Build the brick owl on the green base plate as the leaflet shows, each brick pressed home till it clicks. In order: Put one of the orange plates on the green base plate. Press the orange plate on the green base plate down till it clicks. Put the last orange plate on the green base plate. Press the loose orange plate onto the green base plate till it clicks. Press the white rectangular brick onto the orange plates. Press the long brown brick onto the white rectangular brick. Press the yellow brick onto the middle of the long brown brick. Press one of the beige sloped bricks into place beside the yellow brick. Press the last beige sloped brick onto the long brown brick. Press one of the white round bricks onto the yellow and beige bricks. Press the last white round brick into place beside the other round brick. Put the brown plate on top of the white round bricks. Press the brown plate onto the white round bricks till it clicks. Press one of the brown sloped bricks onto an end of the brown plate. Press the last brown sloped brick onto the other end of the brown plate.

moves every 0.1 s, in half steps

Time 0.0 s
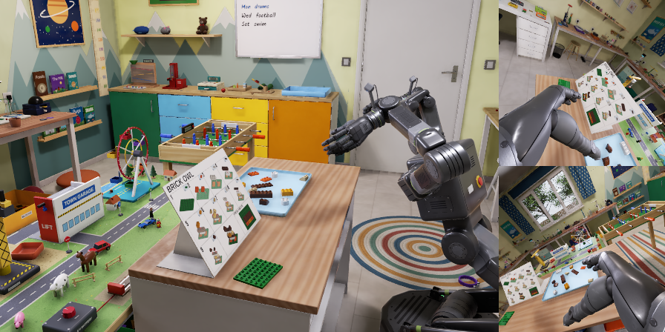C519 R641598716437538433426494567096t515488623i521606624m504606625r487607622l472604602e714648767 L567596599422548540538486591096t515512623i521394624m504394625r487393622l472396602e637597533

R503498499 L503498499
B502501495
B507505483
B514510466
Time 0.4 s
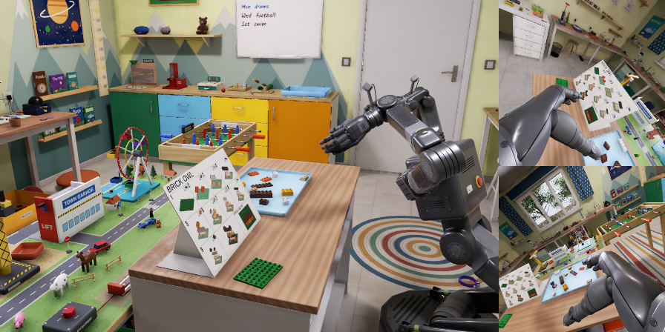C519 R642598718434538435428494569096t515488623i521606624m504606625r487607622l472604602e716648767 L565596603423547543541486590096t515512623i521394624m504394625r487393622l472396602e634597535

B521514451
B526517440
B528518433
B528518432
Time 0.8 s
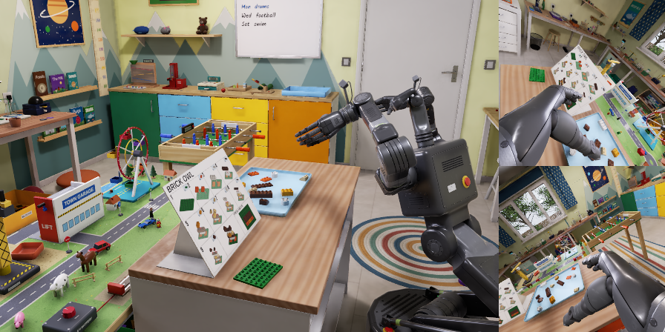C519 R646598731424538448442494581096t515488623i521606624m504606625r487607622l472604602e727648765 L549597632432548556557486581096t515512623i521394624m504394625r487393622l472396602e608597550

B527517435
B524516443
B519513456
B512508470
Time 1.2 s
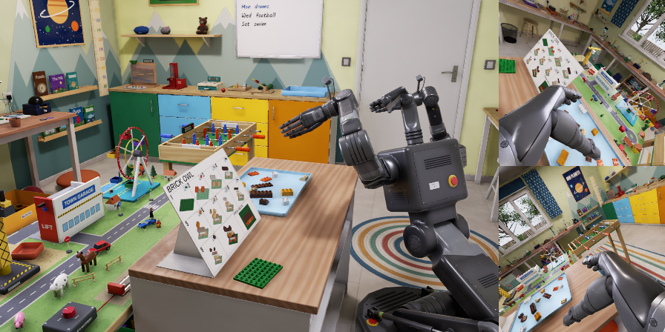C519 R652598741417538461455494589096t515488623i521606624m504606625r487607622l472604602e739648761 L541597659442548566569486571096t515512623i521394624m504394625r487393622l472396602e584597571

B505503487
hold
hold
hold
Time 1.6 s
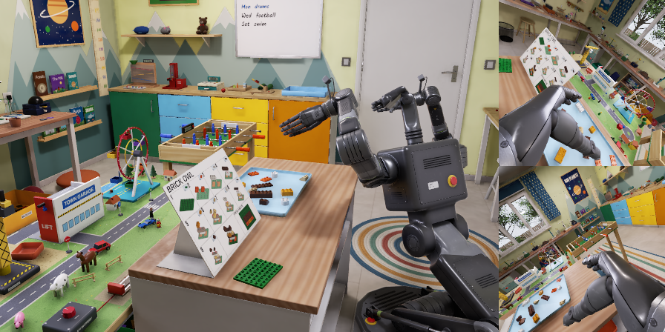C519 R654598741416538462456494590096t515488623i521606624m504606625r487607622l472604602e740648761 L542596660443547567570486570096t515512623i521394624m504394625r487393622l472396602e582597573

hold
hold
hold
hold
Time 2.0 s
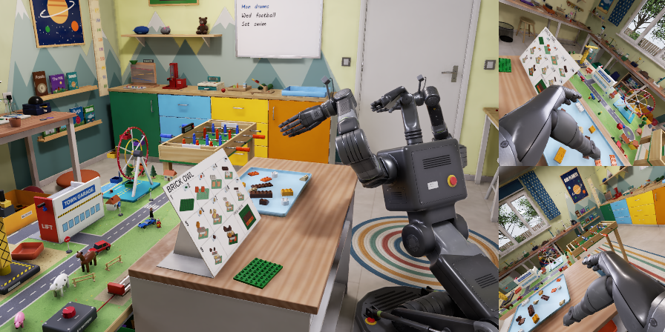C519 R653598742416538461456494590096t515488623i521606624m504606625r487607622l472604602e740648761 L541596660443548567570486570096t515512623i521394624m504394625r487393622l472396602e581597574

hold
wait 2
R503490497e506490495 L503490497
R504476493502500501500e516474488 L504476493502500501500e497480495
R505458491e523458480 L505460491e497460491
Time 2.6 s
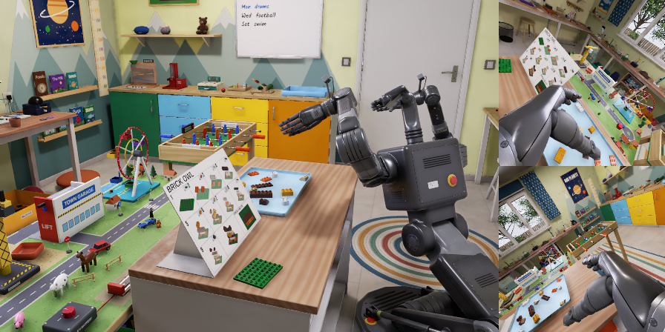C519 R654596741416538462456494590096t515488623i521606624m504606625r487607622l472604602e741646760 L541595660443547567570486570096t515512623i521394624m504394625r487393622l472396602e581595573

R505448491502500501500e525448474 L505452491502500501500e497442491
R504440495e521442473 L504442495e500428492
R503440499e518442474 L503442497e502426494
R500448500e518448476 L501446498e500430494
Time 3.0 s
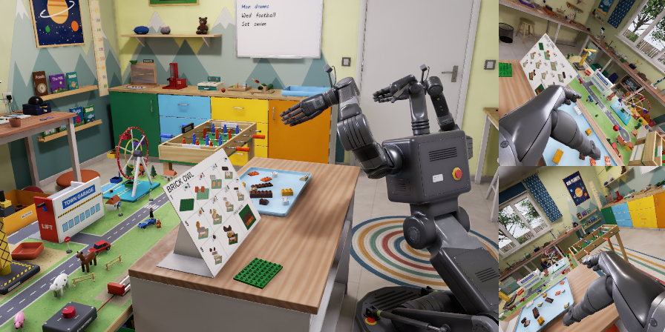C519 R654585740416539462456493590096t515488623i521606624m504606625r487607622l472604602e745635755 L542584659443547567570485570096t515512623i521394624m504394625r487393622l472396602e581583571

R500450500e516448476 L500448500e500432494
R500452500e516452476 L500450500e500434494
R502452501e515452478 L502452501e502434494
R502458501e515456478 L502456501e502438494
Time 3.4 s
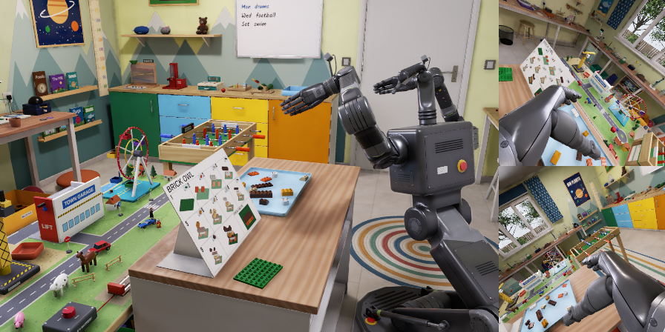C519 R654576740416538462456493590096t515488623i521606624m504606625r487607622l472604602e748624750 L542574659443547567570485570096t515512623i521394624m504394625r487393622l472396602e582569570

R500458500e513456479 L502456501e501438496
R500458500e510456480 L499458502e499440496
R499456502e510452480 L499456502e501438498
R499456502e510452482 L499456502e501438498
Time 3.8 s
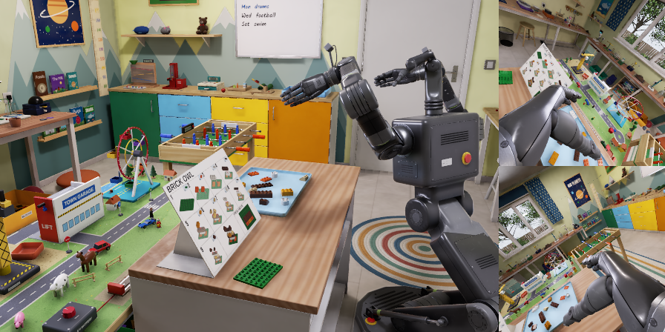C519 R654567740416539462456493590096t515488623i521606624m504606625r487607622l472604602e751615747 L542566659443547567570485570096t515512623i521394624m504394625r487393622l472396602e582557570

R499456504e510452482 L499454502e500438500
R501458504e512452483 L499456504e500438500
R499462504498500499500e512456483 L499462504498500499500e497440501
R498472506e514462481 L498470506e496444501
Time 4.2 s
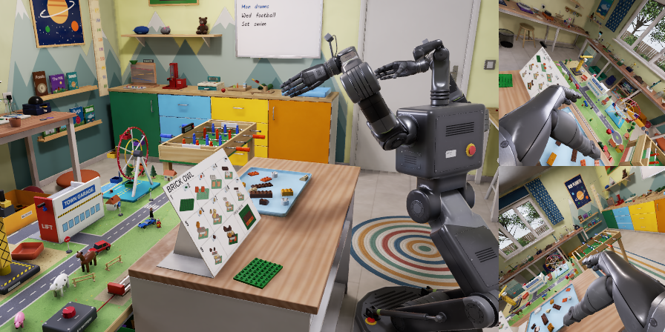C519 R654559740416538462456493590096t515488623i521606624m504606625r487607622l472604602e753606743 L542558659443547567570486570096t515512623i521394624m504394625r487393622l472396602e582545570

R498484506e512474487 L498482506e495464503
R498496506 Le497484501
hold
L499498502
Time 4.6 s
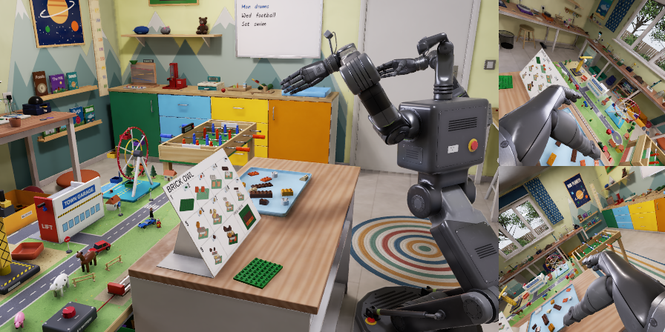C519 R654558741416538461456494590096t515488623i521606624m504606625r487607622l472604602e754603741 L541556660443548567570486570096t515512623i521394624m504394625r487393622l472396602e581540570

hold
hold
hold
Li499500500m500505500r500501500
R502498501 Li497500500m500529496r500518501l500505503
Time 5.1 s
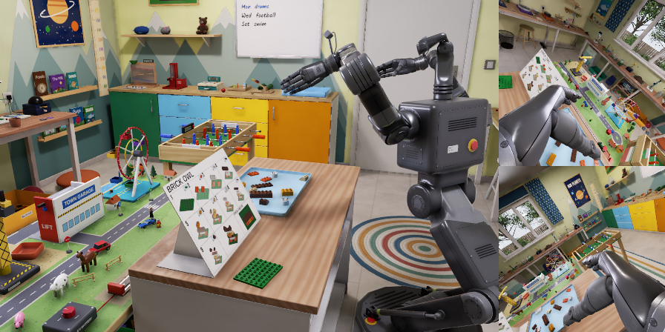C519 R653558741416538462456494590096t515488623i521606624m504606625r487607622l472604602e754603741 L541556660443547567570486570096t515512623i521394624m504395625r487393622l472396602e581540570

Li496500500m501554477r501548490l503533506
Li495500500m502553460r502563461l507560489
Lm502532455r502545449l507558460
Lm501511470r502519459l502531454
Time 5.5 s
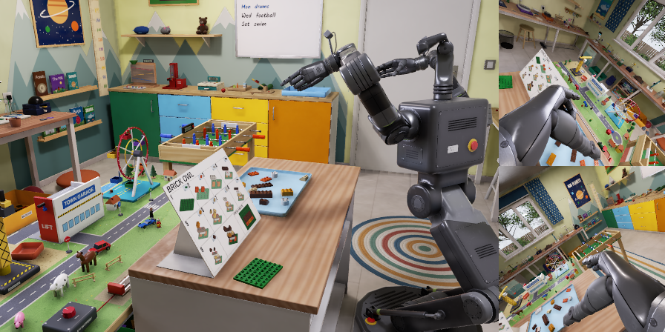C519 R654557741416538462456494590096t515488623i521606624m504606625r487607622l472604602e754603741 L541556660443547567570486570072t515512623i516395624m506454588r489458588l478455593e581540570

Lr501503482l501506468
Lr500501496l501499491
Lr500500495l501500496
hold
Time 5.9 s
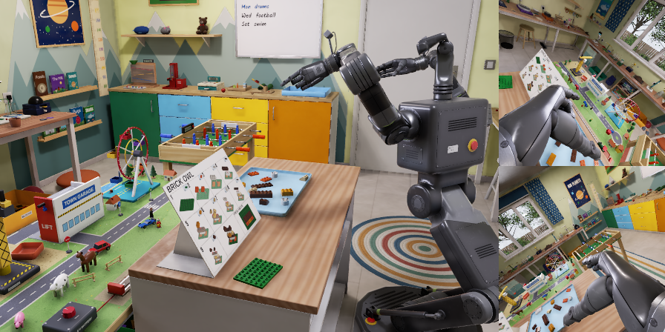C519 R654557741416538462456494590096t515488623i521606624m504606625r487607622l472604602e754603741 L541556660443547567570486570072t515512623i515395624m506456575r490460569l479461562e581540570

Ll500500498
hold
L501500503501500498500
L500506506504502495500
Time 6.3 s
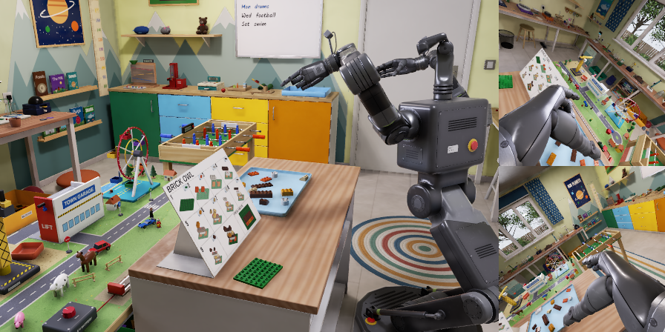C519 R654557741416538462456494590096t515488623i521606624m504606625r487607622l472604602e754603741 L541556660443548567570485570072t515512623i515395624m506456575r490460566l479461560e581540570

L500516515509506486500e490510499
L501526523513510477500e486516498
L504534533520514469500e480522498
L509542545526516462500e471530497
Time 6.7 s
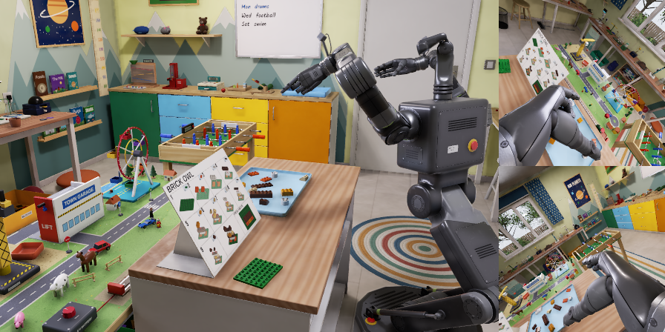C519 R654557741416538462456494590096t515488623i521606624m504606625r487607622l472604602e754603741 L542562666456548576571467562072t515512623i515395624m506456575r490460566l479461560e578543570

L515544553532518451500e466536500
L522544563539520443500e462542501
L529538570545520435500e458550501
L535528576554520427500e455556505
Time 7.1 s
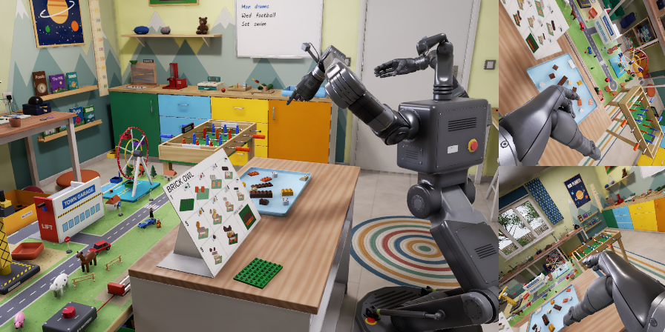C519 R654557741416538462456494590096t515488623i521606624m504606625r487607622l472604602e754603741 L548570679484537592556427539072t515512623i515395624m506456575r490460566l479461560e571550570

L540514580558518420500e451562508
L540494581563514411500e450568512
L531478581566510403500e448574517
L516460578571504394500e449580524
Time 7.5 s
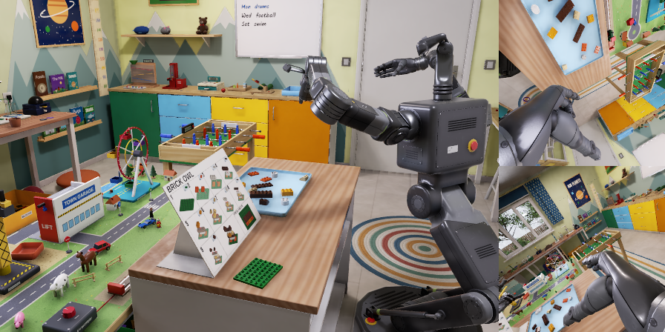C519 R654557741416538462456494590096t515488623i521606624m504606625r487607622l472604602e754603741 L555567695503497600501400497072t515512623i515395624m506456575r490460566l479461560e562563573

L494446572570498390500e449586528
L468442563568492383500e453586536
L439448556563488377500e456592541
L409464551559482372500e460592546
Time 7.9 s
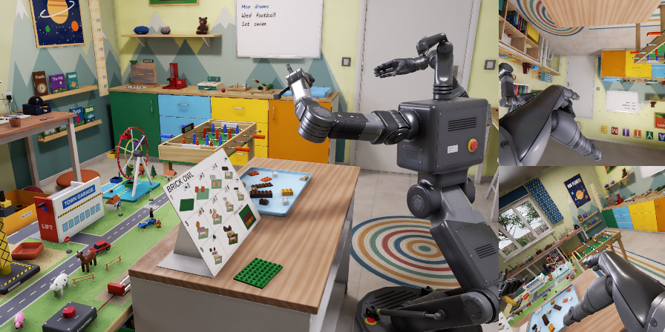C519 R653557741416538462456494590096t515488623i521606624m504606625r487607622l472604602e754603741 L546555706477460589434440456072t515512623i515395624m506456575r490460566l479461560e552579579

L386490550553476370500e466592554
L369528549544472365500e471588560
L364570552533470366500
L372612554525468365500
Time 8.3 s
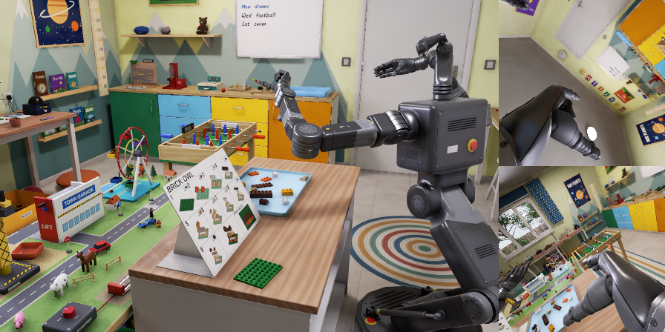C519 R653558741416539462456494590096t515488623i521606624m504606625r487607622l472604602e754603741 L519564715431481570428524435072t515512623i515395624m506456575r490460566l479461560e547596590

L394648557513466370500e488580572
L423682558504466373500e495580576
L459704556493468381500
L495712551485468386500
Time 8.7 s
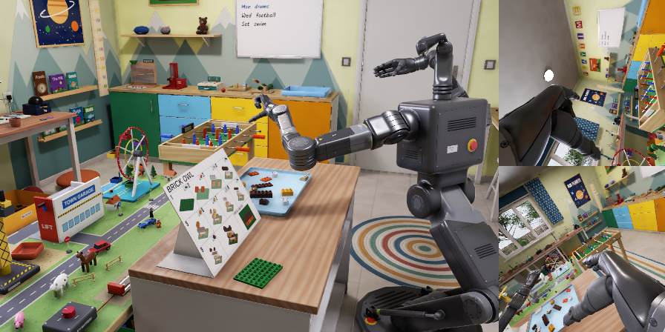C519 R653557742416538462456494590096t515488623i521606624m504606625r487607622l472604602e754603741 L505602726427544553484565425072t515512623i515395624m506456575r490460566l479461560e545611604

L517702539477470392500e506548569
L527670521475470404500e503526558
L525630501476470417500e501506544
L524600489476470428500e499496535
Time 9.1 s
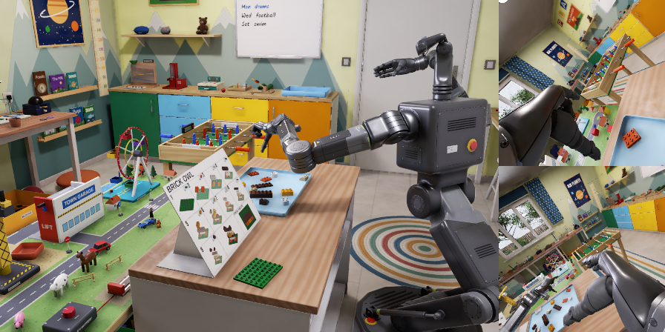C519 R653558742416538461456494590096t515488623i521606624m504606625r487607622l472604602e754603741 L510637729461587530537545419072t515512623i515395624m506456575r490460566l479461560e546618616

L524576482478474437500e497492529
L529562482479476445500e498494527
L529546482481480454500e498492520
L528536484482484463500e498492518
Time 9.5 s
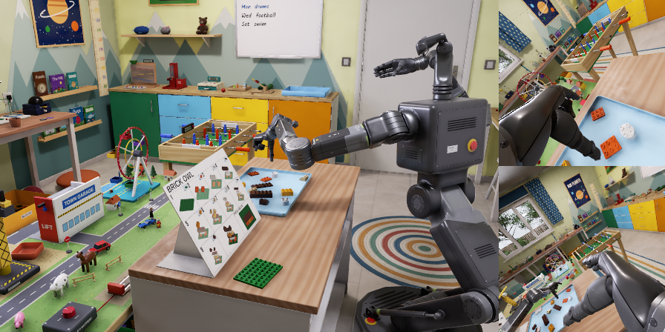C519 R653558742416538462456494590096t515488623i521606624m504606625r487607622l472604602e754603741 L517649725492599513561515422072t515512623i515395624m506456575r490460566l479461560e546616621

L526526485486488471500e500494515
L521518488488490477500e500496513
L516510490492492485500e500496508
L510506495495496490500
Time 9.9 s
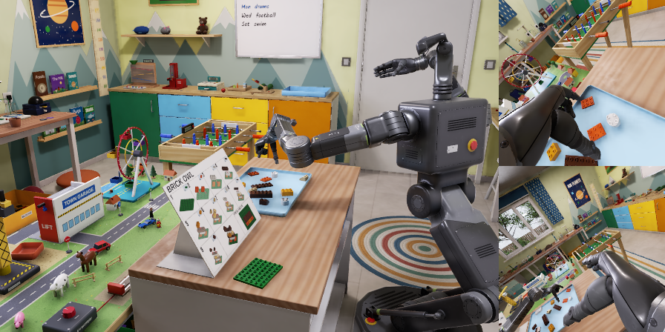C519 R653558742416538461456494590096t515488623i521606624m504606625r487607622l472604602e754603741 L521653722506600506567501426072t515512623i515395624m506456575r490460566l479461560e546615623

hold
L500496500500500500500
hold
L501496498
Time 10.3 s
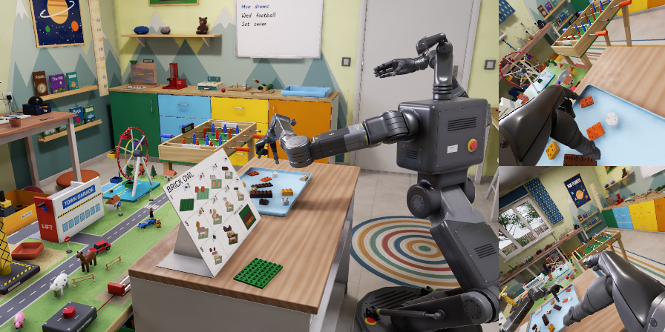C519 R653558742416538461456494590096t515488623i521606624m504606625r487607622l472604602e754603741 L521653722506600506567500426072t515512623i515395624m506456575r490460566l479461560e546615624

hold
L503498499
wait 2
Lt500497501i500508502
Lt500492502i500514502
Lt500489501i500516497
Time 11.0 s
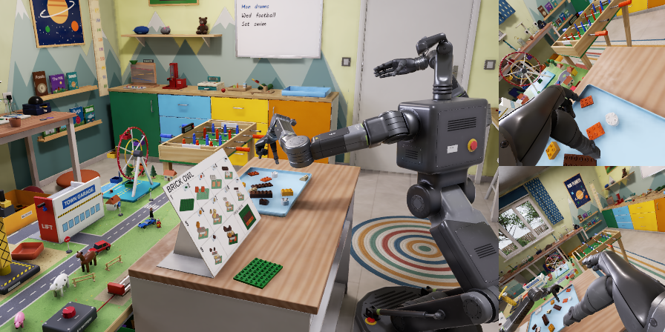C519 R653558742416538461456494590096t515488623i521606624m504606625r487607622l472604602e754603741 L521653722506600506567500426065t515510624i515402625m506456575r490460566l479461560e546615623

Lt500489501i500512494
Lt500491498i500510487
Lt500491493i501511485
Lt500489486i501509489
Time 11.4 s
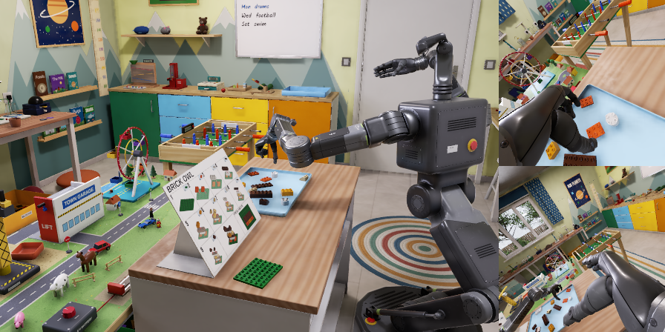C519 R653558742416538461456494590096t515488623i521606624m504606625r487607622l472604602e754603741 L521653722506600506567500426042t515495623i515420613m506456575r490460566l479461560e546615623

Lt500489484i500503495
Lt501490489i500498500
Lt500493498i501506498m500500499r500500499l500500499
Lt500500498i500502499m501500500r500499500l500499500
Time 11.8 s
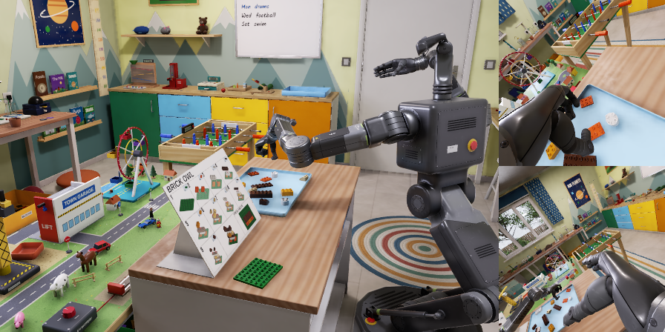C519 R653558742416538461456494590096t515488623i521606624m504606625r487607622l472604602e754603741 L521653722506600506567500426028t516483608i516423608m506456574r490460566l479461560e546615623

Lt500499498i500501499
Lt500493496i500504499m500500498r500500499l500500499
Lt500500499i500499501m499500500r500501500l500501500
Lt500501500
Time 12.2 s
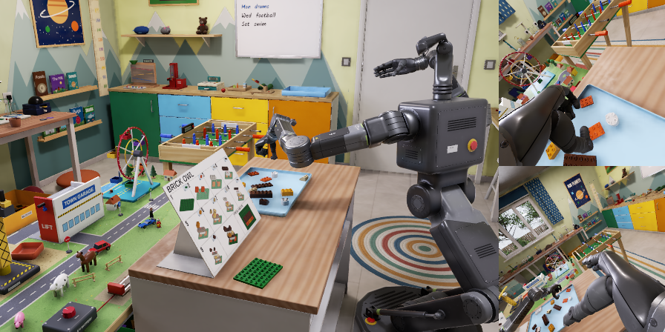C519 R653558742416538461456494590096t515488623i521606624m504606625r487607622l472604602e754603741 L521653722506600506567500426021t516479606i517428607m506456573r490460565l478461559e546615623

Lm500500501r500500501
Lt500501500
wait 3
L503494497
hold
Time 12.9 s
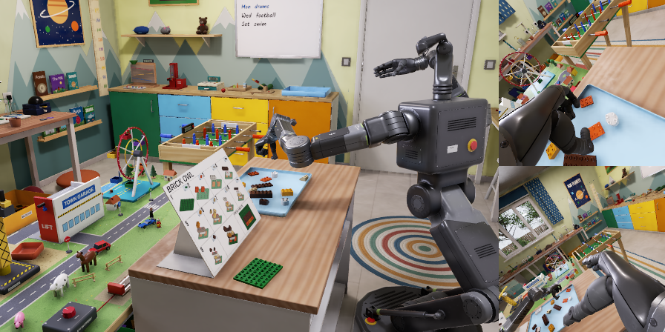C519 R653558742416538461456494590096t515488623i521606624m504606625r487607622l472604602e754603741 L521653722506600506567500426026t516482606i516425608m506456574r490460566l478461560e546615623

hold
hold
L501506498
L497520495
L495542490
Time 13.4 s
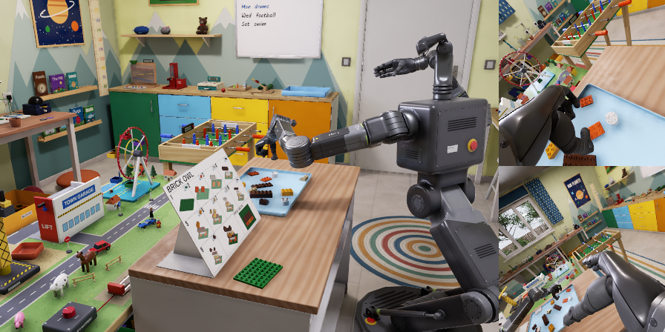C519 R653558742416538461456494590096t515488623i521606624m504606625r487607622l472604602e754603741 L521655722506600506567500426026t516482606i516425608m506456574r490460566l478461560e546615623

L492560485500498500500
L492570485
L492568485500496500500
L495550490
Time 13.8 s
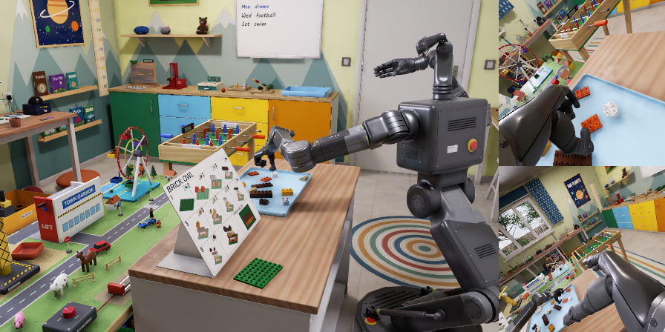C519 R653558742416538461456494590096t515488623i521606624m504606625r487607622l472604602e754603741 L519668719506600506568500427026t516482606i516425608m506456574r490460566l478461560e547619621

L498528493
L499510496
L501502498
hold
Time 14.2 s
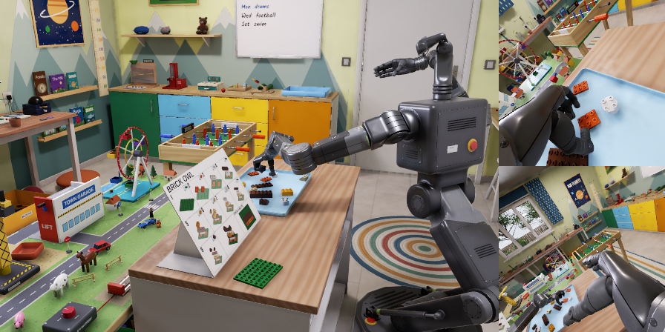C519 R653558742416538462456494590096t515488623i521606624m504606625r487607622l472604602e754603741 L518672718506600506569500427026t516482606i516425608m506456574r490460566l478461560e547621620

hold
hold
L503506499
L503516499
L503528497
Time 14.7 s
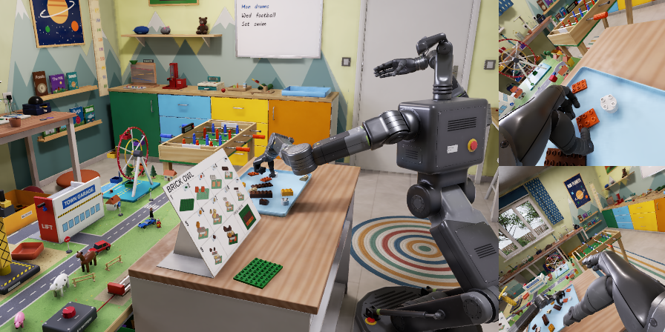C519 R653558742416538461456494590096t515488623i521606624m504606625r487607622l472604602e754603741 L518674718506600506569500427026t516482606i516425608m506456574r490460566l478461560e548621620

L503532499
L503526499
L503516499
L503506499
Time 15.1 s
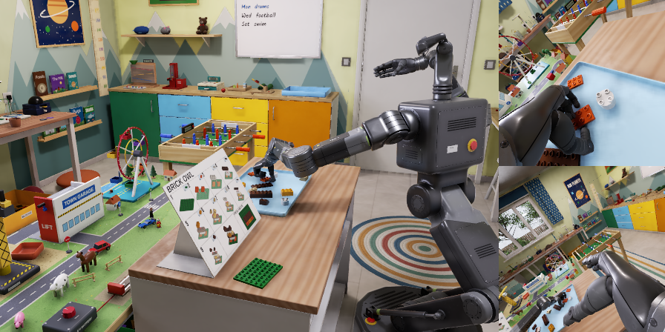C519 R653558742416538461456494590096t515488623i521606624m504606625r487607622l472604602e754603741 L519679718506600506569500427026t516482606i516425608m506456574r490460566l478461560e548623620

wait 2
Lt500498500i500503500
Lt501492500i501508500
Lt501488500i501512500
Li501510500
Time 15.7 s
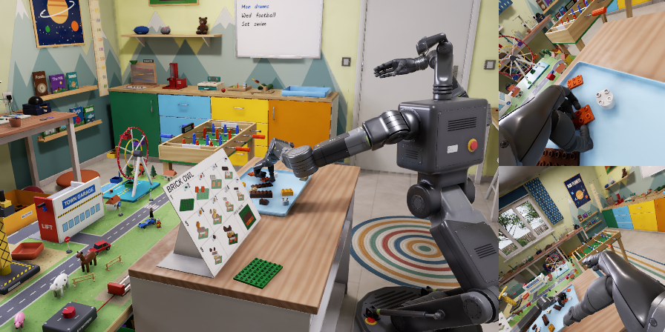C519 R653558742416538461456494590096t515488623i521606624m504606625r487607622l472604602e754603741 L519679718506600506569500427017t517476606i517432608m506456574r490460566l478461560e548624620

Lt501496500i499500500
Lt500503499i501502498m500500499r500500499l501499499
Lt500500498i501505497m500500497r500500497l501499498
Lt500498498i502508497l501499497
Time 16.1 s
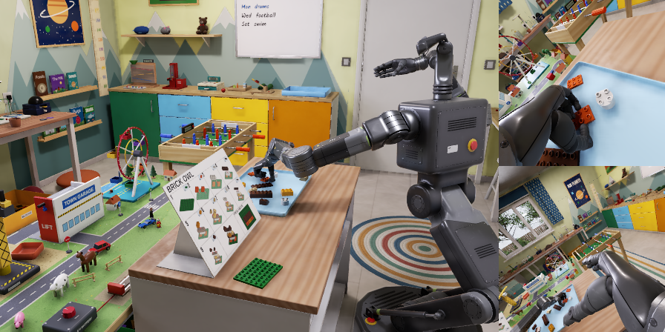C519 R653558742416538461456494590096t515488623i521606624m504606625r487607622l472604602e754603741 L519679718506600506569500427016t517476606i518433607m506456573r490460565l479461559e548624620

L501498498i501506498m500500497r500500497
L501494498t500493498i501508498m500500497r500500497l500500498
L500488500m500500497r500500497l500500498
L500474500i501509497m500500497r500500497l500500498
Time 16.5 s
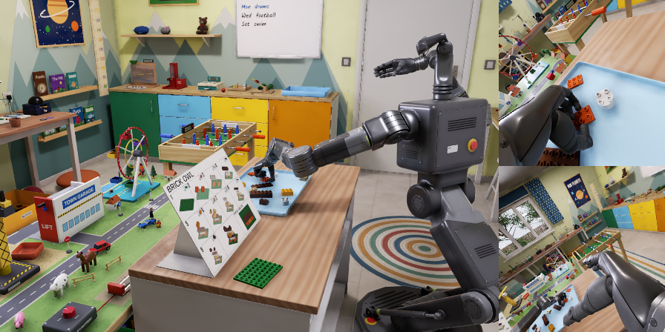C519 R653558742416538461456494590096t515488623i521606624m504606625r487607622l472604602e754603741 L519679718507600506569500427015t517475607i517433608m506456569r490460561l479460556e548623620

L500462500m500500497r500500497l500499498
L501460498
L503466499m500500497r500499497l500499498e493482496
L503478499
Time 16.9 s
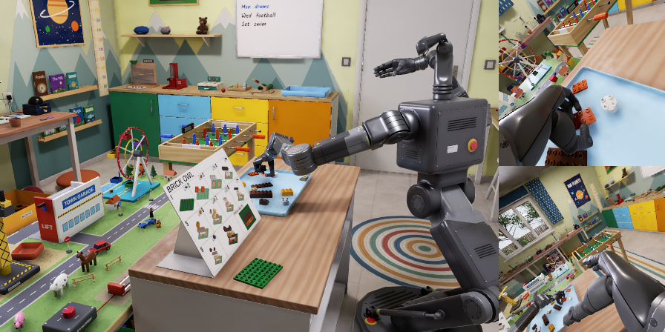C519 R653558741416538461456494590096t515488623i521606624m504606625r487607622l472604602e754603741 L519672718506600506569500427015t517475607i517433608m506456566r490460559l478459553e547621620

hold
Lm500499498r499499499l500499498
hold
hold
L504496487502498501500r500498499
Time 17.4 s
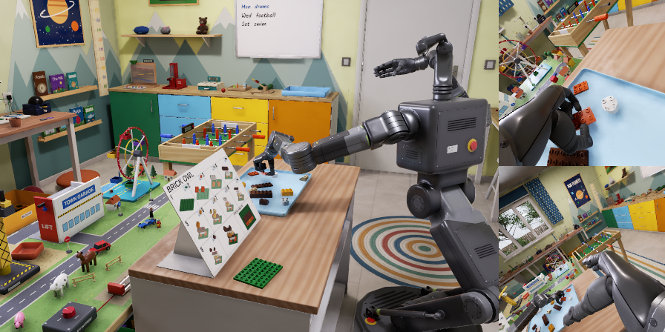C519 R653558742416538461456494590096t515488623i521606624m504606625r487607622l472604602e754603741 L519672718506600506569500427016t517475607i517433608m506455563r490459557l478458551e547620620

L504494472503494499500
L507492444503488499500
L508492419501480498500
L511490397503474497500
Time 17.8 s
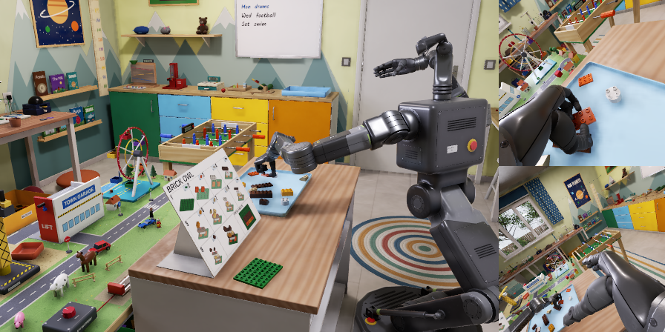C519 R653558742416538461456494590096t515488623i521606624m504606625r487607622l472604602e754603741 L520671709506600508574500433016t517475607i517433608m506455563r490457556l478458551e546617610

L514488387503470497500
L515488383503468497500
L515486383503468497500
L514488381505468497500
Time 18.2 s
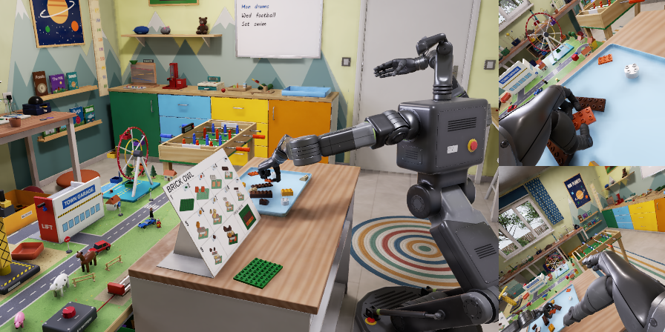C519 R653557741416538461456494590096t515488623i521606624m504606625r487607622l472604602e754603741 L522669686506599512587501450016t517475607i517433608m506455563r490457556l478458551e547602591

L514488381505468497500
L515488383505466497500
L515488383503466497500e533394454
L515488383505468497500e540404458
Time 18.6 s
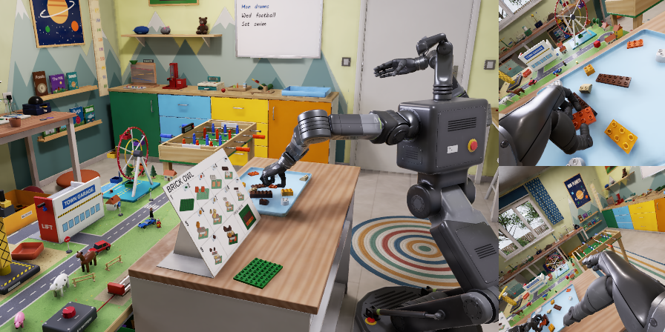C519 R653557741416538461456494590096t515488623i521606624m504606625r487607622l472604602e754603741 L524667663504599516596501470016t517475607i517433608m506455563r490457556l478458551e552580580

L514488381505466497500
L512490380504466499500
L507492383504466499500
L501496383504468499500
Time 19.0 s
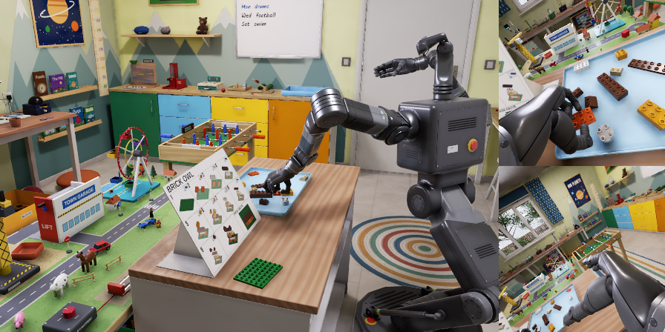C519 R653557741416538461456494590096t515488623i521606624m504606625r487607622l472604602e754603741 L526665640500598521600501493016t517475607i517433608m506455563r490457556l478458551e561564572

L494500383504468499500
L488504383504468499500
L486506385504466501500
L484506384504466501500
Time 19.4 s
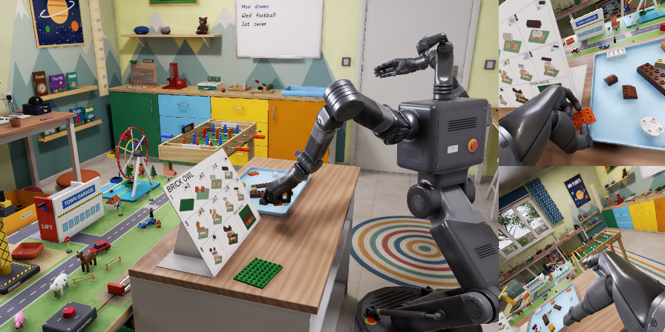C519 R654557741416538461456494590096t515488623i521606624m504606625r487607622l472604602e754603741 L524666617496597524599501515016t517475607i517433608m506455563r490457556l478458551e570558565

L482508383504466501500
L483508386504468501500
L483506386503468503500
L484506384503468503500e543512461
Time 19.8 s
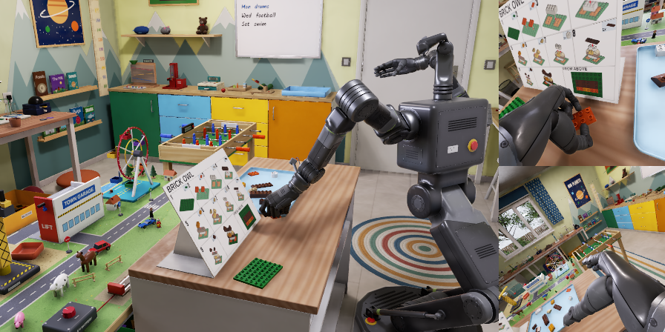C519 R654557741416538462456494590096t515488623i521606624m504606625r487607622l472604602e754603741 L520667594489596525593501536016t517475607i517433608m506455563r490457556l478458551e578558558

L482506383503466503500e541516462
L484508384504466501500
L483506388501468503500
L483506386501468503500e529522473
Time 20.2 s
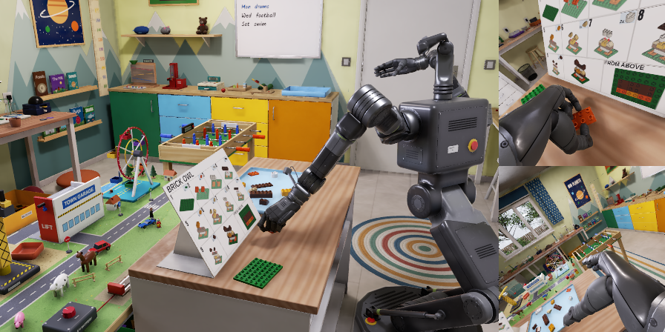C519 R654557741416538462456494590096t515488623i521606624m504606625r487607622l472604602e754603741 L517669571482595525583501556016t517475607i517433608m506455563r490457556l478458551e586561552

L483506388503466503500
L483508386503466503500
L483506388501466504500
L483506392501468504500e508526488
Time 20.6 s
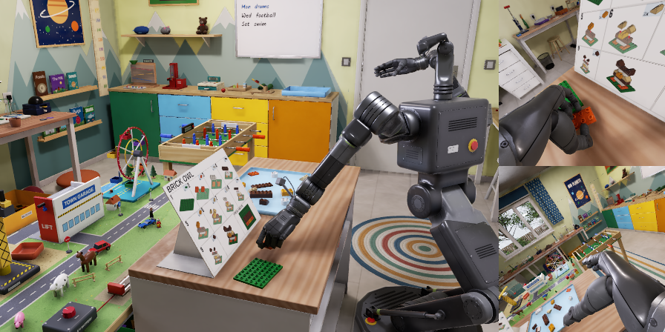C519 R654557741416538462456494590096t515488623i521606624m504606625r487607622l472604602e754603741 L513671548474594522568502574016t517475607i517433608m506455563r490457556l478458551e589565548

L485506405501472504500e505526489
L490508424501478503500
L494508446499484502500
L497508470499490502500
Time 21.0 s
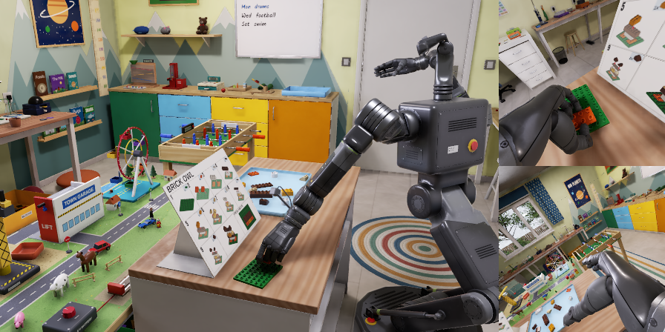C519 R654557741416538462456494590096t515488623i521606624m504606625r487607622l472604602e754603741 L510673531469593518555502583016t517475607i517433608m506455563r490457556l478458551e589569546

L497508489
hold
hold
hold
hold
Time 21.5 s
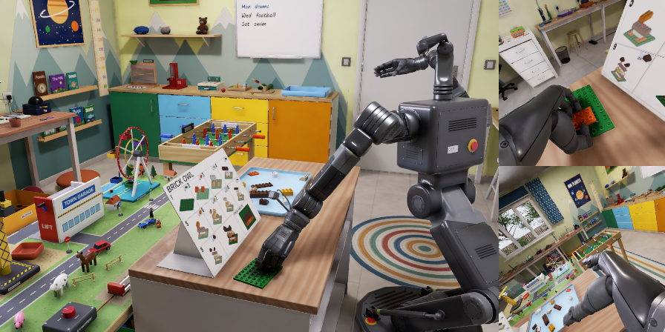C519 R654557741416538462456494590096t515488623i521606624m504606625r487607622l472604602e754603741 L510674530468593518554502584016t517475607i517433608m506455563r490457556l478458551e589571546

hold
hold
L501498504
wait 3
L504500501
L506504500499500502500
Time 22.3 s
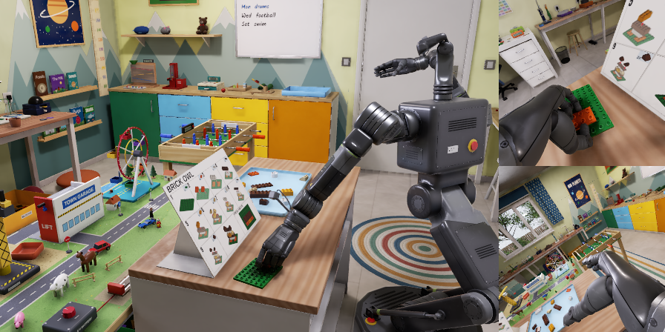C519 R654557741416538462456494590096t515488623i521606624m504606625r487607622l472604602e754603741 L510675530468593518554502584016t517475607i517433608m506455563r490457556l478458551e589571546

L508504500
L506504500499500502500
L504502501
L502502501
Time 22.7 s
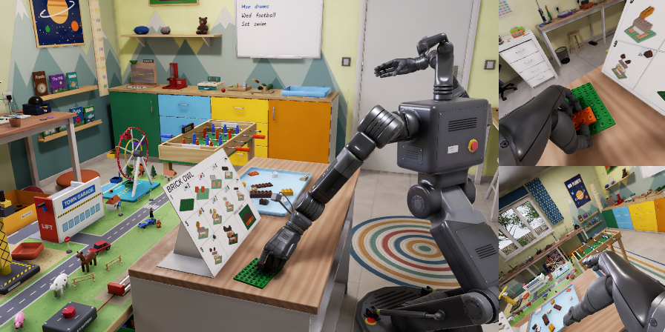C519 R654557741416538462456494590096t515488623i521606624m504606625r487607622l472604602e754603741 L511676530467593518554503584016t517475607i517433608m506455563r490457556l478458551e591573544

L501502503
L499502502
L499502502
hold
hold
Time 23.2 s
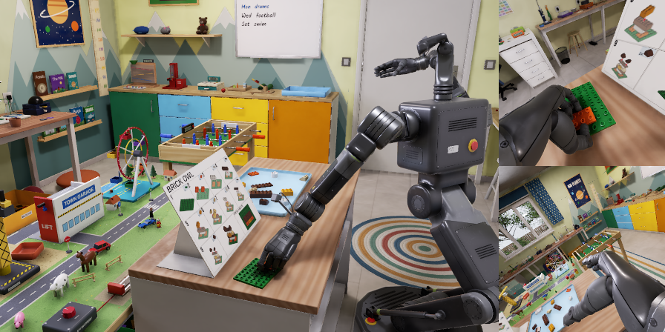C519 R654557741416538462456494590096t515488623i521606624m504606625r487607622l472604602e754603741 L511677530467593517554503584016t517475607i517433608m506455563r490457556l478458551e591574544

L499504502t500493497i502511496
L499506502t500487495i503516493l500500501
L499502502t500486494i503516492
L499498504t500489497i502513495
L499496504t500496499i500504499l500500499
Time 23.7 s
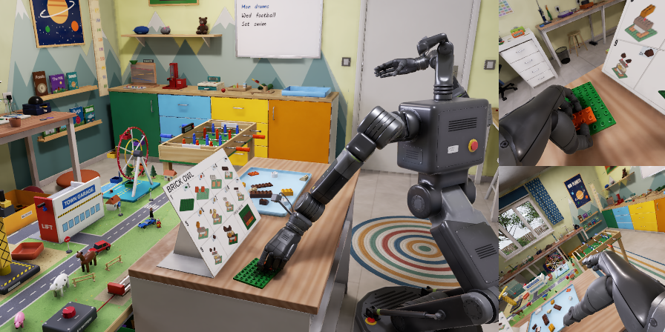C519 R654557741416538462456494590096t515488623i521606624m504606625r487607622l472604602e754603741 L511677530467593517554503584016t517475607i518433608m506455563r490457556l478458551e591574544

Lt500501500i500499500l500500499
Lt500502499
Lt500503500i500497500
Lt500503500i500497500
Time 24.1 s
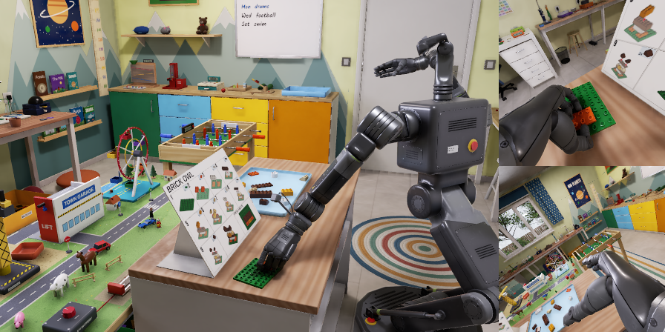C519 R654557741416538462456494590096t515488623i521606624m504606625r487607622l472604602e754603741 L511677530467593517554503584019t517477607i518431608m506455563r490457556l477458550e591574544

Lt500503500i499494500m500501505r500501502l501502502
Lm500500506r500502506l502503504
Lt499501500m500500507r500502504l501501505
Lm500500506r500503504l500501503
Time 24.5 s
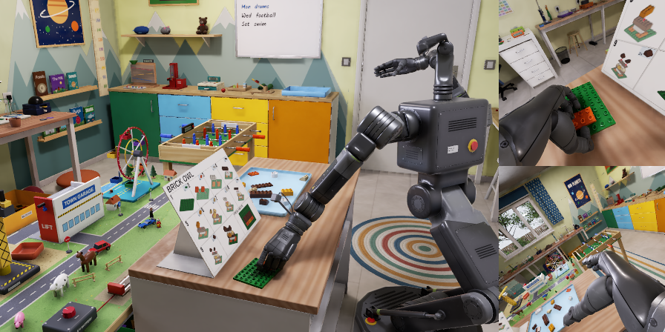C519 R654557741416538462456494590096t515488623i521606624m504606625r487607622l472604602e754603741 L511677530467593518554503584023t517480607i517426608m506456569r490459560l479460555e591574544

Lm500501505r500501505l500500502
L502496501l500500502
L502492501m500500502
L501488503r500500502l501500502
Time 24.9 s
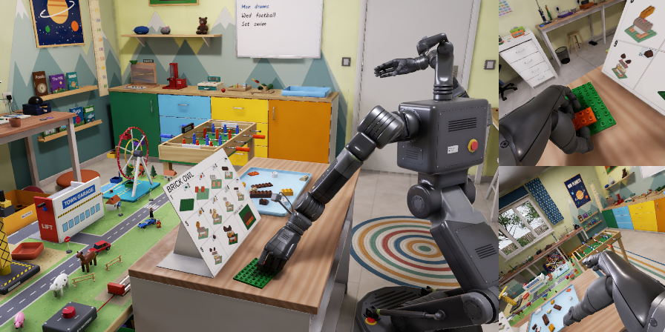C519 R654557741416538462456494590096t515488623i521606624m504606625r487607622l472604602e754603741 L511676530467593518554503584023t516480607i517426608m506456574r490460565l478460557e591574544

L501484503t501497500i500503500l501500503
L499486502t502491500i501509500r500500501
L499490502t501495500i500502499
Lt501494498i501506497m500500498r500499498l500500499
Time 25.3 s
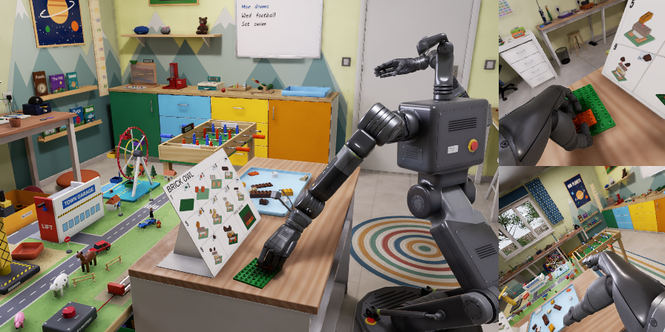C519 R654557741416538462456494590096t515488623i521606624m504606625r487607622l472604602e754603741 L511674530467593517554503584014t517474607i517431608m506456574r490460566l479461560e591572545

L501496503t500500499i500504500m500500501r500499500l500501500
Lm500500501
Lt500500501i500503501m500500501r500500501l500500501
Lt500497501i501505500
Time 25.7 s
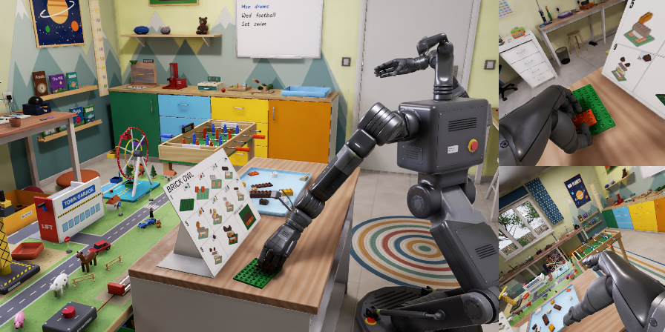C519 R654557741416538462456494590096t515488623i521606624m504606625r487607622l472604602e754603741 L511674530467593518554503584011t518473606i518436608m506456574r490459566l478461560e591572545

Lt500496501i501505500
Lt500495500i501505500
Li500505500
Lt500497500i500505500
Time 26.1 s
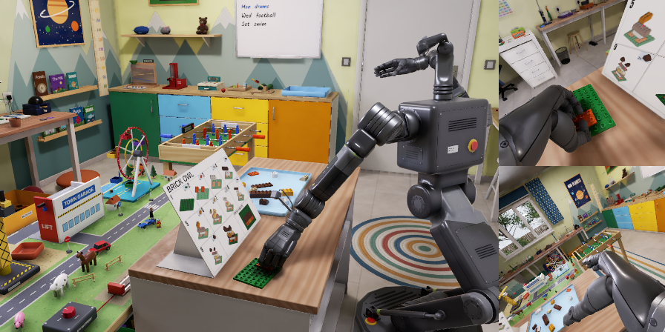C519 R654557741416538462456494590096t515488623i521606624m504606625r487607622l472604602e754603741 L511674530467593517554503584003t518467607i518442608m506456574r490459566l478461560e591572545

Lt500497500i500505500
Lt500497500i501505500
Lt500497500i501505500
Lt500497499
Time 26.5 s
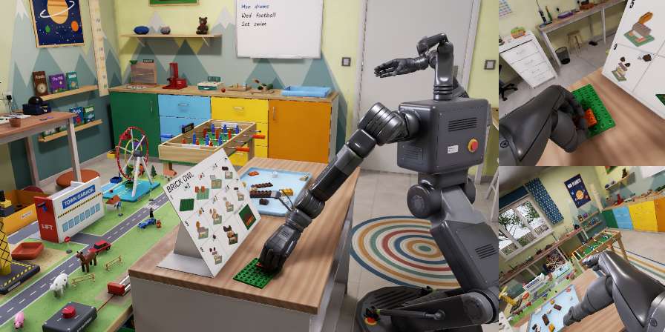C519 R654557741416538462456494590096t515488623i521606624m504606625r487607622l472604602e754603741 L511674530467593517554503584000t518464607i519448608m506456574r490459566l478461560e591572545

Lt500496499
hold
L499502502t500496500
L499506502t500496500
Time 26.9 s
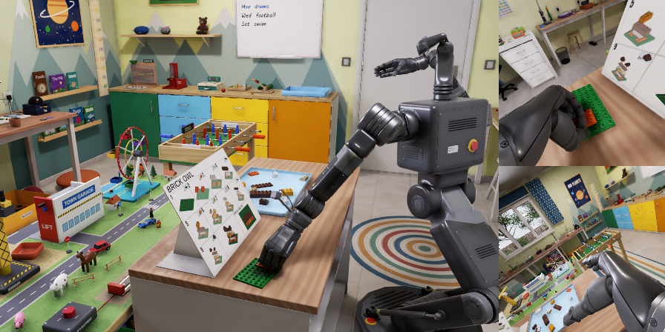C519 R654557741416538462456494590096t515488623i521606624m504606625r487607622l472604602e754603741 L511675530467593518554503584000t517461607i519449609m506456574r490459566l478461560e591572545

L501510503t500496500
L501514503t500499499i500503498m500500499r500500499l501500499
L501520503t501494496i501508495m500500497r500500497l501500498
L501524503t502489492i503513491l501500497
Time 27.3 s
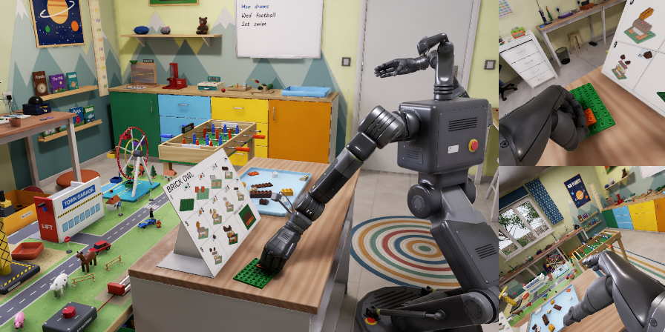C519 R654557741416538462456494590096t515488623i521606624m504606625r487607622l472604602e754603741 L511676530467593517554504584000t518460605i519449607m506456572r490459564l479461558e591574544

L501524503t501486492i503514490m500500497r500500497
L501526504t501486493m500500497r500500497l501500497
L501528504i503513492m500500497r500500497
Lm500500497r500500497l500500498
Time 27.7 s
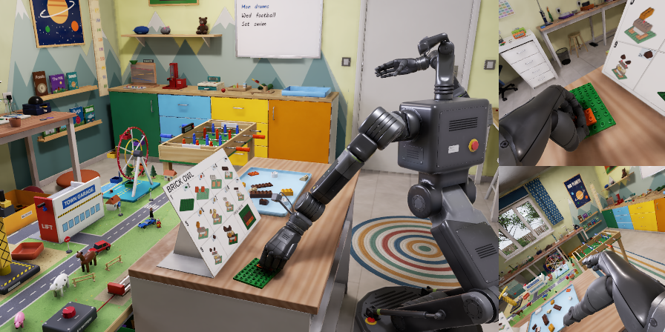C519 R655558742416538462456494590096t515488623i521606624m504606625r487607622l472604602e754603741 L511676530466593517553504585000t519459604i520449606m506456568r490460561l479461555e591575544

Lm500500497r500500497l500500498
Lm500500497l500500498
Lm500500497r500499497l500499498
L501524504m500500497l500499498
L501518503
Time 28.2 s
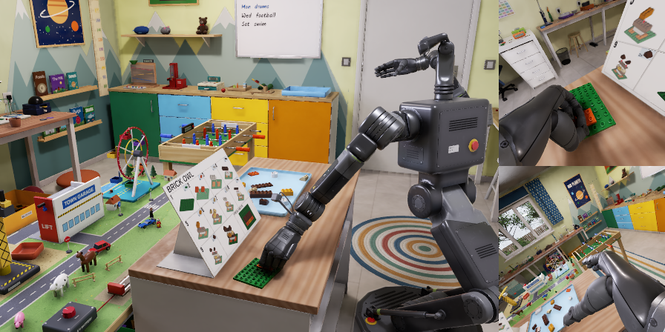C519 R654558742416538462456494590096t515488623i521606624m504606625r487607622l472604602e754603741 L511676530466593517553504584000t519459604i520449606m507456565r490459557l479460552e591575544

L501512503m500499498r499499499l500499499
L501506503
L501500503r499499499l500499499
L501496503r500499499
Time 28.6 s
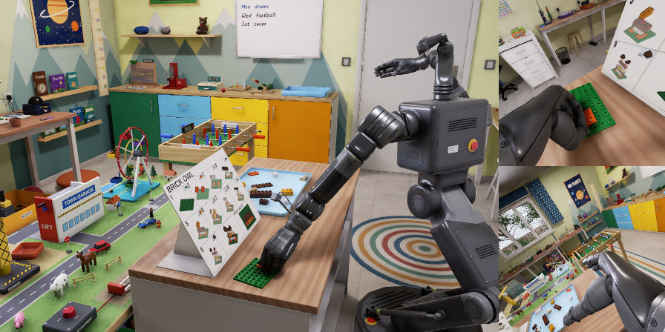C519 R654557741416538462456494590096t515488623i521606624m504606625r487607622l472604602e754603741 L511676530467593517554503584000t518459605i519449607m507455563r490458557l478459551e591574544

L499490502i503514491
L499482502
L499480502i503514490r500499500
Lt502486491
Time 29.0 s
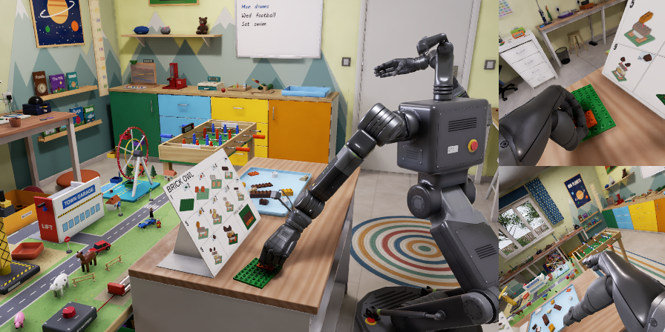C519 R653557741416539462456494590096t515488623i521606624m504606625r487607622l472604602e754603741 L511674530467593517554503584000t518459605i519450608m507455563r490457556l478459551e591572545

L501494503
hold
hold
L503496516500502500500t501488492i502512491m500500501l500500501
L505494531500506500500t500496497i501503496m500501505r500500503l501501503
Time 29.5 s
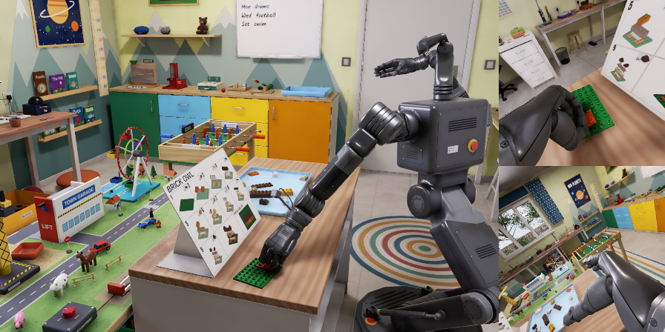C519 R654557741416538462456494590096t515488623i521606624m504606625r487607622l472604602e754603741 L511673531467593518554503584000t518459605i520450608m507455563r490457556l478459551e592571545

L509492559498514499500t499507501i499492499m500501509r500502505l501502507
L512490581497520497500t499511503i498488501m500499508r500503508l500502504
L516488603497526495500t500510503m500500506r500502506
L517488614495530494500t500505500i499494501m500500502r500501505l500500502
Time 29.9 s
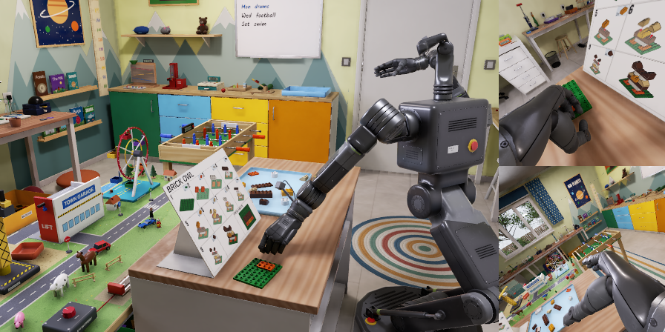C519 R654557741416538462456494590096t515488623i521606624m504606625r487607622l472604602e754603741 L514672548472594521566503575006t517468607i518438608m507456573r490460564l478461556e593569545

L517488620495534496500t500501499m500500501r500500502
L516488622497534497500m500501501
L517488620497534495500l500500502
L517488620495534494500e468482522
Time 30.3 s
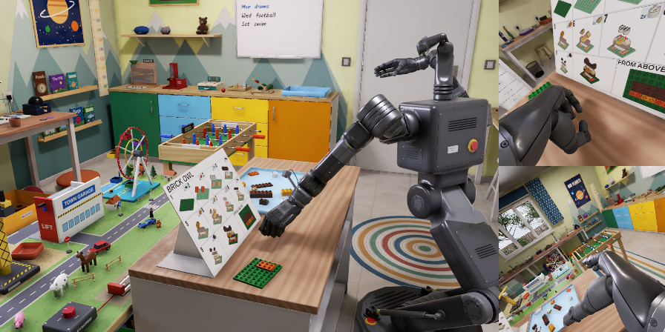C519 R654557741416538462456494590096t515488623i521606624m504606625r487607622l472604602e754603741 L517670571480595523581503558006t517469606i518437608m507457574r490460566l478461559e591566547

L517488620495534496500e463484524
L516488622495534496500l501500501e463490524
L517488620495534496500t500499500e461496525
L517488620495534496500e458498527
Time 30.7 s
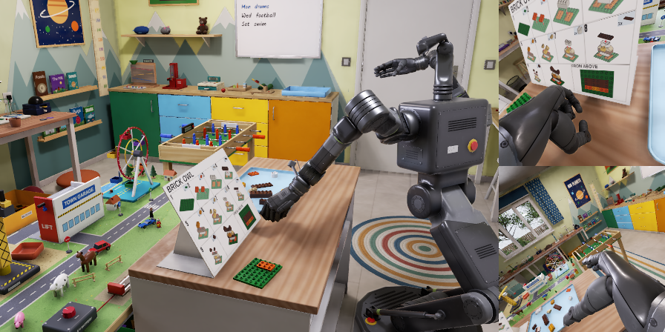C519 R654557741416538462456494590096t515488623i521606624m504606625r487607622l472604602e754603741 L521668595488597523593502538006t517468606i518437608m507457574r490460566l479461560e583564552

L518488623494534498500i500501500e453502529
L518488623494534498500
L518488623494534498500
L517488620494534498500
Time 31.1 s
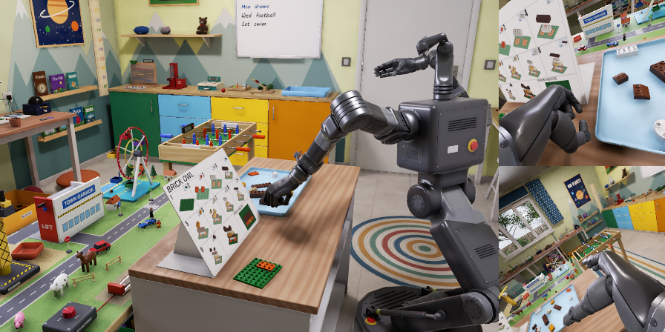C519 R654557741416538462456494590096t515488623i521606624m504606625r487607622l472604602e754603741 L524666618495598521599502515005t517468606i518438608m507457574r490460566l479461560e574565558

L514488622494534498500
L509490620496532499500
L500496621496532501500
L490500620494534500500
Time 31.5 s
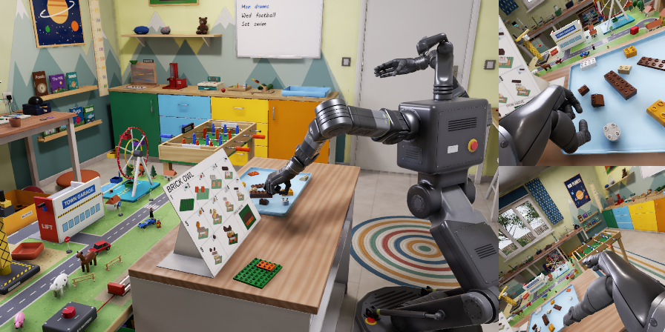C519 R654557741416538462456494590096t515488623i521606624m504606625r487607622l472604602e754603741 L526665642499598518600502493005t517468606i518438608m507457574r490460566l479461560e563572566

L482504620494534500500
L477506621494534500500
L476506618495532503500
L476506618495534503500
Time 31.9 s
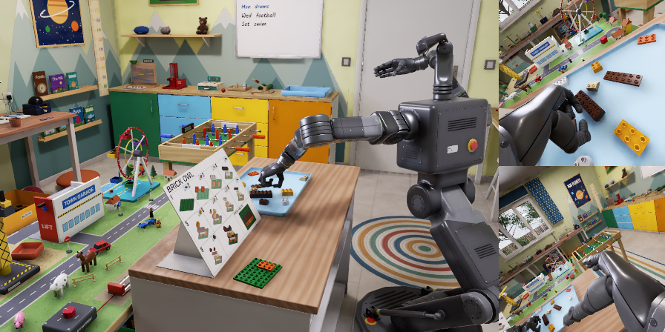C519 R653557741416539462456494590096t515488623i521606624m504606625r487607622l472604602e754603741 L521666665503599513596501470005t517468606i518438608m507457574r490460566l479461560e552585578

L475506620495534503500
L477506621495534503500
L477504621494534505500
L477504621494534505500
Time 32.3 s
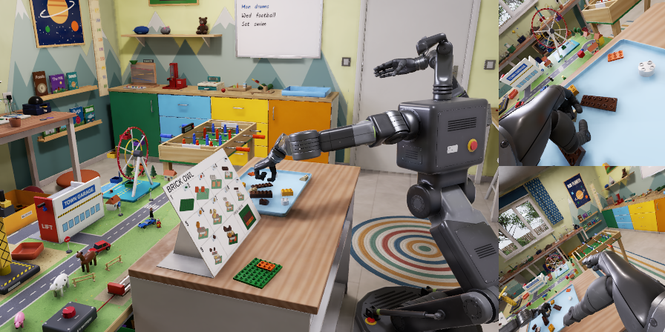C519 R653557741416539462456494590096t515488623i521606624m504606625r487607622l472604602e754603741 L516668689504600508586500449005t517468606i518438608m507457574r490460566l479461560e546600593

L477504621494534505500e486556600
L477506621496534505500e491548608
L476506618496534505500e497536610
L476506618496534505500
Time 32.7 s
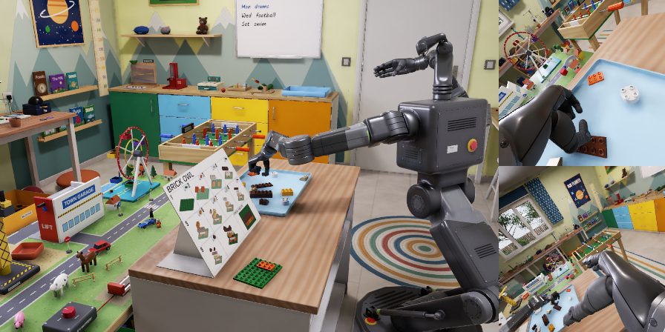C519 R653558742416539462456494590096t515488623i521606624m504606625r487607622l472604602e754603741 L511670712504600503572500431005t517468606i518438608m507457574r490460566l479461560e544610614

L476504616496532507500
L480504613498532508500
L481504601498528506500
L482502584498522506500
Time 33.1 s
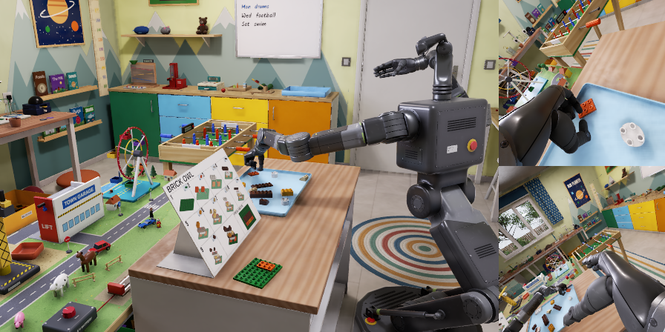C519 R653558742416538462456494590096t515488623i521606624m504606625r487607622l472604602e754603741 L507672734502600500557499418005t517468606i518438608m507457574r490460566l479461560e548615638

L487500557499514504500
L492500531
L496498511501502503500
L499498502501500503500
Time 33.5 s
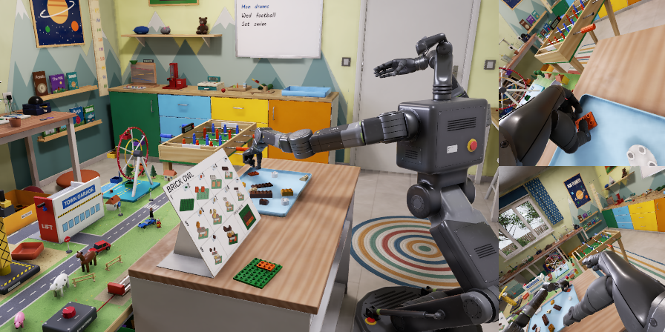C519 R654558742416538461456494590096t515488623i521606624m504606625r487607622l472604602e754603741 L506672740500600500552500415005t517468606i518438608m507457574r490460566l479461560e552615649

hold
hold
hold
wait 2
L499498496
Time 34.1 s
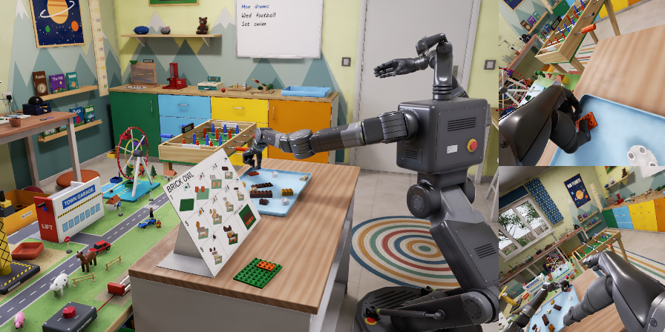C519 R653558742416538461456494590096t515488623i521606624m504606625r487607622l472604602e754603741 L506672740500600500553500415005t517468606i518438608m507457574r490460566l479461560e552615649

hold
L501496496
hold
hold
hold
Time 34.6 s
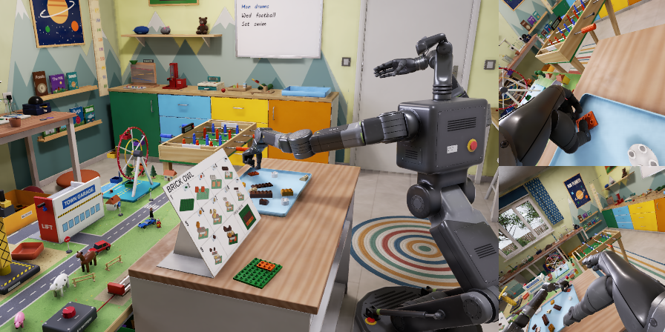C519 R653558742416538461456494590096t515488623i521606624m504606625r487607622l472604602e754603741 L506672740500600500553500415005t517468606i518438608m507457574r490460566l479461560e552615648

L501504496
L501512496
L502522494
L501524496
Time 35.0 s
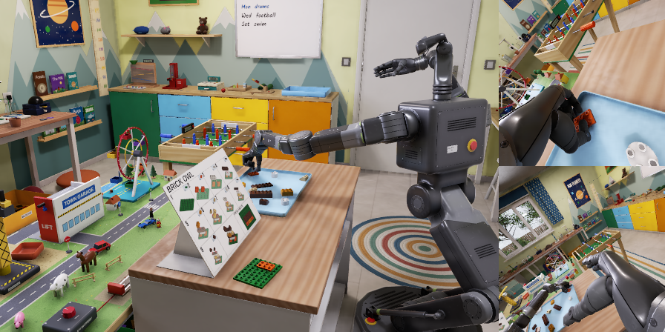C519 R653558742416538461456494590096t515488623i521606624m504606625r487607622l472604602e754603741 L506675739500600500553500415005t517468606i518438608m507457574r490460566l479461560e552616648

L501520498500498500500
L503512499
L508506494
L512506489
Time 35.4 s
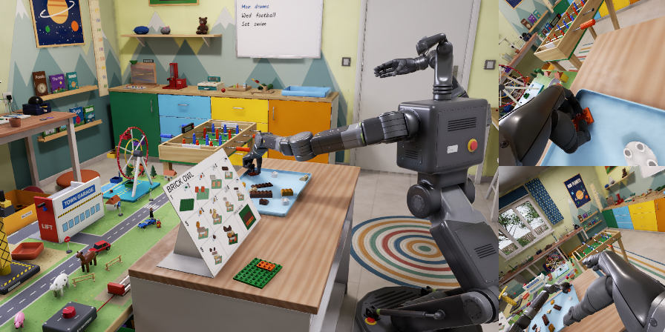C519 R654557742416538461456494590096t515488623i521606624m504606625r487607622l472604602e754603741 L506677739500600501553501416004t517467606i518438608m507457574r490460566l479461560e552617648

L518504483
L524504476t501501501
L522504477
L515504484
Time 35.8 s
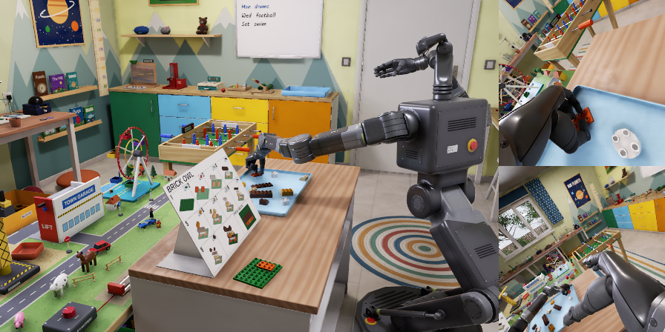C519 R654558742416538461456494590096t515488623i521606624m504606625r487607622l472604602e754603741 L509677736500600501553501416004t517467606i518438607m507457574r490460566l479461560e550618642

L507500492t501502502
L504494495
L501486496i500501501
L501480496t500502501
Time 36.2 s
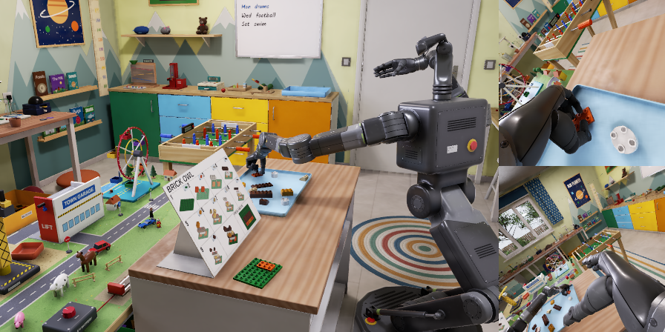C519 R653558742416538461456494590096t515488623i521606624m504606625r487607622l472604602e754603741 L510676735500600500553500415005t518468607i518438608m507457574r490460566l479461560e550618641

L501482498t499500500
L503490499t499499499i500500499
hold
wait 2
L501494498501502498500t500506501i499494500
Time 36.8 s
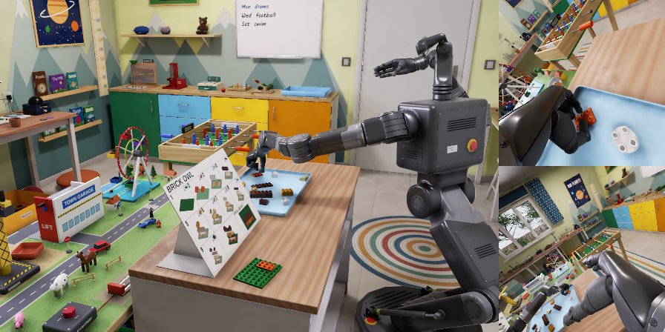C519 R653558742416538461456494590096t515488623i521606624m504606625r487607622l472604602e754603741 L510675735500600500553500415005t517468607i518439607m507457574r490460566l479461560e549617641

L499490497504502495500t499511500i498489500
L494488498505502491500t499513500i498487500
L492488498505500491500
L494488498505500491500
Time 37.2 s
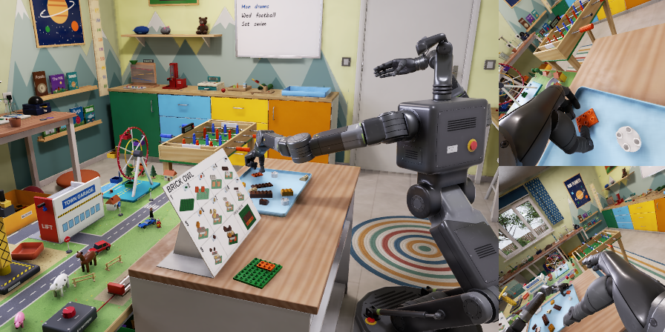C519 R653558742416538461456494590096t515488623i521606624m504606625r487607622l472604602e754603741 L509673735505600502553500415023t516480607i516426608m507457574r490460566l479461560e549617641

L497490497504500493500
hold
hold
L503496499
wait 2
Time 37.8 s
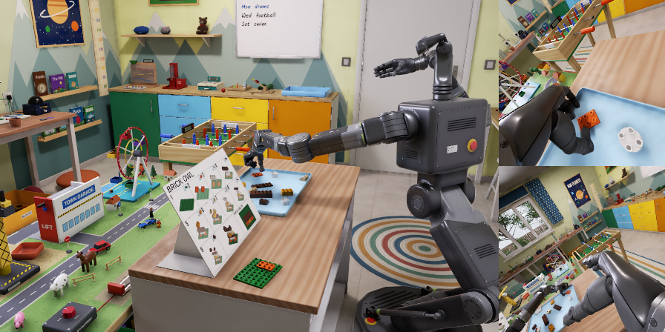C519 R653558742416538461456494590096t515488623i521606624m504606625r487607622l472604602e754603741 L509672735508600504553499415025t516481607i516425608m507457574r490460566l479461560e549616641

hold
L501506498e501496503
L501516498
L501528498
L503536499
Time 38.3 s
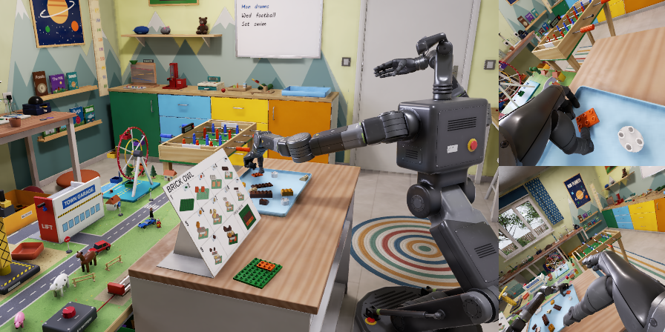C519 R653557742416538462456494590096t515488623i521606624m504606625r487607622l472604602e754603741 L508675734508600504553499415025t516481607i516425608m507457574r490460566l479461560e550617641

L502528501
L501516498
hold
hold
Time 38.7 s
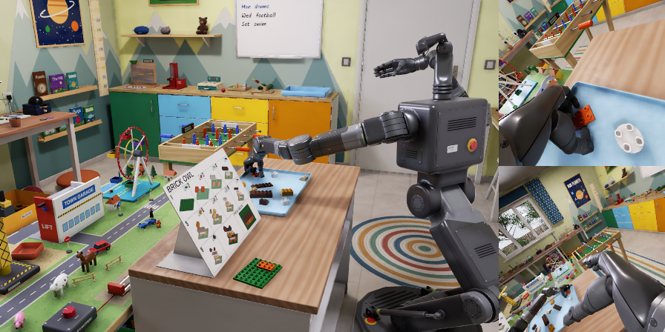C519 R653558742416538461456494590096t515488623i521606624m504606625r487607622l472604602e754603741 L508679735508600504552500415025t516481607i516425607m507457574r490460566l479461560e551619642

hold
Lt501495500i501505500
Lt501489500i501511501
Lt501489500i501512501
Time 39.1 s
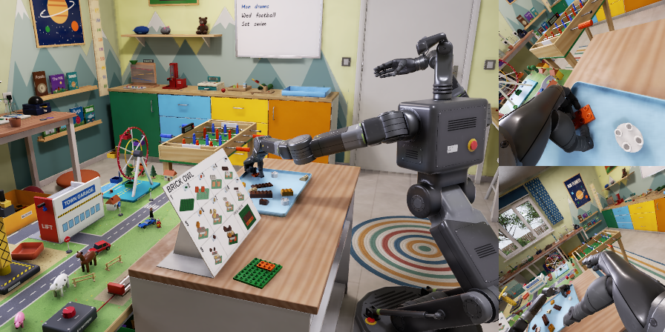C519 R654558742416538462456494590096t515488623i521606624m504606625r487607622l472604602e754603741 L508679734508600504553500415016t517475607i517431608m507457574r490460566l479461560e551619642

Li500505500
Lt499503500i500501499
Lt500502498i501504497m500500498r500500499l500500498
Lt500499498i502507497m500500497r500500497
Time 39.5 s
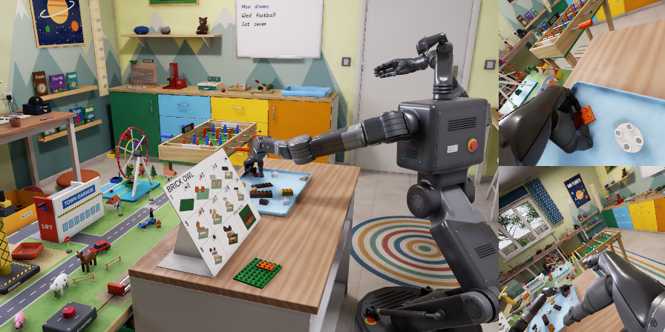C519 R653558742416538461456494590096t515488623i521606624m504606625r487607622l472604602e754603741 L508679734508600504553499415016t517477606i517433607m507457573r490460565l479461559e551619642

Lt500496498i501507497m500500497l501500497
L503496499t501493498i501507498m500500497r500500497
L502494501t500493498i501508498m500500497r500500497l501500497
L502482501m500500497
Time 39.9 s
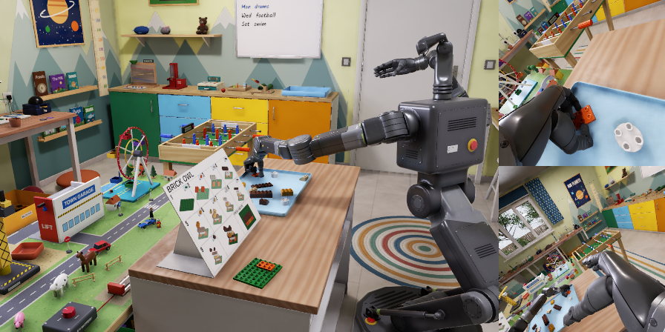C519 R653558742416538461456494590096t515488623i521606624m504606625r487607622l472604602e754603741 L509679734508600504553499415015t517475607i518433608m507457569r490460561l479461556e551619642

L502468501i501509497m500500497r500500497l500500498
L501460498m500500497r500500497l500500498
L501460498
L501470498m500500497r500499498l500499498
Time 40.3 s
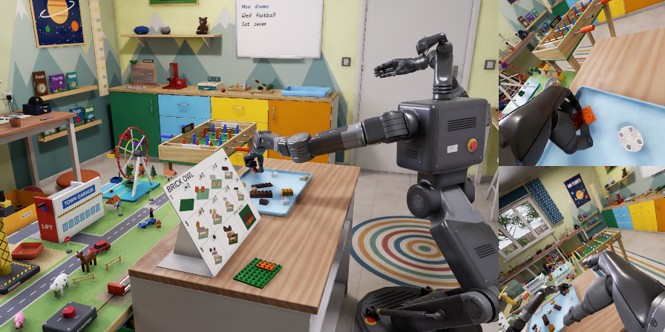C519 R653557741416538461456494590096t515488623i521606624m504606625r487607622l472604602e754603741 L508673735508600504553500415015t517475607i517433608m507457566r490460558l479461553e549616641

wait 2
Lm500499499r499499499l500499499
hold
L503496497
L506496487m500499499r500499499l500499499
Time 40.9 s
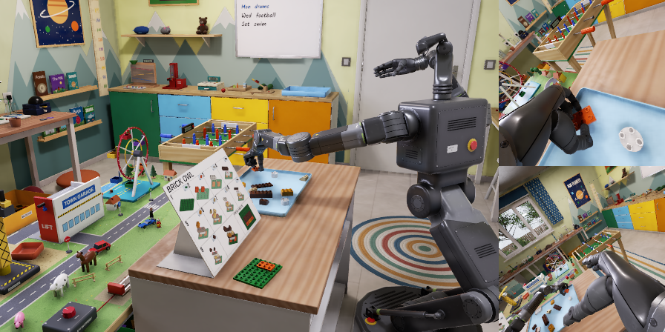C519 R653558742416538461456494590096t515488623i521606624m504606625r487607622l472604602e754603741 L509672734508600504553499415015t517475607i517433608m507456563r490459557l478459552e549616640

L507496471500496500500
L511496445500488500500
L516492421500482500500
L521492398500476500500
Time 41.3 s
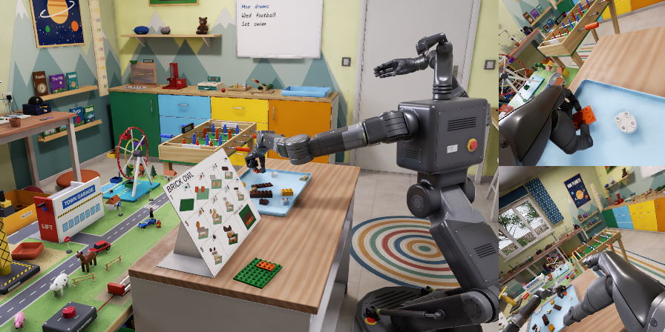C519 R653558742416538461456494590096t515488623i521606624m504606625r487607622l472604602e754603741 L510671725507600505558500419016t517475607i517433608m507455562r490458556l478458551e546615629

L525490386501470498500e484468382
L526492382501468498500e491458386
L526492382501470496500
L524490382501470496500
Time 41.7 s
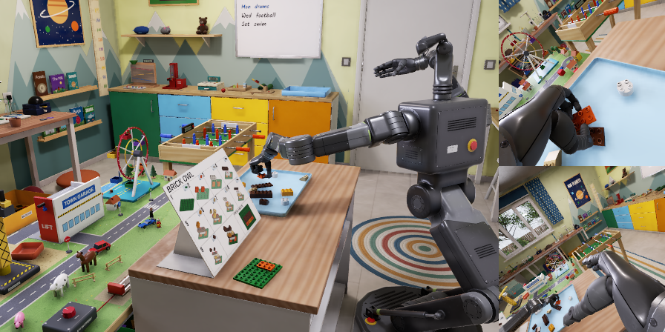C519 R653557741416538461456494590096t515488623i521606624m504606625r487607622l472604602e754603741 L515670703507600507573500432016t517475607i517433608m507455562r490458556l478458551e544608606

L524490382499468497500
L524492382499468497500
L526492382499470497500
L524492382501470498500
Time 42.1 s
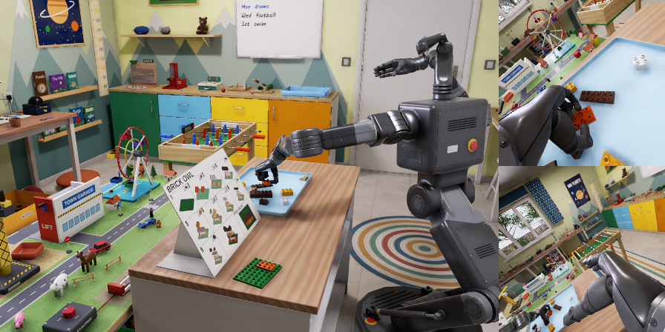C519 R653558741416538461456494590096t515488623i521606624m504606625r487607622l472604602e754603741 L519669680506599509586499449016t517475607i517433608m507455562r490458556l478458551e548596588

L526490382501468498500
L524492382501468498500
L526490382501468498500e543428442
L525492384501468498500e547434443
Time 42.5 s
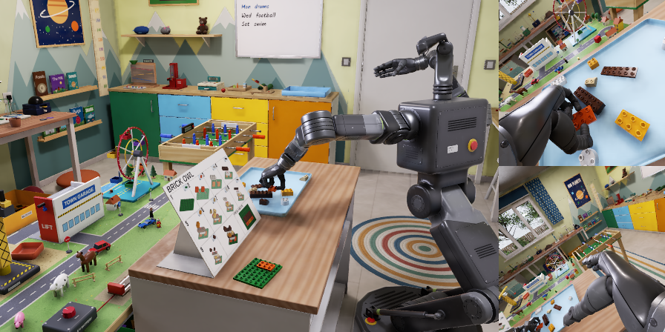C519 R653557741416538461456494590096t515488623i521606624m504606625r487607622l472604602e754603741 L524667657505599511595499468016t517475607i517433608m507455562r490458556l478458551e555580575

L526492382501468498500
L524490384501470498500
R502500501 L524492384501470498500
L521492385501470498500
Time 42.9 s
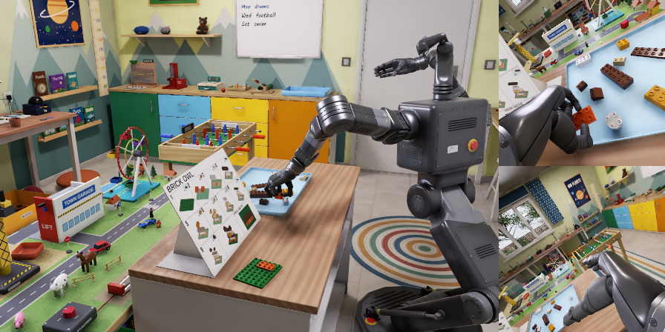C519 R653557741416538461456494590096t515488623i521606624m504606625r487607622l472604602e754603741 L528666634503599513599499489016t517475607i517433608m507455562r490458556l478458551e565568565

L519494384501468498500
L508496387501468498500
L495500387501468498500
L481504387501470498500
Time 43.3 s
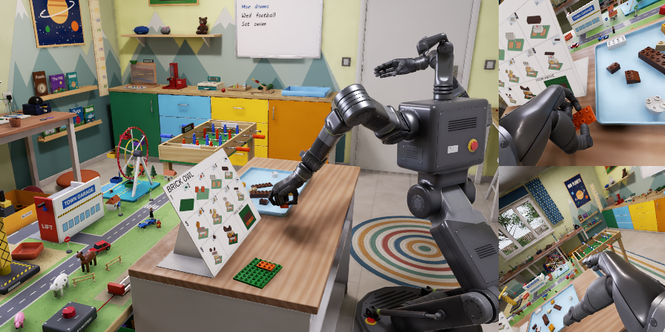C519 R654557741416538462456494590096t515488623i521606624m504606625r487607622l472604602e754603741 L530665611501599515599497511016t517475607i517433608m507455562r490458556l478458551e577560558

L472508387501470498500
L468510387500470500500
L466510387500468500500
L468510387500468500500
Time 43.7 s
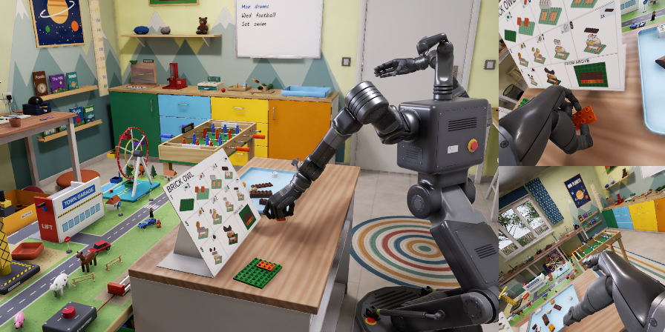C519 R654557741416538462456494590096t515488623i521606624m504606625r487607622l472604602e754603741 L524667588499599516595497531016t517475607i517433608m507455562r490458556l478458551e584558554

L467508389500468500500
L467508389500468500500
L465508389500470500500
L467510389500470500500
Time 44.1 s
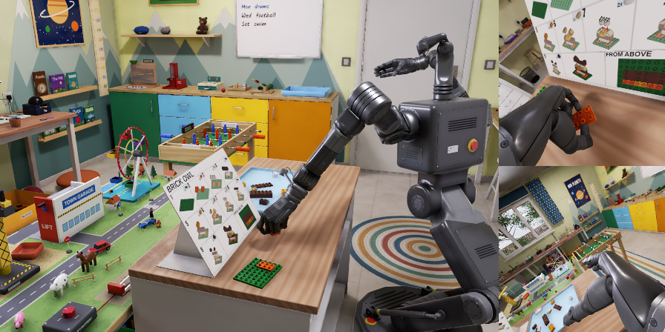C519 R654557741416538462456494590096t515488623i521606624m504606625r487607622l472604602e754603741 L517669566496599516586496550016t517475607i517433608m507455562r490458556l478458551e585559553

L468510387500468500500
L467508389500468500500
L467508389500470500500
L467508389500470500500
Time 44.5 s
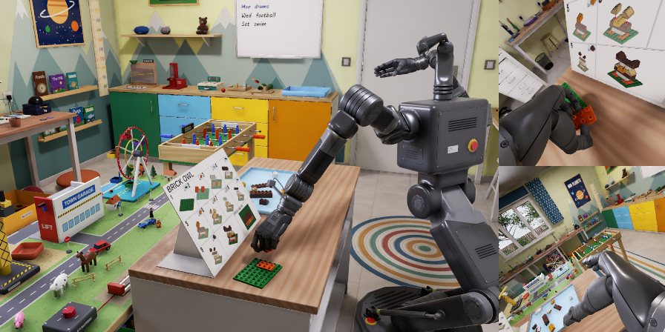C519 R654557741416538462456494590096t515488623i521606624m504606625r487607622l472604602e754603741 L511672543493599516574495567016t517475607i517433608m507455562r490458556l478458551e579561556

L469508392500470500500
L469508398499470502500
L472508408499472502500
L478508428499478502500
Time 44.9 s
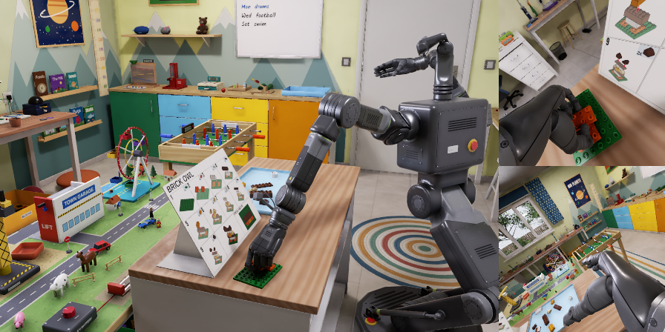C519 R653557741416539462456494590096t515488623i521606624m504606625r487607622l472604602e754603741 L504674523489598515559494580016t517475607i517433608m507455562r490458556l478458551e564567567

L484508449500486500500
L492508472500492500500
L497506489
L501502498497498501500
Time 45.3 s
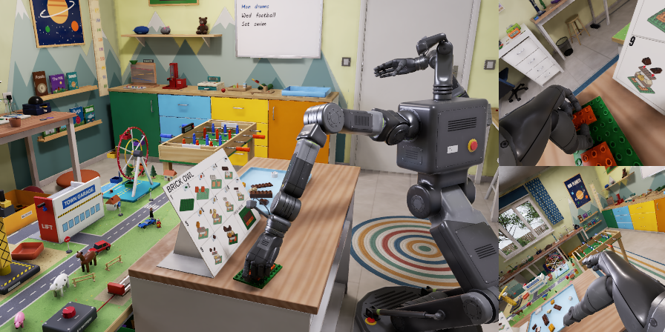C519 R653557741416539462456494590096t515488623i521606624m504606625r487607622l472604602e754603741 L502676516488598514553494584016t517475607i517433608m507455562r490458556l478458551e557574573

hold
L501498503
hold
hold
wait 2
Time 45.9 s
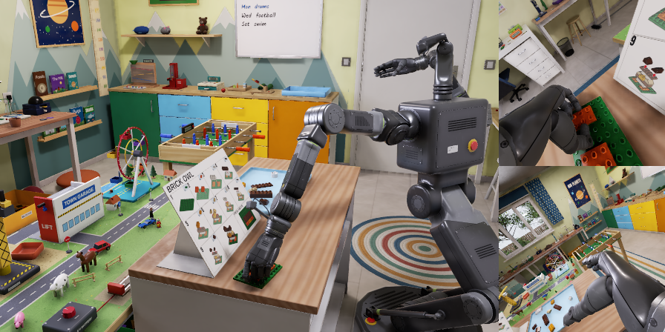C519 R653557741416538462456494590096t515488623i521606624m504606625r487607622l472604602e754603741 L502677515488598513553495585016t517475607i517433608m507455562r490458556l478458551e557574573

L503496505
hold
hold
hold
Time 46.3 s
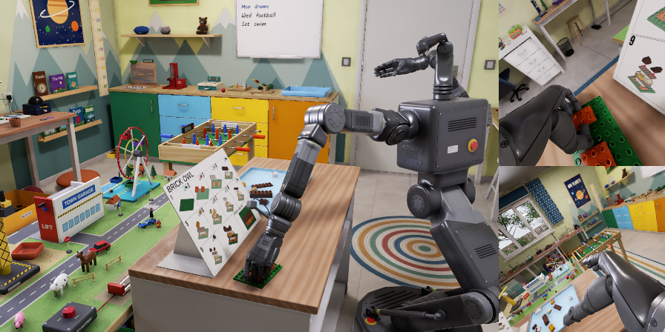C519 R654557741416538462456494590096t515488623i521606624m504606625r487607622l472604602e754603741 L502677516488598513553495585016t517475607i517433608m507455562r490458556l478458551e558574572

L503496503501500503500
L506496502503500503500
L506496502503500503500
L506498502503500503500
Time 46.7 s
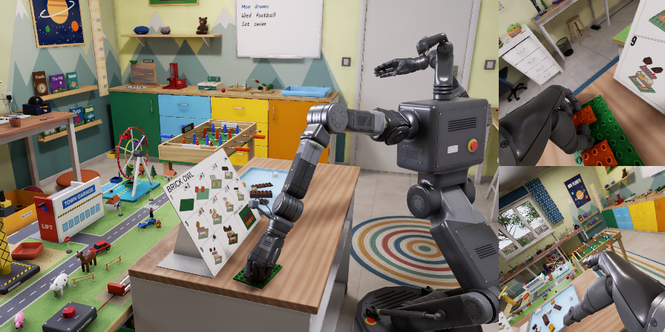C519 R654557741416538462456494590096t515488623i521606624m504606625r487607622l472604602e754603741 L503676516486598515553494584016t517475607i517433608m507455562r490458556l478458551e559573571

L503500503
hold
L501502503
L499504502
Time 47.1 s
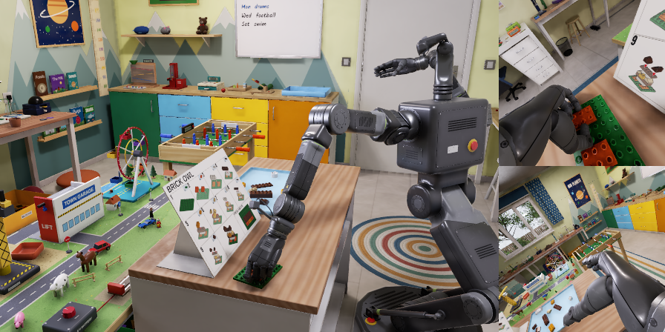C519 R654557741416538462456494590096t515488623i521606624m504606625r487607622l472604602e754603741 L503677516485598516553494584016t517475607i517433608m507455562r490458556l478458551e560573569

hold
hold
hold
L501506503t500491495i502510496m500500501r500499500
Lt501486494i503515494
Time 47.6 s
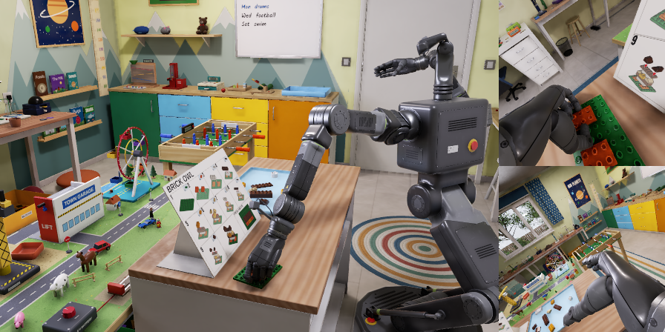C519 R654557741416538462456494590096t515488623i521606624m504606625r487607622l472604602e754603741 L503677516485598516553494584016t518475607i517433608m507455562r490458556l478458551e560574569

L501502504t501485493i503515493
L499498504t500489496i502512495
Lt500496499i500504499
Lt500501500i499500500
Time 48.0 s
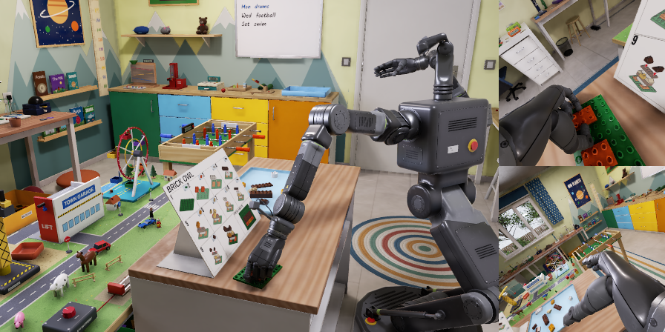C519 R653557741416538462456494590096t515488623i521606624m504606625r487607622l472604602e754603741 L503677516485598516553494584016t518475607i518434608m507455563r490457556l478458551e560574569

L501498504i499498500
Lt500503500i500497500
Lt500503500i500497500
Lt499505500i499494500m500501501r500501501l500501501
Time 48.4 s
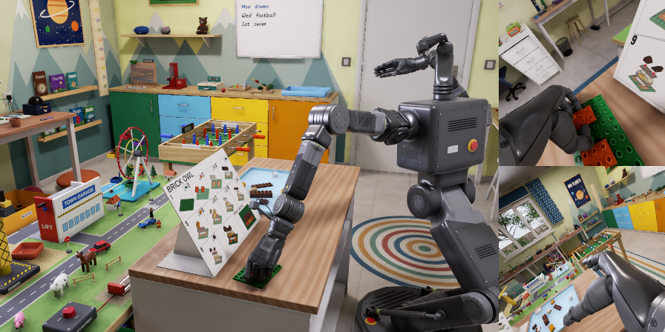C519 R653557741416538462456494590096t515488623i521606624m504606625r487607622l472604602e754603741 L503677516486598516553494584019t518478607i518431607m507455563r490457556l478458551e560573569

Lt499502499i499494500m500501505r500500503l500500503
Li499494500m500500506r500502506l500501504
Li499495500m500500506r500501504l501502506
Lm500500506r500503504
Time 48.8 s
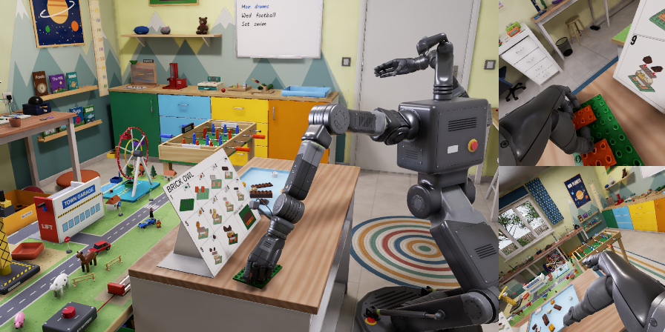C519 R654557741416538462456494590096t515488623i521606624m504606625r487607622l472604602e754603741 L503677516485598516553494584024t517480606i517426607m507456569r490459561l478459555e560573569

L501496503i499498501r500502503l500501502
L501492503m500501503r500501503l500500502
L501486503i500500501
L501482503t500497500i500502500m500500501r500499502l501501502
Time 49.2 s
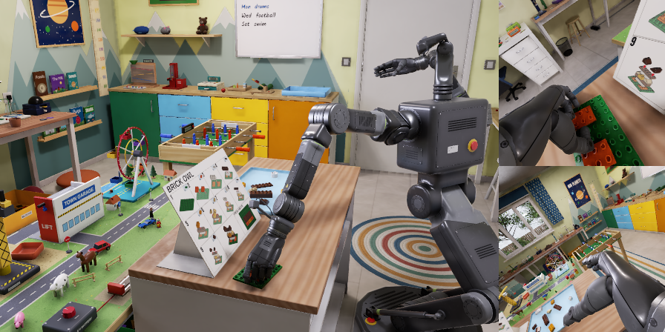C519 R653557741416539462456494590096t515488623i521606624m504606625r487607622l472604602e754603741 L503676516485598516553494584025t517480606i516424608m507457574r490461564l478460559e560573569

L503484505t501491500i501508500
L504488508t501490500i502512500
Li501511500
Lt500496500i501505500
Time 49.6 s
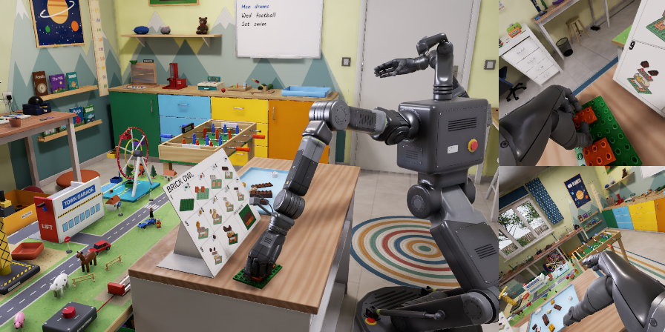C519 R654557741416538462456494590096t515488623i521606624m504606625r487607622l472604602e754603741 L503674517485598516553494584010t518471606i518435608m507456574r490460566l479461560e561570570

L501498503t499504500i500501499
Lt500501499i501505498m500500498r500500498l500499498
Lt500502500i500505500m499500500r500500501l500499500
Lt500497500r500500501
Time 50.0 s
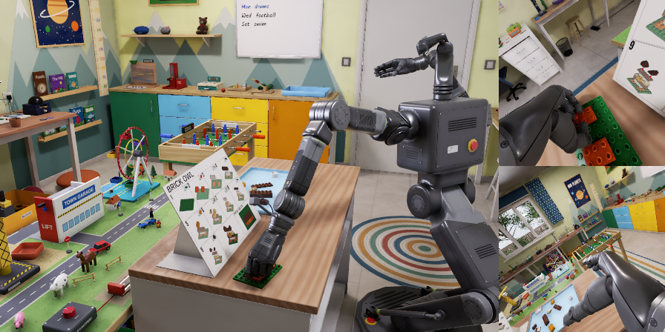C519 R653557741416538462456494590096t515488623i521606624m504606625r487607622l472604602e754603741 L503674517486598516553494584008t518471606i518439607m506456573r490460565l479461559e561570570

Lt500496500i500504501m500500501l500500501
Lt500496500i501505500
Lt500496500i501505500
Lt500496500i501505500
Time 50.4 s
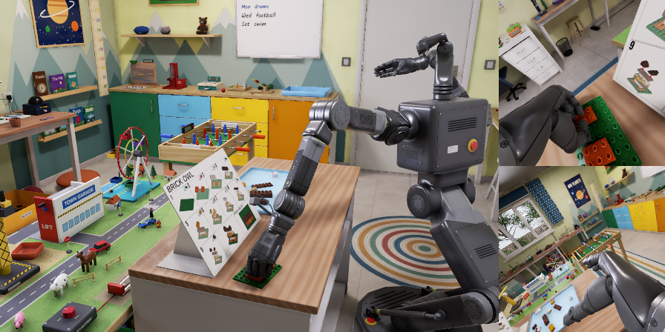C519 R653557741416538462456494590096t515488623i521606624m504606625r487607622l472604602e754603741 L503674517486598516553494584002t517467606i519444608m506456574r490460566l479461560e561570570

Lt500496500i500505500
Lt500497500
Lt500497500
Lt500497500
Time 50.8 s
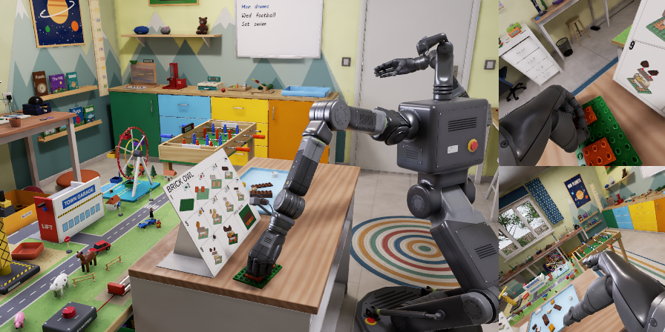C519 R653557741416538462456494590096t515488623i521606624m504606625r487607622l472604602e754603741 L503674517486598516553494584000t518463606i519449608m506456574r490460566l479461560e561570570

Lt500496500
L501500503t500495500
L501504503t500495500
L501508503t501498498i501503498m500500499r500500499l500500499
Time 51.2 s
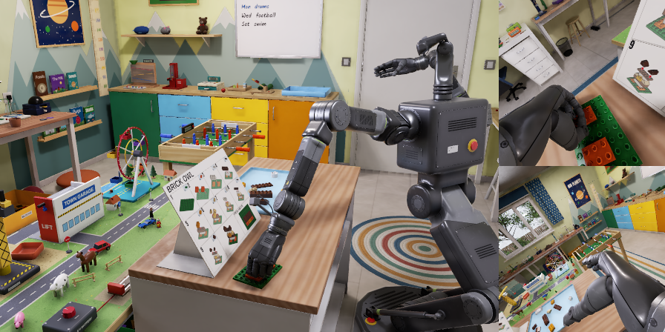C519 R654557741416538462456494590096t515488623i521606624m504606625r487607622l472604602e754603741 L503675517485598516553494584000t517460607i519448608m506456574r490460566l479461560e561571569

L501512503m500500497r500500497l500500497
L501518504t501493495i502508495
L502522507t501487493i502512493m500500497r500500497
L502524507501500498500t502485492i503513492m500500497r500500497l501499498
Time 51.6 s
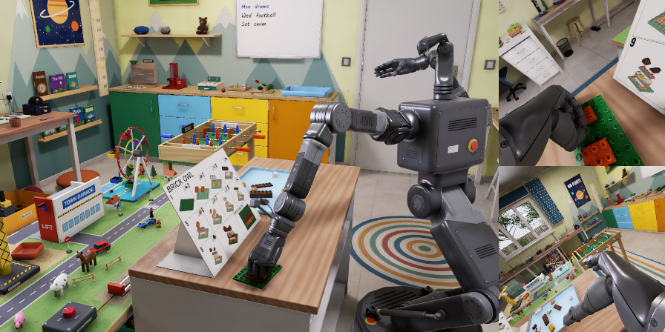C519 R654557741416538462456494590096t515488623i521606624m504606625r487607622l472604602e754603741 L503676516485598515553495584000t518460605i520450606m507456571r490460563l478461557e561572568

L502526507t502485492m500500497l501499498
L502528507m500500497r500500497l501499498
Lm500500497r500500497l500500498
Lm500500497l500500498
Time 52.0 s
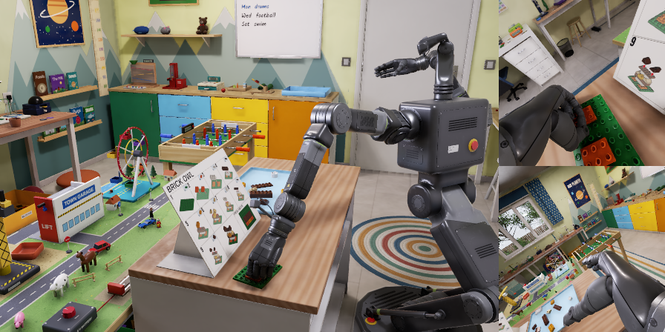C519 R654558742416538461456494590096t515488623i521606624m504606625r487607622l472604602e754603741 L503676516484598515553496585000t518460605i520450606m507456567r490460560l479459554e561573568

Lm500500497r500499497l500500498
Lm500500497l500499498
Lm500499498
L500520506m500499498r499499499l500499498
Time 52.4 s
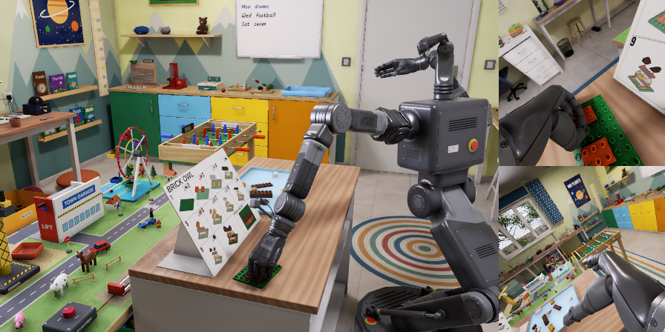C519 R654558742416538461456494590096t515488623i521606624m504606625r487607622l472604602e754603741 L503676516485598515553495585000t518460605i520450606m507456564r491459557l479459552e561573568

L500514506
L500508506r499499499
L501502504r500498499
L501498504
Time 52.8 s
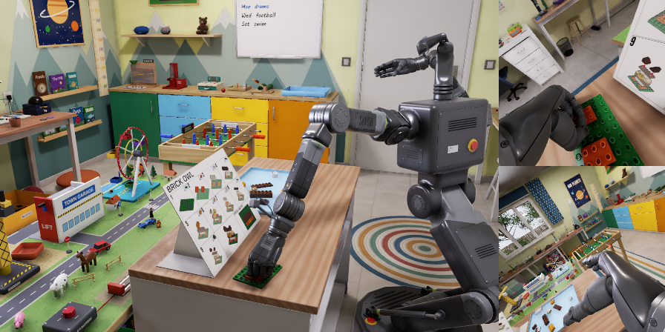C519 R654557741416538462456494590096t515488623i521606624m504606625r487607622l472604602e754603741 L503676516486598515553495585000t518460605i519450606m507455562r490458556l478458551e560572569

L501494504
L501486504
L501480503
L501482503
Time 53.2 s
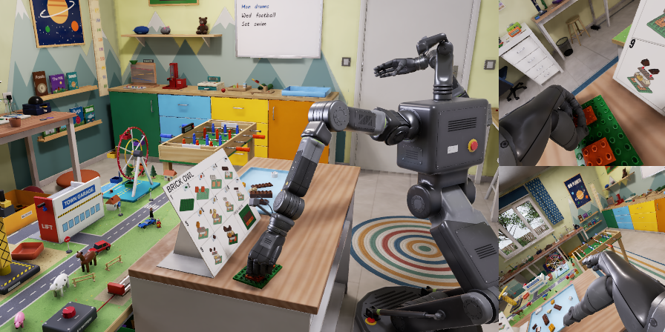C519 R653557741416539462456494590096t515488623i521606624m504606625r487607622l472604602e754603741 L503674517486598516553494585000t518459606i519450607m507455562r490457556l478458551e560571570

hold
hold
hold
L502486501
L502472501t501489494i502510494m500499498r500499498l500499499
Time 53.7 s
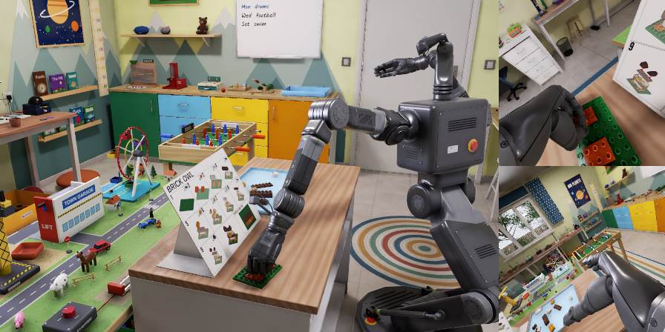C519 R653557741416539462456494590096t515488623i521606624m504606625r487607622l472604602e754603741 L503673517486598516553494585000t518459606i519450607m507455562r490457556l478458551e560570571

L502462501t500495497i501505497m500499497l500499498
L501464504t500500499i500501500m500499498
L501476504i500500499m500501502r500501501l500501501
L501488503m500501505r500502503l501502504
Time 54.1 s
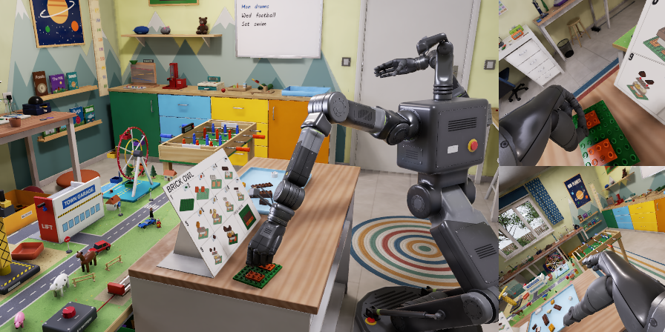C519 R654557741416538462456494590096t515488623i521606624m504606625r487607622l472604602e754603741 L503667517486598515553494585000t517461606i519449608m507454560r490456554l478458549e560565573

Lt500499499m500502506r500502505
Ll501501504
Lm500500503
Lt500500501i500500501m500500502r500500501
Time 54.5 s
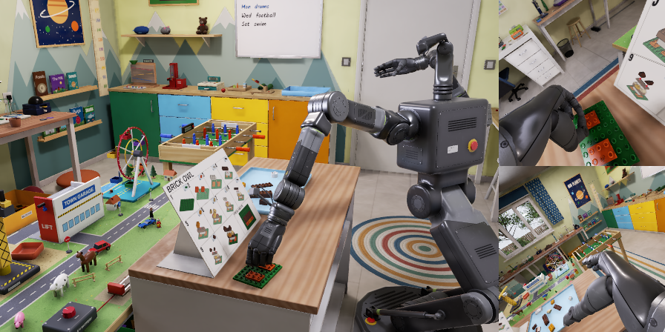C519 R653557741416539462456494590096t515488623i521606624m504606625r487607622l472604602e754603741 L503667517486598516553494585000t517461606i519448607m507456566r490458559l479460554e560565573

Lt501509509i498488512m499503509r500500501
Lt499525518i498469519m498491538r500500502l500500501
Lt497542517i501455516m498464554r500502503l500500502
Lt498539509i505459505m498440547r500502504
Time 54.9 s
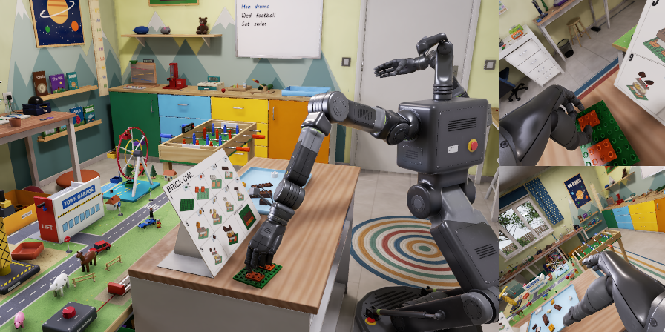C519 R653557741416538462456494590096t515488623i521606624m504606625r487607622l472604602e754603741 L503667517486598516553494585034t517484623i517419626m505450603r490459561l478460555e560565573

Lt500526500i505478498m500450522r500502504l500500502
Lt500513497i505489497m502473504r500500502
Lt499507498i502496499m502487499r500500502l500500502
Ll501501503
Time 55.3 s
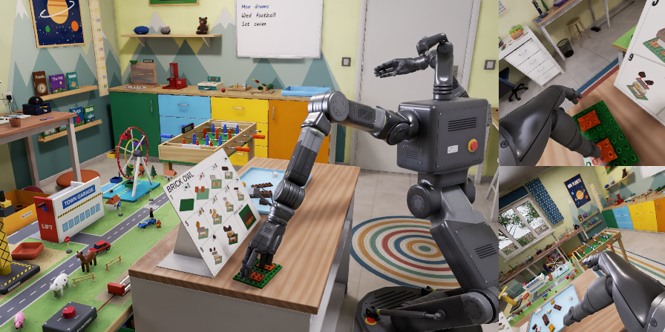C519 R653557741416538462456494590096t515488623i521606624m504606625r487607622l472604602e754603741 L503667517486598516553494585096t515511623i523394624m506399626r490460565l478460557e560565573

Lt500501500
Lm500498500r500499501
hold
L501496509t500490501i500505501m500506500
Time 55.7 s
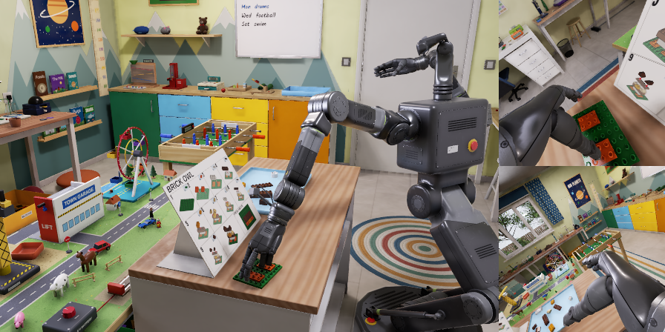C519 R653557741416538462456494590096t515488623i521606624m504606625r487607622l472604602e754603741 L503667517486598516553494585096t515512623i523394624m506394625r491460566l479461560e560565573

L504496520498502499500t500488501i500511501m500512500
L510494543497508501500t500489501i500512501m500512500
L514492569496514501500t500489500i501508499m500512500
L521492593496518501500t500487500i501508499m500512500e581462435
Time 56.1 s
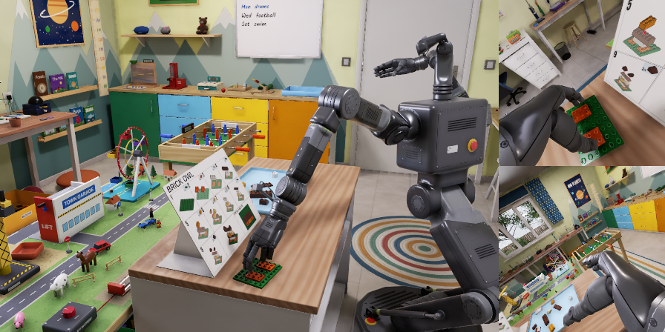C519 R653557741416538462456494590096t515488623i521606624m504606625r487607622l472604602e754603741 L505666526487598515558496581073t515497624i524408625m506409625r490460566l479461560e567560568

L524492610494522500500t500487500i500510500m500512500e577474442
L522490618494524500500t500488500i500512500m500512500e562484454
L521488622494526500500t500496500i500511500m500505500e546490468
L523490622493526502500t500497500i500505500m500505500e531494480
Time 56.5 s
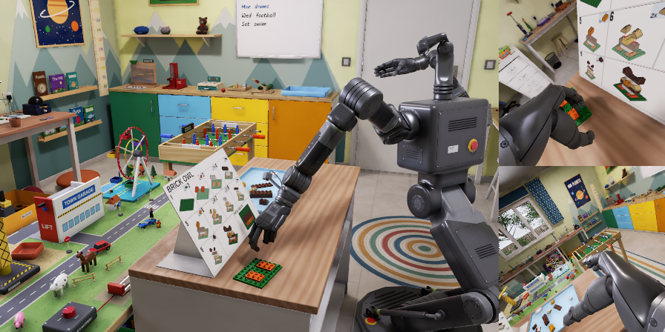C519 R654557741416538462456494590096t515488623i521606624m504606625r487607622l472604602e754603741 L510665549488599512571500571048t515485624i524421625m506421625r490460566l479461560e580556558

L525492623493526502500t500502500i499500500m500501500e518498489
L523490620493526502500t500493499i500502500m500505499r500500499l500500499
L524490618495526503500t500499500i500502500m500501500l500501500
L525490621495526503500t500495500i500503500m500503500
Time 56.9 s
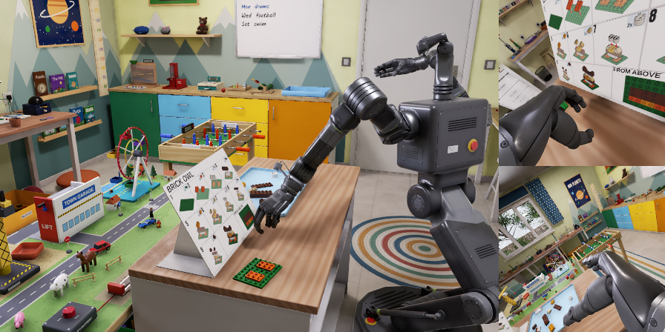C519 R653557741416538462456494590096t515488623i521606624m504606625r487607622l472604602e754603741 L514663572488599509582504557043t515482624i524423625m506424625r491460566l479461559e583556556

L525492621495524503500t500501500i500501500m500499500
L525492621493524502500
L524492618495526503500
L525492621495526503500
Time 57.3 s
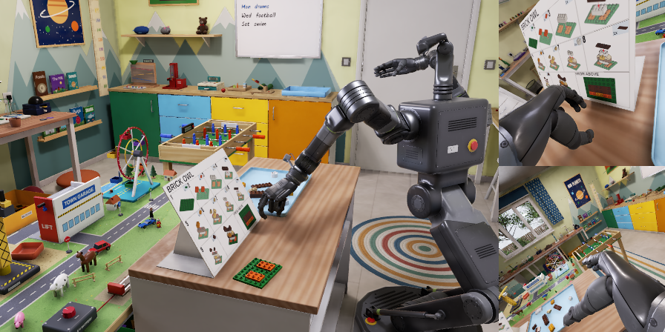C519 R653557741416538462456494590096t515488623i521606624m504606625r487607622l472604602e754603741 L519662595488599507590508542044t515483624i524424625m506424625r491460566l479461560e578558558

L525492621494526505500
L525492621494526505500
L524490618494526505500
L520492617494526505500
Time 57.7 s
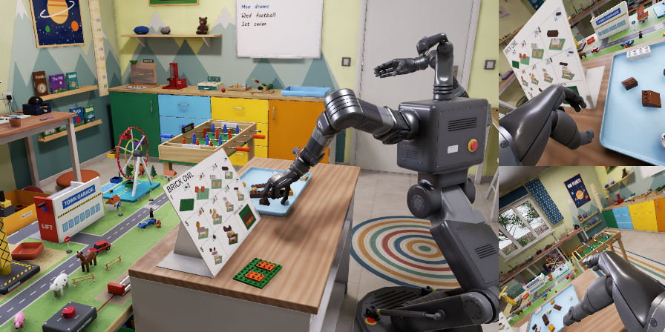C519 R653557741416538462456494590096t515488623i521606624m504606625r487607622l472604602e754603741 L524660619486599505596512525044t515483624i524424625m506423625r491460566l479461560e569564563

L515492614494524505500
L495496605496524505500
L468498590496526505500
L437502575496526505500
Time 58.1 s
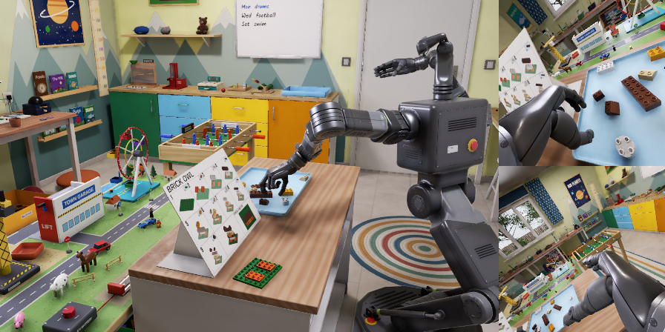C519 R653557741416538462456494590096t515488623i521606624m504606625r487607622l472604602e754603741 L521660638484599505598516508044t515483624i524424625m506423625r491460566l479461560e559575570

L414504561496526505500
L398506552498526508500
L390506550498526508500
L388506549498526508500
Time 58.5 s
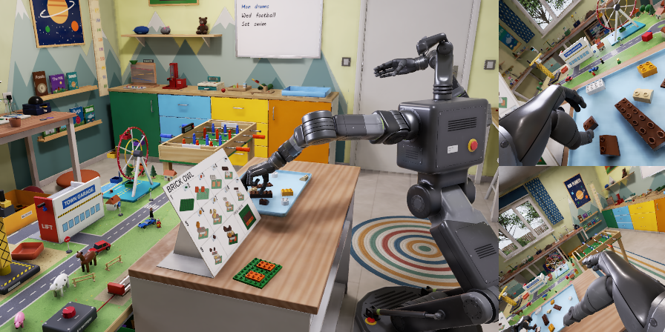C519 R653557741416539462456494590096t515488623i521606624m504606625r487607622l472604602e754603741 L501662649481598505598520491044t515483624i524424625m506423625r491460566l479461560e554582576

L390506550498526508500
L391506548500526508500
L393506546500524508500
L399504542500522508500
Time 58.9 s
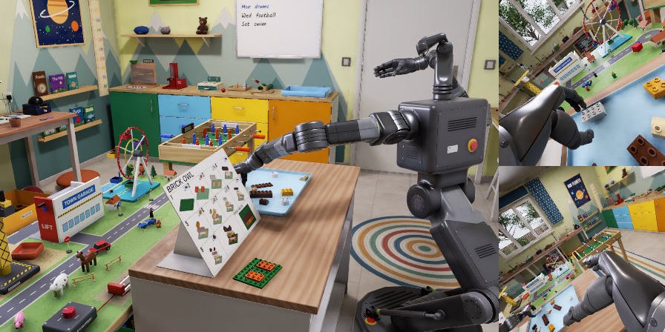C519 R653557741416539462456494590096t515488623i521606624m504606625r487607622l472604602e754603741 L479664659478597507594523474044t515483624i524424625m506423625r491460566l479461560e549591583

L413504538500518508500
L432500529500514506500
L457498518501508504500
L479496508
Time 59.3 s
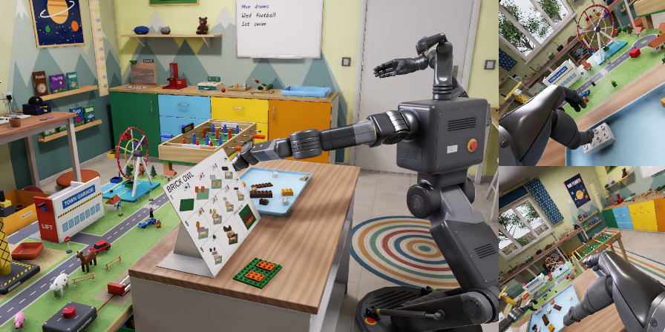C519 R653558741416539462456494590096t515488623i521606624m504606625r487607622l472604602e754603741 L467665664476597509591526466044t515483624i524424625m506423625r491460566l479461560e547599591

L493498502499502502500
hold
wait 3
L503496499
L503496497
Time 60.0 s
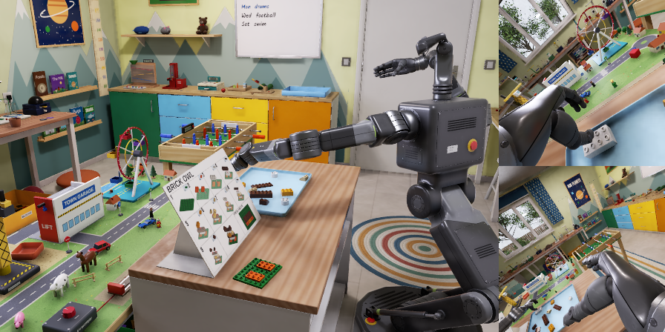C519 R653558741416538462456494590096t515488623i521606624m504606625r487607622l472604602e754603741 L467665664476597509590526466044t515483624i524424625m506423625r491460566l479461560e546600592

L501496496
hold
hold
hold
L504500499500498500500
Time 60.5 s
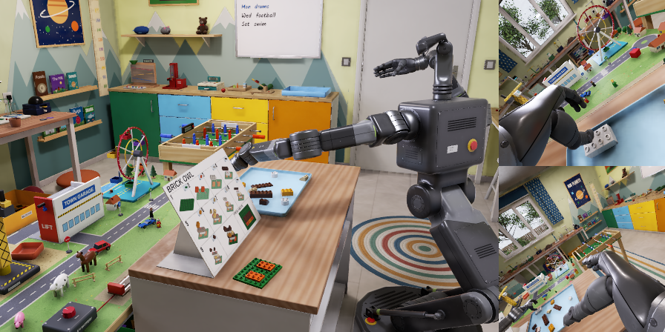C519 R653558741416538462456494590096t515488623i521606624m504606625r487607622l472604602e754603741 L466665664476597509590526466044t515483624i524424625m506423625r491460566l479461560e546599592

L505506497502496501500
L505512497502496501500
L505516497500496500500
L503514499
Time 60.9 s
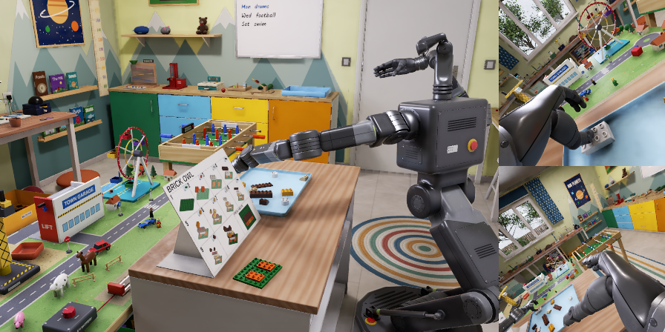C519 R653557741416538462456494590096t515488623i521606624m504606625r487607622l472604602e754603741 L467668663475597508591526468044t515483624i524424625m506423625r491460566l479461560e546600592

L503510499
L509504497
L516504495
L528502490500500500500t499502501
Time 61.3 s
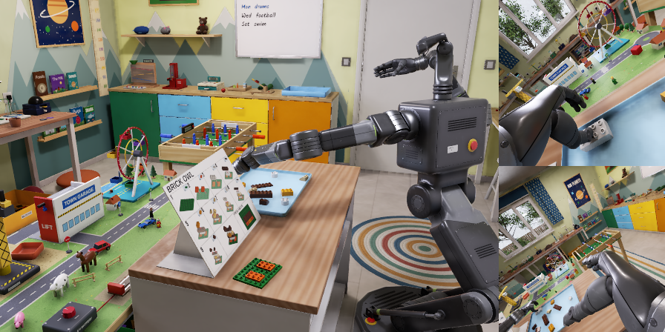C519 R653558741416538462456494590096t515488623i521606624m504606625r487607622l472604602e754603741 L469668662475597508591526469040t516479624i524424625m506423625r491460566l479461560e547600591

L538502487t499504501
L535502488t499506501
L524500491
L512498495t499507501
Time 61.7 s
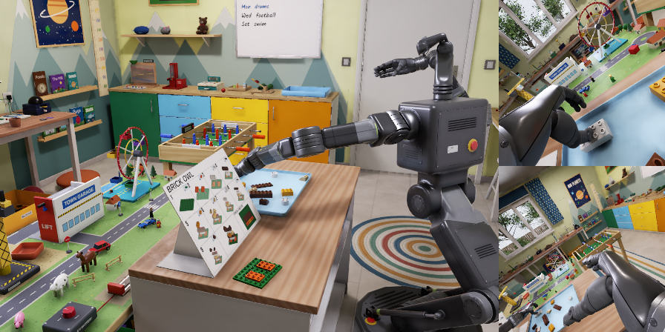C519 R653557741416538461456494590096t515488623i521606624m504606625r487607622l472604602e754603741 L474668660475597509591526469041t515480624i524424625m506423625r491460566l479461560e548596588

L507492498t499507501
L504486499t499507501
L502480501
L502482501t501499500
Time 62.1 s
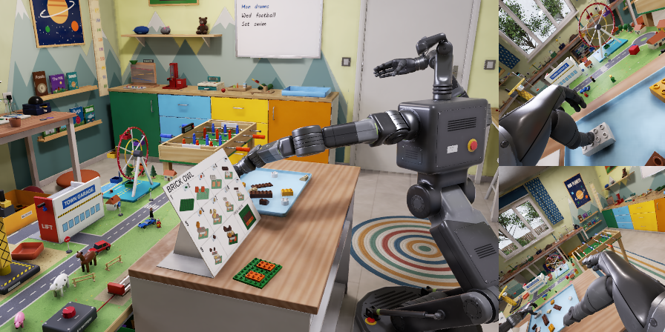C519 R653557741416539461456494590096t515488623i521606624m504606625r487607622l472604602e754603741 L474666660476597508591526469048t514487625i524424625m506423625r491460566l479461560e548595587

L502488501t501497499
Lt501496499
hold
hold
L506498500498500499500t500498500i500501500m500501500l500499500
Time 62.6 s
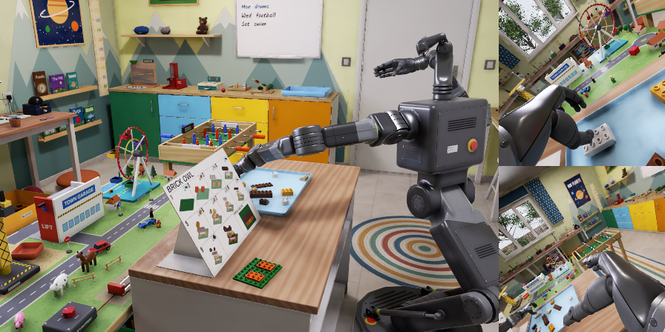C519 R653557741416538462456494590096t515488623i521606624m504606625r487607622l472604602e754603741 L474665660476597508591526469044t515483624i524424625m506423625r491460566l479461560e548595587

L509498497495498496500t500494500i500504500m500503500r500500499l500499499
L514498496490498493500t500498500i500501500m500501500r499500500l500499500
L516500497483496488500t500501500
L515502500476496484500r500500501
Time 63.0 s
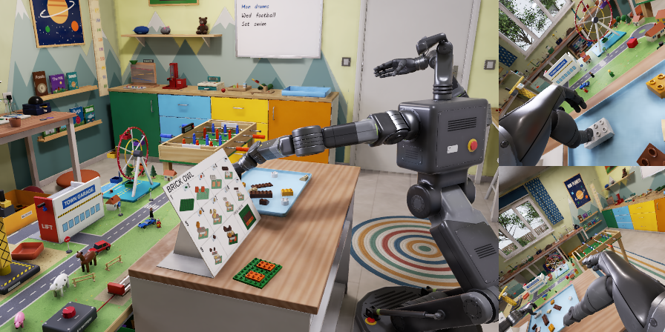C519 R653557741416538462456494590096t515488623i521606624m504606625r487607622l472604602e754603741 L477666659481598500593518469040t515481624i524425625m506425625r490460566l479460560e548595587

L513502500472494481500
L515500500474496482500l500501500
L517502499478496485500
L515502498484498491500
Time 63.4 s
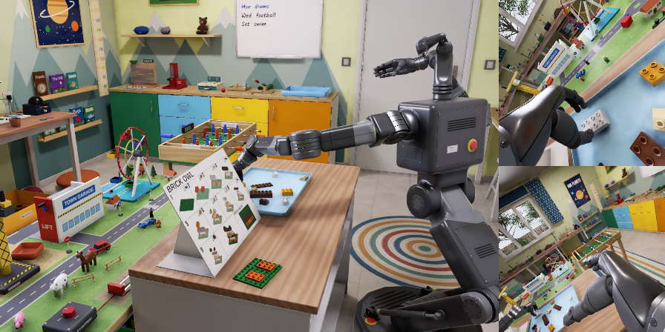C519 R653558741416539462456494590096t515488623i521606624m504606625r487607622l472604602e754603741 L480667659493598483595502470042t515482624i524425625m506425625r490460566l478461560e546599592

L512502495491498495500
hold
hold
hold
L503504499
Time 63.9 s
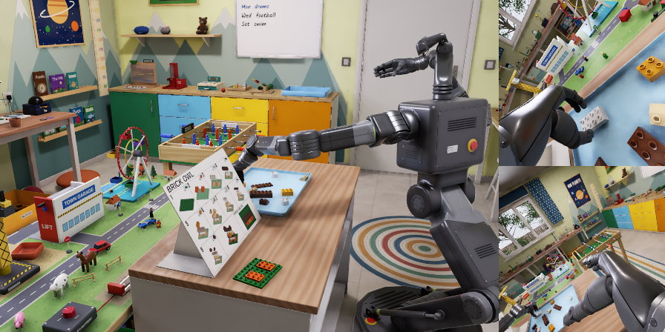C519 R653557741416538462456494590096t515488623i521606624m504606625r487607622l472604602e754603741 L481667658494598481595500470042t515482624i524425625m506425625r490460566l478461560e546600593

L503514499
L503524499497500501500
L503528499
L503524499
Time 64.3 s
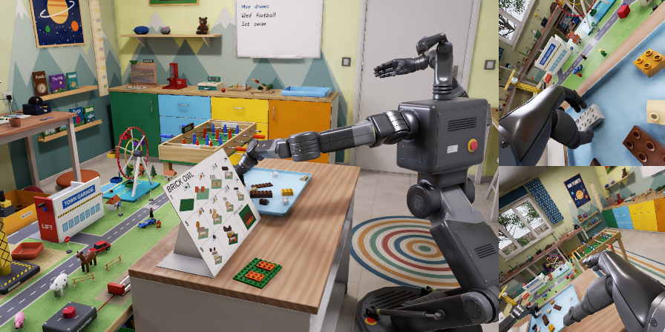C519 R653558741416539462456494590096t515488623i521606624m504606625r487607622l472604602e754603741 L481672658494598479595500470042t515482624i524425625m506425625r490460566l478461560e546602594

L503514499
hold
hold
hold
L502498501t500494500i500506500m500505500
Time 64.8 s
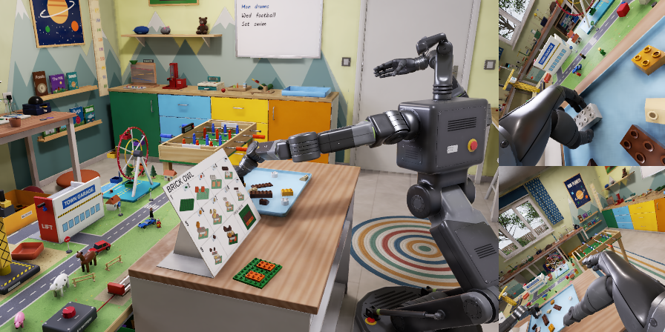C519 R653557741416538462456494590096t515488623i521606624m504606625r487607622l472604602e754603741 L481674658494598480595500470042t515482624i524425625m506425625r490460566l478461560e546602595

Lt500489500i500511500m500511500
Lt500496500i500502500m500501500
Lt501487497i499506498m500505498r500500498l501499498
Lt502478493i499510496m500509496r500500497
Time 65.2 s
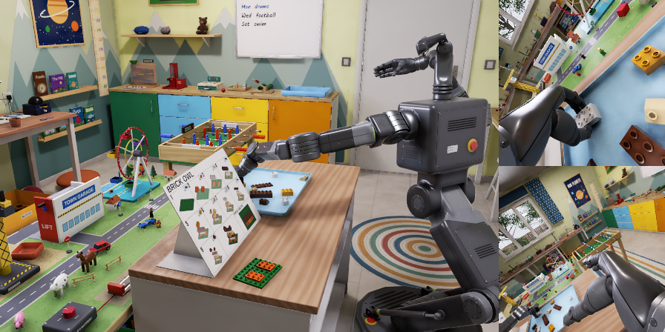C519 R653558741416538462456494590096t515488623i521606624m504606625r487607622l472604602e754603741 L481674658494598480595500470028t515474624i523431625m506430624r490460565l479461559e546602595

Lt503473491i499514496m500513496l501500497
L503494499r500500497l501500497
L503490499t502475492i498514497m499512496r500500497
L502480501l500500498
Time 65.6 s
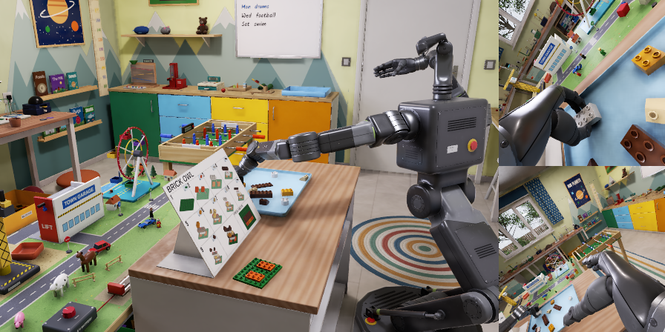C519 R653558741416538462456494590096t515488623i521606624m504606625r487607622l472604602e754603741 L481673658494598480595500470026t515473624i524432625m506431625r491460561l479461555e546602594

L502468501r500500497l500500498
L502460501l500500498
L503462499
L503472499r499499497l500499498
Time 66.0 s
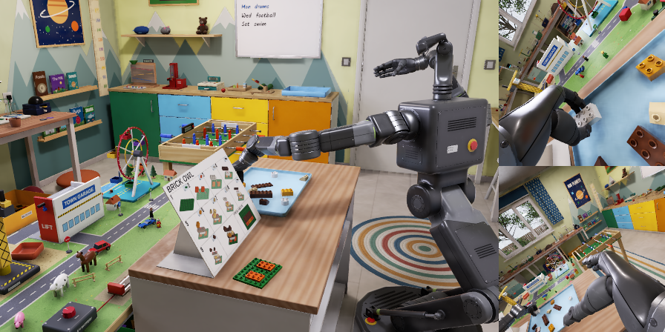C519 R653557741416538462456494590096t515488623i521606624m504606625r487607622l472604602e754603741 L481667658494598480595500470026t515473624i523432625m506431625r491460559l479461553e546600593

hold
L502494501
hold
Lr500498499l500499499
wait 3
L502496501
hold
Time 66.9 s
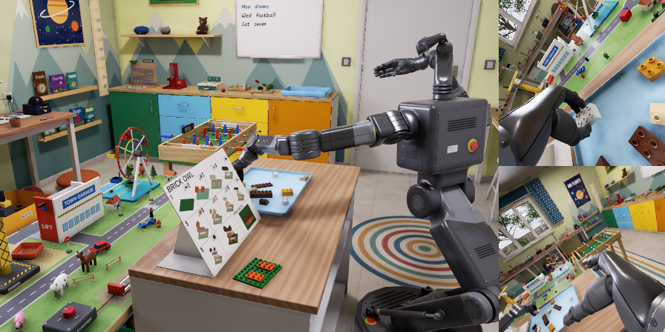C519 R653558741416538462456494590096t515488623i521606624m504606625r487607622l472604602e754603741 L481666658494598480595500470026t515473624i523432625m506431625r490457556l478459551e546600593

hold
L513496493
L524496482
L547494462500502500500
L565490445
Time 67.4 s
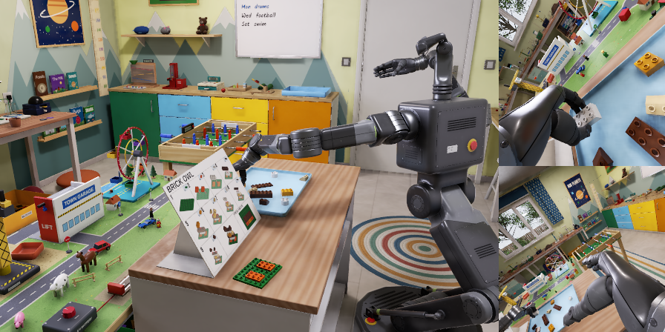C519 R653558742416538461456494590096t515488623i521606624m504606625r487607622l472604602e754603741 L485665655493598480595500470026t515473624i523432625m506431625r490457556l478459551e547596589

L584488432502504501500
L595488425502506501500e538422430
L598490421e547422431
L597490423501504498500
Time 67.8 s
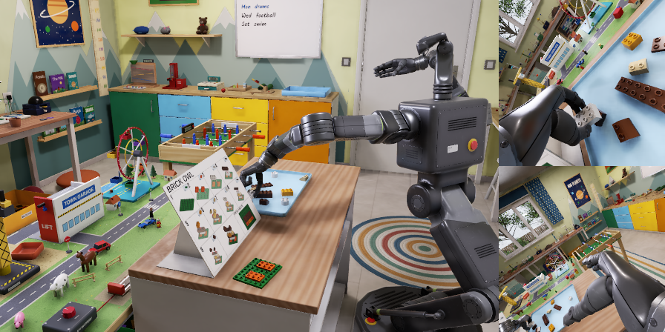C519 R653557741416538461456494590096t515488623i521606624m504606625r487607622l472604602e755603741 L502663641492598481594502467026t515473624i523432625m506432625r490457556l478459551e554581575

L597490423499506497500
L595488423501506498500
L593490422501504498500
L588490420500504500500
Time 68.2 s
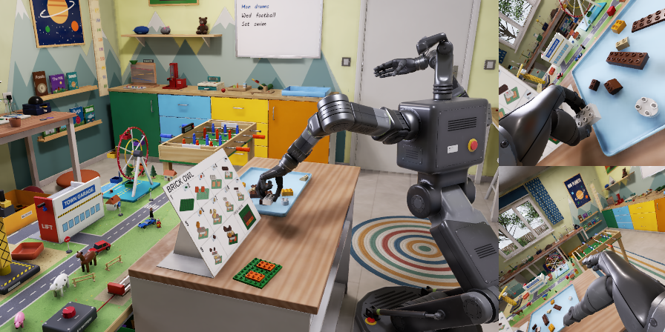C519 R653557741416538461456494590096t515488623i521606624m504606625r487607622l472604602e754603741 L521662625492598481593501464026t515473624i523432625m506432625r490457556l478459551e566567565

L568492414500506500500
L542496406500506500500
L509502398501504498500
L486506391501504498500
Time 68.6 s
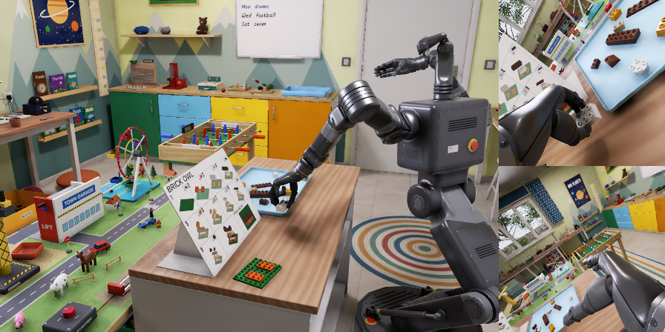C519 R654557741416538461456494590096t515488623i521606624m504606625r487607622l472604602e754603741 L530661607491598482592502460026t515473624i523432625m506432625r490457556l478459551e580557557

L471508384500506500500
L467506383500506500500
L465506384500506500500
L465506384500504500500
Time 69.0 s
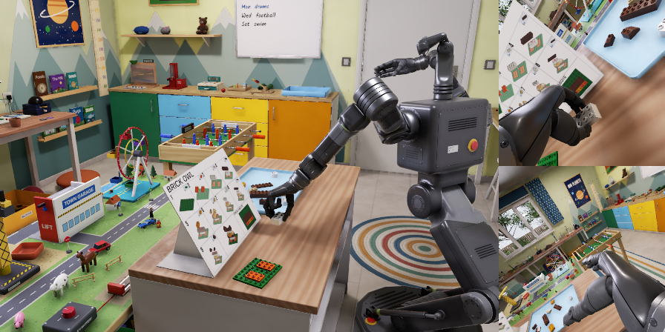C519 R654557741416538462456494590096t515488623i521606624m504606625r487607622l472604602e754603741 L524663584490598483590501457026t515473624i523432625m506432625r490457556l478459551e590556552

L467506385500504500500
L467506385500504500500
L467506385500506500500
L467506385499506502500
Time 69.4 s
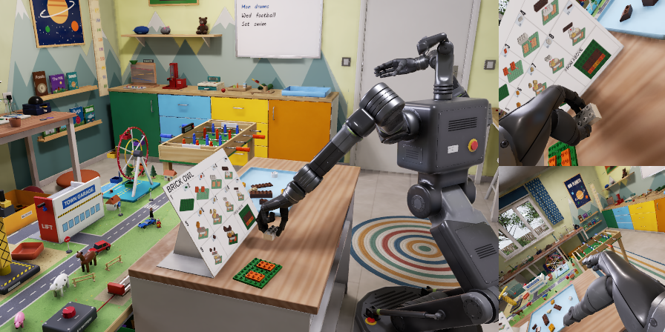C519 R654557741416538462456494590096t515488623i521606624m504606625r487607622l472604602e754603741 L517665561490598484589501454026t515473624i523432625m506432625r490457556l478459551e593559548

L466506387499506502500
L466506387500504500500
L467506389500504500500
L471506399500504500500
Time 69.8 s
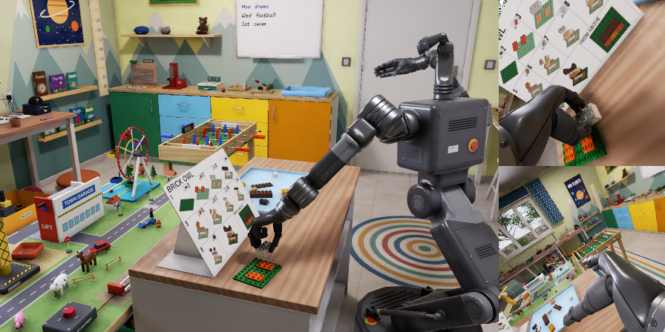C519 R654557741416538462456494590096t515488623i521606624m504606625r487607622l472604602e754603741 L510667538489598485587502451026t515473624i523432625m506432625r490457556l478459551e591568546

L476506417499504502500
L483508440
L490508465
L495506484
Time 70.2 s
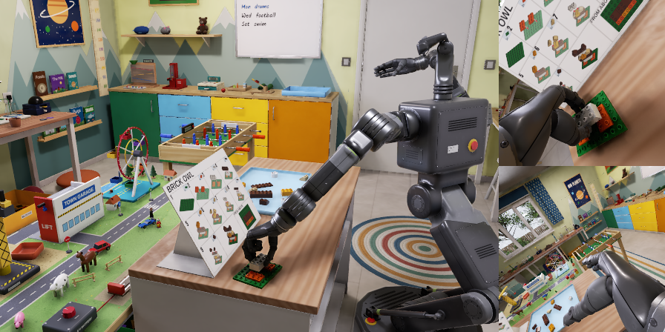C519 R653557741416538462456494590096t515488623i521606624m504606625r487607622l472604602e754603741 L506669525488598485586502449026t515473624i523432625m506432625r490457556l478459551e587577545

hold
hold
L501498503
hold
hold
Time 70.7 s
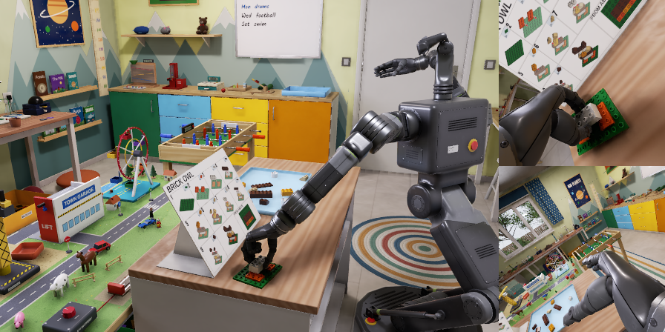C519 R654557741416538462456494590096t515488623i521606624m504606625r487607622l472604602e754603741 L506670524488598485586502449026t515473624i523432625m506432625r490457556l478459551e587578545

hold
hold
L499496504
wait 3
L500498500500502500500
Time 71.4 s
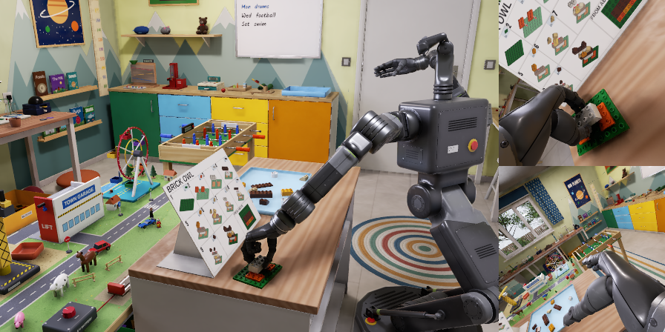C519 R653557741416538462456494590096t515488623i521606624m504606625r487607622l472604602e754603741 L506669524488598485586502449026t515473624i523432625m506432625r490457556l478459551e587577546

hold
L500500500499502497500
L499502502
L499504502
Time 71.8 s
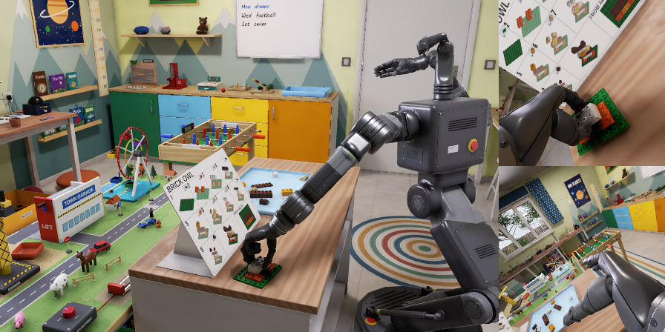C519 R654557741416538462456494590096t515488623i521606624m504606625r487607622l472604602e754603741 L506670524489598485585501448026t515473624i523432625m506432625r490457556l478459551e586578546

L501504503
hold
hold
hold
L501504503
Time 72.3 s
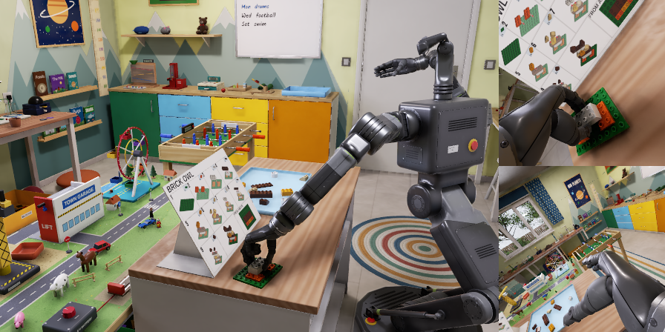C519 R654557741416538462456494590096t515488623i521606624m504606625r487607622l472604602e754603741 L506671524489598485586501448026t515473624i523432625m506431625r490457556l478459551e585579546

L501510503
L501516503
L499520502500500500500
L499520502
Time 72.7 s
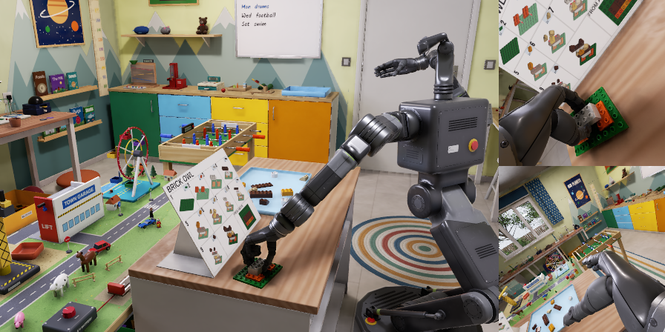C519 R654557741416538462456494590096t515488623i521606624m504606625r487607622l472604602e754603741 L506672524489598485586502449025t514473624i523432625m506432624r490457556l478459551e585580546

L501524503
L499524502
hold
hold
L499514502
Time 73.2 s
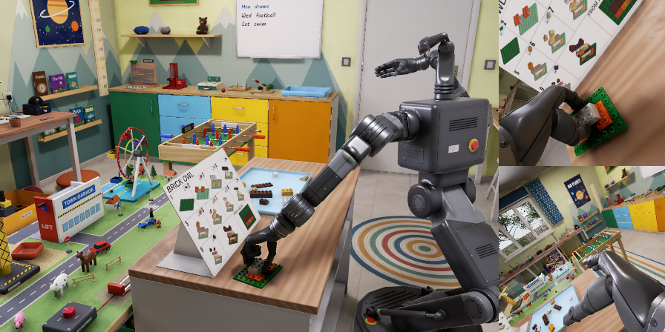C519 R654558741416538462456494590096t515488623i521606624m504606625r487607622l472604602e754603741 L506672524488598484586502449025t514472624i523432625m506432624r490457556l478459551e585581546

L499506502t503481494i499510497m500509497
L499502502t501493498i500504499m500503499
L499498502t500501500i500499500m500499500
Li500499500m500499500
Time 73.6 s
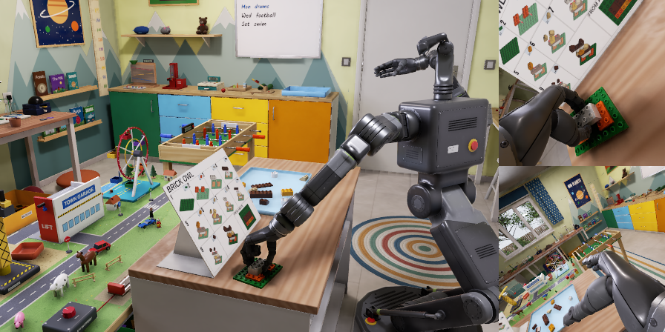C519 R654557741416538462456494590096t515488623i521606624m504606625r487607622l472604602e754603741 L506672524489598485586501448028t514474624i523431625m506430624r490457556l478459551e585580546

L501498503t499501500i500498500m500498500
Lt500502500i500498500m500498500
L501496503t500503500i500497500m500497500
Lm500498500
Lt500503500m500499500r500502502l500501502
Lr500502506l501502505
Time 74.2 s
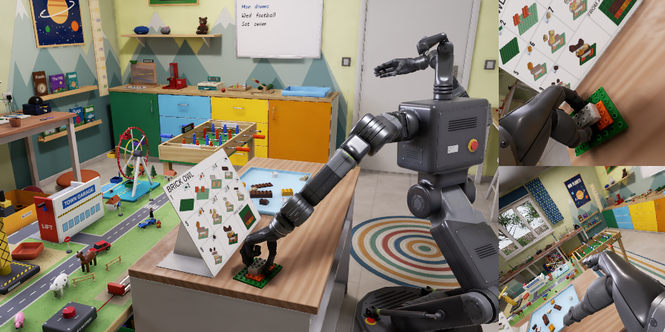C519 R653557741416538462456494590096t515488623i521606624m504606625r487607622l472604602e754603741 L506672524489598485586501448036t514478624i523427625m506427624r490459557l478459552e585579546

L501490503t501502501m500500501r500500505l500501504
L501478503499502502500r500500503
L503464511497506503500r500500502l500500502
L506452529494512506500r500500502
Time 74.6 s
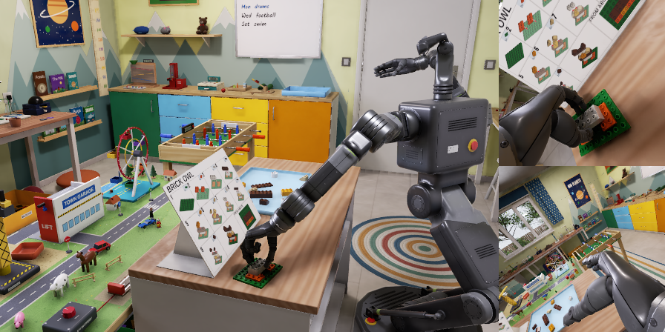C519 R653557741416538462456494590096t515488623i521606624m504606625r487607622l472604602e754603741 L506667525487598484584502446037t515480625i523427625m506427625r490459562l478460556e587577546

L512454556490518512500t500502500i500498500m501498500r500500502
L518464585488522517500r500500502l500500502
L521478607490524520500r500500502
L522488618490524520500m500499500r500500502
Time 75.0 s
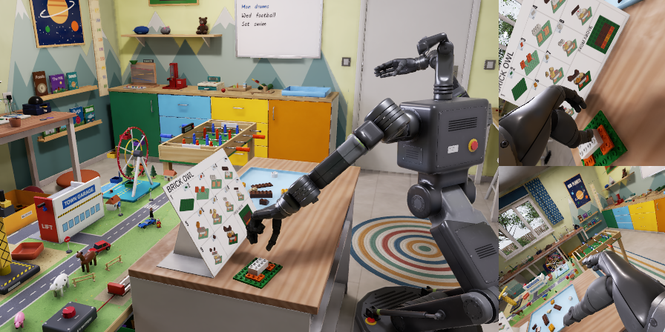C519 R654557741416538462456494590096t515488623i521606624m504606625r487607622l472604602e754603741 L509661542474594479575506434041t515481625i523425625m507425625r490459564l478460558e596569544

L524494625492526519500l501500501
L524496625493526517500r500501501
L523496622495524515500r500501501
L523494622498524514500l500501501
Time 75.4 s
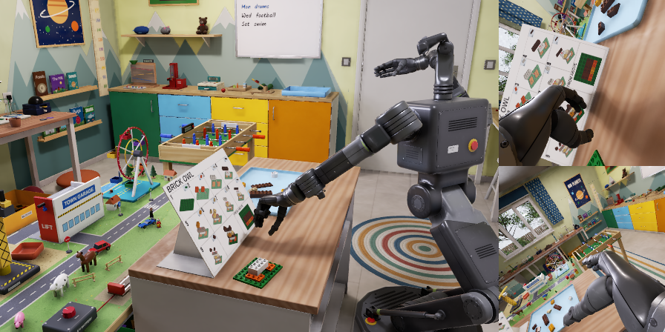C519 R654557741416538462456494590096t515488623i521606624m504606625r487607622l472604602e754603741 L512661566460589480562511422041t515481625i523425625m506425625r490460566l479460559e603570541

L523494620501524509500
L523494622503526505500
L521496622502526501500
L521496622503526499500
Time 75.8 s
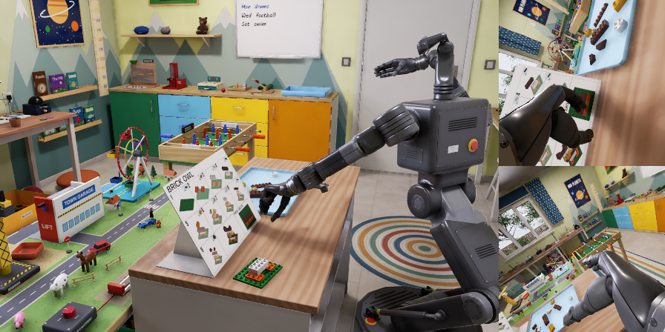C519 R654557741416538462456494590096t515488623i521606624m504606625r487607622l472604602e754603741 L517660590454588489547513413041t515481625i523425625m506425625r490460566l478461560e601572541

L521496622503524499500
L521496622503524497500
L516496622502524494500
L511498621500522494500
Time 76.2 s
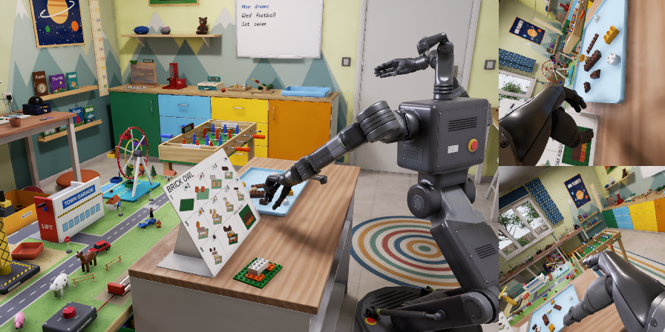C519 R654557741416538462456494590096t515488623i521606624m504606625r487607622l472604602e754603741 L520659613455589497533513407041t515481625i523425625m506425625r490460566l478461560e590570546

L502502622498522493500
L491508623495520494500
L483512622492520493500
L479516621489518495500
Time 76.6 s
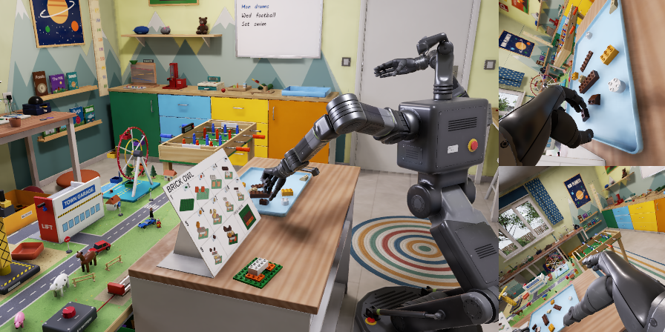C519 R653557741416539462456494590096t515488623i521606624m504606625r487607622l472604602e754603741 L518661637459591499520508402041t515481625i523425625m506425625r490460566l478461560e571567560

L480516619490518497500
L481516616490518499500e427512594
L482512605491516501500e441522582
L485510596493514502500
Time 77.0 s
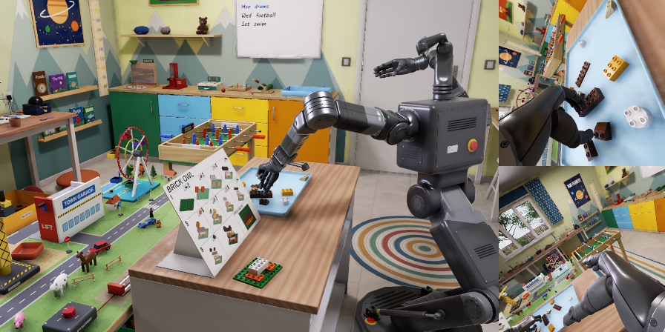C519 R653557741416539462456494590096t515488623i521606624m504606625r487607622l472604602e754603741 L514665659460592497509501400041t515481625i523425625m506425625r490460566l478461560e555568579

L488508580497512501500
L493506556
L497500530500504500500
L500496513
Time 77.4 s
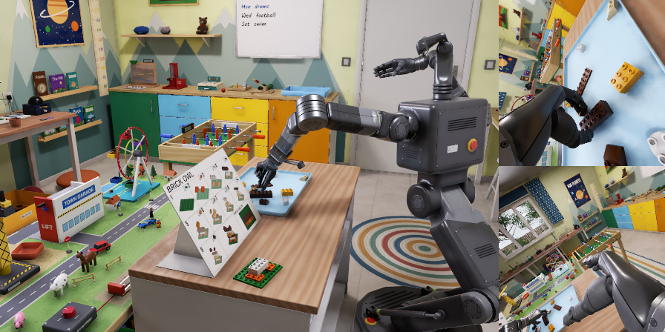C519 R653558741416539462456494590096t515488623i521606624m504606625r487607622l472604602e754603741 L513667669460592498505500400041t515481625i523425625m506425625r490460566l478461560e550572588

hold
hold
hold
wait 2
L500506500499500502500
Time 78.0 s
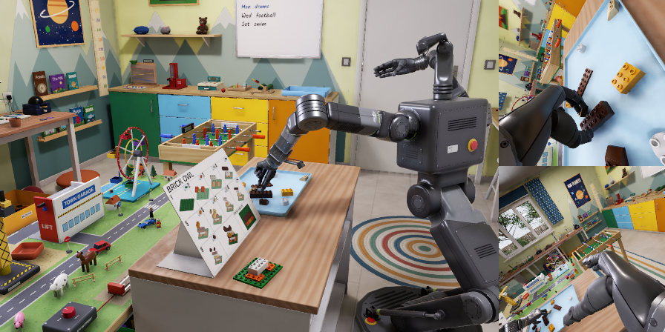C519 R653557741416538462456494590096t515488623i521606624m504606625r487607622l472604602e754603741 L513667669460592498504500400041t515481625i523425625m506425625r490460566l478461560e550572588

L497514501
L496524501
L498530499
L500526500501500503500
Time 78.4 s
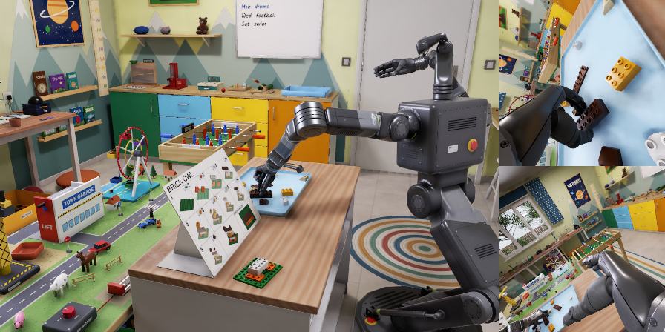C519 R653558741416538462456494590096t515488623i521606624m504606625r487607622l472604602e754603741 L512672669460591498505500400041t515481625i523425625m506425625r490460566l478461560e549577588

L500516500
hold
L503500499
hold
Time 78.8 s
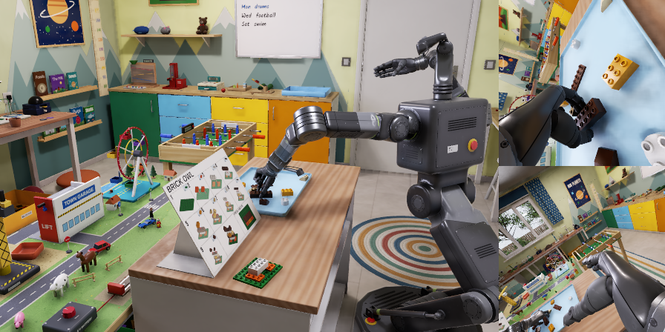C519 R653557741416538462456494590096t515488623i521606624m504606625r487607622l472604602e754603741 L512674669459591498505500400041t515481625i523425625m506425625r490460566l478461560e549581587

Lt500496500i500502500m500503500
L502498501t500494500i500508500m500508500
Li500510500m500511500
Lt500495500i500505500m500505500
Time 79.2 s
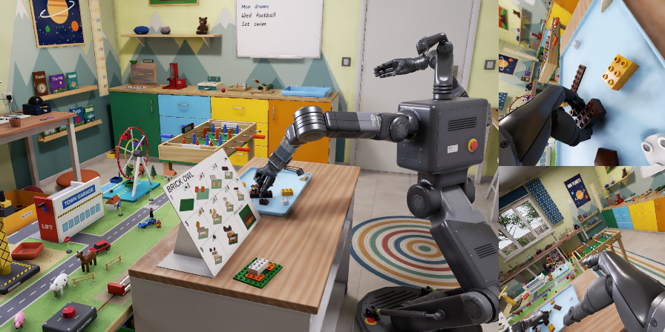C519 R653557741416538462456494590096t515488623i521606624m504606625r487607622l472604602e754603741 L512673669459591498505500400029t515477625i523432626m506433626r490460566l478461560e549581587

Lt500498500i500505500m500504500
Lt501489497i500504499m500503498r500500499l501499499
Lt502478493i499509497m499509496r500500497l501500497
Lt503471490i499512496m499512495
Li498513496m499513495r500500497l501500497
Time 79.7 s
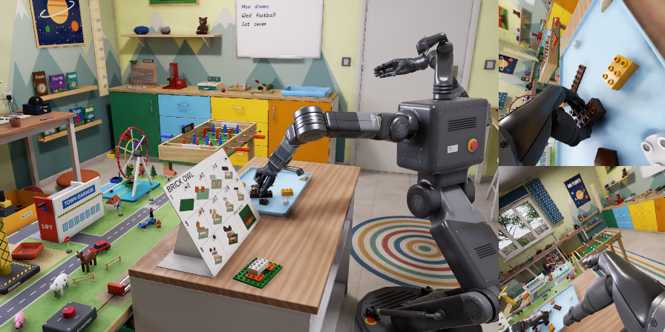C519 R653558741416538462456494590096t515488623i521606624m504606625r487607622l472604602e754603741 L512674669459591498505500400026t515474624i523433625m506433625r490460564l479461557e549581587

L502494501t502480494i499511497m500511496r500500497l501500497
L502488501t501482495m500510496r500500497
L502474501r500500497l500500498
L502462501t501481495m499510497r500500497l500500498
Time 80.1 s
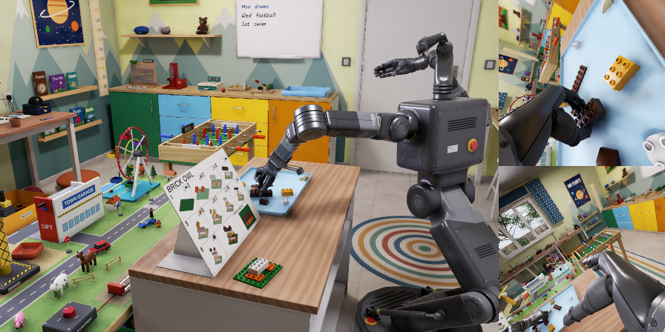C519 R653558741416539462456494590096t515488623i521606624m504606625r487607622l472604602e754603741 L512672669459591498505500400026t515474624i524433625m507433625r490460561l479461555e549579587

L502460501
L503468499i499510498r500499498l500499498
L503480499
hold
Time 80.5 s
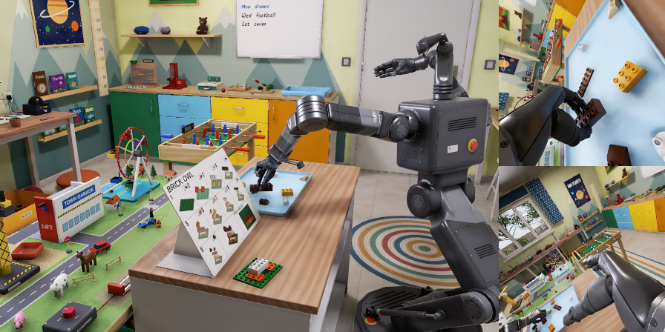C519 R653557741416538462456494590096t515488623i521606624m504606625r487607622l472604602e754603741 L512666669459591498505500400026t515475624i524433626m506433625r491460558l479460552e550572588

Lr499499499l500499499
hold
Lt502482495i499509497m500509497l500499499
Lm500508497r500499499l500499499
Lt502483496i499508498
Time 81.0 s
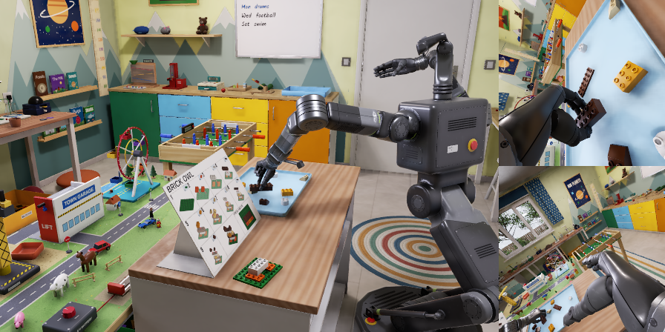C519 R653557741416538462456494590096t515488623i521606624m504606625r487607622l472604602e754603741 L512666669459591498505500400026t515475624i524433625m506433625r490459557l478459551e550572588

L503498499r500499499
Lt502481495i498509498m500509497r500498499
hold
hold
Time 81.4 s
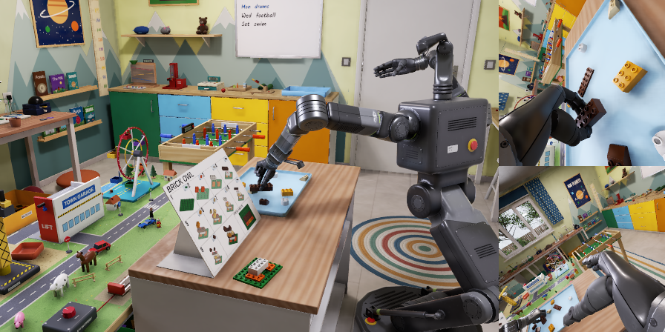C519 R653557741416538462456494590096t515488623i521606624m504606625r487607622l472604602e754603741 L512666669459591498505500400026t515475624i523433626m507433625r490457556l478458551e550572588

L504496489500498500500t502482495
L506492473500496500500
L510488447502492501500
L516486428504490501500
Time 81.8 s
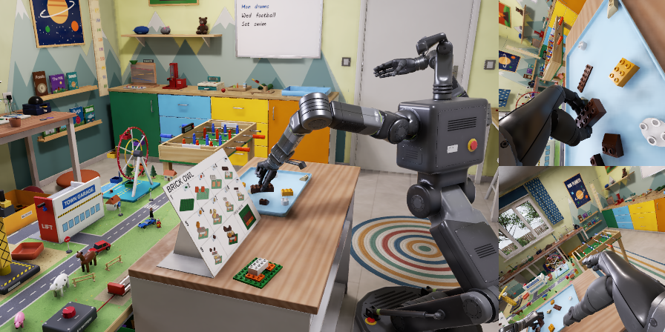C519 R653558741416538461456494590096t515488623i521606624m504606625r487607622l472604602e754603741 L513665662459591498508501400026t515475624i523433626m507433625r490457556l478458551e552570584

L518484414506488502500
L521484406508486502500
L521484400508484502500t501481495
L523484392508482502500t502479494i499511497m499510496
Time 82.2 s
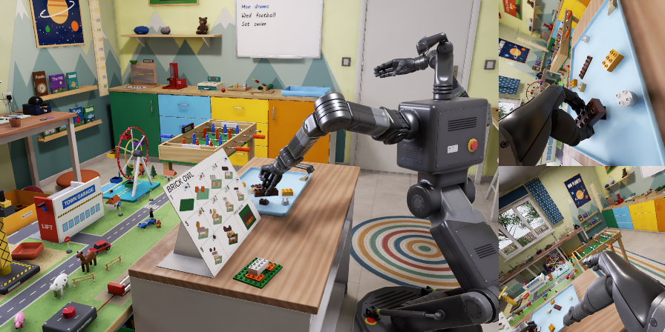C519 R653557741416538461456494590096t515488623i521606624m504606625r487607622l472604602e754603741 L516662643457590498517507402026t515475624i523433626m507433625r490457556l478458551e562568568

L522482388508482502500t501481495i499509497m499509497
L522484383510482503500t501483496m499508497
L517488384507480504500t502480494i499510497m499510496
L508492385505478504500t502482495i499509498m500509497
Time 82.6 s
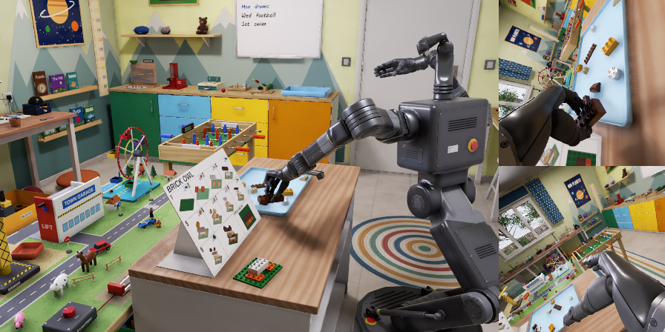C519 R654557741416538461456494590096t515488623i521606624m504606625r487607622l472604602e754603741 L520659620455589498530513405026t515475624i523433625m506434625r490457556l478458551e581569551

L498496384501478503500t502480495
L488500385499478502500i499510497
L481502385497478501500
L481502387497476501500t501482495i499510497
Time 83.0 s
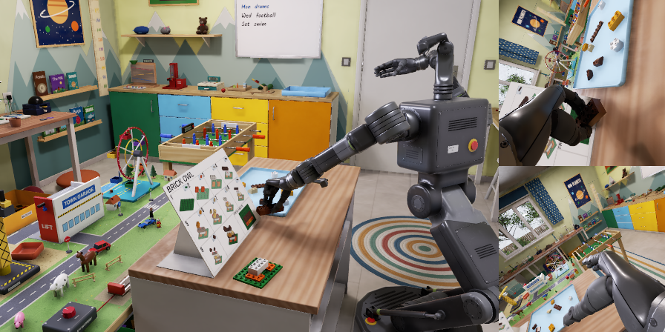C519 R654557741416538462456494590096t515488623i521606624m504606625r487607622l472604602e754603741 L517659597455589492543514411026t515475624i523433625m507433625r490457556l478458551e596571543

L481502385496476501500i499509498
L481502387494474500500
L479502385494474498500
L481502387495474496500t501483495
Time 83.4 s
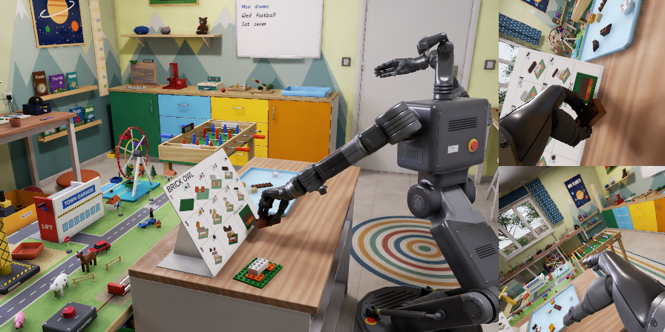C519 R654557741416538462456494590096t515488623i521606624m504606625r487607622l472604602e754603741 L514660573457588481558511419026t515475624i523433626m507433625r490457556l478458551e602570541

L479500387494474494500m499508497
L479500385494472492500i499508498
L479500387497472491500
L481502387497472491500
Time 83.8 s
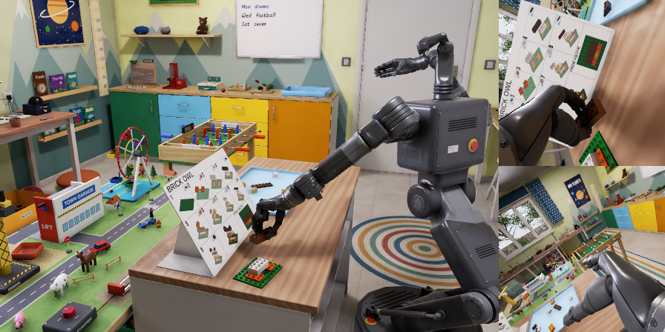C519 R654557741416538462456494590096t515488623i521606624m504606625r487607622l472604602e754603741 L510661550467590472572505431026t515475624i523433626m506433625r490457556l478458551e601567542

L481502387497474491500t502482495i499509497m500509496
L481500393498476493500
L481502406499478496500
L487506427499482496500t502481495m499509497
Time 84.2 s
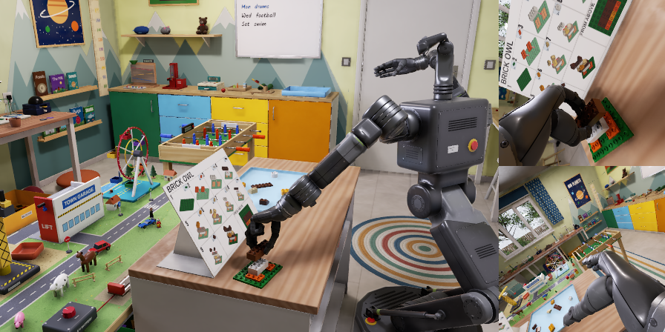C519 R653557741416538462456494590096t515488623i521606624m504606625r487607622l472604602e754603741 L506662530476591467583501444026t515475624i523433625m507433625r490457556l478458551e594567545

L492508451499488497500t502479494i499510497m499510496
L495506475t502480495m499509497
L499504491
hold
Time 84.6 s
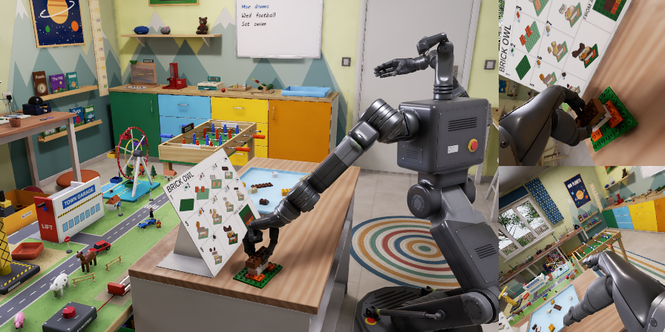C519 R654557741416538462456494590096t515488623i521606624m504606625r487607622l472604602e754603741 L506664524478591466585501447026t515475624i524433625m506433625r490457556l478458551e592569545

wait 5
L501496504
hold
hold
hold
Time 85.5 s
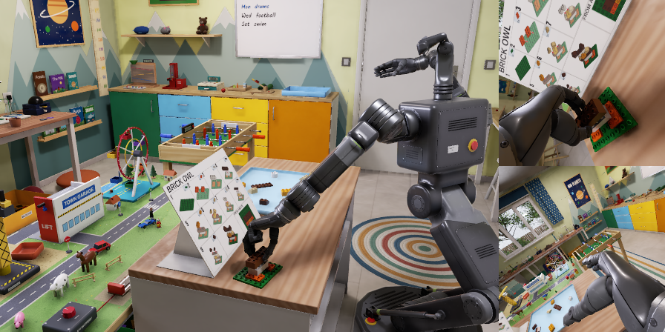C519 R654557741416538462456494590096t515488623i521606624m504606625r487607622l472604602e754603741 L506663525478591466585500447026t515475624i524433625m506433625r490457556l478458551e592569545

L499502502
L499504502
L499506502
L501504503
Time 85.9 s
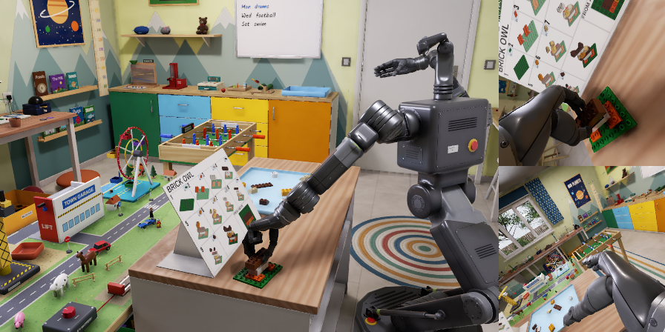C519 R653557741416538462456494590096t515488623i521606624m504606625r487607622l472604602e754603741 L505665524478591466585500447026t515475624i524433625m506433625r490457556l478458551e591570545

L501504503
L501504503
hold
hold
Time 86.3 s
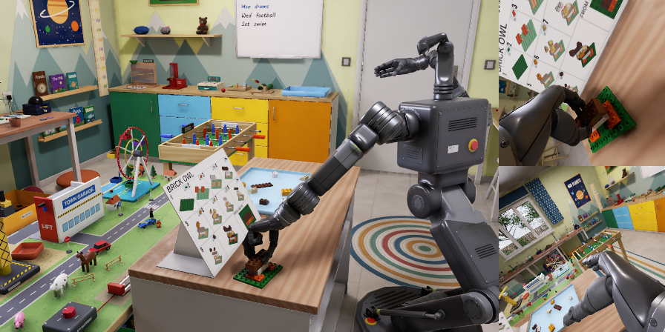C519 R654557741416538462456494590096t515488623i521606624m504606625r487607622l472604602e754603741 L506666525478591466585500447026t515475624i524433625m506433625r490457556l478458551e591571545

L501498503499500497500t502478493i498511497m500511496
Lt502479494m500510497
Lt502476493i499512497m500511496
Lt502480495i499510498m499509497
L499502502t502476493i499512497m499511496
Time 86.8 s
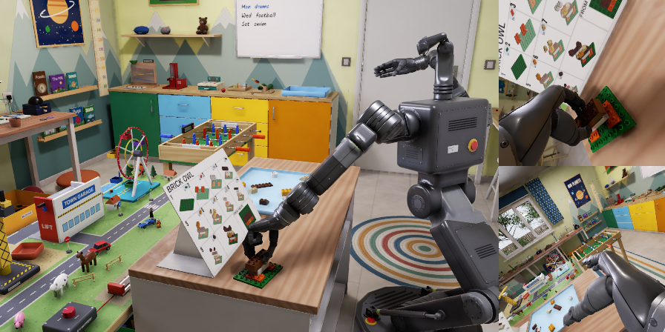C519 R653557741416538462456494590096t515488623i521606624m504606625r487607622l472604602e754603741 L506666525479591465585499447026t515475624i524433625m507433625r490457556l478458551e591570545

L499506502t502474491i498513496m499512495
L501512503
L499518502t503475492
L499522502
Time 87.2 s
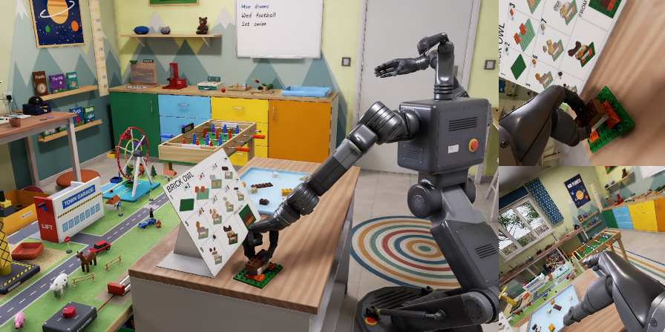C519 R654557741416538462456494590096t515488623i521606624m504606625r487607622l472604602e754603741 L506666525478591465585500447025t514474624i523434625m506434625r490457556l478458551e590571545

L499524502t504473491i499513496m500513495
L500522500m500512496
L500522500t504472491
L500522500501502498500
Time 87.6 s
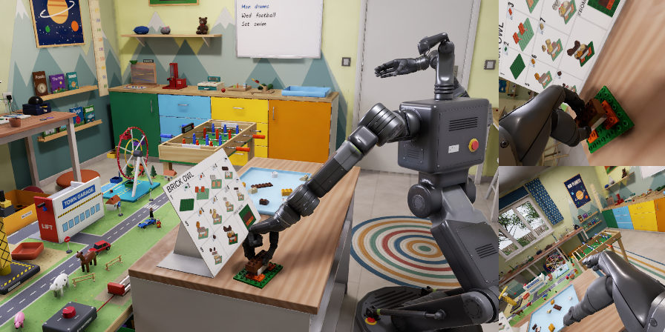C519 R654557741416538461456494590096t515488623i521606624m504606625r487607622l472604602e754603741 L506667525478591465585500447025t513474624i523434625m506434624r490457556l478458551e590573545

hold
hold
L499514502
L499506502t503479494i500510498m500510497
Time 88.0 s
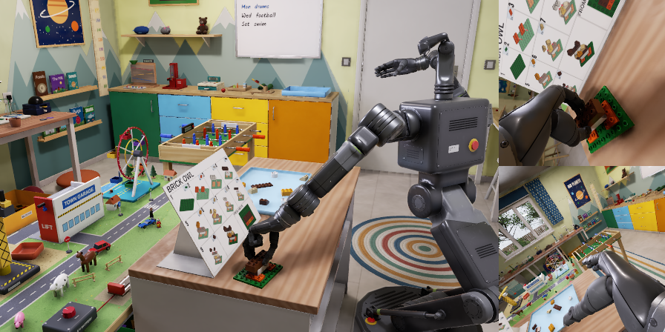C519 R654557741416538462456494590096t515488623i521606624m504606625r487607622l472604602e754603741 L506667525478591465585500447025t513474624i523434625m506434624r490457556l478458551e591573545

L499502502t501493498i500503499m500504499
L499500502t500501500i499500500m500500499
L499498502t499501500i499499500m500499500
Lt499501500i500498500m500498500
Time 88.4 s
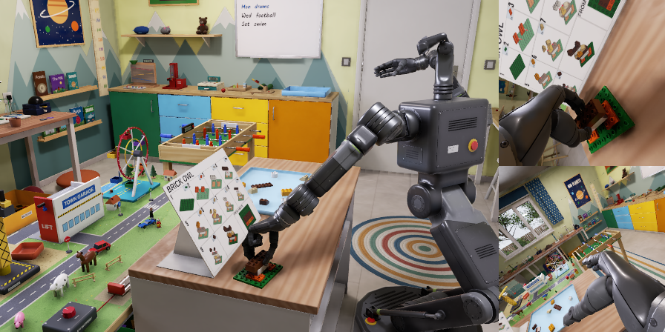C519 R654557741416538462456494590096t515488623i521606624m504606625r487607622l472604602e754603741 L506667525479591465585500447029t514477624i522433625m506433624r490457556l478458551e591571545

Lt500501500i500497500m500498500
Lt500503500i500496500m500496500
Lt500503500
Lr500501501l500500501
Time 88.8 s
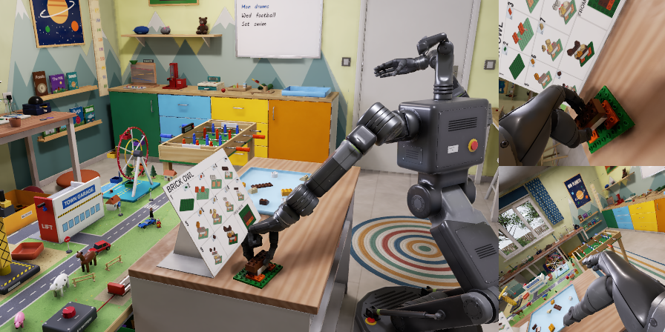C519 R653557741416539462456494590096t515488623i521606624m504606625r487607622l472604602e754603741 L505667525479591465584500446035t513479624i522429625m506429625r490457556l478458551e590572545

Lt501501500i501499500m500499500r500502504l500501504
L502490501t501500500i501499500m500499500r500501503l501503504
L501478503500502500500r500502506l500501504
L503464509502506501500t501500500r500501504
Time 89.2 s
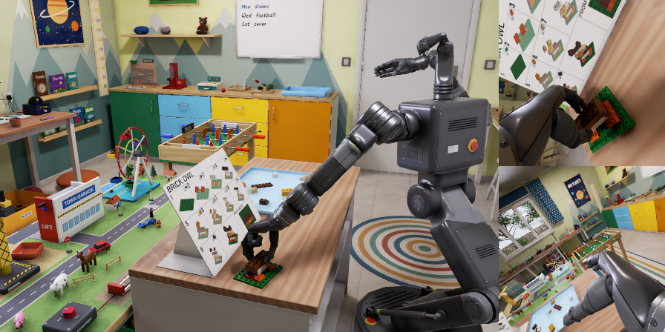C519 R653557741416538462456494590096t515488623i521606624m504606625r487607622l472604602e754603741 L506665524479591465584499446037t514480624i523428625m506428625r490458560l478461555e591570545

L507452525504510501500r500500504l500500502
L514452548503516503500t501502500i500497500m500497500r500500503
L520464577505520506500l500500502
L525478600504522508500r500500502l500500502
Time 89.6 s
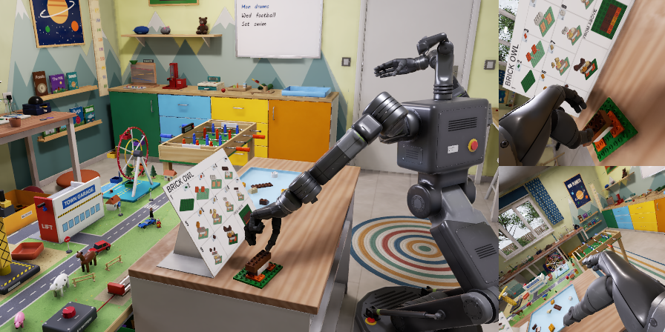C519 R654557741416538462456494590096t515488623i521606624m504606625r487607622l472604602e754603741 L508658533474592470579503438041t515481624i523425625m506425625r490459564l478460557e595564545

L528490611504522508500r500500502
L530494614503522509500r500501501l501500501
L531496616503522509500l501500501
L530496614501522511500
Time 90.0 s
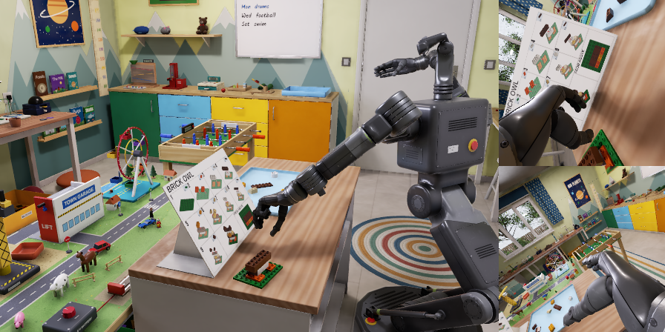C519 R653557741416538462456494590096t515488623i521606624m504606625r487607622l472604602e754603741 L513656555464590476568508428042t515482624i523424625m506425625r490460566l479460559e604564543

L527498609501520509500
L525498602502518507500l500501501
L527496607505518506500
L528496611505520504500
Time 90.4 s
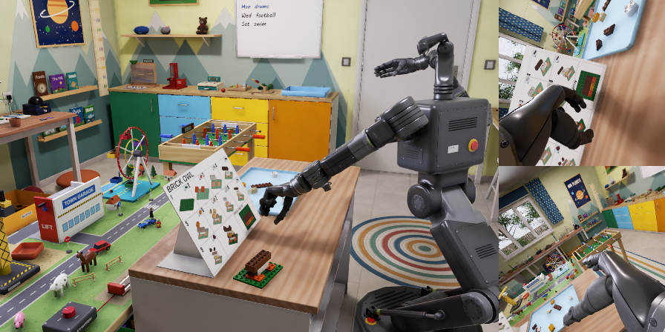C519 R654557741416538462456494590096t515488623i521606624m504606625r487607622l472604602e754603741 L518656576457588483558513419042t515482624i523424625m506425625r490460566l479461560e607567541

L529498616506520500500e490520497
L529500616504522499500
L531502623505522497500
L531506623505522497500
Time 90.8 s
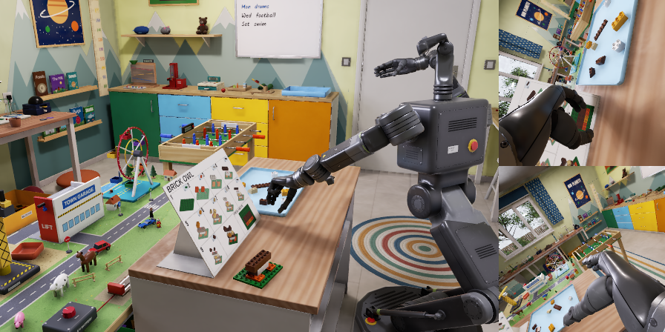C519 R654557741416538462456494590096t515488623i521606624m504606625r487607622l472604602e754603741 L523656599455589492546516413042t515482624i523424625m506425625r490460566l479461560e604572540

L527510615506520495500
L526514613507520492500
L525516615505520485500
L525514617502518480500
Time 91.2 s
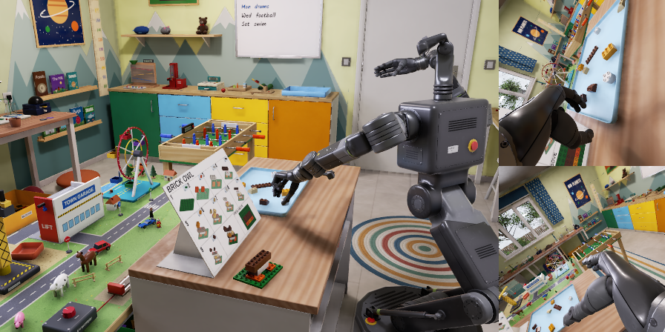C519 R654557741416538462456494590096t515488623i521606624m504606625r487607622l472604602e754603741 L529659621460591501535517408042t515482624i523424625m506425625r490460566l479461560e592577543

L523514616499518475500
L523514616498518472500
L523514616496518472500
L524514618495518469500e397486602
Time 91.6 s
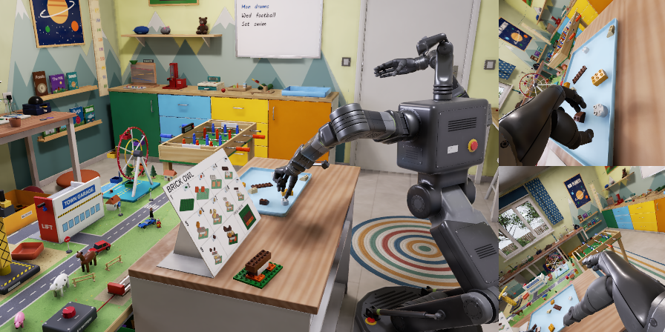C519 R653557741416539462456494590096t515488623i521606624m504606625r487607622l472604602e754603741 L534662644477597504526510404042t515482624i523424625m506425625r490460566l479461560e570573558

L522516618492518470500
L523516614494518473500
L523512601494514477500
L521506582497512482500
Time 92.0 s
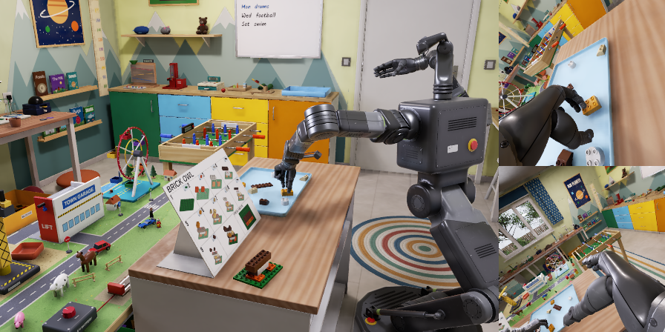C519 R653558741416539462456494590096t515488623i521606624m504606625r487607622l472604602e754603741 L539666666496600501516501401042t515482624i523424625m506425625r490460566l479461560e555578575

L514502557
L509502532501504496500
L504500514
hold
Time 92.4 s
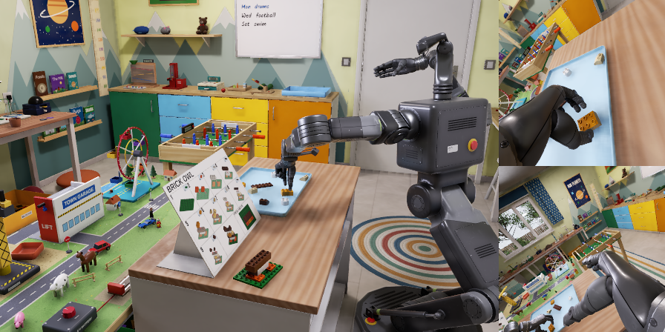C519 R653557741416538462456494590096t515488623i521606624m504606625r487607622l472604602e754603741 L541667674501600500512500401042t515482624i523424625m506425625r490460566l479461560e551585580

hold
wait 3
L501498498
hold
L503498499
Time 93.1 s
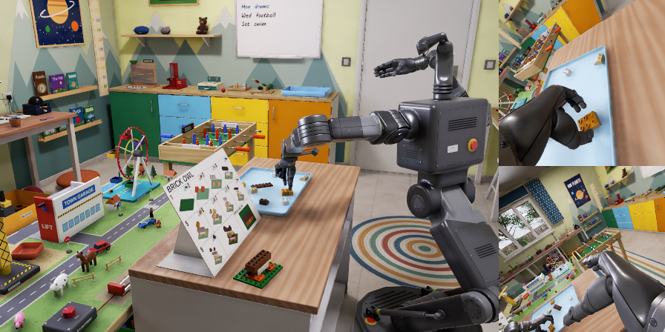C519 R653557741416538462456494590096t515488623i521606624m504606625r487607622l472604602e754603741 L541667674501600500512500401042t515482624i523424625m506425625r490460566l479461560e551585580

L503498499
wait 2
L502502501
L502508501
L504516501497500501500
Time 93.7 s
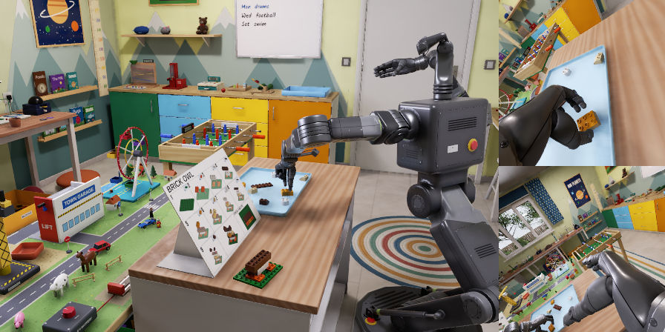C519 R653557741416538462456494590096t515488623i521606624m504606625r487607622l472604602e754603741 L541668674501600500512500401042t515482624i523424625m506425625r490460566l479461560e551585580

L504524501
L502522501
L502516501
L502506501
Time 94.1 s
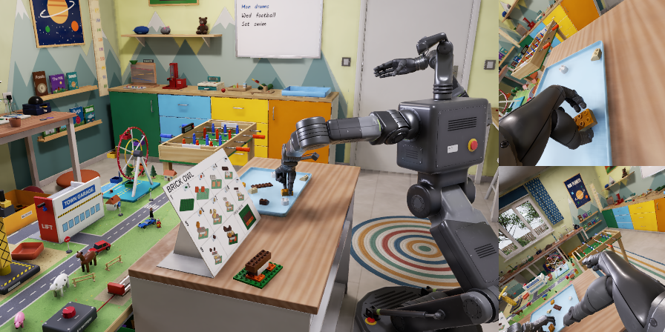C519 R653557741416538462456494590096t515488623i521606624m504606625r487607622l472604602e754603741 L541672674500600499512499401042t515482624i523424625m506425625r490460566l479461560e550588581

L502502501
hold
Lt500497500i500503500m500502500
Lt500492500i500508500m500508500
Lt500498500i500503500m500502500
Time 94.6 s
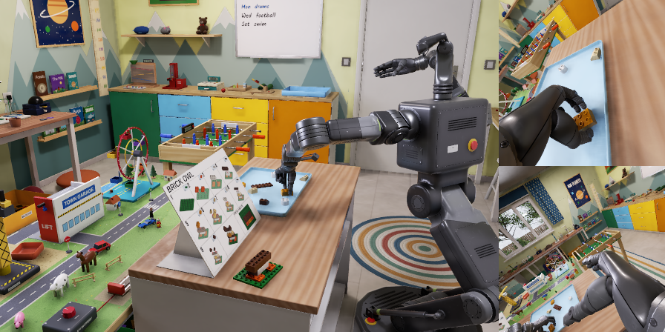C519 R653557741416538462456494590096t515488623i521606624m504606625r487607622l472604602e754603741 L541673674500600499512499401037t515479624i523427625m506427625r490460566l479461560e550588582

Lt500492499i500503500m500503500r500499499l500499499
Lt500499500i500502500m500501500r500499500l501500500
Lt500497500i500504500m500504500
Lt500503501i501500500r500500501
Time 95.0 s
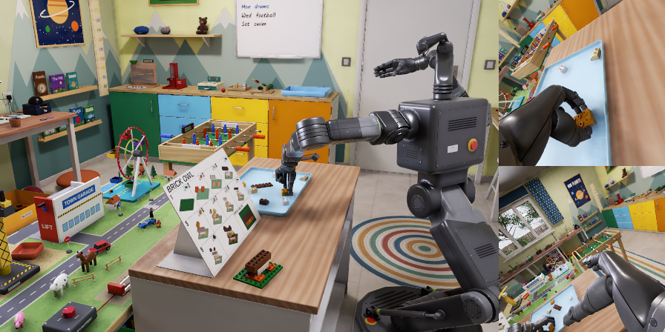C519 R653557741416538462456494590096t515488623i521606624m504606625r487607622l472604602e754603741 L541673674500600499512499401030t515476624i524431625m506431625r490459566l479461560e550588582

Li500499500m500504500
Lt501493498i500504499m500502499l500500499
Lt501481495i499510498m500506498r500500497l500500498
Lt502472491i498514496m499511496l500500497
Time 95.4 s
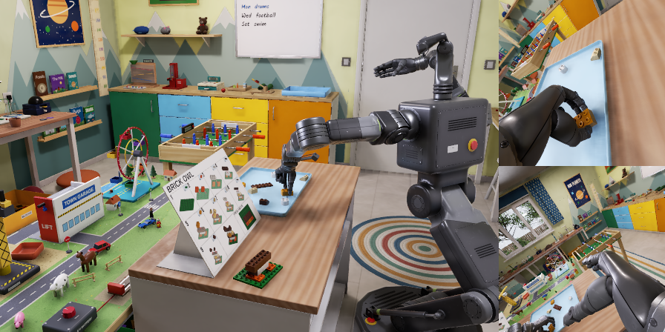C519 R653557741416538462456494590096t515488623i521606624m504606625r487607622l472604602e754603741 L541673674500600499512499401027t515474624i524432625m507432625r490460565l479461559e550588582

Li498514496m499513495
Lt503474492i498514496r500500497l501500497
L503492499m500513495
L502486501r500500497l501499498
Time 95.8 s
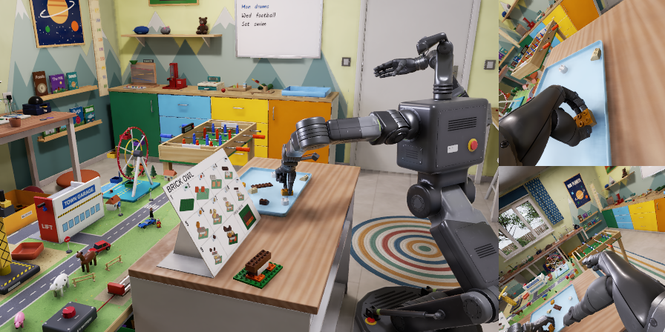C519 R653557741416538462456494590096t515488623i521606624m504606625r487607622l472604602e754603741 L541672674500600499512499401026t515474624i523433625m506433625r491460561l480461555e550588582

L502472501t503474491r500500497l500500498
L502464501
L500462500r499500497l500500498
L501470498
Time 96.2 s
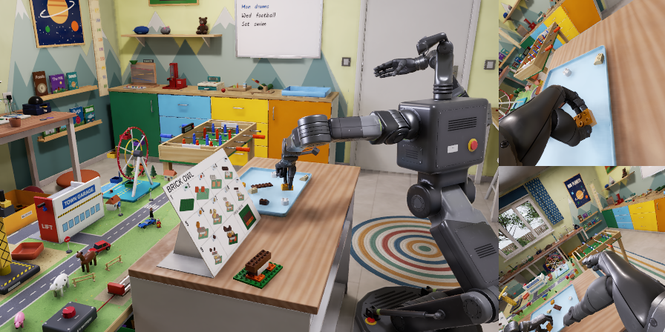C519 R653557741416538462456494590096t515488623i521606624m504606625r487607622l472604602e754603741 L541666674500600499512499401026t515474624i524433625m507433625r490460558l479461553e551585580

L502482501
L502492501500502500500r500499499l500499499
hold
hold
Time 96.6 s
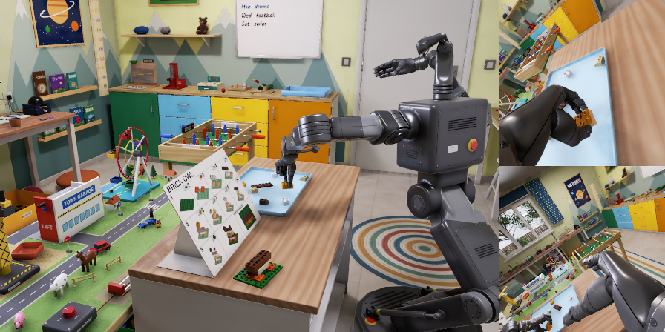C519 R653557741416538462456494590096t515488623i521606624m504606625r487607622l472604602e754603741 L541665674500600499511499401026t515474624i524433625m507433625r490459557l479460552e551584580

L503498499r500499499l500499499
L499496489500496500500
L496494478500492500500
L490492457500484500500r500498499l500499500
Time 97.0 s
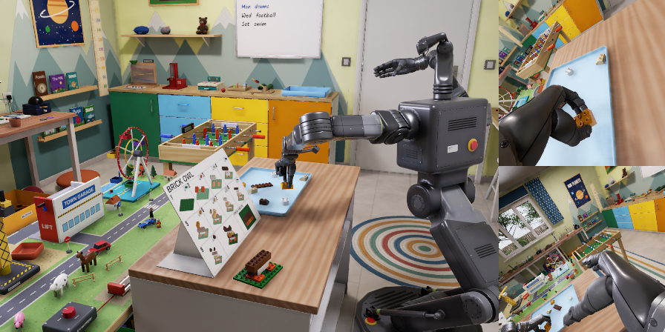C519 R653557741416538462456494590096t515488623i521606624m504606625r487607622l472604602e754603741 L540664671500600500515500401026t515474624i524433625m507433625r490458556l478459551e552583578

L487490440500476500500
L484488424500466500500
L484488417500460500500
L483486413500458500500
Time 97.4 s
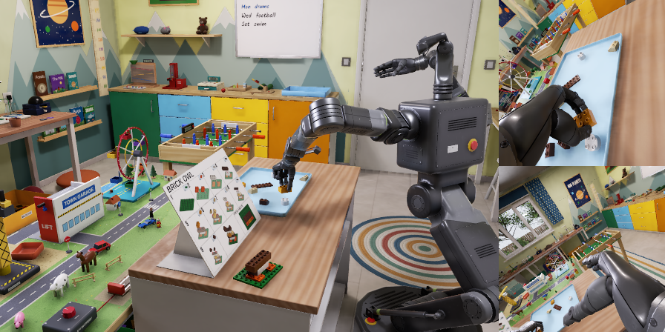C519 R653557741416538461456494590096t515488623i521606624m504606625r487607622l472604602e754603741 L537662656500600500537500407026t515474624i524433625m507433625r490457556l478458551e559572572

L482486415500460500500
L482486415500460500500
L481488414500458500500
L481486414500458500500e558492449
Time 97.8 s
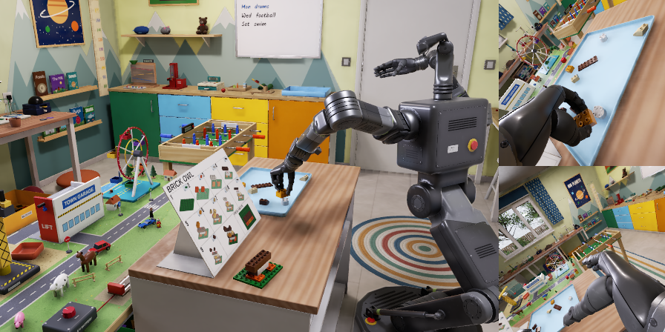C519 R653557741416538461456494590096t515488623i521606624m504606625r487607622l472604602e754603741 L533660639500600500561500421026t515474624i524433625m507433625r490457556l478458551e569565562

L480486416498458499500e556494455
L482486417498460499500
L482488417498460499500
L480488416500458500500
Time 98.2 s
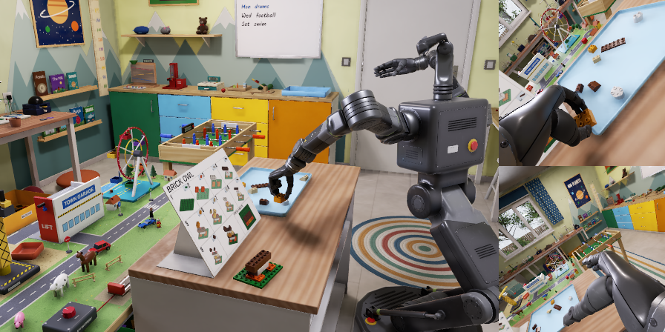C519 R653557741416538462456494590096t515488623i521606624m504606625r487607622l472604602e754603741 L529658622500600500581500441026t515474624i524433625m507433625r490457556l478458551e580564554

L480486416500458500500
L481486414500458500500
L482486417498460499500
L482490417498460499500
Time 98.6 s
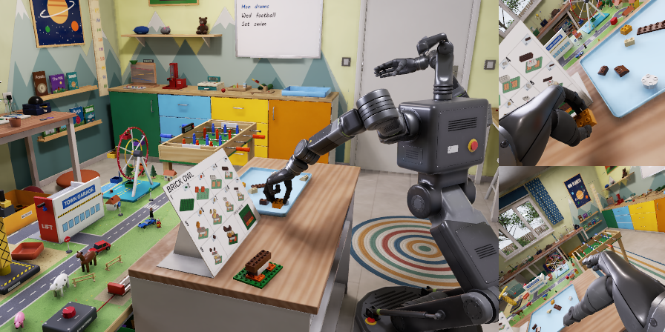C519 R654557741416538462456494590096t515488623i521606624m504606625r487607622l472604602e754603741 L525655605501600500594500466026t515474624i524433625m507433625r490457556l478458551e590562549

L481490419500460500500
L480494416499458502500
L480496416497458501500
L480500416498460499500e523512486
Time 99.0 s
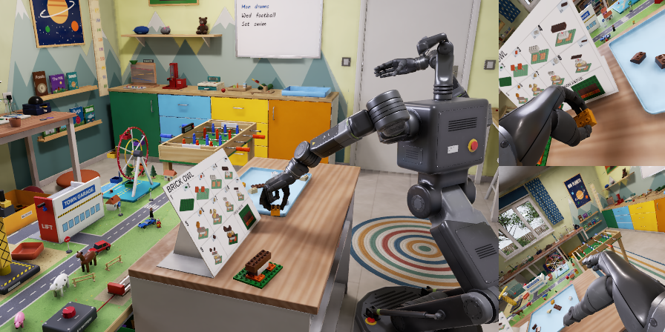C519 R654557741416538462456494590096t515488623i521606624m504606625r487607622l472604602e754603741 L521655588500600500600500494026t515474624i524433625m507433625r490457556l478458551e596563546

L481500414500458500500e520512489
L480502416500458500500e516510490
L480500416498460499500
L479500418498460499500
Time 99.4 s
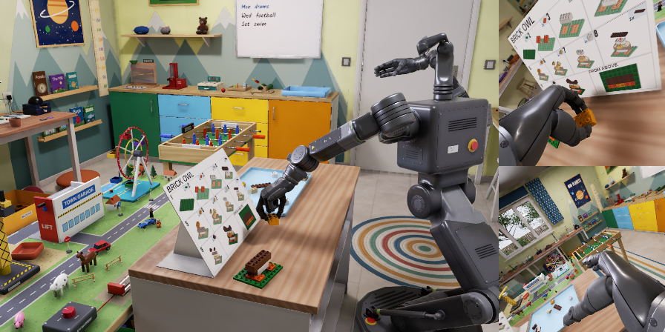C519 R654557741416538462456494590096t515488623i521606624m504606625r487607622l472604602e754603741 L517655571500600501598500522026t515474624i524433625m507433625r490457556l478458551e599564544

L480500416498458499500
L480500416499458502500
L480500416499458502500
L482500415498460499500
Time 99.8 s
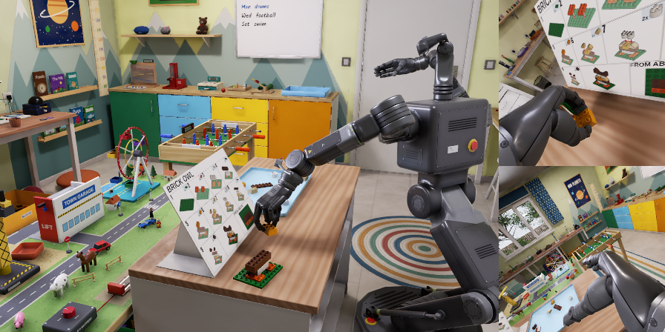C519 R654557741416538462456494590096t515488623i521606624m504606625r487607622l472604602e754603741 L513656554500600501588500548026t515474624i524433625m507433625r490457556l478458551e599566544

L482500417498460499500
L480498416498458499500
L479500418499458502500e481520500
L481500419499460502500
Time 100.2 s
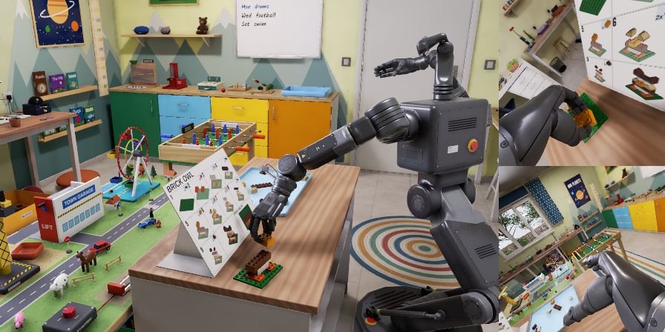C519 R653557741416538462456494590096t515488623i521606624m504606625r487607622l472604602e754603741 L509656537500600501571500571026t515474624i524433625m507433625r490457556l478458551e595568544

L483502421498462499500
L485502435498468499500
L488506452498476499500
L494506471497484501500
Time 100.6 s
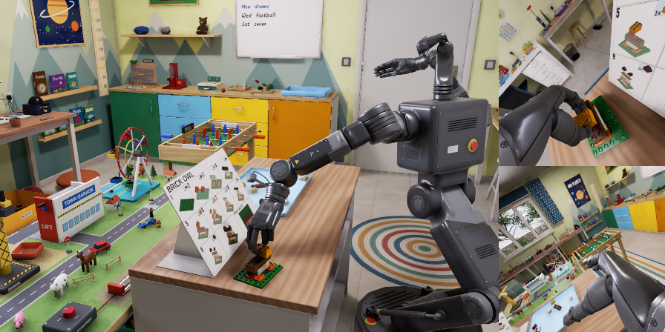C519 R653557741416539462456494590096t515488623i521606624m504606625r487607622l472604602e754603741 L506658525500600500555500583026t515474624i524433625m507433625r490457556l478458551e591571545

L498506487
L499502496
L500498500500500500500
hold
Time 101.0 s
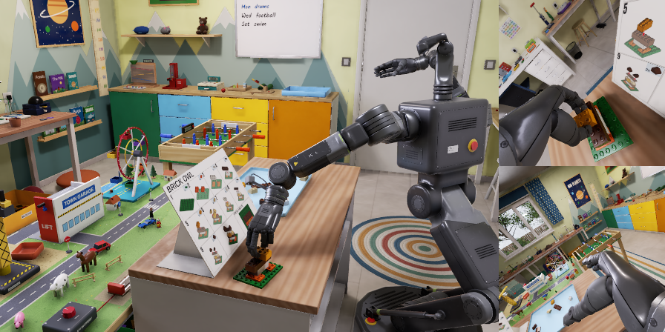C519 R654557741416538462456494590096t515488623i521606624m504606625r487607622l472604602e754603741 L506659524500600500553500585026t515474624i524433625m507433625r490457556l478458551e590573545

hold
hold
L501498503
hold
L501498504
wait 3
L501498504
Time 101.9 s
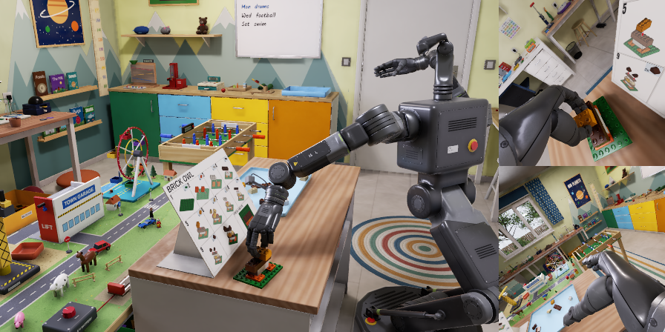C519 R653557741416538462456494590096t515488623i521606624m504606625r487607622l472604602e754603741 L506659524500600500553500585026t515474624i524433625m507433625r490457556l478458551e590573545

L499498504499500502500
L499500504
L499502504
L501504503
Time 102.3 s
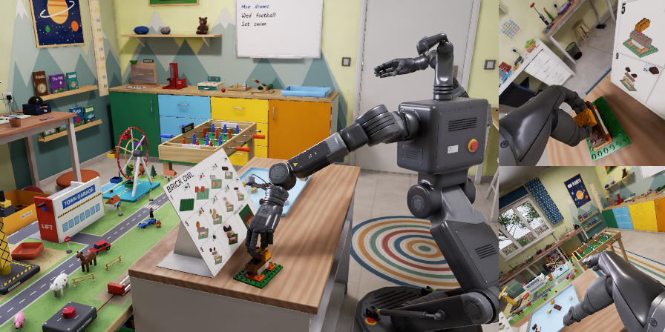C519 R654557741416538462456494590096t515488623i521606624m504606625r487607622l472604602e754603741 L506659524499600500553501585026t515474624i524433625m507433625r490457556l478458551e589573545

L499504502
hold
hold
hold
L501504503
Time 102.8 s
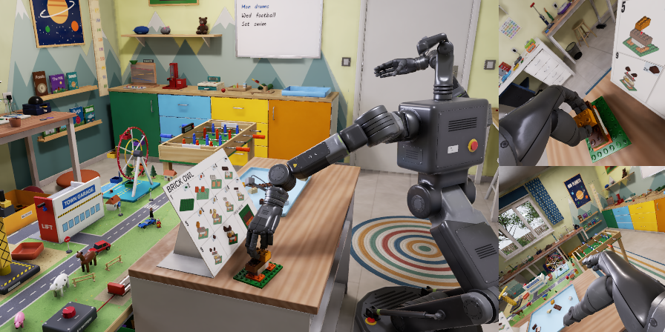C519 R654557741416538462456494590096t515488623i521606624m504606625r487607622l472604602e754603741 L506660524499600500553501585026t515474624i524433625m507433625r490457556l478458551e589573545

L501508503
L501514503
L501520504
L501522504
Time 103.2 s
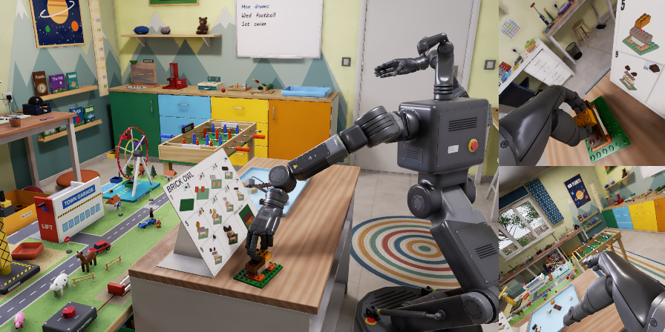C519 R654557741416538462456494590096t515488623i521606624m504606625r487607622l472604602e754603741 L506661524498600499553501585025t515474624i523433625m507433624r490457556l478458551e589574545

L501524503
Lt503473491m499511496
hold
hold
L501514504
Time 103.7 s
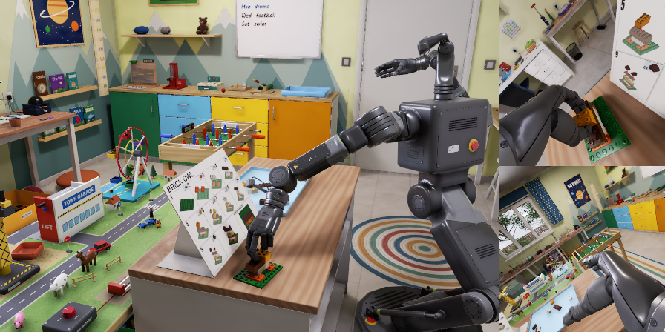C519 R654558741416538461456494590096t515488623i521606624m504606625r487607622l472604602e754603741 L506661524498600499553502585025t515473624i523433625m506433624r490457556l478458551e588575545

L501506504t502480494i499510497m500509497
L499502502t501493498i500504499m500503499
L501498503t500501500i500499500m499500500
Lt500501500m500499500
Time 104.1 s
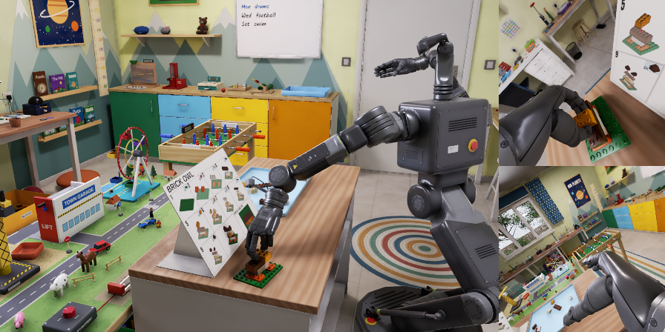C519 R654557741416538462456494590096t515488623i521606624m504606625r487607622l472604602e754603741 L506661524499600500553501585028t515475624i524432625m506432624r490457556l478458551e589574545

L501496503t500501500i500498500m500498500
Lt500502500i500498500m500498500
L501496503t500503500i500497500m500497500
Li500498500m500498500
Lt500502500r500501502l500501501
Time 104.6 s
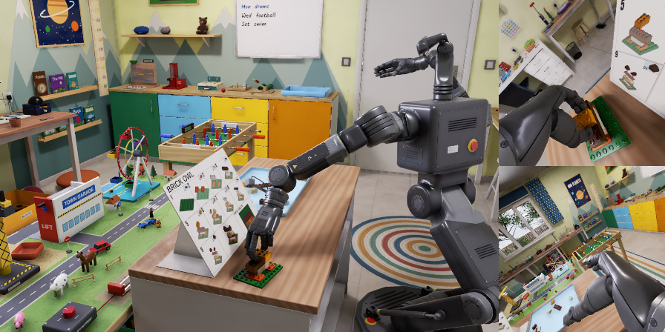C519 R653557741416538462456494590096t515488623i521606624m504606625r487607622l472604602e754603741 L506661524499600500553501585034t515478624i524428625m506428624r490457556l478458551e589574545

Li500499500r500502506l501502505
L501490503m500499501r500502504l500501503
L501480503t500501501r500503504l501502505
L503466511501504503500r500502504l500501504
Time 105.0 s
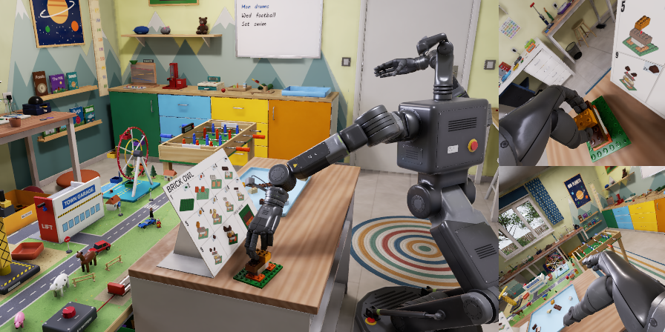C519 R653557741416538462456494590096t515488623i521606624m504606625r487607622l472604602e754603741 L506660524499600500553501585036t515479624i524427625m506427625r490459561l478460555e589573545

L503456524501508503500
L509456547501510503500t500502500i500497500m500498500l500500502
L513466573501512503500r500500502l501500501
L516480595503514503500m500498500r500499501l501500501
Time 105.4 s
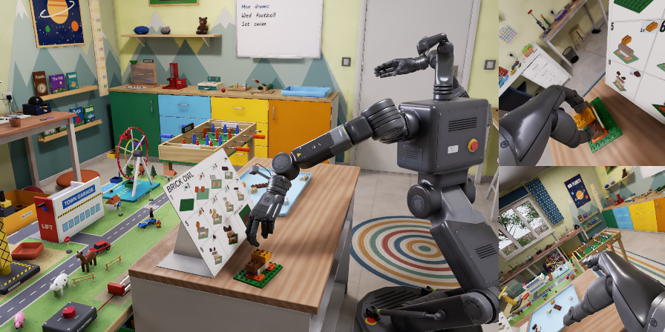C519 R654557741416538462456494590096t515488623i521606624m504606625r487607622l472604602e754603741 L507652532497600501558501581040t515481625i524425625m506426625r490461564l478461559e593568545

L518494610503516503500r500499501
L519500615503514503500r500499501e502498501
L518502617504514501500e493502502
L518502619504512501500e486504504
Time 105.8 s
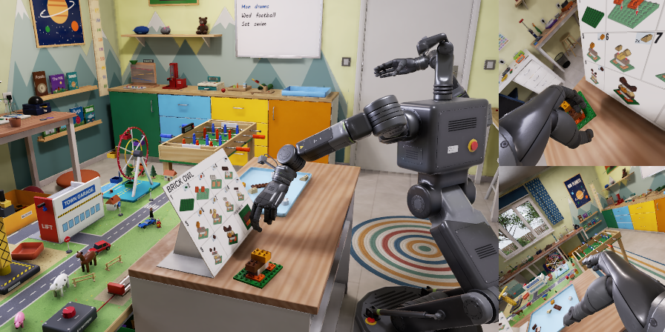C519 R654557741416538462456494590096t515488623i521606624m504606625r487607622l472604602e754603741 L510652554495600503566501575041t515481624i524424625m506425625r491460566l479461559e594566545

L520502619502512501500e477506507
L520504619501512503500
L518502619503512503500
L518502617504510501500
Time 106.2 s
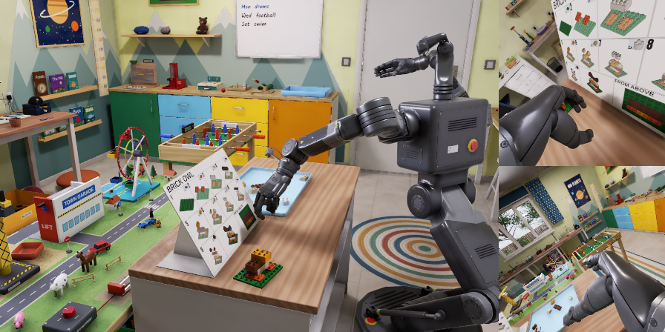C519 R653557741416538462456494590096t515488623i521606624m504606625r487607622l472604602e754603741 L514653577494600505572501569041t515481624i524424625m506425625r491460566l479461559e589568547

L520502617502510501500
L520504617502510501500
L520504617502508501500
L518502617502508501500
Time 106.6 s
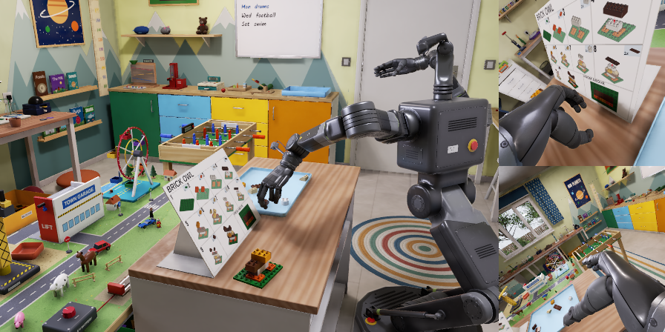C519 R653557741416538462456494590096t515488623i521606624m504606625r487607622l472604602e754603741 L518654600494600507576500565041t515481624i524424625m506425625r491460566l479461559e578571553

L514504615502508501500
L507506618502508501500
L497510616502506501500
L485514615502506501500
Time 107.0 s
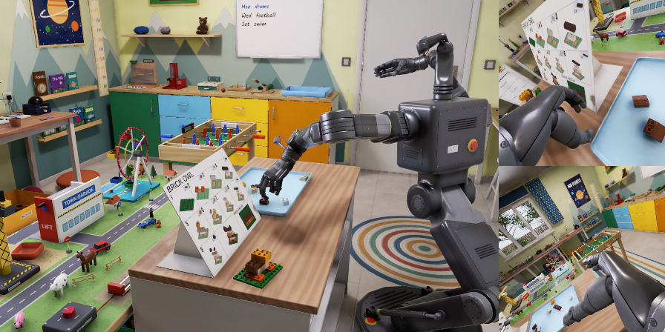C519 R653557741416539462456494590096t515488623i521606624m504606625r487607622l472604602e754603741 L519655622493599508579500561041t515481624i524424625m506425625r491460566l479461559e563579563

L476520612502506501500
L470522610
L468520609501504503500
L467520611
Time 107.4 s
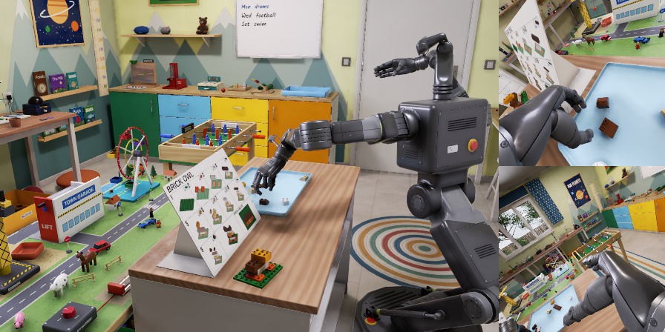C519 R653557741416539462456494590096t515488623i521606624m504606625r487607622l472604602e754603741 L513659644494599509581500559041t515481624i524424625m506425625r491460566l479461559e551590580

L469520612
L469520612500502500500
L469520608e475540599
L471518600502502501500e484532593
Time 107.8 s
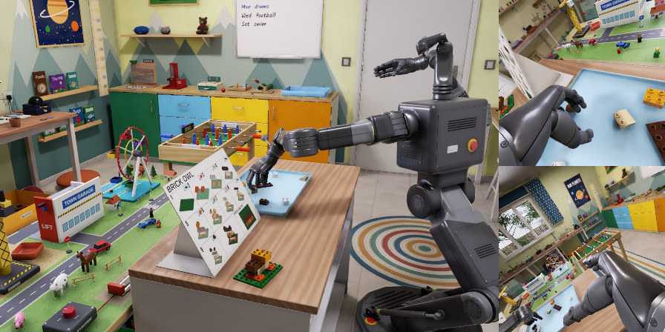C519 R653558741416539462456494590096t515488623i521606624m504606625r487607622l472604602e754603741 L507664666494599509582500558041t515481624i524424625m506425625r491460566l479461559e544600600

L475512587501502503500
L484510564
L489506541
L496502520
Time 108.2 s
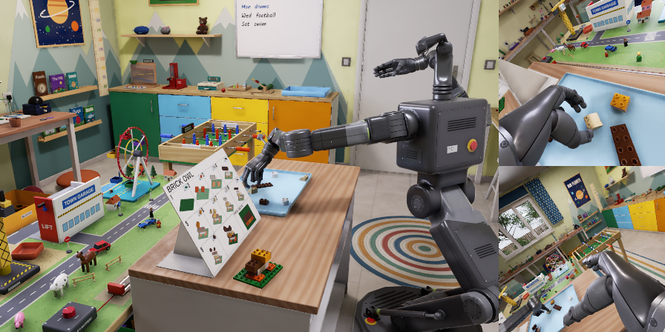C519 R653558742416538462456494590096t515488623i521606624m504606625r487607622l472604602e754603741 L503667680493599509582500557041t515481624i524424625m506425625r491460566l479461559e543604614

L498498506
hold
hold
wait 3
L503496497
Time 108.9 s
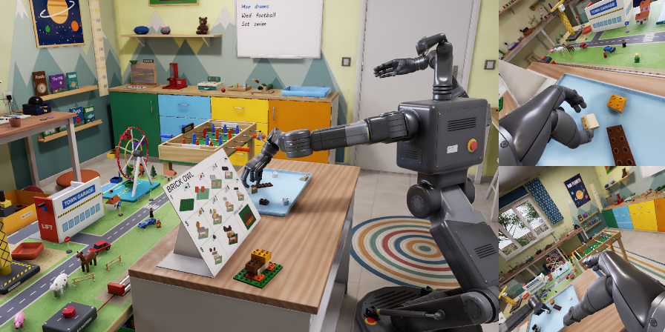C519 R653558742416538462456494590096t515488623i521606624m504606625r487607622l472604602e754603741 L502667681493599510582500557041t515481624i524424625m506425625r491460566l479461559e543605614

L504496495
hold
hold
hold
L502506501
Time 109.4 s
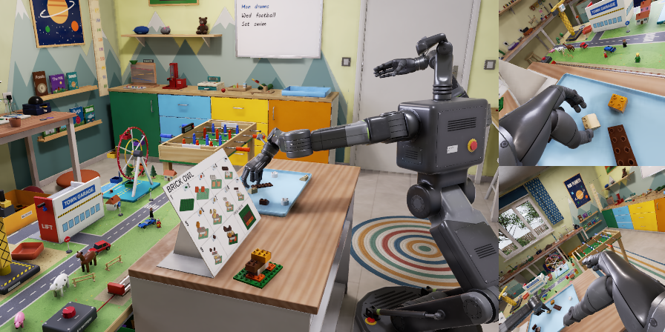C519 R653558742416538461456494590096t515488623i521606624m504606625r487607622l472604602e754603741 L503667680493599510582500557041t515481624i524424625m506425625r491460566l479461559e543605614

L502514501
L503526499
L503530499
L503524499
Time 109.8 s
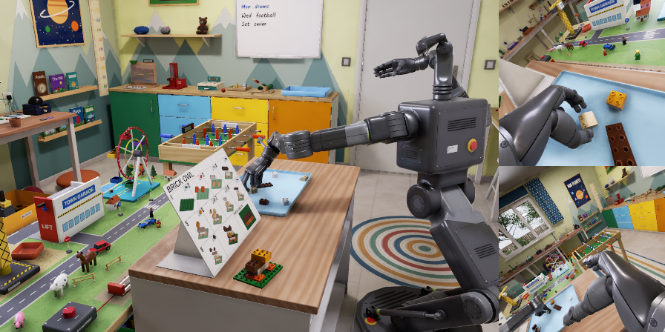C519 R653558742416538461456494590096t515488623i521606624m504606625r487607622l472604602e754603741 L503672680493599510582500557041t515481624i524424625m506425625r491460566l479461559e543606615

L503514499
L503504499
hold
hold
Lt500497500i500502500m500503500
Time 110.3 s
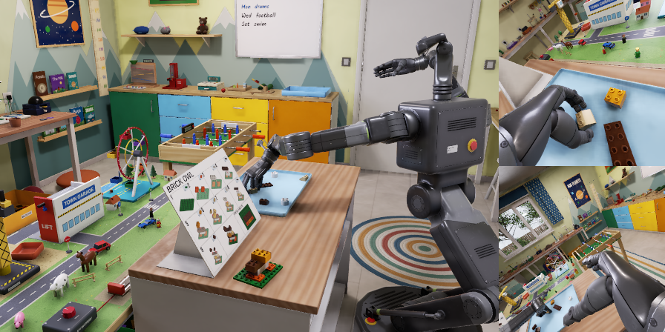C519 R653558741416538461456494590096t515488623i521606624m504606625r487607622l472604602e754603741 L503674680493599510582500557041t515481624i524424625m506425625r491460566l479461559e543607615

Lt500491500i500508500m500508500
Lt500495500i500506500m500505500
Lt501492499i500503500m500503499r500500499l500500499
Lt502483495i499507498m500508497r500500497l500500498
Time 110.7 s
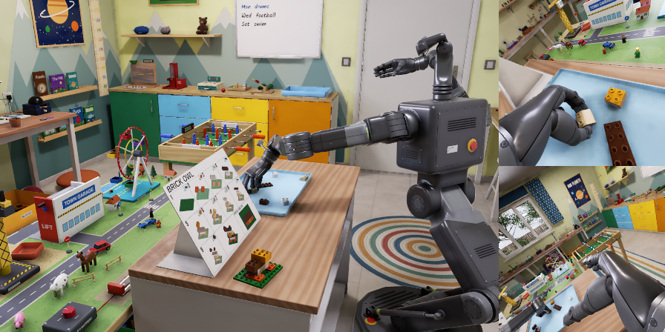C519 R653558742416538461456494590096t515488623i521606624m504606625r487607622l472604602e754603741 L503674680493599510582500557029t515474624i524430625m506430625r491460565l479461559e543607615

Lt503473491i498512497m500513495l500500497
Lt502474491i498514496r500500497
L503492499m499513496r499500497l501499497
L503486499
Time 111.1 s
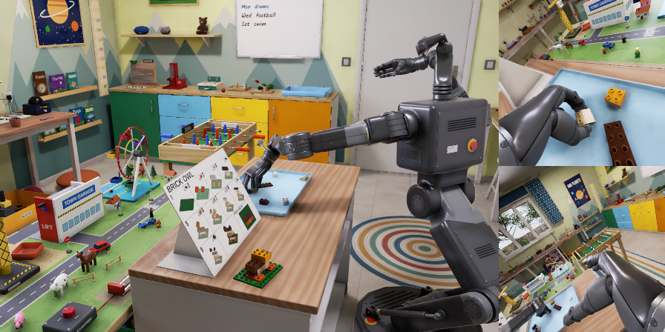C519 R653558742416538461456494590096t515488623i521606624m504606625r487607622l472604602e754603741 L503674680493599510582500557026t515472624i523431625m506431625r490460561l479460556e543607615

L503474499r500500497l501499498
L501464498m500513495r500499497l500500498
L501460498
L503466499r500499497l500500498
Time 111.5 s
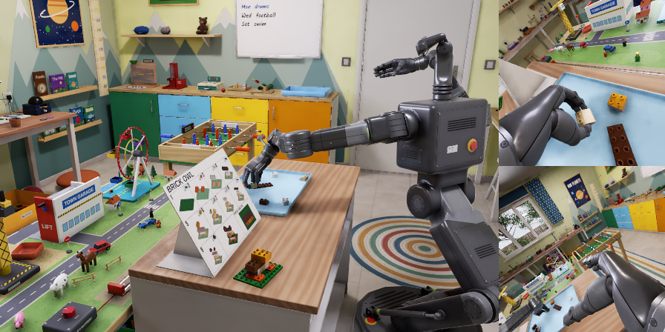C519 R653558742416538461456494590096t515488623i521606624m504606625r487607622l472604602e754603741 L503668680493599510582500557026t515472624i523431625m506431625r490459558l479460553e543605614

L503478499
L502490501
Lr499499499l500499499
hold
hold
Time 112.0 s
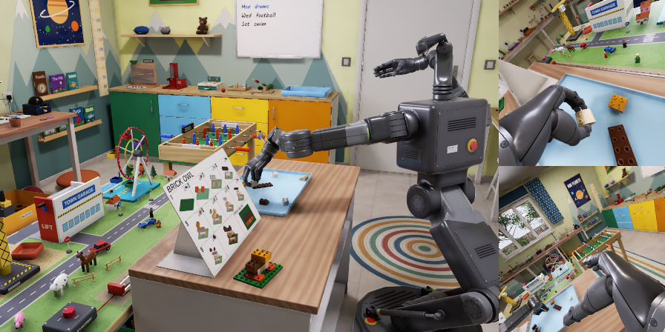C519 R653558742416538461456494590096t515488623i521606624m504606625r487607622l472604602e754603741 L503666680493599510582500557026t515472624i523431625m506431625r490458556l478459552e543605614

L504490493
L507484483500504500500
L512476460502510501500
L520474435502516501500
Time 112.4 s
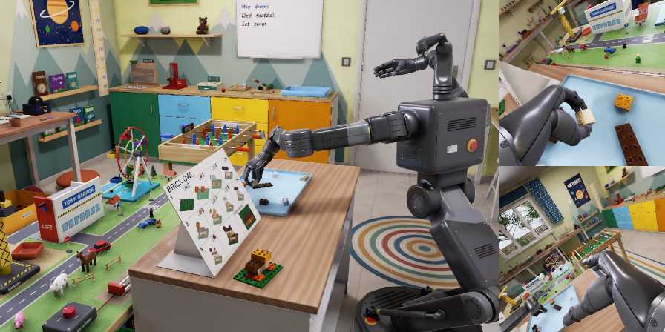C519 R653558742416538461456494590096t515488623i521606624m504606625r487607622l472604602e754603741 L504663676493599511585500553026t515472624i523431625m506431625r490458556l478459552e543603609

L528476410500520500500
L533480395500524500500
L535482387500526500500
L537482388500526500500
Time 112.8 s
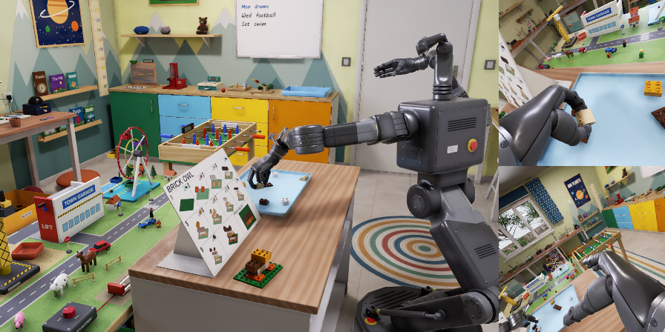C519 R653557741416538461456494590096t515488623i521606624m504606625r487607622l472604602e754603741 L510660655495599512592500539026t515472624i523431625m506431625r490458556l478459552e548594587

L537482388500526500500e563434384
L537484388500526500500e576436390
L535484387500526500500e588434393
L533484387500526500500e596432406
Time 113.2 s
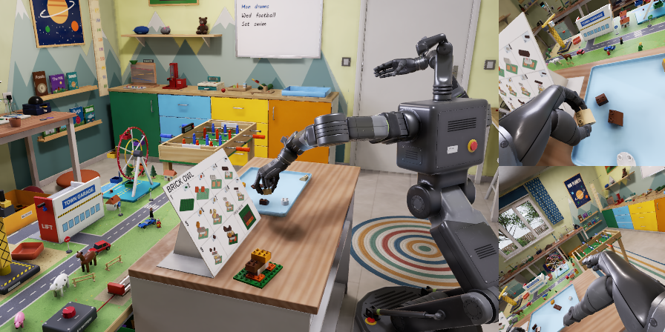C519 R653557741416538461456494590096t515488623i521606624m504606625r487607622l472604602e754603742 L517657633496599512598501522026t515472624i523431625m506431625r490458556l478459552e562581565

L527484387500526500500e603432417
L519490386500526500500e605438432
L506494387499526502500
L496498386499526502500
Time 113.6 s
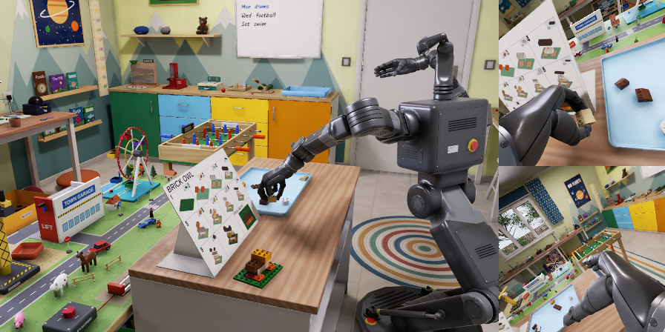C519 R654557741416538462456494590096t515488623i521606624m504606625r487607622l472604602e754603741 L520656610498599513600502504026t515472624i523431625m506431625r490458556l478459552e582568551

L490502384500526500500t501476492i499513497r500499499
L488504385500526500500
L486502385502526501500
L485500386502526501500
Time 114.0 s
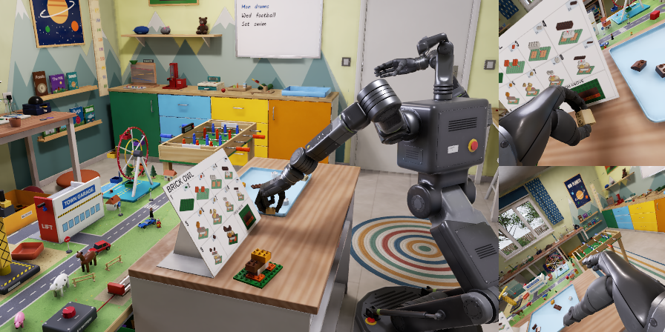C519 R654557741416538462456494590096t515488623i521606624m504606625r487607622l472604602e754603741 L518657587500599513599501486026t514472624i524432625m506431625r490457556l478459551e591556551

L486500385501526503500
L485502386499526502500
L487502387499526502500
L488502385500526500500
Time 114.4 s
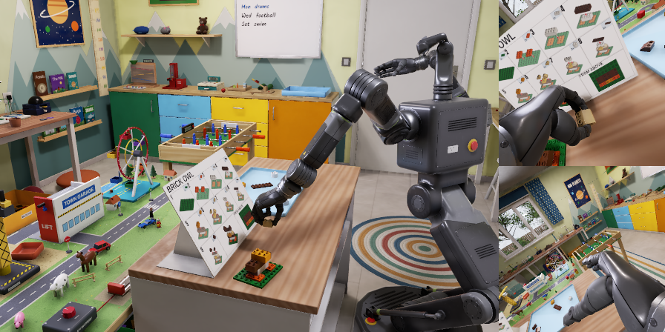C519 R653557741416538462456494590096t515488623i521606624m504606625r487607622l472604602e754603741 L515657564502599513595502469026t514472624i524432625m506431625r490457556l478459551e584550559

L489502388502526501500e469544492
L489502388502526501500
L488502391500526500500
L489502400500522500500
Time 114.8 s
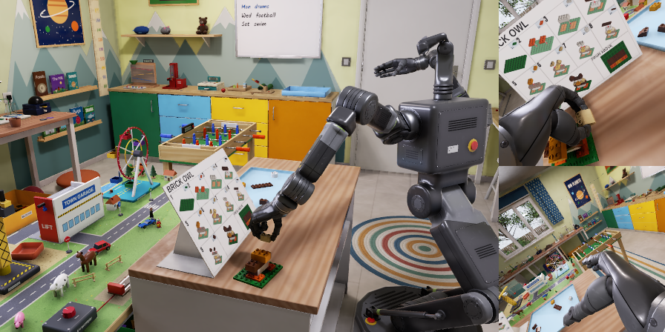C519 R654557741416538462456494590096t515488623i521606624m504606625r487607622l472604602e754603741 L512658541504599513588503453026t514472624i524432625m506431625r490457556l478459551e577560557

L491504422499518502500
L493506443499514502500e493570481
L495506469e501548484
L498506487498504499500e504530489
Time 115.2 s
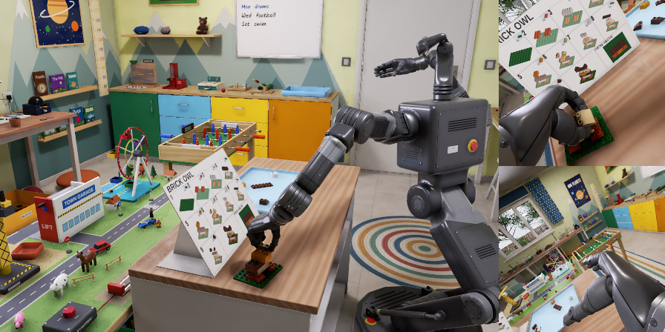C519 R653557741416538462456494590096t515488623i521606624m504606625r487607622l472604602e754603741 L511660531505599513584503446026t514472624i524432625m506431625r490457556l478459551e575574554

hold
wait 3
Lt503475491
hold
L501496504
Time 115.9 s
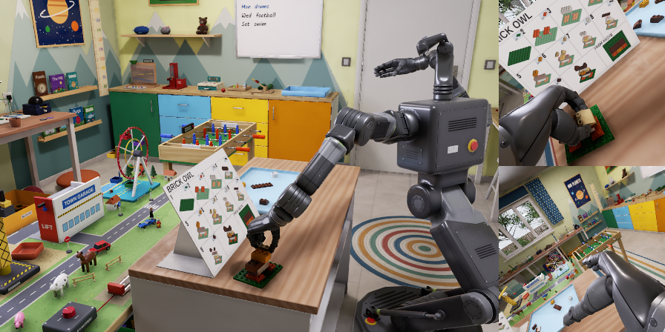C519 R653557741416538462456494590096t515488623i521606624m504606625r487607622l472604602e754603741 L511661531505599513584503445026t514472624i524432625m506431625r490457556l478459551e576575553

hold
hold
hold
L497498501
L496498501499500502500
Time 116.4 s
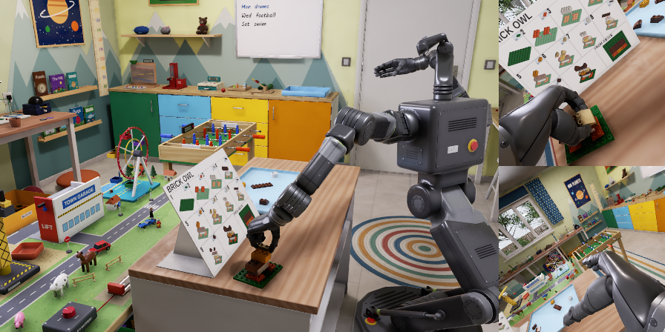C519 R654557741416538462456494590096t515488623i521606624m504606625r487607622l472604602e754603741 L511660531505599513584503445026t514472624i524431625m506431625r490457556l478459551e576575553

L494498500e506510494
L496498501e509510490
L499500502e509510490
L501502503e506508494
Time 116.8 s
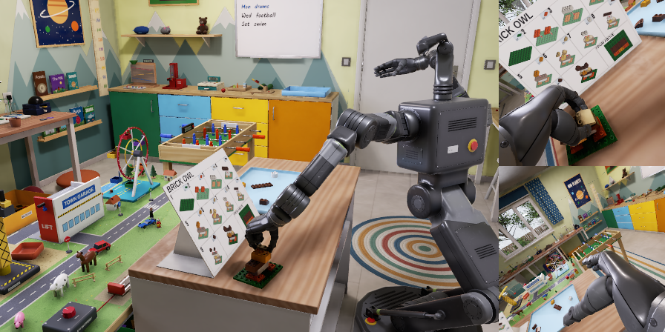C519 R653557741416538462456494590096t515488623i521606624m504606625r487607622l472604602e754603741 L510661530504599512584503445026t514472624i524431625m506431625r490457556l478459551e577576552

L501504503e506510494
Le506510494
L501502504
hold
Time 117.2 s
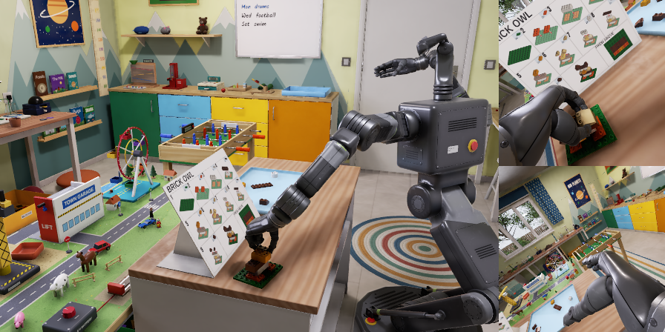C519 R654557741416538462456494590096t515488623i521606624m504606625r487607622l472604602e754603741 L510661530504599512584503446026t515472624i524431625m506432625r490457556l478459551e578578551

hold
hold
L501506504
L501510504
L501516504e505518491
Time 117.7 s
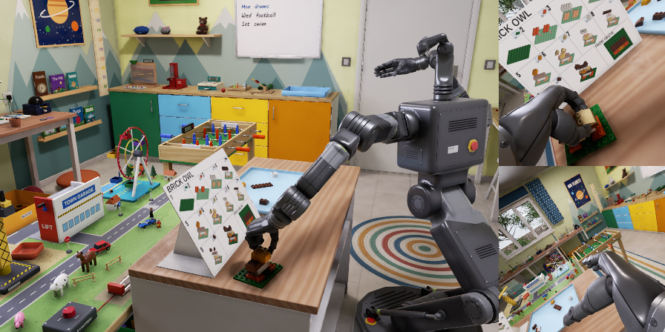C519 R654557741416538462456494590096t515488623i521606624m504606625r487607622l472604602e754603741 L510662530504599512584503446025t515472624i524431625m506432625r490457556l478459551e578578551

L501520504e507522490
L501522504e507522492
L501526504e504522495
hold
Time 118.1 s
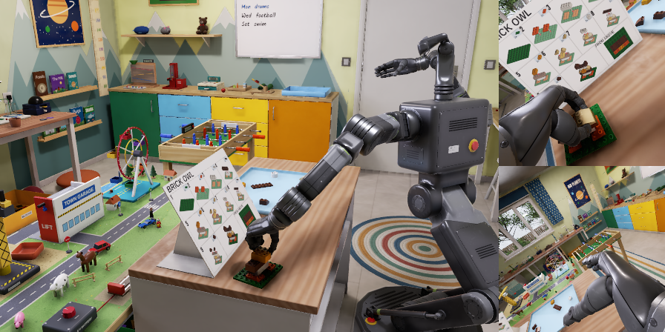C519 R654558741416538462456494590096t515488623i521606624m504606625r487607622l472604602e754603741 L510663530503599513584504446025t515472623i524431625m506431624r490457556l478459551e579581549

hold
hold
L501514504
L501506504t502481494i499509497m499509497
L501502504t501493498i500503499m500503499e506498495
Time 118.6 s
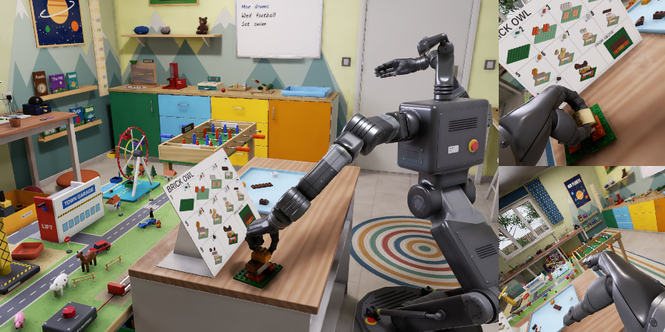C519 R654557741416538462456494590096t515488623i521606624m504606625r487607622l472604602e754603741 L510663530504599512584504446026t515472623i524431625m506431624r490457556l478459551e580580549

L501498504t500501500i500499500m500499500
Lt500501500
L501498504t500501500i500498500m500499500
Lt500502500i500498500m500498500
Li500498500m500498500
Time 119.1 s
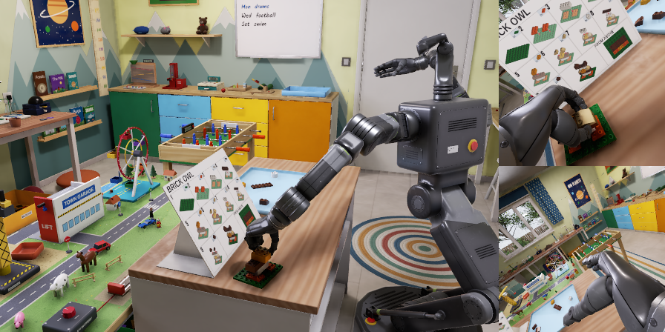C519 R653557741416539462456494590096t515488623i521606624m504606625r487607622l472604602e754603741 L510663531504599512584503445032t515475623i524428625m506429624r490457556l478459551e581580549

L501496503i500499500
Lm500501500
Lt500502500m500501500r500501502l500500502
L501492504m500500501r500501504
L502482507499502502500t500503501m500498501l501502505
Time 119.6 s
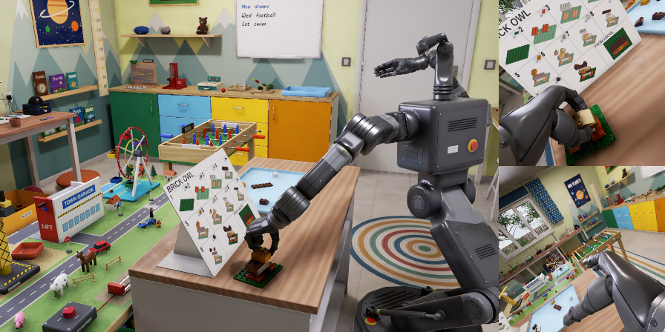C519 R653557741416538462456494590096t515488623i521606624m504606625r487607622l472604602e754603741 L510662531504599512584503445034t515477623i524428625m506428625r490458559l478459553e581580549

L509472519499508502500r500501506l500501503
L518464537499514504500i500499500l501502505
L528466563498518506500t500504500i500496500m500496500r500500503
L538474587498522506500r500500502
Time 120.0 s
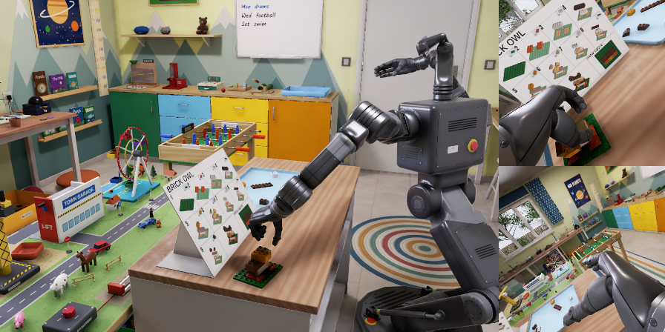C519 R653557741416538462456494590096t515488623i521606624m504606625r487607622l472604602e754603741 L514656539502599511578505437040t515481624i524425625m507425625r490459564l479461558e584571549

L543484603498526506500r500500502l500500502
L546488609498526508500l500500501
L547490611498526508500
L549490612500526506500r500501501
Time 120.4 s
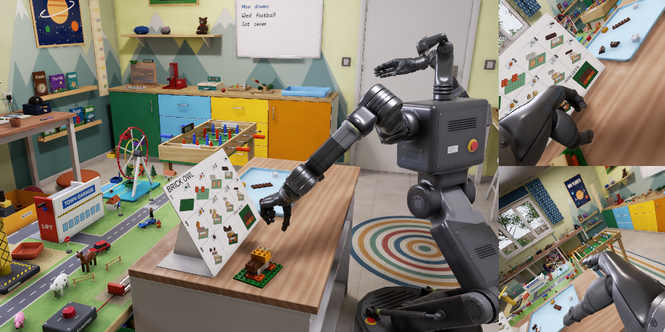C519 R654557741416538462456494590096t515488623i521606624m504606625r487607622l472604602e754603741 L522654560499600509565507425044t514483624i524424625m507423625r490459565l478461560e592559549

L548490614500526506500
L549490612500526506500
L547490611500526508500e523482499
L549492612502526507500
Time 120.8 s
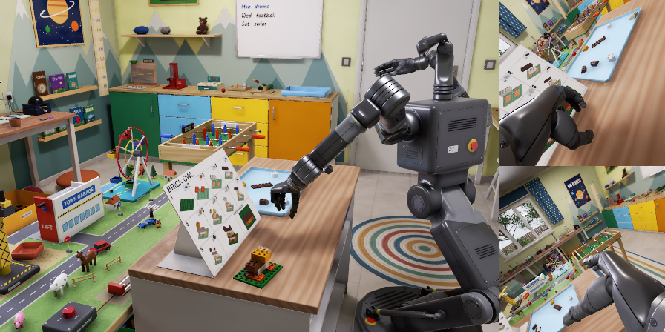C519 R653557741416538462456494590096t515488623i521606624m504606625r487607622l472604602e754603741 L531653581496600509551510414044t514483624i524424625m507423625r490460566l478461560e596554550

L549490612502526507500
L547492611502526507500
L545492610502526507500
L543494610502526507500
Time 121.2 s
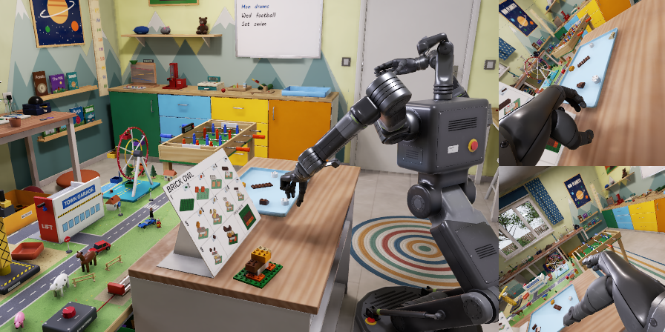C519 R654557741416538462456494590096t515488623i521606624m504606625r487607622l472604602e754603741 L541652603493599511534513407044t514483624i524424625m507423625r490460566l478461560e597552551

L541498611502526507500
L536502614502526507500
L531506616502526507500
L527508615504526508500
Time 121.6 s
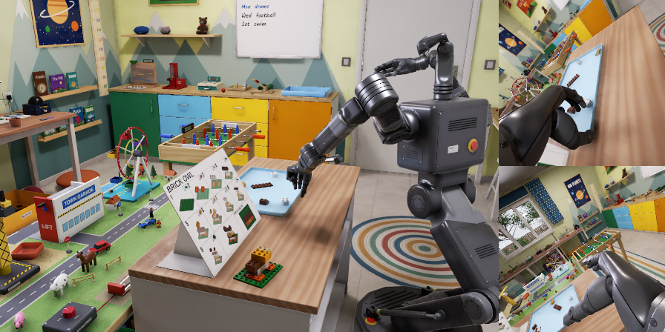C519 R654557741416538462456494590096t515488623i521606624m504606625r487607622l472604602e754603741 L547653625490599513516515402044t515483624i524424625m507423625r490460566l478461560e590553554

L527510615504526508500
L527510615504524508500
L527512615505524506500
L525510615505526506500
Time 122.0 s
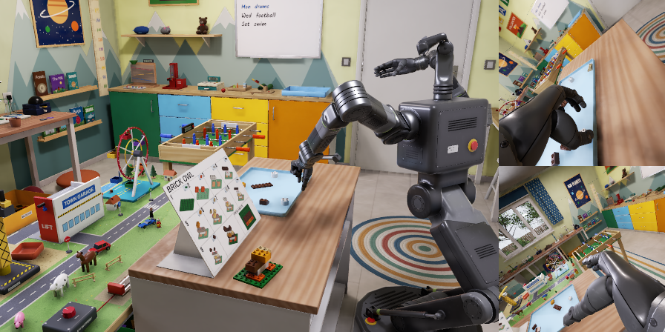C519 R654557741416538462456494590096t515488623i521606624m504606625r487607622l472604602e754603741 L552655648489598518499518402044t515483624i524424625m507423625r490460566l478461560e575558561

L525510615505526506500
L527510615506526508500
L525510608506524506500
L522508597505522506500
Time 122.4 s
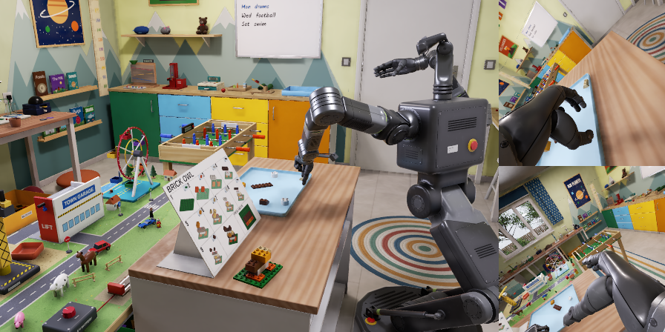C519 R653557741416539462456494590096t515488623i521606624m504606625r487607622l472604602e754603741 L557658670488597523481520404044t515483624i524424625m507423625r490460566l478461560e559565575

L519506588505520504500
L520506584505518504500
L516504578505516504500
L516504576505516504500
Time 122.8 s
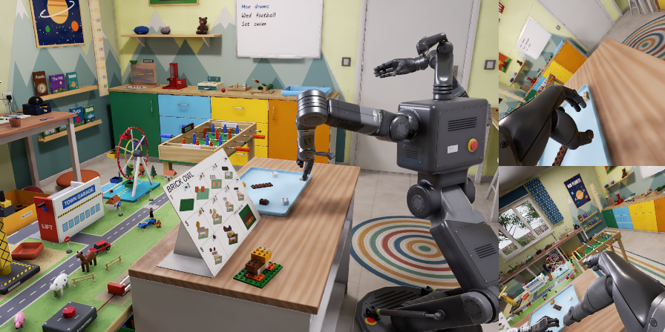C519 R653557741416539462456494590096t515488623i521606624m504606625r487607622l472604602e754603741 L560659686489596526469522407044t515483624i524424625m507423625r490460566l478461560e550569590

L516504576505518504500
L518506577505518504500
L519506579505518504500
L521506588507520504500
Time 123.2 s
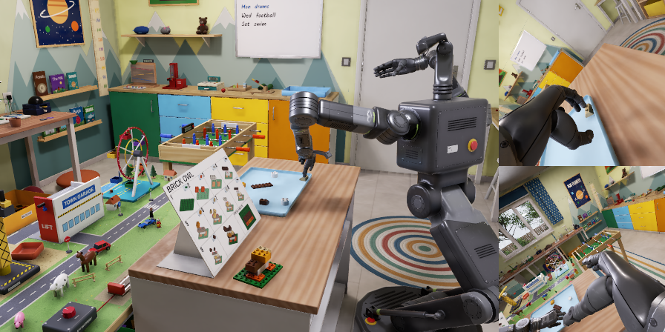C519 R653558741416539462456494590096t515488623i521606624m504606625r487607622l472604602e754603741 L564661701490595530458523412044t515483624i524424625m507423625r490460566l478461560e545572604

L524506599507524504500
L524508598507522504500
L521506586506518502500
L516502562504512501500
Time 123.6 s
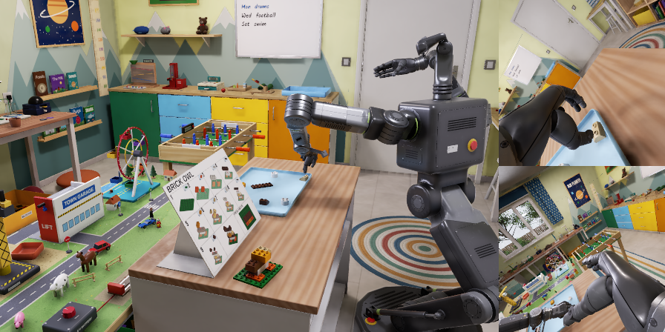C519 R653558742416539462456494590096t515488623i521606624m504606625r487607622l472604602e754603741 L568663719493594534446525419044t515483624i524424625m507423625r490460566l478461560e543577622

L512500537504508501500
L508498515
hold
hold
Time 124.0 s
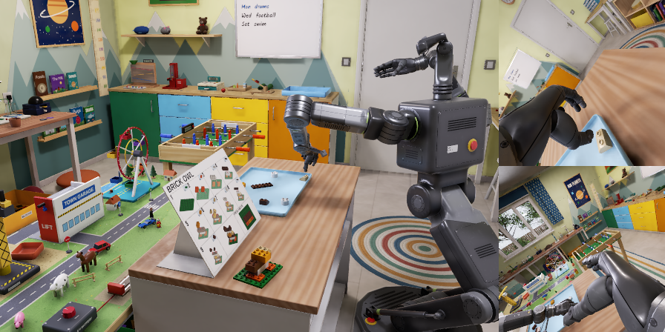C519 R653557741416538462456494590096t515488623i521606624m504606625r487607622l472604602e754603741 L569663723493593536444526421044t515483624i524424625m507423625r490460566l478461560e544578626

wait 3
L501498498
L501498496
hold
L501498496
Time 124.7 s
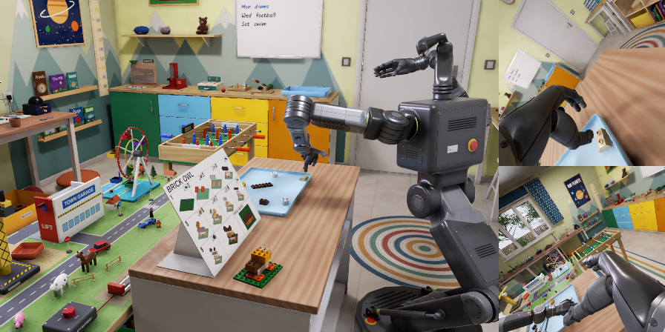C519 R653558742416538461456494590096t515488623i521606624m504606625r487607622l472604602e754603741 L569663723493593536444526421044t515483624i524424625m507423625r490460566l478461560e544578626

L501498498
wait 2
L500502500
L500508500
L500516500
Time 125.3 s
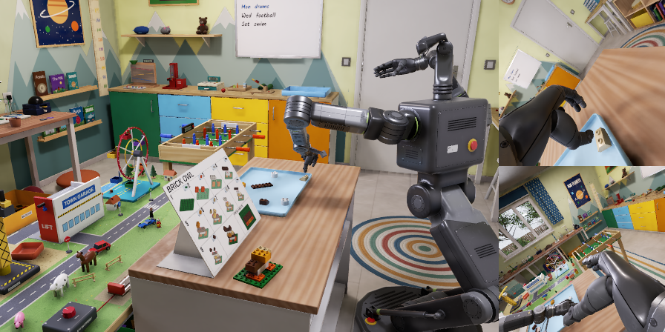C519 R653558742416538461456494590096t515488623i521606624m504606625r487607622l472604602e754603741 L569664723493593535444526421044t515483624i524424625m507423625r490460566l478461560e543579626

L500520500
L501516498
L501510498e501502511
L497504497
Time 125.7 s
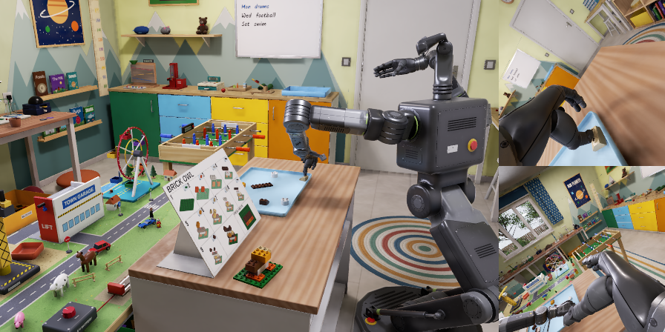C519 R653558742416538461456494590096t515488623i521606624m504606625r487607622l472604602e754603741 L568667723493593535444526421044t514482624i524424625m507423625r490460566l478461560e543582627

L493502496
L484502491
L478500489t501502501
L478500489
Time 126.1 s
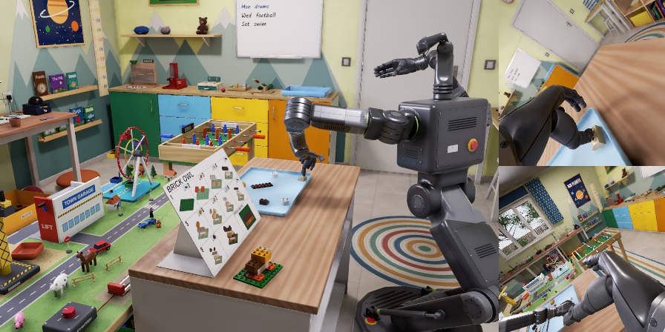C519 R654558742416538462456494590096t515488623i521606624m504606625r487607622l472604602e754603741 L566668722493593536444526421042t515481624i524424625m507423625r490460566l478461560e543580627

L484500491t501503501
L492496493t501504501
L497492497
L501484498t500504500
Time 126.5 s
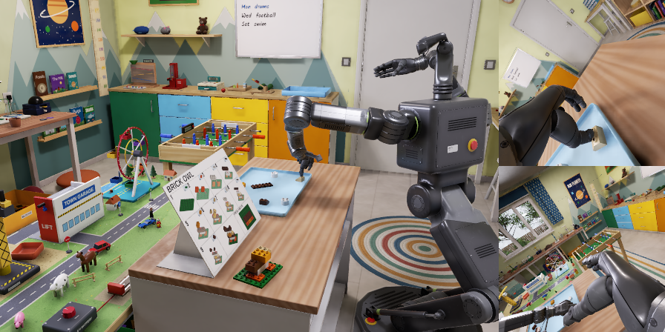C519 R653558742416538461456494590096t515488623i521606624m504606625r487607622l472604602e754603741 L563667721493593535444526421044t515482625i524424625m507423625r490460566l478461560e543579626

L503478499
L503482499t500500499
Lt500498500
L501496498
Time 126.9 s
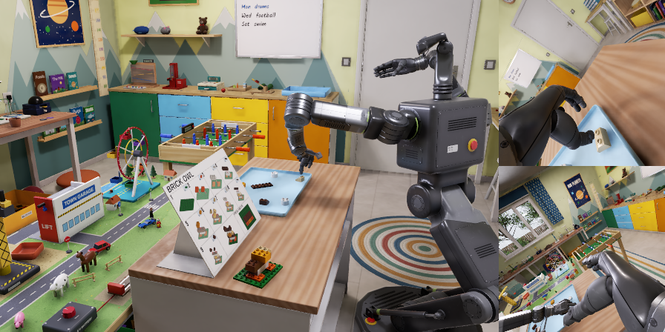C519 R653558741416538461456494590096t515488623i521606624m504606625r487607622l472604602e754603741 L564665721493593536444526421045t516483624i524424625m507423625r490460566l478461560e544577626

hold
hold
L499498496498500499500t500498500m500501500
L498500493496500501500t499499500i500501501
L496500492491500503500
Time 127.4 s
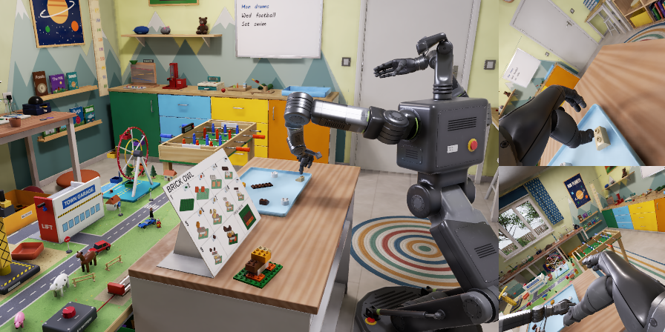C519 R653558742416538461456494590096t515488623i521606624m504606625r487607622l472604602e754603741 L563665720493594534444525421043t515482625i524424625m507424625r490460566l478461560e544576626

L493502489486500506500i500501500
L491502489478502510500
L489502488474502511500
L491502489476502511500
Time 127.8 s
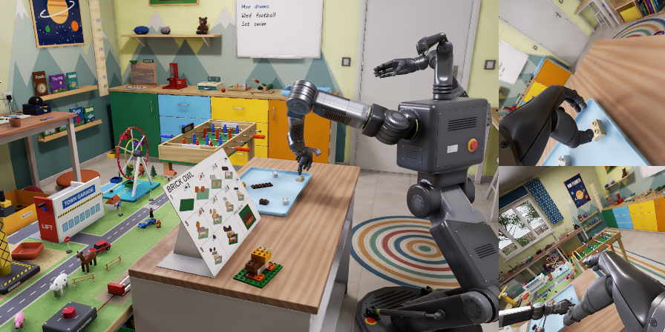C519 R653558742416538462456494590096t515488623i521606624m504606625r487607622l472604602e754603741 L561666718488597522443511419042t515482625i524425625m506424625r490460566l478461560e548566635

L491502489481502509500
L491502489487500507500
L492502491492500504500
hold
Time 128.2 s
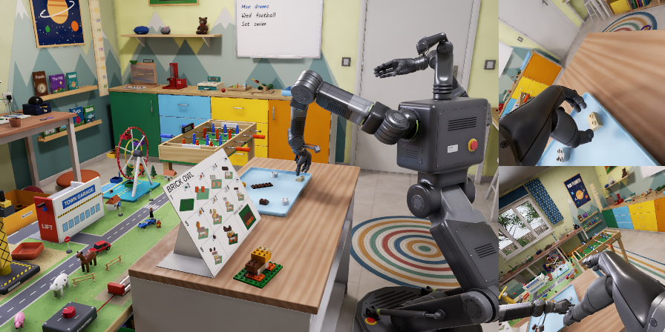C519 R654558742416538461456494590096t515488623i521606624m504606625r487607622l472604602e754603741 L559667715484598512442501419042t515482625i524425625m506424625r490460566l478461560e553559642

hold
L501498498
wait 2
L501506498
L503516499
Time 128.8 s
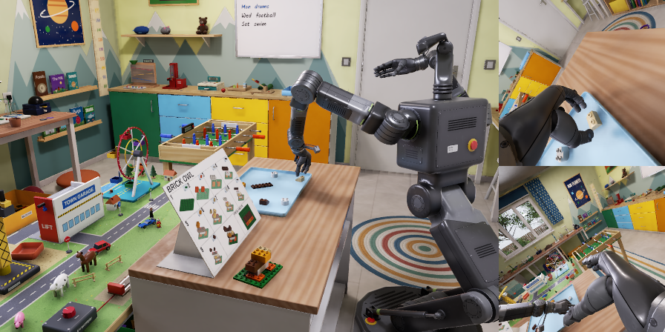C519 R654558742416538462456494590096t515488623i521606624m504606625r487607622l472604602e754603741 L559668715484598512442500419042t515482625i524425625m506424625r490460566l478461560e553560643

L501526496
L501532498
L501526498
L503516499
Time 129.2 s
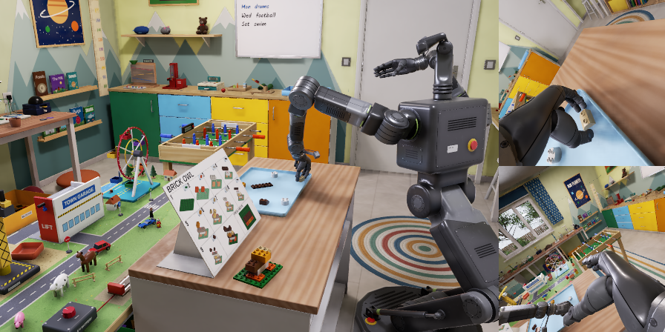C519 R653558742416538462456494590096t515488623i521606624m504606625r487607622l472604602e754603741 L559673715484598512442500419042t515482625i524425625m506424625r490460566l478461560e551565643

L503506499
hold
hold
Lt500497500i500502500m500503500
Lt500491500i500508500m500508500
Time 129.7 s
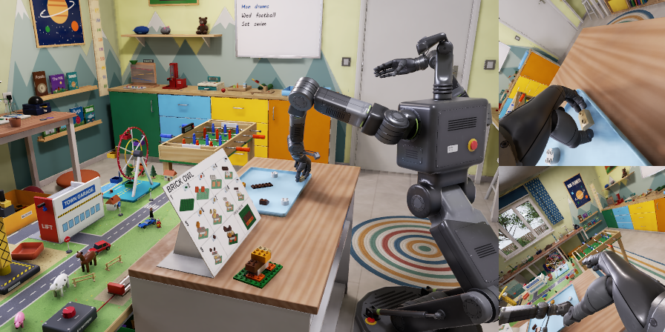C519 R653558742416538462456494590096t515488623i521606624m504606625r487607622l472604602e754603741 L559674715484598512442500419040t515480625i524426625m506426625r490460566l478461560e551566643

Lt500498499i500503500m500503500
Lt501491498i499504500m500504499r500500499l501500499
Lt502482495i499508498m499508497r500500497l501500497
Lt502473492i499513497m499513496
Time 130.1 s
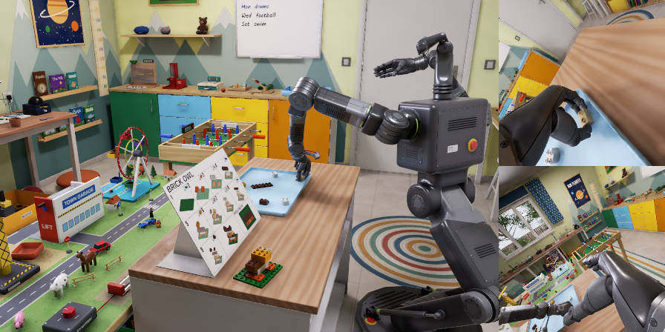C519 R653558742416538461456494590096t515488623i521606624m504606625r487607622l472604602e754603741 L559674715484598512442500419027t516472623i523430625m506431625r490460564l479461558e551566643

L501498498t501483496i499510498m500509498r500500497
L501494498t501483495i499510498m500509497r500500497l501499497
L501488498
L501474498t502481495r500500497
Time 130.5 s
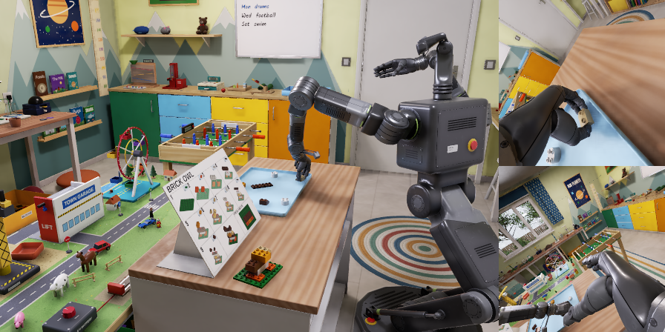C519 R653558742416538461456494590096t515488623i521606624m504606625r487607622l472604602e754603741 L559673715484598512442500419026t515472624i524431625m506431625r490460561l479460555e551565643

L501464498t502481494i499510497m500509497r500500497l500500498
L502462501
L502468501t502480493i499511497m499510496r500499497l500500498
L500480500t502479493l500499498
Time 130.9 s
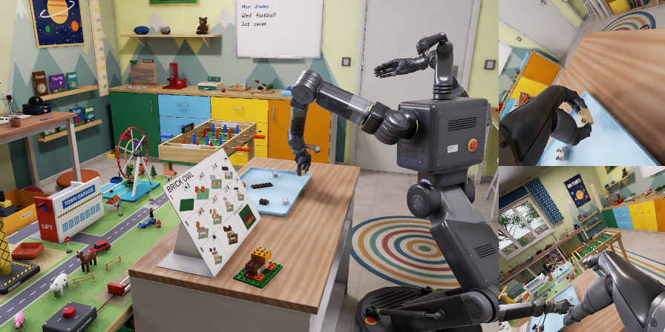C519 R654558742416538461456494590096t515488623i521606624m504606625r487607622l472604602e754603741 L559667715484598512442500419026t515472624i524431625m506431625r490460558l479460552e553559642

L501490498
Lt502478493r500499499l500499499
Li498511497m500511496l500499499
Lt502477492i498512497r499498499
L500496492t502476492
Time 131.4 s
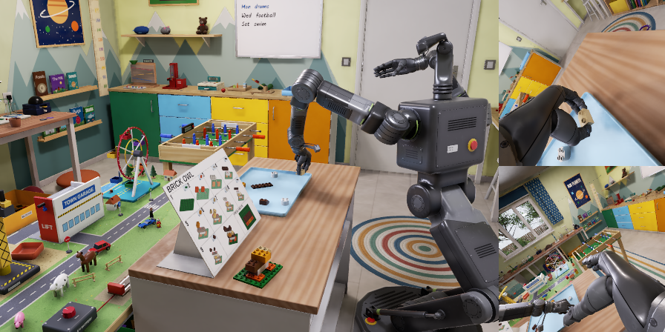C519 R653558742416538461456494590096t515488623i521606624m504606625r487607622l472604602e754603741 L559666715484598512442500419026t515472624i523431625m506431625r490458556l478459551e553558642

L496494480499498502500
L488492457501492503500t502475492i499513497m500512496
L480486429505486504500
L474484402509482505500
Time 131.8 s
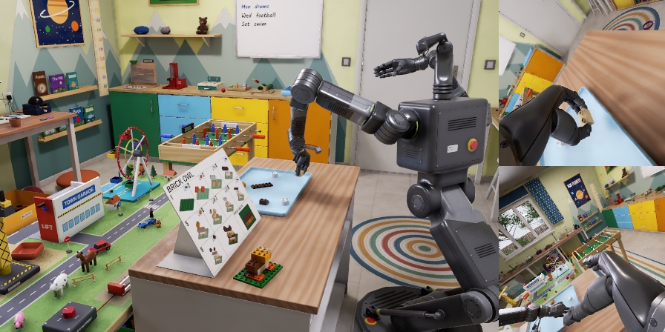C519 R654558742416538461456494590096t515488623i521606624m504606625r487607622l472604602e754603741 L556664705481597513447501415026t515472624i524431625m507431625r490458556l478458551e551557633

L470480388513478506500
L471482391514478509500
L479484407512480508500
L483488421510484507500
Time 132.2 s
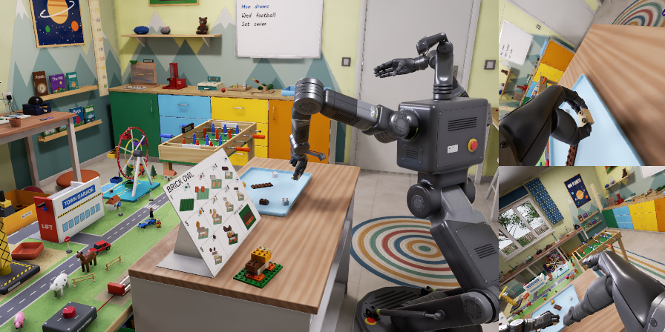C519 R653557741416538461456494590096t515488623i521606624m504606625r487607622l472604602e754603741 L550661685474595519459507409026t515472624i524431625m507431625r490458556l478458551e549561603

L483488428508484509500
L482488430506484508500
L482486430504484508500
L480488429504484508500
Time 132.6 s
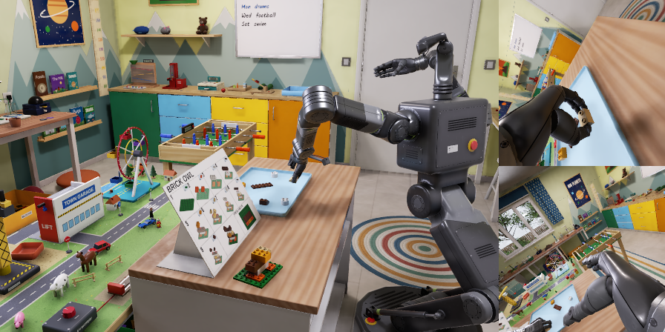C519 R653557741416538461456494590096t515488623i521606624m504606625r487607622l472604602e754603741 L547659672468592520468510406026t515472624i524431625m507431625r490458556l478458551e554565584

L477486419503482509500
L475484411503480509500
L475482400502476507500
L473482391500472506500
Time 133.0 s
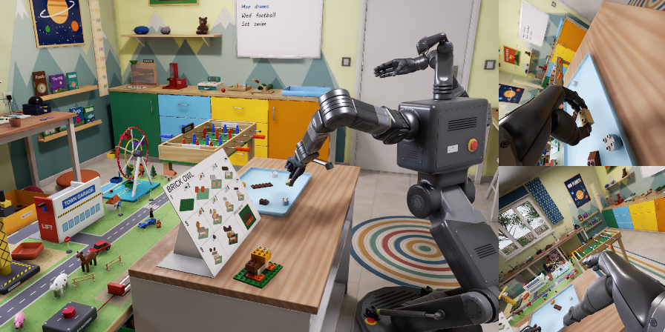C519 R653557741416538461456494590096t515488623i521606624m504606625r487607622l472604602e754603741 L541656654460590518482511402026t515472624i524431625m507431625r490458556l478458551e565565566

L470482386497472503500
L469480386495472503500
L467480385495470503500
L467480385495470503500
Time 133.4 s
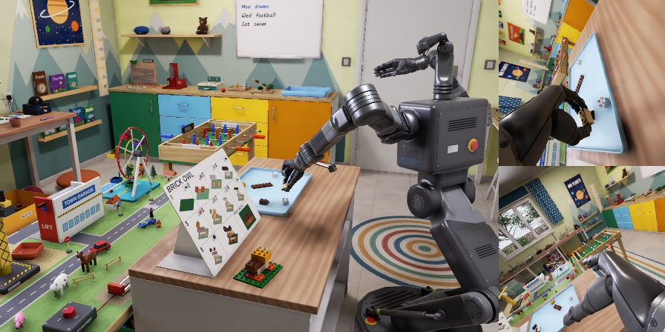C519 R654557741416538461456494590096t515488623i521606624m504606625r487607622l472604602e754603741 L535652631455589507501509400026t515472624i524431625m507431625r490458556l478458551e582560554

L466482387496470501500
L466486387494470500500
L466492387496472501500
L465496384495472503500
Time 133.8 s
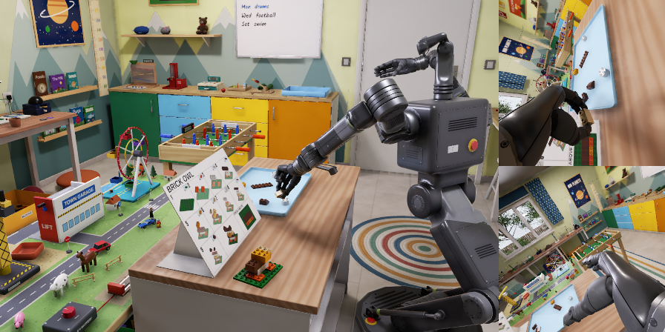C519 R654557741416538462456494590096t515488623i521606624m504606625r487607622l472604602e754603741 L528650607455589496520506402026t515472624i524431625m507431625r490458556l478458551e595556549

L465498384497472503500
L465498384497472503500
L467498385497472501500
L465498384497472501500
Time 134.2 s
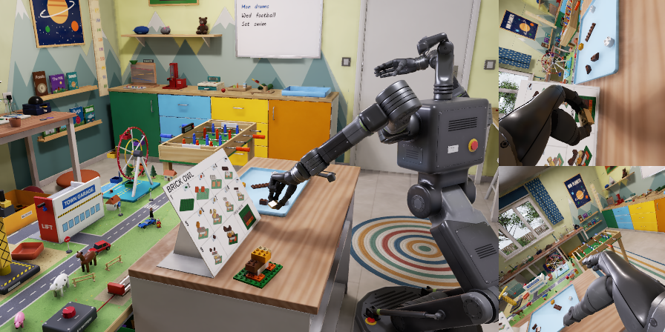C519 R654557741416538462456494590096t515488623i521606624m504606625r487607622l472604602e754603741 L521650584455588486539505408026t515472624i524431625m507431625r490458556l478458551e603557546

L464500386498472499500e506498500
L464500386501472498500e496496505
L465498384503472497500e482494509
L463496384504472493500e471496512
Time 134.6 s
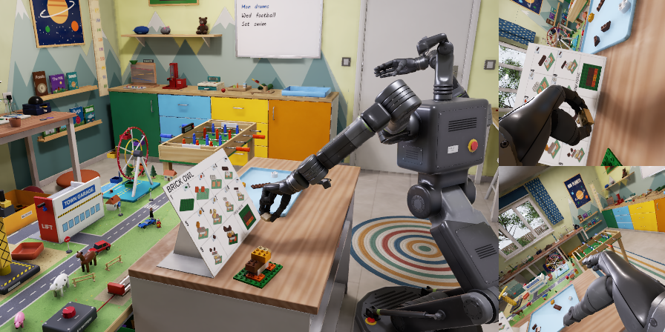C519 R654557741416538462456494590096t515488623i521606624m504606625r487607622l472604602e754603741 L514650560460589480555506417026t515472624i524431625m507431625r490458556l478458551e603556546

L463496384508474488500
L463498384509474484500
L463498384511472485500
L463498384512472483500
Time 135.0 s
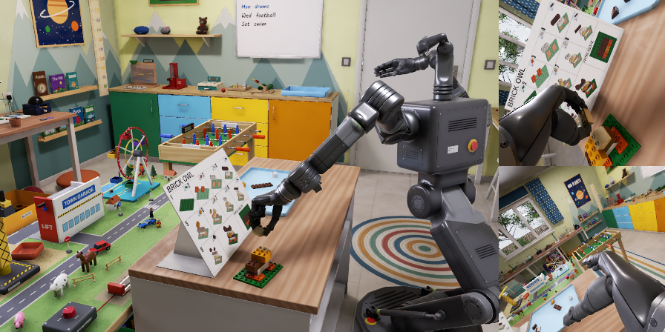C519 R653557741416538462456494590096t515488623i521606624m504606625r487607622l472604602e754603741 L507651537473594480570505429026t515472624i524431625m507431625r490458556l478458551e592557550

L464502388511472485500e436548511
L470510403509474486500e442562505
L475520425505476489500e455564503
L485530453502482492500
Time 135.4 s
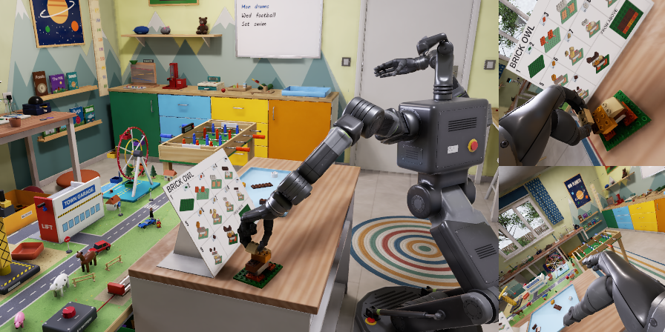C519 R653557741416539462456494590096t515488623i521606624m504606625r487607622l472604602e754603741 L502654519486598483581502442026t515472624i524431625m507431625r490458556l478458551e581568552

L492530479501488496500
L498524493
L501512498498496499500
hold
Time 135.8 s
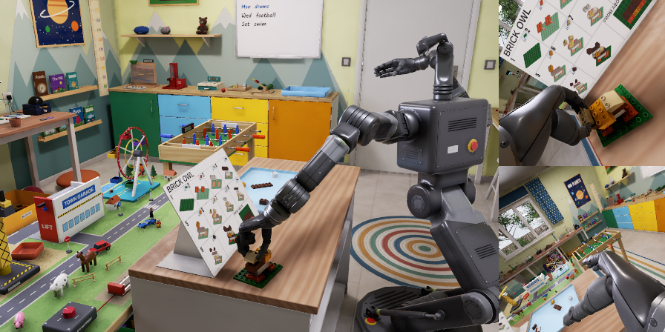C519 R654557741416538462456494590096t515488623i521606624m504606625r487607622l472604602e754603741 L502659517488598483584501445026t515472624i524431625m507431625r490458556l478458551e578574551

hold
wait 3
L501496504t503475491m499512496
L500496506
hold
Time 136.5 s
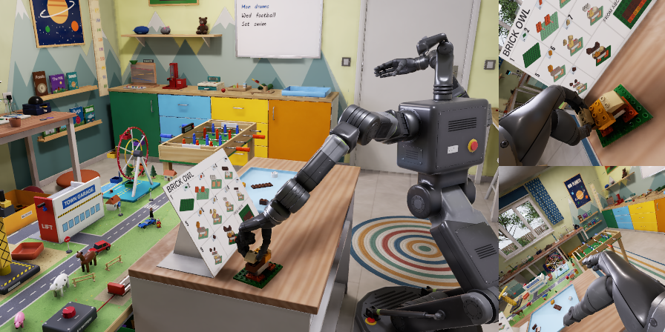C519 R654557741416538462456494590096t515488623i521606624m504606625r487607622l472604602e754603741 L502659518488598483584501445026t515472624i524431625m507431625r490458556l478458551e578573552

hold
hold
L505500504502500501500
L506504506
L506506506502500501500
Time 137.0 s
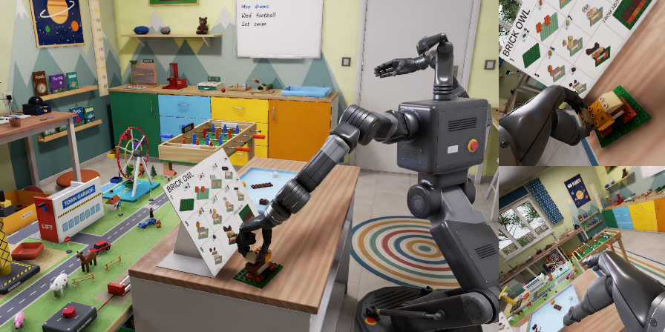C519 R653557741416538462456494590096t515488623i521606624m504606625r487607622l472604602e754603741 L502659518488598484584501445026t515472624i524431625m507431625r490458556l478458551e579574551

L505504506502500501500
L503502505
L501502504
L501502503
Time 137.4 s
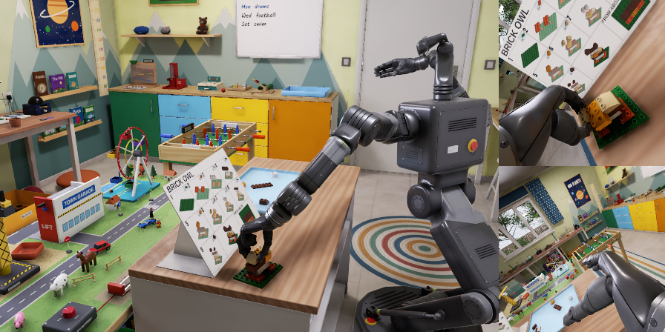C519 R653557741416538462456494590096t515488623i521606624m504606625r487607622l472604602e754603741 L503661518488598485584502445026t515472624i524431625m507431625r490458556l478458551e579574551

L501504503
hold
hold
L499500502
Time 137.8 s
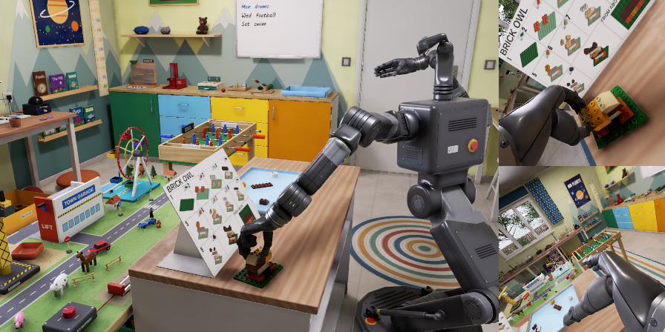C519 R654557741416538462456494590096t515488623i521606624m504606625r487607622l472604602e754603741 L503661518487598485584502446026t515472624i524431625m506431625r490458556l478458551e579575551

L497500501503500499500
hold
hold
L499504502
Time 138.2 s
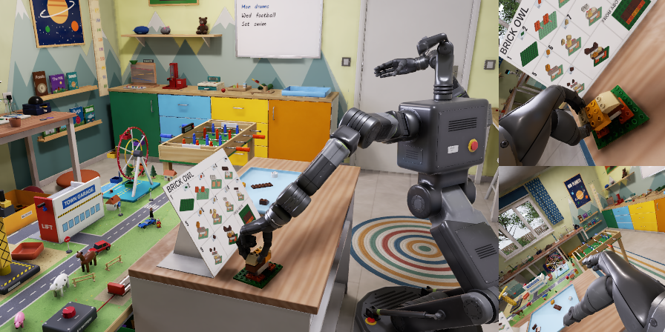C519 R654557741416538462456494590096t515488623i521606624m504606625r487607622l472604602e754603741 L502661518488598486584502446026t515472624i524431625m506431625r490458556l478458551e578576551

L501510503
L501516503
L499520502
L499522504e506520494
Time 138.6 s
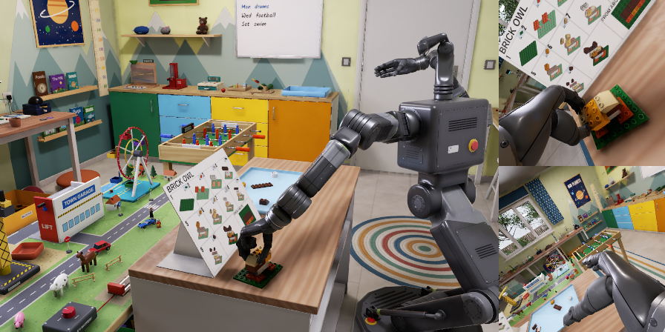C519 R654557741416538462456494590096t515488623i521606624m504606625r487607622l472604602e754603741 L502662518487598486584503446025t515472624i524431625m506431625r490458556l478458551e578577551

L499524504e507522490
L499524502e506518494
hold
hold
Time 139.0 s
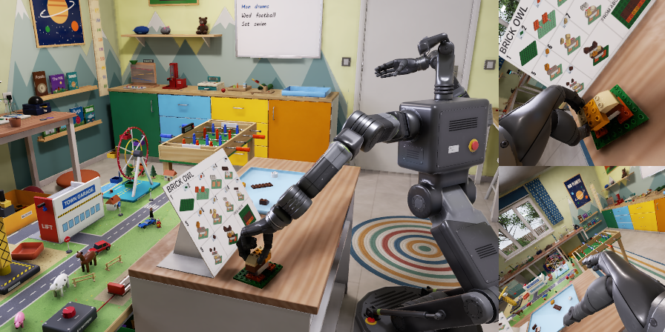C519 R655558741416538462456494590096t515488623i521606624m504606625r487607622l472604602e754603741 L503663518487598486584503446025t515471623i523431625m506431625r490458556l478458551e580578549

L499514504
L499506504t502481494i499510497m500509497
L499502502t501494498i500503499m500503499
L499498502t500501500i500499500m500499500
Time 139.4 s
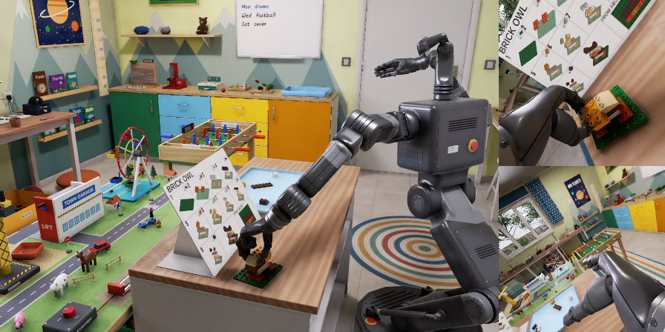C519 R654557741416538462456494590096t515488623i521606624m504606625r487607622l472604602e754603741 L502662518488598486584502446027t515472623i524430625m507430625r490458556l478458551e580577550

Li500499500m500499500
L501496503t500501500i500498500m500498500
Lt500501500i500498500m500498500
Lt500502500i500497500m500497500
Lt500502500i500499500m500499500
hold
Lt500503500r500500503l500501504
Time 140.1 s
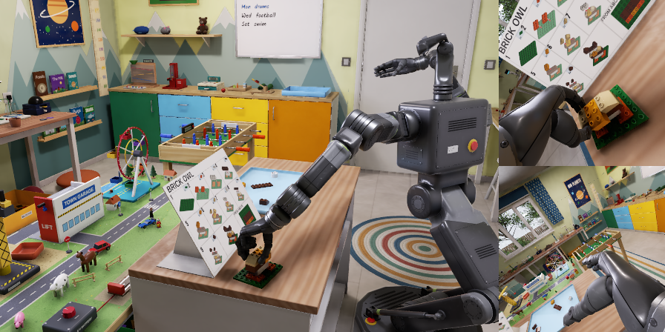C519 R653557741416538462456494590096t515488623i521606624m504606625r487607622l472604602e754603741 L502662518488598486584502446034t515476623i524427625m507427625r490458556l478458551e580577550

L501490503499502502500r500501504l500501503
L501478503497504501500t500503501r500502507l501502506
L503464511497508503500r500501504l500501503
L506454529494514506500r500500504
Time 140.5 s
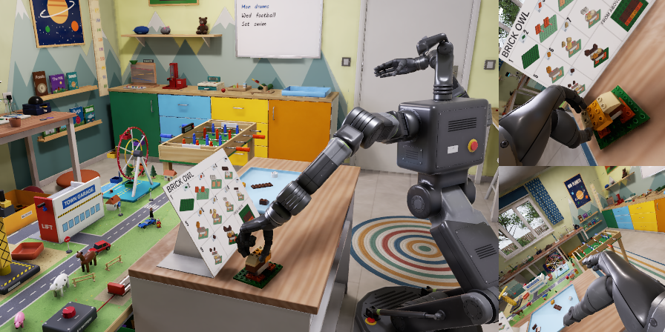C519 R653557741416538462456494590096t515488623i521606624m504606625r487607622l472604602e754603741 L502659519487598485582503443037t515479624i524427625m507427625r490459562l478461556e581574550

L511454554493520510500t500503500i500498500m500498500r500500502l500500502
L514464582490524513500r500500502
L518478604486526517500r500500502
L518490619486528519500l501500502
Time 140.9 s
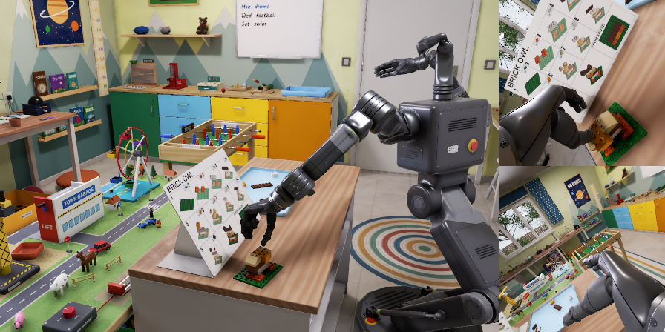C519 R654557741416538462456494590096t515488623i521606624m504606625r487607622l472604602e754603741 L504652532476595481573505431041t514482624i524425625m507425625r490459565l478461558e589563549

L518494623488528517500r500501501
L520498624491528516500
L521498622491528514500
L519498621494528513500
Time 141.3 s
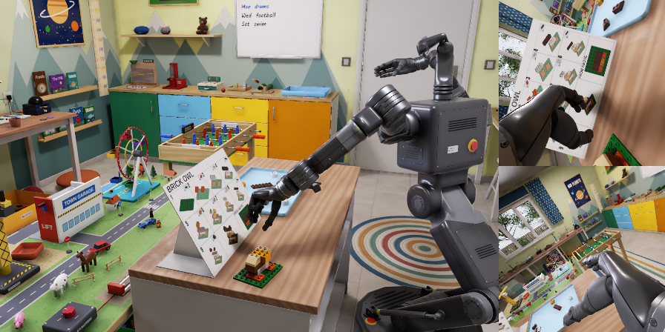C519 R654557741416538462456494590096t515488623i521606624m504606625r487607622l472604602e754603741 L507652556461590480558506419041t514482624i524425625m507425625r490460566l479461559e597560547

L519496621495528509500
L517496620498526506500
L517496620499526502500
L517496620500528500500
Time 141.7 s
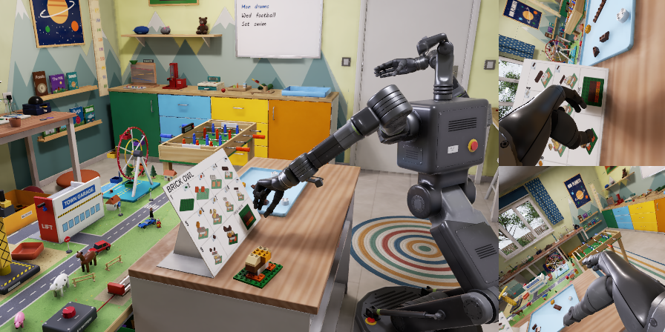C519 R654557741416538462456494590096t515488623i521606624m504606625r487607622l472604602e754603741 L510651579454588485542507409041t514482624i524425625m507425625r490460566l479461559e597560547

L518496619501528498500
L518498619501528498500
L516498618501528498500
L516496618503528499500
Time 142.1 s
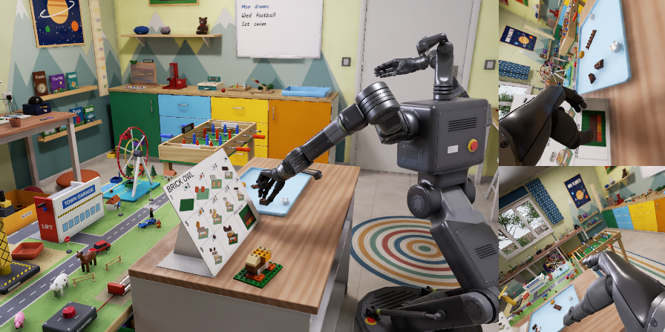C519 R654557741416538462456494590096t515488623i521606624m504606625r487607622l472604602e754603741 L514651603453588494524506403042t514482624i524425625m507425625r490460566l479461559e589558551

L516498616503528499500
L516500616503528499500
L518504619502528501500
L516508618502528501500
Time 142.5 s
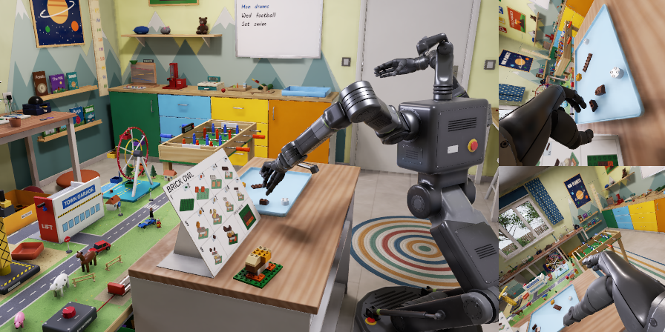C519 R653557741416538462456494590096t515488623i521606624m504606625r487607622l472604602e754603741 L517651626453588504505507400042t514482624i524425625m507425625r490460566l479461559e578558558

L516512618502528501500
L516514618502528501500
L516516616502528501500
L516516616502528501500
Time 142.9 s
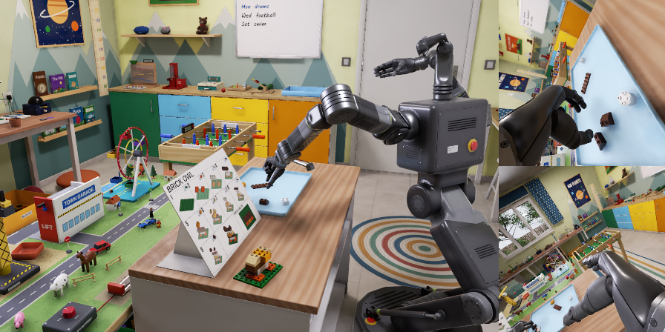C519 R653557741416539462456494590096t515488623i521606624m504606625r487607622l472604602e754603741 L520654650455588514486508401042t514482624i524425625m507425625r490460566l479461559e565562569

L516514612502526501500
L514512603502524501500
L513510594500522500500
L512508590499520497500
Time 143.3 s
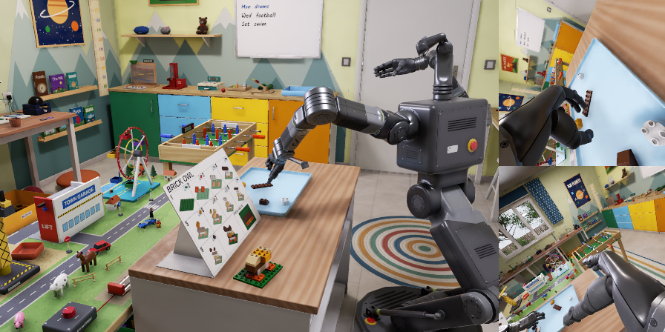C519 R653557741416539462456494590096t515488623i521606624m504606625r487607622l472604602e754603741 L522658670458588521470508405042t514482624i524425625m507425625r490460566l479461559e554566583

L511508585497518497500
L512508583497518497500
L511508585496520499500
L512508590494520498500e478506590
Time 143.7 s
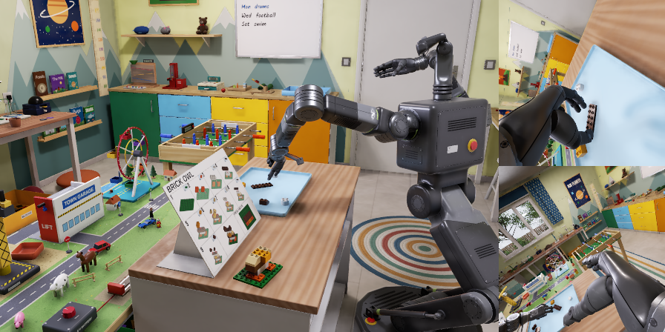C519 R653557741416539462456494590096t515488623i521606624m504606625r487607622l472604602e754603741 L524660687463590523458506409042t514482624i524425625m507425625r490460566l479461559e548566600

L514510597492520498500
L515512607492522498500
L517514614492524498500
L517514614494526498500
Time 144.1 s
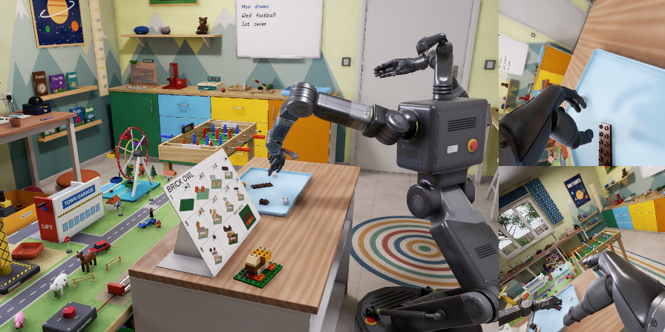C519 R653558741416539462456494590096t515488623i521606624m504606625r487607622l472604602e754603741 L527663707468592523445502416042t514482624i524425625m507425625r490460566l479461559e546568622

L517512608496524499500
L515510593498520499500
L512506569498514499500
L508502542
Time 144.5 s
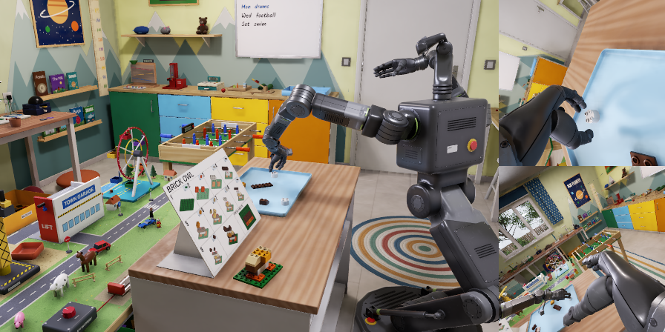C519 R653558742416538462456494590096t515488623i521606624m504606625r487607622l472604602e754603741 L530666726472593524434500425042t514482624i524425625m507425625r490460566l479461559e548572642

L506500521
L504498508502500501500
hold
hold
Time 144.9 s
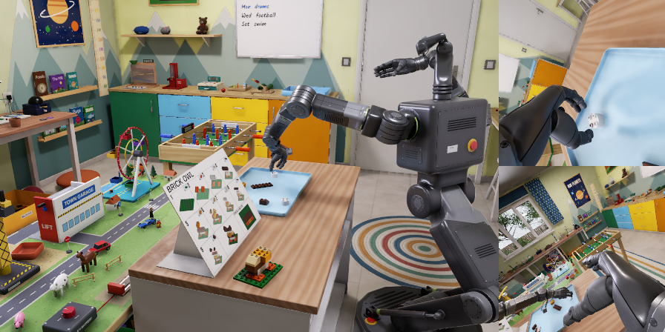C519 R653557741416538462456494590096t515488623i521606624m504606625r487607622l472604602e754603741 L530666729473593525434500425042t514482624i524425625m507425625r490460566l479461559e549573645

hold
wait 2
L501498496
L500498494
hold
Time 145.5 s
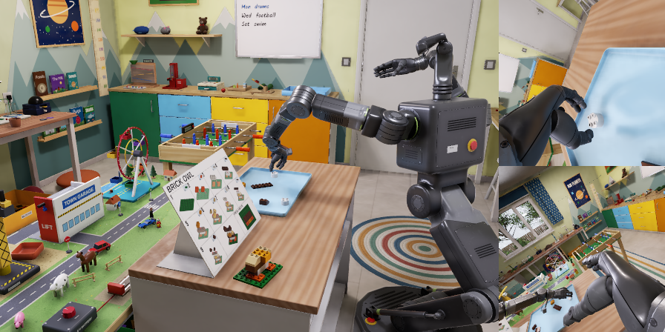C519 R653558742416538461456494590096t515488623i521606624m504606625r487607622l472604602e754603741 L530666729472593525434500425042t514482624i524425625m507425625r490460566l479461559e549573644

hold
hold
L500506500
L500514500499502502500
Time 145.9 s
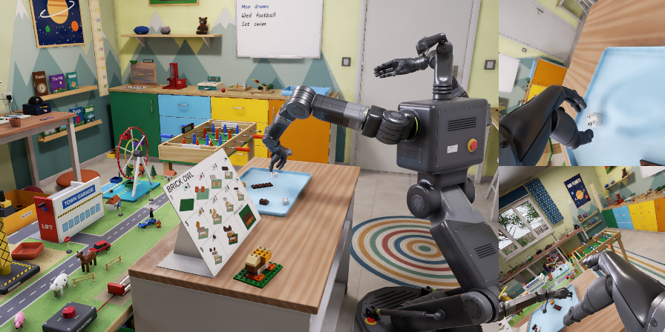C519 R653558742416538461456494590096t515488623i521606624m504606625r487607622l472604602e754603741 L530667729472593525434500425042t514482624i524425625m507425625r490460566l479461559e549574644

L500526500
L500530500e503518518
L500528500e507512525
L500516500e510500522
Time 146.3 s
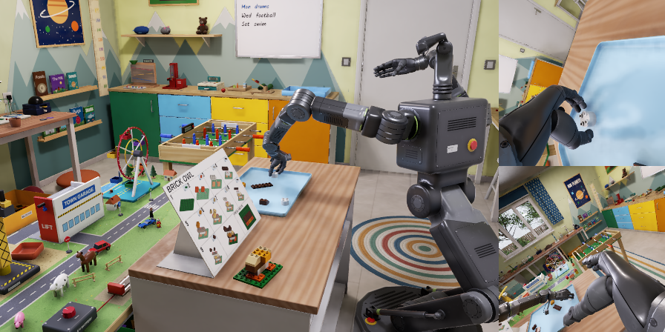C519 R653558742416538462456494590096t515488623i521606624m504606625r487607622l472604602e754603741 L530673729472593525433500426042t514482624i524425625m507425625r490460566l479461559e549577647

Le507498513
hold
hold
Lt501497500i500502500m500502500
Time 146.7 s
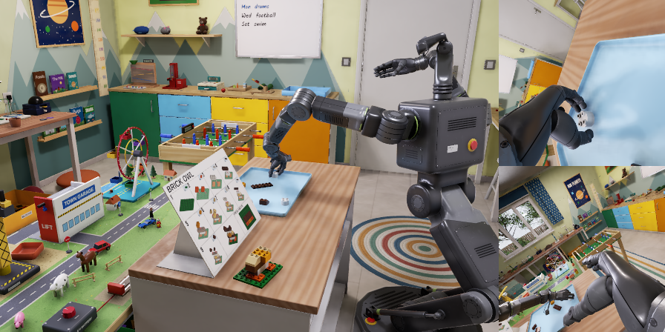C519 R653558741416538461456494590096t515488623i521606624m504606625r487607622l472604602e754603741 L530674729472593525433500426041t514482624i524425625m507425625r490460566l479461559e550577649

Lt501492500i500508500m500508500
Lt501498500i500501500m500501500
Lt501489498i499505499m500504499r500500499l500500499
Lt501479495i499509498m499509497r500500497l500500497
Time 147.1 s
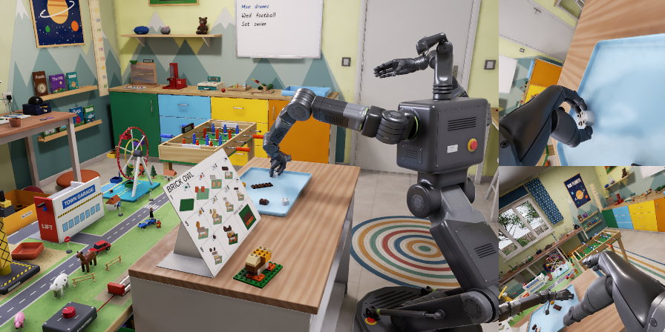C519 R653558742416538461456494590096t515488623i521606624m504606625r487607622l472604602e754603741 L529674729472593525433500426029t516474623i523430625m507430624r490460565l478461559e550577649

Lt502472491i499514497m499513496l501500497
Li499513497r500500497
Lt502477492i498514496m500512496r500500497l501499498
Ll501499498
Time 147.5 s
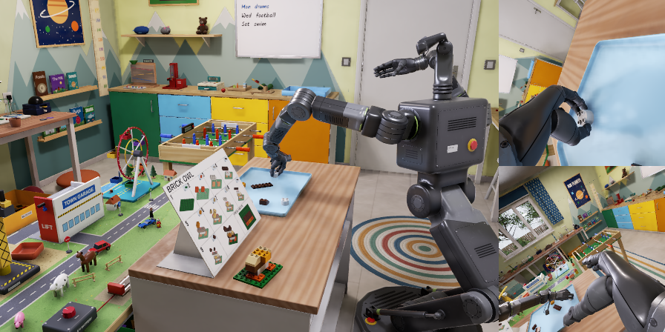C519 R653558742416538461456494590096t515488623i521606624m504606625r487607622l472604602e754603741 L529673729472593525433500426024t515471623i523431625m506432624r490460562l479460556e550577649

L501494498r500500497l500500498
L501488498r500499497l500500498
L503476499
L503464499r500499497l500499498
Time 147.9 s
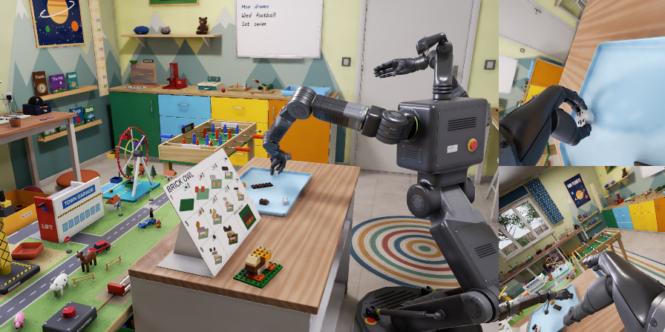C519 R653558742416538461456494590096t515488623i521606624m504606625r487607622l472604602e754603741 L529671729472593525433500426024t515471623i523431625m506432624r490459559l479460553e550575649

L503462499
L501466498
L501480498r500499499l500499499
hold
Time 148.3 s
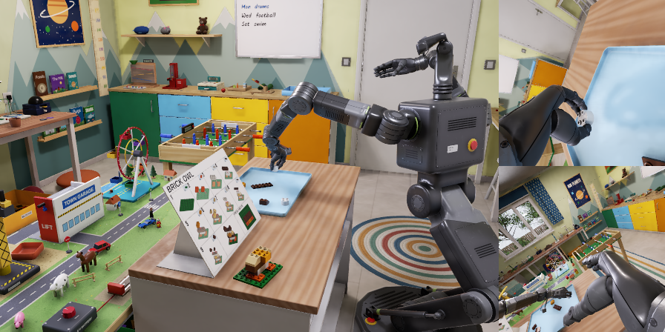C519 R653558741416538461456494590096t515488623i521606624m504606625r487607622l472604602e754603741 L529666729472593525433500426024t515471623i523431625m506432624r490459557l478459552e551571648

L503498499
Lt503476491r500499499l500500499
hold
L503496499
L501496496
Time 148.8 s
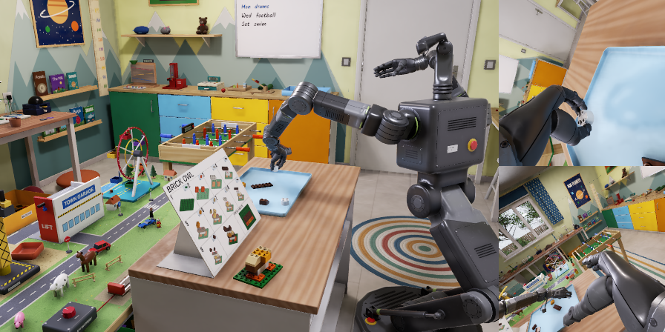C519 R653558742416538461456494590096t515488623i521606624m504606625r487607622l472604602e754603741 L530666729472593525433500426024t516471623i523431625m506432624r490458556l478458551e551571648

L500496487500498500500
L498494472502494501500
L496488446502486501500
L493484420504480501500
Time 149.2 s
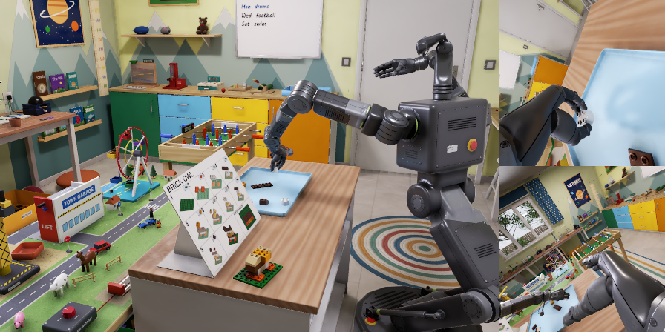C519 R653558742416538461456494590096t515488623i521606624m504606625r487607622l472604602e754603741 L529665722470592524438500422024t516471623i523431625m506432624r490458556l478458551e549568642

L492482397506474502500
L490482384508472500500
L491482380510470501500
L491482386510470501500
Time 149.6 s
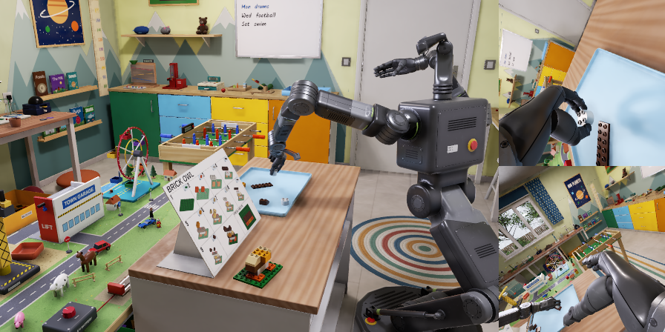C519 R653557741416538461456494590096t515488623i521606624m504606625r487607622l472604602e754603741 L526661700465591524454505412024t516471623i523431625m506432624r490458556l478458551e546565617

L494484400510474501500
L494486412508478500500
L493488420506480502500
L493488427504480501500
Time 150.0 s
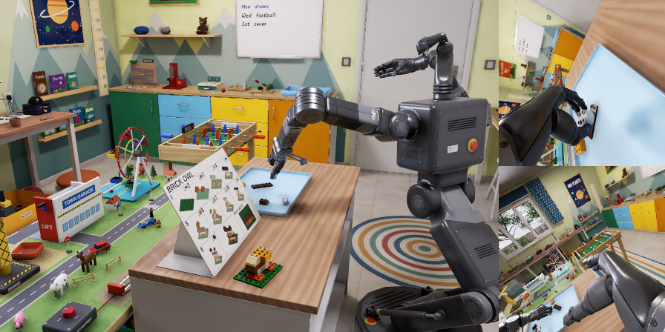C519 R653558741416538461456494590096t515488623i521606624m504606625r487607622l472604602e754603741 L525659683461589523467510406024t516471623i523431625m506432624r490458556l478458551e549567594

L493488429504480501500
L493488429504482501500
L493486427504480501500
L492484418504478499500
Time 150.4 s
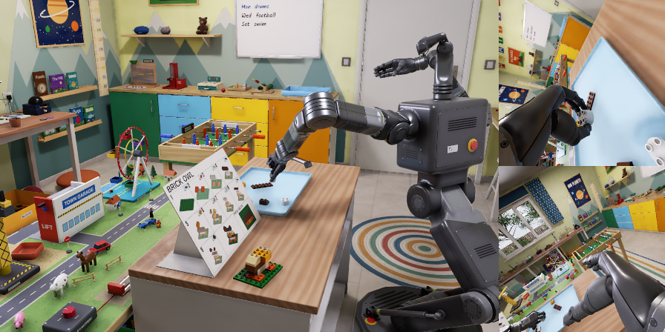C519 R653557741416538461456494590096t515488623i521606624m504606625r487607622l472604602e754603741 L524657669458588521480514403024t516471623i523431625m506432624r490458556l478458551e555569579

L492484412503476499500
L491484401503472499500
L491484393501468498500
L490482384501466498500
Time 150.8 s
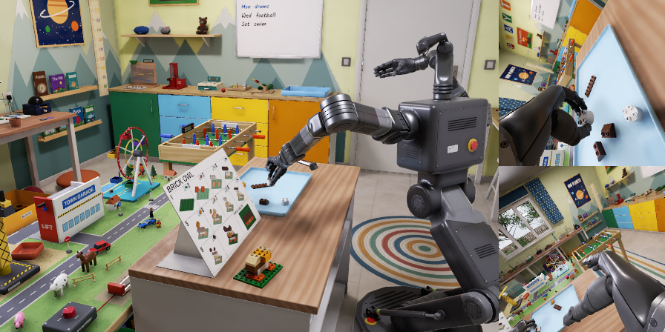C519 R653557741416538461456494590096t515488623i521606624m504606625r487607622l472604602e754603741 L521654649455588514499516401024t516471623i523431625m506432624r490458556l478458551e566568564

L490482384501466498500
L489484386500466500500
L489488386500464500500
L489492386500466500500
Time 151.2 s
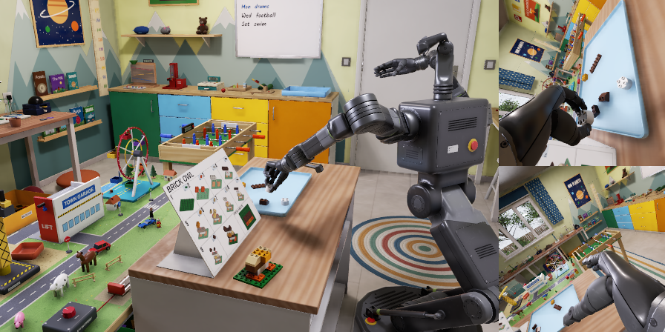C519 R654557741416538461456494590096t515488623i521606624m504606625r487607622l472604602e754603741 L519651625453588504522516404024t516471623i523431625m506432624r490458556l478458551e582566552

L489496386500466500500
L488498385500466500500
L489500388500466500500
L489500388500466500500
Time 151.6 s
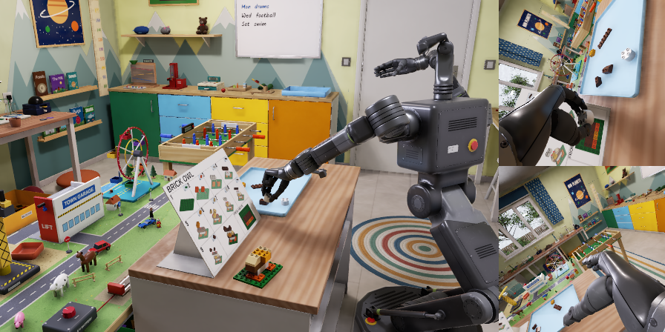C519 R654557741416538462456494590096t515488623i521606624m504606625r487607622l472604602e754603741 L517651602453588494544517412024t516471623i523431625m506432624r490458556l478458551e596566544

L488500385500466500500t502477492i499514496r499499500
L487500387501466498500
L488500385499464497500
L487500387498464493500
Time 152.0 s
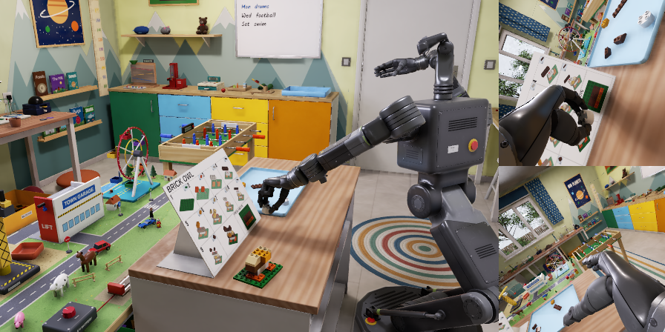C519 R654557741416538462456494590096t515488623i521606624m504606625r487607622l472604602e754603741 L514652578457589484564517425024t516471623i524432625m506432624r490457556l478458551e605566541

L485500386499464491500
L484498388499464489500
L485498386500462487500
L484498384500462485500
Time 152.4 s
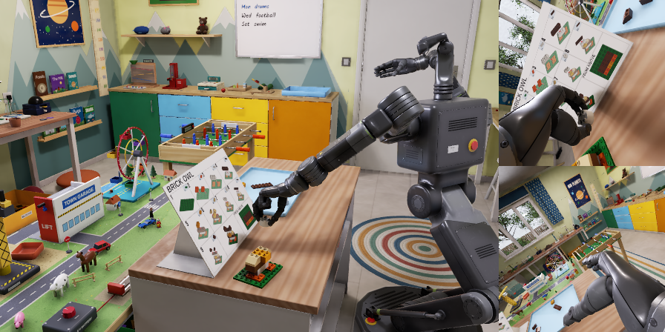C519 R654557741416538462456494590096t515488623i521606624m504606625r487607622l472604602e754603741 L512652555470592475582511443024t516471623i524432625m506432624r490457556l478458551e604560544

L485500386500462485500
L485500393500464487500
L487500402499466489500
L490502419500474494500
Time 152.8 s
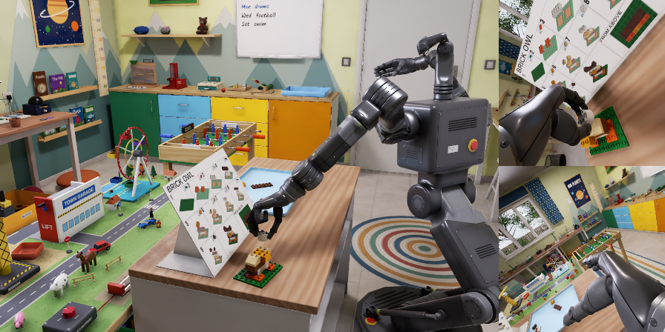C519 R653557741416538462456494590096t515488623i521606624m504606625r487607622l472604602e754603741 L509653534484594470593504464024t516471623i524432625m506432624r490457556l478458551e595555550

L493504441499480496500
L497506468
L500506487500494500500
L501502498
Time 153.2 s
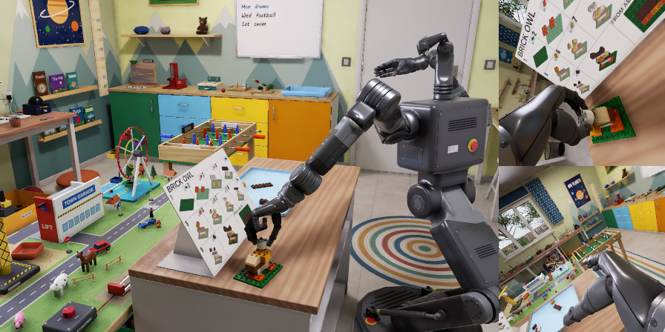C519 R653557741416538462456494590096t515488623i521606624m504606625r487607622l472604602e754603741 L509654528488595470596503471024t516471623i524432625m506432624r490457556l478458551e591556551

hold
L499498502498500499500
hold
hold
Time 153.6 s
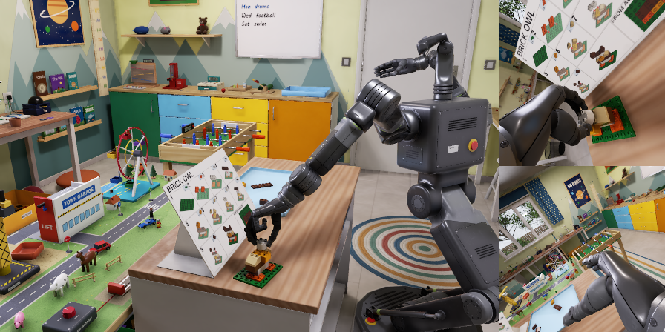C519 R654557741416538462456494590096t515488623i521606624m504606625r487607622l472604602e754603741 L509655527488594469596503471024t516471623i524432625m506432624r490457556l478458551e590556551

L501498503500502500500
L501498504
L499500504499502502500
L499500504499502502500
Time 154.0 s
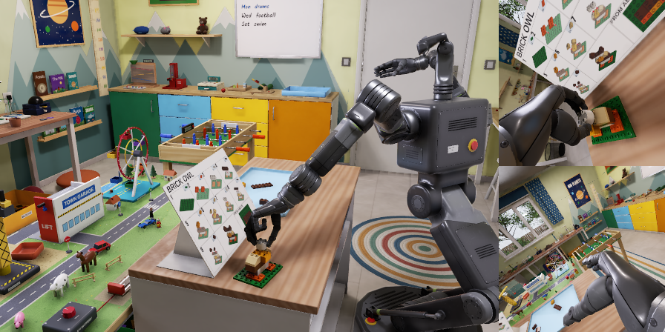C519 R654557741416538462456494590096t515488623i521606624m504606625r487607622l472604602e754603741 L508655528487594469595503470024t516471623i524432625m506432624r490457556l478458551e591556551

hold
L501500503
L501504503
L501506503
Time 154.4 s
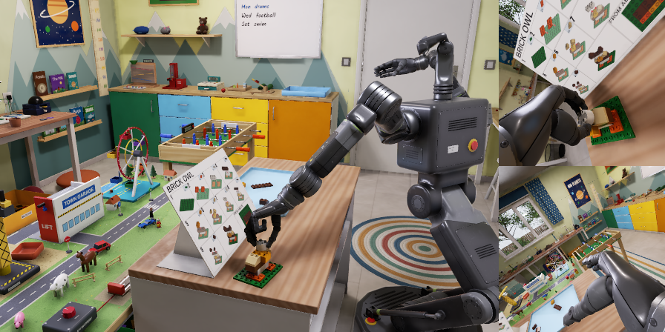C519 R654557741416538462456494590096t515488623i521606624m504606625r487607622l472604602e754603741 L508656528487594469595503469024t516471623i524432625m506432624r490457556l478458551e591557550

hold
hold
L501506503
L501510503
L501516503
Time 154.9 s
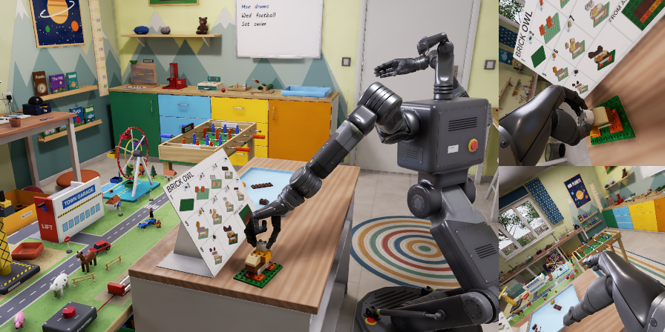C519 R654557741416538462456494590096t515488623i521606624m504606625r487607622l472604602e754603741 L508656528486594469595504470024t516471623i524431625m506432624r490457556l478458551e591558550

L501522503
L499524502t503477492i497515496
L501524503
L499524502t503477492i498513497
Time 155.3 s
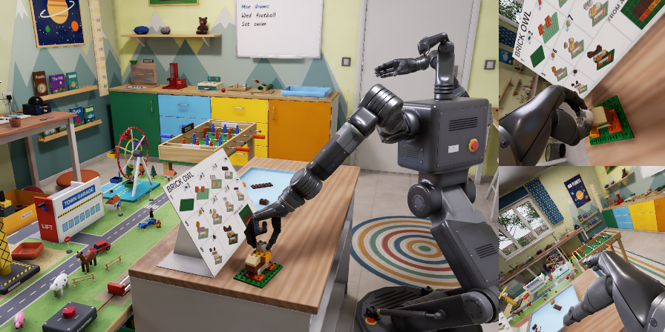C519 R654557741416538462456494590096t515488623i521606624m504606625r487607622l472604602e754603741 L509657528486594469595504470024t515470623i523431625m506432624r490457556l478458551e591560549

L499524502
hold
hold
L499514502
L499506502t502482495i499510498m500509498
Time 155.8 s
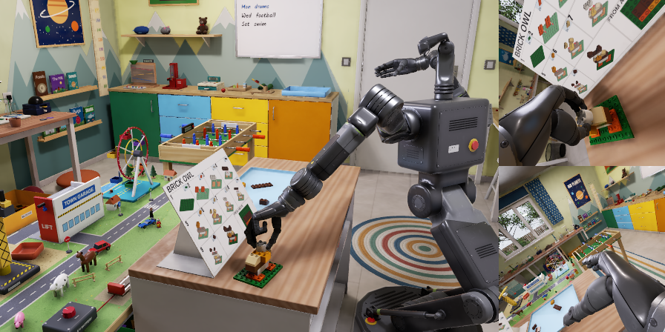C519 R654557741416538462456494590096t515488623i521606624m504606625r487607622l472604602e754603741 L509657528486594469595504470024t515470623i523431625m506432624r490457556l478458551e591560549

L499502502t501494498i500504499m500503499
L499500502t500501500i500499500m500500499
L499498502t500501500m500499500
Lt500502500i500498500m500498500
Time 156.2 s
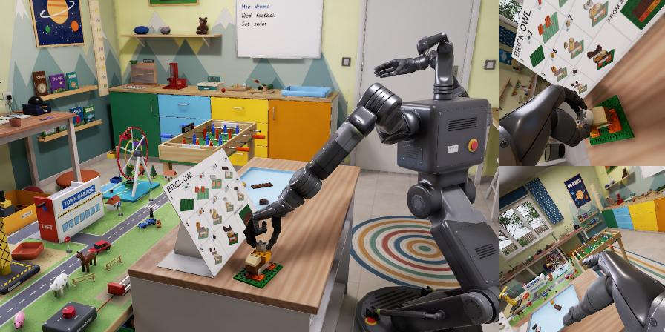C519 R654557741416538462456494590096t515488623i521606624m504606625r487607622l472604602e754603741 L508657528487594469595503469028t515473623i523429625m506430624r490457556l478458551e591559550

Lt500502500i500498500m500498500
Li500497500m500497500
Lt500501500i500499500m500499500
Lt500504500r500502504l501501503
L501496503t500505501m500500501r500501503l500501503
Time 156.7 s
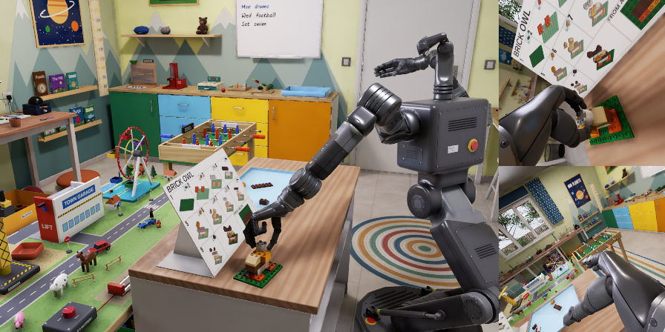C519 R653557741416538462456494590096t515488623i521606624m504606625r487607622l472604602e754603741 L508657528487594469595503469033t515476623i523427625m506428624r490458558l478459552e591559550

Lm500499501r500502507l501502506
Lr500500504l500501503
L500496506r500500504
Lt500501500r500500502l501500502
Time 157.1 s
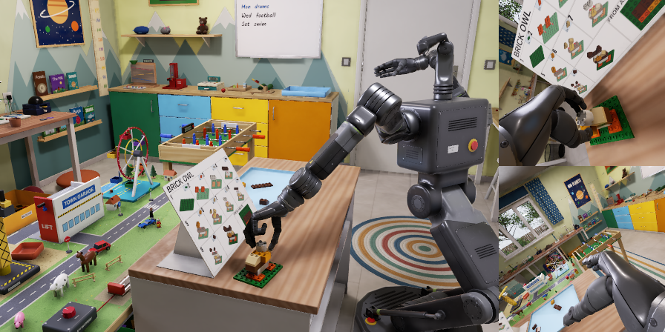C519 R654557741416538462456494590096t515488623i521606624m504606625r487607622l472604602e754603741 L508657528487594469595503469037t515479624i523427625m506427625r490459563l478460556e591559550

Lr500500502l501500502
Lr500500502
Ll500500502
Lr500501501
L503494505500502500500i500499500m500499500
L503490511500504500500r500501501
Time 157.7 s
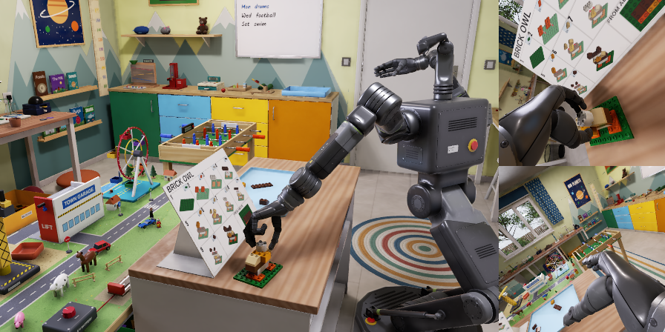C519 R653557741416538462456494590096t515488623i521606624m504606625r487607622l472604602e754603741 L508657529486594470595503469038t514480624i523427625m506427625r490460566l478461559e591558550

L506486529502510501500
L509486553501518503500
L514488578500526506500t501502500i500499500m500498500
L517494600499534510500
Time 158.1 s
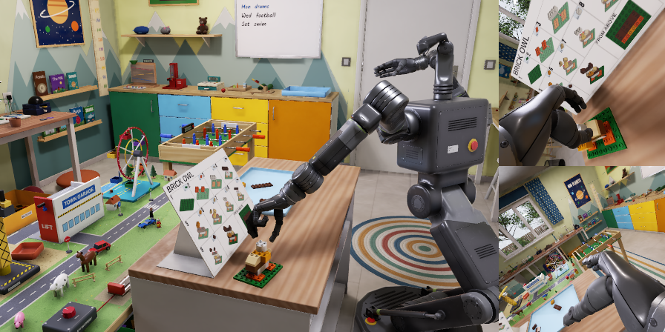C519 R653557741416538462456494590096t515488623i521606624m504606625r487607622l472604602e754603741 L510655540480594472590506456040t515480624i523426625m506425625r490460566l478461559e595557549

L520500611498538512500m500499500
L521504615498540512500
L520506619498540512500
L519506621496540511500
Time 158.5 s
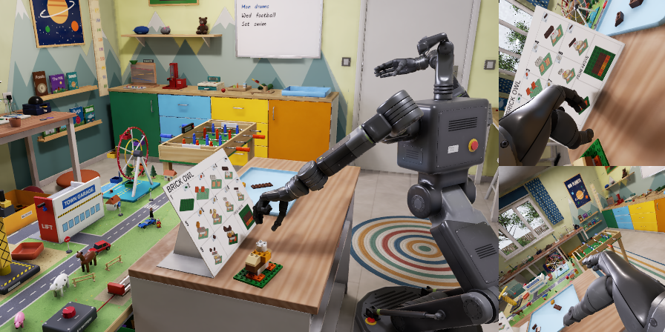C519 R654557741416538462456494590096t515488623i521606624m504606625r487607622l472604602e754603741 L513656562466591478574512434041t515481624i523425625m506425625r490460566l478461559e604563543

L519504621497540510500
L520504619497538510500
L520504619498538506500
L518504619497536501500
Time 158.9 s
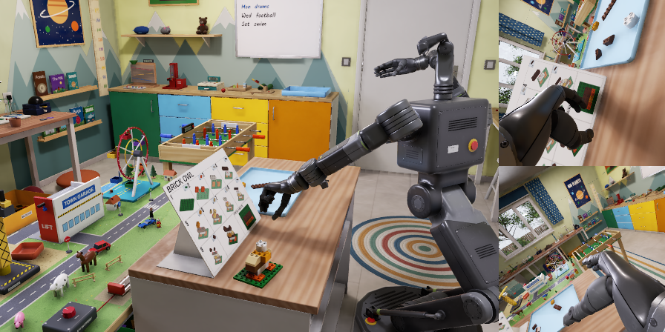C519 R654557741416538462456494590096t515488623i521606624m504606625r487607622l472604602e754603741 L517657586456589486554514417041t515481624i523425625m506425625r490460566l478461559e603569541

L515504620497538495500
L515504620497536491500
L516504618498536487500
L518506617497536482500
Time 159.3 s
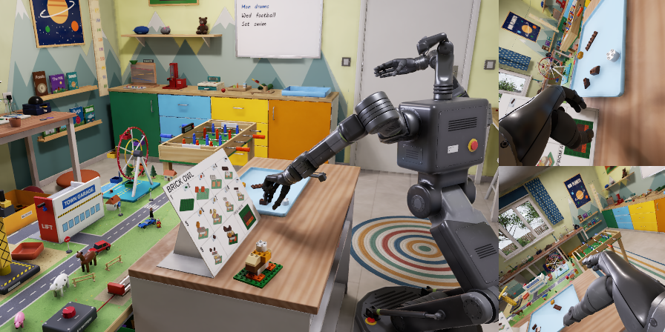C519 R653557741416538462456494590096t515488623i521606624m504606625r487607622l472604602e754603741 L520658609460591495533509406041t515481624i523425625m506425625r490460566l478461559e589564548

L525510617496536480500
L531516614496536480500
L540520609495534482500
L546524607495534484500
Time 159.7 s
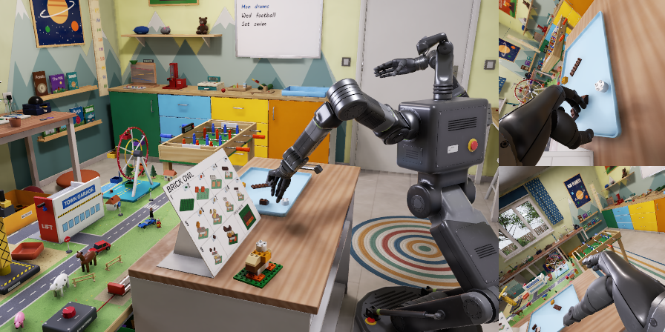C519 R653557741416539462456494590096t515488623i521606624m504606625r487607622l472604602e754603741 L526662631472596500510503401041t515481624i523425625m506425625r490460566l478461559e572558564

L549524599494532486500
L543522585495528488500
L534518565499522491500
L524510543499514496500
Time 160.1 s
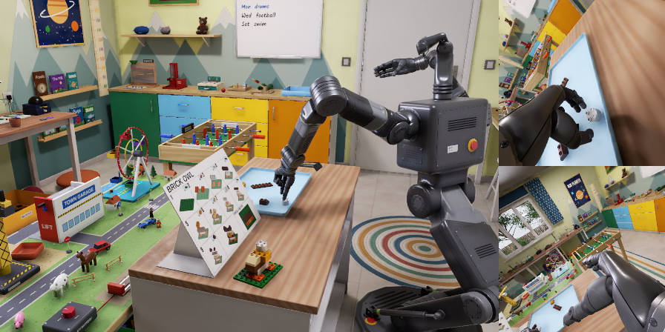C519 R653558741416539462456494590096t515488623i521606624m504606625r487607622l472604602e754603741 L535667647480598501492500400041t515481624i523425625m506425625r490460566l478461559e560557578

L513504525
hold
hold
L502498501
hold
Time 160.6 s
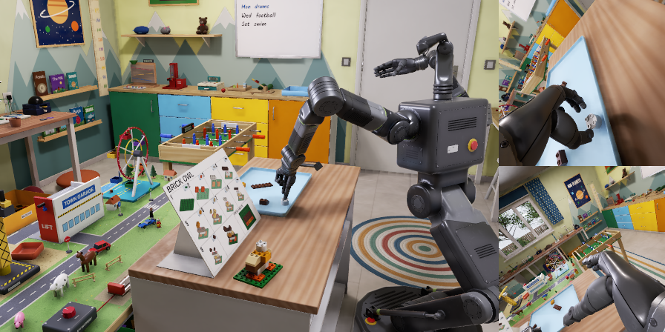C519 R653557741416538462456494590096t515488623i521606624m504606625r487607622l472604602e754603741 L536667649480598502491500400041t515481624i523425625m506425625r490460566l478461559e559558581

hold
L501504498
L501512496
L499522496502502501500
L499526497
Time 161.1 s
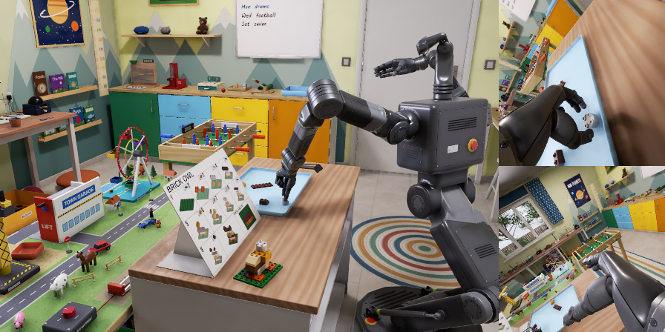C519 R653557741416538462456494590096t515488623i521606624m504606625r487607622l472604602e754603741 L535669648480598502490500400041t515481624i523425625m506425625r490460566l478461559e558561579

L501522498
L500514500
L502506501
hold
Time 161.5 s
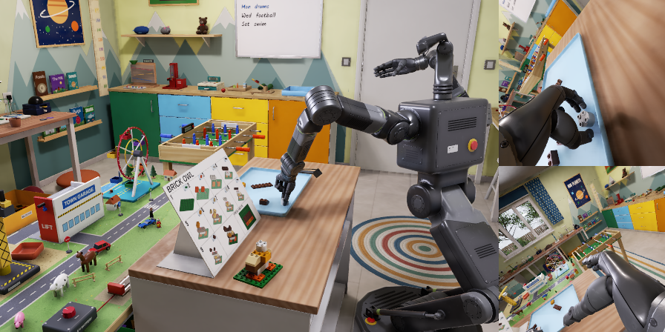C519 R653557741416538462456494590096t515488623i521606624m504606625r487607622l472604602e754603741 L535673648480598503490501401041t515481624i523425625m506425625r490460566l478461559e557565579

hold
Lt500498500i500502500m500502500
Lt500492500i500507500m500508500
Lt500498500i500503500m500503500
Lt500490499i500504500m500504499r500500499l501500499
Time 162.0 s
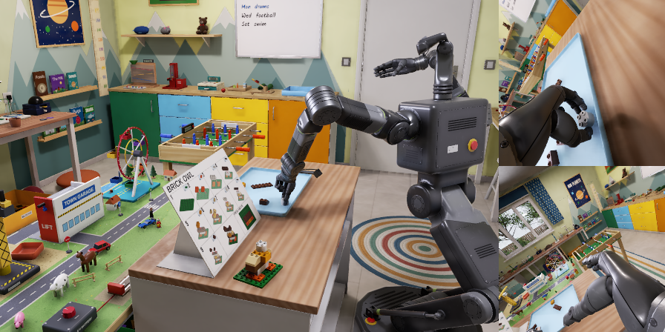C519 R653557741416538462456494590096t515488623i521606624m504606625r487607622l472604602e754603741 L535673648479598503490500401031t515477624i523430625m506430625r490460566l478461559e557565579

Lt500498500i500502500m500503500r501500500l501500500
Lt500497500i500504500m500505500
Lt500502500i501500500m500499500
Lt501490498i500504499m500503499r499500499l500500499
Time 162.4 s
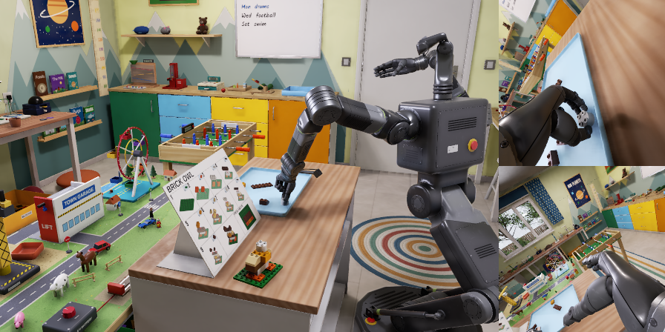C519 R653557741416538462456494590096t515488623i521606624m504606625r487607622l472604602e754603741 L535673648479598503490500401028t515475624i524432625m506432625r491460566l479461559e557565579

Lt502478494i499509498m500507497r499500497l500500497
Lt502473491i498513496m500512495
Lt502476492m500512495r500500497
L500494500t502476492i498515496m499514495r500500497l501499498
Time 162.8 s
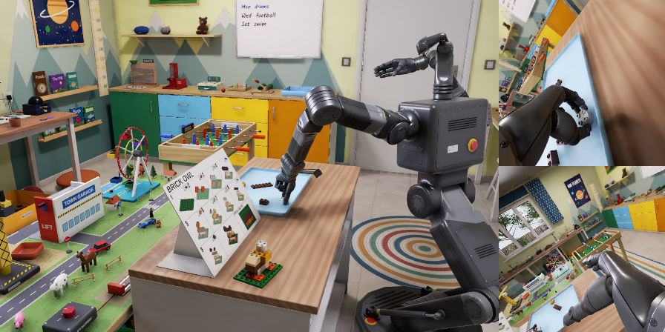C519 R653557741416538462456494590096t515488623i521606624m504606625r487607622l472604602e754603741 L535673648479598503490500401024t515471624i524432625m506432625r490460563l479461557e557565579

L500488500l501499498
L502476501t502475491r500500497l501499498
L502466501r500499497l500500498
L502462501
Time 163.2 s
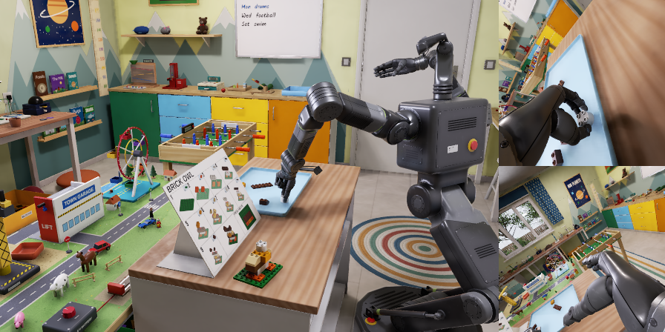C519 R653557741416538462456494590096t515488623i521606624m504606625r487607622l472604602e754603741 L535669648479598503490500400023t515472624i524433625m505433625r490460560l479460554e558561579

L502466501t502476492i498513496m501511496r500499497l500500498
L501478503
Lt502477492i498512496r500499498l500499498
L502498501t502478492
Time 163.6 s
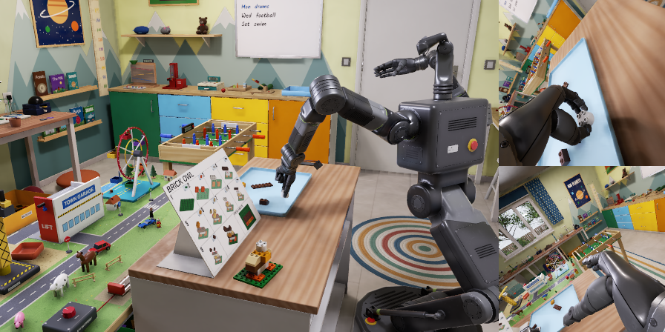C519 R653557741416538462456494590096t515488623i521606624m504606625r487607622l472604602e754603741 L535665648479598502490500401024t515472624i524433625m506433625r490459557l479459552e560557580

Lt502478493i499511497m499510496r500499499
Lr499498499
hold
hold
L501498498
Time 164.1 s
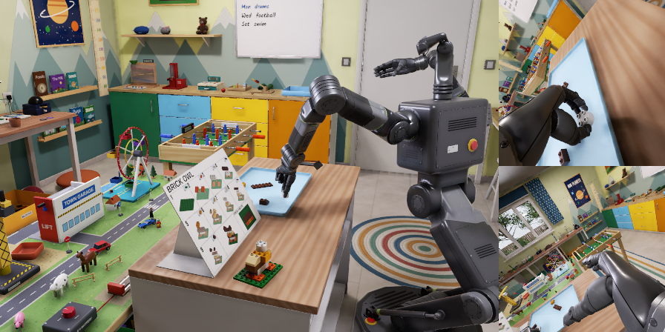C519 R653557741416538462456494590096t515488623i521606624m504606625r487607622l472604602e754603741 L535665648479598503490500401024t515472624i524433625m506433625r490457556l478459551e560557580

hold
hold
hold
L499496489500498500500
L496492474500494500500
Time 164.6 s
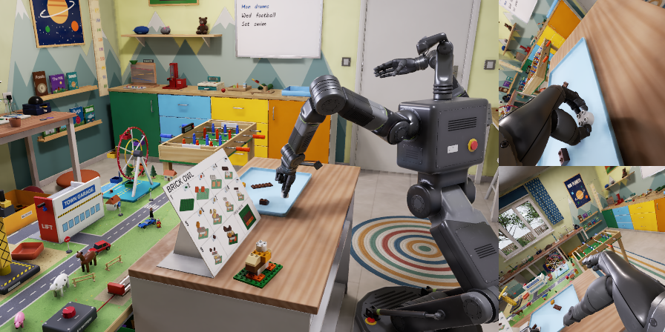C519 R653557741416538462456494590096t515488623i521606624m504606625r487607622l472604602e754603741 L535665647479598502490500400024t515472624i524433625m506433625r490457556l478459551e560557579

L488486446501488503500
L483478421502484507500
L477474399503478511500
L476472390502474513500
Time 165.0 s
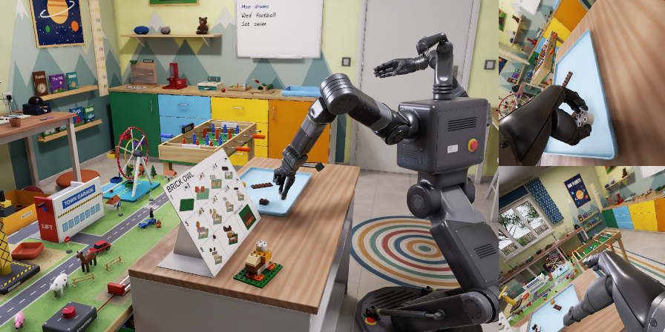C519 R653557741416538461456494590096t515488623i521606624m504606625r487607622l472604602e754603741 L531662633475597502501502400024t515472624i524433625m506433625r490457556l478459551e569554569

L475472385501472517500
L477472386500470519500
L477472386498470518500
L477472386498470518500
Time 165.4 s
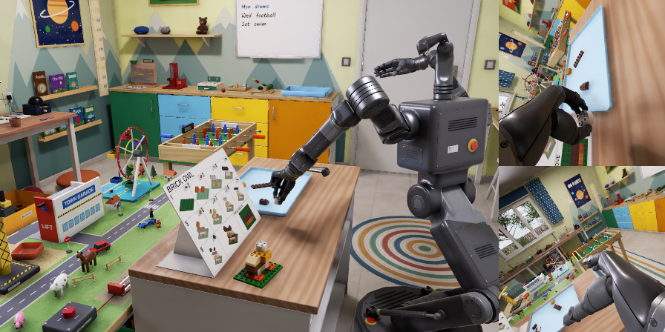C519 R654557741416538461456494590096t515488623i521606624m504606625r487607622l472604602e754603741 L526656610464593497520504402024t515472624i524433625m506433625r490457556l478459551e586555554

L473472385497472518500
L472472387497472516500
L472474387496470511500e560508475
L470478386498470508500
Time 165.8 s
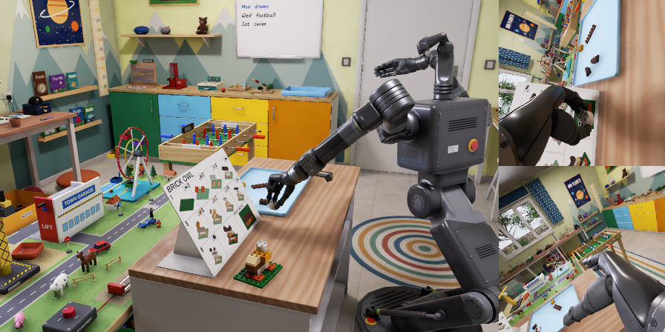C519 R654557741416538462456494590096t515488623i521606624m504606625r487607622l472604602e754603741 L520651587456589488538506408024t515472624i524433625m506433625r490457556l478459551e600556547

L471484384499470502500
L469486384503470497500
L469488386505470491500
L467488383506472487500
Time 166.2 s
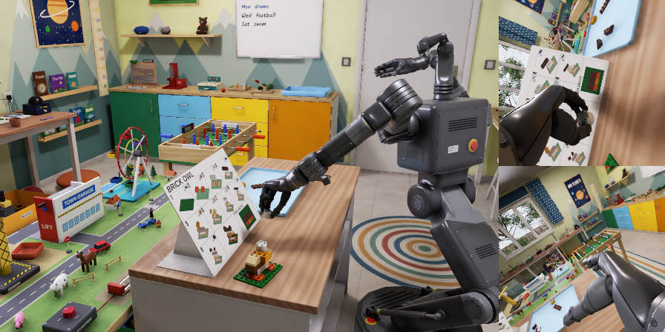C519 R654557741416538462456494590096t515488623i521606624m504606625r487607622l472604602e754603741 L515649563461590481556507418024t515472624i524433625m506433625r490457556l478459551e603555547

L465488382509472486500
L466488381511470485500
L467488383514470483500
L469490384512470481500
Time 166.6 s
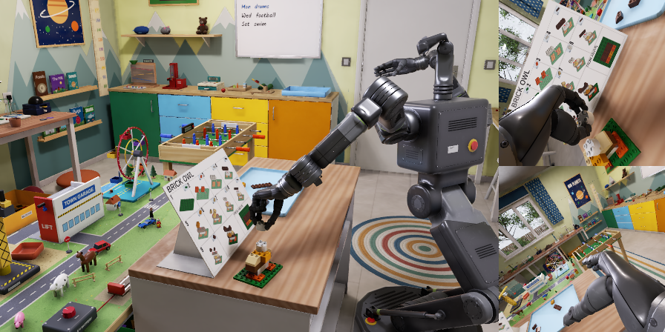C519 R653557741416538462456494590096t515488623i521606624m504606625r487607622l472604602e754603741 L509647540475595482572506431024t515472624i524433625m506433625r490457556l478459551e593555551

L470498394512472483500
L475510413509474486500
L482522442507478492500
L491530468504484495500
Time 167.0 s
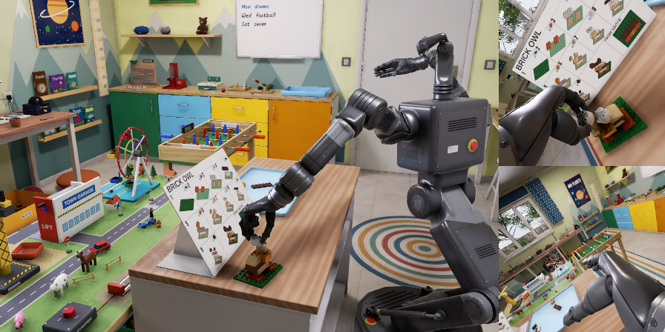C519 R653557741416539462456494590096t515488623i521606624m504606625r487607622l472604602e754603741 L504649522488598486583503445024t515472624i524433625m506433625r490457556l478459551e582563553

L498526487501490498500
L499518497
hold
hold
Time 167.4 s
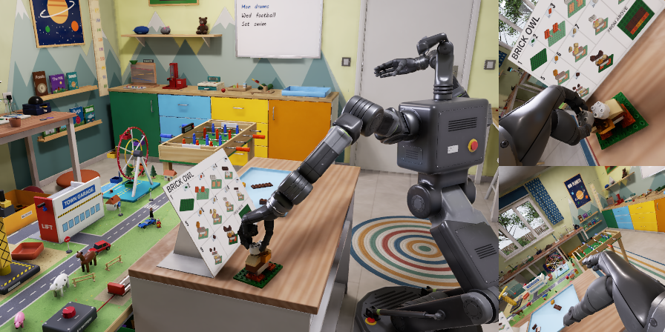C519 R654557741416538462456494590096t515488623i521606624m504606625r487607622l472604602e754603741 L504654520489598486586502448024t515472624i524433625m506433625r490457556l478459551e580567552

hold
hold
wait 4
L505498506501498498500
L506500508
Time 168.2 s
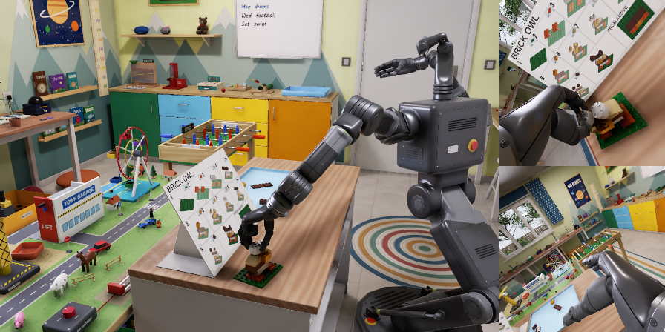C519 R653557741416538462456494590096t515488623i521606624m504606625r487607622l472604602e754603741 L504654521490598486586502449024t515472624i524433625m506433625r490457556l478459551e580567552

L504502508i498512497m501510497
L503502505
hold
L501502504
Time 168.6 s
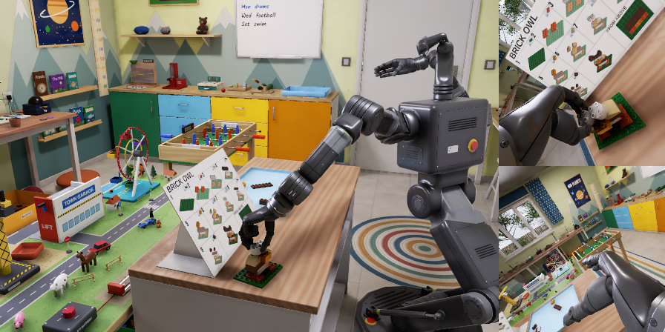C519 R653557741416538462456494590096t515488623i521606624m504606625r487607622l472604602e754603741 L504655521490599486586502449024t515472624i524433625m507432625r490457556l478459551e580567552

L501502504t502480494i498511497m499510497
L501504503m499509497
L501502503t502481494
Li498510497
hold
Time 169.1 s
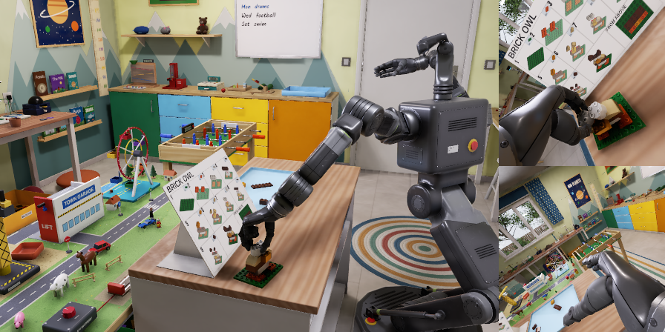C519 R654557741416538462456494590096t515488623i521606624m504606625r487607622l472604602e754603741 L504656521490599486586502449024t515472624i524433625m506432625r490457556l478459551e580567552

L501500503501500498500
Lt502479493i498512496m500510496
hold
Lt502478492
L501502503t503476492i498513496m500511496
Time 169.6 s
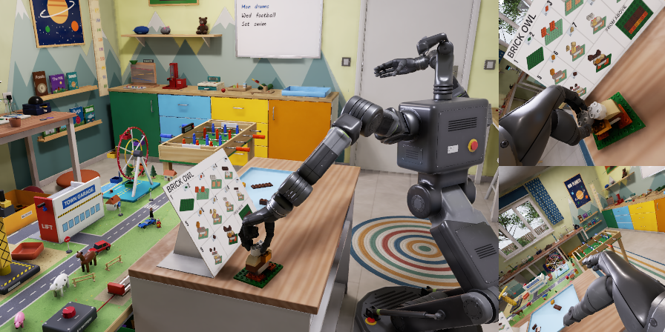C519 R654557741416538462456494590096t515488623i521606624m504606625r487607622l472604602e754603741 L504656521491599486586501449024t515472624i523433625m506433625r490457556l478459551e580567552

L501506503t503475491
L501512503i498514496m500512496
L501518503
L501522503
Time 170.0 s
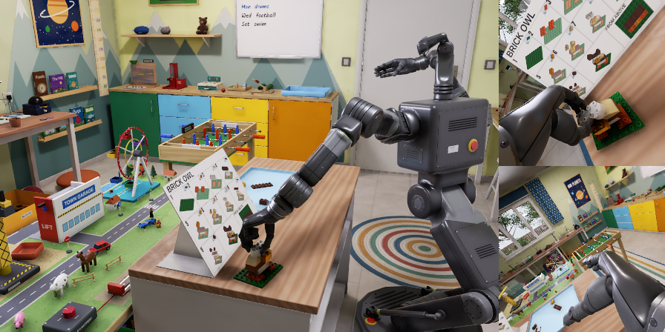C519 R654557741416538462456494590096t515488623i521606624m504606625r487607622l472604602e754603741 L504657521490599486586502449024t515472624i523433625m506433625r490457556l478459551e580569552

L501522503
L501524504
Lt503475491i499513496m499512495
hold
hold
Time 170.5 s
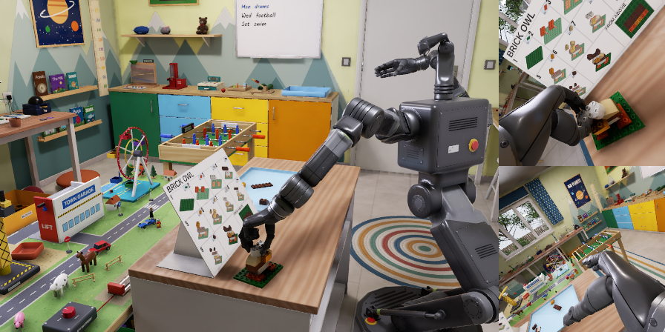C519 R654557741416538461456494590096t515488623i521606624m504606625r487607622l472604602e754603741 L504657521490598486586502450023t514471623i524433625m505432624r490457556l478459551e580569552

L499514504
L499504504t503481494i499510497m500510497
L499500504t501493498i499503499m500504499
L499498502t500501500i500499500m500499500
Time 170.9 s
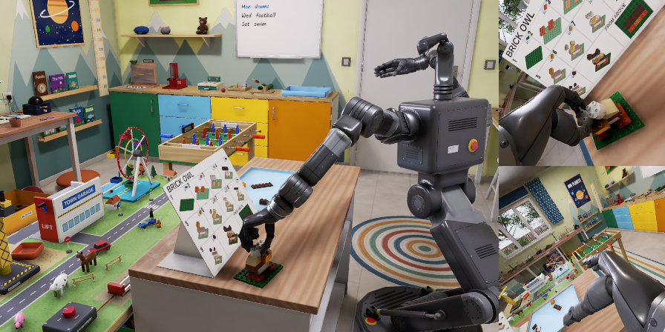C519 R654557741416538462456494590096t515488623i521606624m504606625r487607622l472604602e754603741 L504657521491599486586501449025t515472623i524432625m505432624r490457556l478459551e580568552

L501496503i500499500
L501496503t500501500i500498500m500498500
Lt500502500i500498500m500498500
Lt500503500i500497500m500497500
Lt500503500
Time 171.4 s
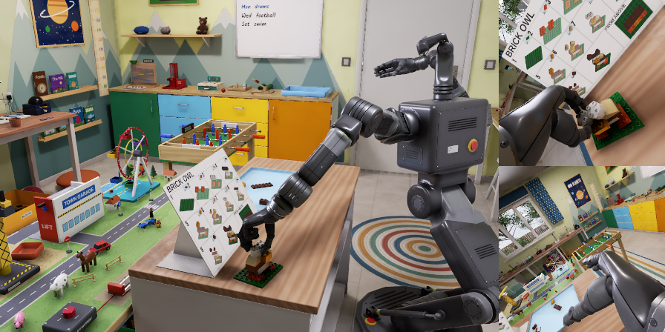C519 R653557741416539462456494590096t515488623i521606624m504606625r487607622l472604602e754603741 L504657521491599487586501449031t514475623i524429625m505428624r490457556l478459551e580568552

Lt500504500m500499500r500501502l500501502
Lm501500500r500502504l500501503
L501490503t500503501m501500501r501503505
L501480503t501502501i500499501m501499501r500501506l501501505
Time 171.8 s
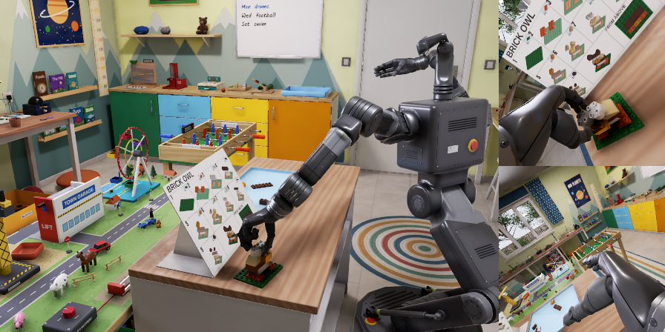C519 R653557741416538462456494590096t515488623i521606624m504606625r487607622l472604602e754603741 L504656521491599486586501449036t514479624i524428625m506428625r490460560l478460554e580568552

L501470503r500500504
L501464503r500500504l500500503
L501470503l500500502
Lr500500502
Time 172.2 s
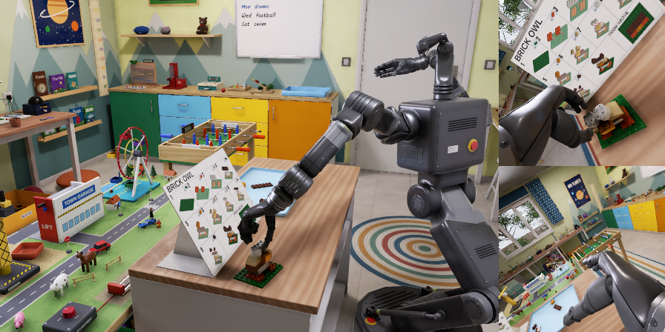C519 R654557741416538462456494590096t515488623i521606624m504606625r487607622l472604602e754603741 L504650521491599486586501449038t515480624i524427626m506427625r490460565l478460558e581564553

hold
L499496502r500500501l501500501
hold
L501496503
Lt500503501i499495501m500504498
Lt500513502i497484502m499517487
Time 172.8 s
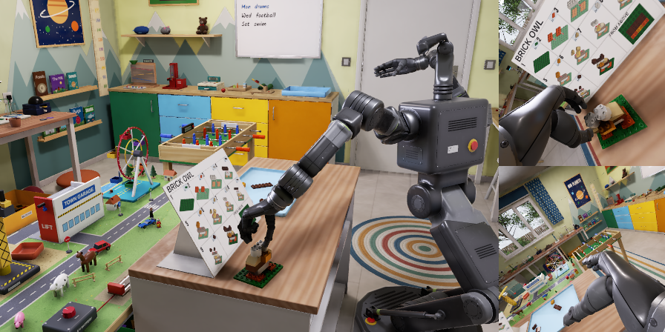C519 R654557741416538462456494590096t515488623i521606624m504606625r487607622l472604602e754603741 L504650521491599486586501449040t515482625i524424627m506429624r490460566l479460559e581564553

Lt500524501i494475500m499527469
Lt500527498i493474497m500524460
Lt500520497i494483496m501513466
Lm501504482
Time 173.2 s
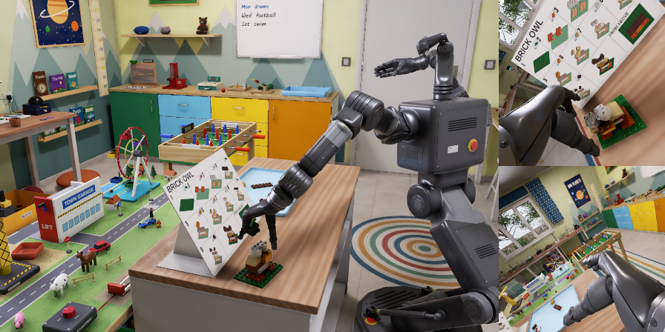C519 R653557741416538462456494590096t515488623i521606624m504606625r487607622l472604602e754603741 L504650521491599486586501449068t515510624i516396624m506457581r490460566l479460559e581564553

Lm500502493
Lm500499495
L501498504t500494501i500502501m500499496
L503498516t500488501i499508501
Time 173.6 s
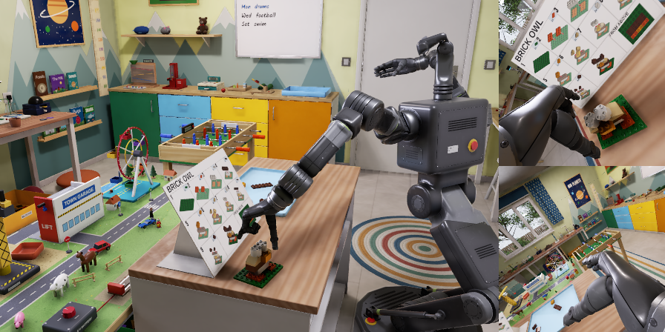C519 R653557741416538462456494590096t515488623i521606624m504606625r487607622l472604602e754603741 L504650522491599486586501449067t515509624i516395624m506456574r490460566l479460559e581564553

L505498531497502501500t500485500i499511502
L511500558496506505500t500487496i500512501
L516502584495508509500t500489489
L521504609493512515500t501488484
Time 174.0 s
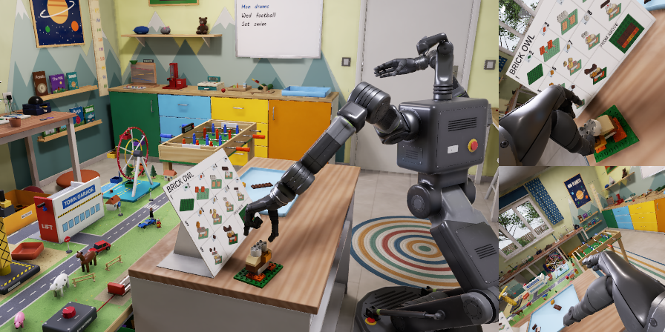C519 R653557741416538462456494590096t515488623i521606624m504606625r487607622l472604602e754603741 L506651534486598484584503446042t515491618i515410626m506456574r490460566l479460559e585558554

L523502620492514519500t501491487i500505491
L525504623492516520500t500495492i500509486
L527504623493516523500t500496497i501510483
L525506623495518524500i501506492
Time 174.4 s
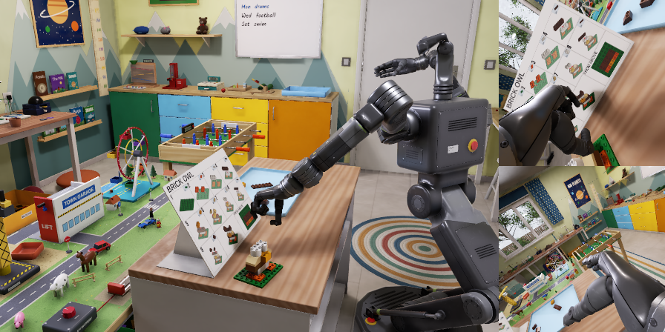C519 R654557741416538462456494590096t515488623i521606624m504606625r487607622l472604602e754603741 L510652557470594481577512437029t516483607i516421611m506456574r490460566l479460559e598557548

L524506625497518522500t500494499i500501504m500500499r500500499
L524506625500518519500t500499500i500499501m500500501r500501500
L523506622501516517500t500499500i500501498m501500500r500501500
L523506622505516512500t501494498i501509493m500500498r500500498l500500498e505562483
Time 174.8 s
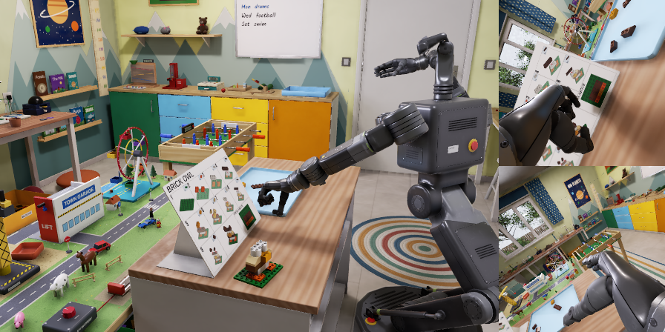C519 R654557741416538462456494590096t515488623i521606624m504606625r487607622l472604602e754603741 L514654581456589485567521428025t516480607i516422611m507457574r490460566l479460559e607571540

L521506622506516508500t501488496i502515494m500500497r500500497e485546493
L521506622508516502500t501487496i502514494m500500497r500500497l500500497e468536501
L521506622508516500500t499507502i499495500m500500502r500500502l500500502
L519506621509516499500t499512503m500500502r500500502l500500502
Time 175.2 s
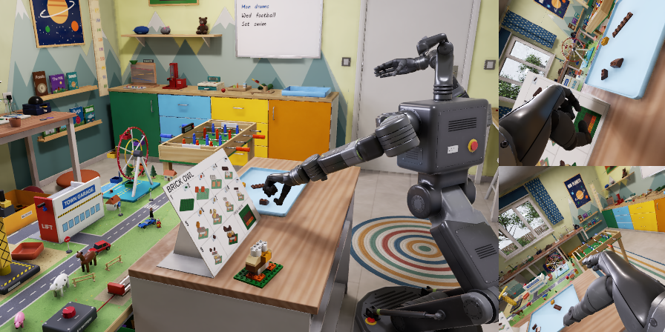C519 R654557741416538462456494590096t515488623i521606624m504606625r487607622l472604602e754603741 L518655605453588494558526423014t517473605i517431607m506457573r490460564l479461558e602579539

L517508620509516499500m500500503
L509510618509516499500r500499501
L503514618509516499500i500499500
L494520620507516498500
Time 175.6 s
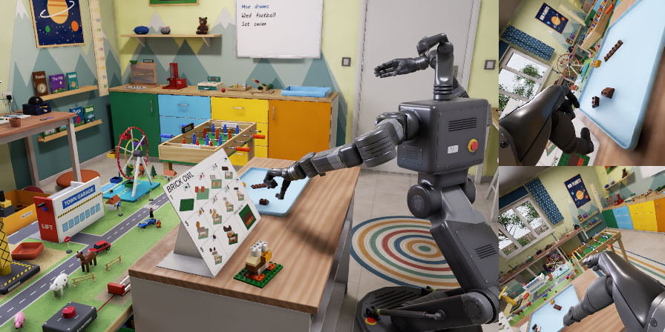C519 R654557741416538462456494590096t515488623i521606624m504606625r487607622l472604602e754603741 L520658629454589505550530419026t516482607i516425608m506457575r490460566l479460559e589588543

L488522618504516495500l500501501
L486524619502516488500
L486522619499514483500
L483522621494512479500
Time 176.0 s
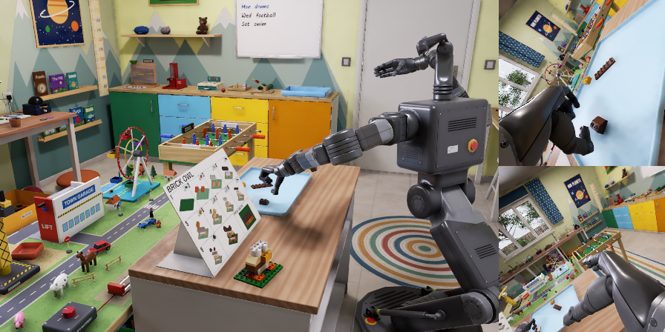C519 R653557741416539462456494590096t515488623i521606624m504606625r487607622l472604602e754603741 L517663652463592509544527414026t516482607i516424608m506457575r490459566l478461560e569591556

L483522621490512478500
L485524623487512475500
L485522623485510474500
L487522622484510476500
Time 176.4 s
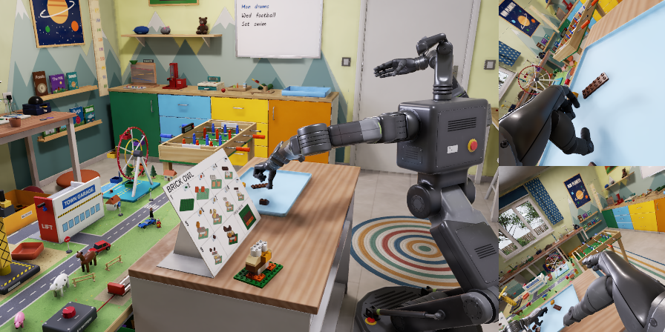C519 R653557741416539462456494590096t515488623i521606624m504606625r487607622l472604602e754603741 L514668676479598503541511409026t516482607i516424608m506457575r490459566l478461560e551592579

L488520618486510479500
L491518604488510484500e463518612
L491512589493508489500e476512597
L494506561
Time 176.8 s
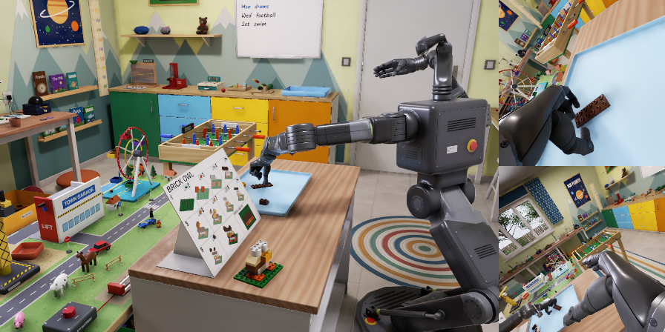C519 R653558742416538461456494590096t515488623i521606624m504606625r487607622l472604602e754603742 L512672695490599496535500406026t516482607i516424608m506457575r490459566l478461560e544596601

L499504535499502497500
L500502513
hold
hold
hold
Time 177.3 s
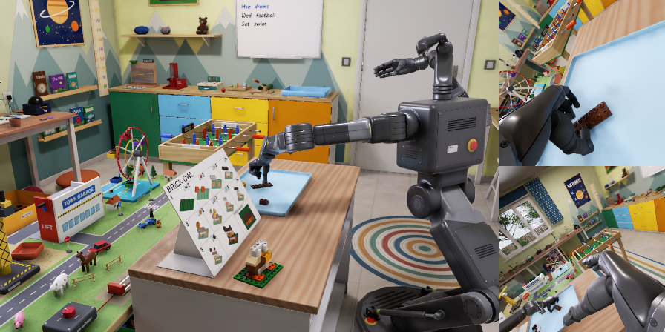C519 R653558741416538462456494590096t515488623i521606624m504606625r487607622l472604602e754603741 L512673698490599496535499406026t516482607i516424608m506457575r490459566l478461560e543597606

hold
hold
L501498496
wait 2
L503496499
hold
L503496499
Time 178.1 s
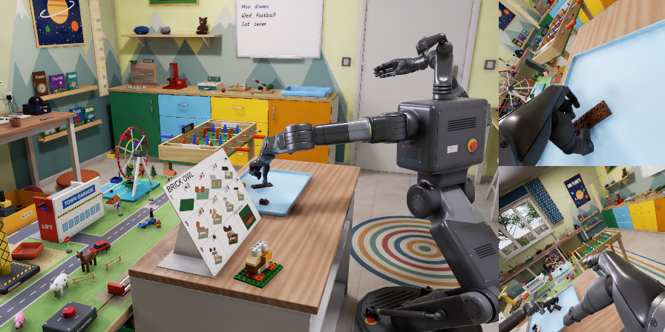C519 R653558741416538461456494590096t515488623i521606624m504606625r487607622l472604602e754603741 L512673698490599496535500406026t516482607i516424608m506457575r490459566l478461560e543597606

L503500499
L505508497
L505518497
L505526497
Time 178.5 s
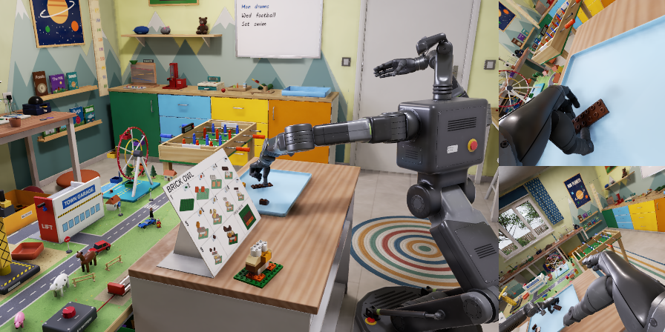C519 R653558741416538461456494590096t515488623i521606624m504606625r487607622l472604602e754603741 L512676698490599496535500406026t516482607i516424608m506457575r490459566l478461560e543598606

L503524499
L503518499
L502508501
hold
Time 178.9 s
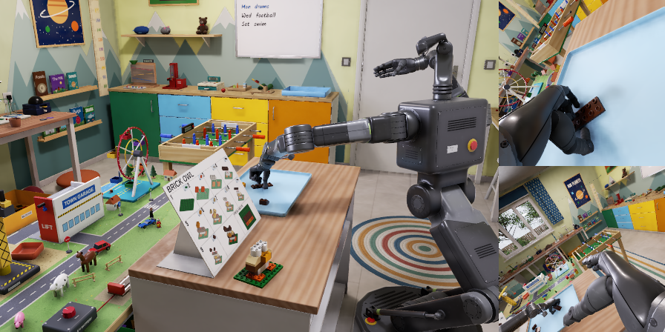C519 R653558741416538462456494590096t515488623i521606624m504606625r487607622l472604602e754603741 L512679698490599496535500406026t516482607i516425607m506457575r490459566l478461560e543599607

L503500499
Lt500497500i500503500
Lt501492500i501508500
Lt501488500i501512501
Li501510501
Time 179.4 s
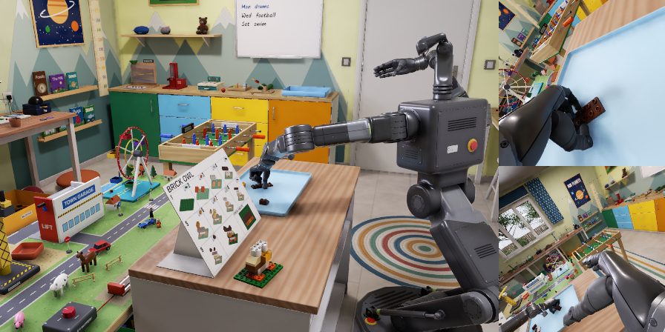C519 R653558741416538462456494590096t515488623i521606624m504606625r487607622l472604602e754603741 L512679698490599496535500406015t517475607i517432608m506457575r490459566l478461560e543599607

Lt500497500i500500501
L503500497500500500500t500503498i501502498m500500499r500500499l501500499
Lt500500498i501505497m500500497r500500497l501500497
Lt500498498i501508497
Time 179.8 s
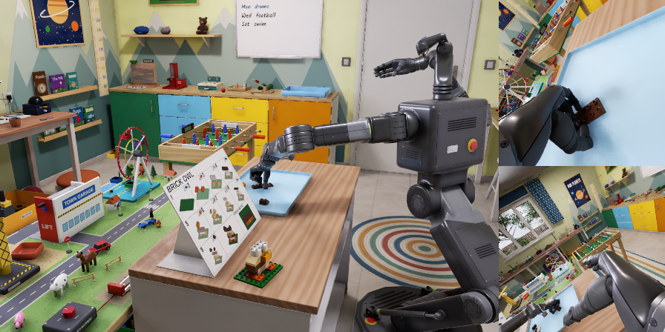C519 R653558741416538461456494590096t515488623i521606624m504606625r487607622l472604602e754603741 L513679698490599496535500406016t517477606i518434607m506456573r490459564l479461558e543599607

Li500505498m500500497r500500497l501500497
L502494501t501492498i501508498m500500497r500500497l501499497
L500488500m500500497
L502474501m500500497r500500497l500500498
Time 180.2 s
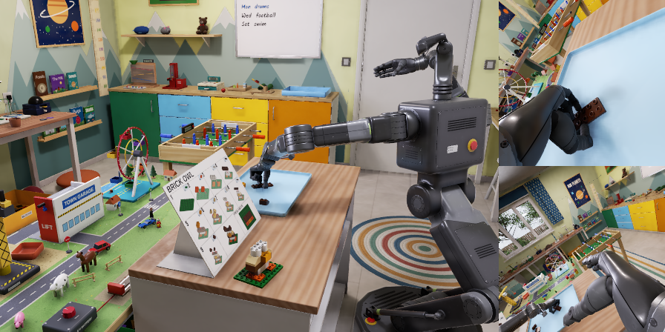C519 R653558742416538461456494590096t515488623i521606624m504606625r487607622l472604602e754603741 L513678698490599496535500406015t517476607i517433608m506456569r490460561l480460555e543599607

L503462499t500493497m500500497r500500497l500500498
L502460501
L501466498m500500497r500499497l500499498
L503478499
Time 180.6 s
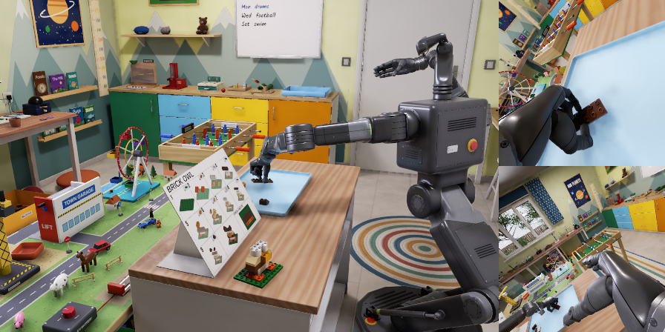C519 R653558741416538461456494590096t515488623i521606624m504606625r487607622l472604602e754603741 L513672697490599496535500406015t517475607i517433608m506456566r491459558l479460553e543597605

Li502509496m500500497
hold
Lm500499498r499499499l500499499
hold
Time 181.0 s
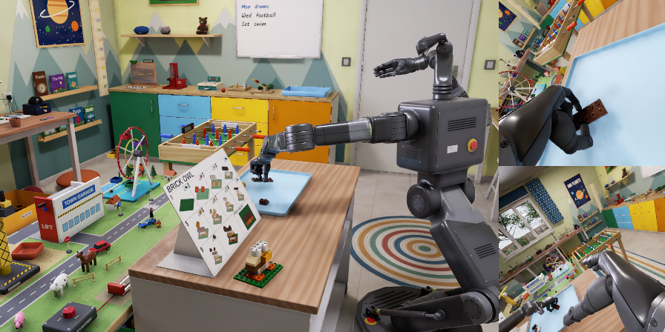C519 R653558741416538461456494590096t515488623i521606624m504606625r487607622l472604602e754603741 L513671697490599496535500406015t517475607i518433608m507456563r490458557l479459552e543597605

L502496492
L504494480502498501500
L507490456503496503500
L510484428506494506500
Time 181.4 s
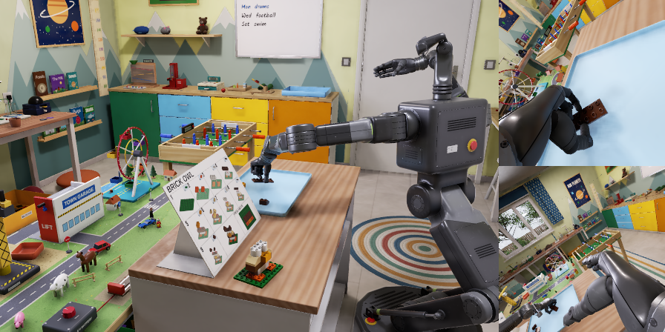C519 R653558742416538461456494590096t515488623i521606624m504606625r487607622l472604602e754603741 L513670692489599497537502407016t517475607i518433608m506455563r490458556l478459551e544597601

L511478403509492511500
L515476385514490515500
L519476378515490519500
L520476376516488524500e570480375
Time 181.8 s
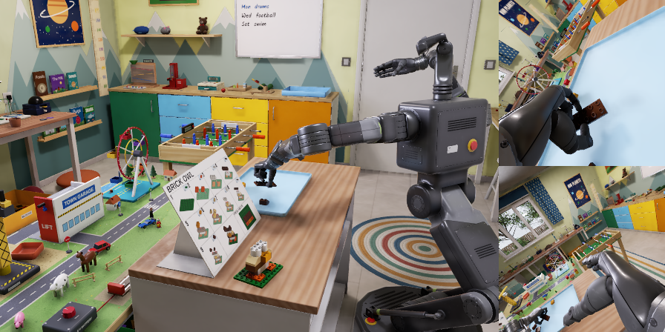C519 R653557741416538461456494590096t515488623i521606624m504606625r487607622l472604602e754603741 L515666670478597505542514410016t517475607i518433608m506455563r490458556l478459551e552592579

L519474378513488525500e581490381
L520476381511488524500e594506385
L520476383507488525500e601508397
L520480381504488522500e611510407
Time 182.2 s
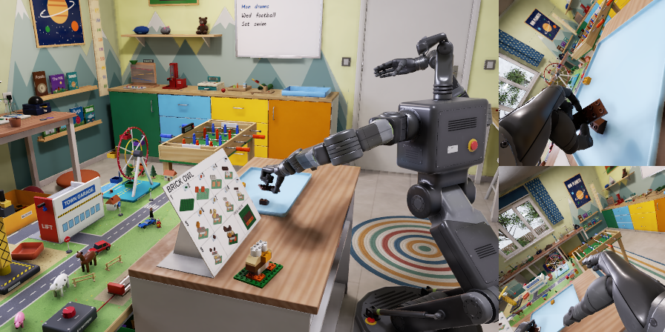C519 R653557741416538462456494590096t515488623i521606624m504606625r487607622l472604602e754603741 L518661646461591510545528416016t517475607i518433608m506455563r490458556l478459551e569592556

L516476381499486516500
L513476383495484511500
L507478383492484506500
L501482381491484503500
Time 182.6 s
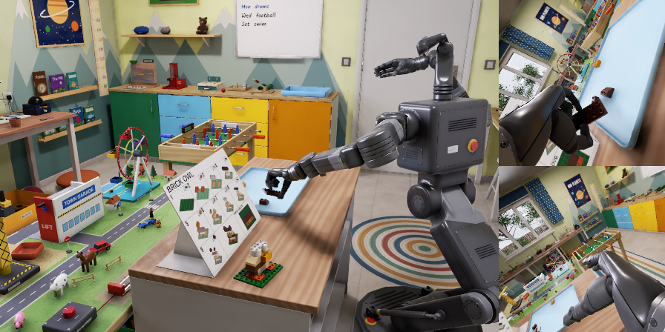C519 R654557741416538462456494590096t515488623i521606624m504606625r487607622l472604602e754603741 L520657622454589503552529420016t517475607i518433608m506455563r490458556l478459551e590589543

L494486383491484501500
L486490383489484501500
L482494381490484499500
L480496383492484500500
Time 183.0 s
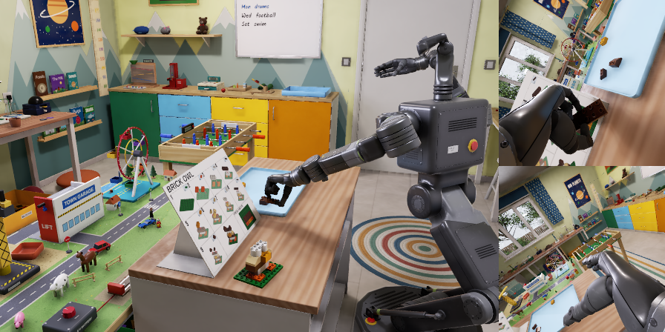C519 R654557741416538462456494590096t515488623i521606624m504606625r487607622l472604602e754603741 L518655598454588492560525424016t517475607i518433608m506455563r490458556l478459551e603580539

L479494380493484496500
L478494382494484492500
L478494382497484484500
L476494382501486477500
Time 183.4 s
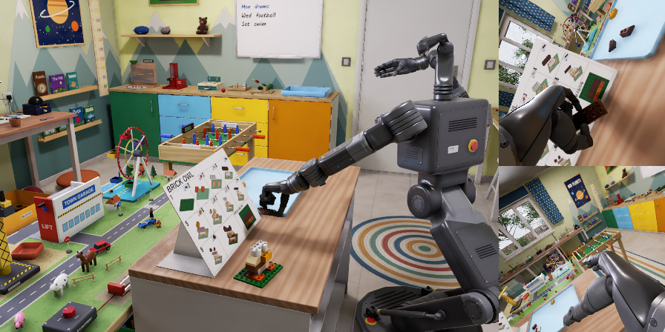C519 R654557741416538462456494590096t515488623i521606624m504606625r487607622l472604602e754603741 L514655574462591485570518430016t517475607i518433608m506455563r490458556l478459551e606569540

L476492382507486471500
L474492381510486468500
L475492379515486467500
L475492379517486465500
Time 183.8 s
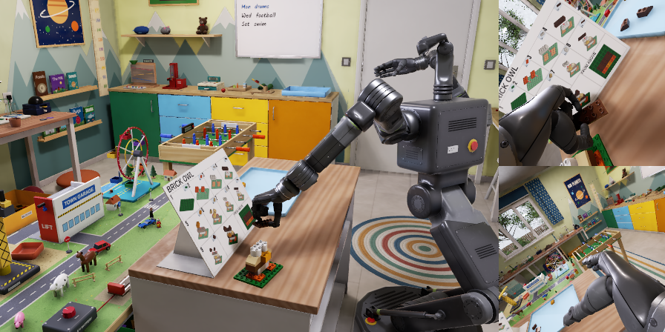C519 R653557741416538462456494590096t515488623i521606624m504606625r487607622l472604602e754603741 L510654550484598491578507438016t517475607i518433608m506455563r490458556l478459551e592556551

L478492382516486467500e418532529
L479494391515486471500
L482496402513488479500
L484498422510492487500
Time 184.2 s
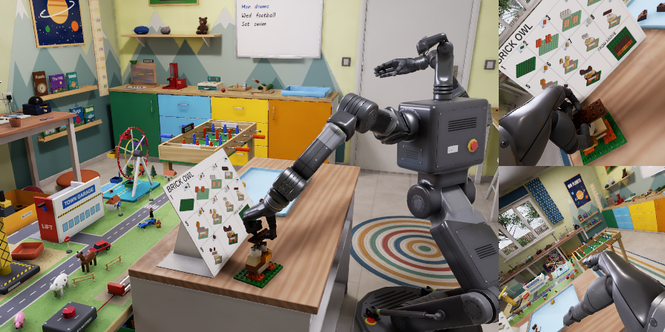C519 R653557741416539462456494590096t515488623i521606624m504606625r487607622l472604602e754603741 L507654530503600501584498445016t517475607i518433608m506455563r490458556l478459551e577566555

L489500446505494491500
L494502471e493550489
L497502489
L501500498500500500500
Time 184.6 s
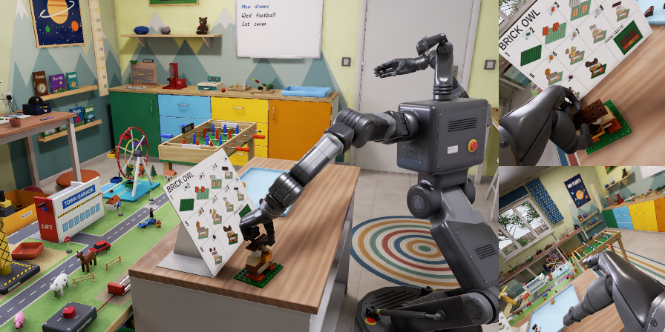C519 R654557741416538462456494590096t515488623i521606624m504606625r487607622l472604602e754603741 L505655524506600503585497447016t517475607i518433608m506455563r490458556l478459551e575576553

hold
hold
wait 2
L501496504
L500496506
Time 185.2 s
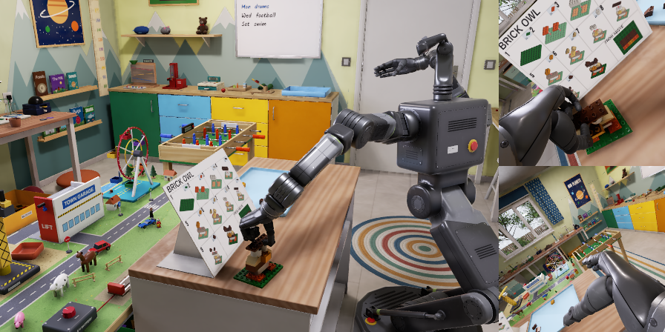C519 R653557741416538462456494590096t515488623i521606624m504606625r487607622l472604602e754603741 L505655524506600503585497447016t517475607i518433608m506455563r490458556l478459551e575577553

hold
hold
hold
L499500502503500499500
L500502500505500497500
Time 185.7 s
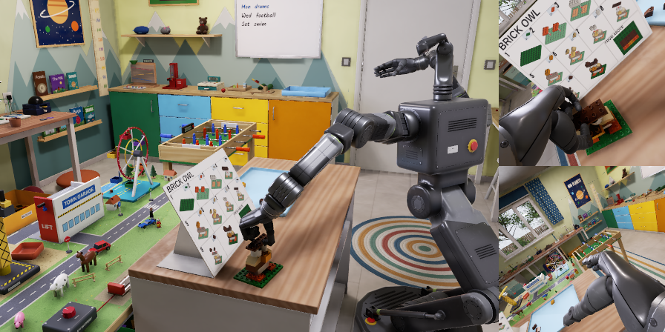C519 R654557741416538462456494590096t515488623i521606624m504606625r487607622l472604602e754603741 L505655524506600503585497447016t517475607i518433608m506455563r490458556l478459551e575577553

L499502502e502522494
L501502503e507512492
L501502503e506508494
L501502503e505508497
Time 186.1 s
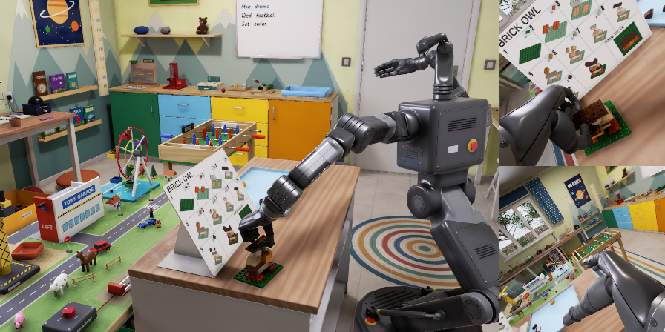C519 R654557741416538462456494590096t515488623i521606624m504606625r487607622l472604602e754603741 L505656524507600505585497447016t518475607i518433608m506455563r490458556l478459551e575580552

L501502503
hold
hold
L501504503t500492497i501511495r500499500
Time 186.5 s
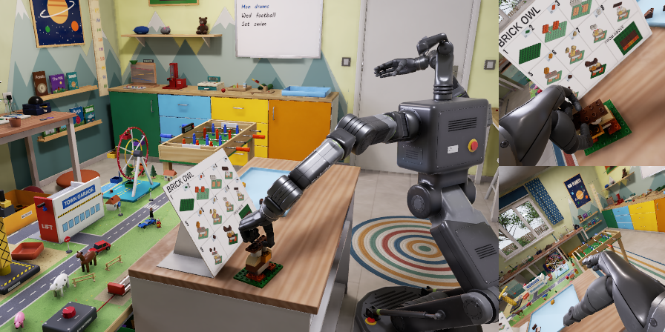C519 R654557741416538462456494590096t515488623i521606624m504606625r487607622l472604602e754603741 L505656524507600505585497447016t518475607i518433608m506455563r490458556l478459551e575581552

L501506504t501487495i502516492
L501502504t501486494e506506494
L501498503t501489496i502513494e508502494
L501496503t501496499i501505499e508502494
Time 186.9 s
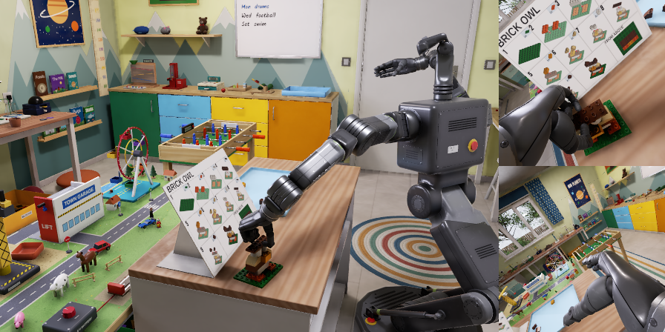C519 R653557741416539462456494590096t515488623i521606624m504606625r487607622l472604602e754603741 L505656524507600505585497447016t517475607i517433608m506455563r490457556l478459551e576581551

Lt500501500i500499500e506502495
Lt500502500
Lt500503500i500497500
Lt500503500i500497500
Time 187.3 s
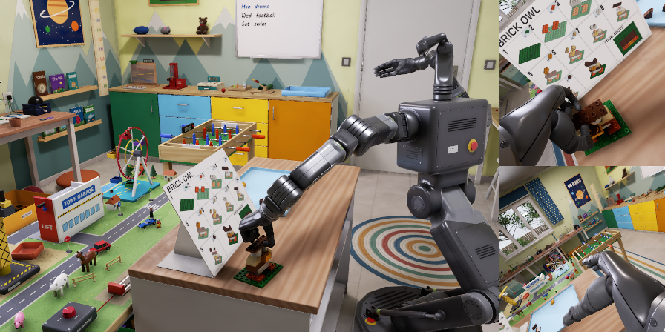C519 R653557741416538462456494590096t515488623i521606624m504606625r487607622l472604602e754603741 L505656524507600505585497447019t517478607i517431608m506455563r490457556l478459551e577581551

Lt499504500i499494500m500500502r500501501l500501501
Lt499502500m500501506r500501502l501502503
Lr500502506l500502505
Lt500500499m500500506r500500505
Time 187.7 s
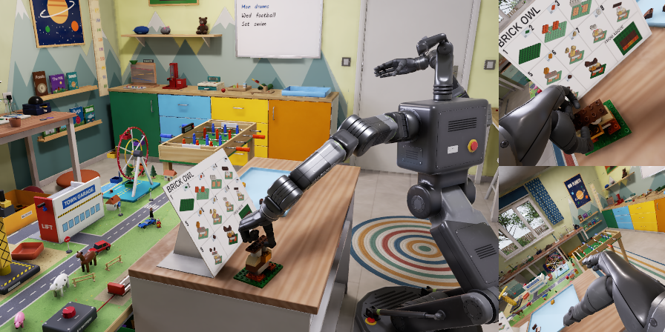C519 R653557741416538462456494590096t515488623i521606624m504606625r487607622l472604602e754603741 L505656524507600505585497447024t516480607i516426608m506456568r490459560l478461555e577581551

Lm500500506r500501503
L501494503r500500502l501500502
L501492503m500500503r500500502
L501488503r500500502l501500502
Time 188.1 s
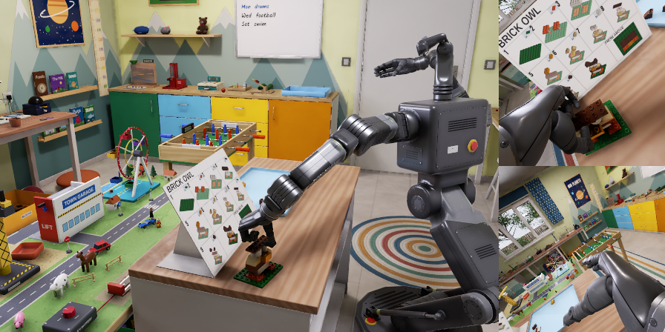C519 R653557741416538462456494590096t515488623i521606624m504606625r487607622l472604602e754603741 L505655524507600505585497447024t517480606i516426608m506456573r490459563l479461557e577581551

L501484503t500498500i500503500m500500501r500501503l500500502
L501484498t501493500i501509500l500500502
L499488496t501489500i502511500
Lt500497500i500502499
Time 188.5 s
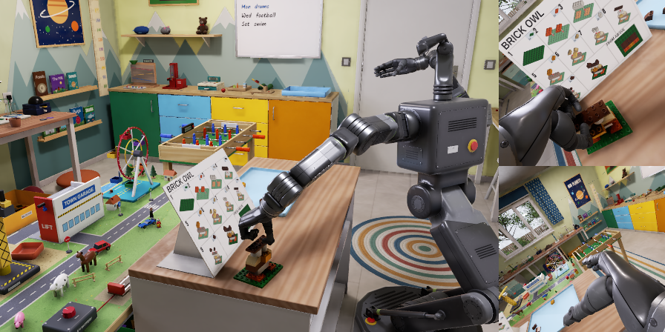C519 R654557741416538462456494590096t515488623i521606624m504606625r487607622l472604602e754603741 L505653523507600505585497447012t517473606i518435608m506456574r490460566l479461560e577580551

L500496500t500495498i501504497m500500498r500499498l500499498
L502498501t500502500i500502500m499500500r500499500l501500500
Lt500499500i500504501
Lt500498501i500503501m500500501r500500501l500500501
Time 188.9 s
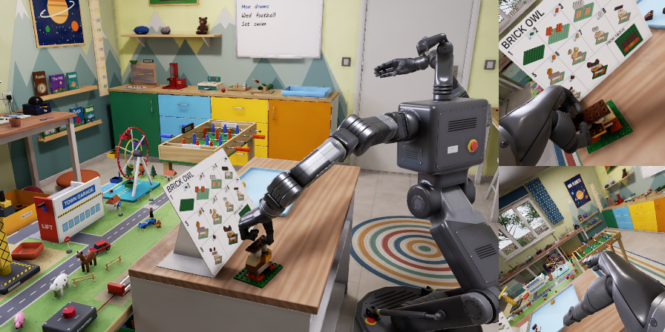C519 R654557741416538462456494590096t515488623i521606624m504606625r487607622l472604602e754603741 L505653523507600505585497447010t517472606i518437608m506457574r490459566l479461559e577581551

Li500505500
Lt500496500
Lt500496500i500505500
Lt500496500i500505500
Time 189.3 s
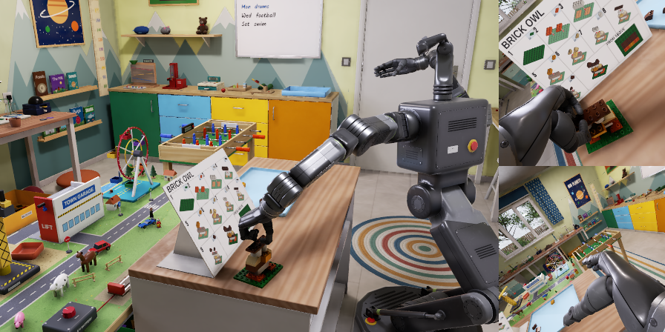C519 R653557741416538462456494590096t515488623i521606624m504606625r487607622l472604602e754603741 L505653523507600505585497447003t517467606i518442608m506457574r490459566l478461559e577581551

Lt500497500i500505500
Lt500497500i501505500
Lt500497500i501505500
Lt500497500
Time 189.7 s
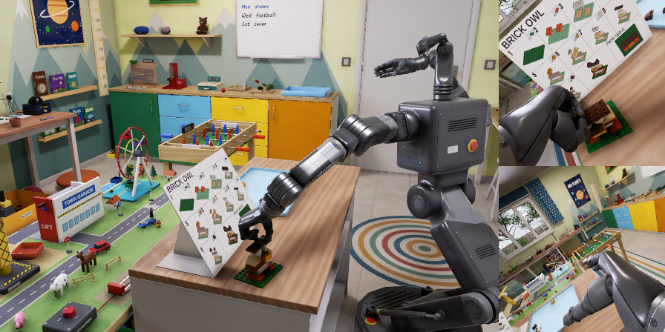C519 R653557741416538462456494590096t515488623i521606624m504606625r487607622l472604602e754603741 L505653523507600505585497447000t517464607i519448608m506457574r490459566l478461559e577581551

Lt500497500
Lt500497500
Lt500496500
L501500503t500495500e506508495
L501506503t500497498i500503498e506512494
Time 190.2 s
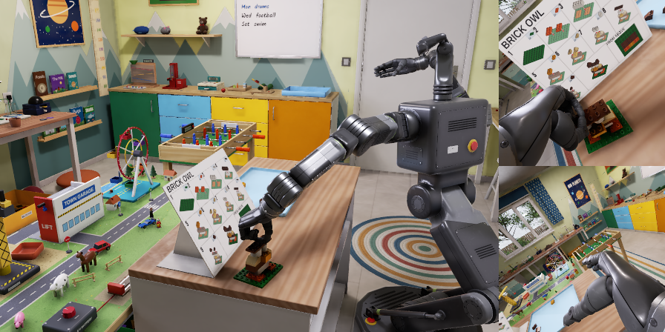C519 R653557741416538462456494590096t515488623i521606624m504606625r487607622l472604602e754603741 L505654523507600505585497447000t517460607i519448609m506456574r490459566l478461559e577581551

L501510503m500500497r500500498l501500498e506516494
L501514503t501498498r500500497e503518497
L501518503t501493496i501507496m500500497l501500497e503520497
L501522503t502487493i502512493m500500497r500500497e503520497
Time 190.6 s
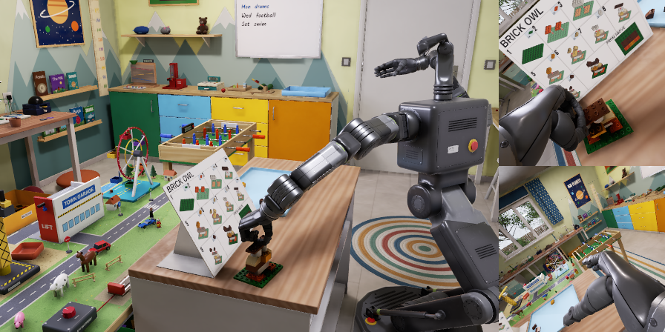C519 R654557741416538462456494590096t515488623i521606624m504606625r487607622l472604602e754603741 L505655523506600505585498447000t517460605i519449606m506456571r490460563l479461557e578584550

L503524503t503485491i503513491m500500497r500500497l500500498e501516496
L503528503i503513492m500500497l500500498e503516497
L501526503m500500497r500500497l500500498e503518497
L501526503t503486493m500500497l501499498e501514498
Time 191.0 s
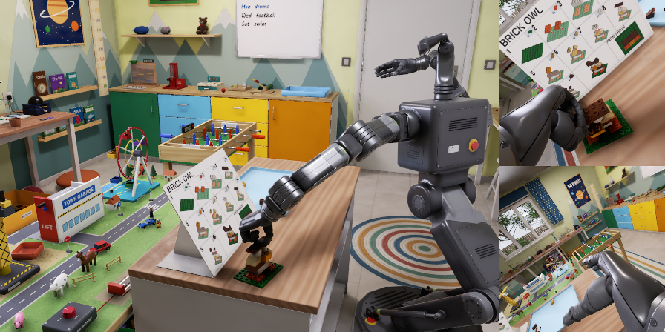C519 R654558741416538461456494590096t515488623i521606624m504606625r487607622l472604602e754603741 L505656523506600505585498447000t517459604i520449605m507456568r490460560l479461555e579586549

Lm500500497r500499497l500499498
Lm500500497l500499498
Lr500499498
L501522503m500499498l500499498
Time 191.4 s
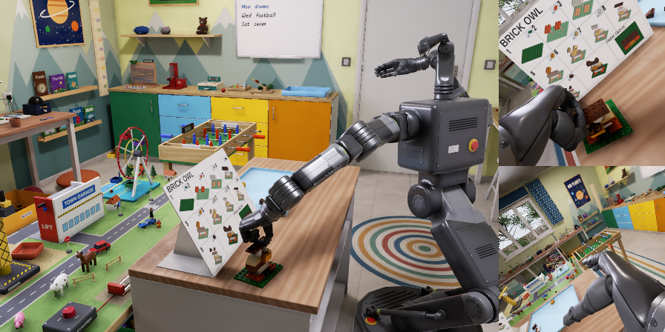C519 R654558741416538461456494590096t515488623i521606624m504606625r487607622l472604602e754603741 L505656523506600505585498447000t517460604i520449605m507456564r490459558l479459552e578586549

L501516503r499499499
L499510502r499499499
L499504502
L499498502r500499499
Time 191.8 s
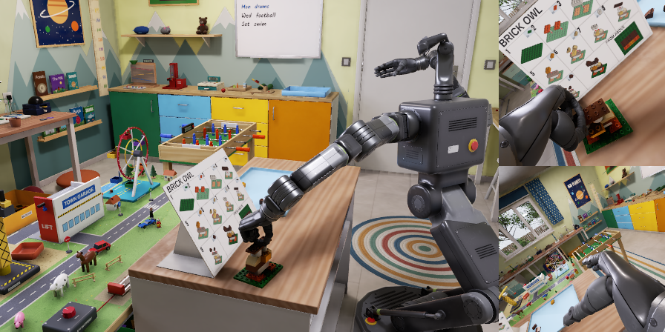C519 R654557741416538462456494590096t515488623i521606624m504606625r487607622l472604602e754603741 L505655523507600505585497447000t517460605i520450606m507455563r490458556l478458551e579585549

L501494503t503485492
L501488503
L501482503i503513491
L501480504
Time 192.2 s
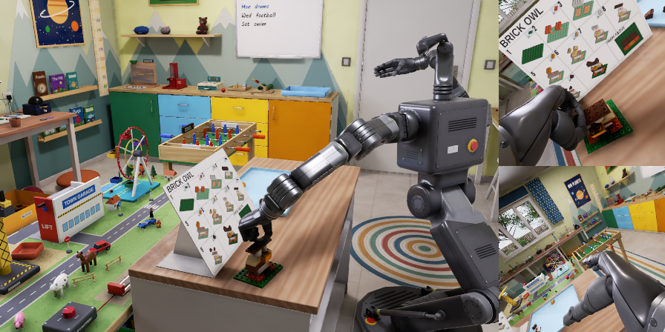C519 R653557741416539462456494590096t515488623i521606624m504606625r487607622l472604602e754603741 L505654523507600505585497447000t517459606i519450607m507455563r490457556l478458551e579583549

hold
hold
hold
L501490503
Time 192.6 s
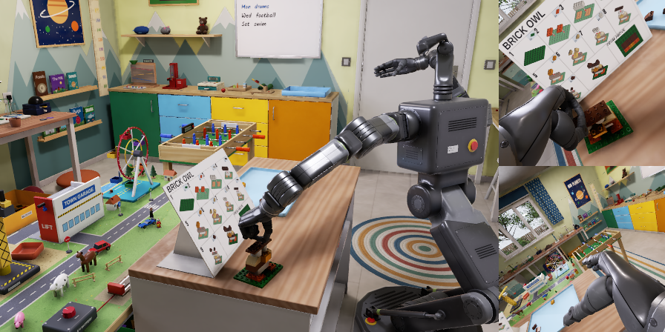C519 R654557741416538462456494590096t515488623i521606624m504606625r487607622l472604602e754603741 L505653523507600505585497447000t517459606i519450607m507455563r490457556l478458551e579582549

L501480503
L501474503t502490494i502510494m500499498r500499498l500499499
L501476503t501495497i501505497m500499497l500499498
L501484503t501500499i501501499
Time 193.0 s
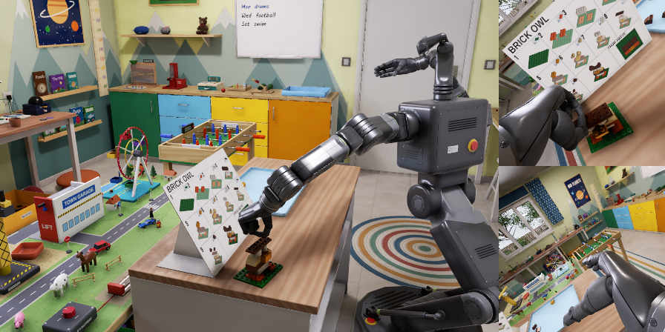C519 R654557741416538462456494590096t515488623i521606624m504606625r487607622l472604602e754603741 L505649523507600505585497447000t517460606i519450607m507454561r490457554l478458549e579580549

Li501500500m500501502r500500501l500501501
L501496503m500501505r500501503l501501503
Lt500499499m500501506r500502504l501502504
Lr500501504l501501504
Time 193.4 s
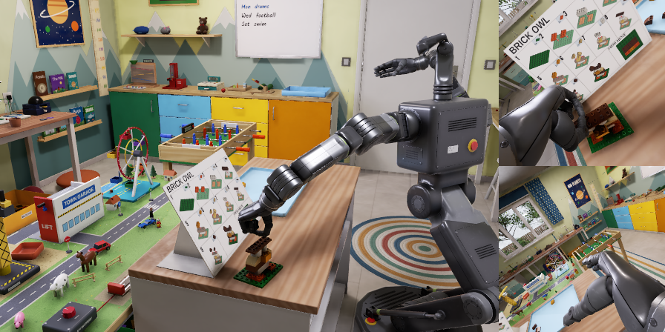C519 R653557741416538462456494590096t515488623i521606624m504606625r487607622l472604602e754603741 L505648523507600505585497447000t517461606i520449608m507456565r490458558l479459552e579580549

Lt500500501i499500501m500501503r500501502l500500501
Lt501508509i499488512m499503512r500500501l500500501
Lt500526518i499467519m498493536r500500502l500500501
Lt499543517i502453515m499465554r500501505l501502503
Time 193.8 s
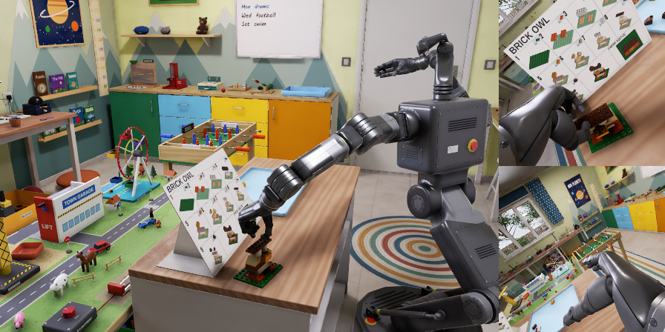C519 R654557741416538462456494590096t515488623i521606624m504606625r487607622l472604602e754603741 L505648523507600505585497447019t518476620i519427625m506457591r490458560l478459554e580580549

Lt498540509i505459504m500443545l501502503
Lt499525500r500501505l500500502
Lt498513497i503491497m502473504r500500502l500500502
Lt499506499i501496499m501485500r500500502
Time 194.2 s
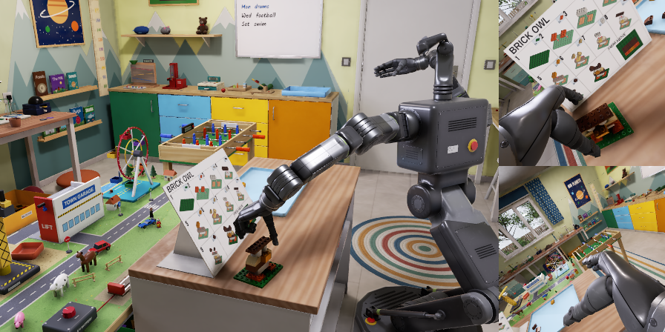C519 R653557741416538462456494590096t515488623i521606624m504606625r487607622l472604602e754603741 L505648523507600505585497447095t516511624i524398625m506402625r490459565l479461557e580580549

Ll500500502
Lm500493500l500500502
hold
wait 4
L503494511497502501500t500491501i500507501m500505500
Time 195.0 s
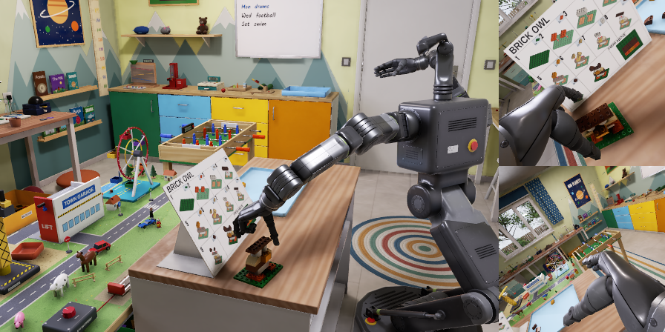C519 R653557741416538462456494590096t515488623i521606624m504606625r487607622l472604602e754603741 L505648523507600505585497447096t515512623i524394624m506394625r490460566l478461560e580580549

L505492525497504503500t500485501i500512501m500510500
L512492550493508508500t500484501i500514501m500512500
L515494574490512513500t500487500i500511500m500512500
L520496596485516521500t500487500i500511500m500512500
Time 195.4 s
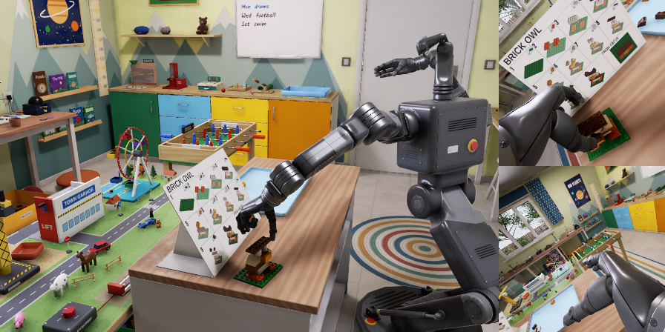C519 R653557741416539462456494590096t515488623i521606624m504606625r487607622l472604602e754603741 L506648531502600501582498443072t515495624i524410626m506406625r490459566l478461560e586570548

L521498609482518526500t500486500i500511500m500512500
L523502614480520529500t500493500i500511500m500512500
L523504614482520532500t500496500i500504500m500511500
L525504615484522531500t500498500i500505500m500505500
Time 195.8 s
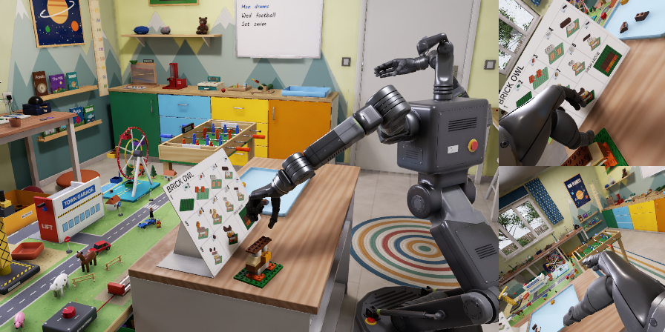C519 R654557741416538462456494590096t515488623i521606624m504606625r487607622l472604602e754603741 L510648551483598488574505433048t515484624i524422626m506421626r490459566l478461560e598560546

L525504617486522531500t499500500i500502500m500501500
L524506618489522530500t500491499i499507499m500504499r500500498l500500499
L523506620492522527500t500501500i500501500m500501500r499500500l501500500
L523506620494522519500t501491499i500505499m500506499r500500499l501500499
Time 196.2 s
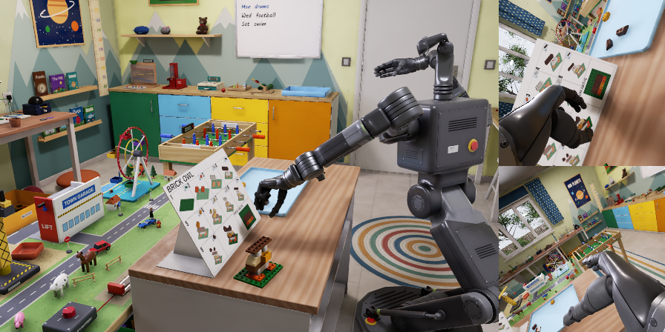C519 R654557741416538462456494590096t515488623i521606624m504606625r487607622l472604602e754603741 L513649574461591484561513422038t515479624i523427625m506425625r490460565l479461559e604561544

L521506622498524512500t500502500i500498500m500499500r500500501l500500501
L520504619501524503500m500499500
L520504619503524497500
L518504619504522489500
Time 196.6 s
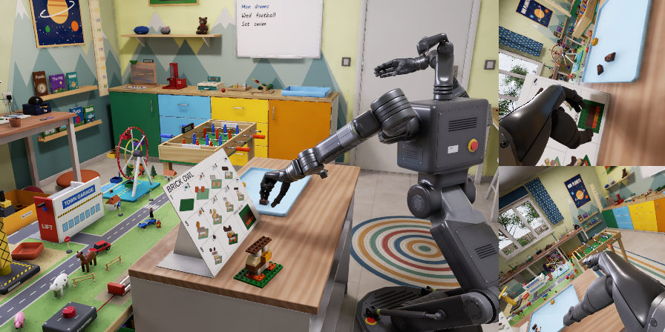C519 R654557741416538462456494590096t515488623i521606624m504606625r487607622l472604602e754603741 L517650597456589491547515413040t515480624i523425625m506425625r490460566l478461560e598562545

L513504619503522482500
L500508615502522480500
L485514610498522479500
L462522603496520478500
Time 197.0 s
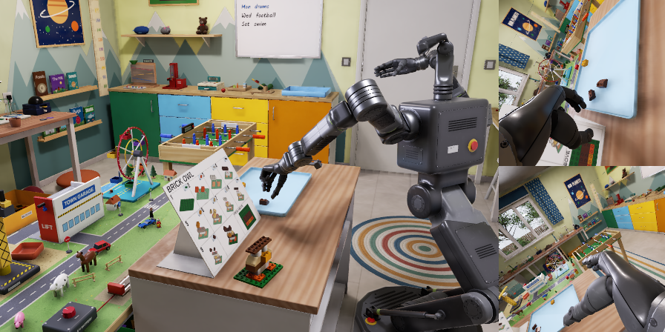C519 R654557741416538462456494590096t515488623i521606624m504606625r487607622l472604602e754603741 L518652620467594497535510407041t515481624i523425625m506424625r490460566l478461560e580556558

L442530593493520481500
L430536589495520484500e400528592
L430538585493520487500
L441540570494516492500
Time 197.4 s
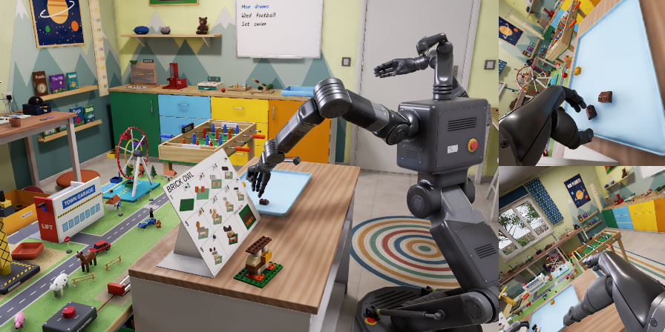C519 R653557741416539462456494590096t515488623i521606624m504606625r487607622l472604602e754603741 L506660638478598497523502403041t515481624i523425625m506424625r490460566l478461560e560559577

L454540553495514496500
L473532532498510499500
L489520515
L499508504
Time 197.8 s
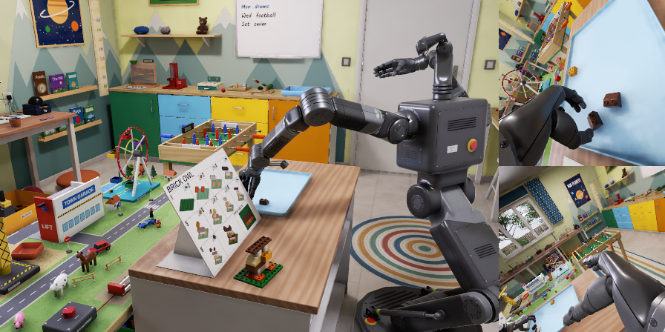C519 R653558741416539462456494590096t515488623i521606624m504606625r487607622l472604602e754603741 L499667645480598496516499401041t515481624i523425625m506424625r490460566l478461560e553567584

hold
hold
L500498500
hold
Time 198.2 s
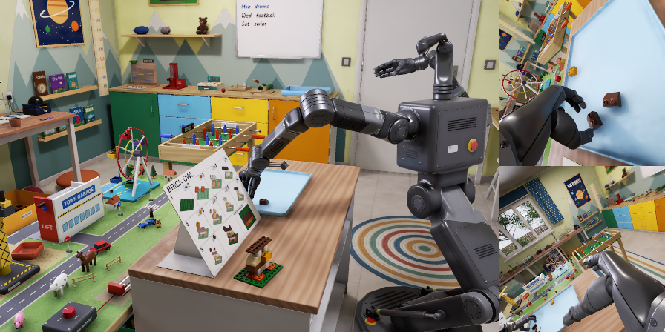C519 R653557741416538462456494590096t515488623i521606624m504606625r487607622l472604602e754603741 L499667645480598496516500401041t515481624i523425625m506424625r490460566l478461560e553568584

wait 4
L503496499
hold
hold
L502498501
hold
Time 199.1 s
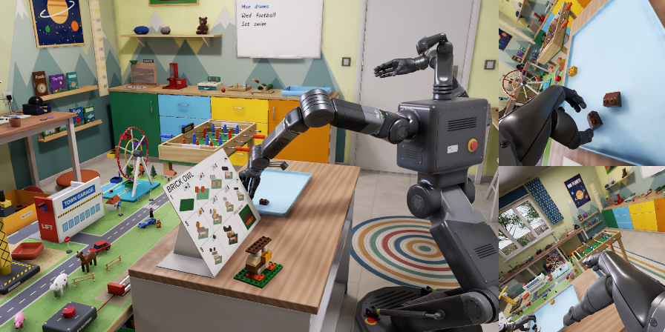C519 R653557741416538462456494590096t515488623i521606624m504606625r487607622l472604602e754603741 L499667645480598496516500401041t515481624i523425625m506424625r490460566l478461560e553568584

L502502501
L503508499
L504518499
L504526499
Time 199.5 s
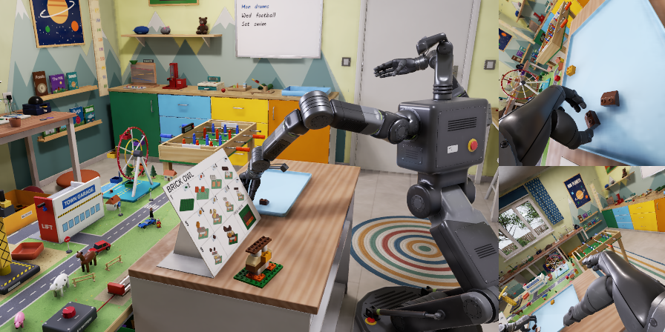C519 R653557741416538462456494590096t515488623i521606624m504606625r487607622l472604602e754603741 L499670645480598496516500401041t515481624i523425625m506424625r490460566l478461560e553569584

L503528499
L503522499
L502510501
L504502501500502500500
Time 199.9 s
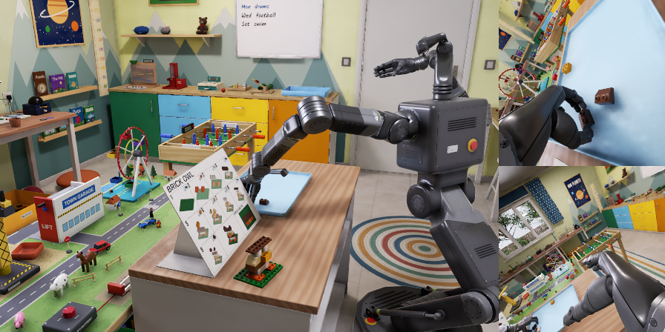C519 R653557741416539462456494590096t515488623i521606624m504606625r487607622l472604602e754603741 L499674645480598496516500401041t515481624i523425625m506424625r490460566l478461560e552573584

L502498501
hold
Lt500496500i500504500m500505500
Lt500490500i500510500m500510500
Lt500497500i500501500m500501500l501500499
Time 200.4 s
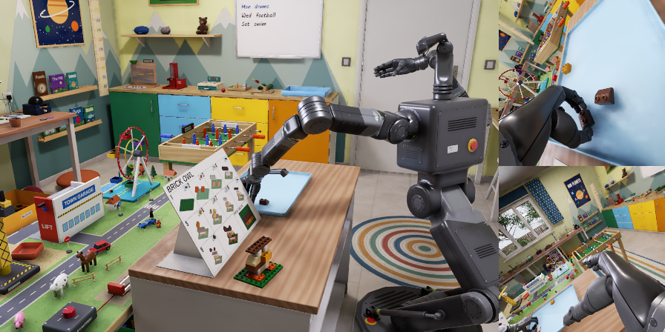C519 R653557741416538462456494590096t515488623i521606624m504606625r487607622l472604602e754603741 L499674645480598497516500401034t515477624i523428625m506429625r490460566l478461560e551573584

Lt501489498i500505499m500504498r500500498l501500498
Lt502481495i499508498m500508497r500500497l501500497
Lt502477493i499512497m499511496
L502496501i499512497m499511497r500500497l501500497
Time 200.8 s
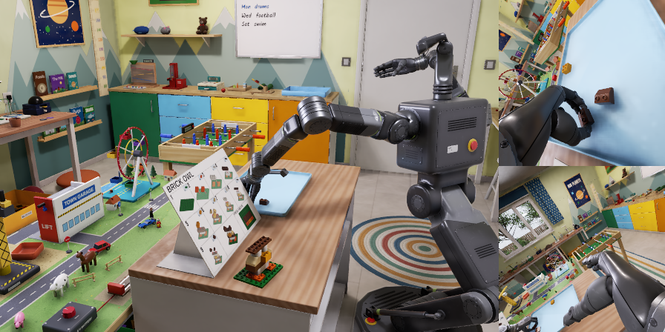C519 R653557741416539462456494590096t515488623i521606624m504606625r487607622l472604602e754603741 L499674645480598497516500401026t516472623i523430625m506431624r490460564l479461557e551573584

L502492501i499512497r500500497
L502482501m500511497l500500498
L502470501r500500497l500500498
L502462501
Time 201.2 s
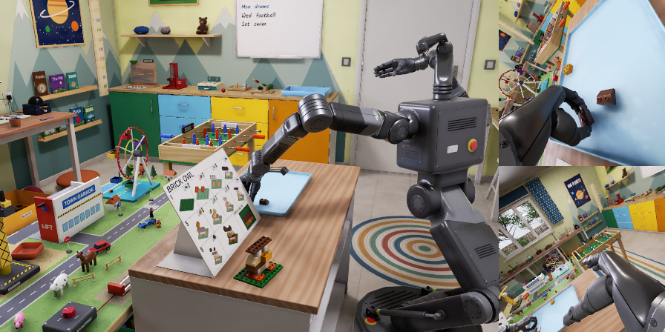C519 R653557741416538462456494590096t515488623i521606624m504606625r487607622l472604602e754603741 L499671645480598496516500401026t516472623i523431625m506431625r490460561l479461555e552571584

L502462501t501479493r500500497l500499498
L502472501
L502484501
Lr499499498l500499498
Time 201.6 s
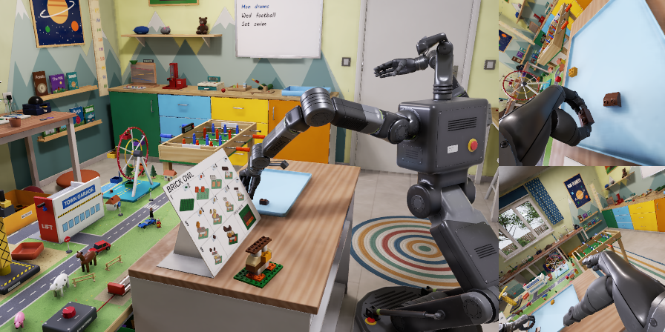C519 R653557741416538462456494590096t515488623i521606624m504606625r487607622l472604602e754603741 L500666645480598496516500401026t515472623i523431625m506431625r491460558l479460553e553567584

hold
hold
L509494490499498502500r500498499l500499499
L519488481501496503500
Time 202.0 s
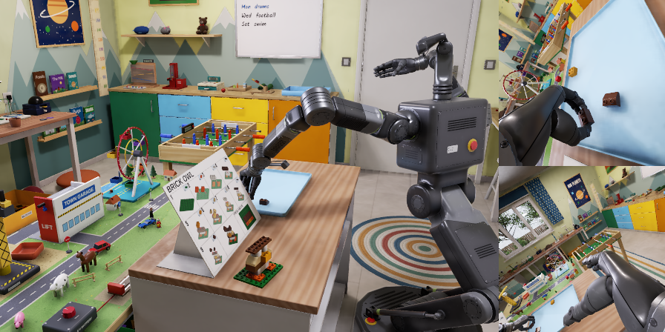C519 R653557741416539461456494590096t515488623i521606624m504606625r487607622l472604602e754603741 L500666643479598496516500401026t515472623i523431625m506431625r490458556l478458551e554566583

L535480461503492505500
L551474443504488508500
L567468425505482510500
L574466416506480514500t502476492i499513497m499512496
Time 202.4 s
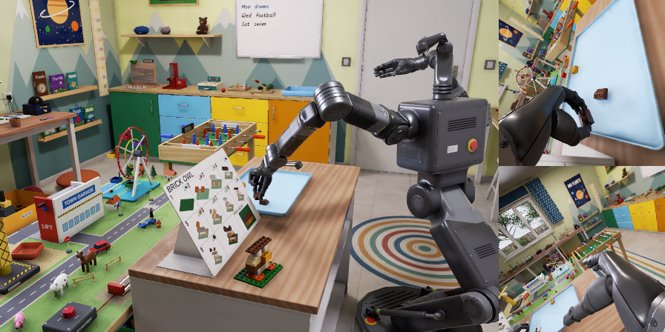C519 R653557741416538461456494590096t515488623i521606624m504606625r487607622l472604602e754603741 L510661632474597497525504403026t515472623i523431625m506431625r490457556l478458550e563560572

L570468409505478516500
L557470405505478518500
L536476398503478518500m500512495
L516482394503478518500
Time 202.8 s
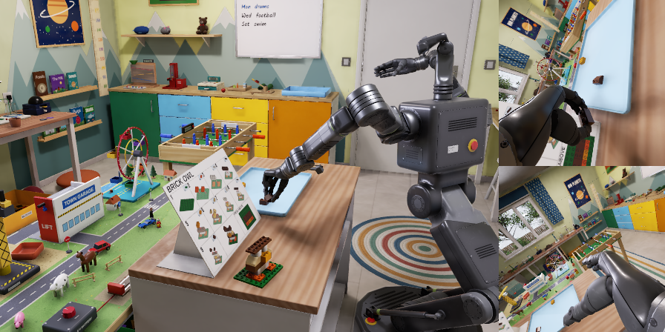C519 R654557741416538461456494590096t515488623i521606624m504606625r487607622l472604602e754603741 L520655612462593496539511408026t515472624i524431625m506431625r490457556l478458550e584560553

L500486387499478516500
L492486384498476512500
L488486383498476506500
L488486385498474499500
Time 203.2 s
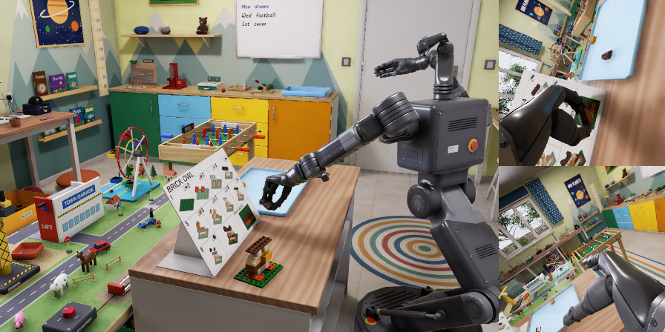C519 R654557741416538462456494590096t515488623i521606624m504606625r487607622l472604602e754603741 L518653589457590489552515416026t515472624i524431625m507432624r490457556l478458550e601564543

L485484386498474493500
L483484386500474487500
L483484386502474482500
L483484386504474480500
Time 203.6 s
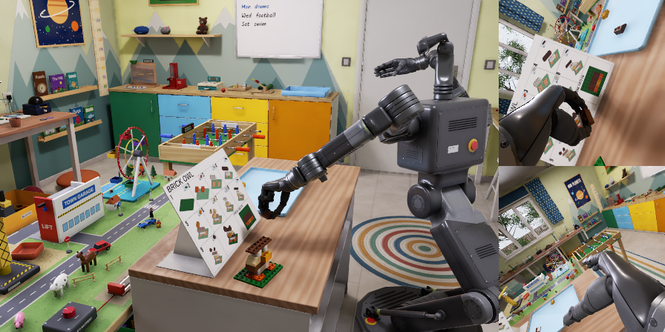C519 R654557741416538462456494590096t515488623i521606624m504606625r487607622l472604602e754603741 L515650566468593483567509426026t515472624i524431625m507432624r490457556l478458550e605559544

L484482382506474481500
L484484384507476483500
L484484388507476485500e479502506
L486488397504478487500e478510504
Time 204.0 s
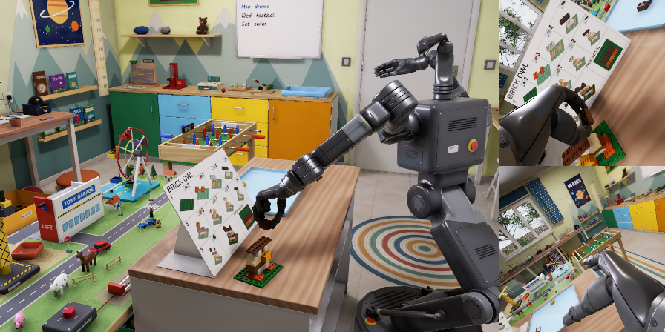C519 R654557741416538462456494590096t515488623i521606624m504606625r487607622l472604602e754603741 L513648543482597484579505439026t515472624i524431625m507432624r490457556l478458550e601557547

L490492419503482490500e479514502
L493498441502486494500t503475491m499512496
L497502468
L500504487
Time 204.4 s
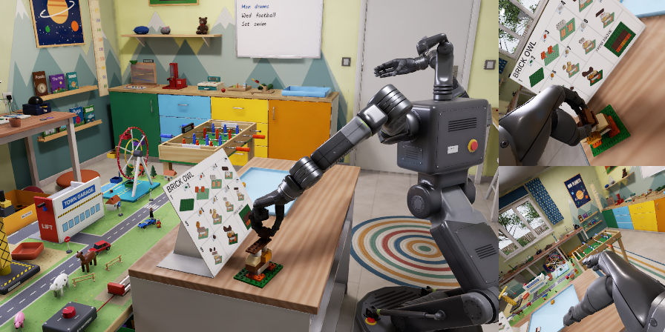C519 R653557741416538462456494590096t515488623i521606624m504606625r487607622l472604602e754603741 L511648532487598484584502445026t515472624i524431625m506431625r490457556l478458550e598559547

L501502498
hold
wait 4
L501498504
hold
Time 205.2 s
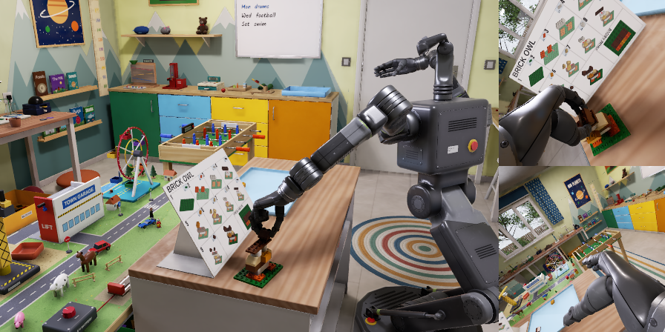C519 R654557741416538462456494590096t515488623i521606624m504606625r487607622l472604602e754603741 L511649532487598484584502445026t515472624i524431625m506431625r490457556l478458550e597560546

hold
hold
L499498504501500498500
L497500503
L497500501501500498500i498514496
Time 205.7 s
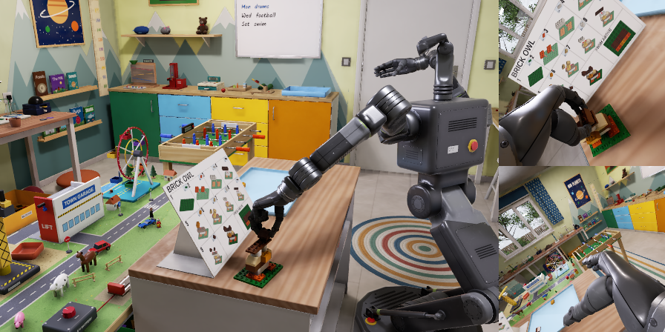C519 R654557741416538462456494590096t515488623i521606624m504606625r487607622l472604602e754603741 L511649532488598484584502445026t515472624i524431625m506431625r490457556l478458550e597560547

L499500502
L501500503
L501502504
L501504503
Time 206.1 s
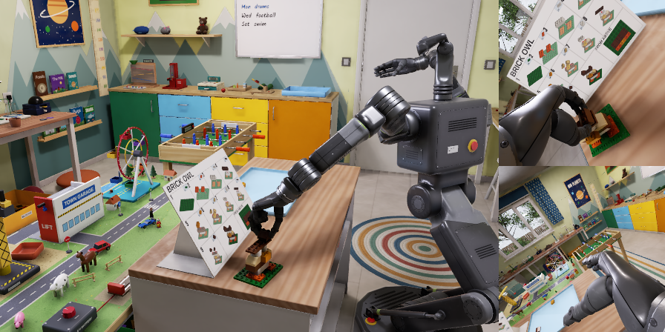C519 R654557741416538462456494590096t515488623i521606624m504606625r487607622l472604602e754603741 L511649532488598484584502445026t515472624i523431625m506431625r490457556l478458550e596561547

L499504502
hold
hold
hold
L501504503
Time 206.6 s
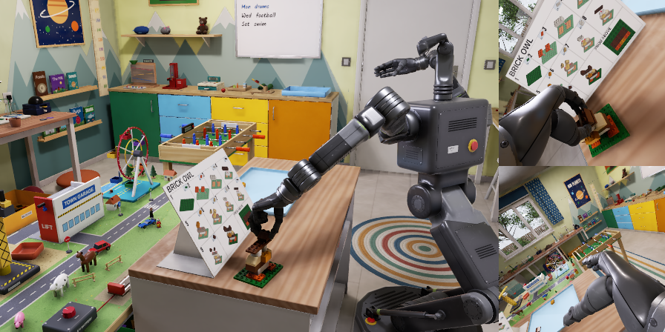C519 R654557741416538462456494590096t515488623i521606624m504606625r487607622l472604602e754603741 L511650532488598484584502445026t515472624i523431625m506431625r490457556l478458550e596561547

L501510503
L499516502
L499520502
L500520500
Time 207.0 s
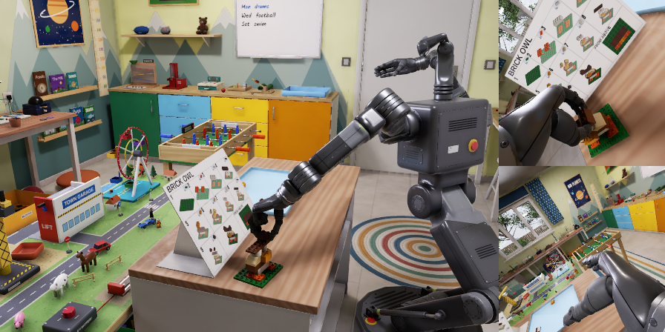C519 R654557741416538462456494590096t515488623i521606624m504606625r487607622l472604602e754603741 L511651532487598484584502446025t515472623i523431625m506431625r490457556l478458550e596562546

L498524499501500498500
L498524499i499513497
hold
hold
L499514502
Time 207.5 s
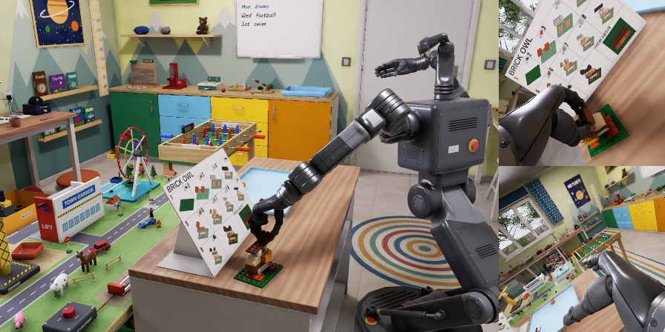C519 R655558741416538462456494590096t515488623i521606624m504606625r487607622l472604602e754603741 L511651532487598485584502446025t515472623i523431625m506431624r490457556l478458550e595563546

L499506502t502481494i499510497m500509497
L499502502t501494498i500503499m500503499
L499498502t500501500i500499500m500499500
L501498503t500501500i500499500
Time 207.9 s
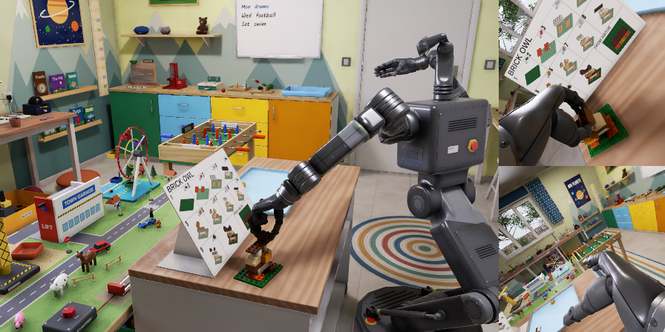C519 R654557741416538462456494590096t515488623i521606624m504606625r487607622l472604602e754603741 L511651532488598485584502446028t515473623i524430625m506430625r490457556l478458550e595562546

L501498503t500501500i500498500m500498500
Lt500502500i500498500m500498500
L501496503i500498500m500498500
hold
Lt500503500r500500503l500501503
Lt500503500r500501504
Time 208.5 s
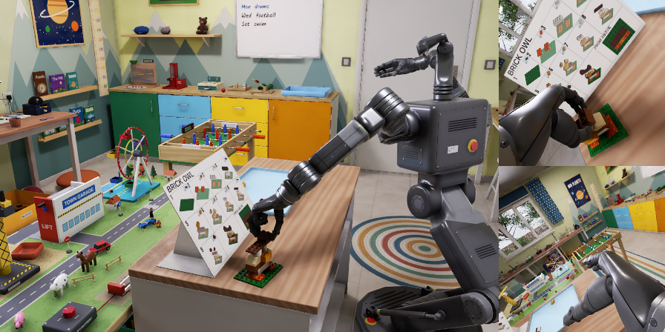C519 R653557741416538462456494590096t515488623i521606624m504606625r487607622l472604602e754603741 L511651532488598485584502446034t515476623i524427625m506427625r490457556l478458551e596561547

L501490503t500503501r500502507l501502506
L501480503l500501503
L500466513497500501500m500499501r500500504l501502504
L504456528496498505500r500500502l501501503
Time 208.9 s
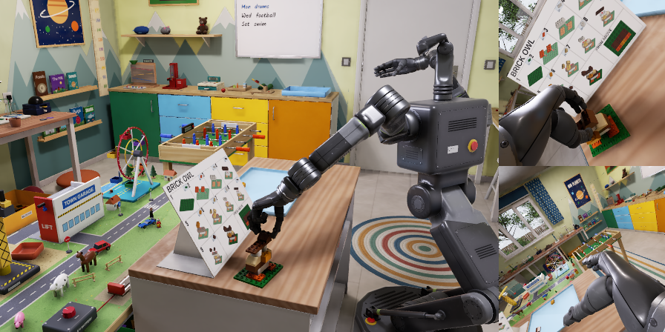C519 R653557741416538462456494590096t515488623i521606624m504606625r487607622l472604602e754603741 L511648533488598484584502445037t515479624i524427625m506427625r490459563l478460556e596559547

L508462555494496506500t500502500i500498500m500497500r500500502
L512478581493496508500m500498500l500500502
L513496607495498509500t500502500i500498500r500500502
L514510617495498511500
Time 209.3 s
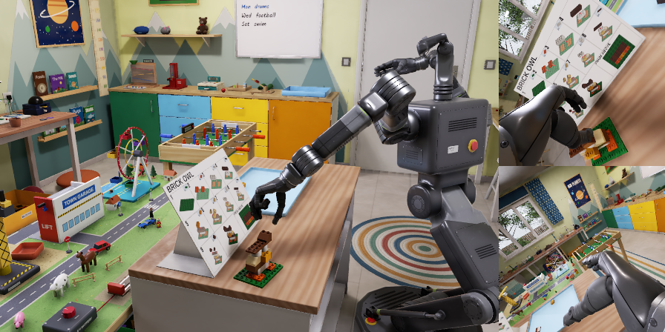C519 R654557741416538462456494590096t515488623i521606624m504606625r487607622l472604602e754603741 L513643547483597480585504447041t515481624i524425625m506425625r490459565l479461559e600550551

L515516620496498511500
L516518622498498512500
L516516624501498511500
L514516624501498509500
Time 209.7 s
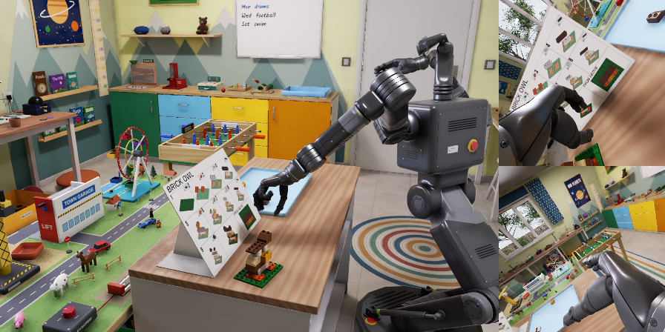C519 R654557741416538462456494590096t515488623i521606624m504606625r487607622l472604602e754603741 L515647570476595478585510449041t515481624i524425625m506425625r490459566l478461560e600549552

L514518622502498507500e457508512
L514518622501498504500e443506520
L514518624501496503500
L512516623499496497500
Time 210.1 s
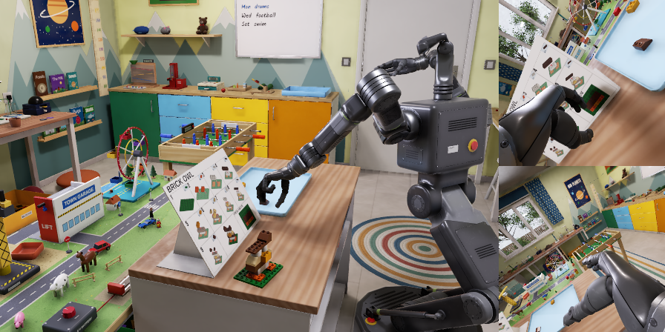C519 R654557741416538462456494590096t515488623i521606624m504606625r487607622l472604602e754603741 L518651594473594479586513450041t515481624i524425625m506425625r490459566l478461560e590550555

L509518624497494495500
L509520624495494494500
L504524621493492496500
L495528618489492495500
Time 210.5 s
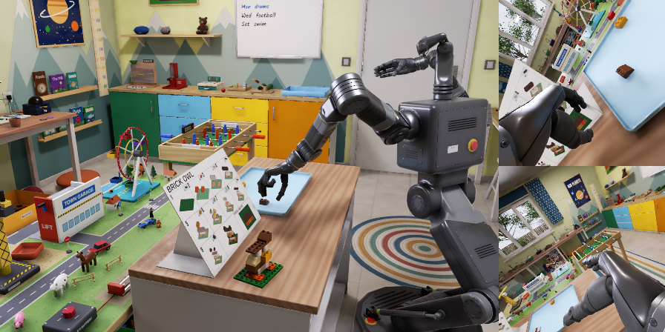C519 R653557741416539462456494590096t515488623i521606624m504606625r487607622l472604602e754603741 L519655618477594475588509454041t515481624i524425625m506425625r490459566l478461560e571555566

L487532615489492495500
L479536615489492495500
L479536609489492496500
L481534595490494497500
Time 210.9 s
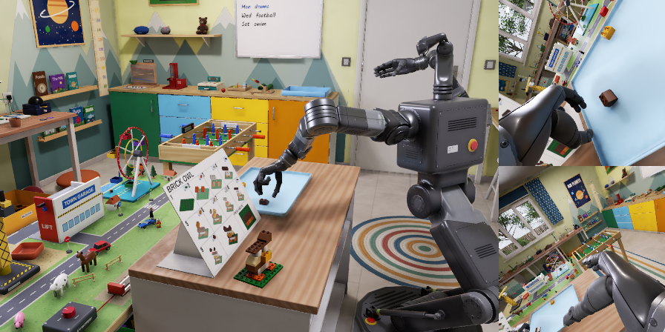C519 R653557741416539462456494590096t515488623i521606624m504606625r487607622l472604602e754603741 L516662640483593466591502459041t515481624i524425625m506425625r490459566l478461560e554576578

L486526573492496500500
L491514548
L496506526
hold
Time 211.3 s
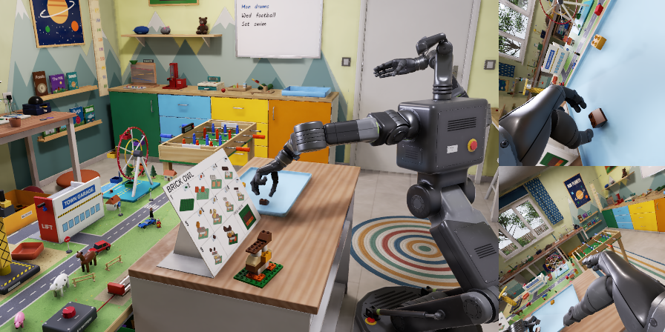C519 R653558741416539462456494590096t515488623i521606624m504606625r487607622l472604602e754603741 L514666650484591462592499460041t515481624i524425625m506425625r490459566l478461560e549592585

hold
hold
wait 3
L501498498
hold
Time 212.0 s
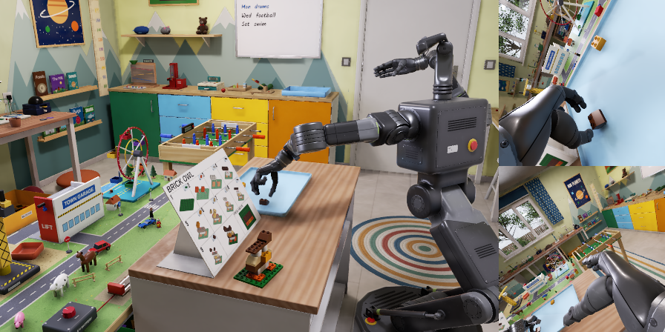C519 R653557741416538462456494590096t515488623i521606624m504606625r487607622l472604602e754603741 L514666651484591463592500460041t515481624i524425625m506425625r490459566l478461560e549592585

hold
hold
L504506499
L504514499
L504526499
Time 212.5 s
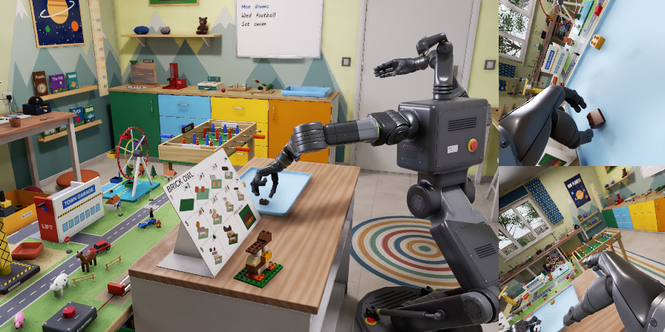C519 R653557741416538462456494590096t515488623i521606624m504606625r487607622l472604602e754603741 L514668650484591463592500460041t515481624i524425625m506425625r490459566l478461560e549592585

L504532499
L503526499
L502516501
L502506501
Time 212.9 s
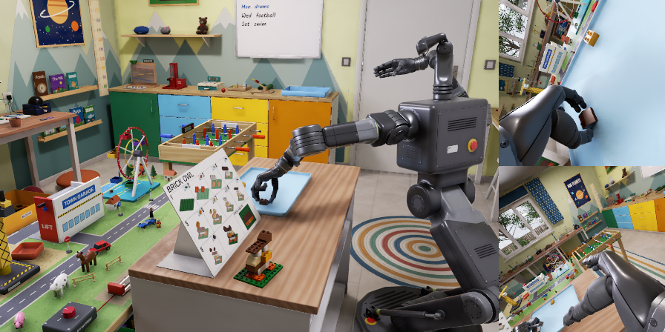C519 R653557741416538462456494590096t515488623i521606624m504606625r487607622l472604602e754603741 L514673650484591463592500460041t515481624i524425625m506425625r490459566l478461560e548595586

hold
hold
Lt500497500i500502500m500503500
Lt500491500i500508500m500509500
Lt500498500i500503500m500502500
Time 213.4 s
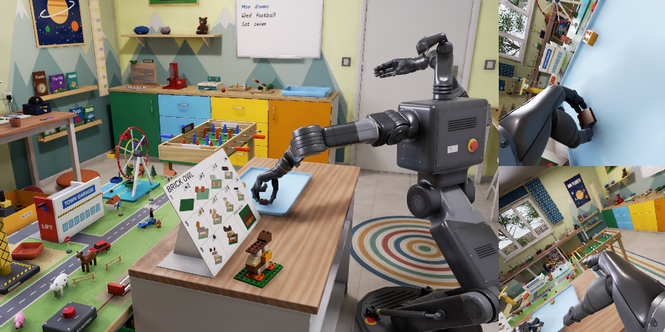C519 R653557741416538462456494590096t515488623i521606624m504606625r487607622l472604602e754603741 L514673650484591463592500460036t515478624i524427625m506428625r490459566l478461560e548595586

Lt501492499i500503500m500503499r500500499l500500499
Lt502483496i499507499m500507497r500500497l501500497
Lt502478494i499510498m500511497
Lt501484496i499509498m500509498r500500497l501499497
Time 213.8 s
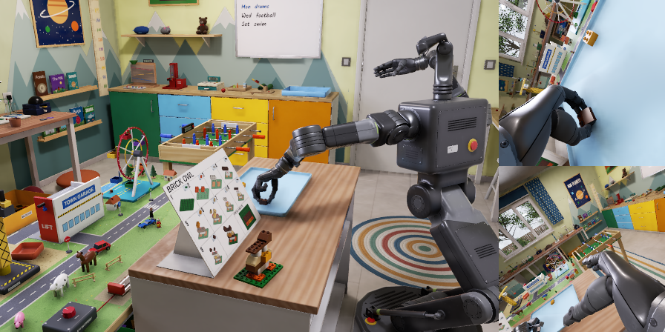C519 R653557741416538462456494590096t515488623i521606624m504606625r487607622l472604602e754603741 L514673650484591463592500460027t515472624i523430625m506431625r490459564l479461557e548595586

L501494498t501484495m500509497r500500497l501499497
L501488498i499509498
L502474501r500500497l500500498
L502462501r500500497l500500498
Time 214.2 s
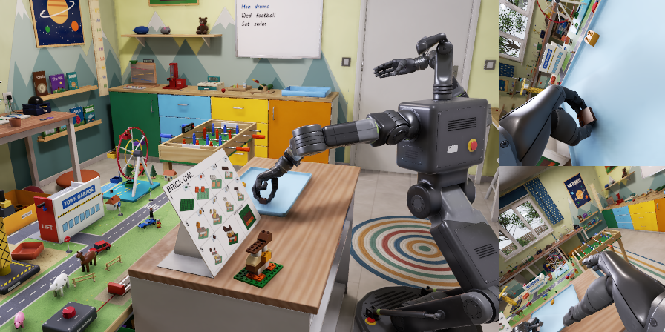C519 R653557741416538462456494590096t515488623i521606624m504606625r487607622l472604602e754603741 L514672650484591463592500460026t515473624i523431625m507431625r490459561l479460554e548594586

L502460501
L502466501r500499497l500499498
L502480501
hold
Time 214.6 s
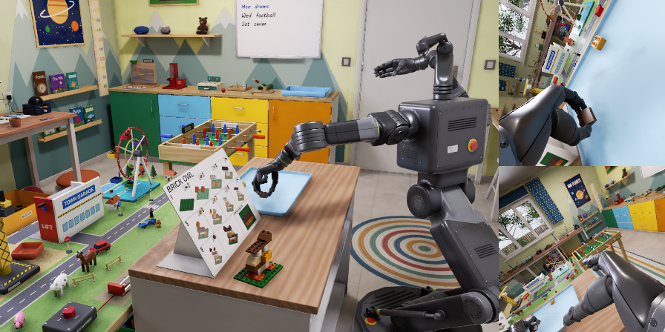C519 R653557741416538462456494590096t515488623i521606624m504606625r487607622l472604602e754603741 L514666650484591463592500460026t515473624i523431625m507431625r490459557l479459552e549591584

Lr499499499l500499499
hold
hold
L501488496
L503474490
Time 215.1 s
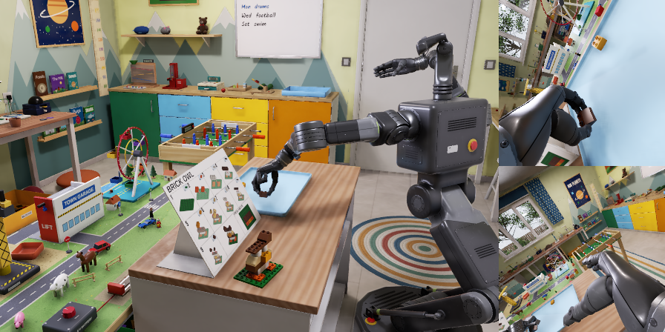C519 R653558741416538462456494590096t515488623i521606624m504606625r487607622l472604602e754603741 L514664650484591463592500460026t515473624i523431625m507431625r490458557l478458551e549591584

L508458473504502501500
L513450452505504504500
L518450422506506506500
L525454401508508507500
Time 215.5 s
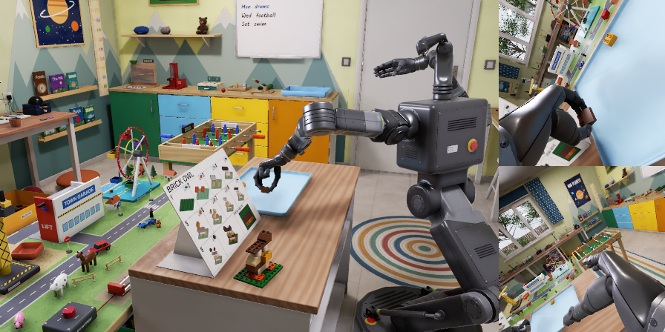C519 R653557741416538461456494590096t515488623i521606624m504606625r487607622l472604602e754603741 L516656639480592467590504457026t515473624i523431625m507431625r490458557l478458551e554575578

L526460389508508507500t501482495m499509497r500499499e588374439
L523464386508508507500
L511470384506508506500
L499476380505508506500
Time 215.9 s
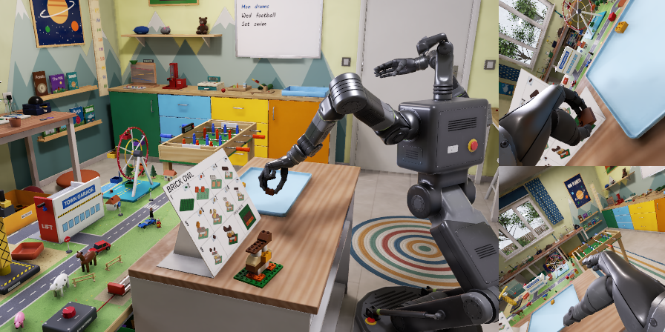C519 R654557741416538461456494590096t515488623i521606624m504606625r487607622l472604602e754603741 L519649616474593473587511452026t515472624i523431625m506431625r490457556l478458551e572554566

L489482379503506505500
L484486382501506504500
L480488381499504504500
L480488383497504503500
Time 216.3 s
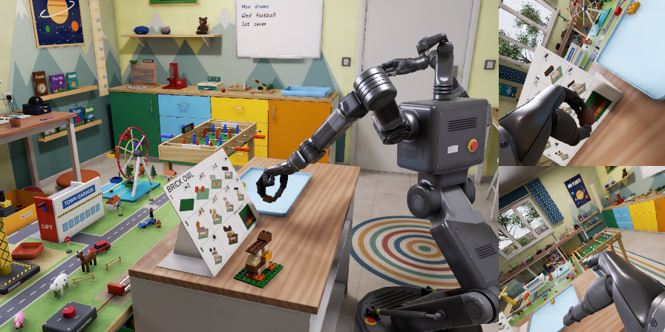C519 R654557741416538461456494590096t515488623i521606624m504606625r487607622l472604602e754603741 L516647593470592475585514449026t515472624i523431625m506431625r490457556l478458551e589549557

L480488383496502501500t501481494i499510498
L480486383494502500500
L478486382492502498500t501479493i499510497m500510496
L478486382492502498500t502477492i499512497m500511496
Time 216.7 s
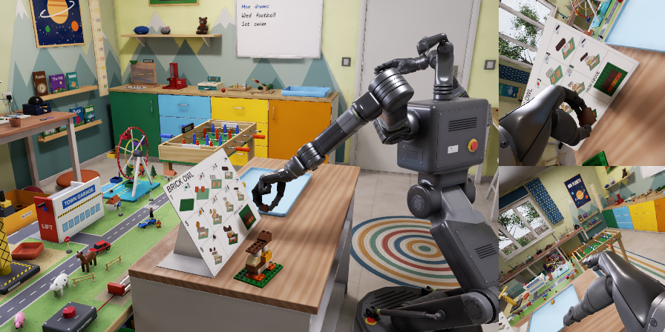C519 R654557741416538462456494590096t515488623i521606624m504606625r487607622l472604602e754603741 L512645569470591472584511447026t515472624i523431625m506431625r490457556l478458551e599549552

L477488384495500496500t502476491i499512496m500512495
L479486387495500494500t502476492m499512496
L477486384494500494500
L477486384495500494500
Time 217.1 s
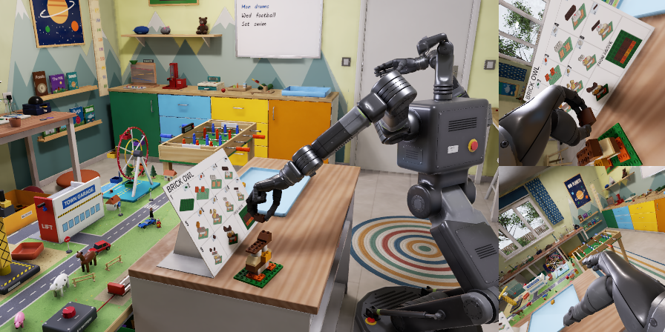C519 R654557741416538462456494590096t515488623i521606624m504606625r487607622l472604602e754603741 L508643545473591469584506447026t515472624i524431625m506431625r490457556l478458551e601551550

L477486384497500495500
L479488385497502495500
L481498398e483548482
L485508414499502497500
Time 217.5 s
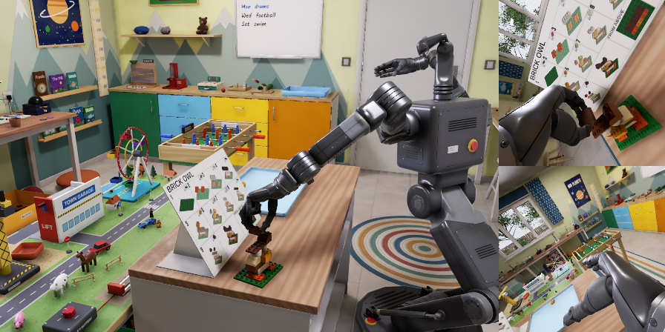C519 R653557741416538462456494590096t515488623i521606624m504606625r487607622l472604602e754603741 L504642524476592468584503446026t515472624i524431625m506431625r490457556l478458551e597558548

L490522445
L495530469499502497500
L497528489
L499516497
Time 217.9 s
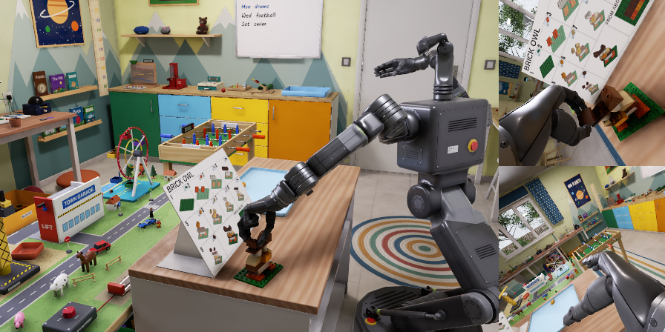C519 R653557741416538462456494590096t515488623i521606624m504606625r487607622l472604602e754603741 L502648517477592469583502445026t515472624i524431625m506431625r490457556l478458551e594566545

L501506503
hold
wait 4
L501496504
hold
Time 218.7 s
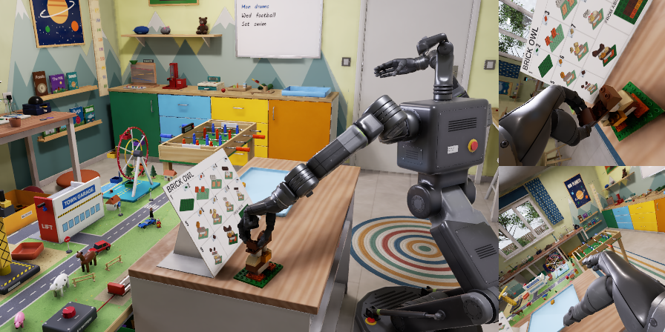C519 R653557741416538462456494590096t515488623i521606624m504606625r487607622l472604602e754603741 L503648517477592468583502445026t515472624i524431625m506431625r490457556l478458551e594566545

L501496504
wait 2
L499498504499500502500
hold
L499498504
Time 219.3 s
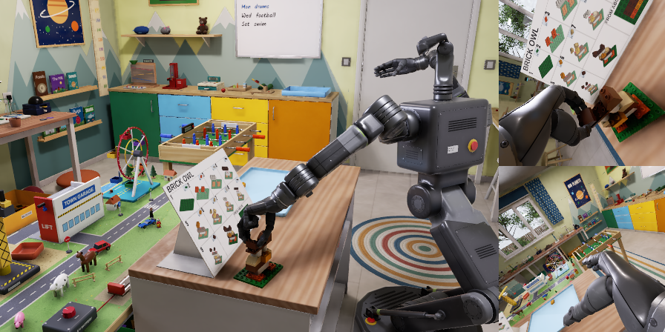C519 R653557741416538462456494590096t515488623i521606624m504606625r487607622l472604602e754603741 L502648518476592468583503445026t515472624i524431625m506431625r490457556l478458551e594567545

L499498504500498500500
L499500504
L501502504
L501504503
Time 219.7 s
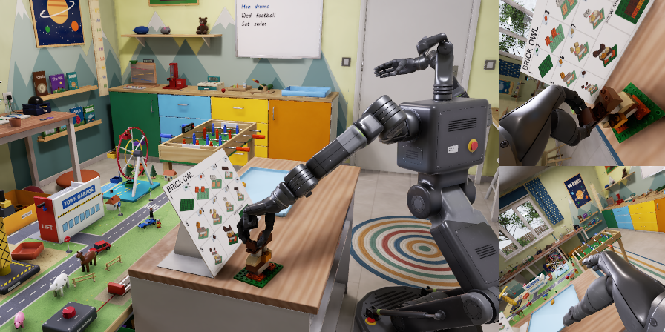C519 R653557741416538462456494590096t515488623i521606624m504606625r487607622l472604602e754603741 L502649518476592468584503446026t515472624i524431625m506431625r490457556l478458551e594567545

L501504503t503475492
hold
hold
L500500500
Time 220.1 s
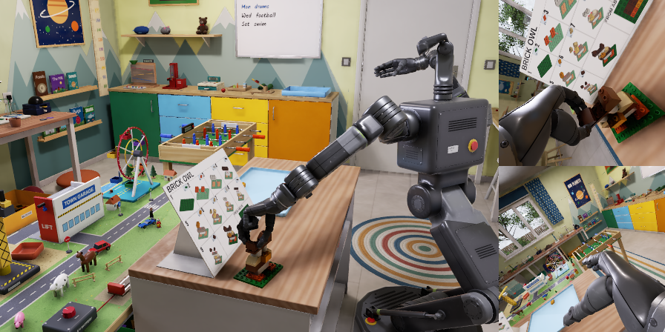C519 R654557741416538462456494590096t515488623i521606624m504606625r487607622l472604602e754603741 L502649518476592468584503446026t515472624i524431625m506431625r490457556l478458551e594567545

L498500499
L498500499
hold
L499504502
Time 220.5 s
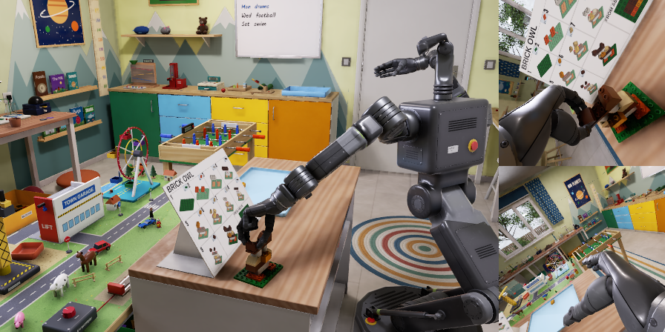C519 R654557741416538462456494590096t515488623i521606624m504606625r487607622l472604602e754603741 L502650518476592468584503446026t515472624i524431625m506431625r490457556l478458551e594568545

L501508504
L501514504
L501520504
L501522504
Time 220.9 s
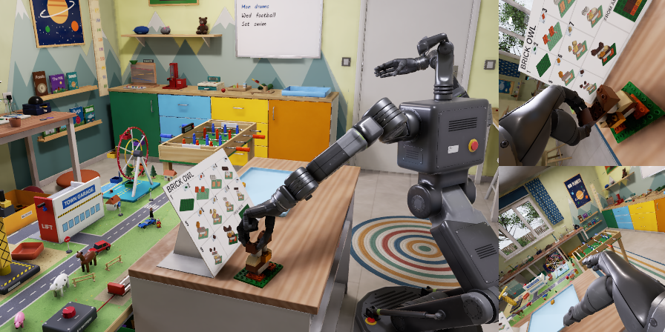C519 R654557741416538462456494590096t515488623i521606624m504606625r487607622l472604602e754603741 L502651518476592468584503446025t514472624i523431625m506431625r490457556l478458551e594569545

L501522504
L501522504
hold
hold
L499512504
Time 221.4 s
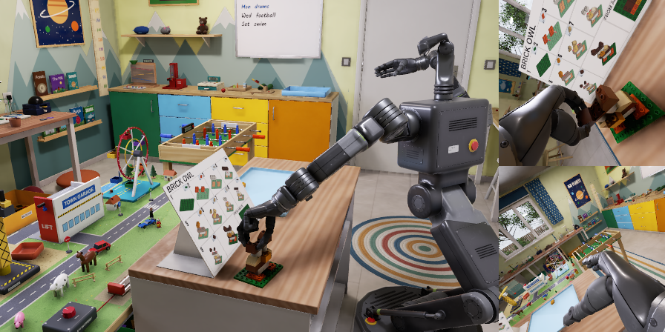C519 R654557741416538462456494590096t515488623i521606624m504606625r487607622l472604602e754603741 L502651518475591467584504446025t513471623i523431625m505431625r490457556l478458551e594569544

L497504501t503482494i499509498m500510497
L497500501t501494498i500503499m500503499
L499498502t499500500i500499500m500499500
L499498502t499501500
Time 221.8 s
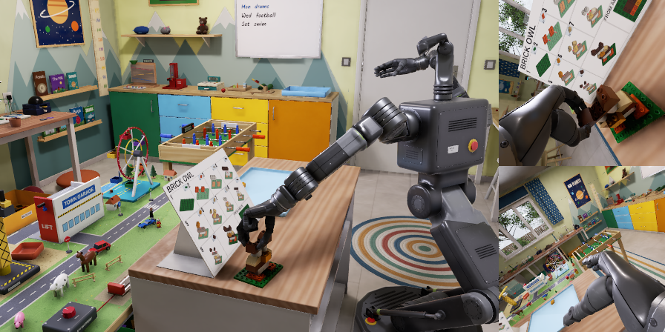C519 R654557741416538462456494590096t515488623i521606624m504606625r487607622l472604602e754603741 L502651518476592468584503446028t513473623i523430625m505430625r490457556l478458551e594568545

L499496502t499501500i500498500m500498500
Lt500501500i500498500m500498500
Lt500501500i500497500m500498500
Lt500501500i500499500
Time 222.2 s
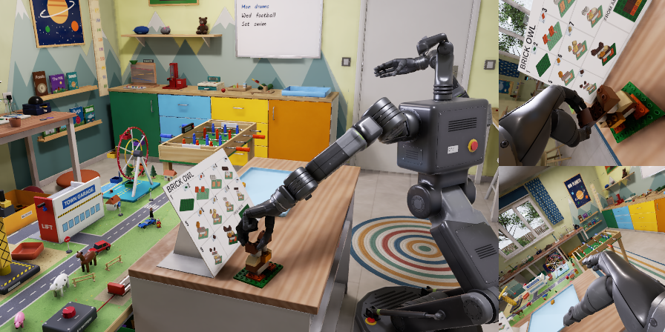C519 R653557741416539462456494590096t515488623i521606624m504606625r487607622l472604602e754603741 L502651518476592468584503446032t513475624i523427625m505427625r490457556l478458551e593568545

Li500501500
Li500503500
L501492503t500508500i500497500m500495500r500501502l500501501
L501482503t501510500i500493500m500494500r500501504l500501503
L504468495t502509501i500493501r500503505l501503504
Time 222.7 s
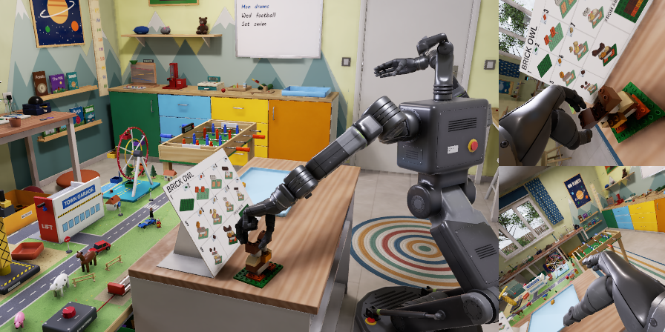C519 R653557741416538462456494590096t515488623i521606624m504606625r487607622l472604602e754603741 L502649518476592468584503446044t513483624i523424625m505422625r490458559l478460553e594567545

L507454483r500501506l501501506
L513444464m501499500r500500504l500500504
L518442443i500499500r500499503l500500503
L522448429r500500502l500500502
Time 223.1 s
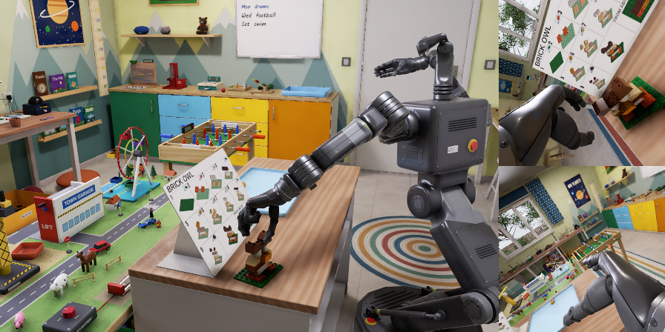C519 R654557741416538462456494590096t515488623i521606624m504606625r487607622l472604602e754603741 L504639509476592468584503446049t515486625i523421626m506421625r490459564l478461558e595564546

L523456426
L519468439r500500501l501500501
L513478458r500501501
L507488479
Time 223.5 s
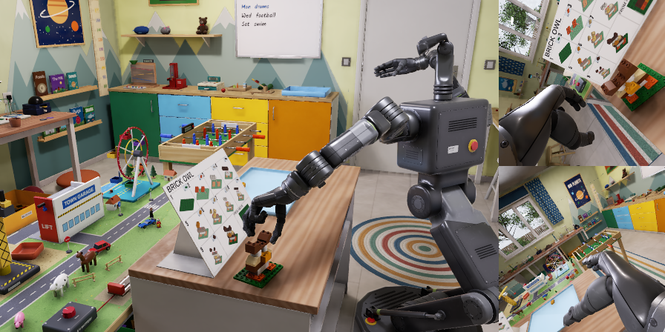C519 R654557741416539462456494590096t515488623i521606624m504606625r487607622l472604602e754603741 L508633498476592468584503446050t515486625i523421625m506421625r490460565l479461559e595568544

L504492493
L503496499
hold
hold
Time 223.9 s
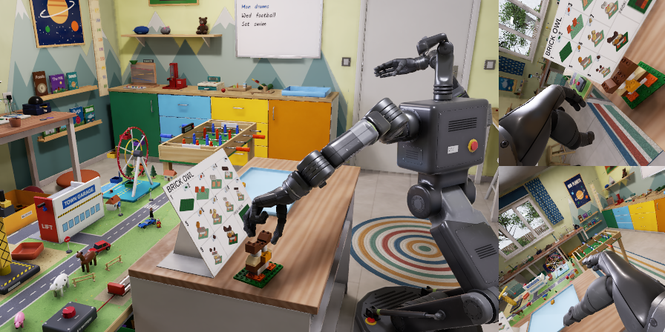C519 R654557741416538462456494590096t515488623i521606624m504606625r487607622l472604602e754603741 L508633497476592468584503446050t515486625i523420625m506421625r490460566l479461559e595568544

hold
hold
hold
hold
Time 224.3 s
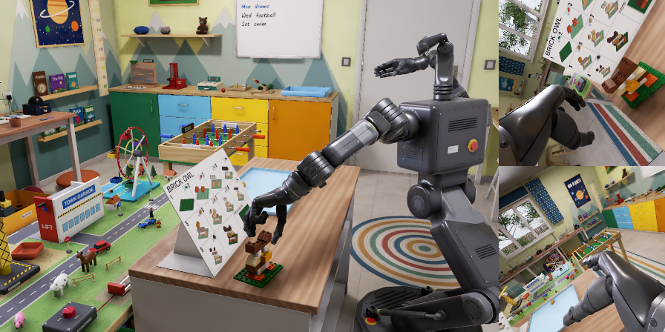C519 R653557741416538462456494590096t515488623i521606624m504606625r487607622l472604602e754603741 L508633497476592468584503446050t515486625i523420625m506421625r490460566l479461559e595568544

done
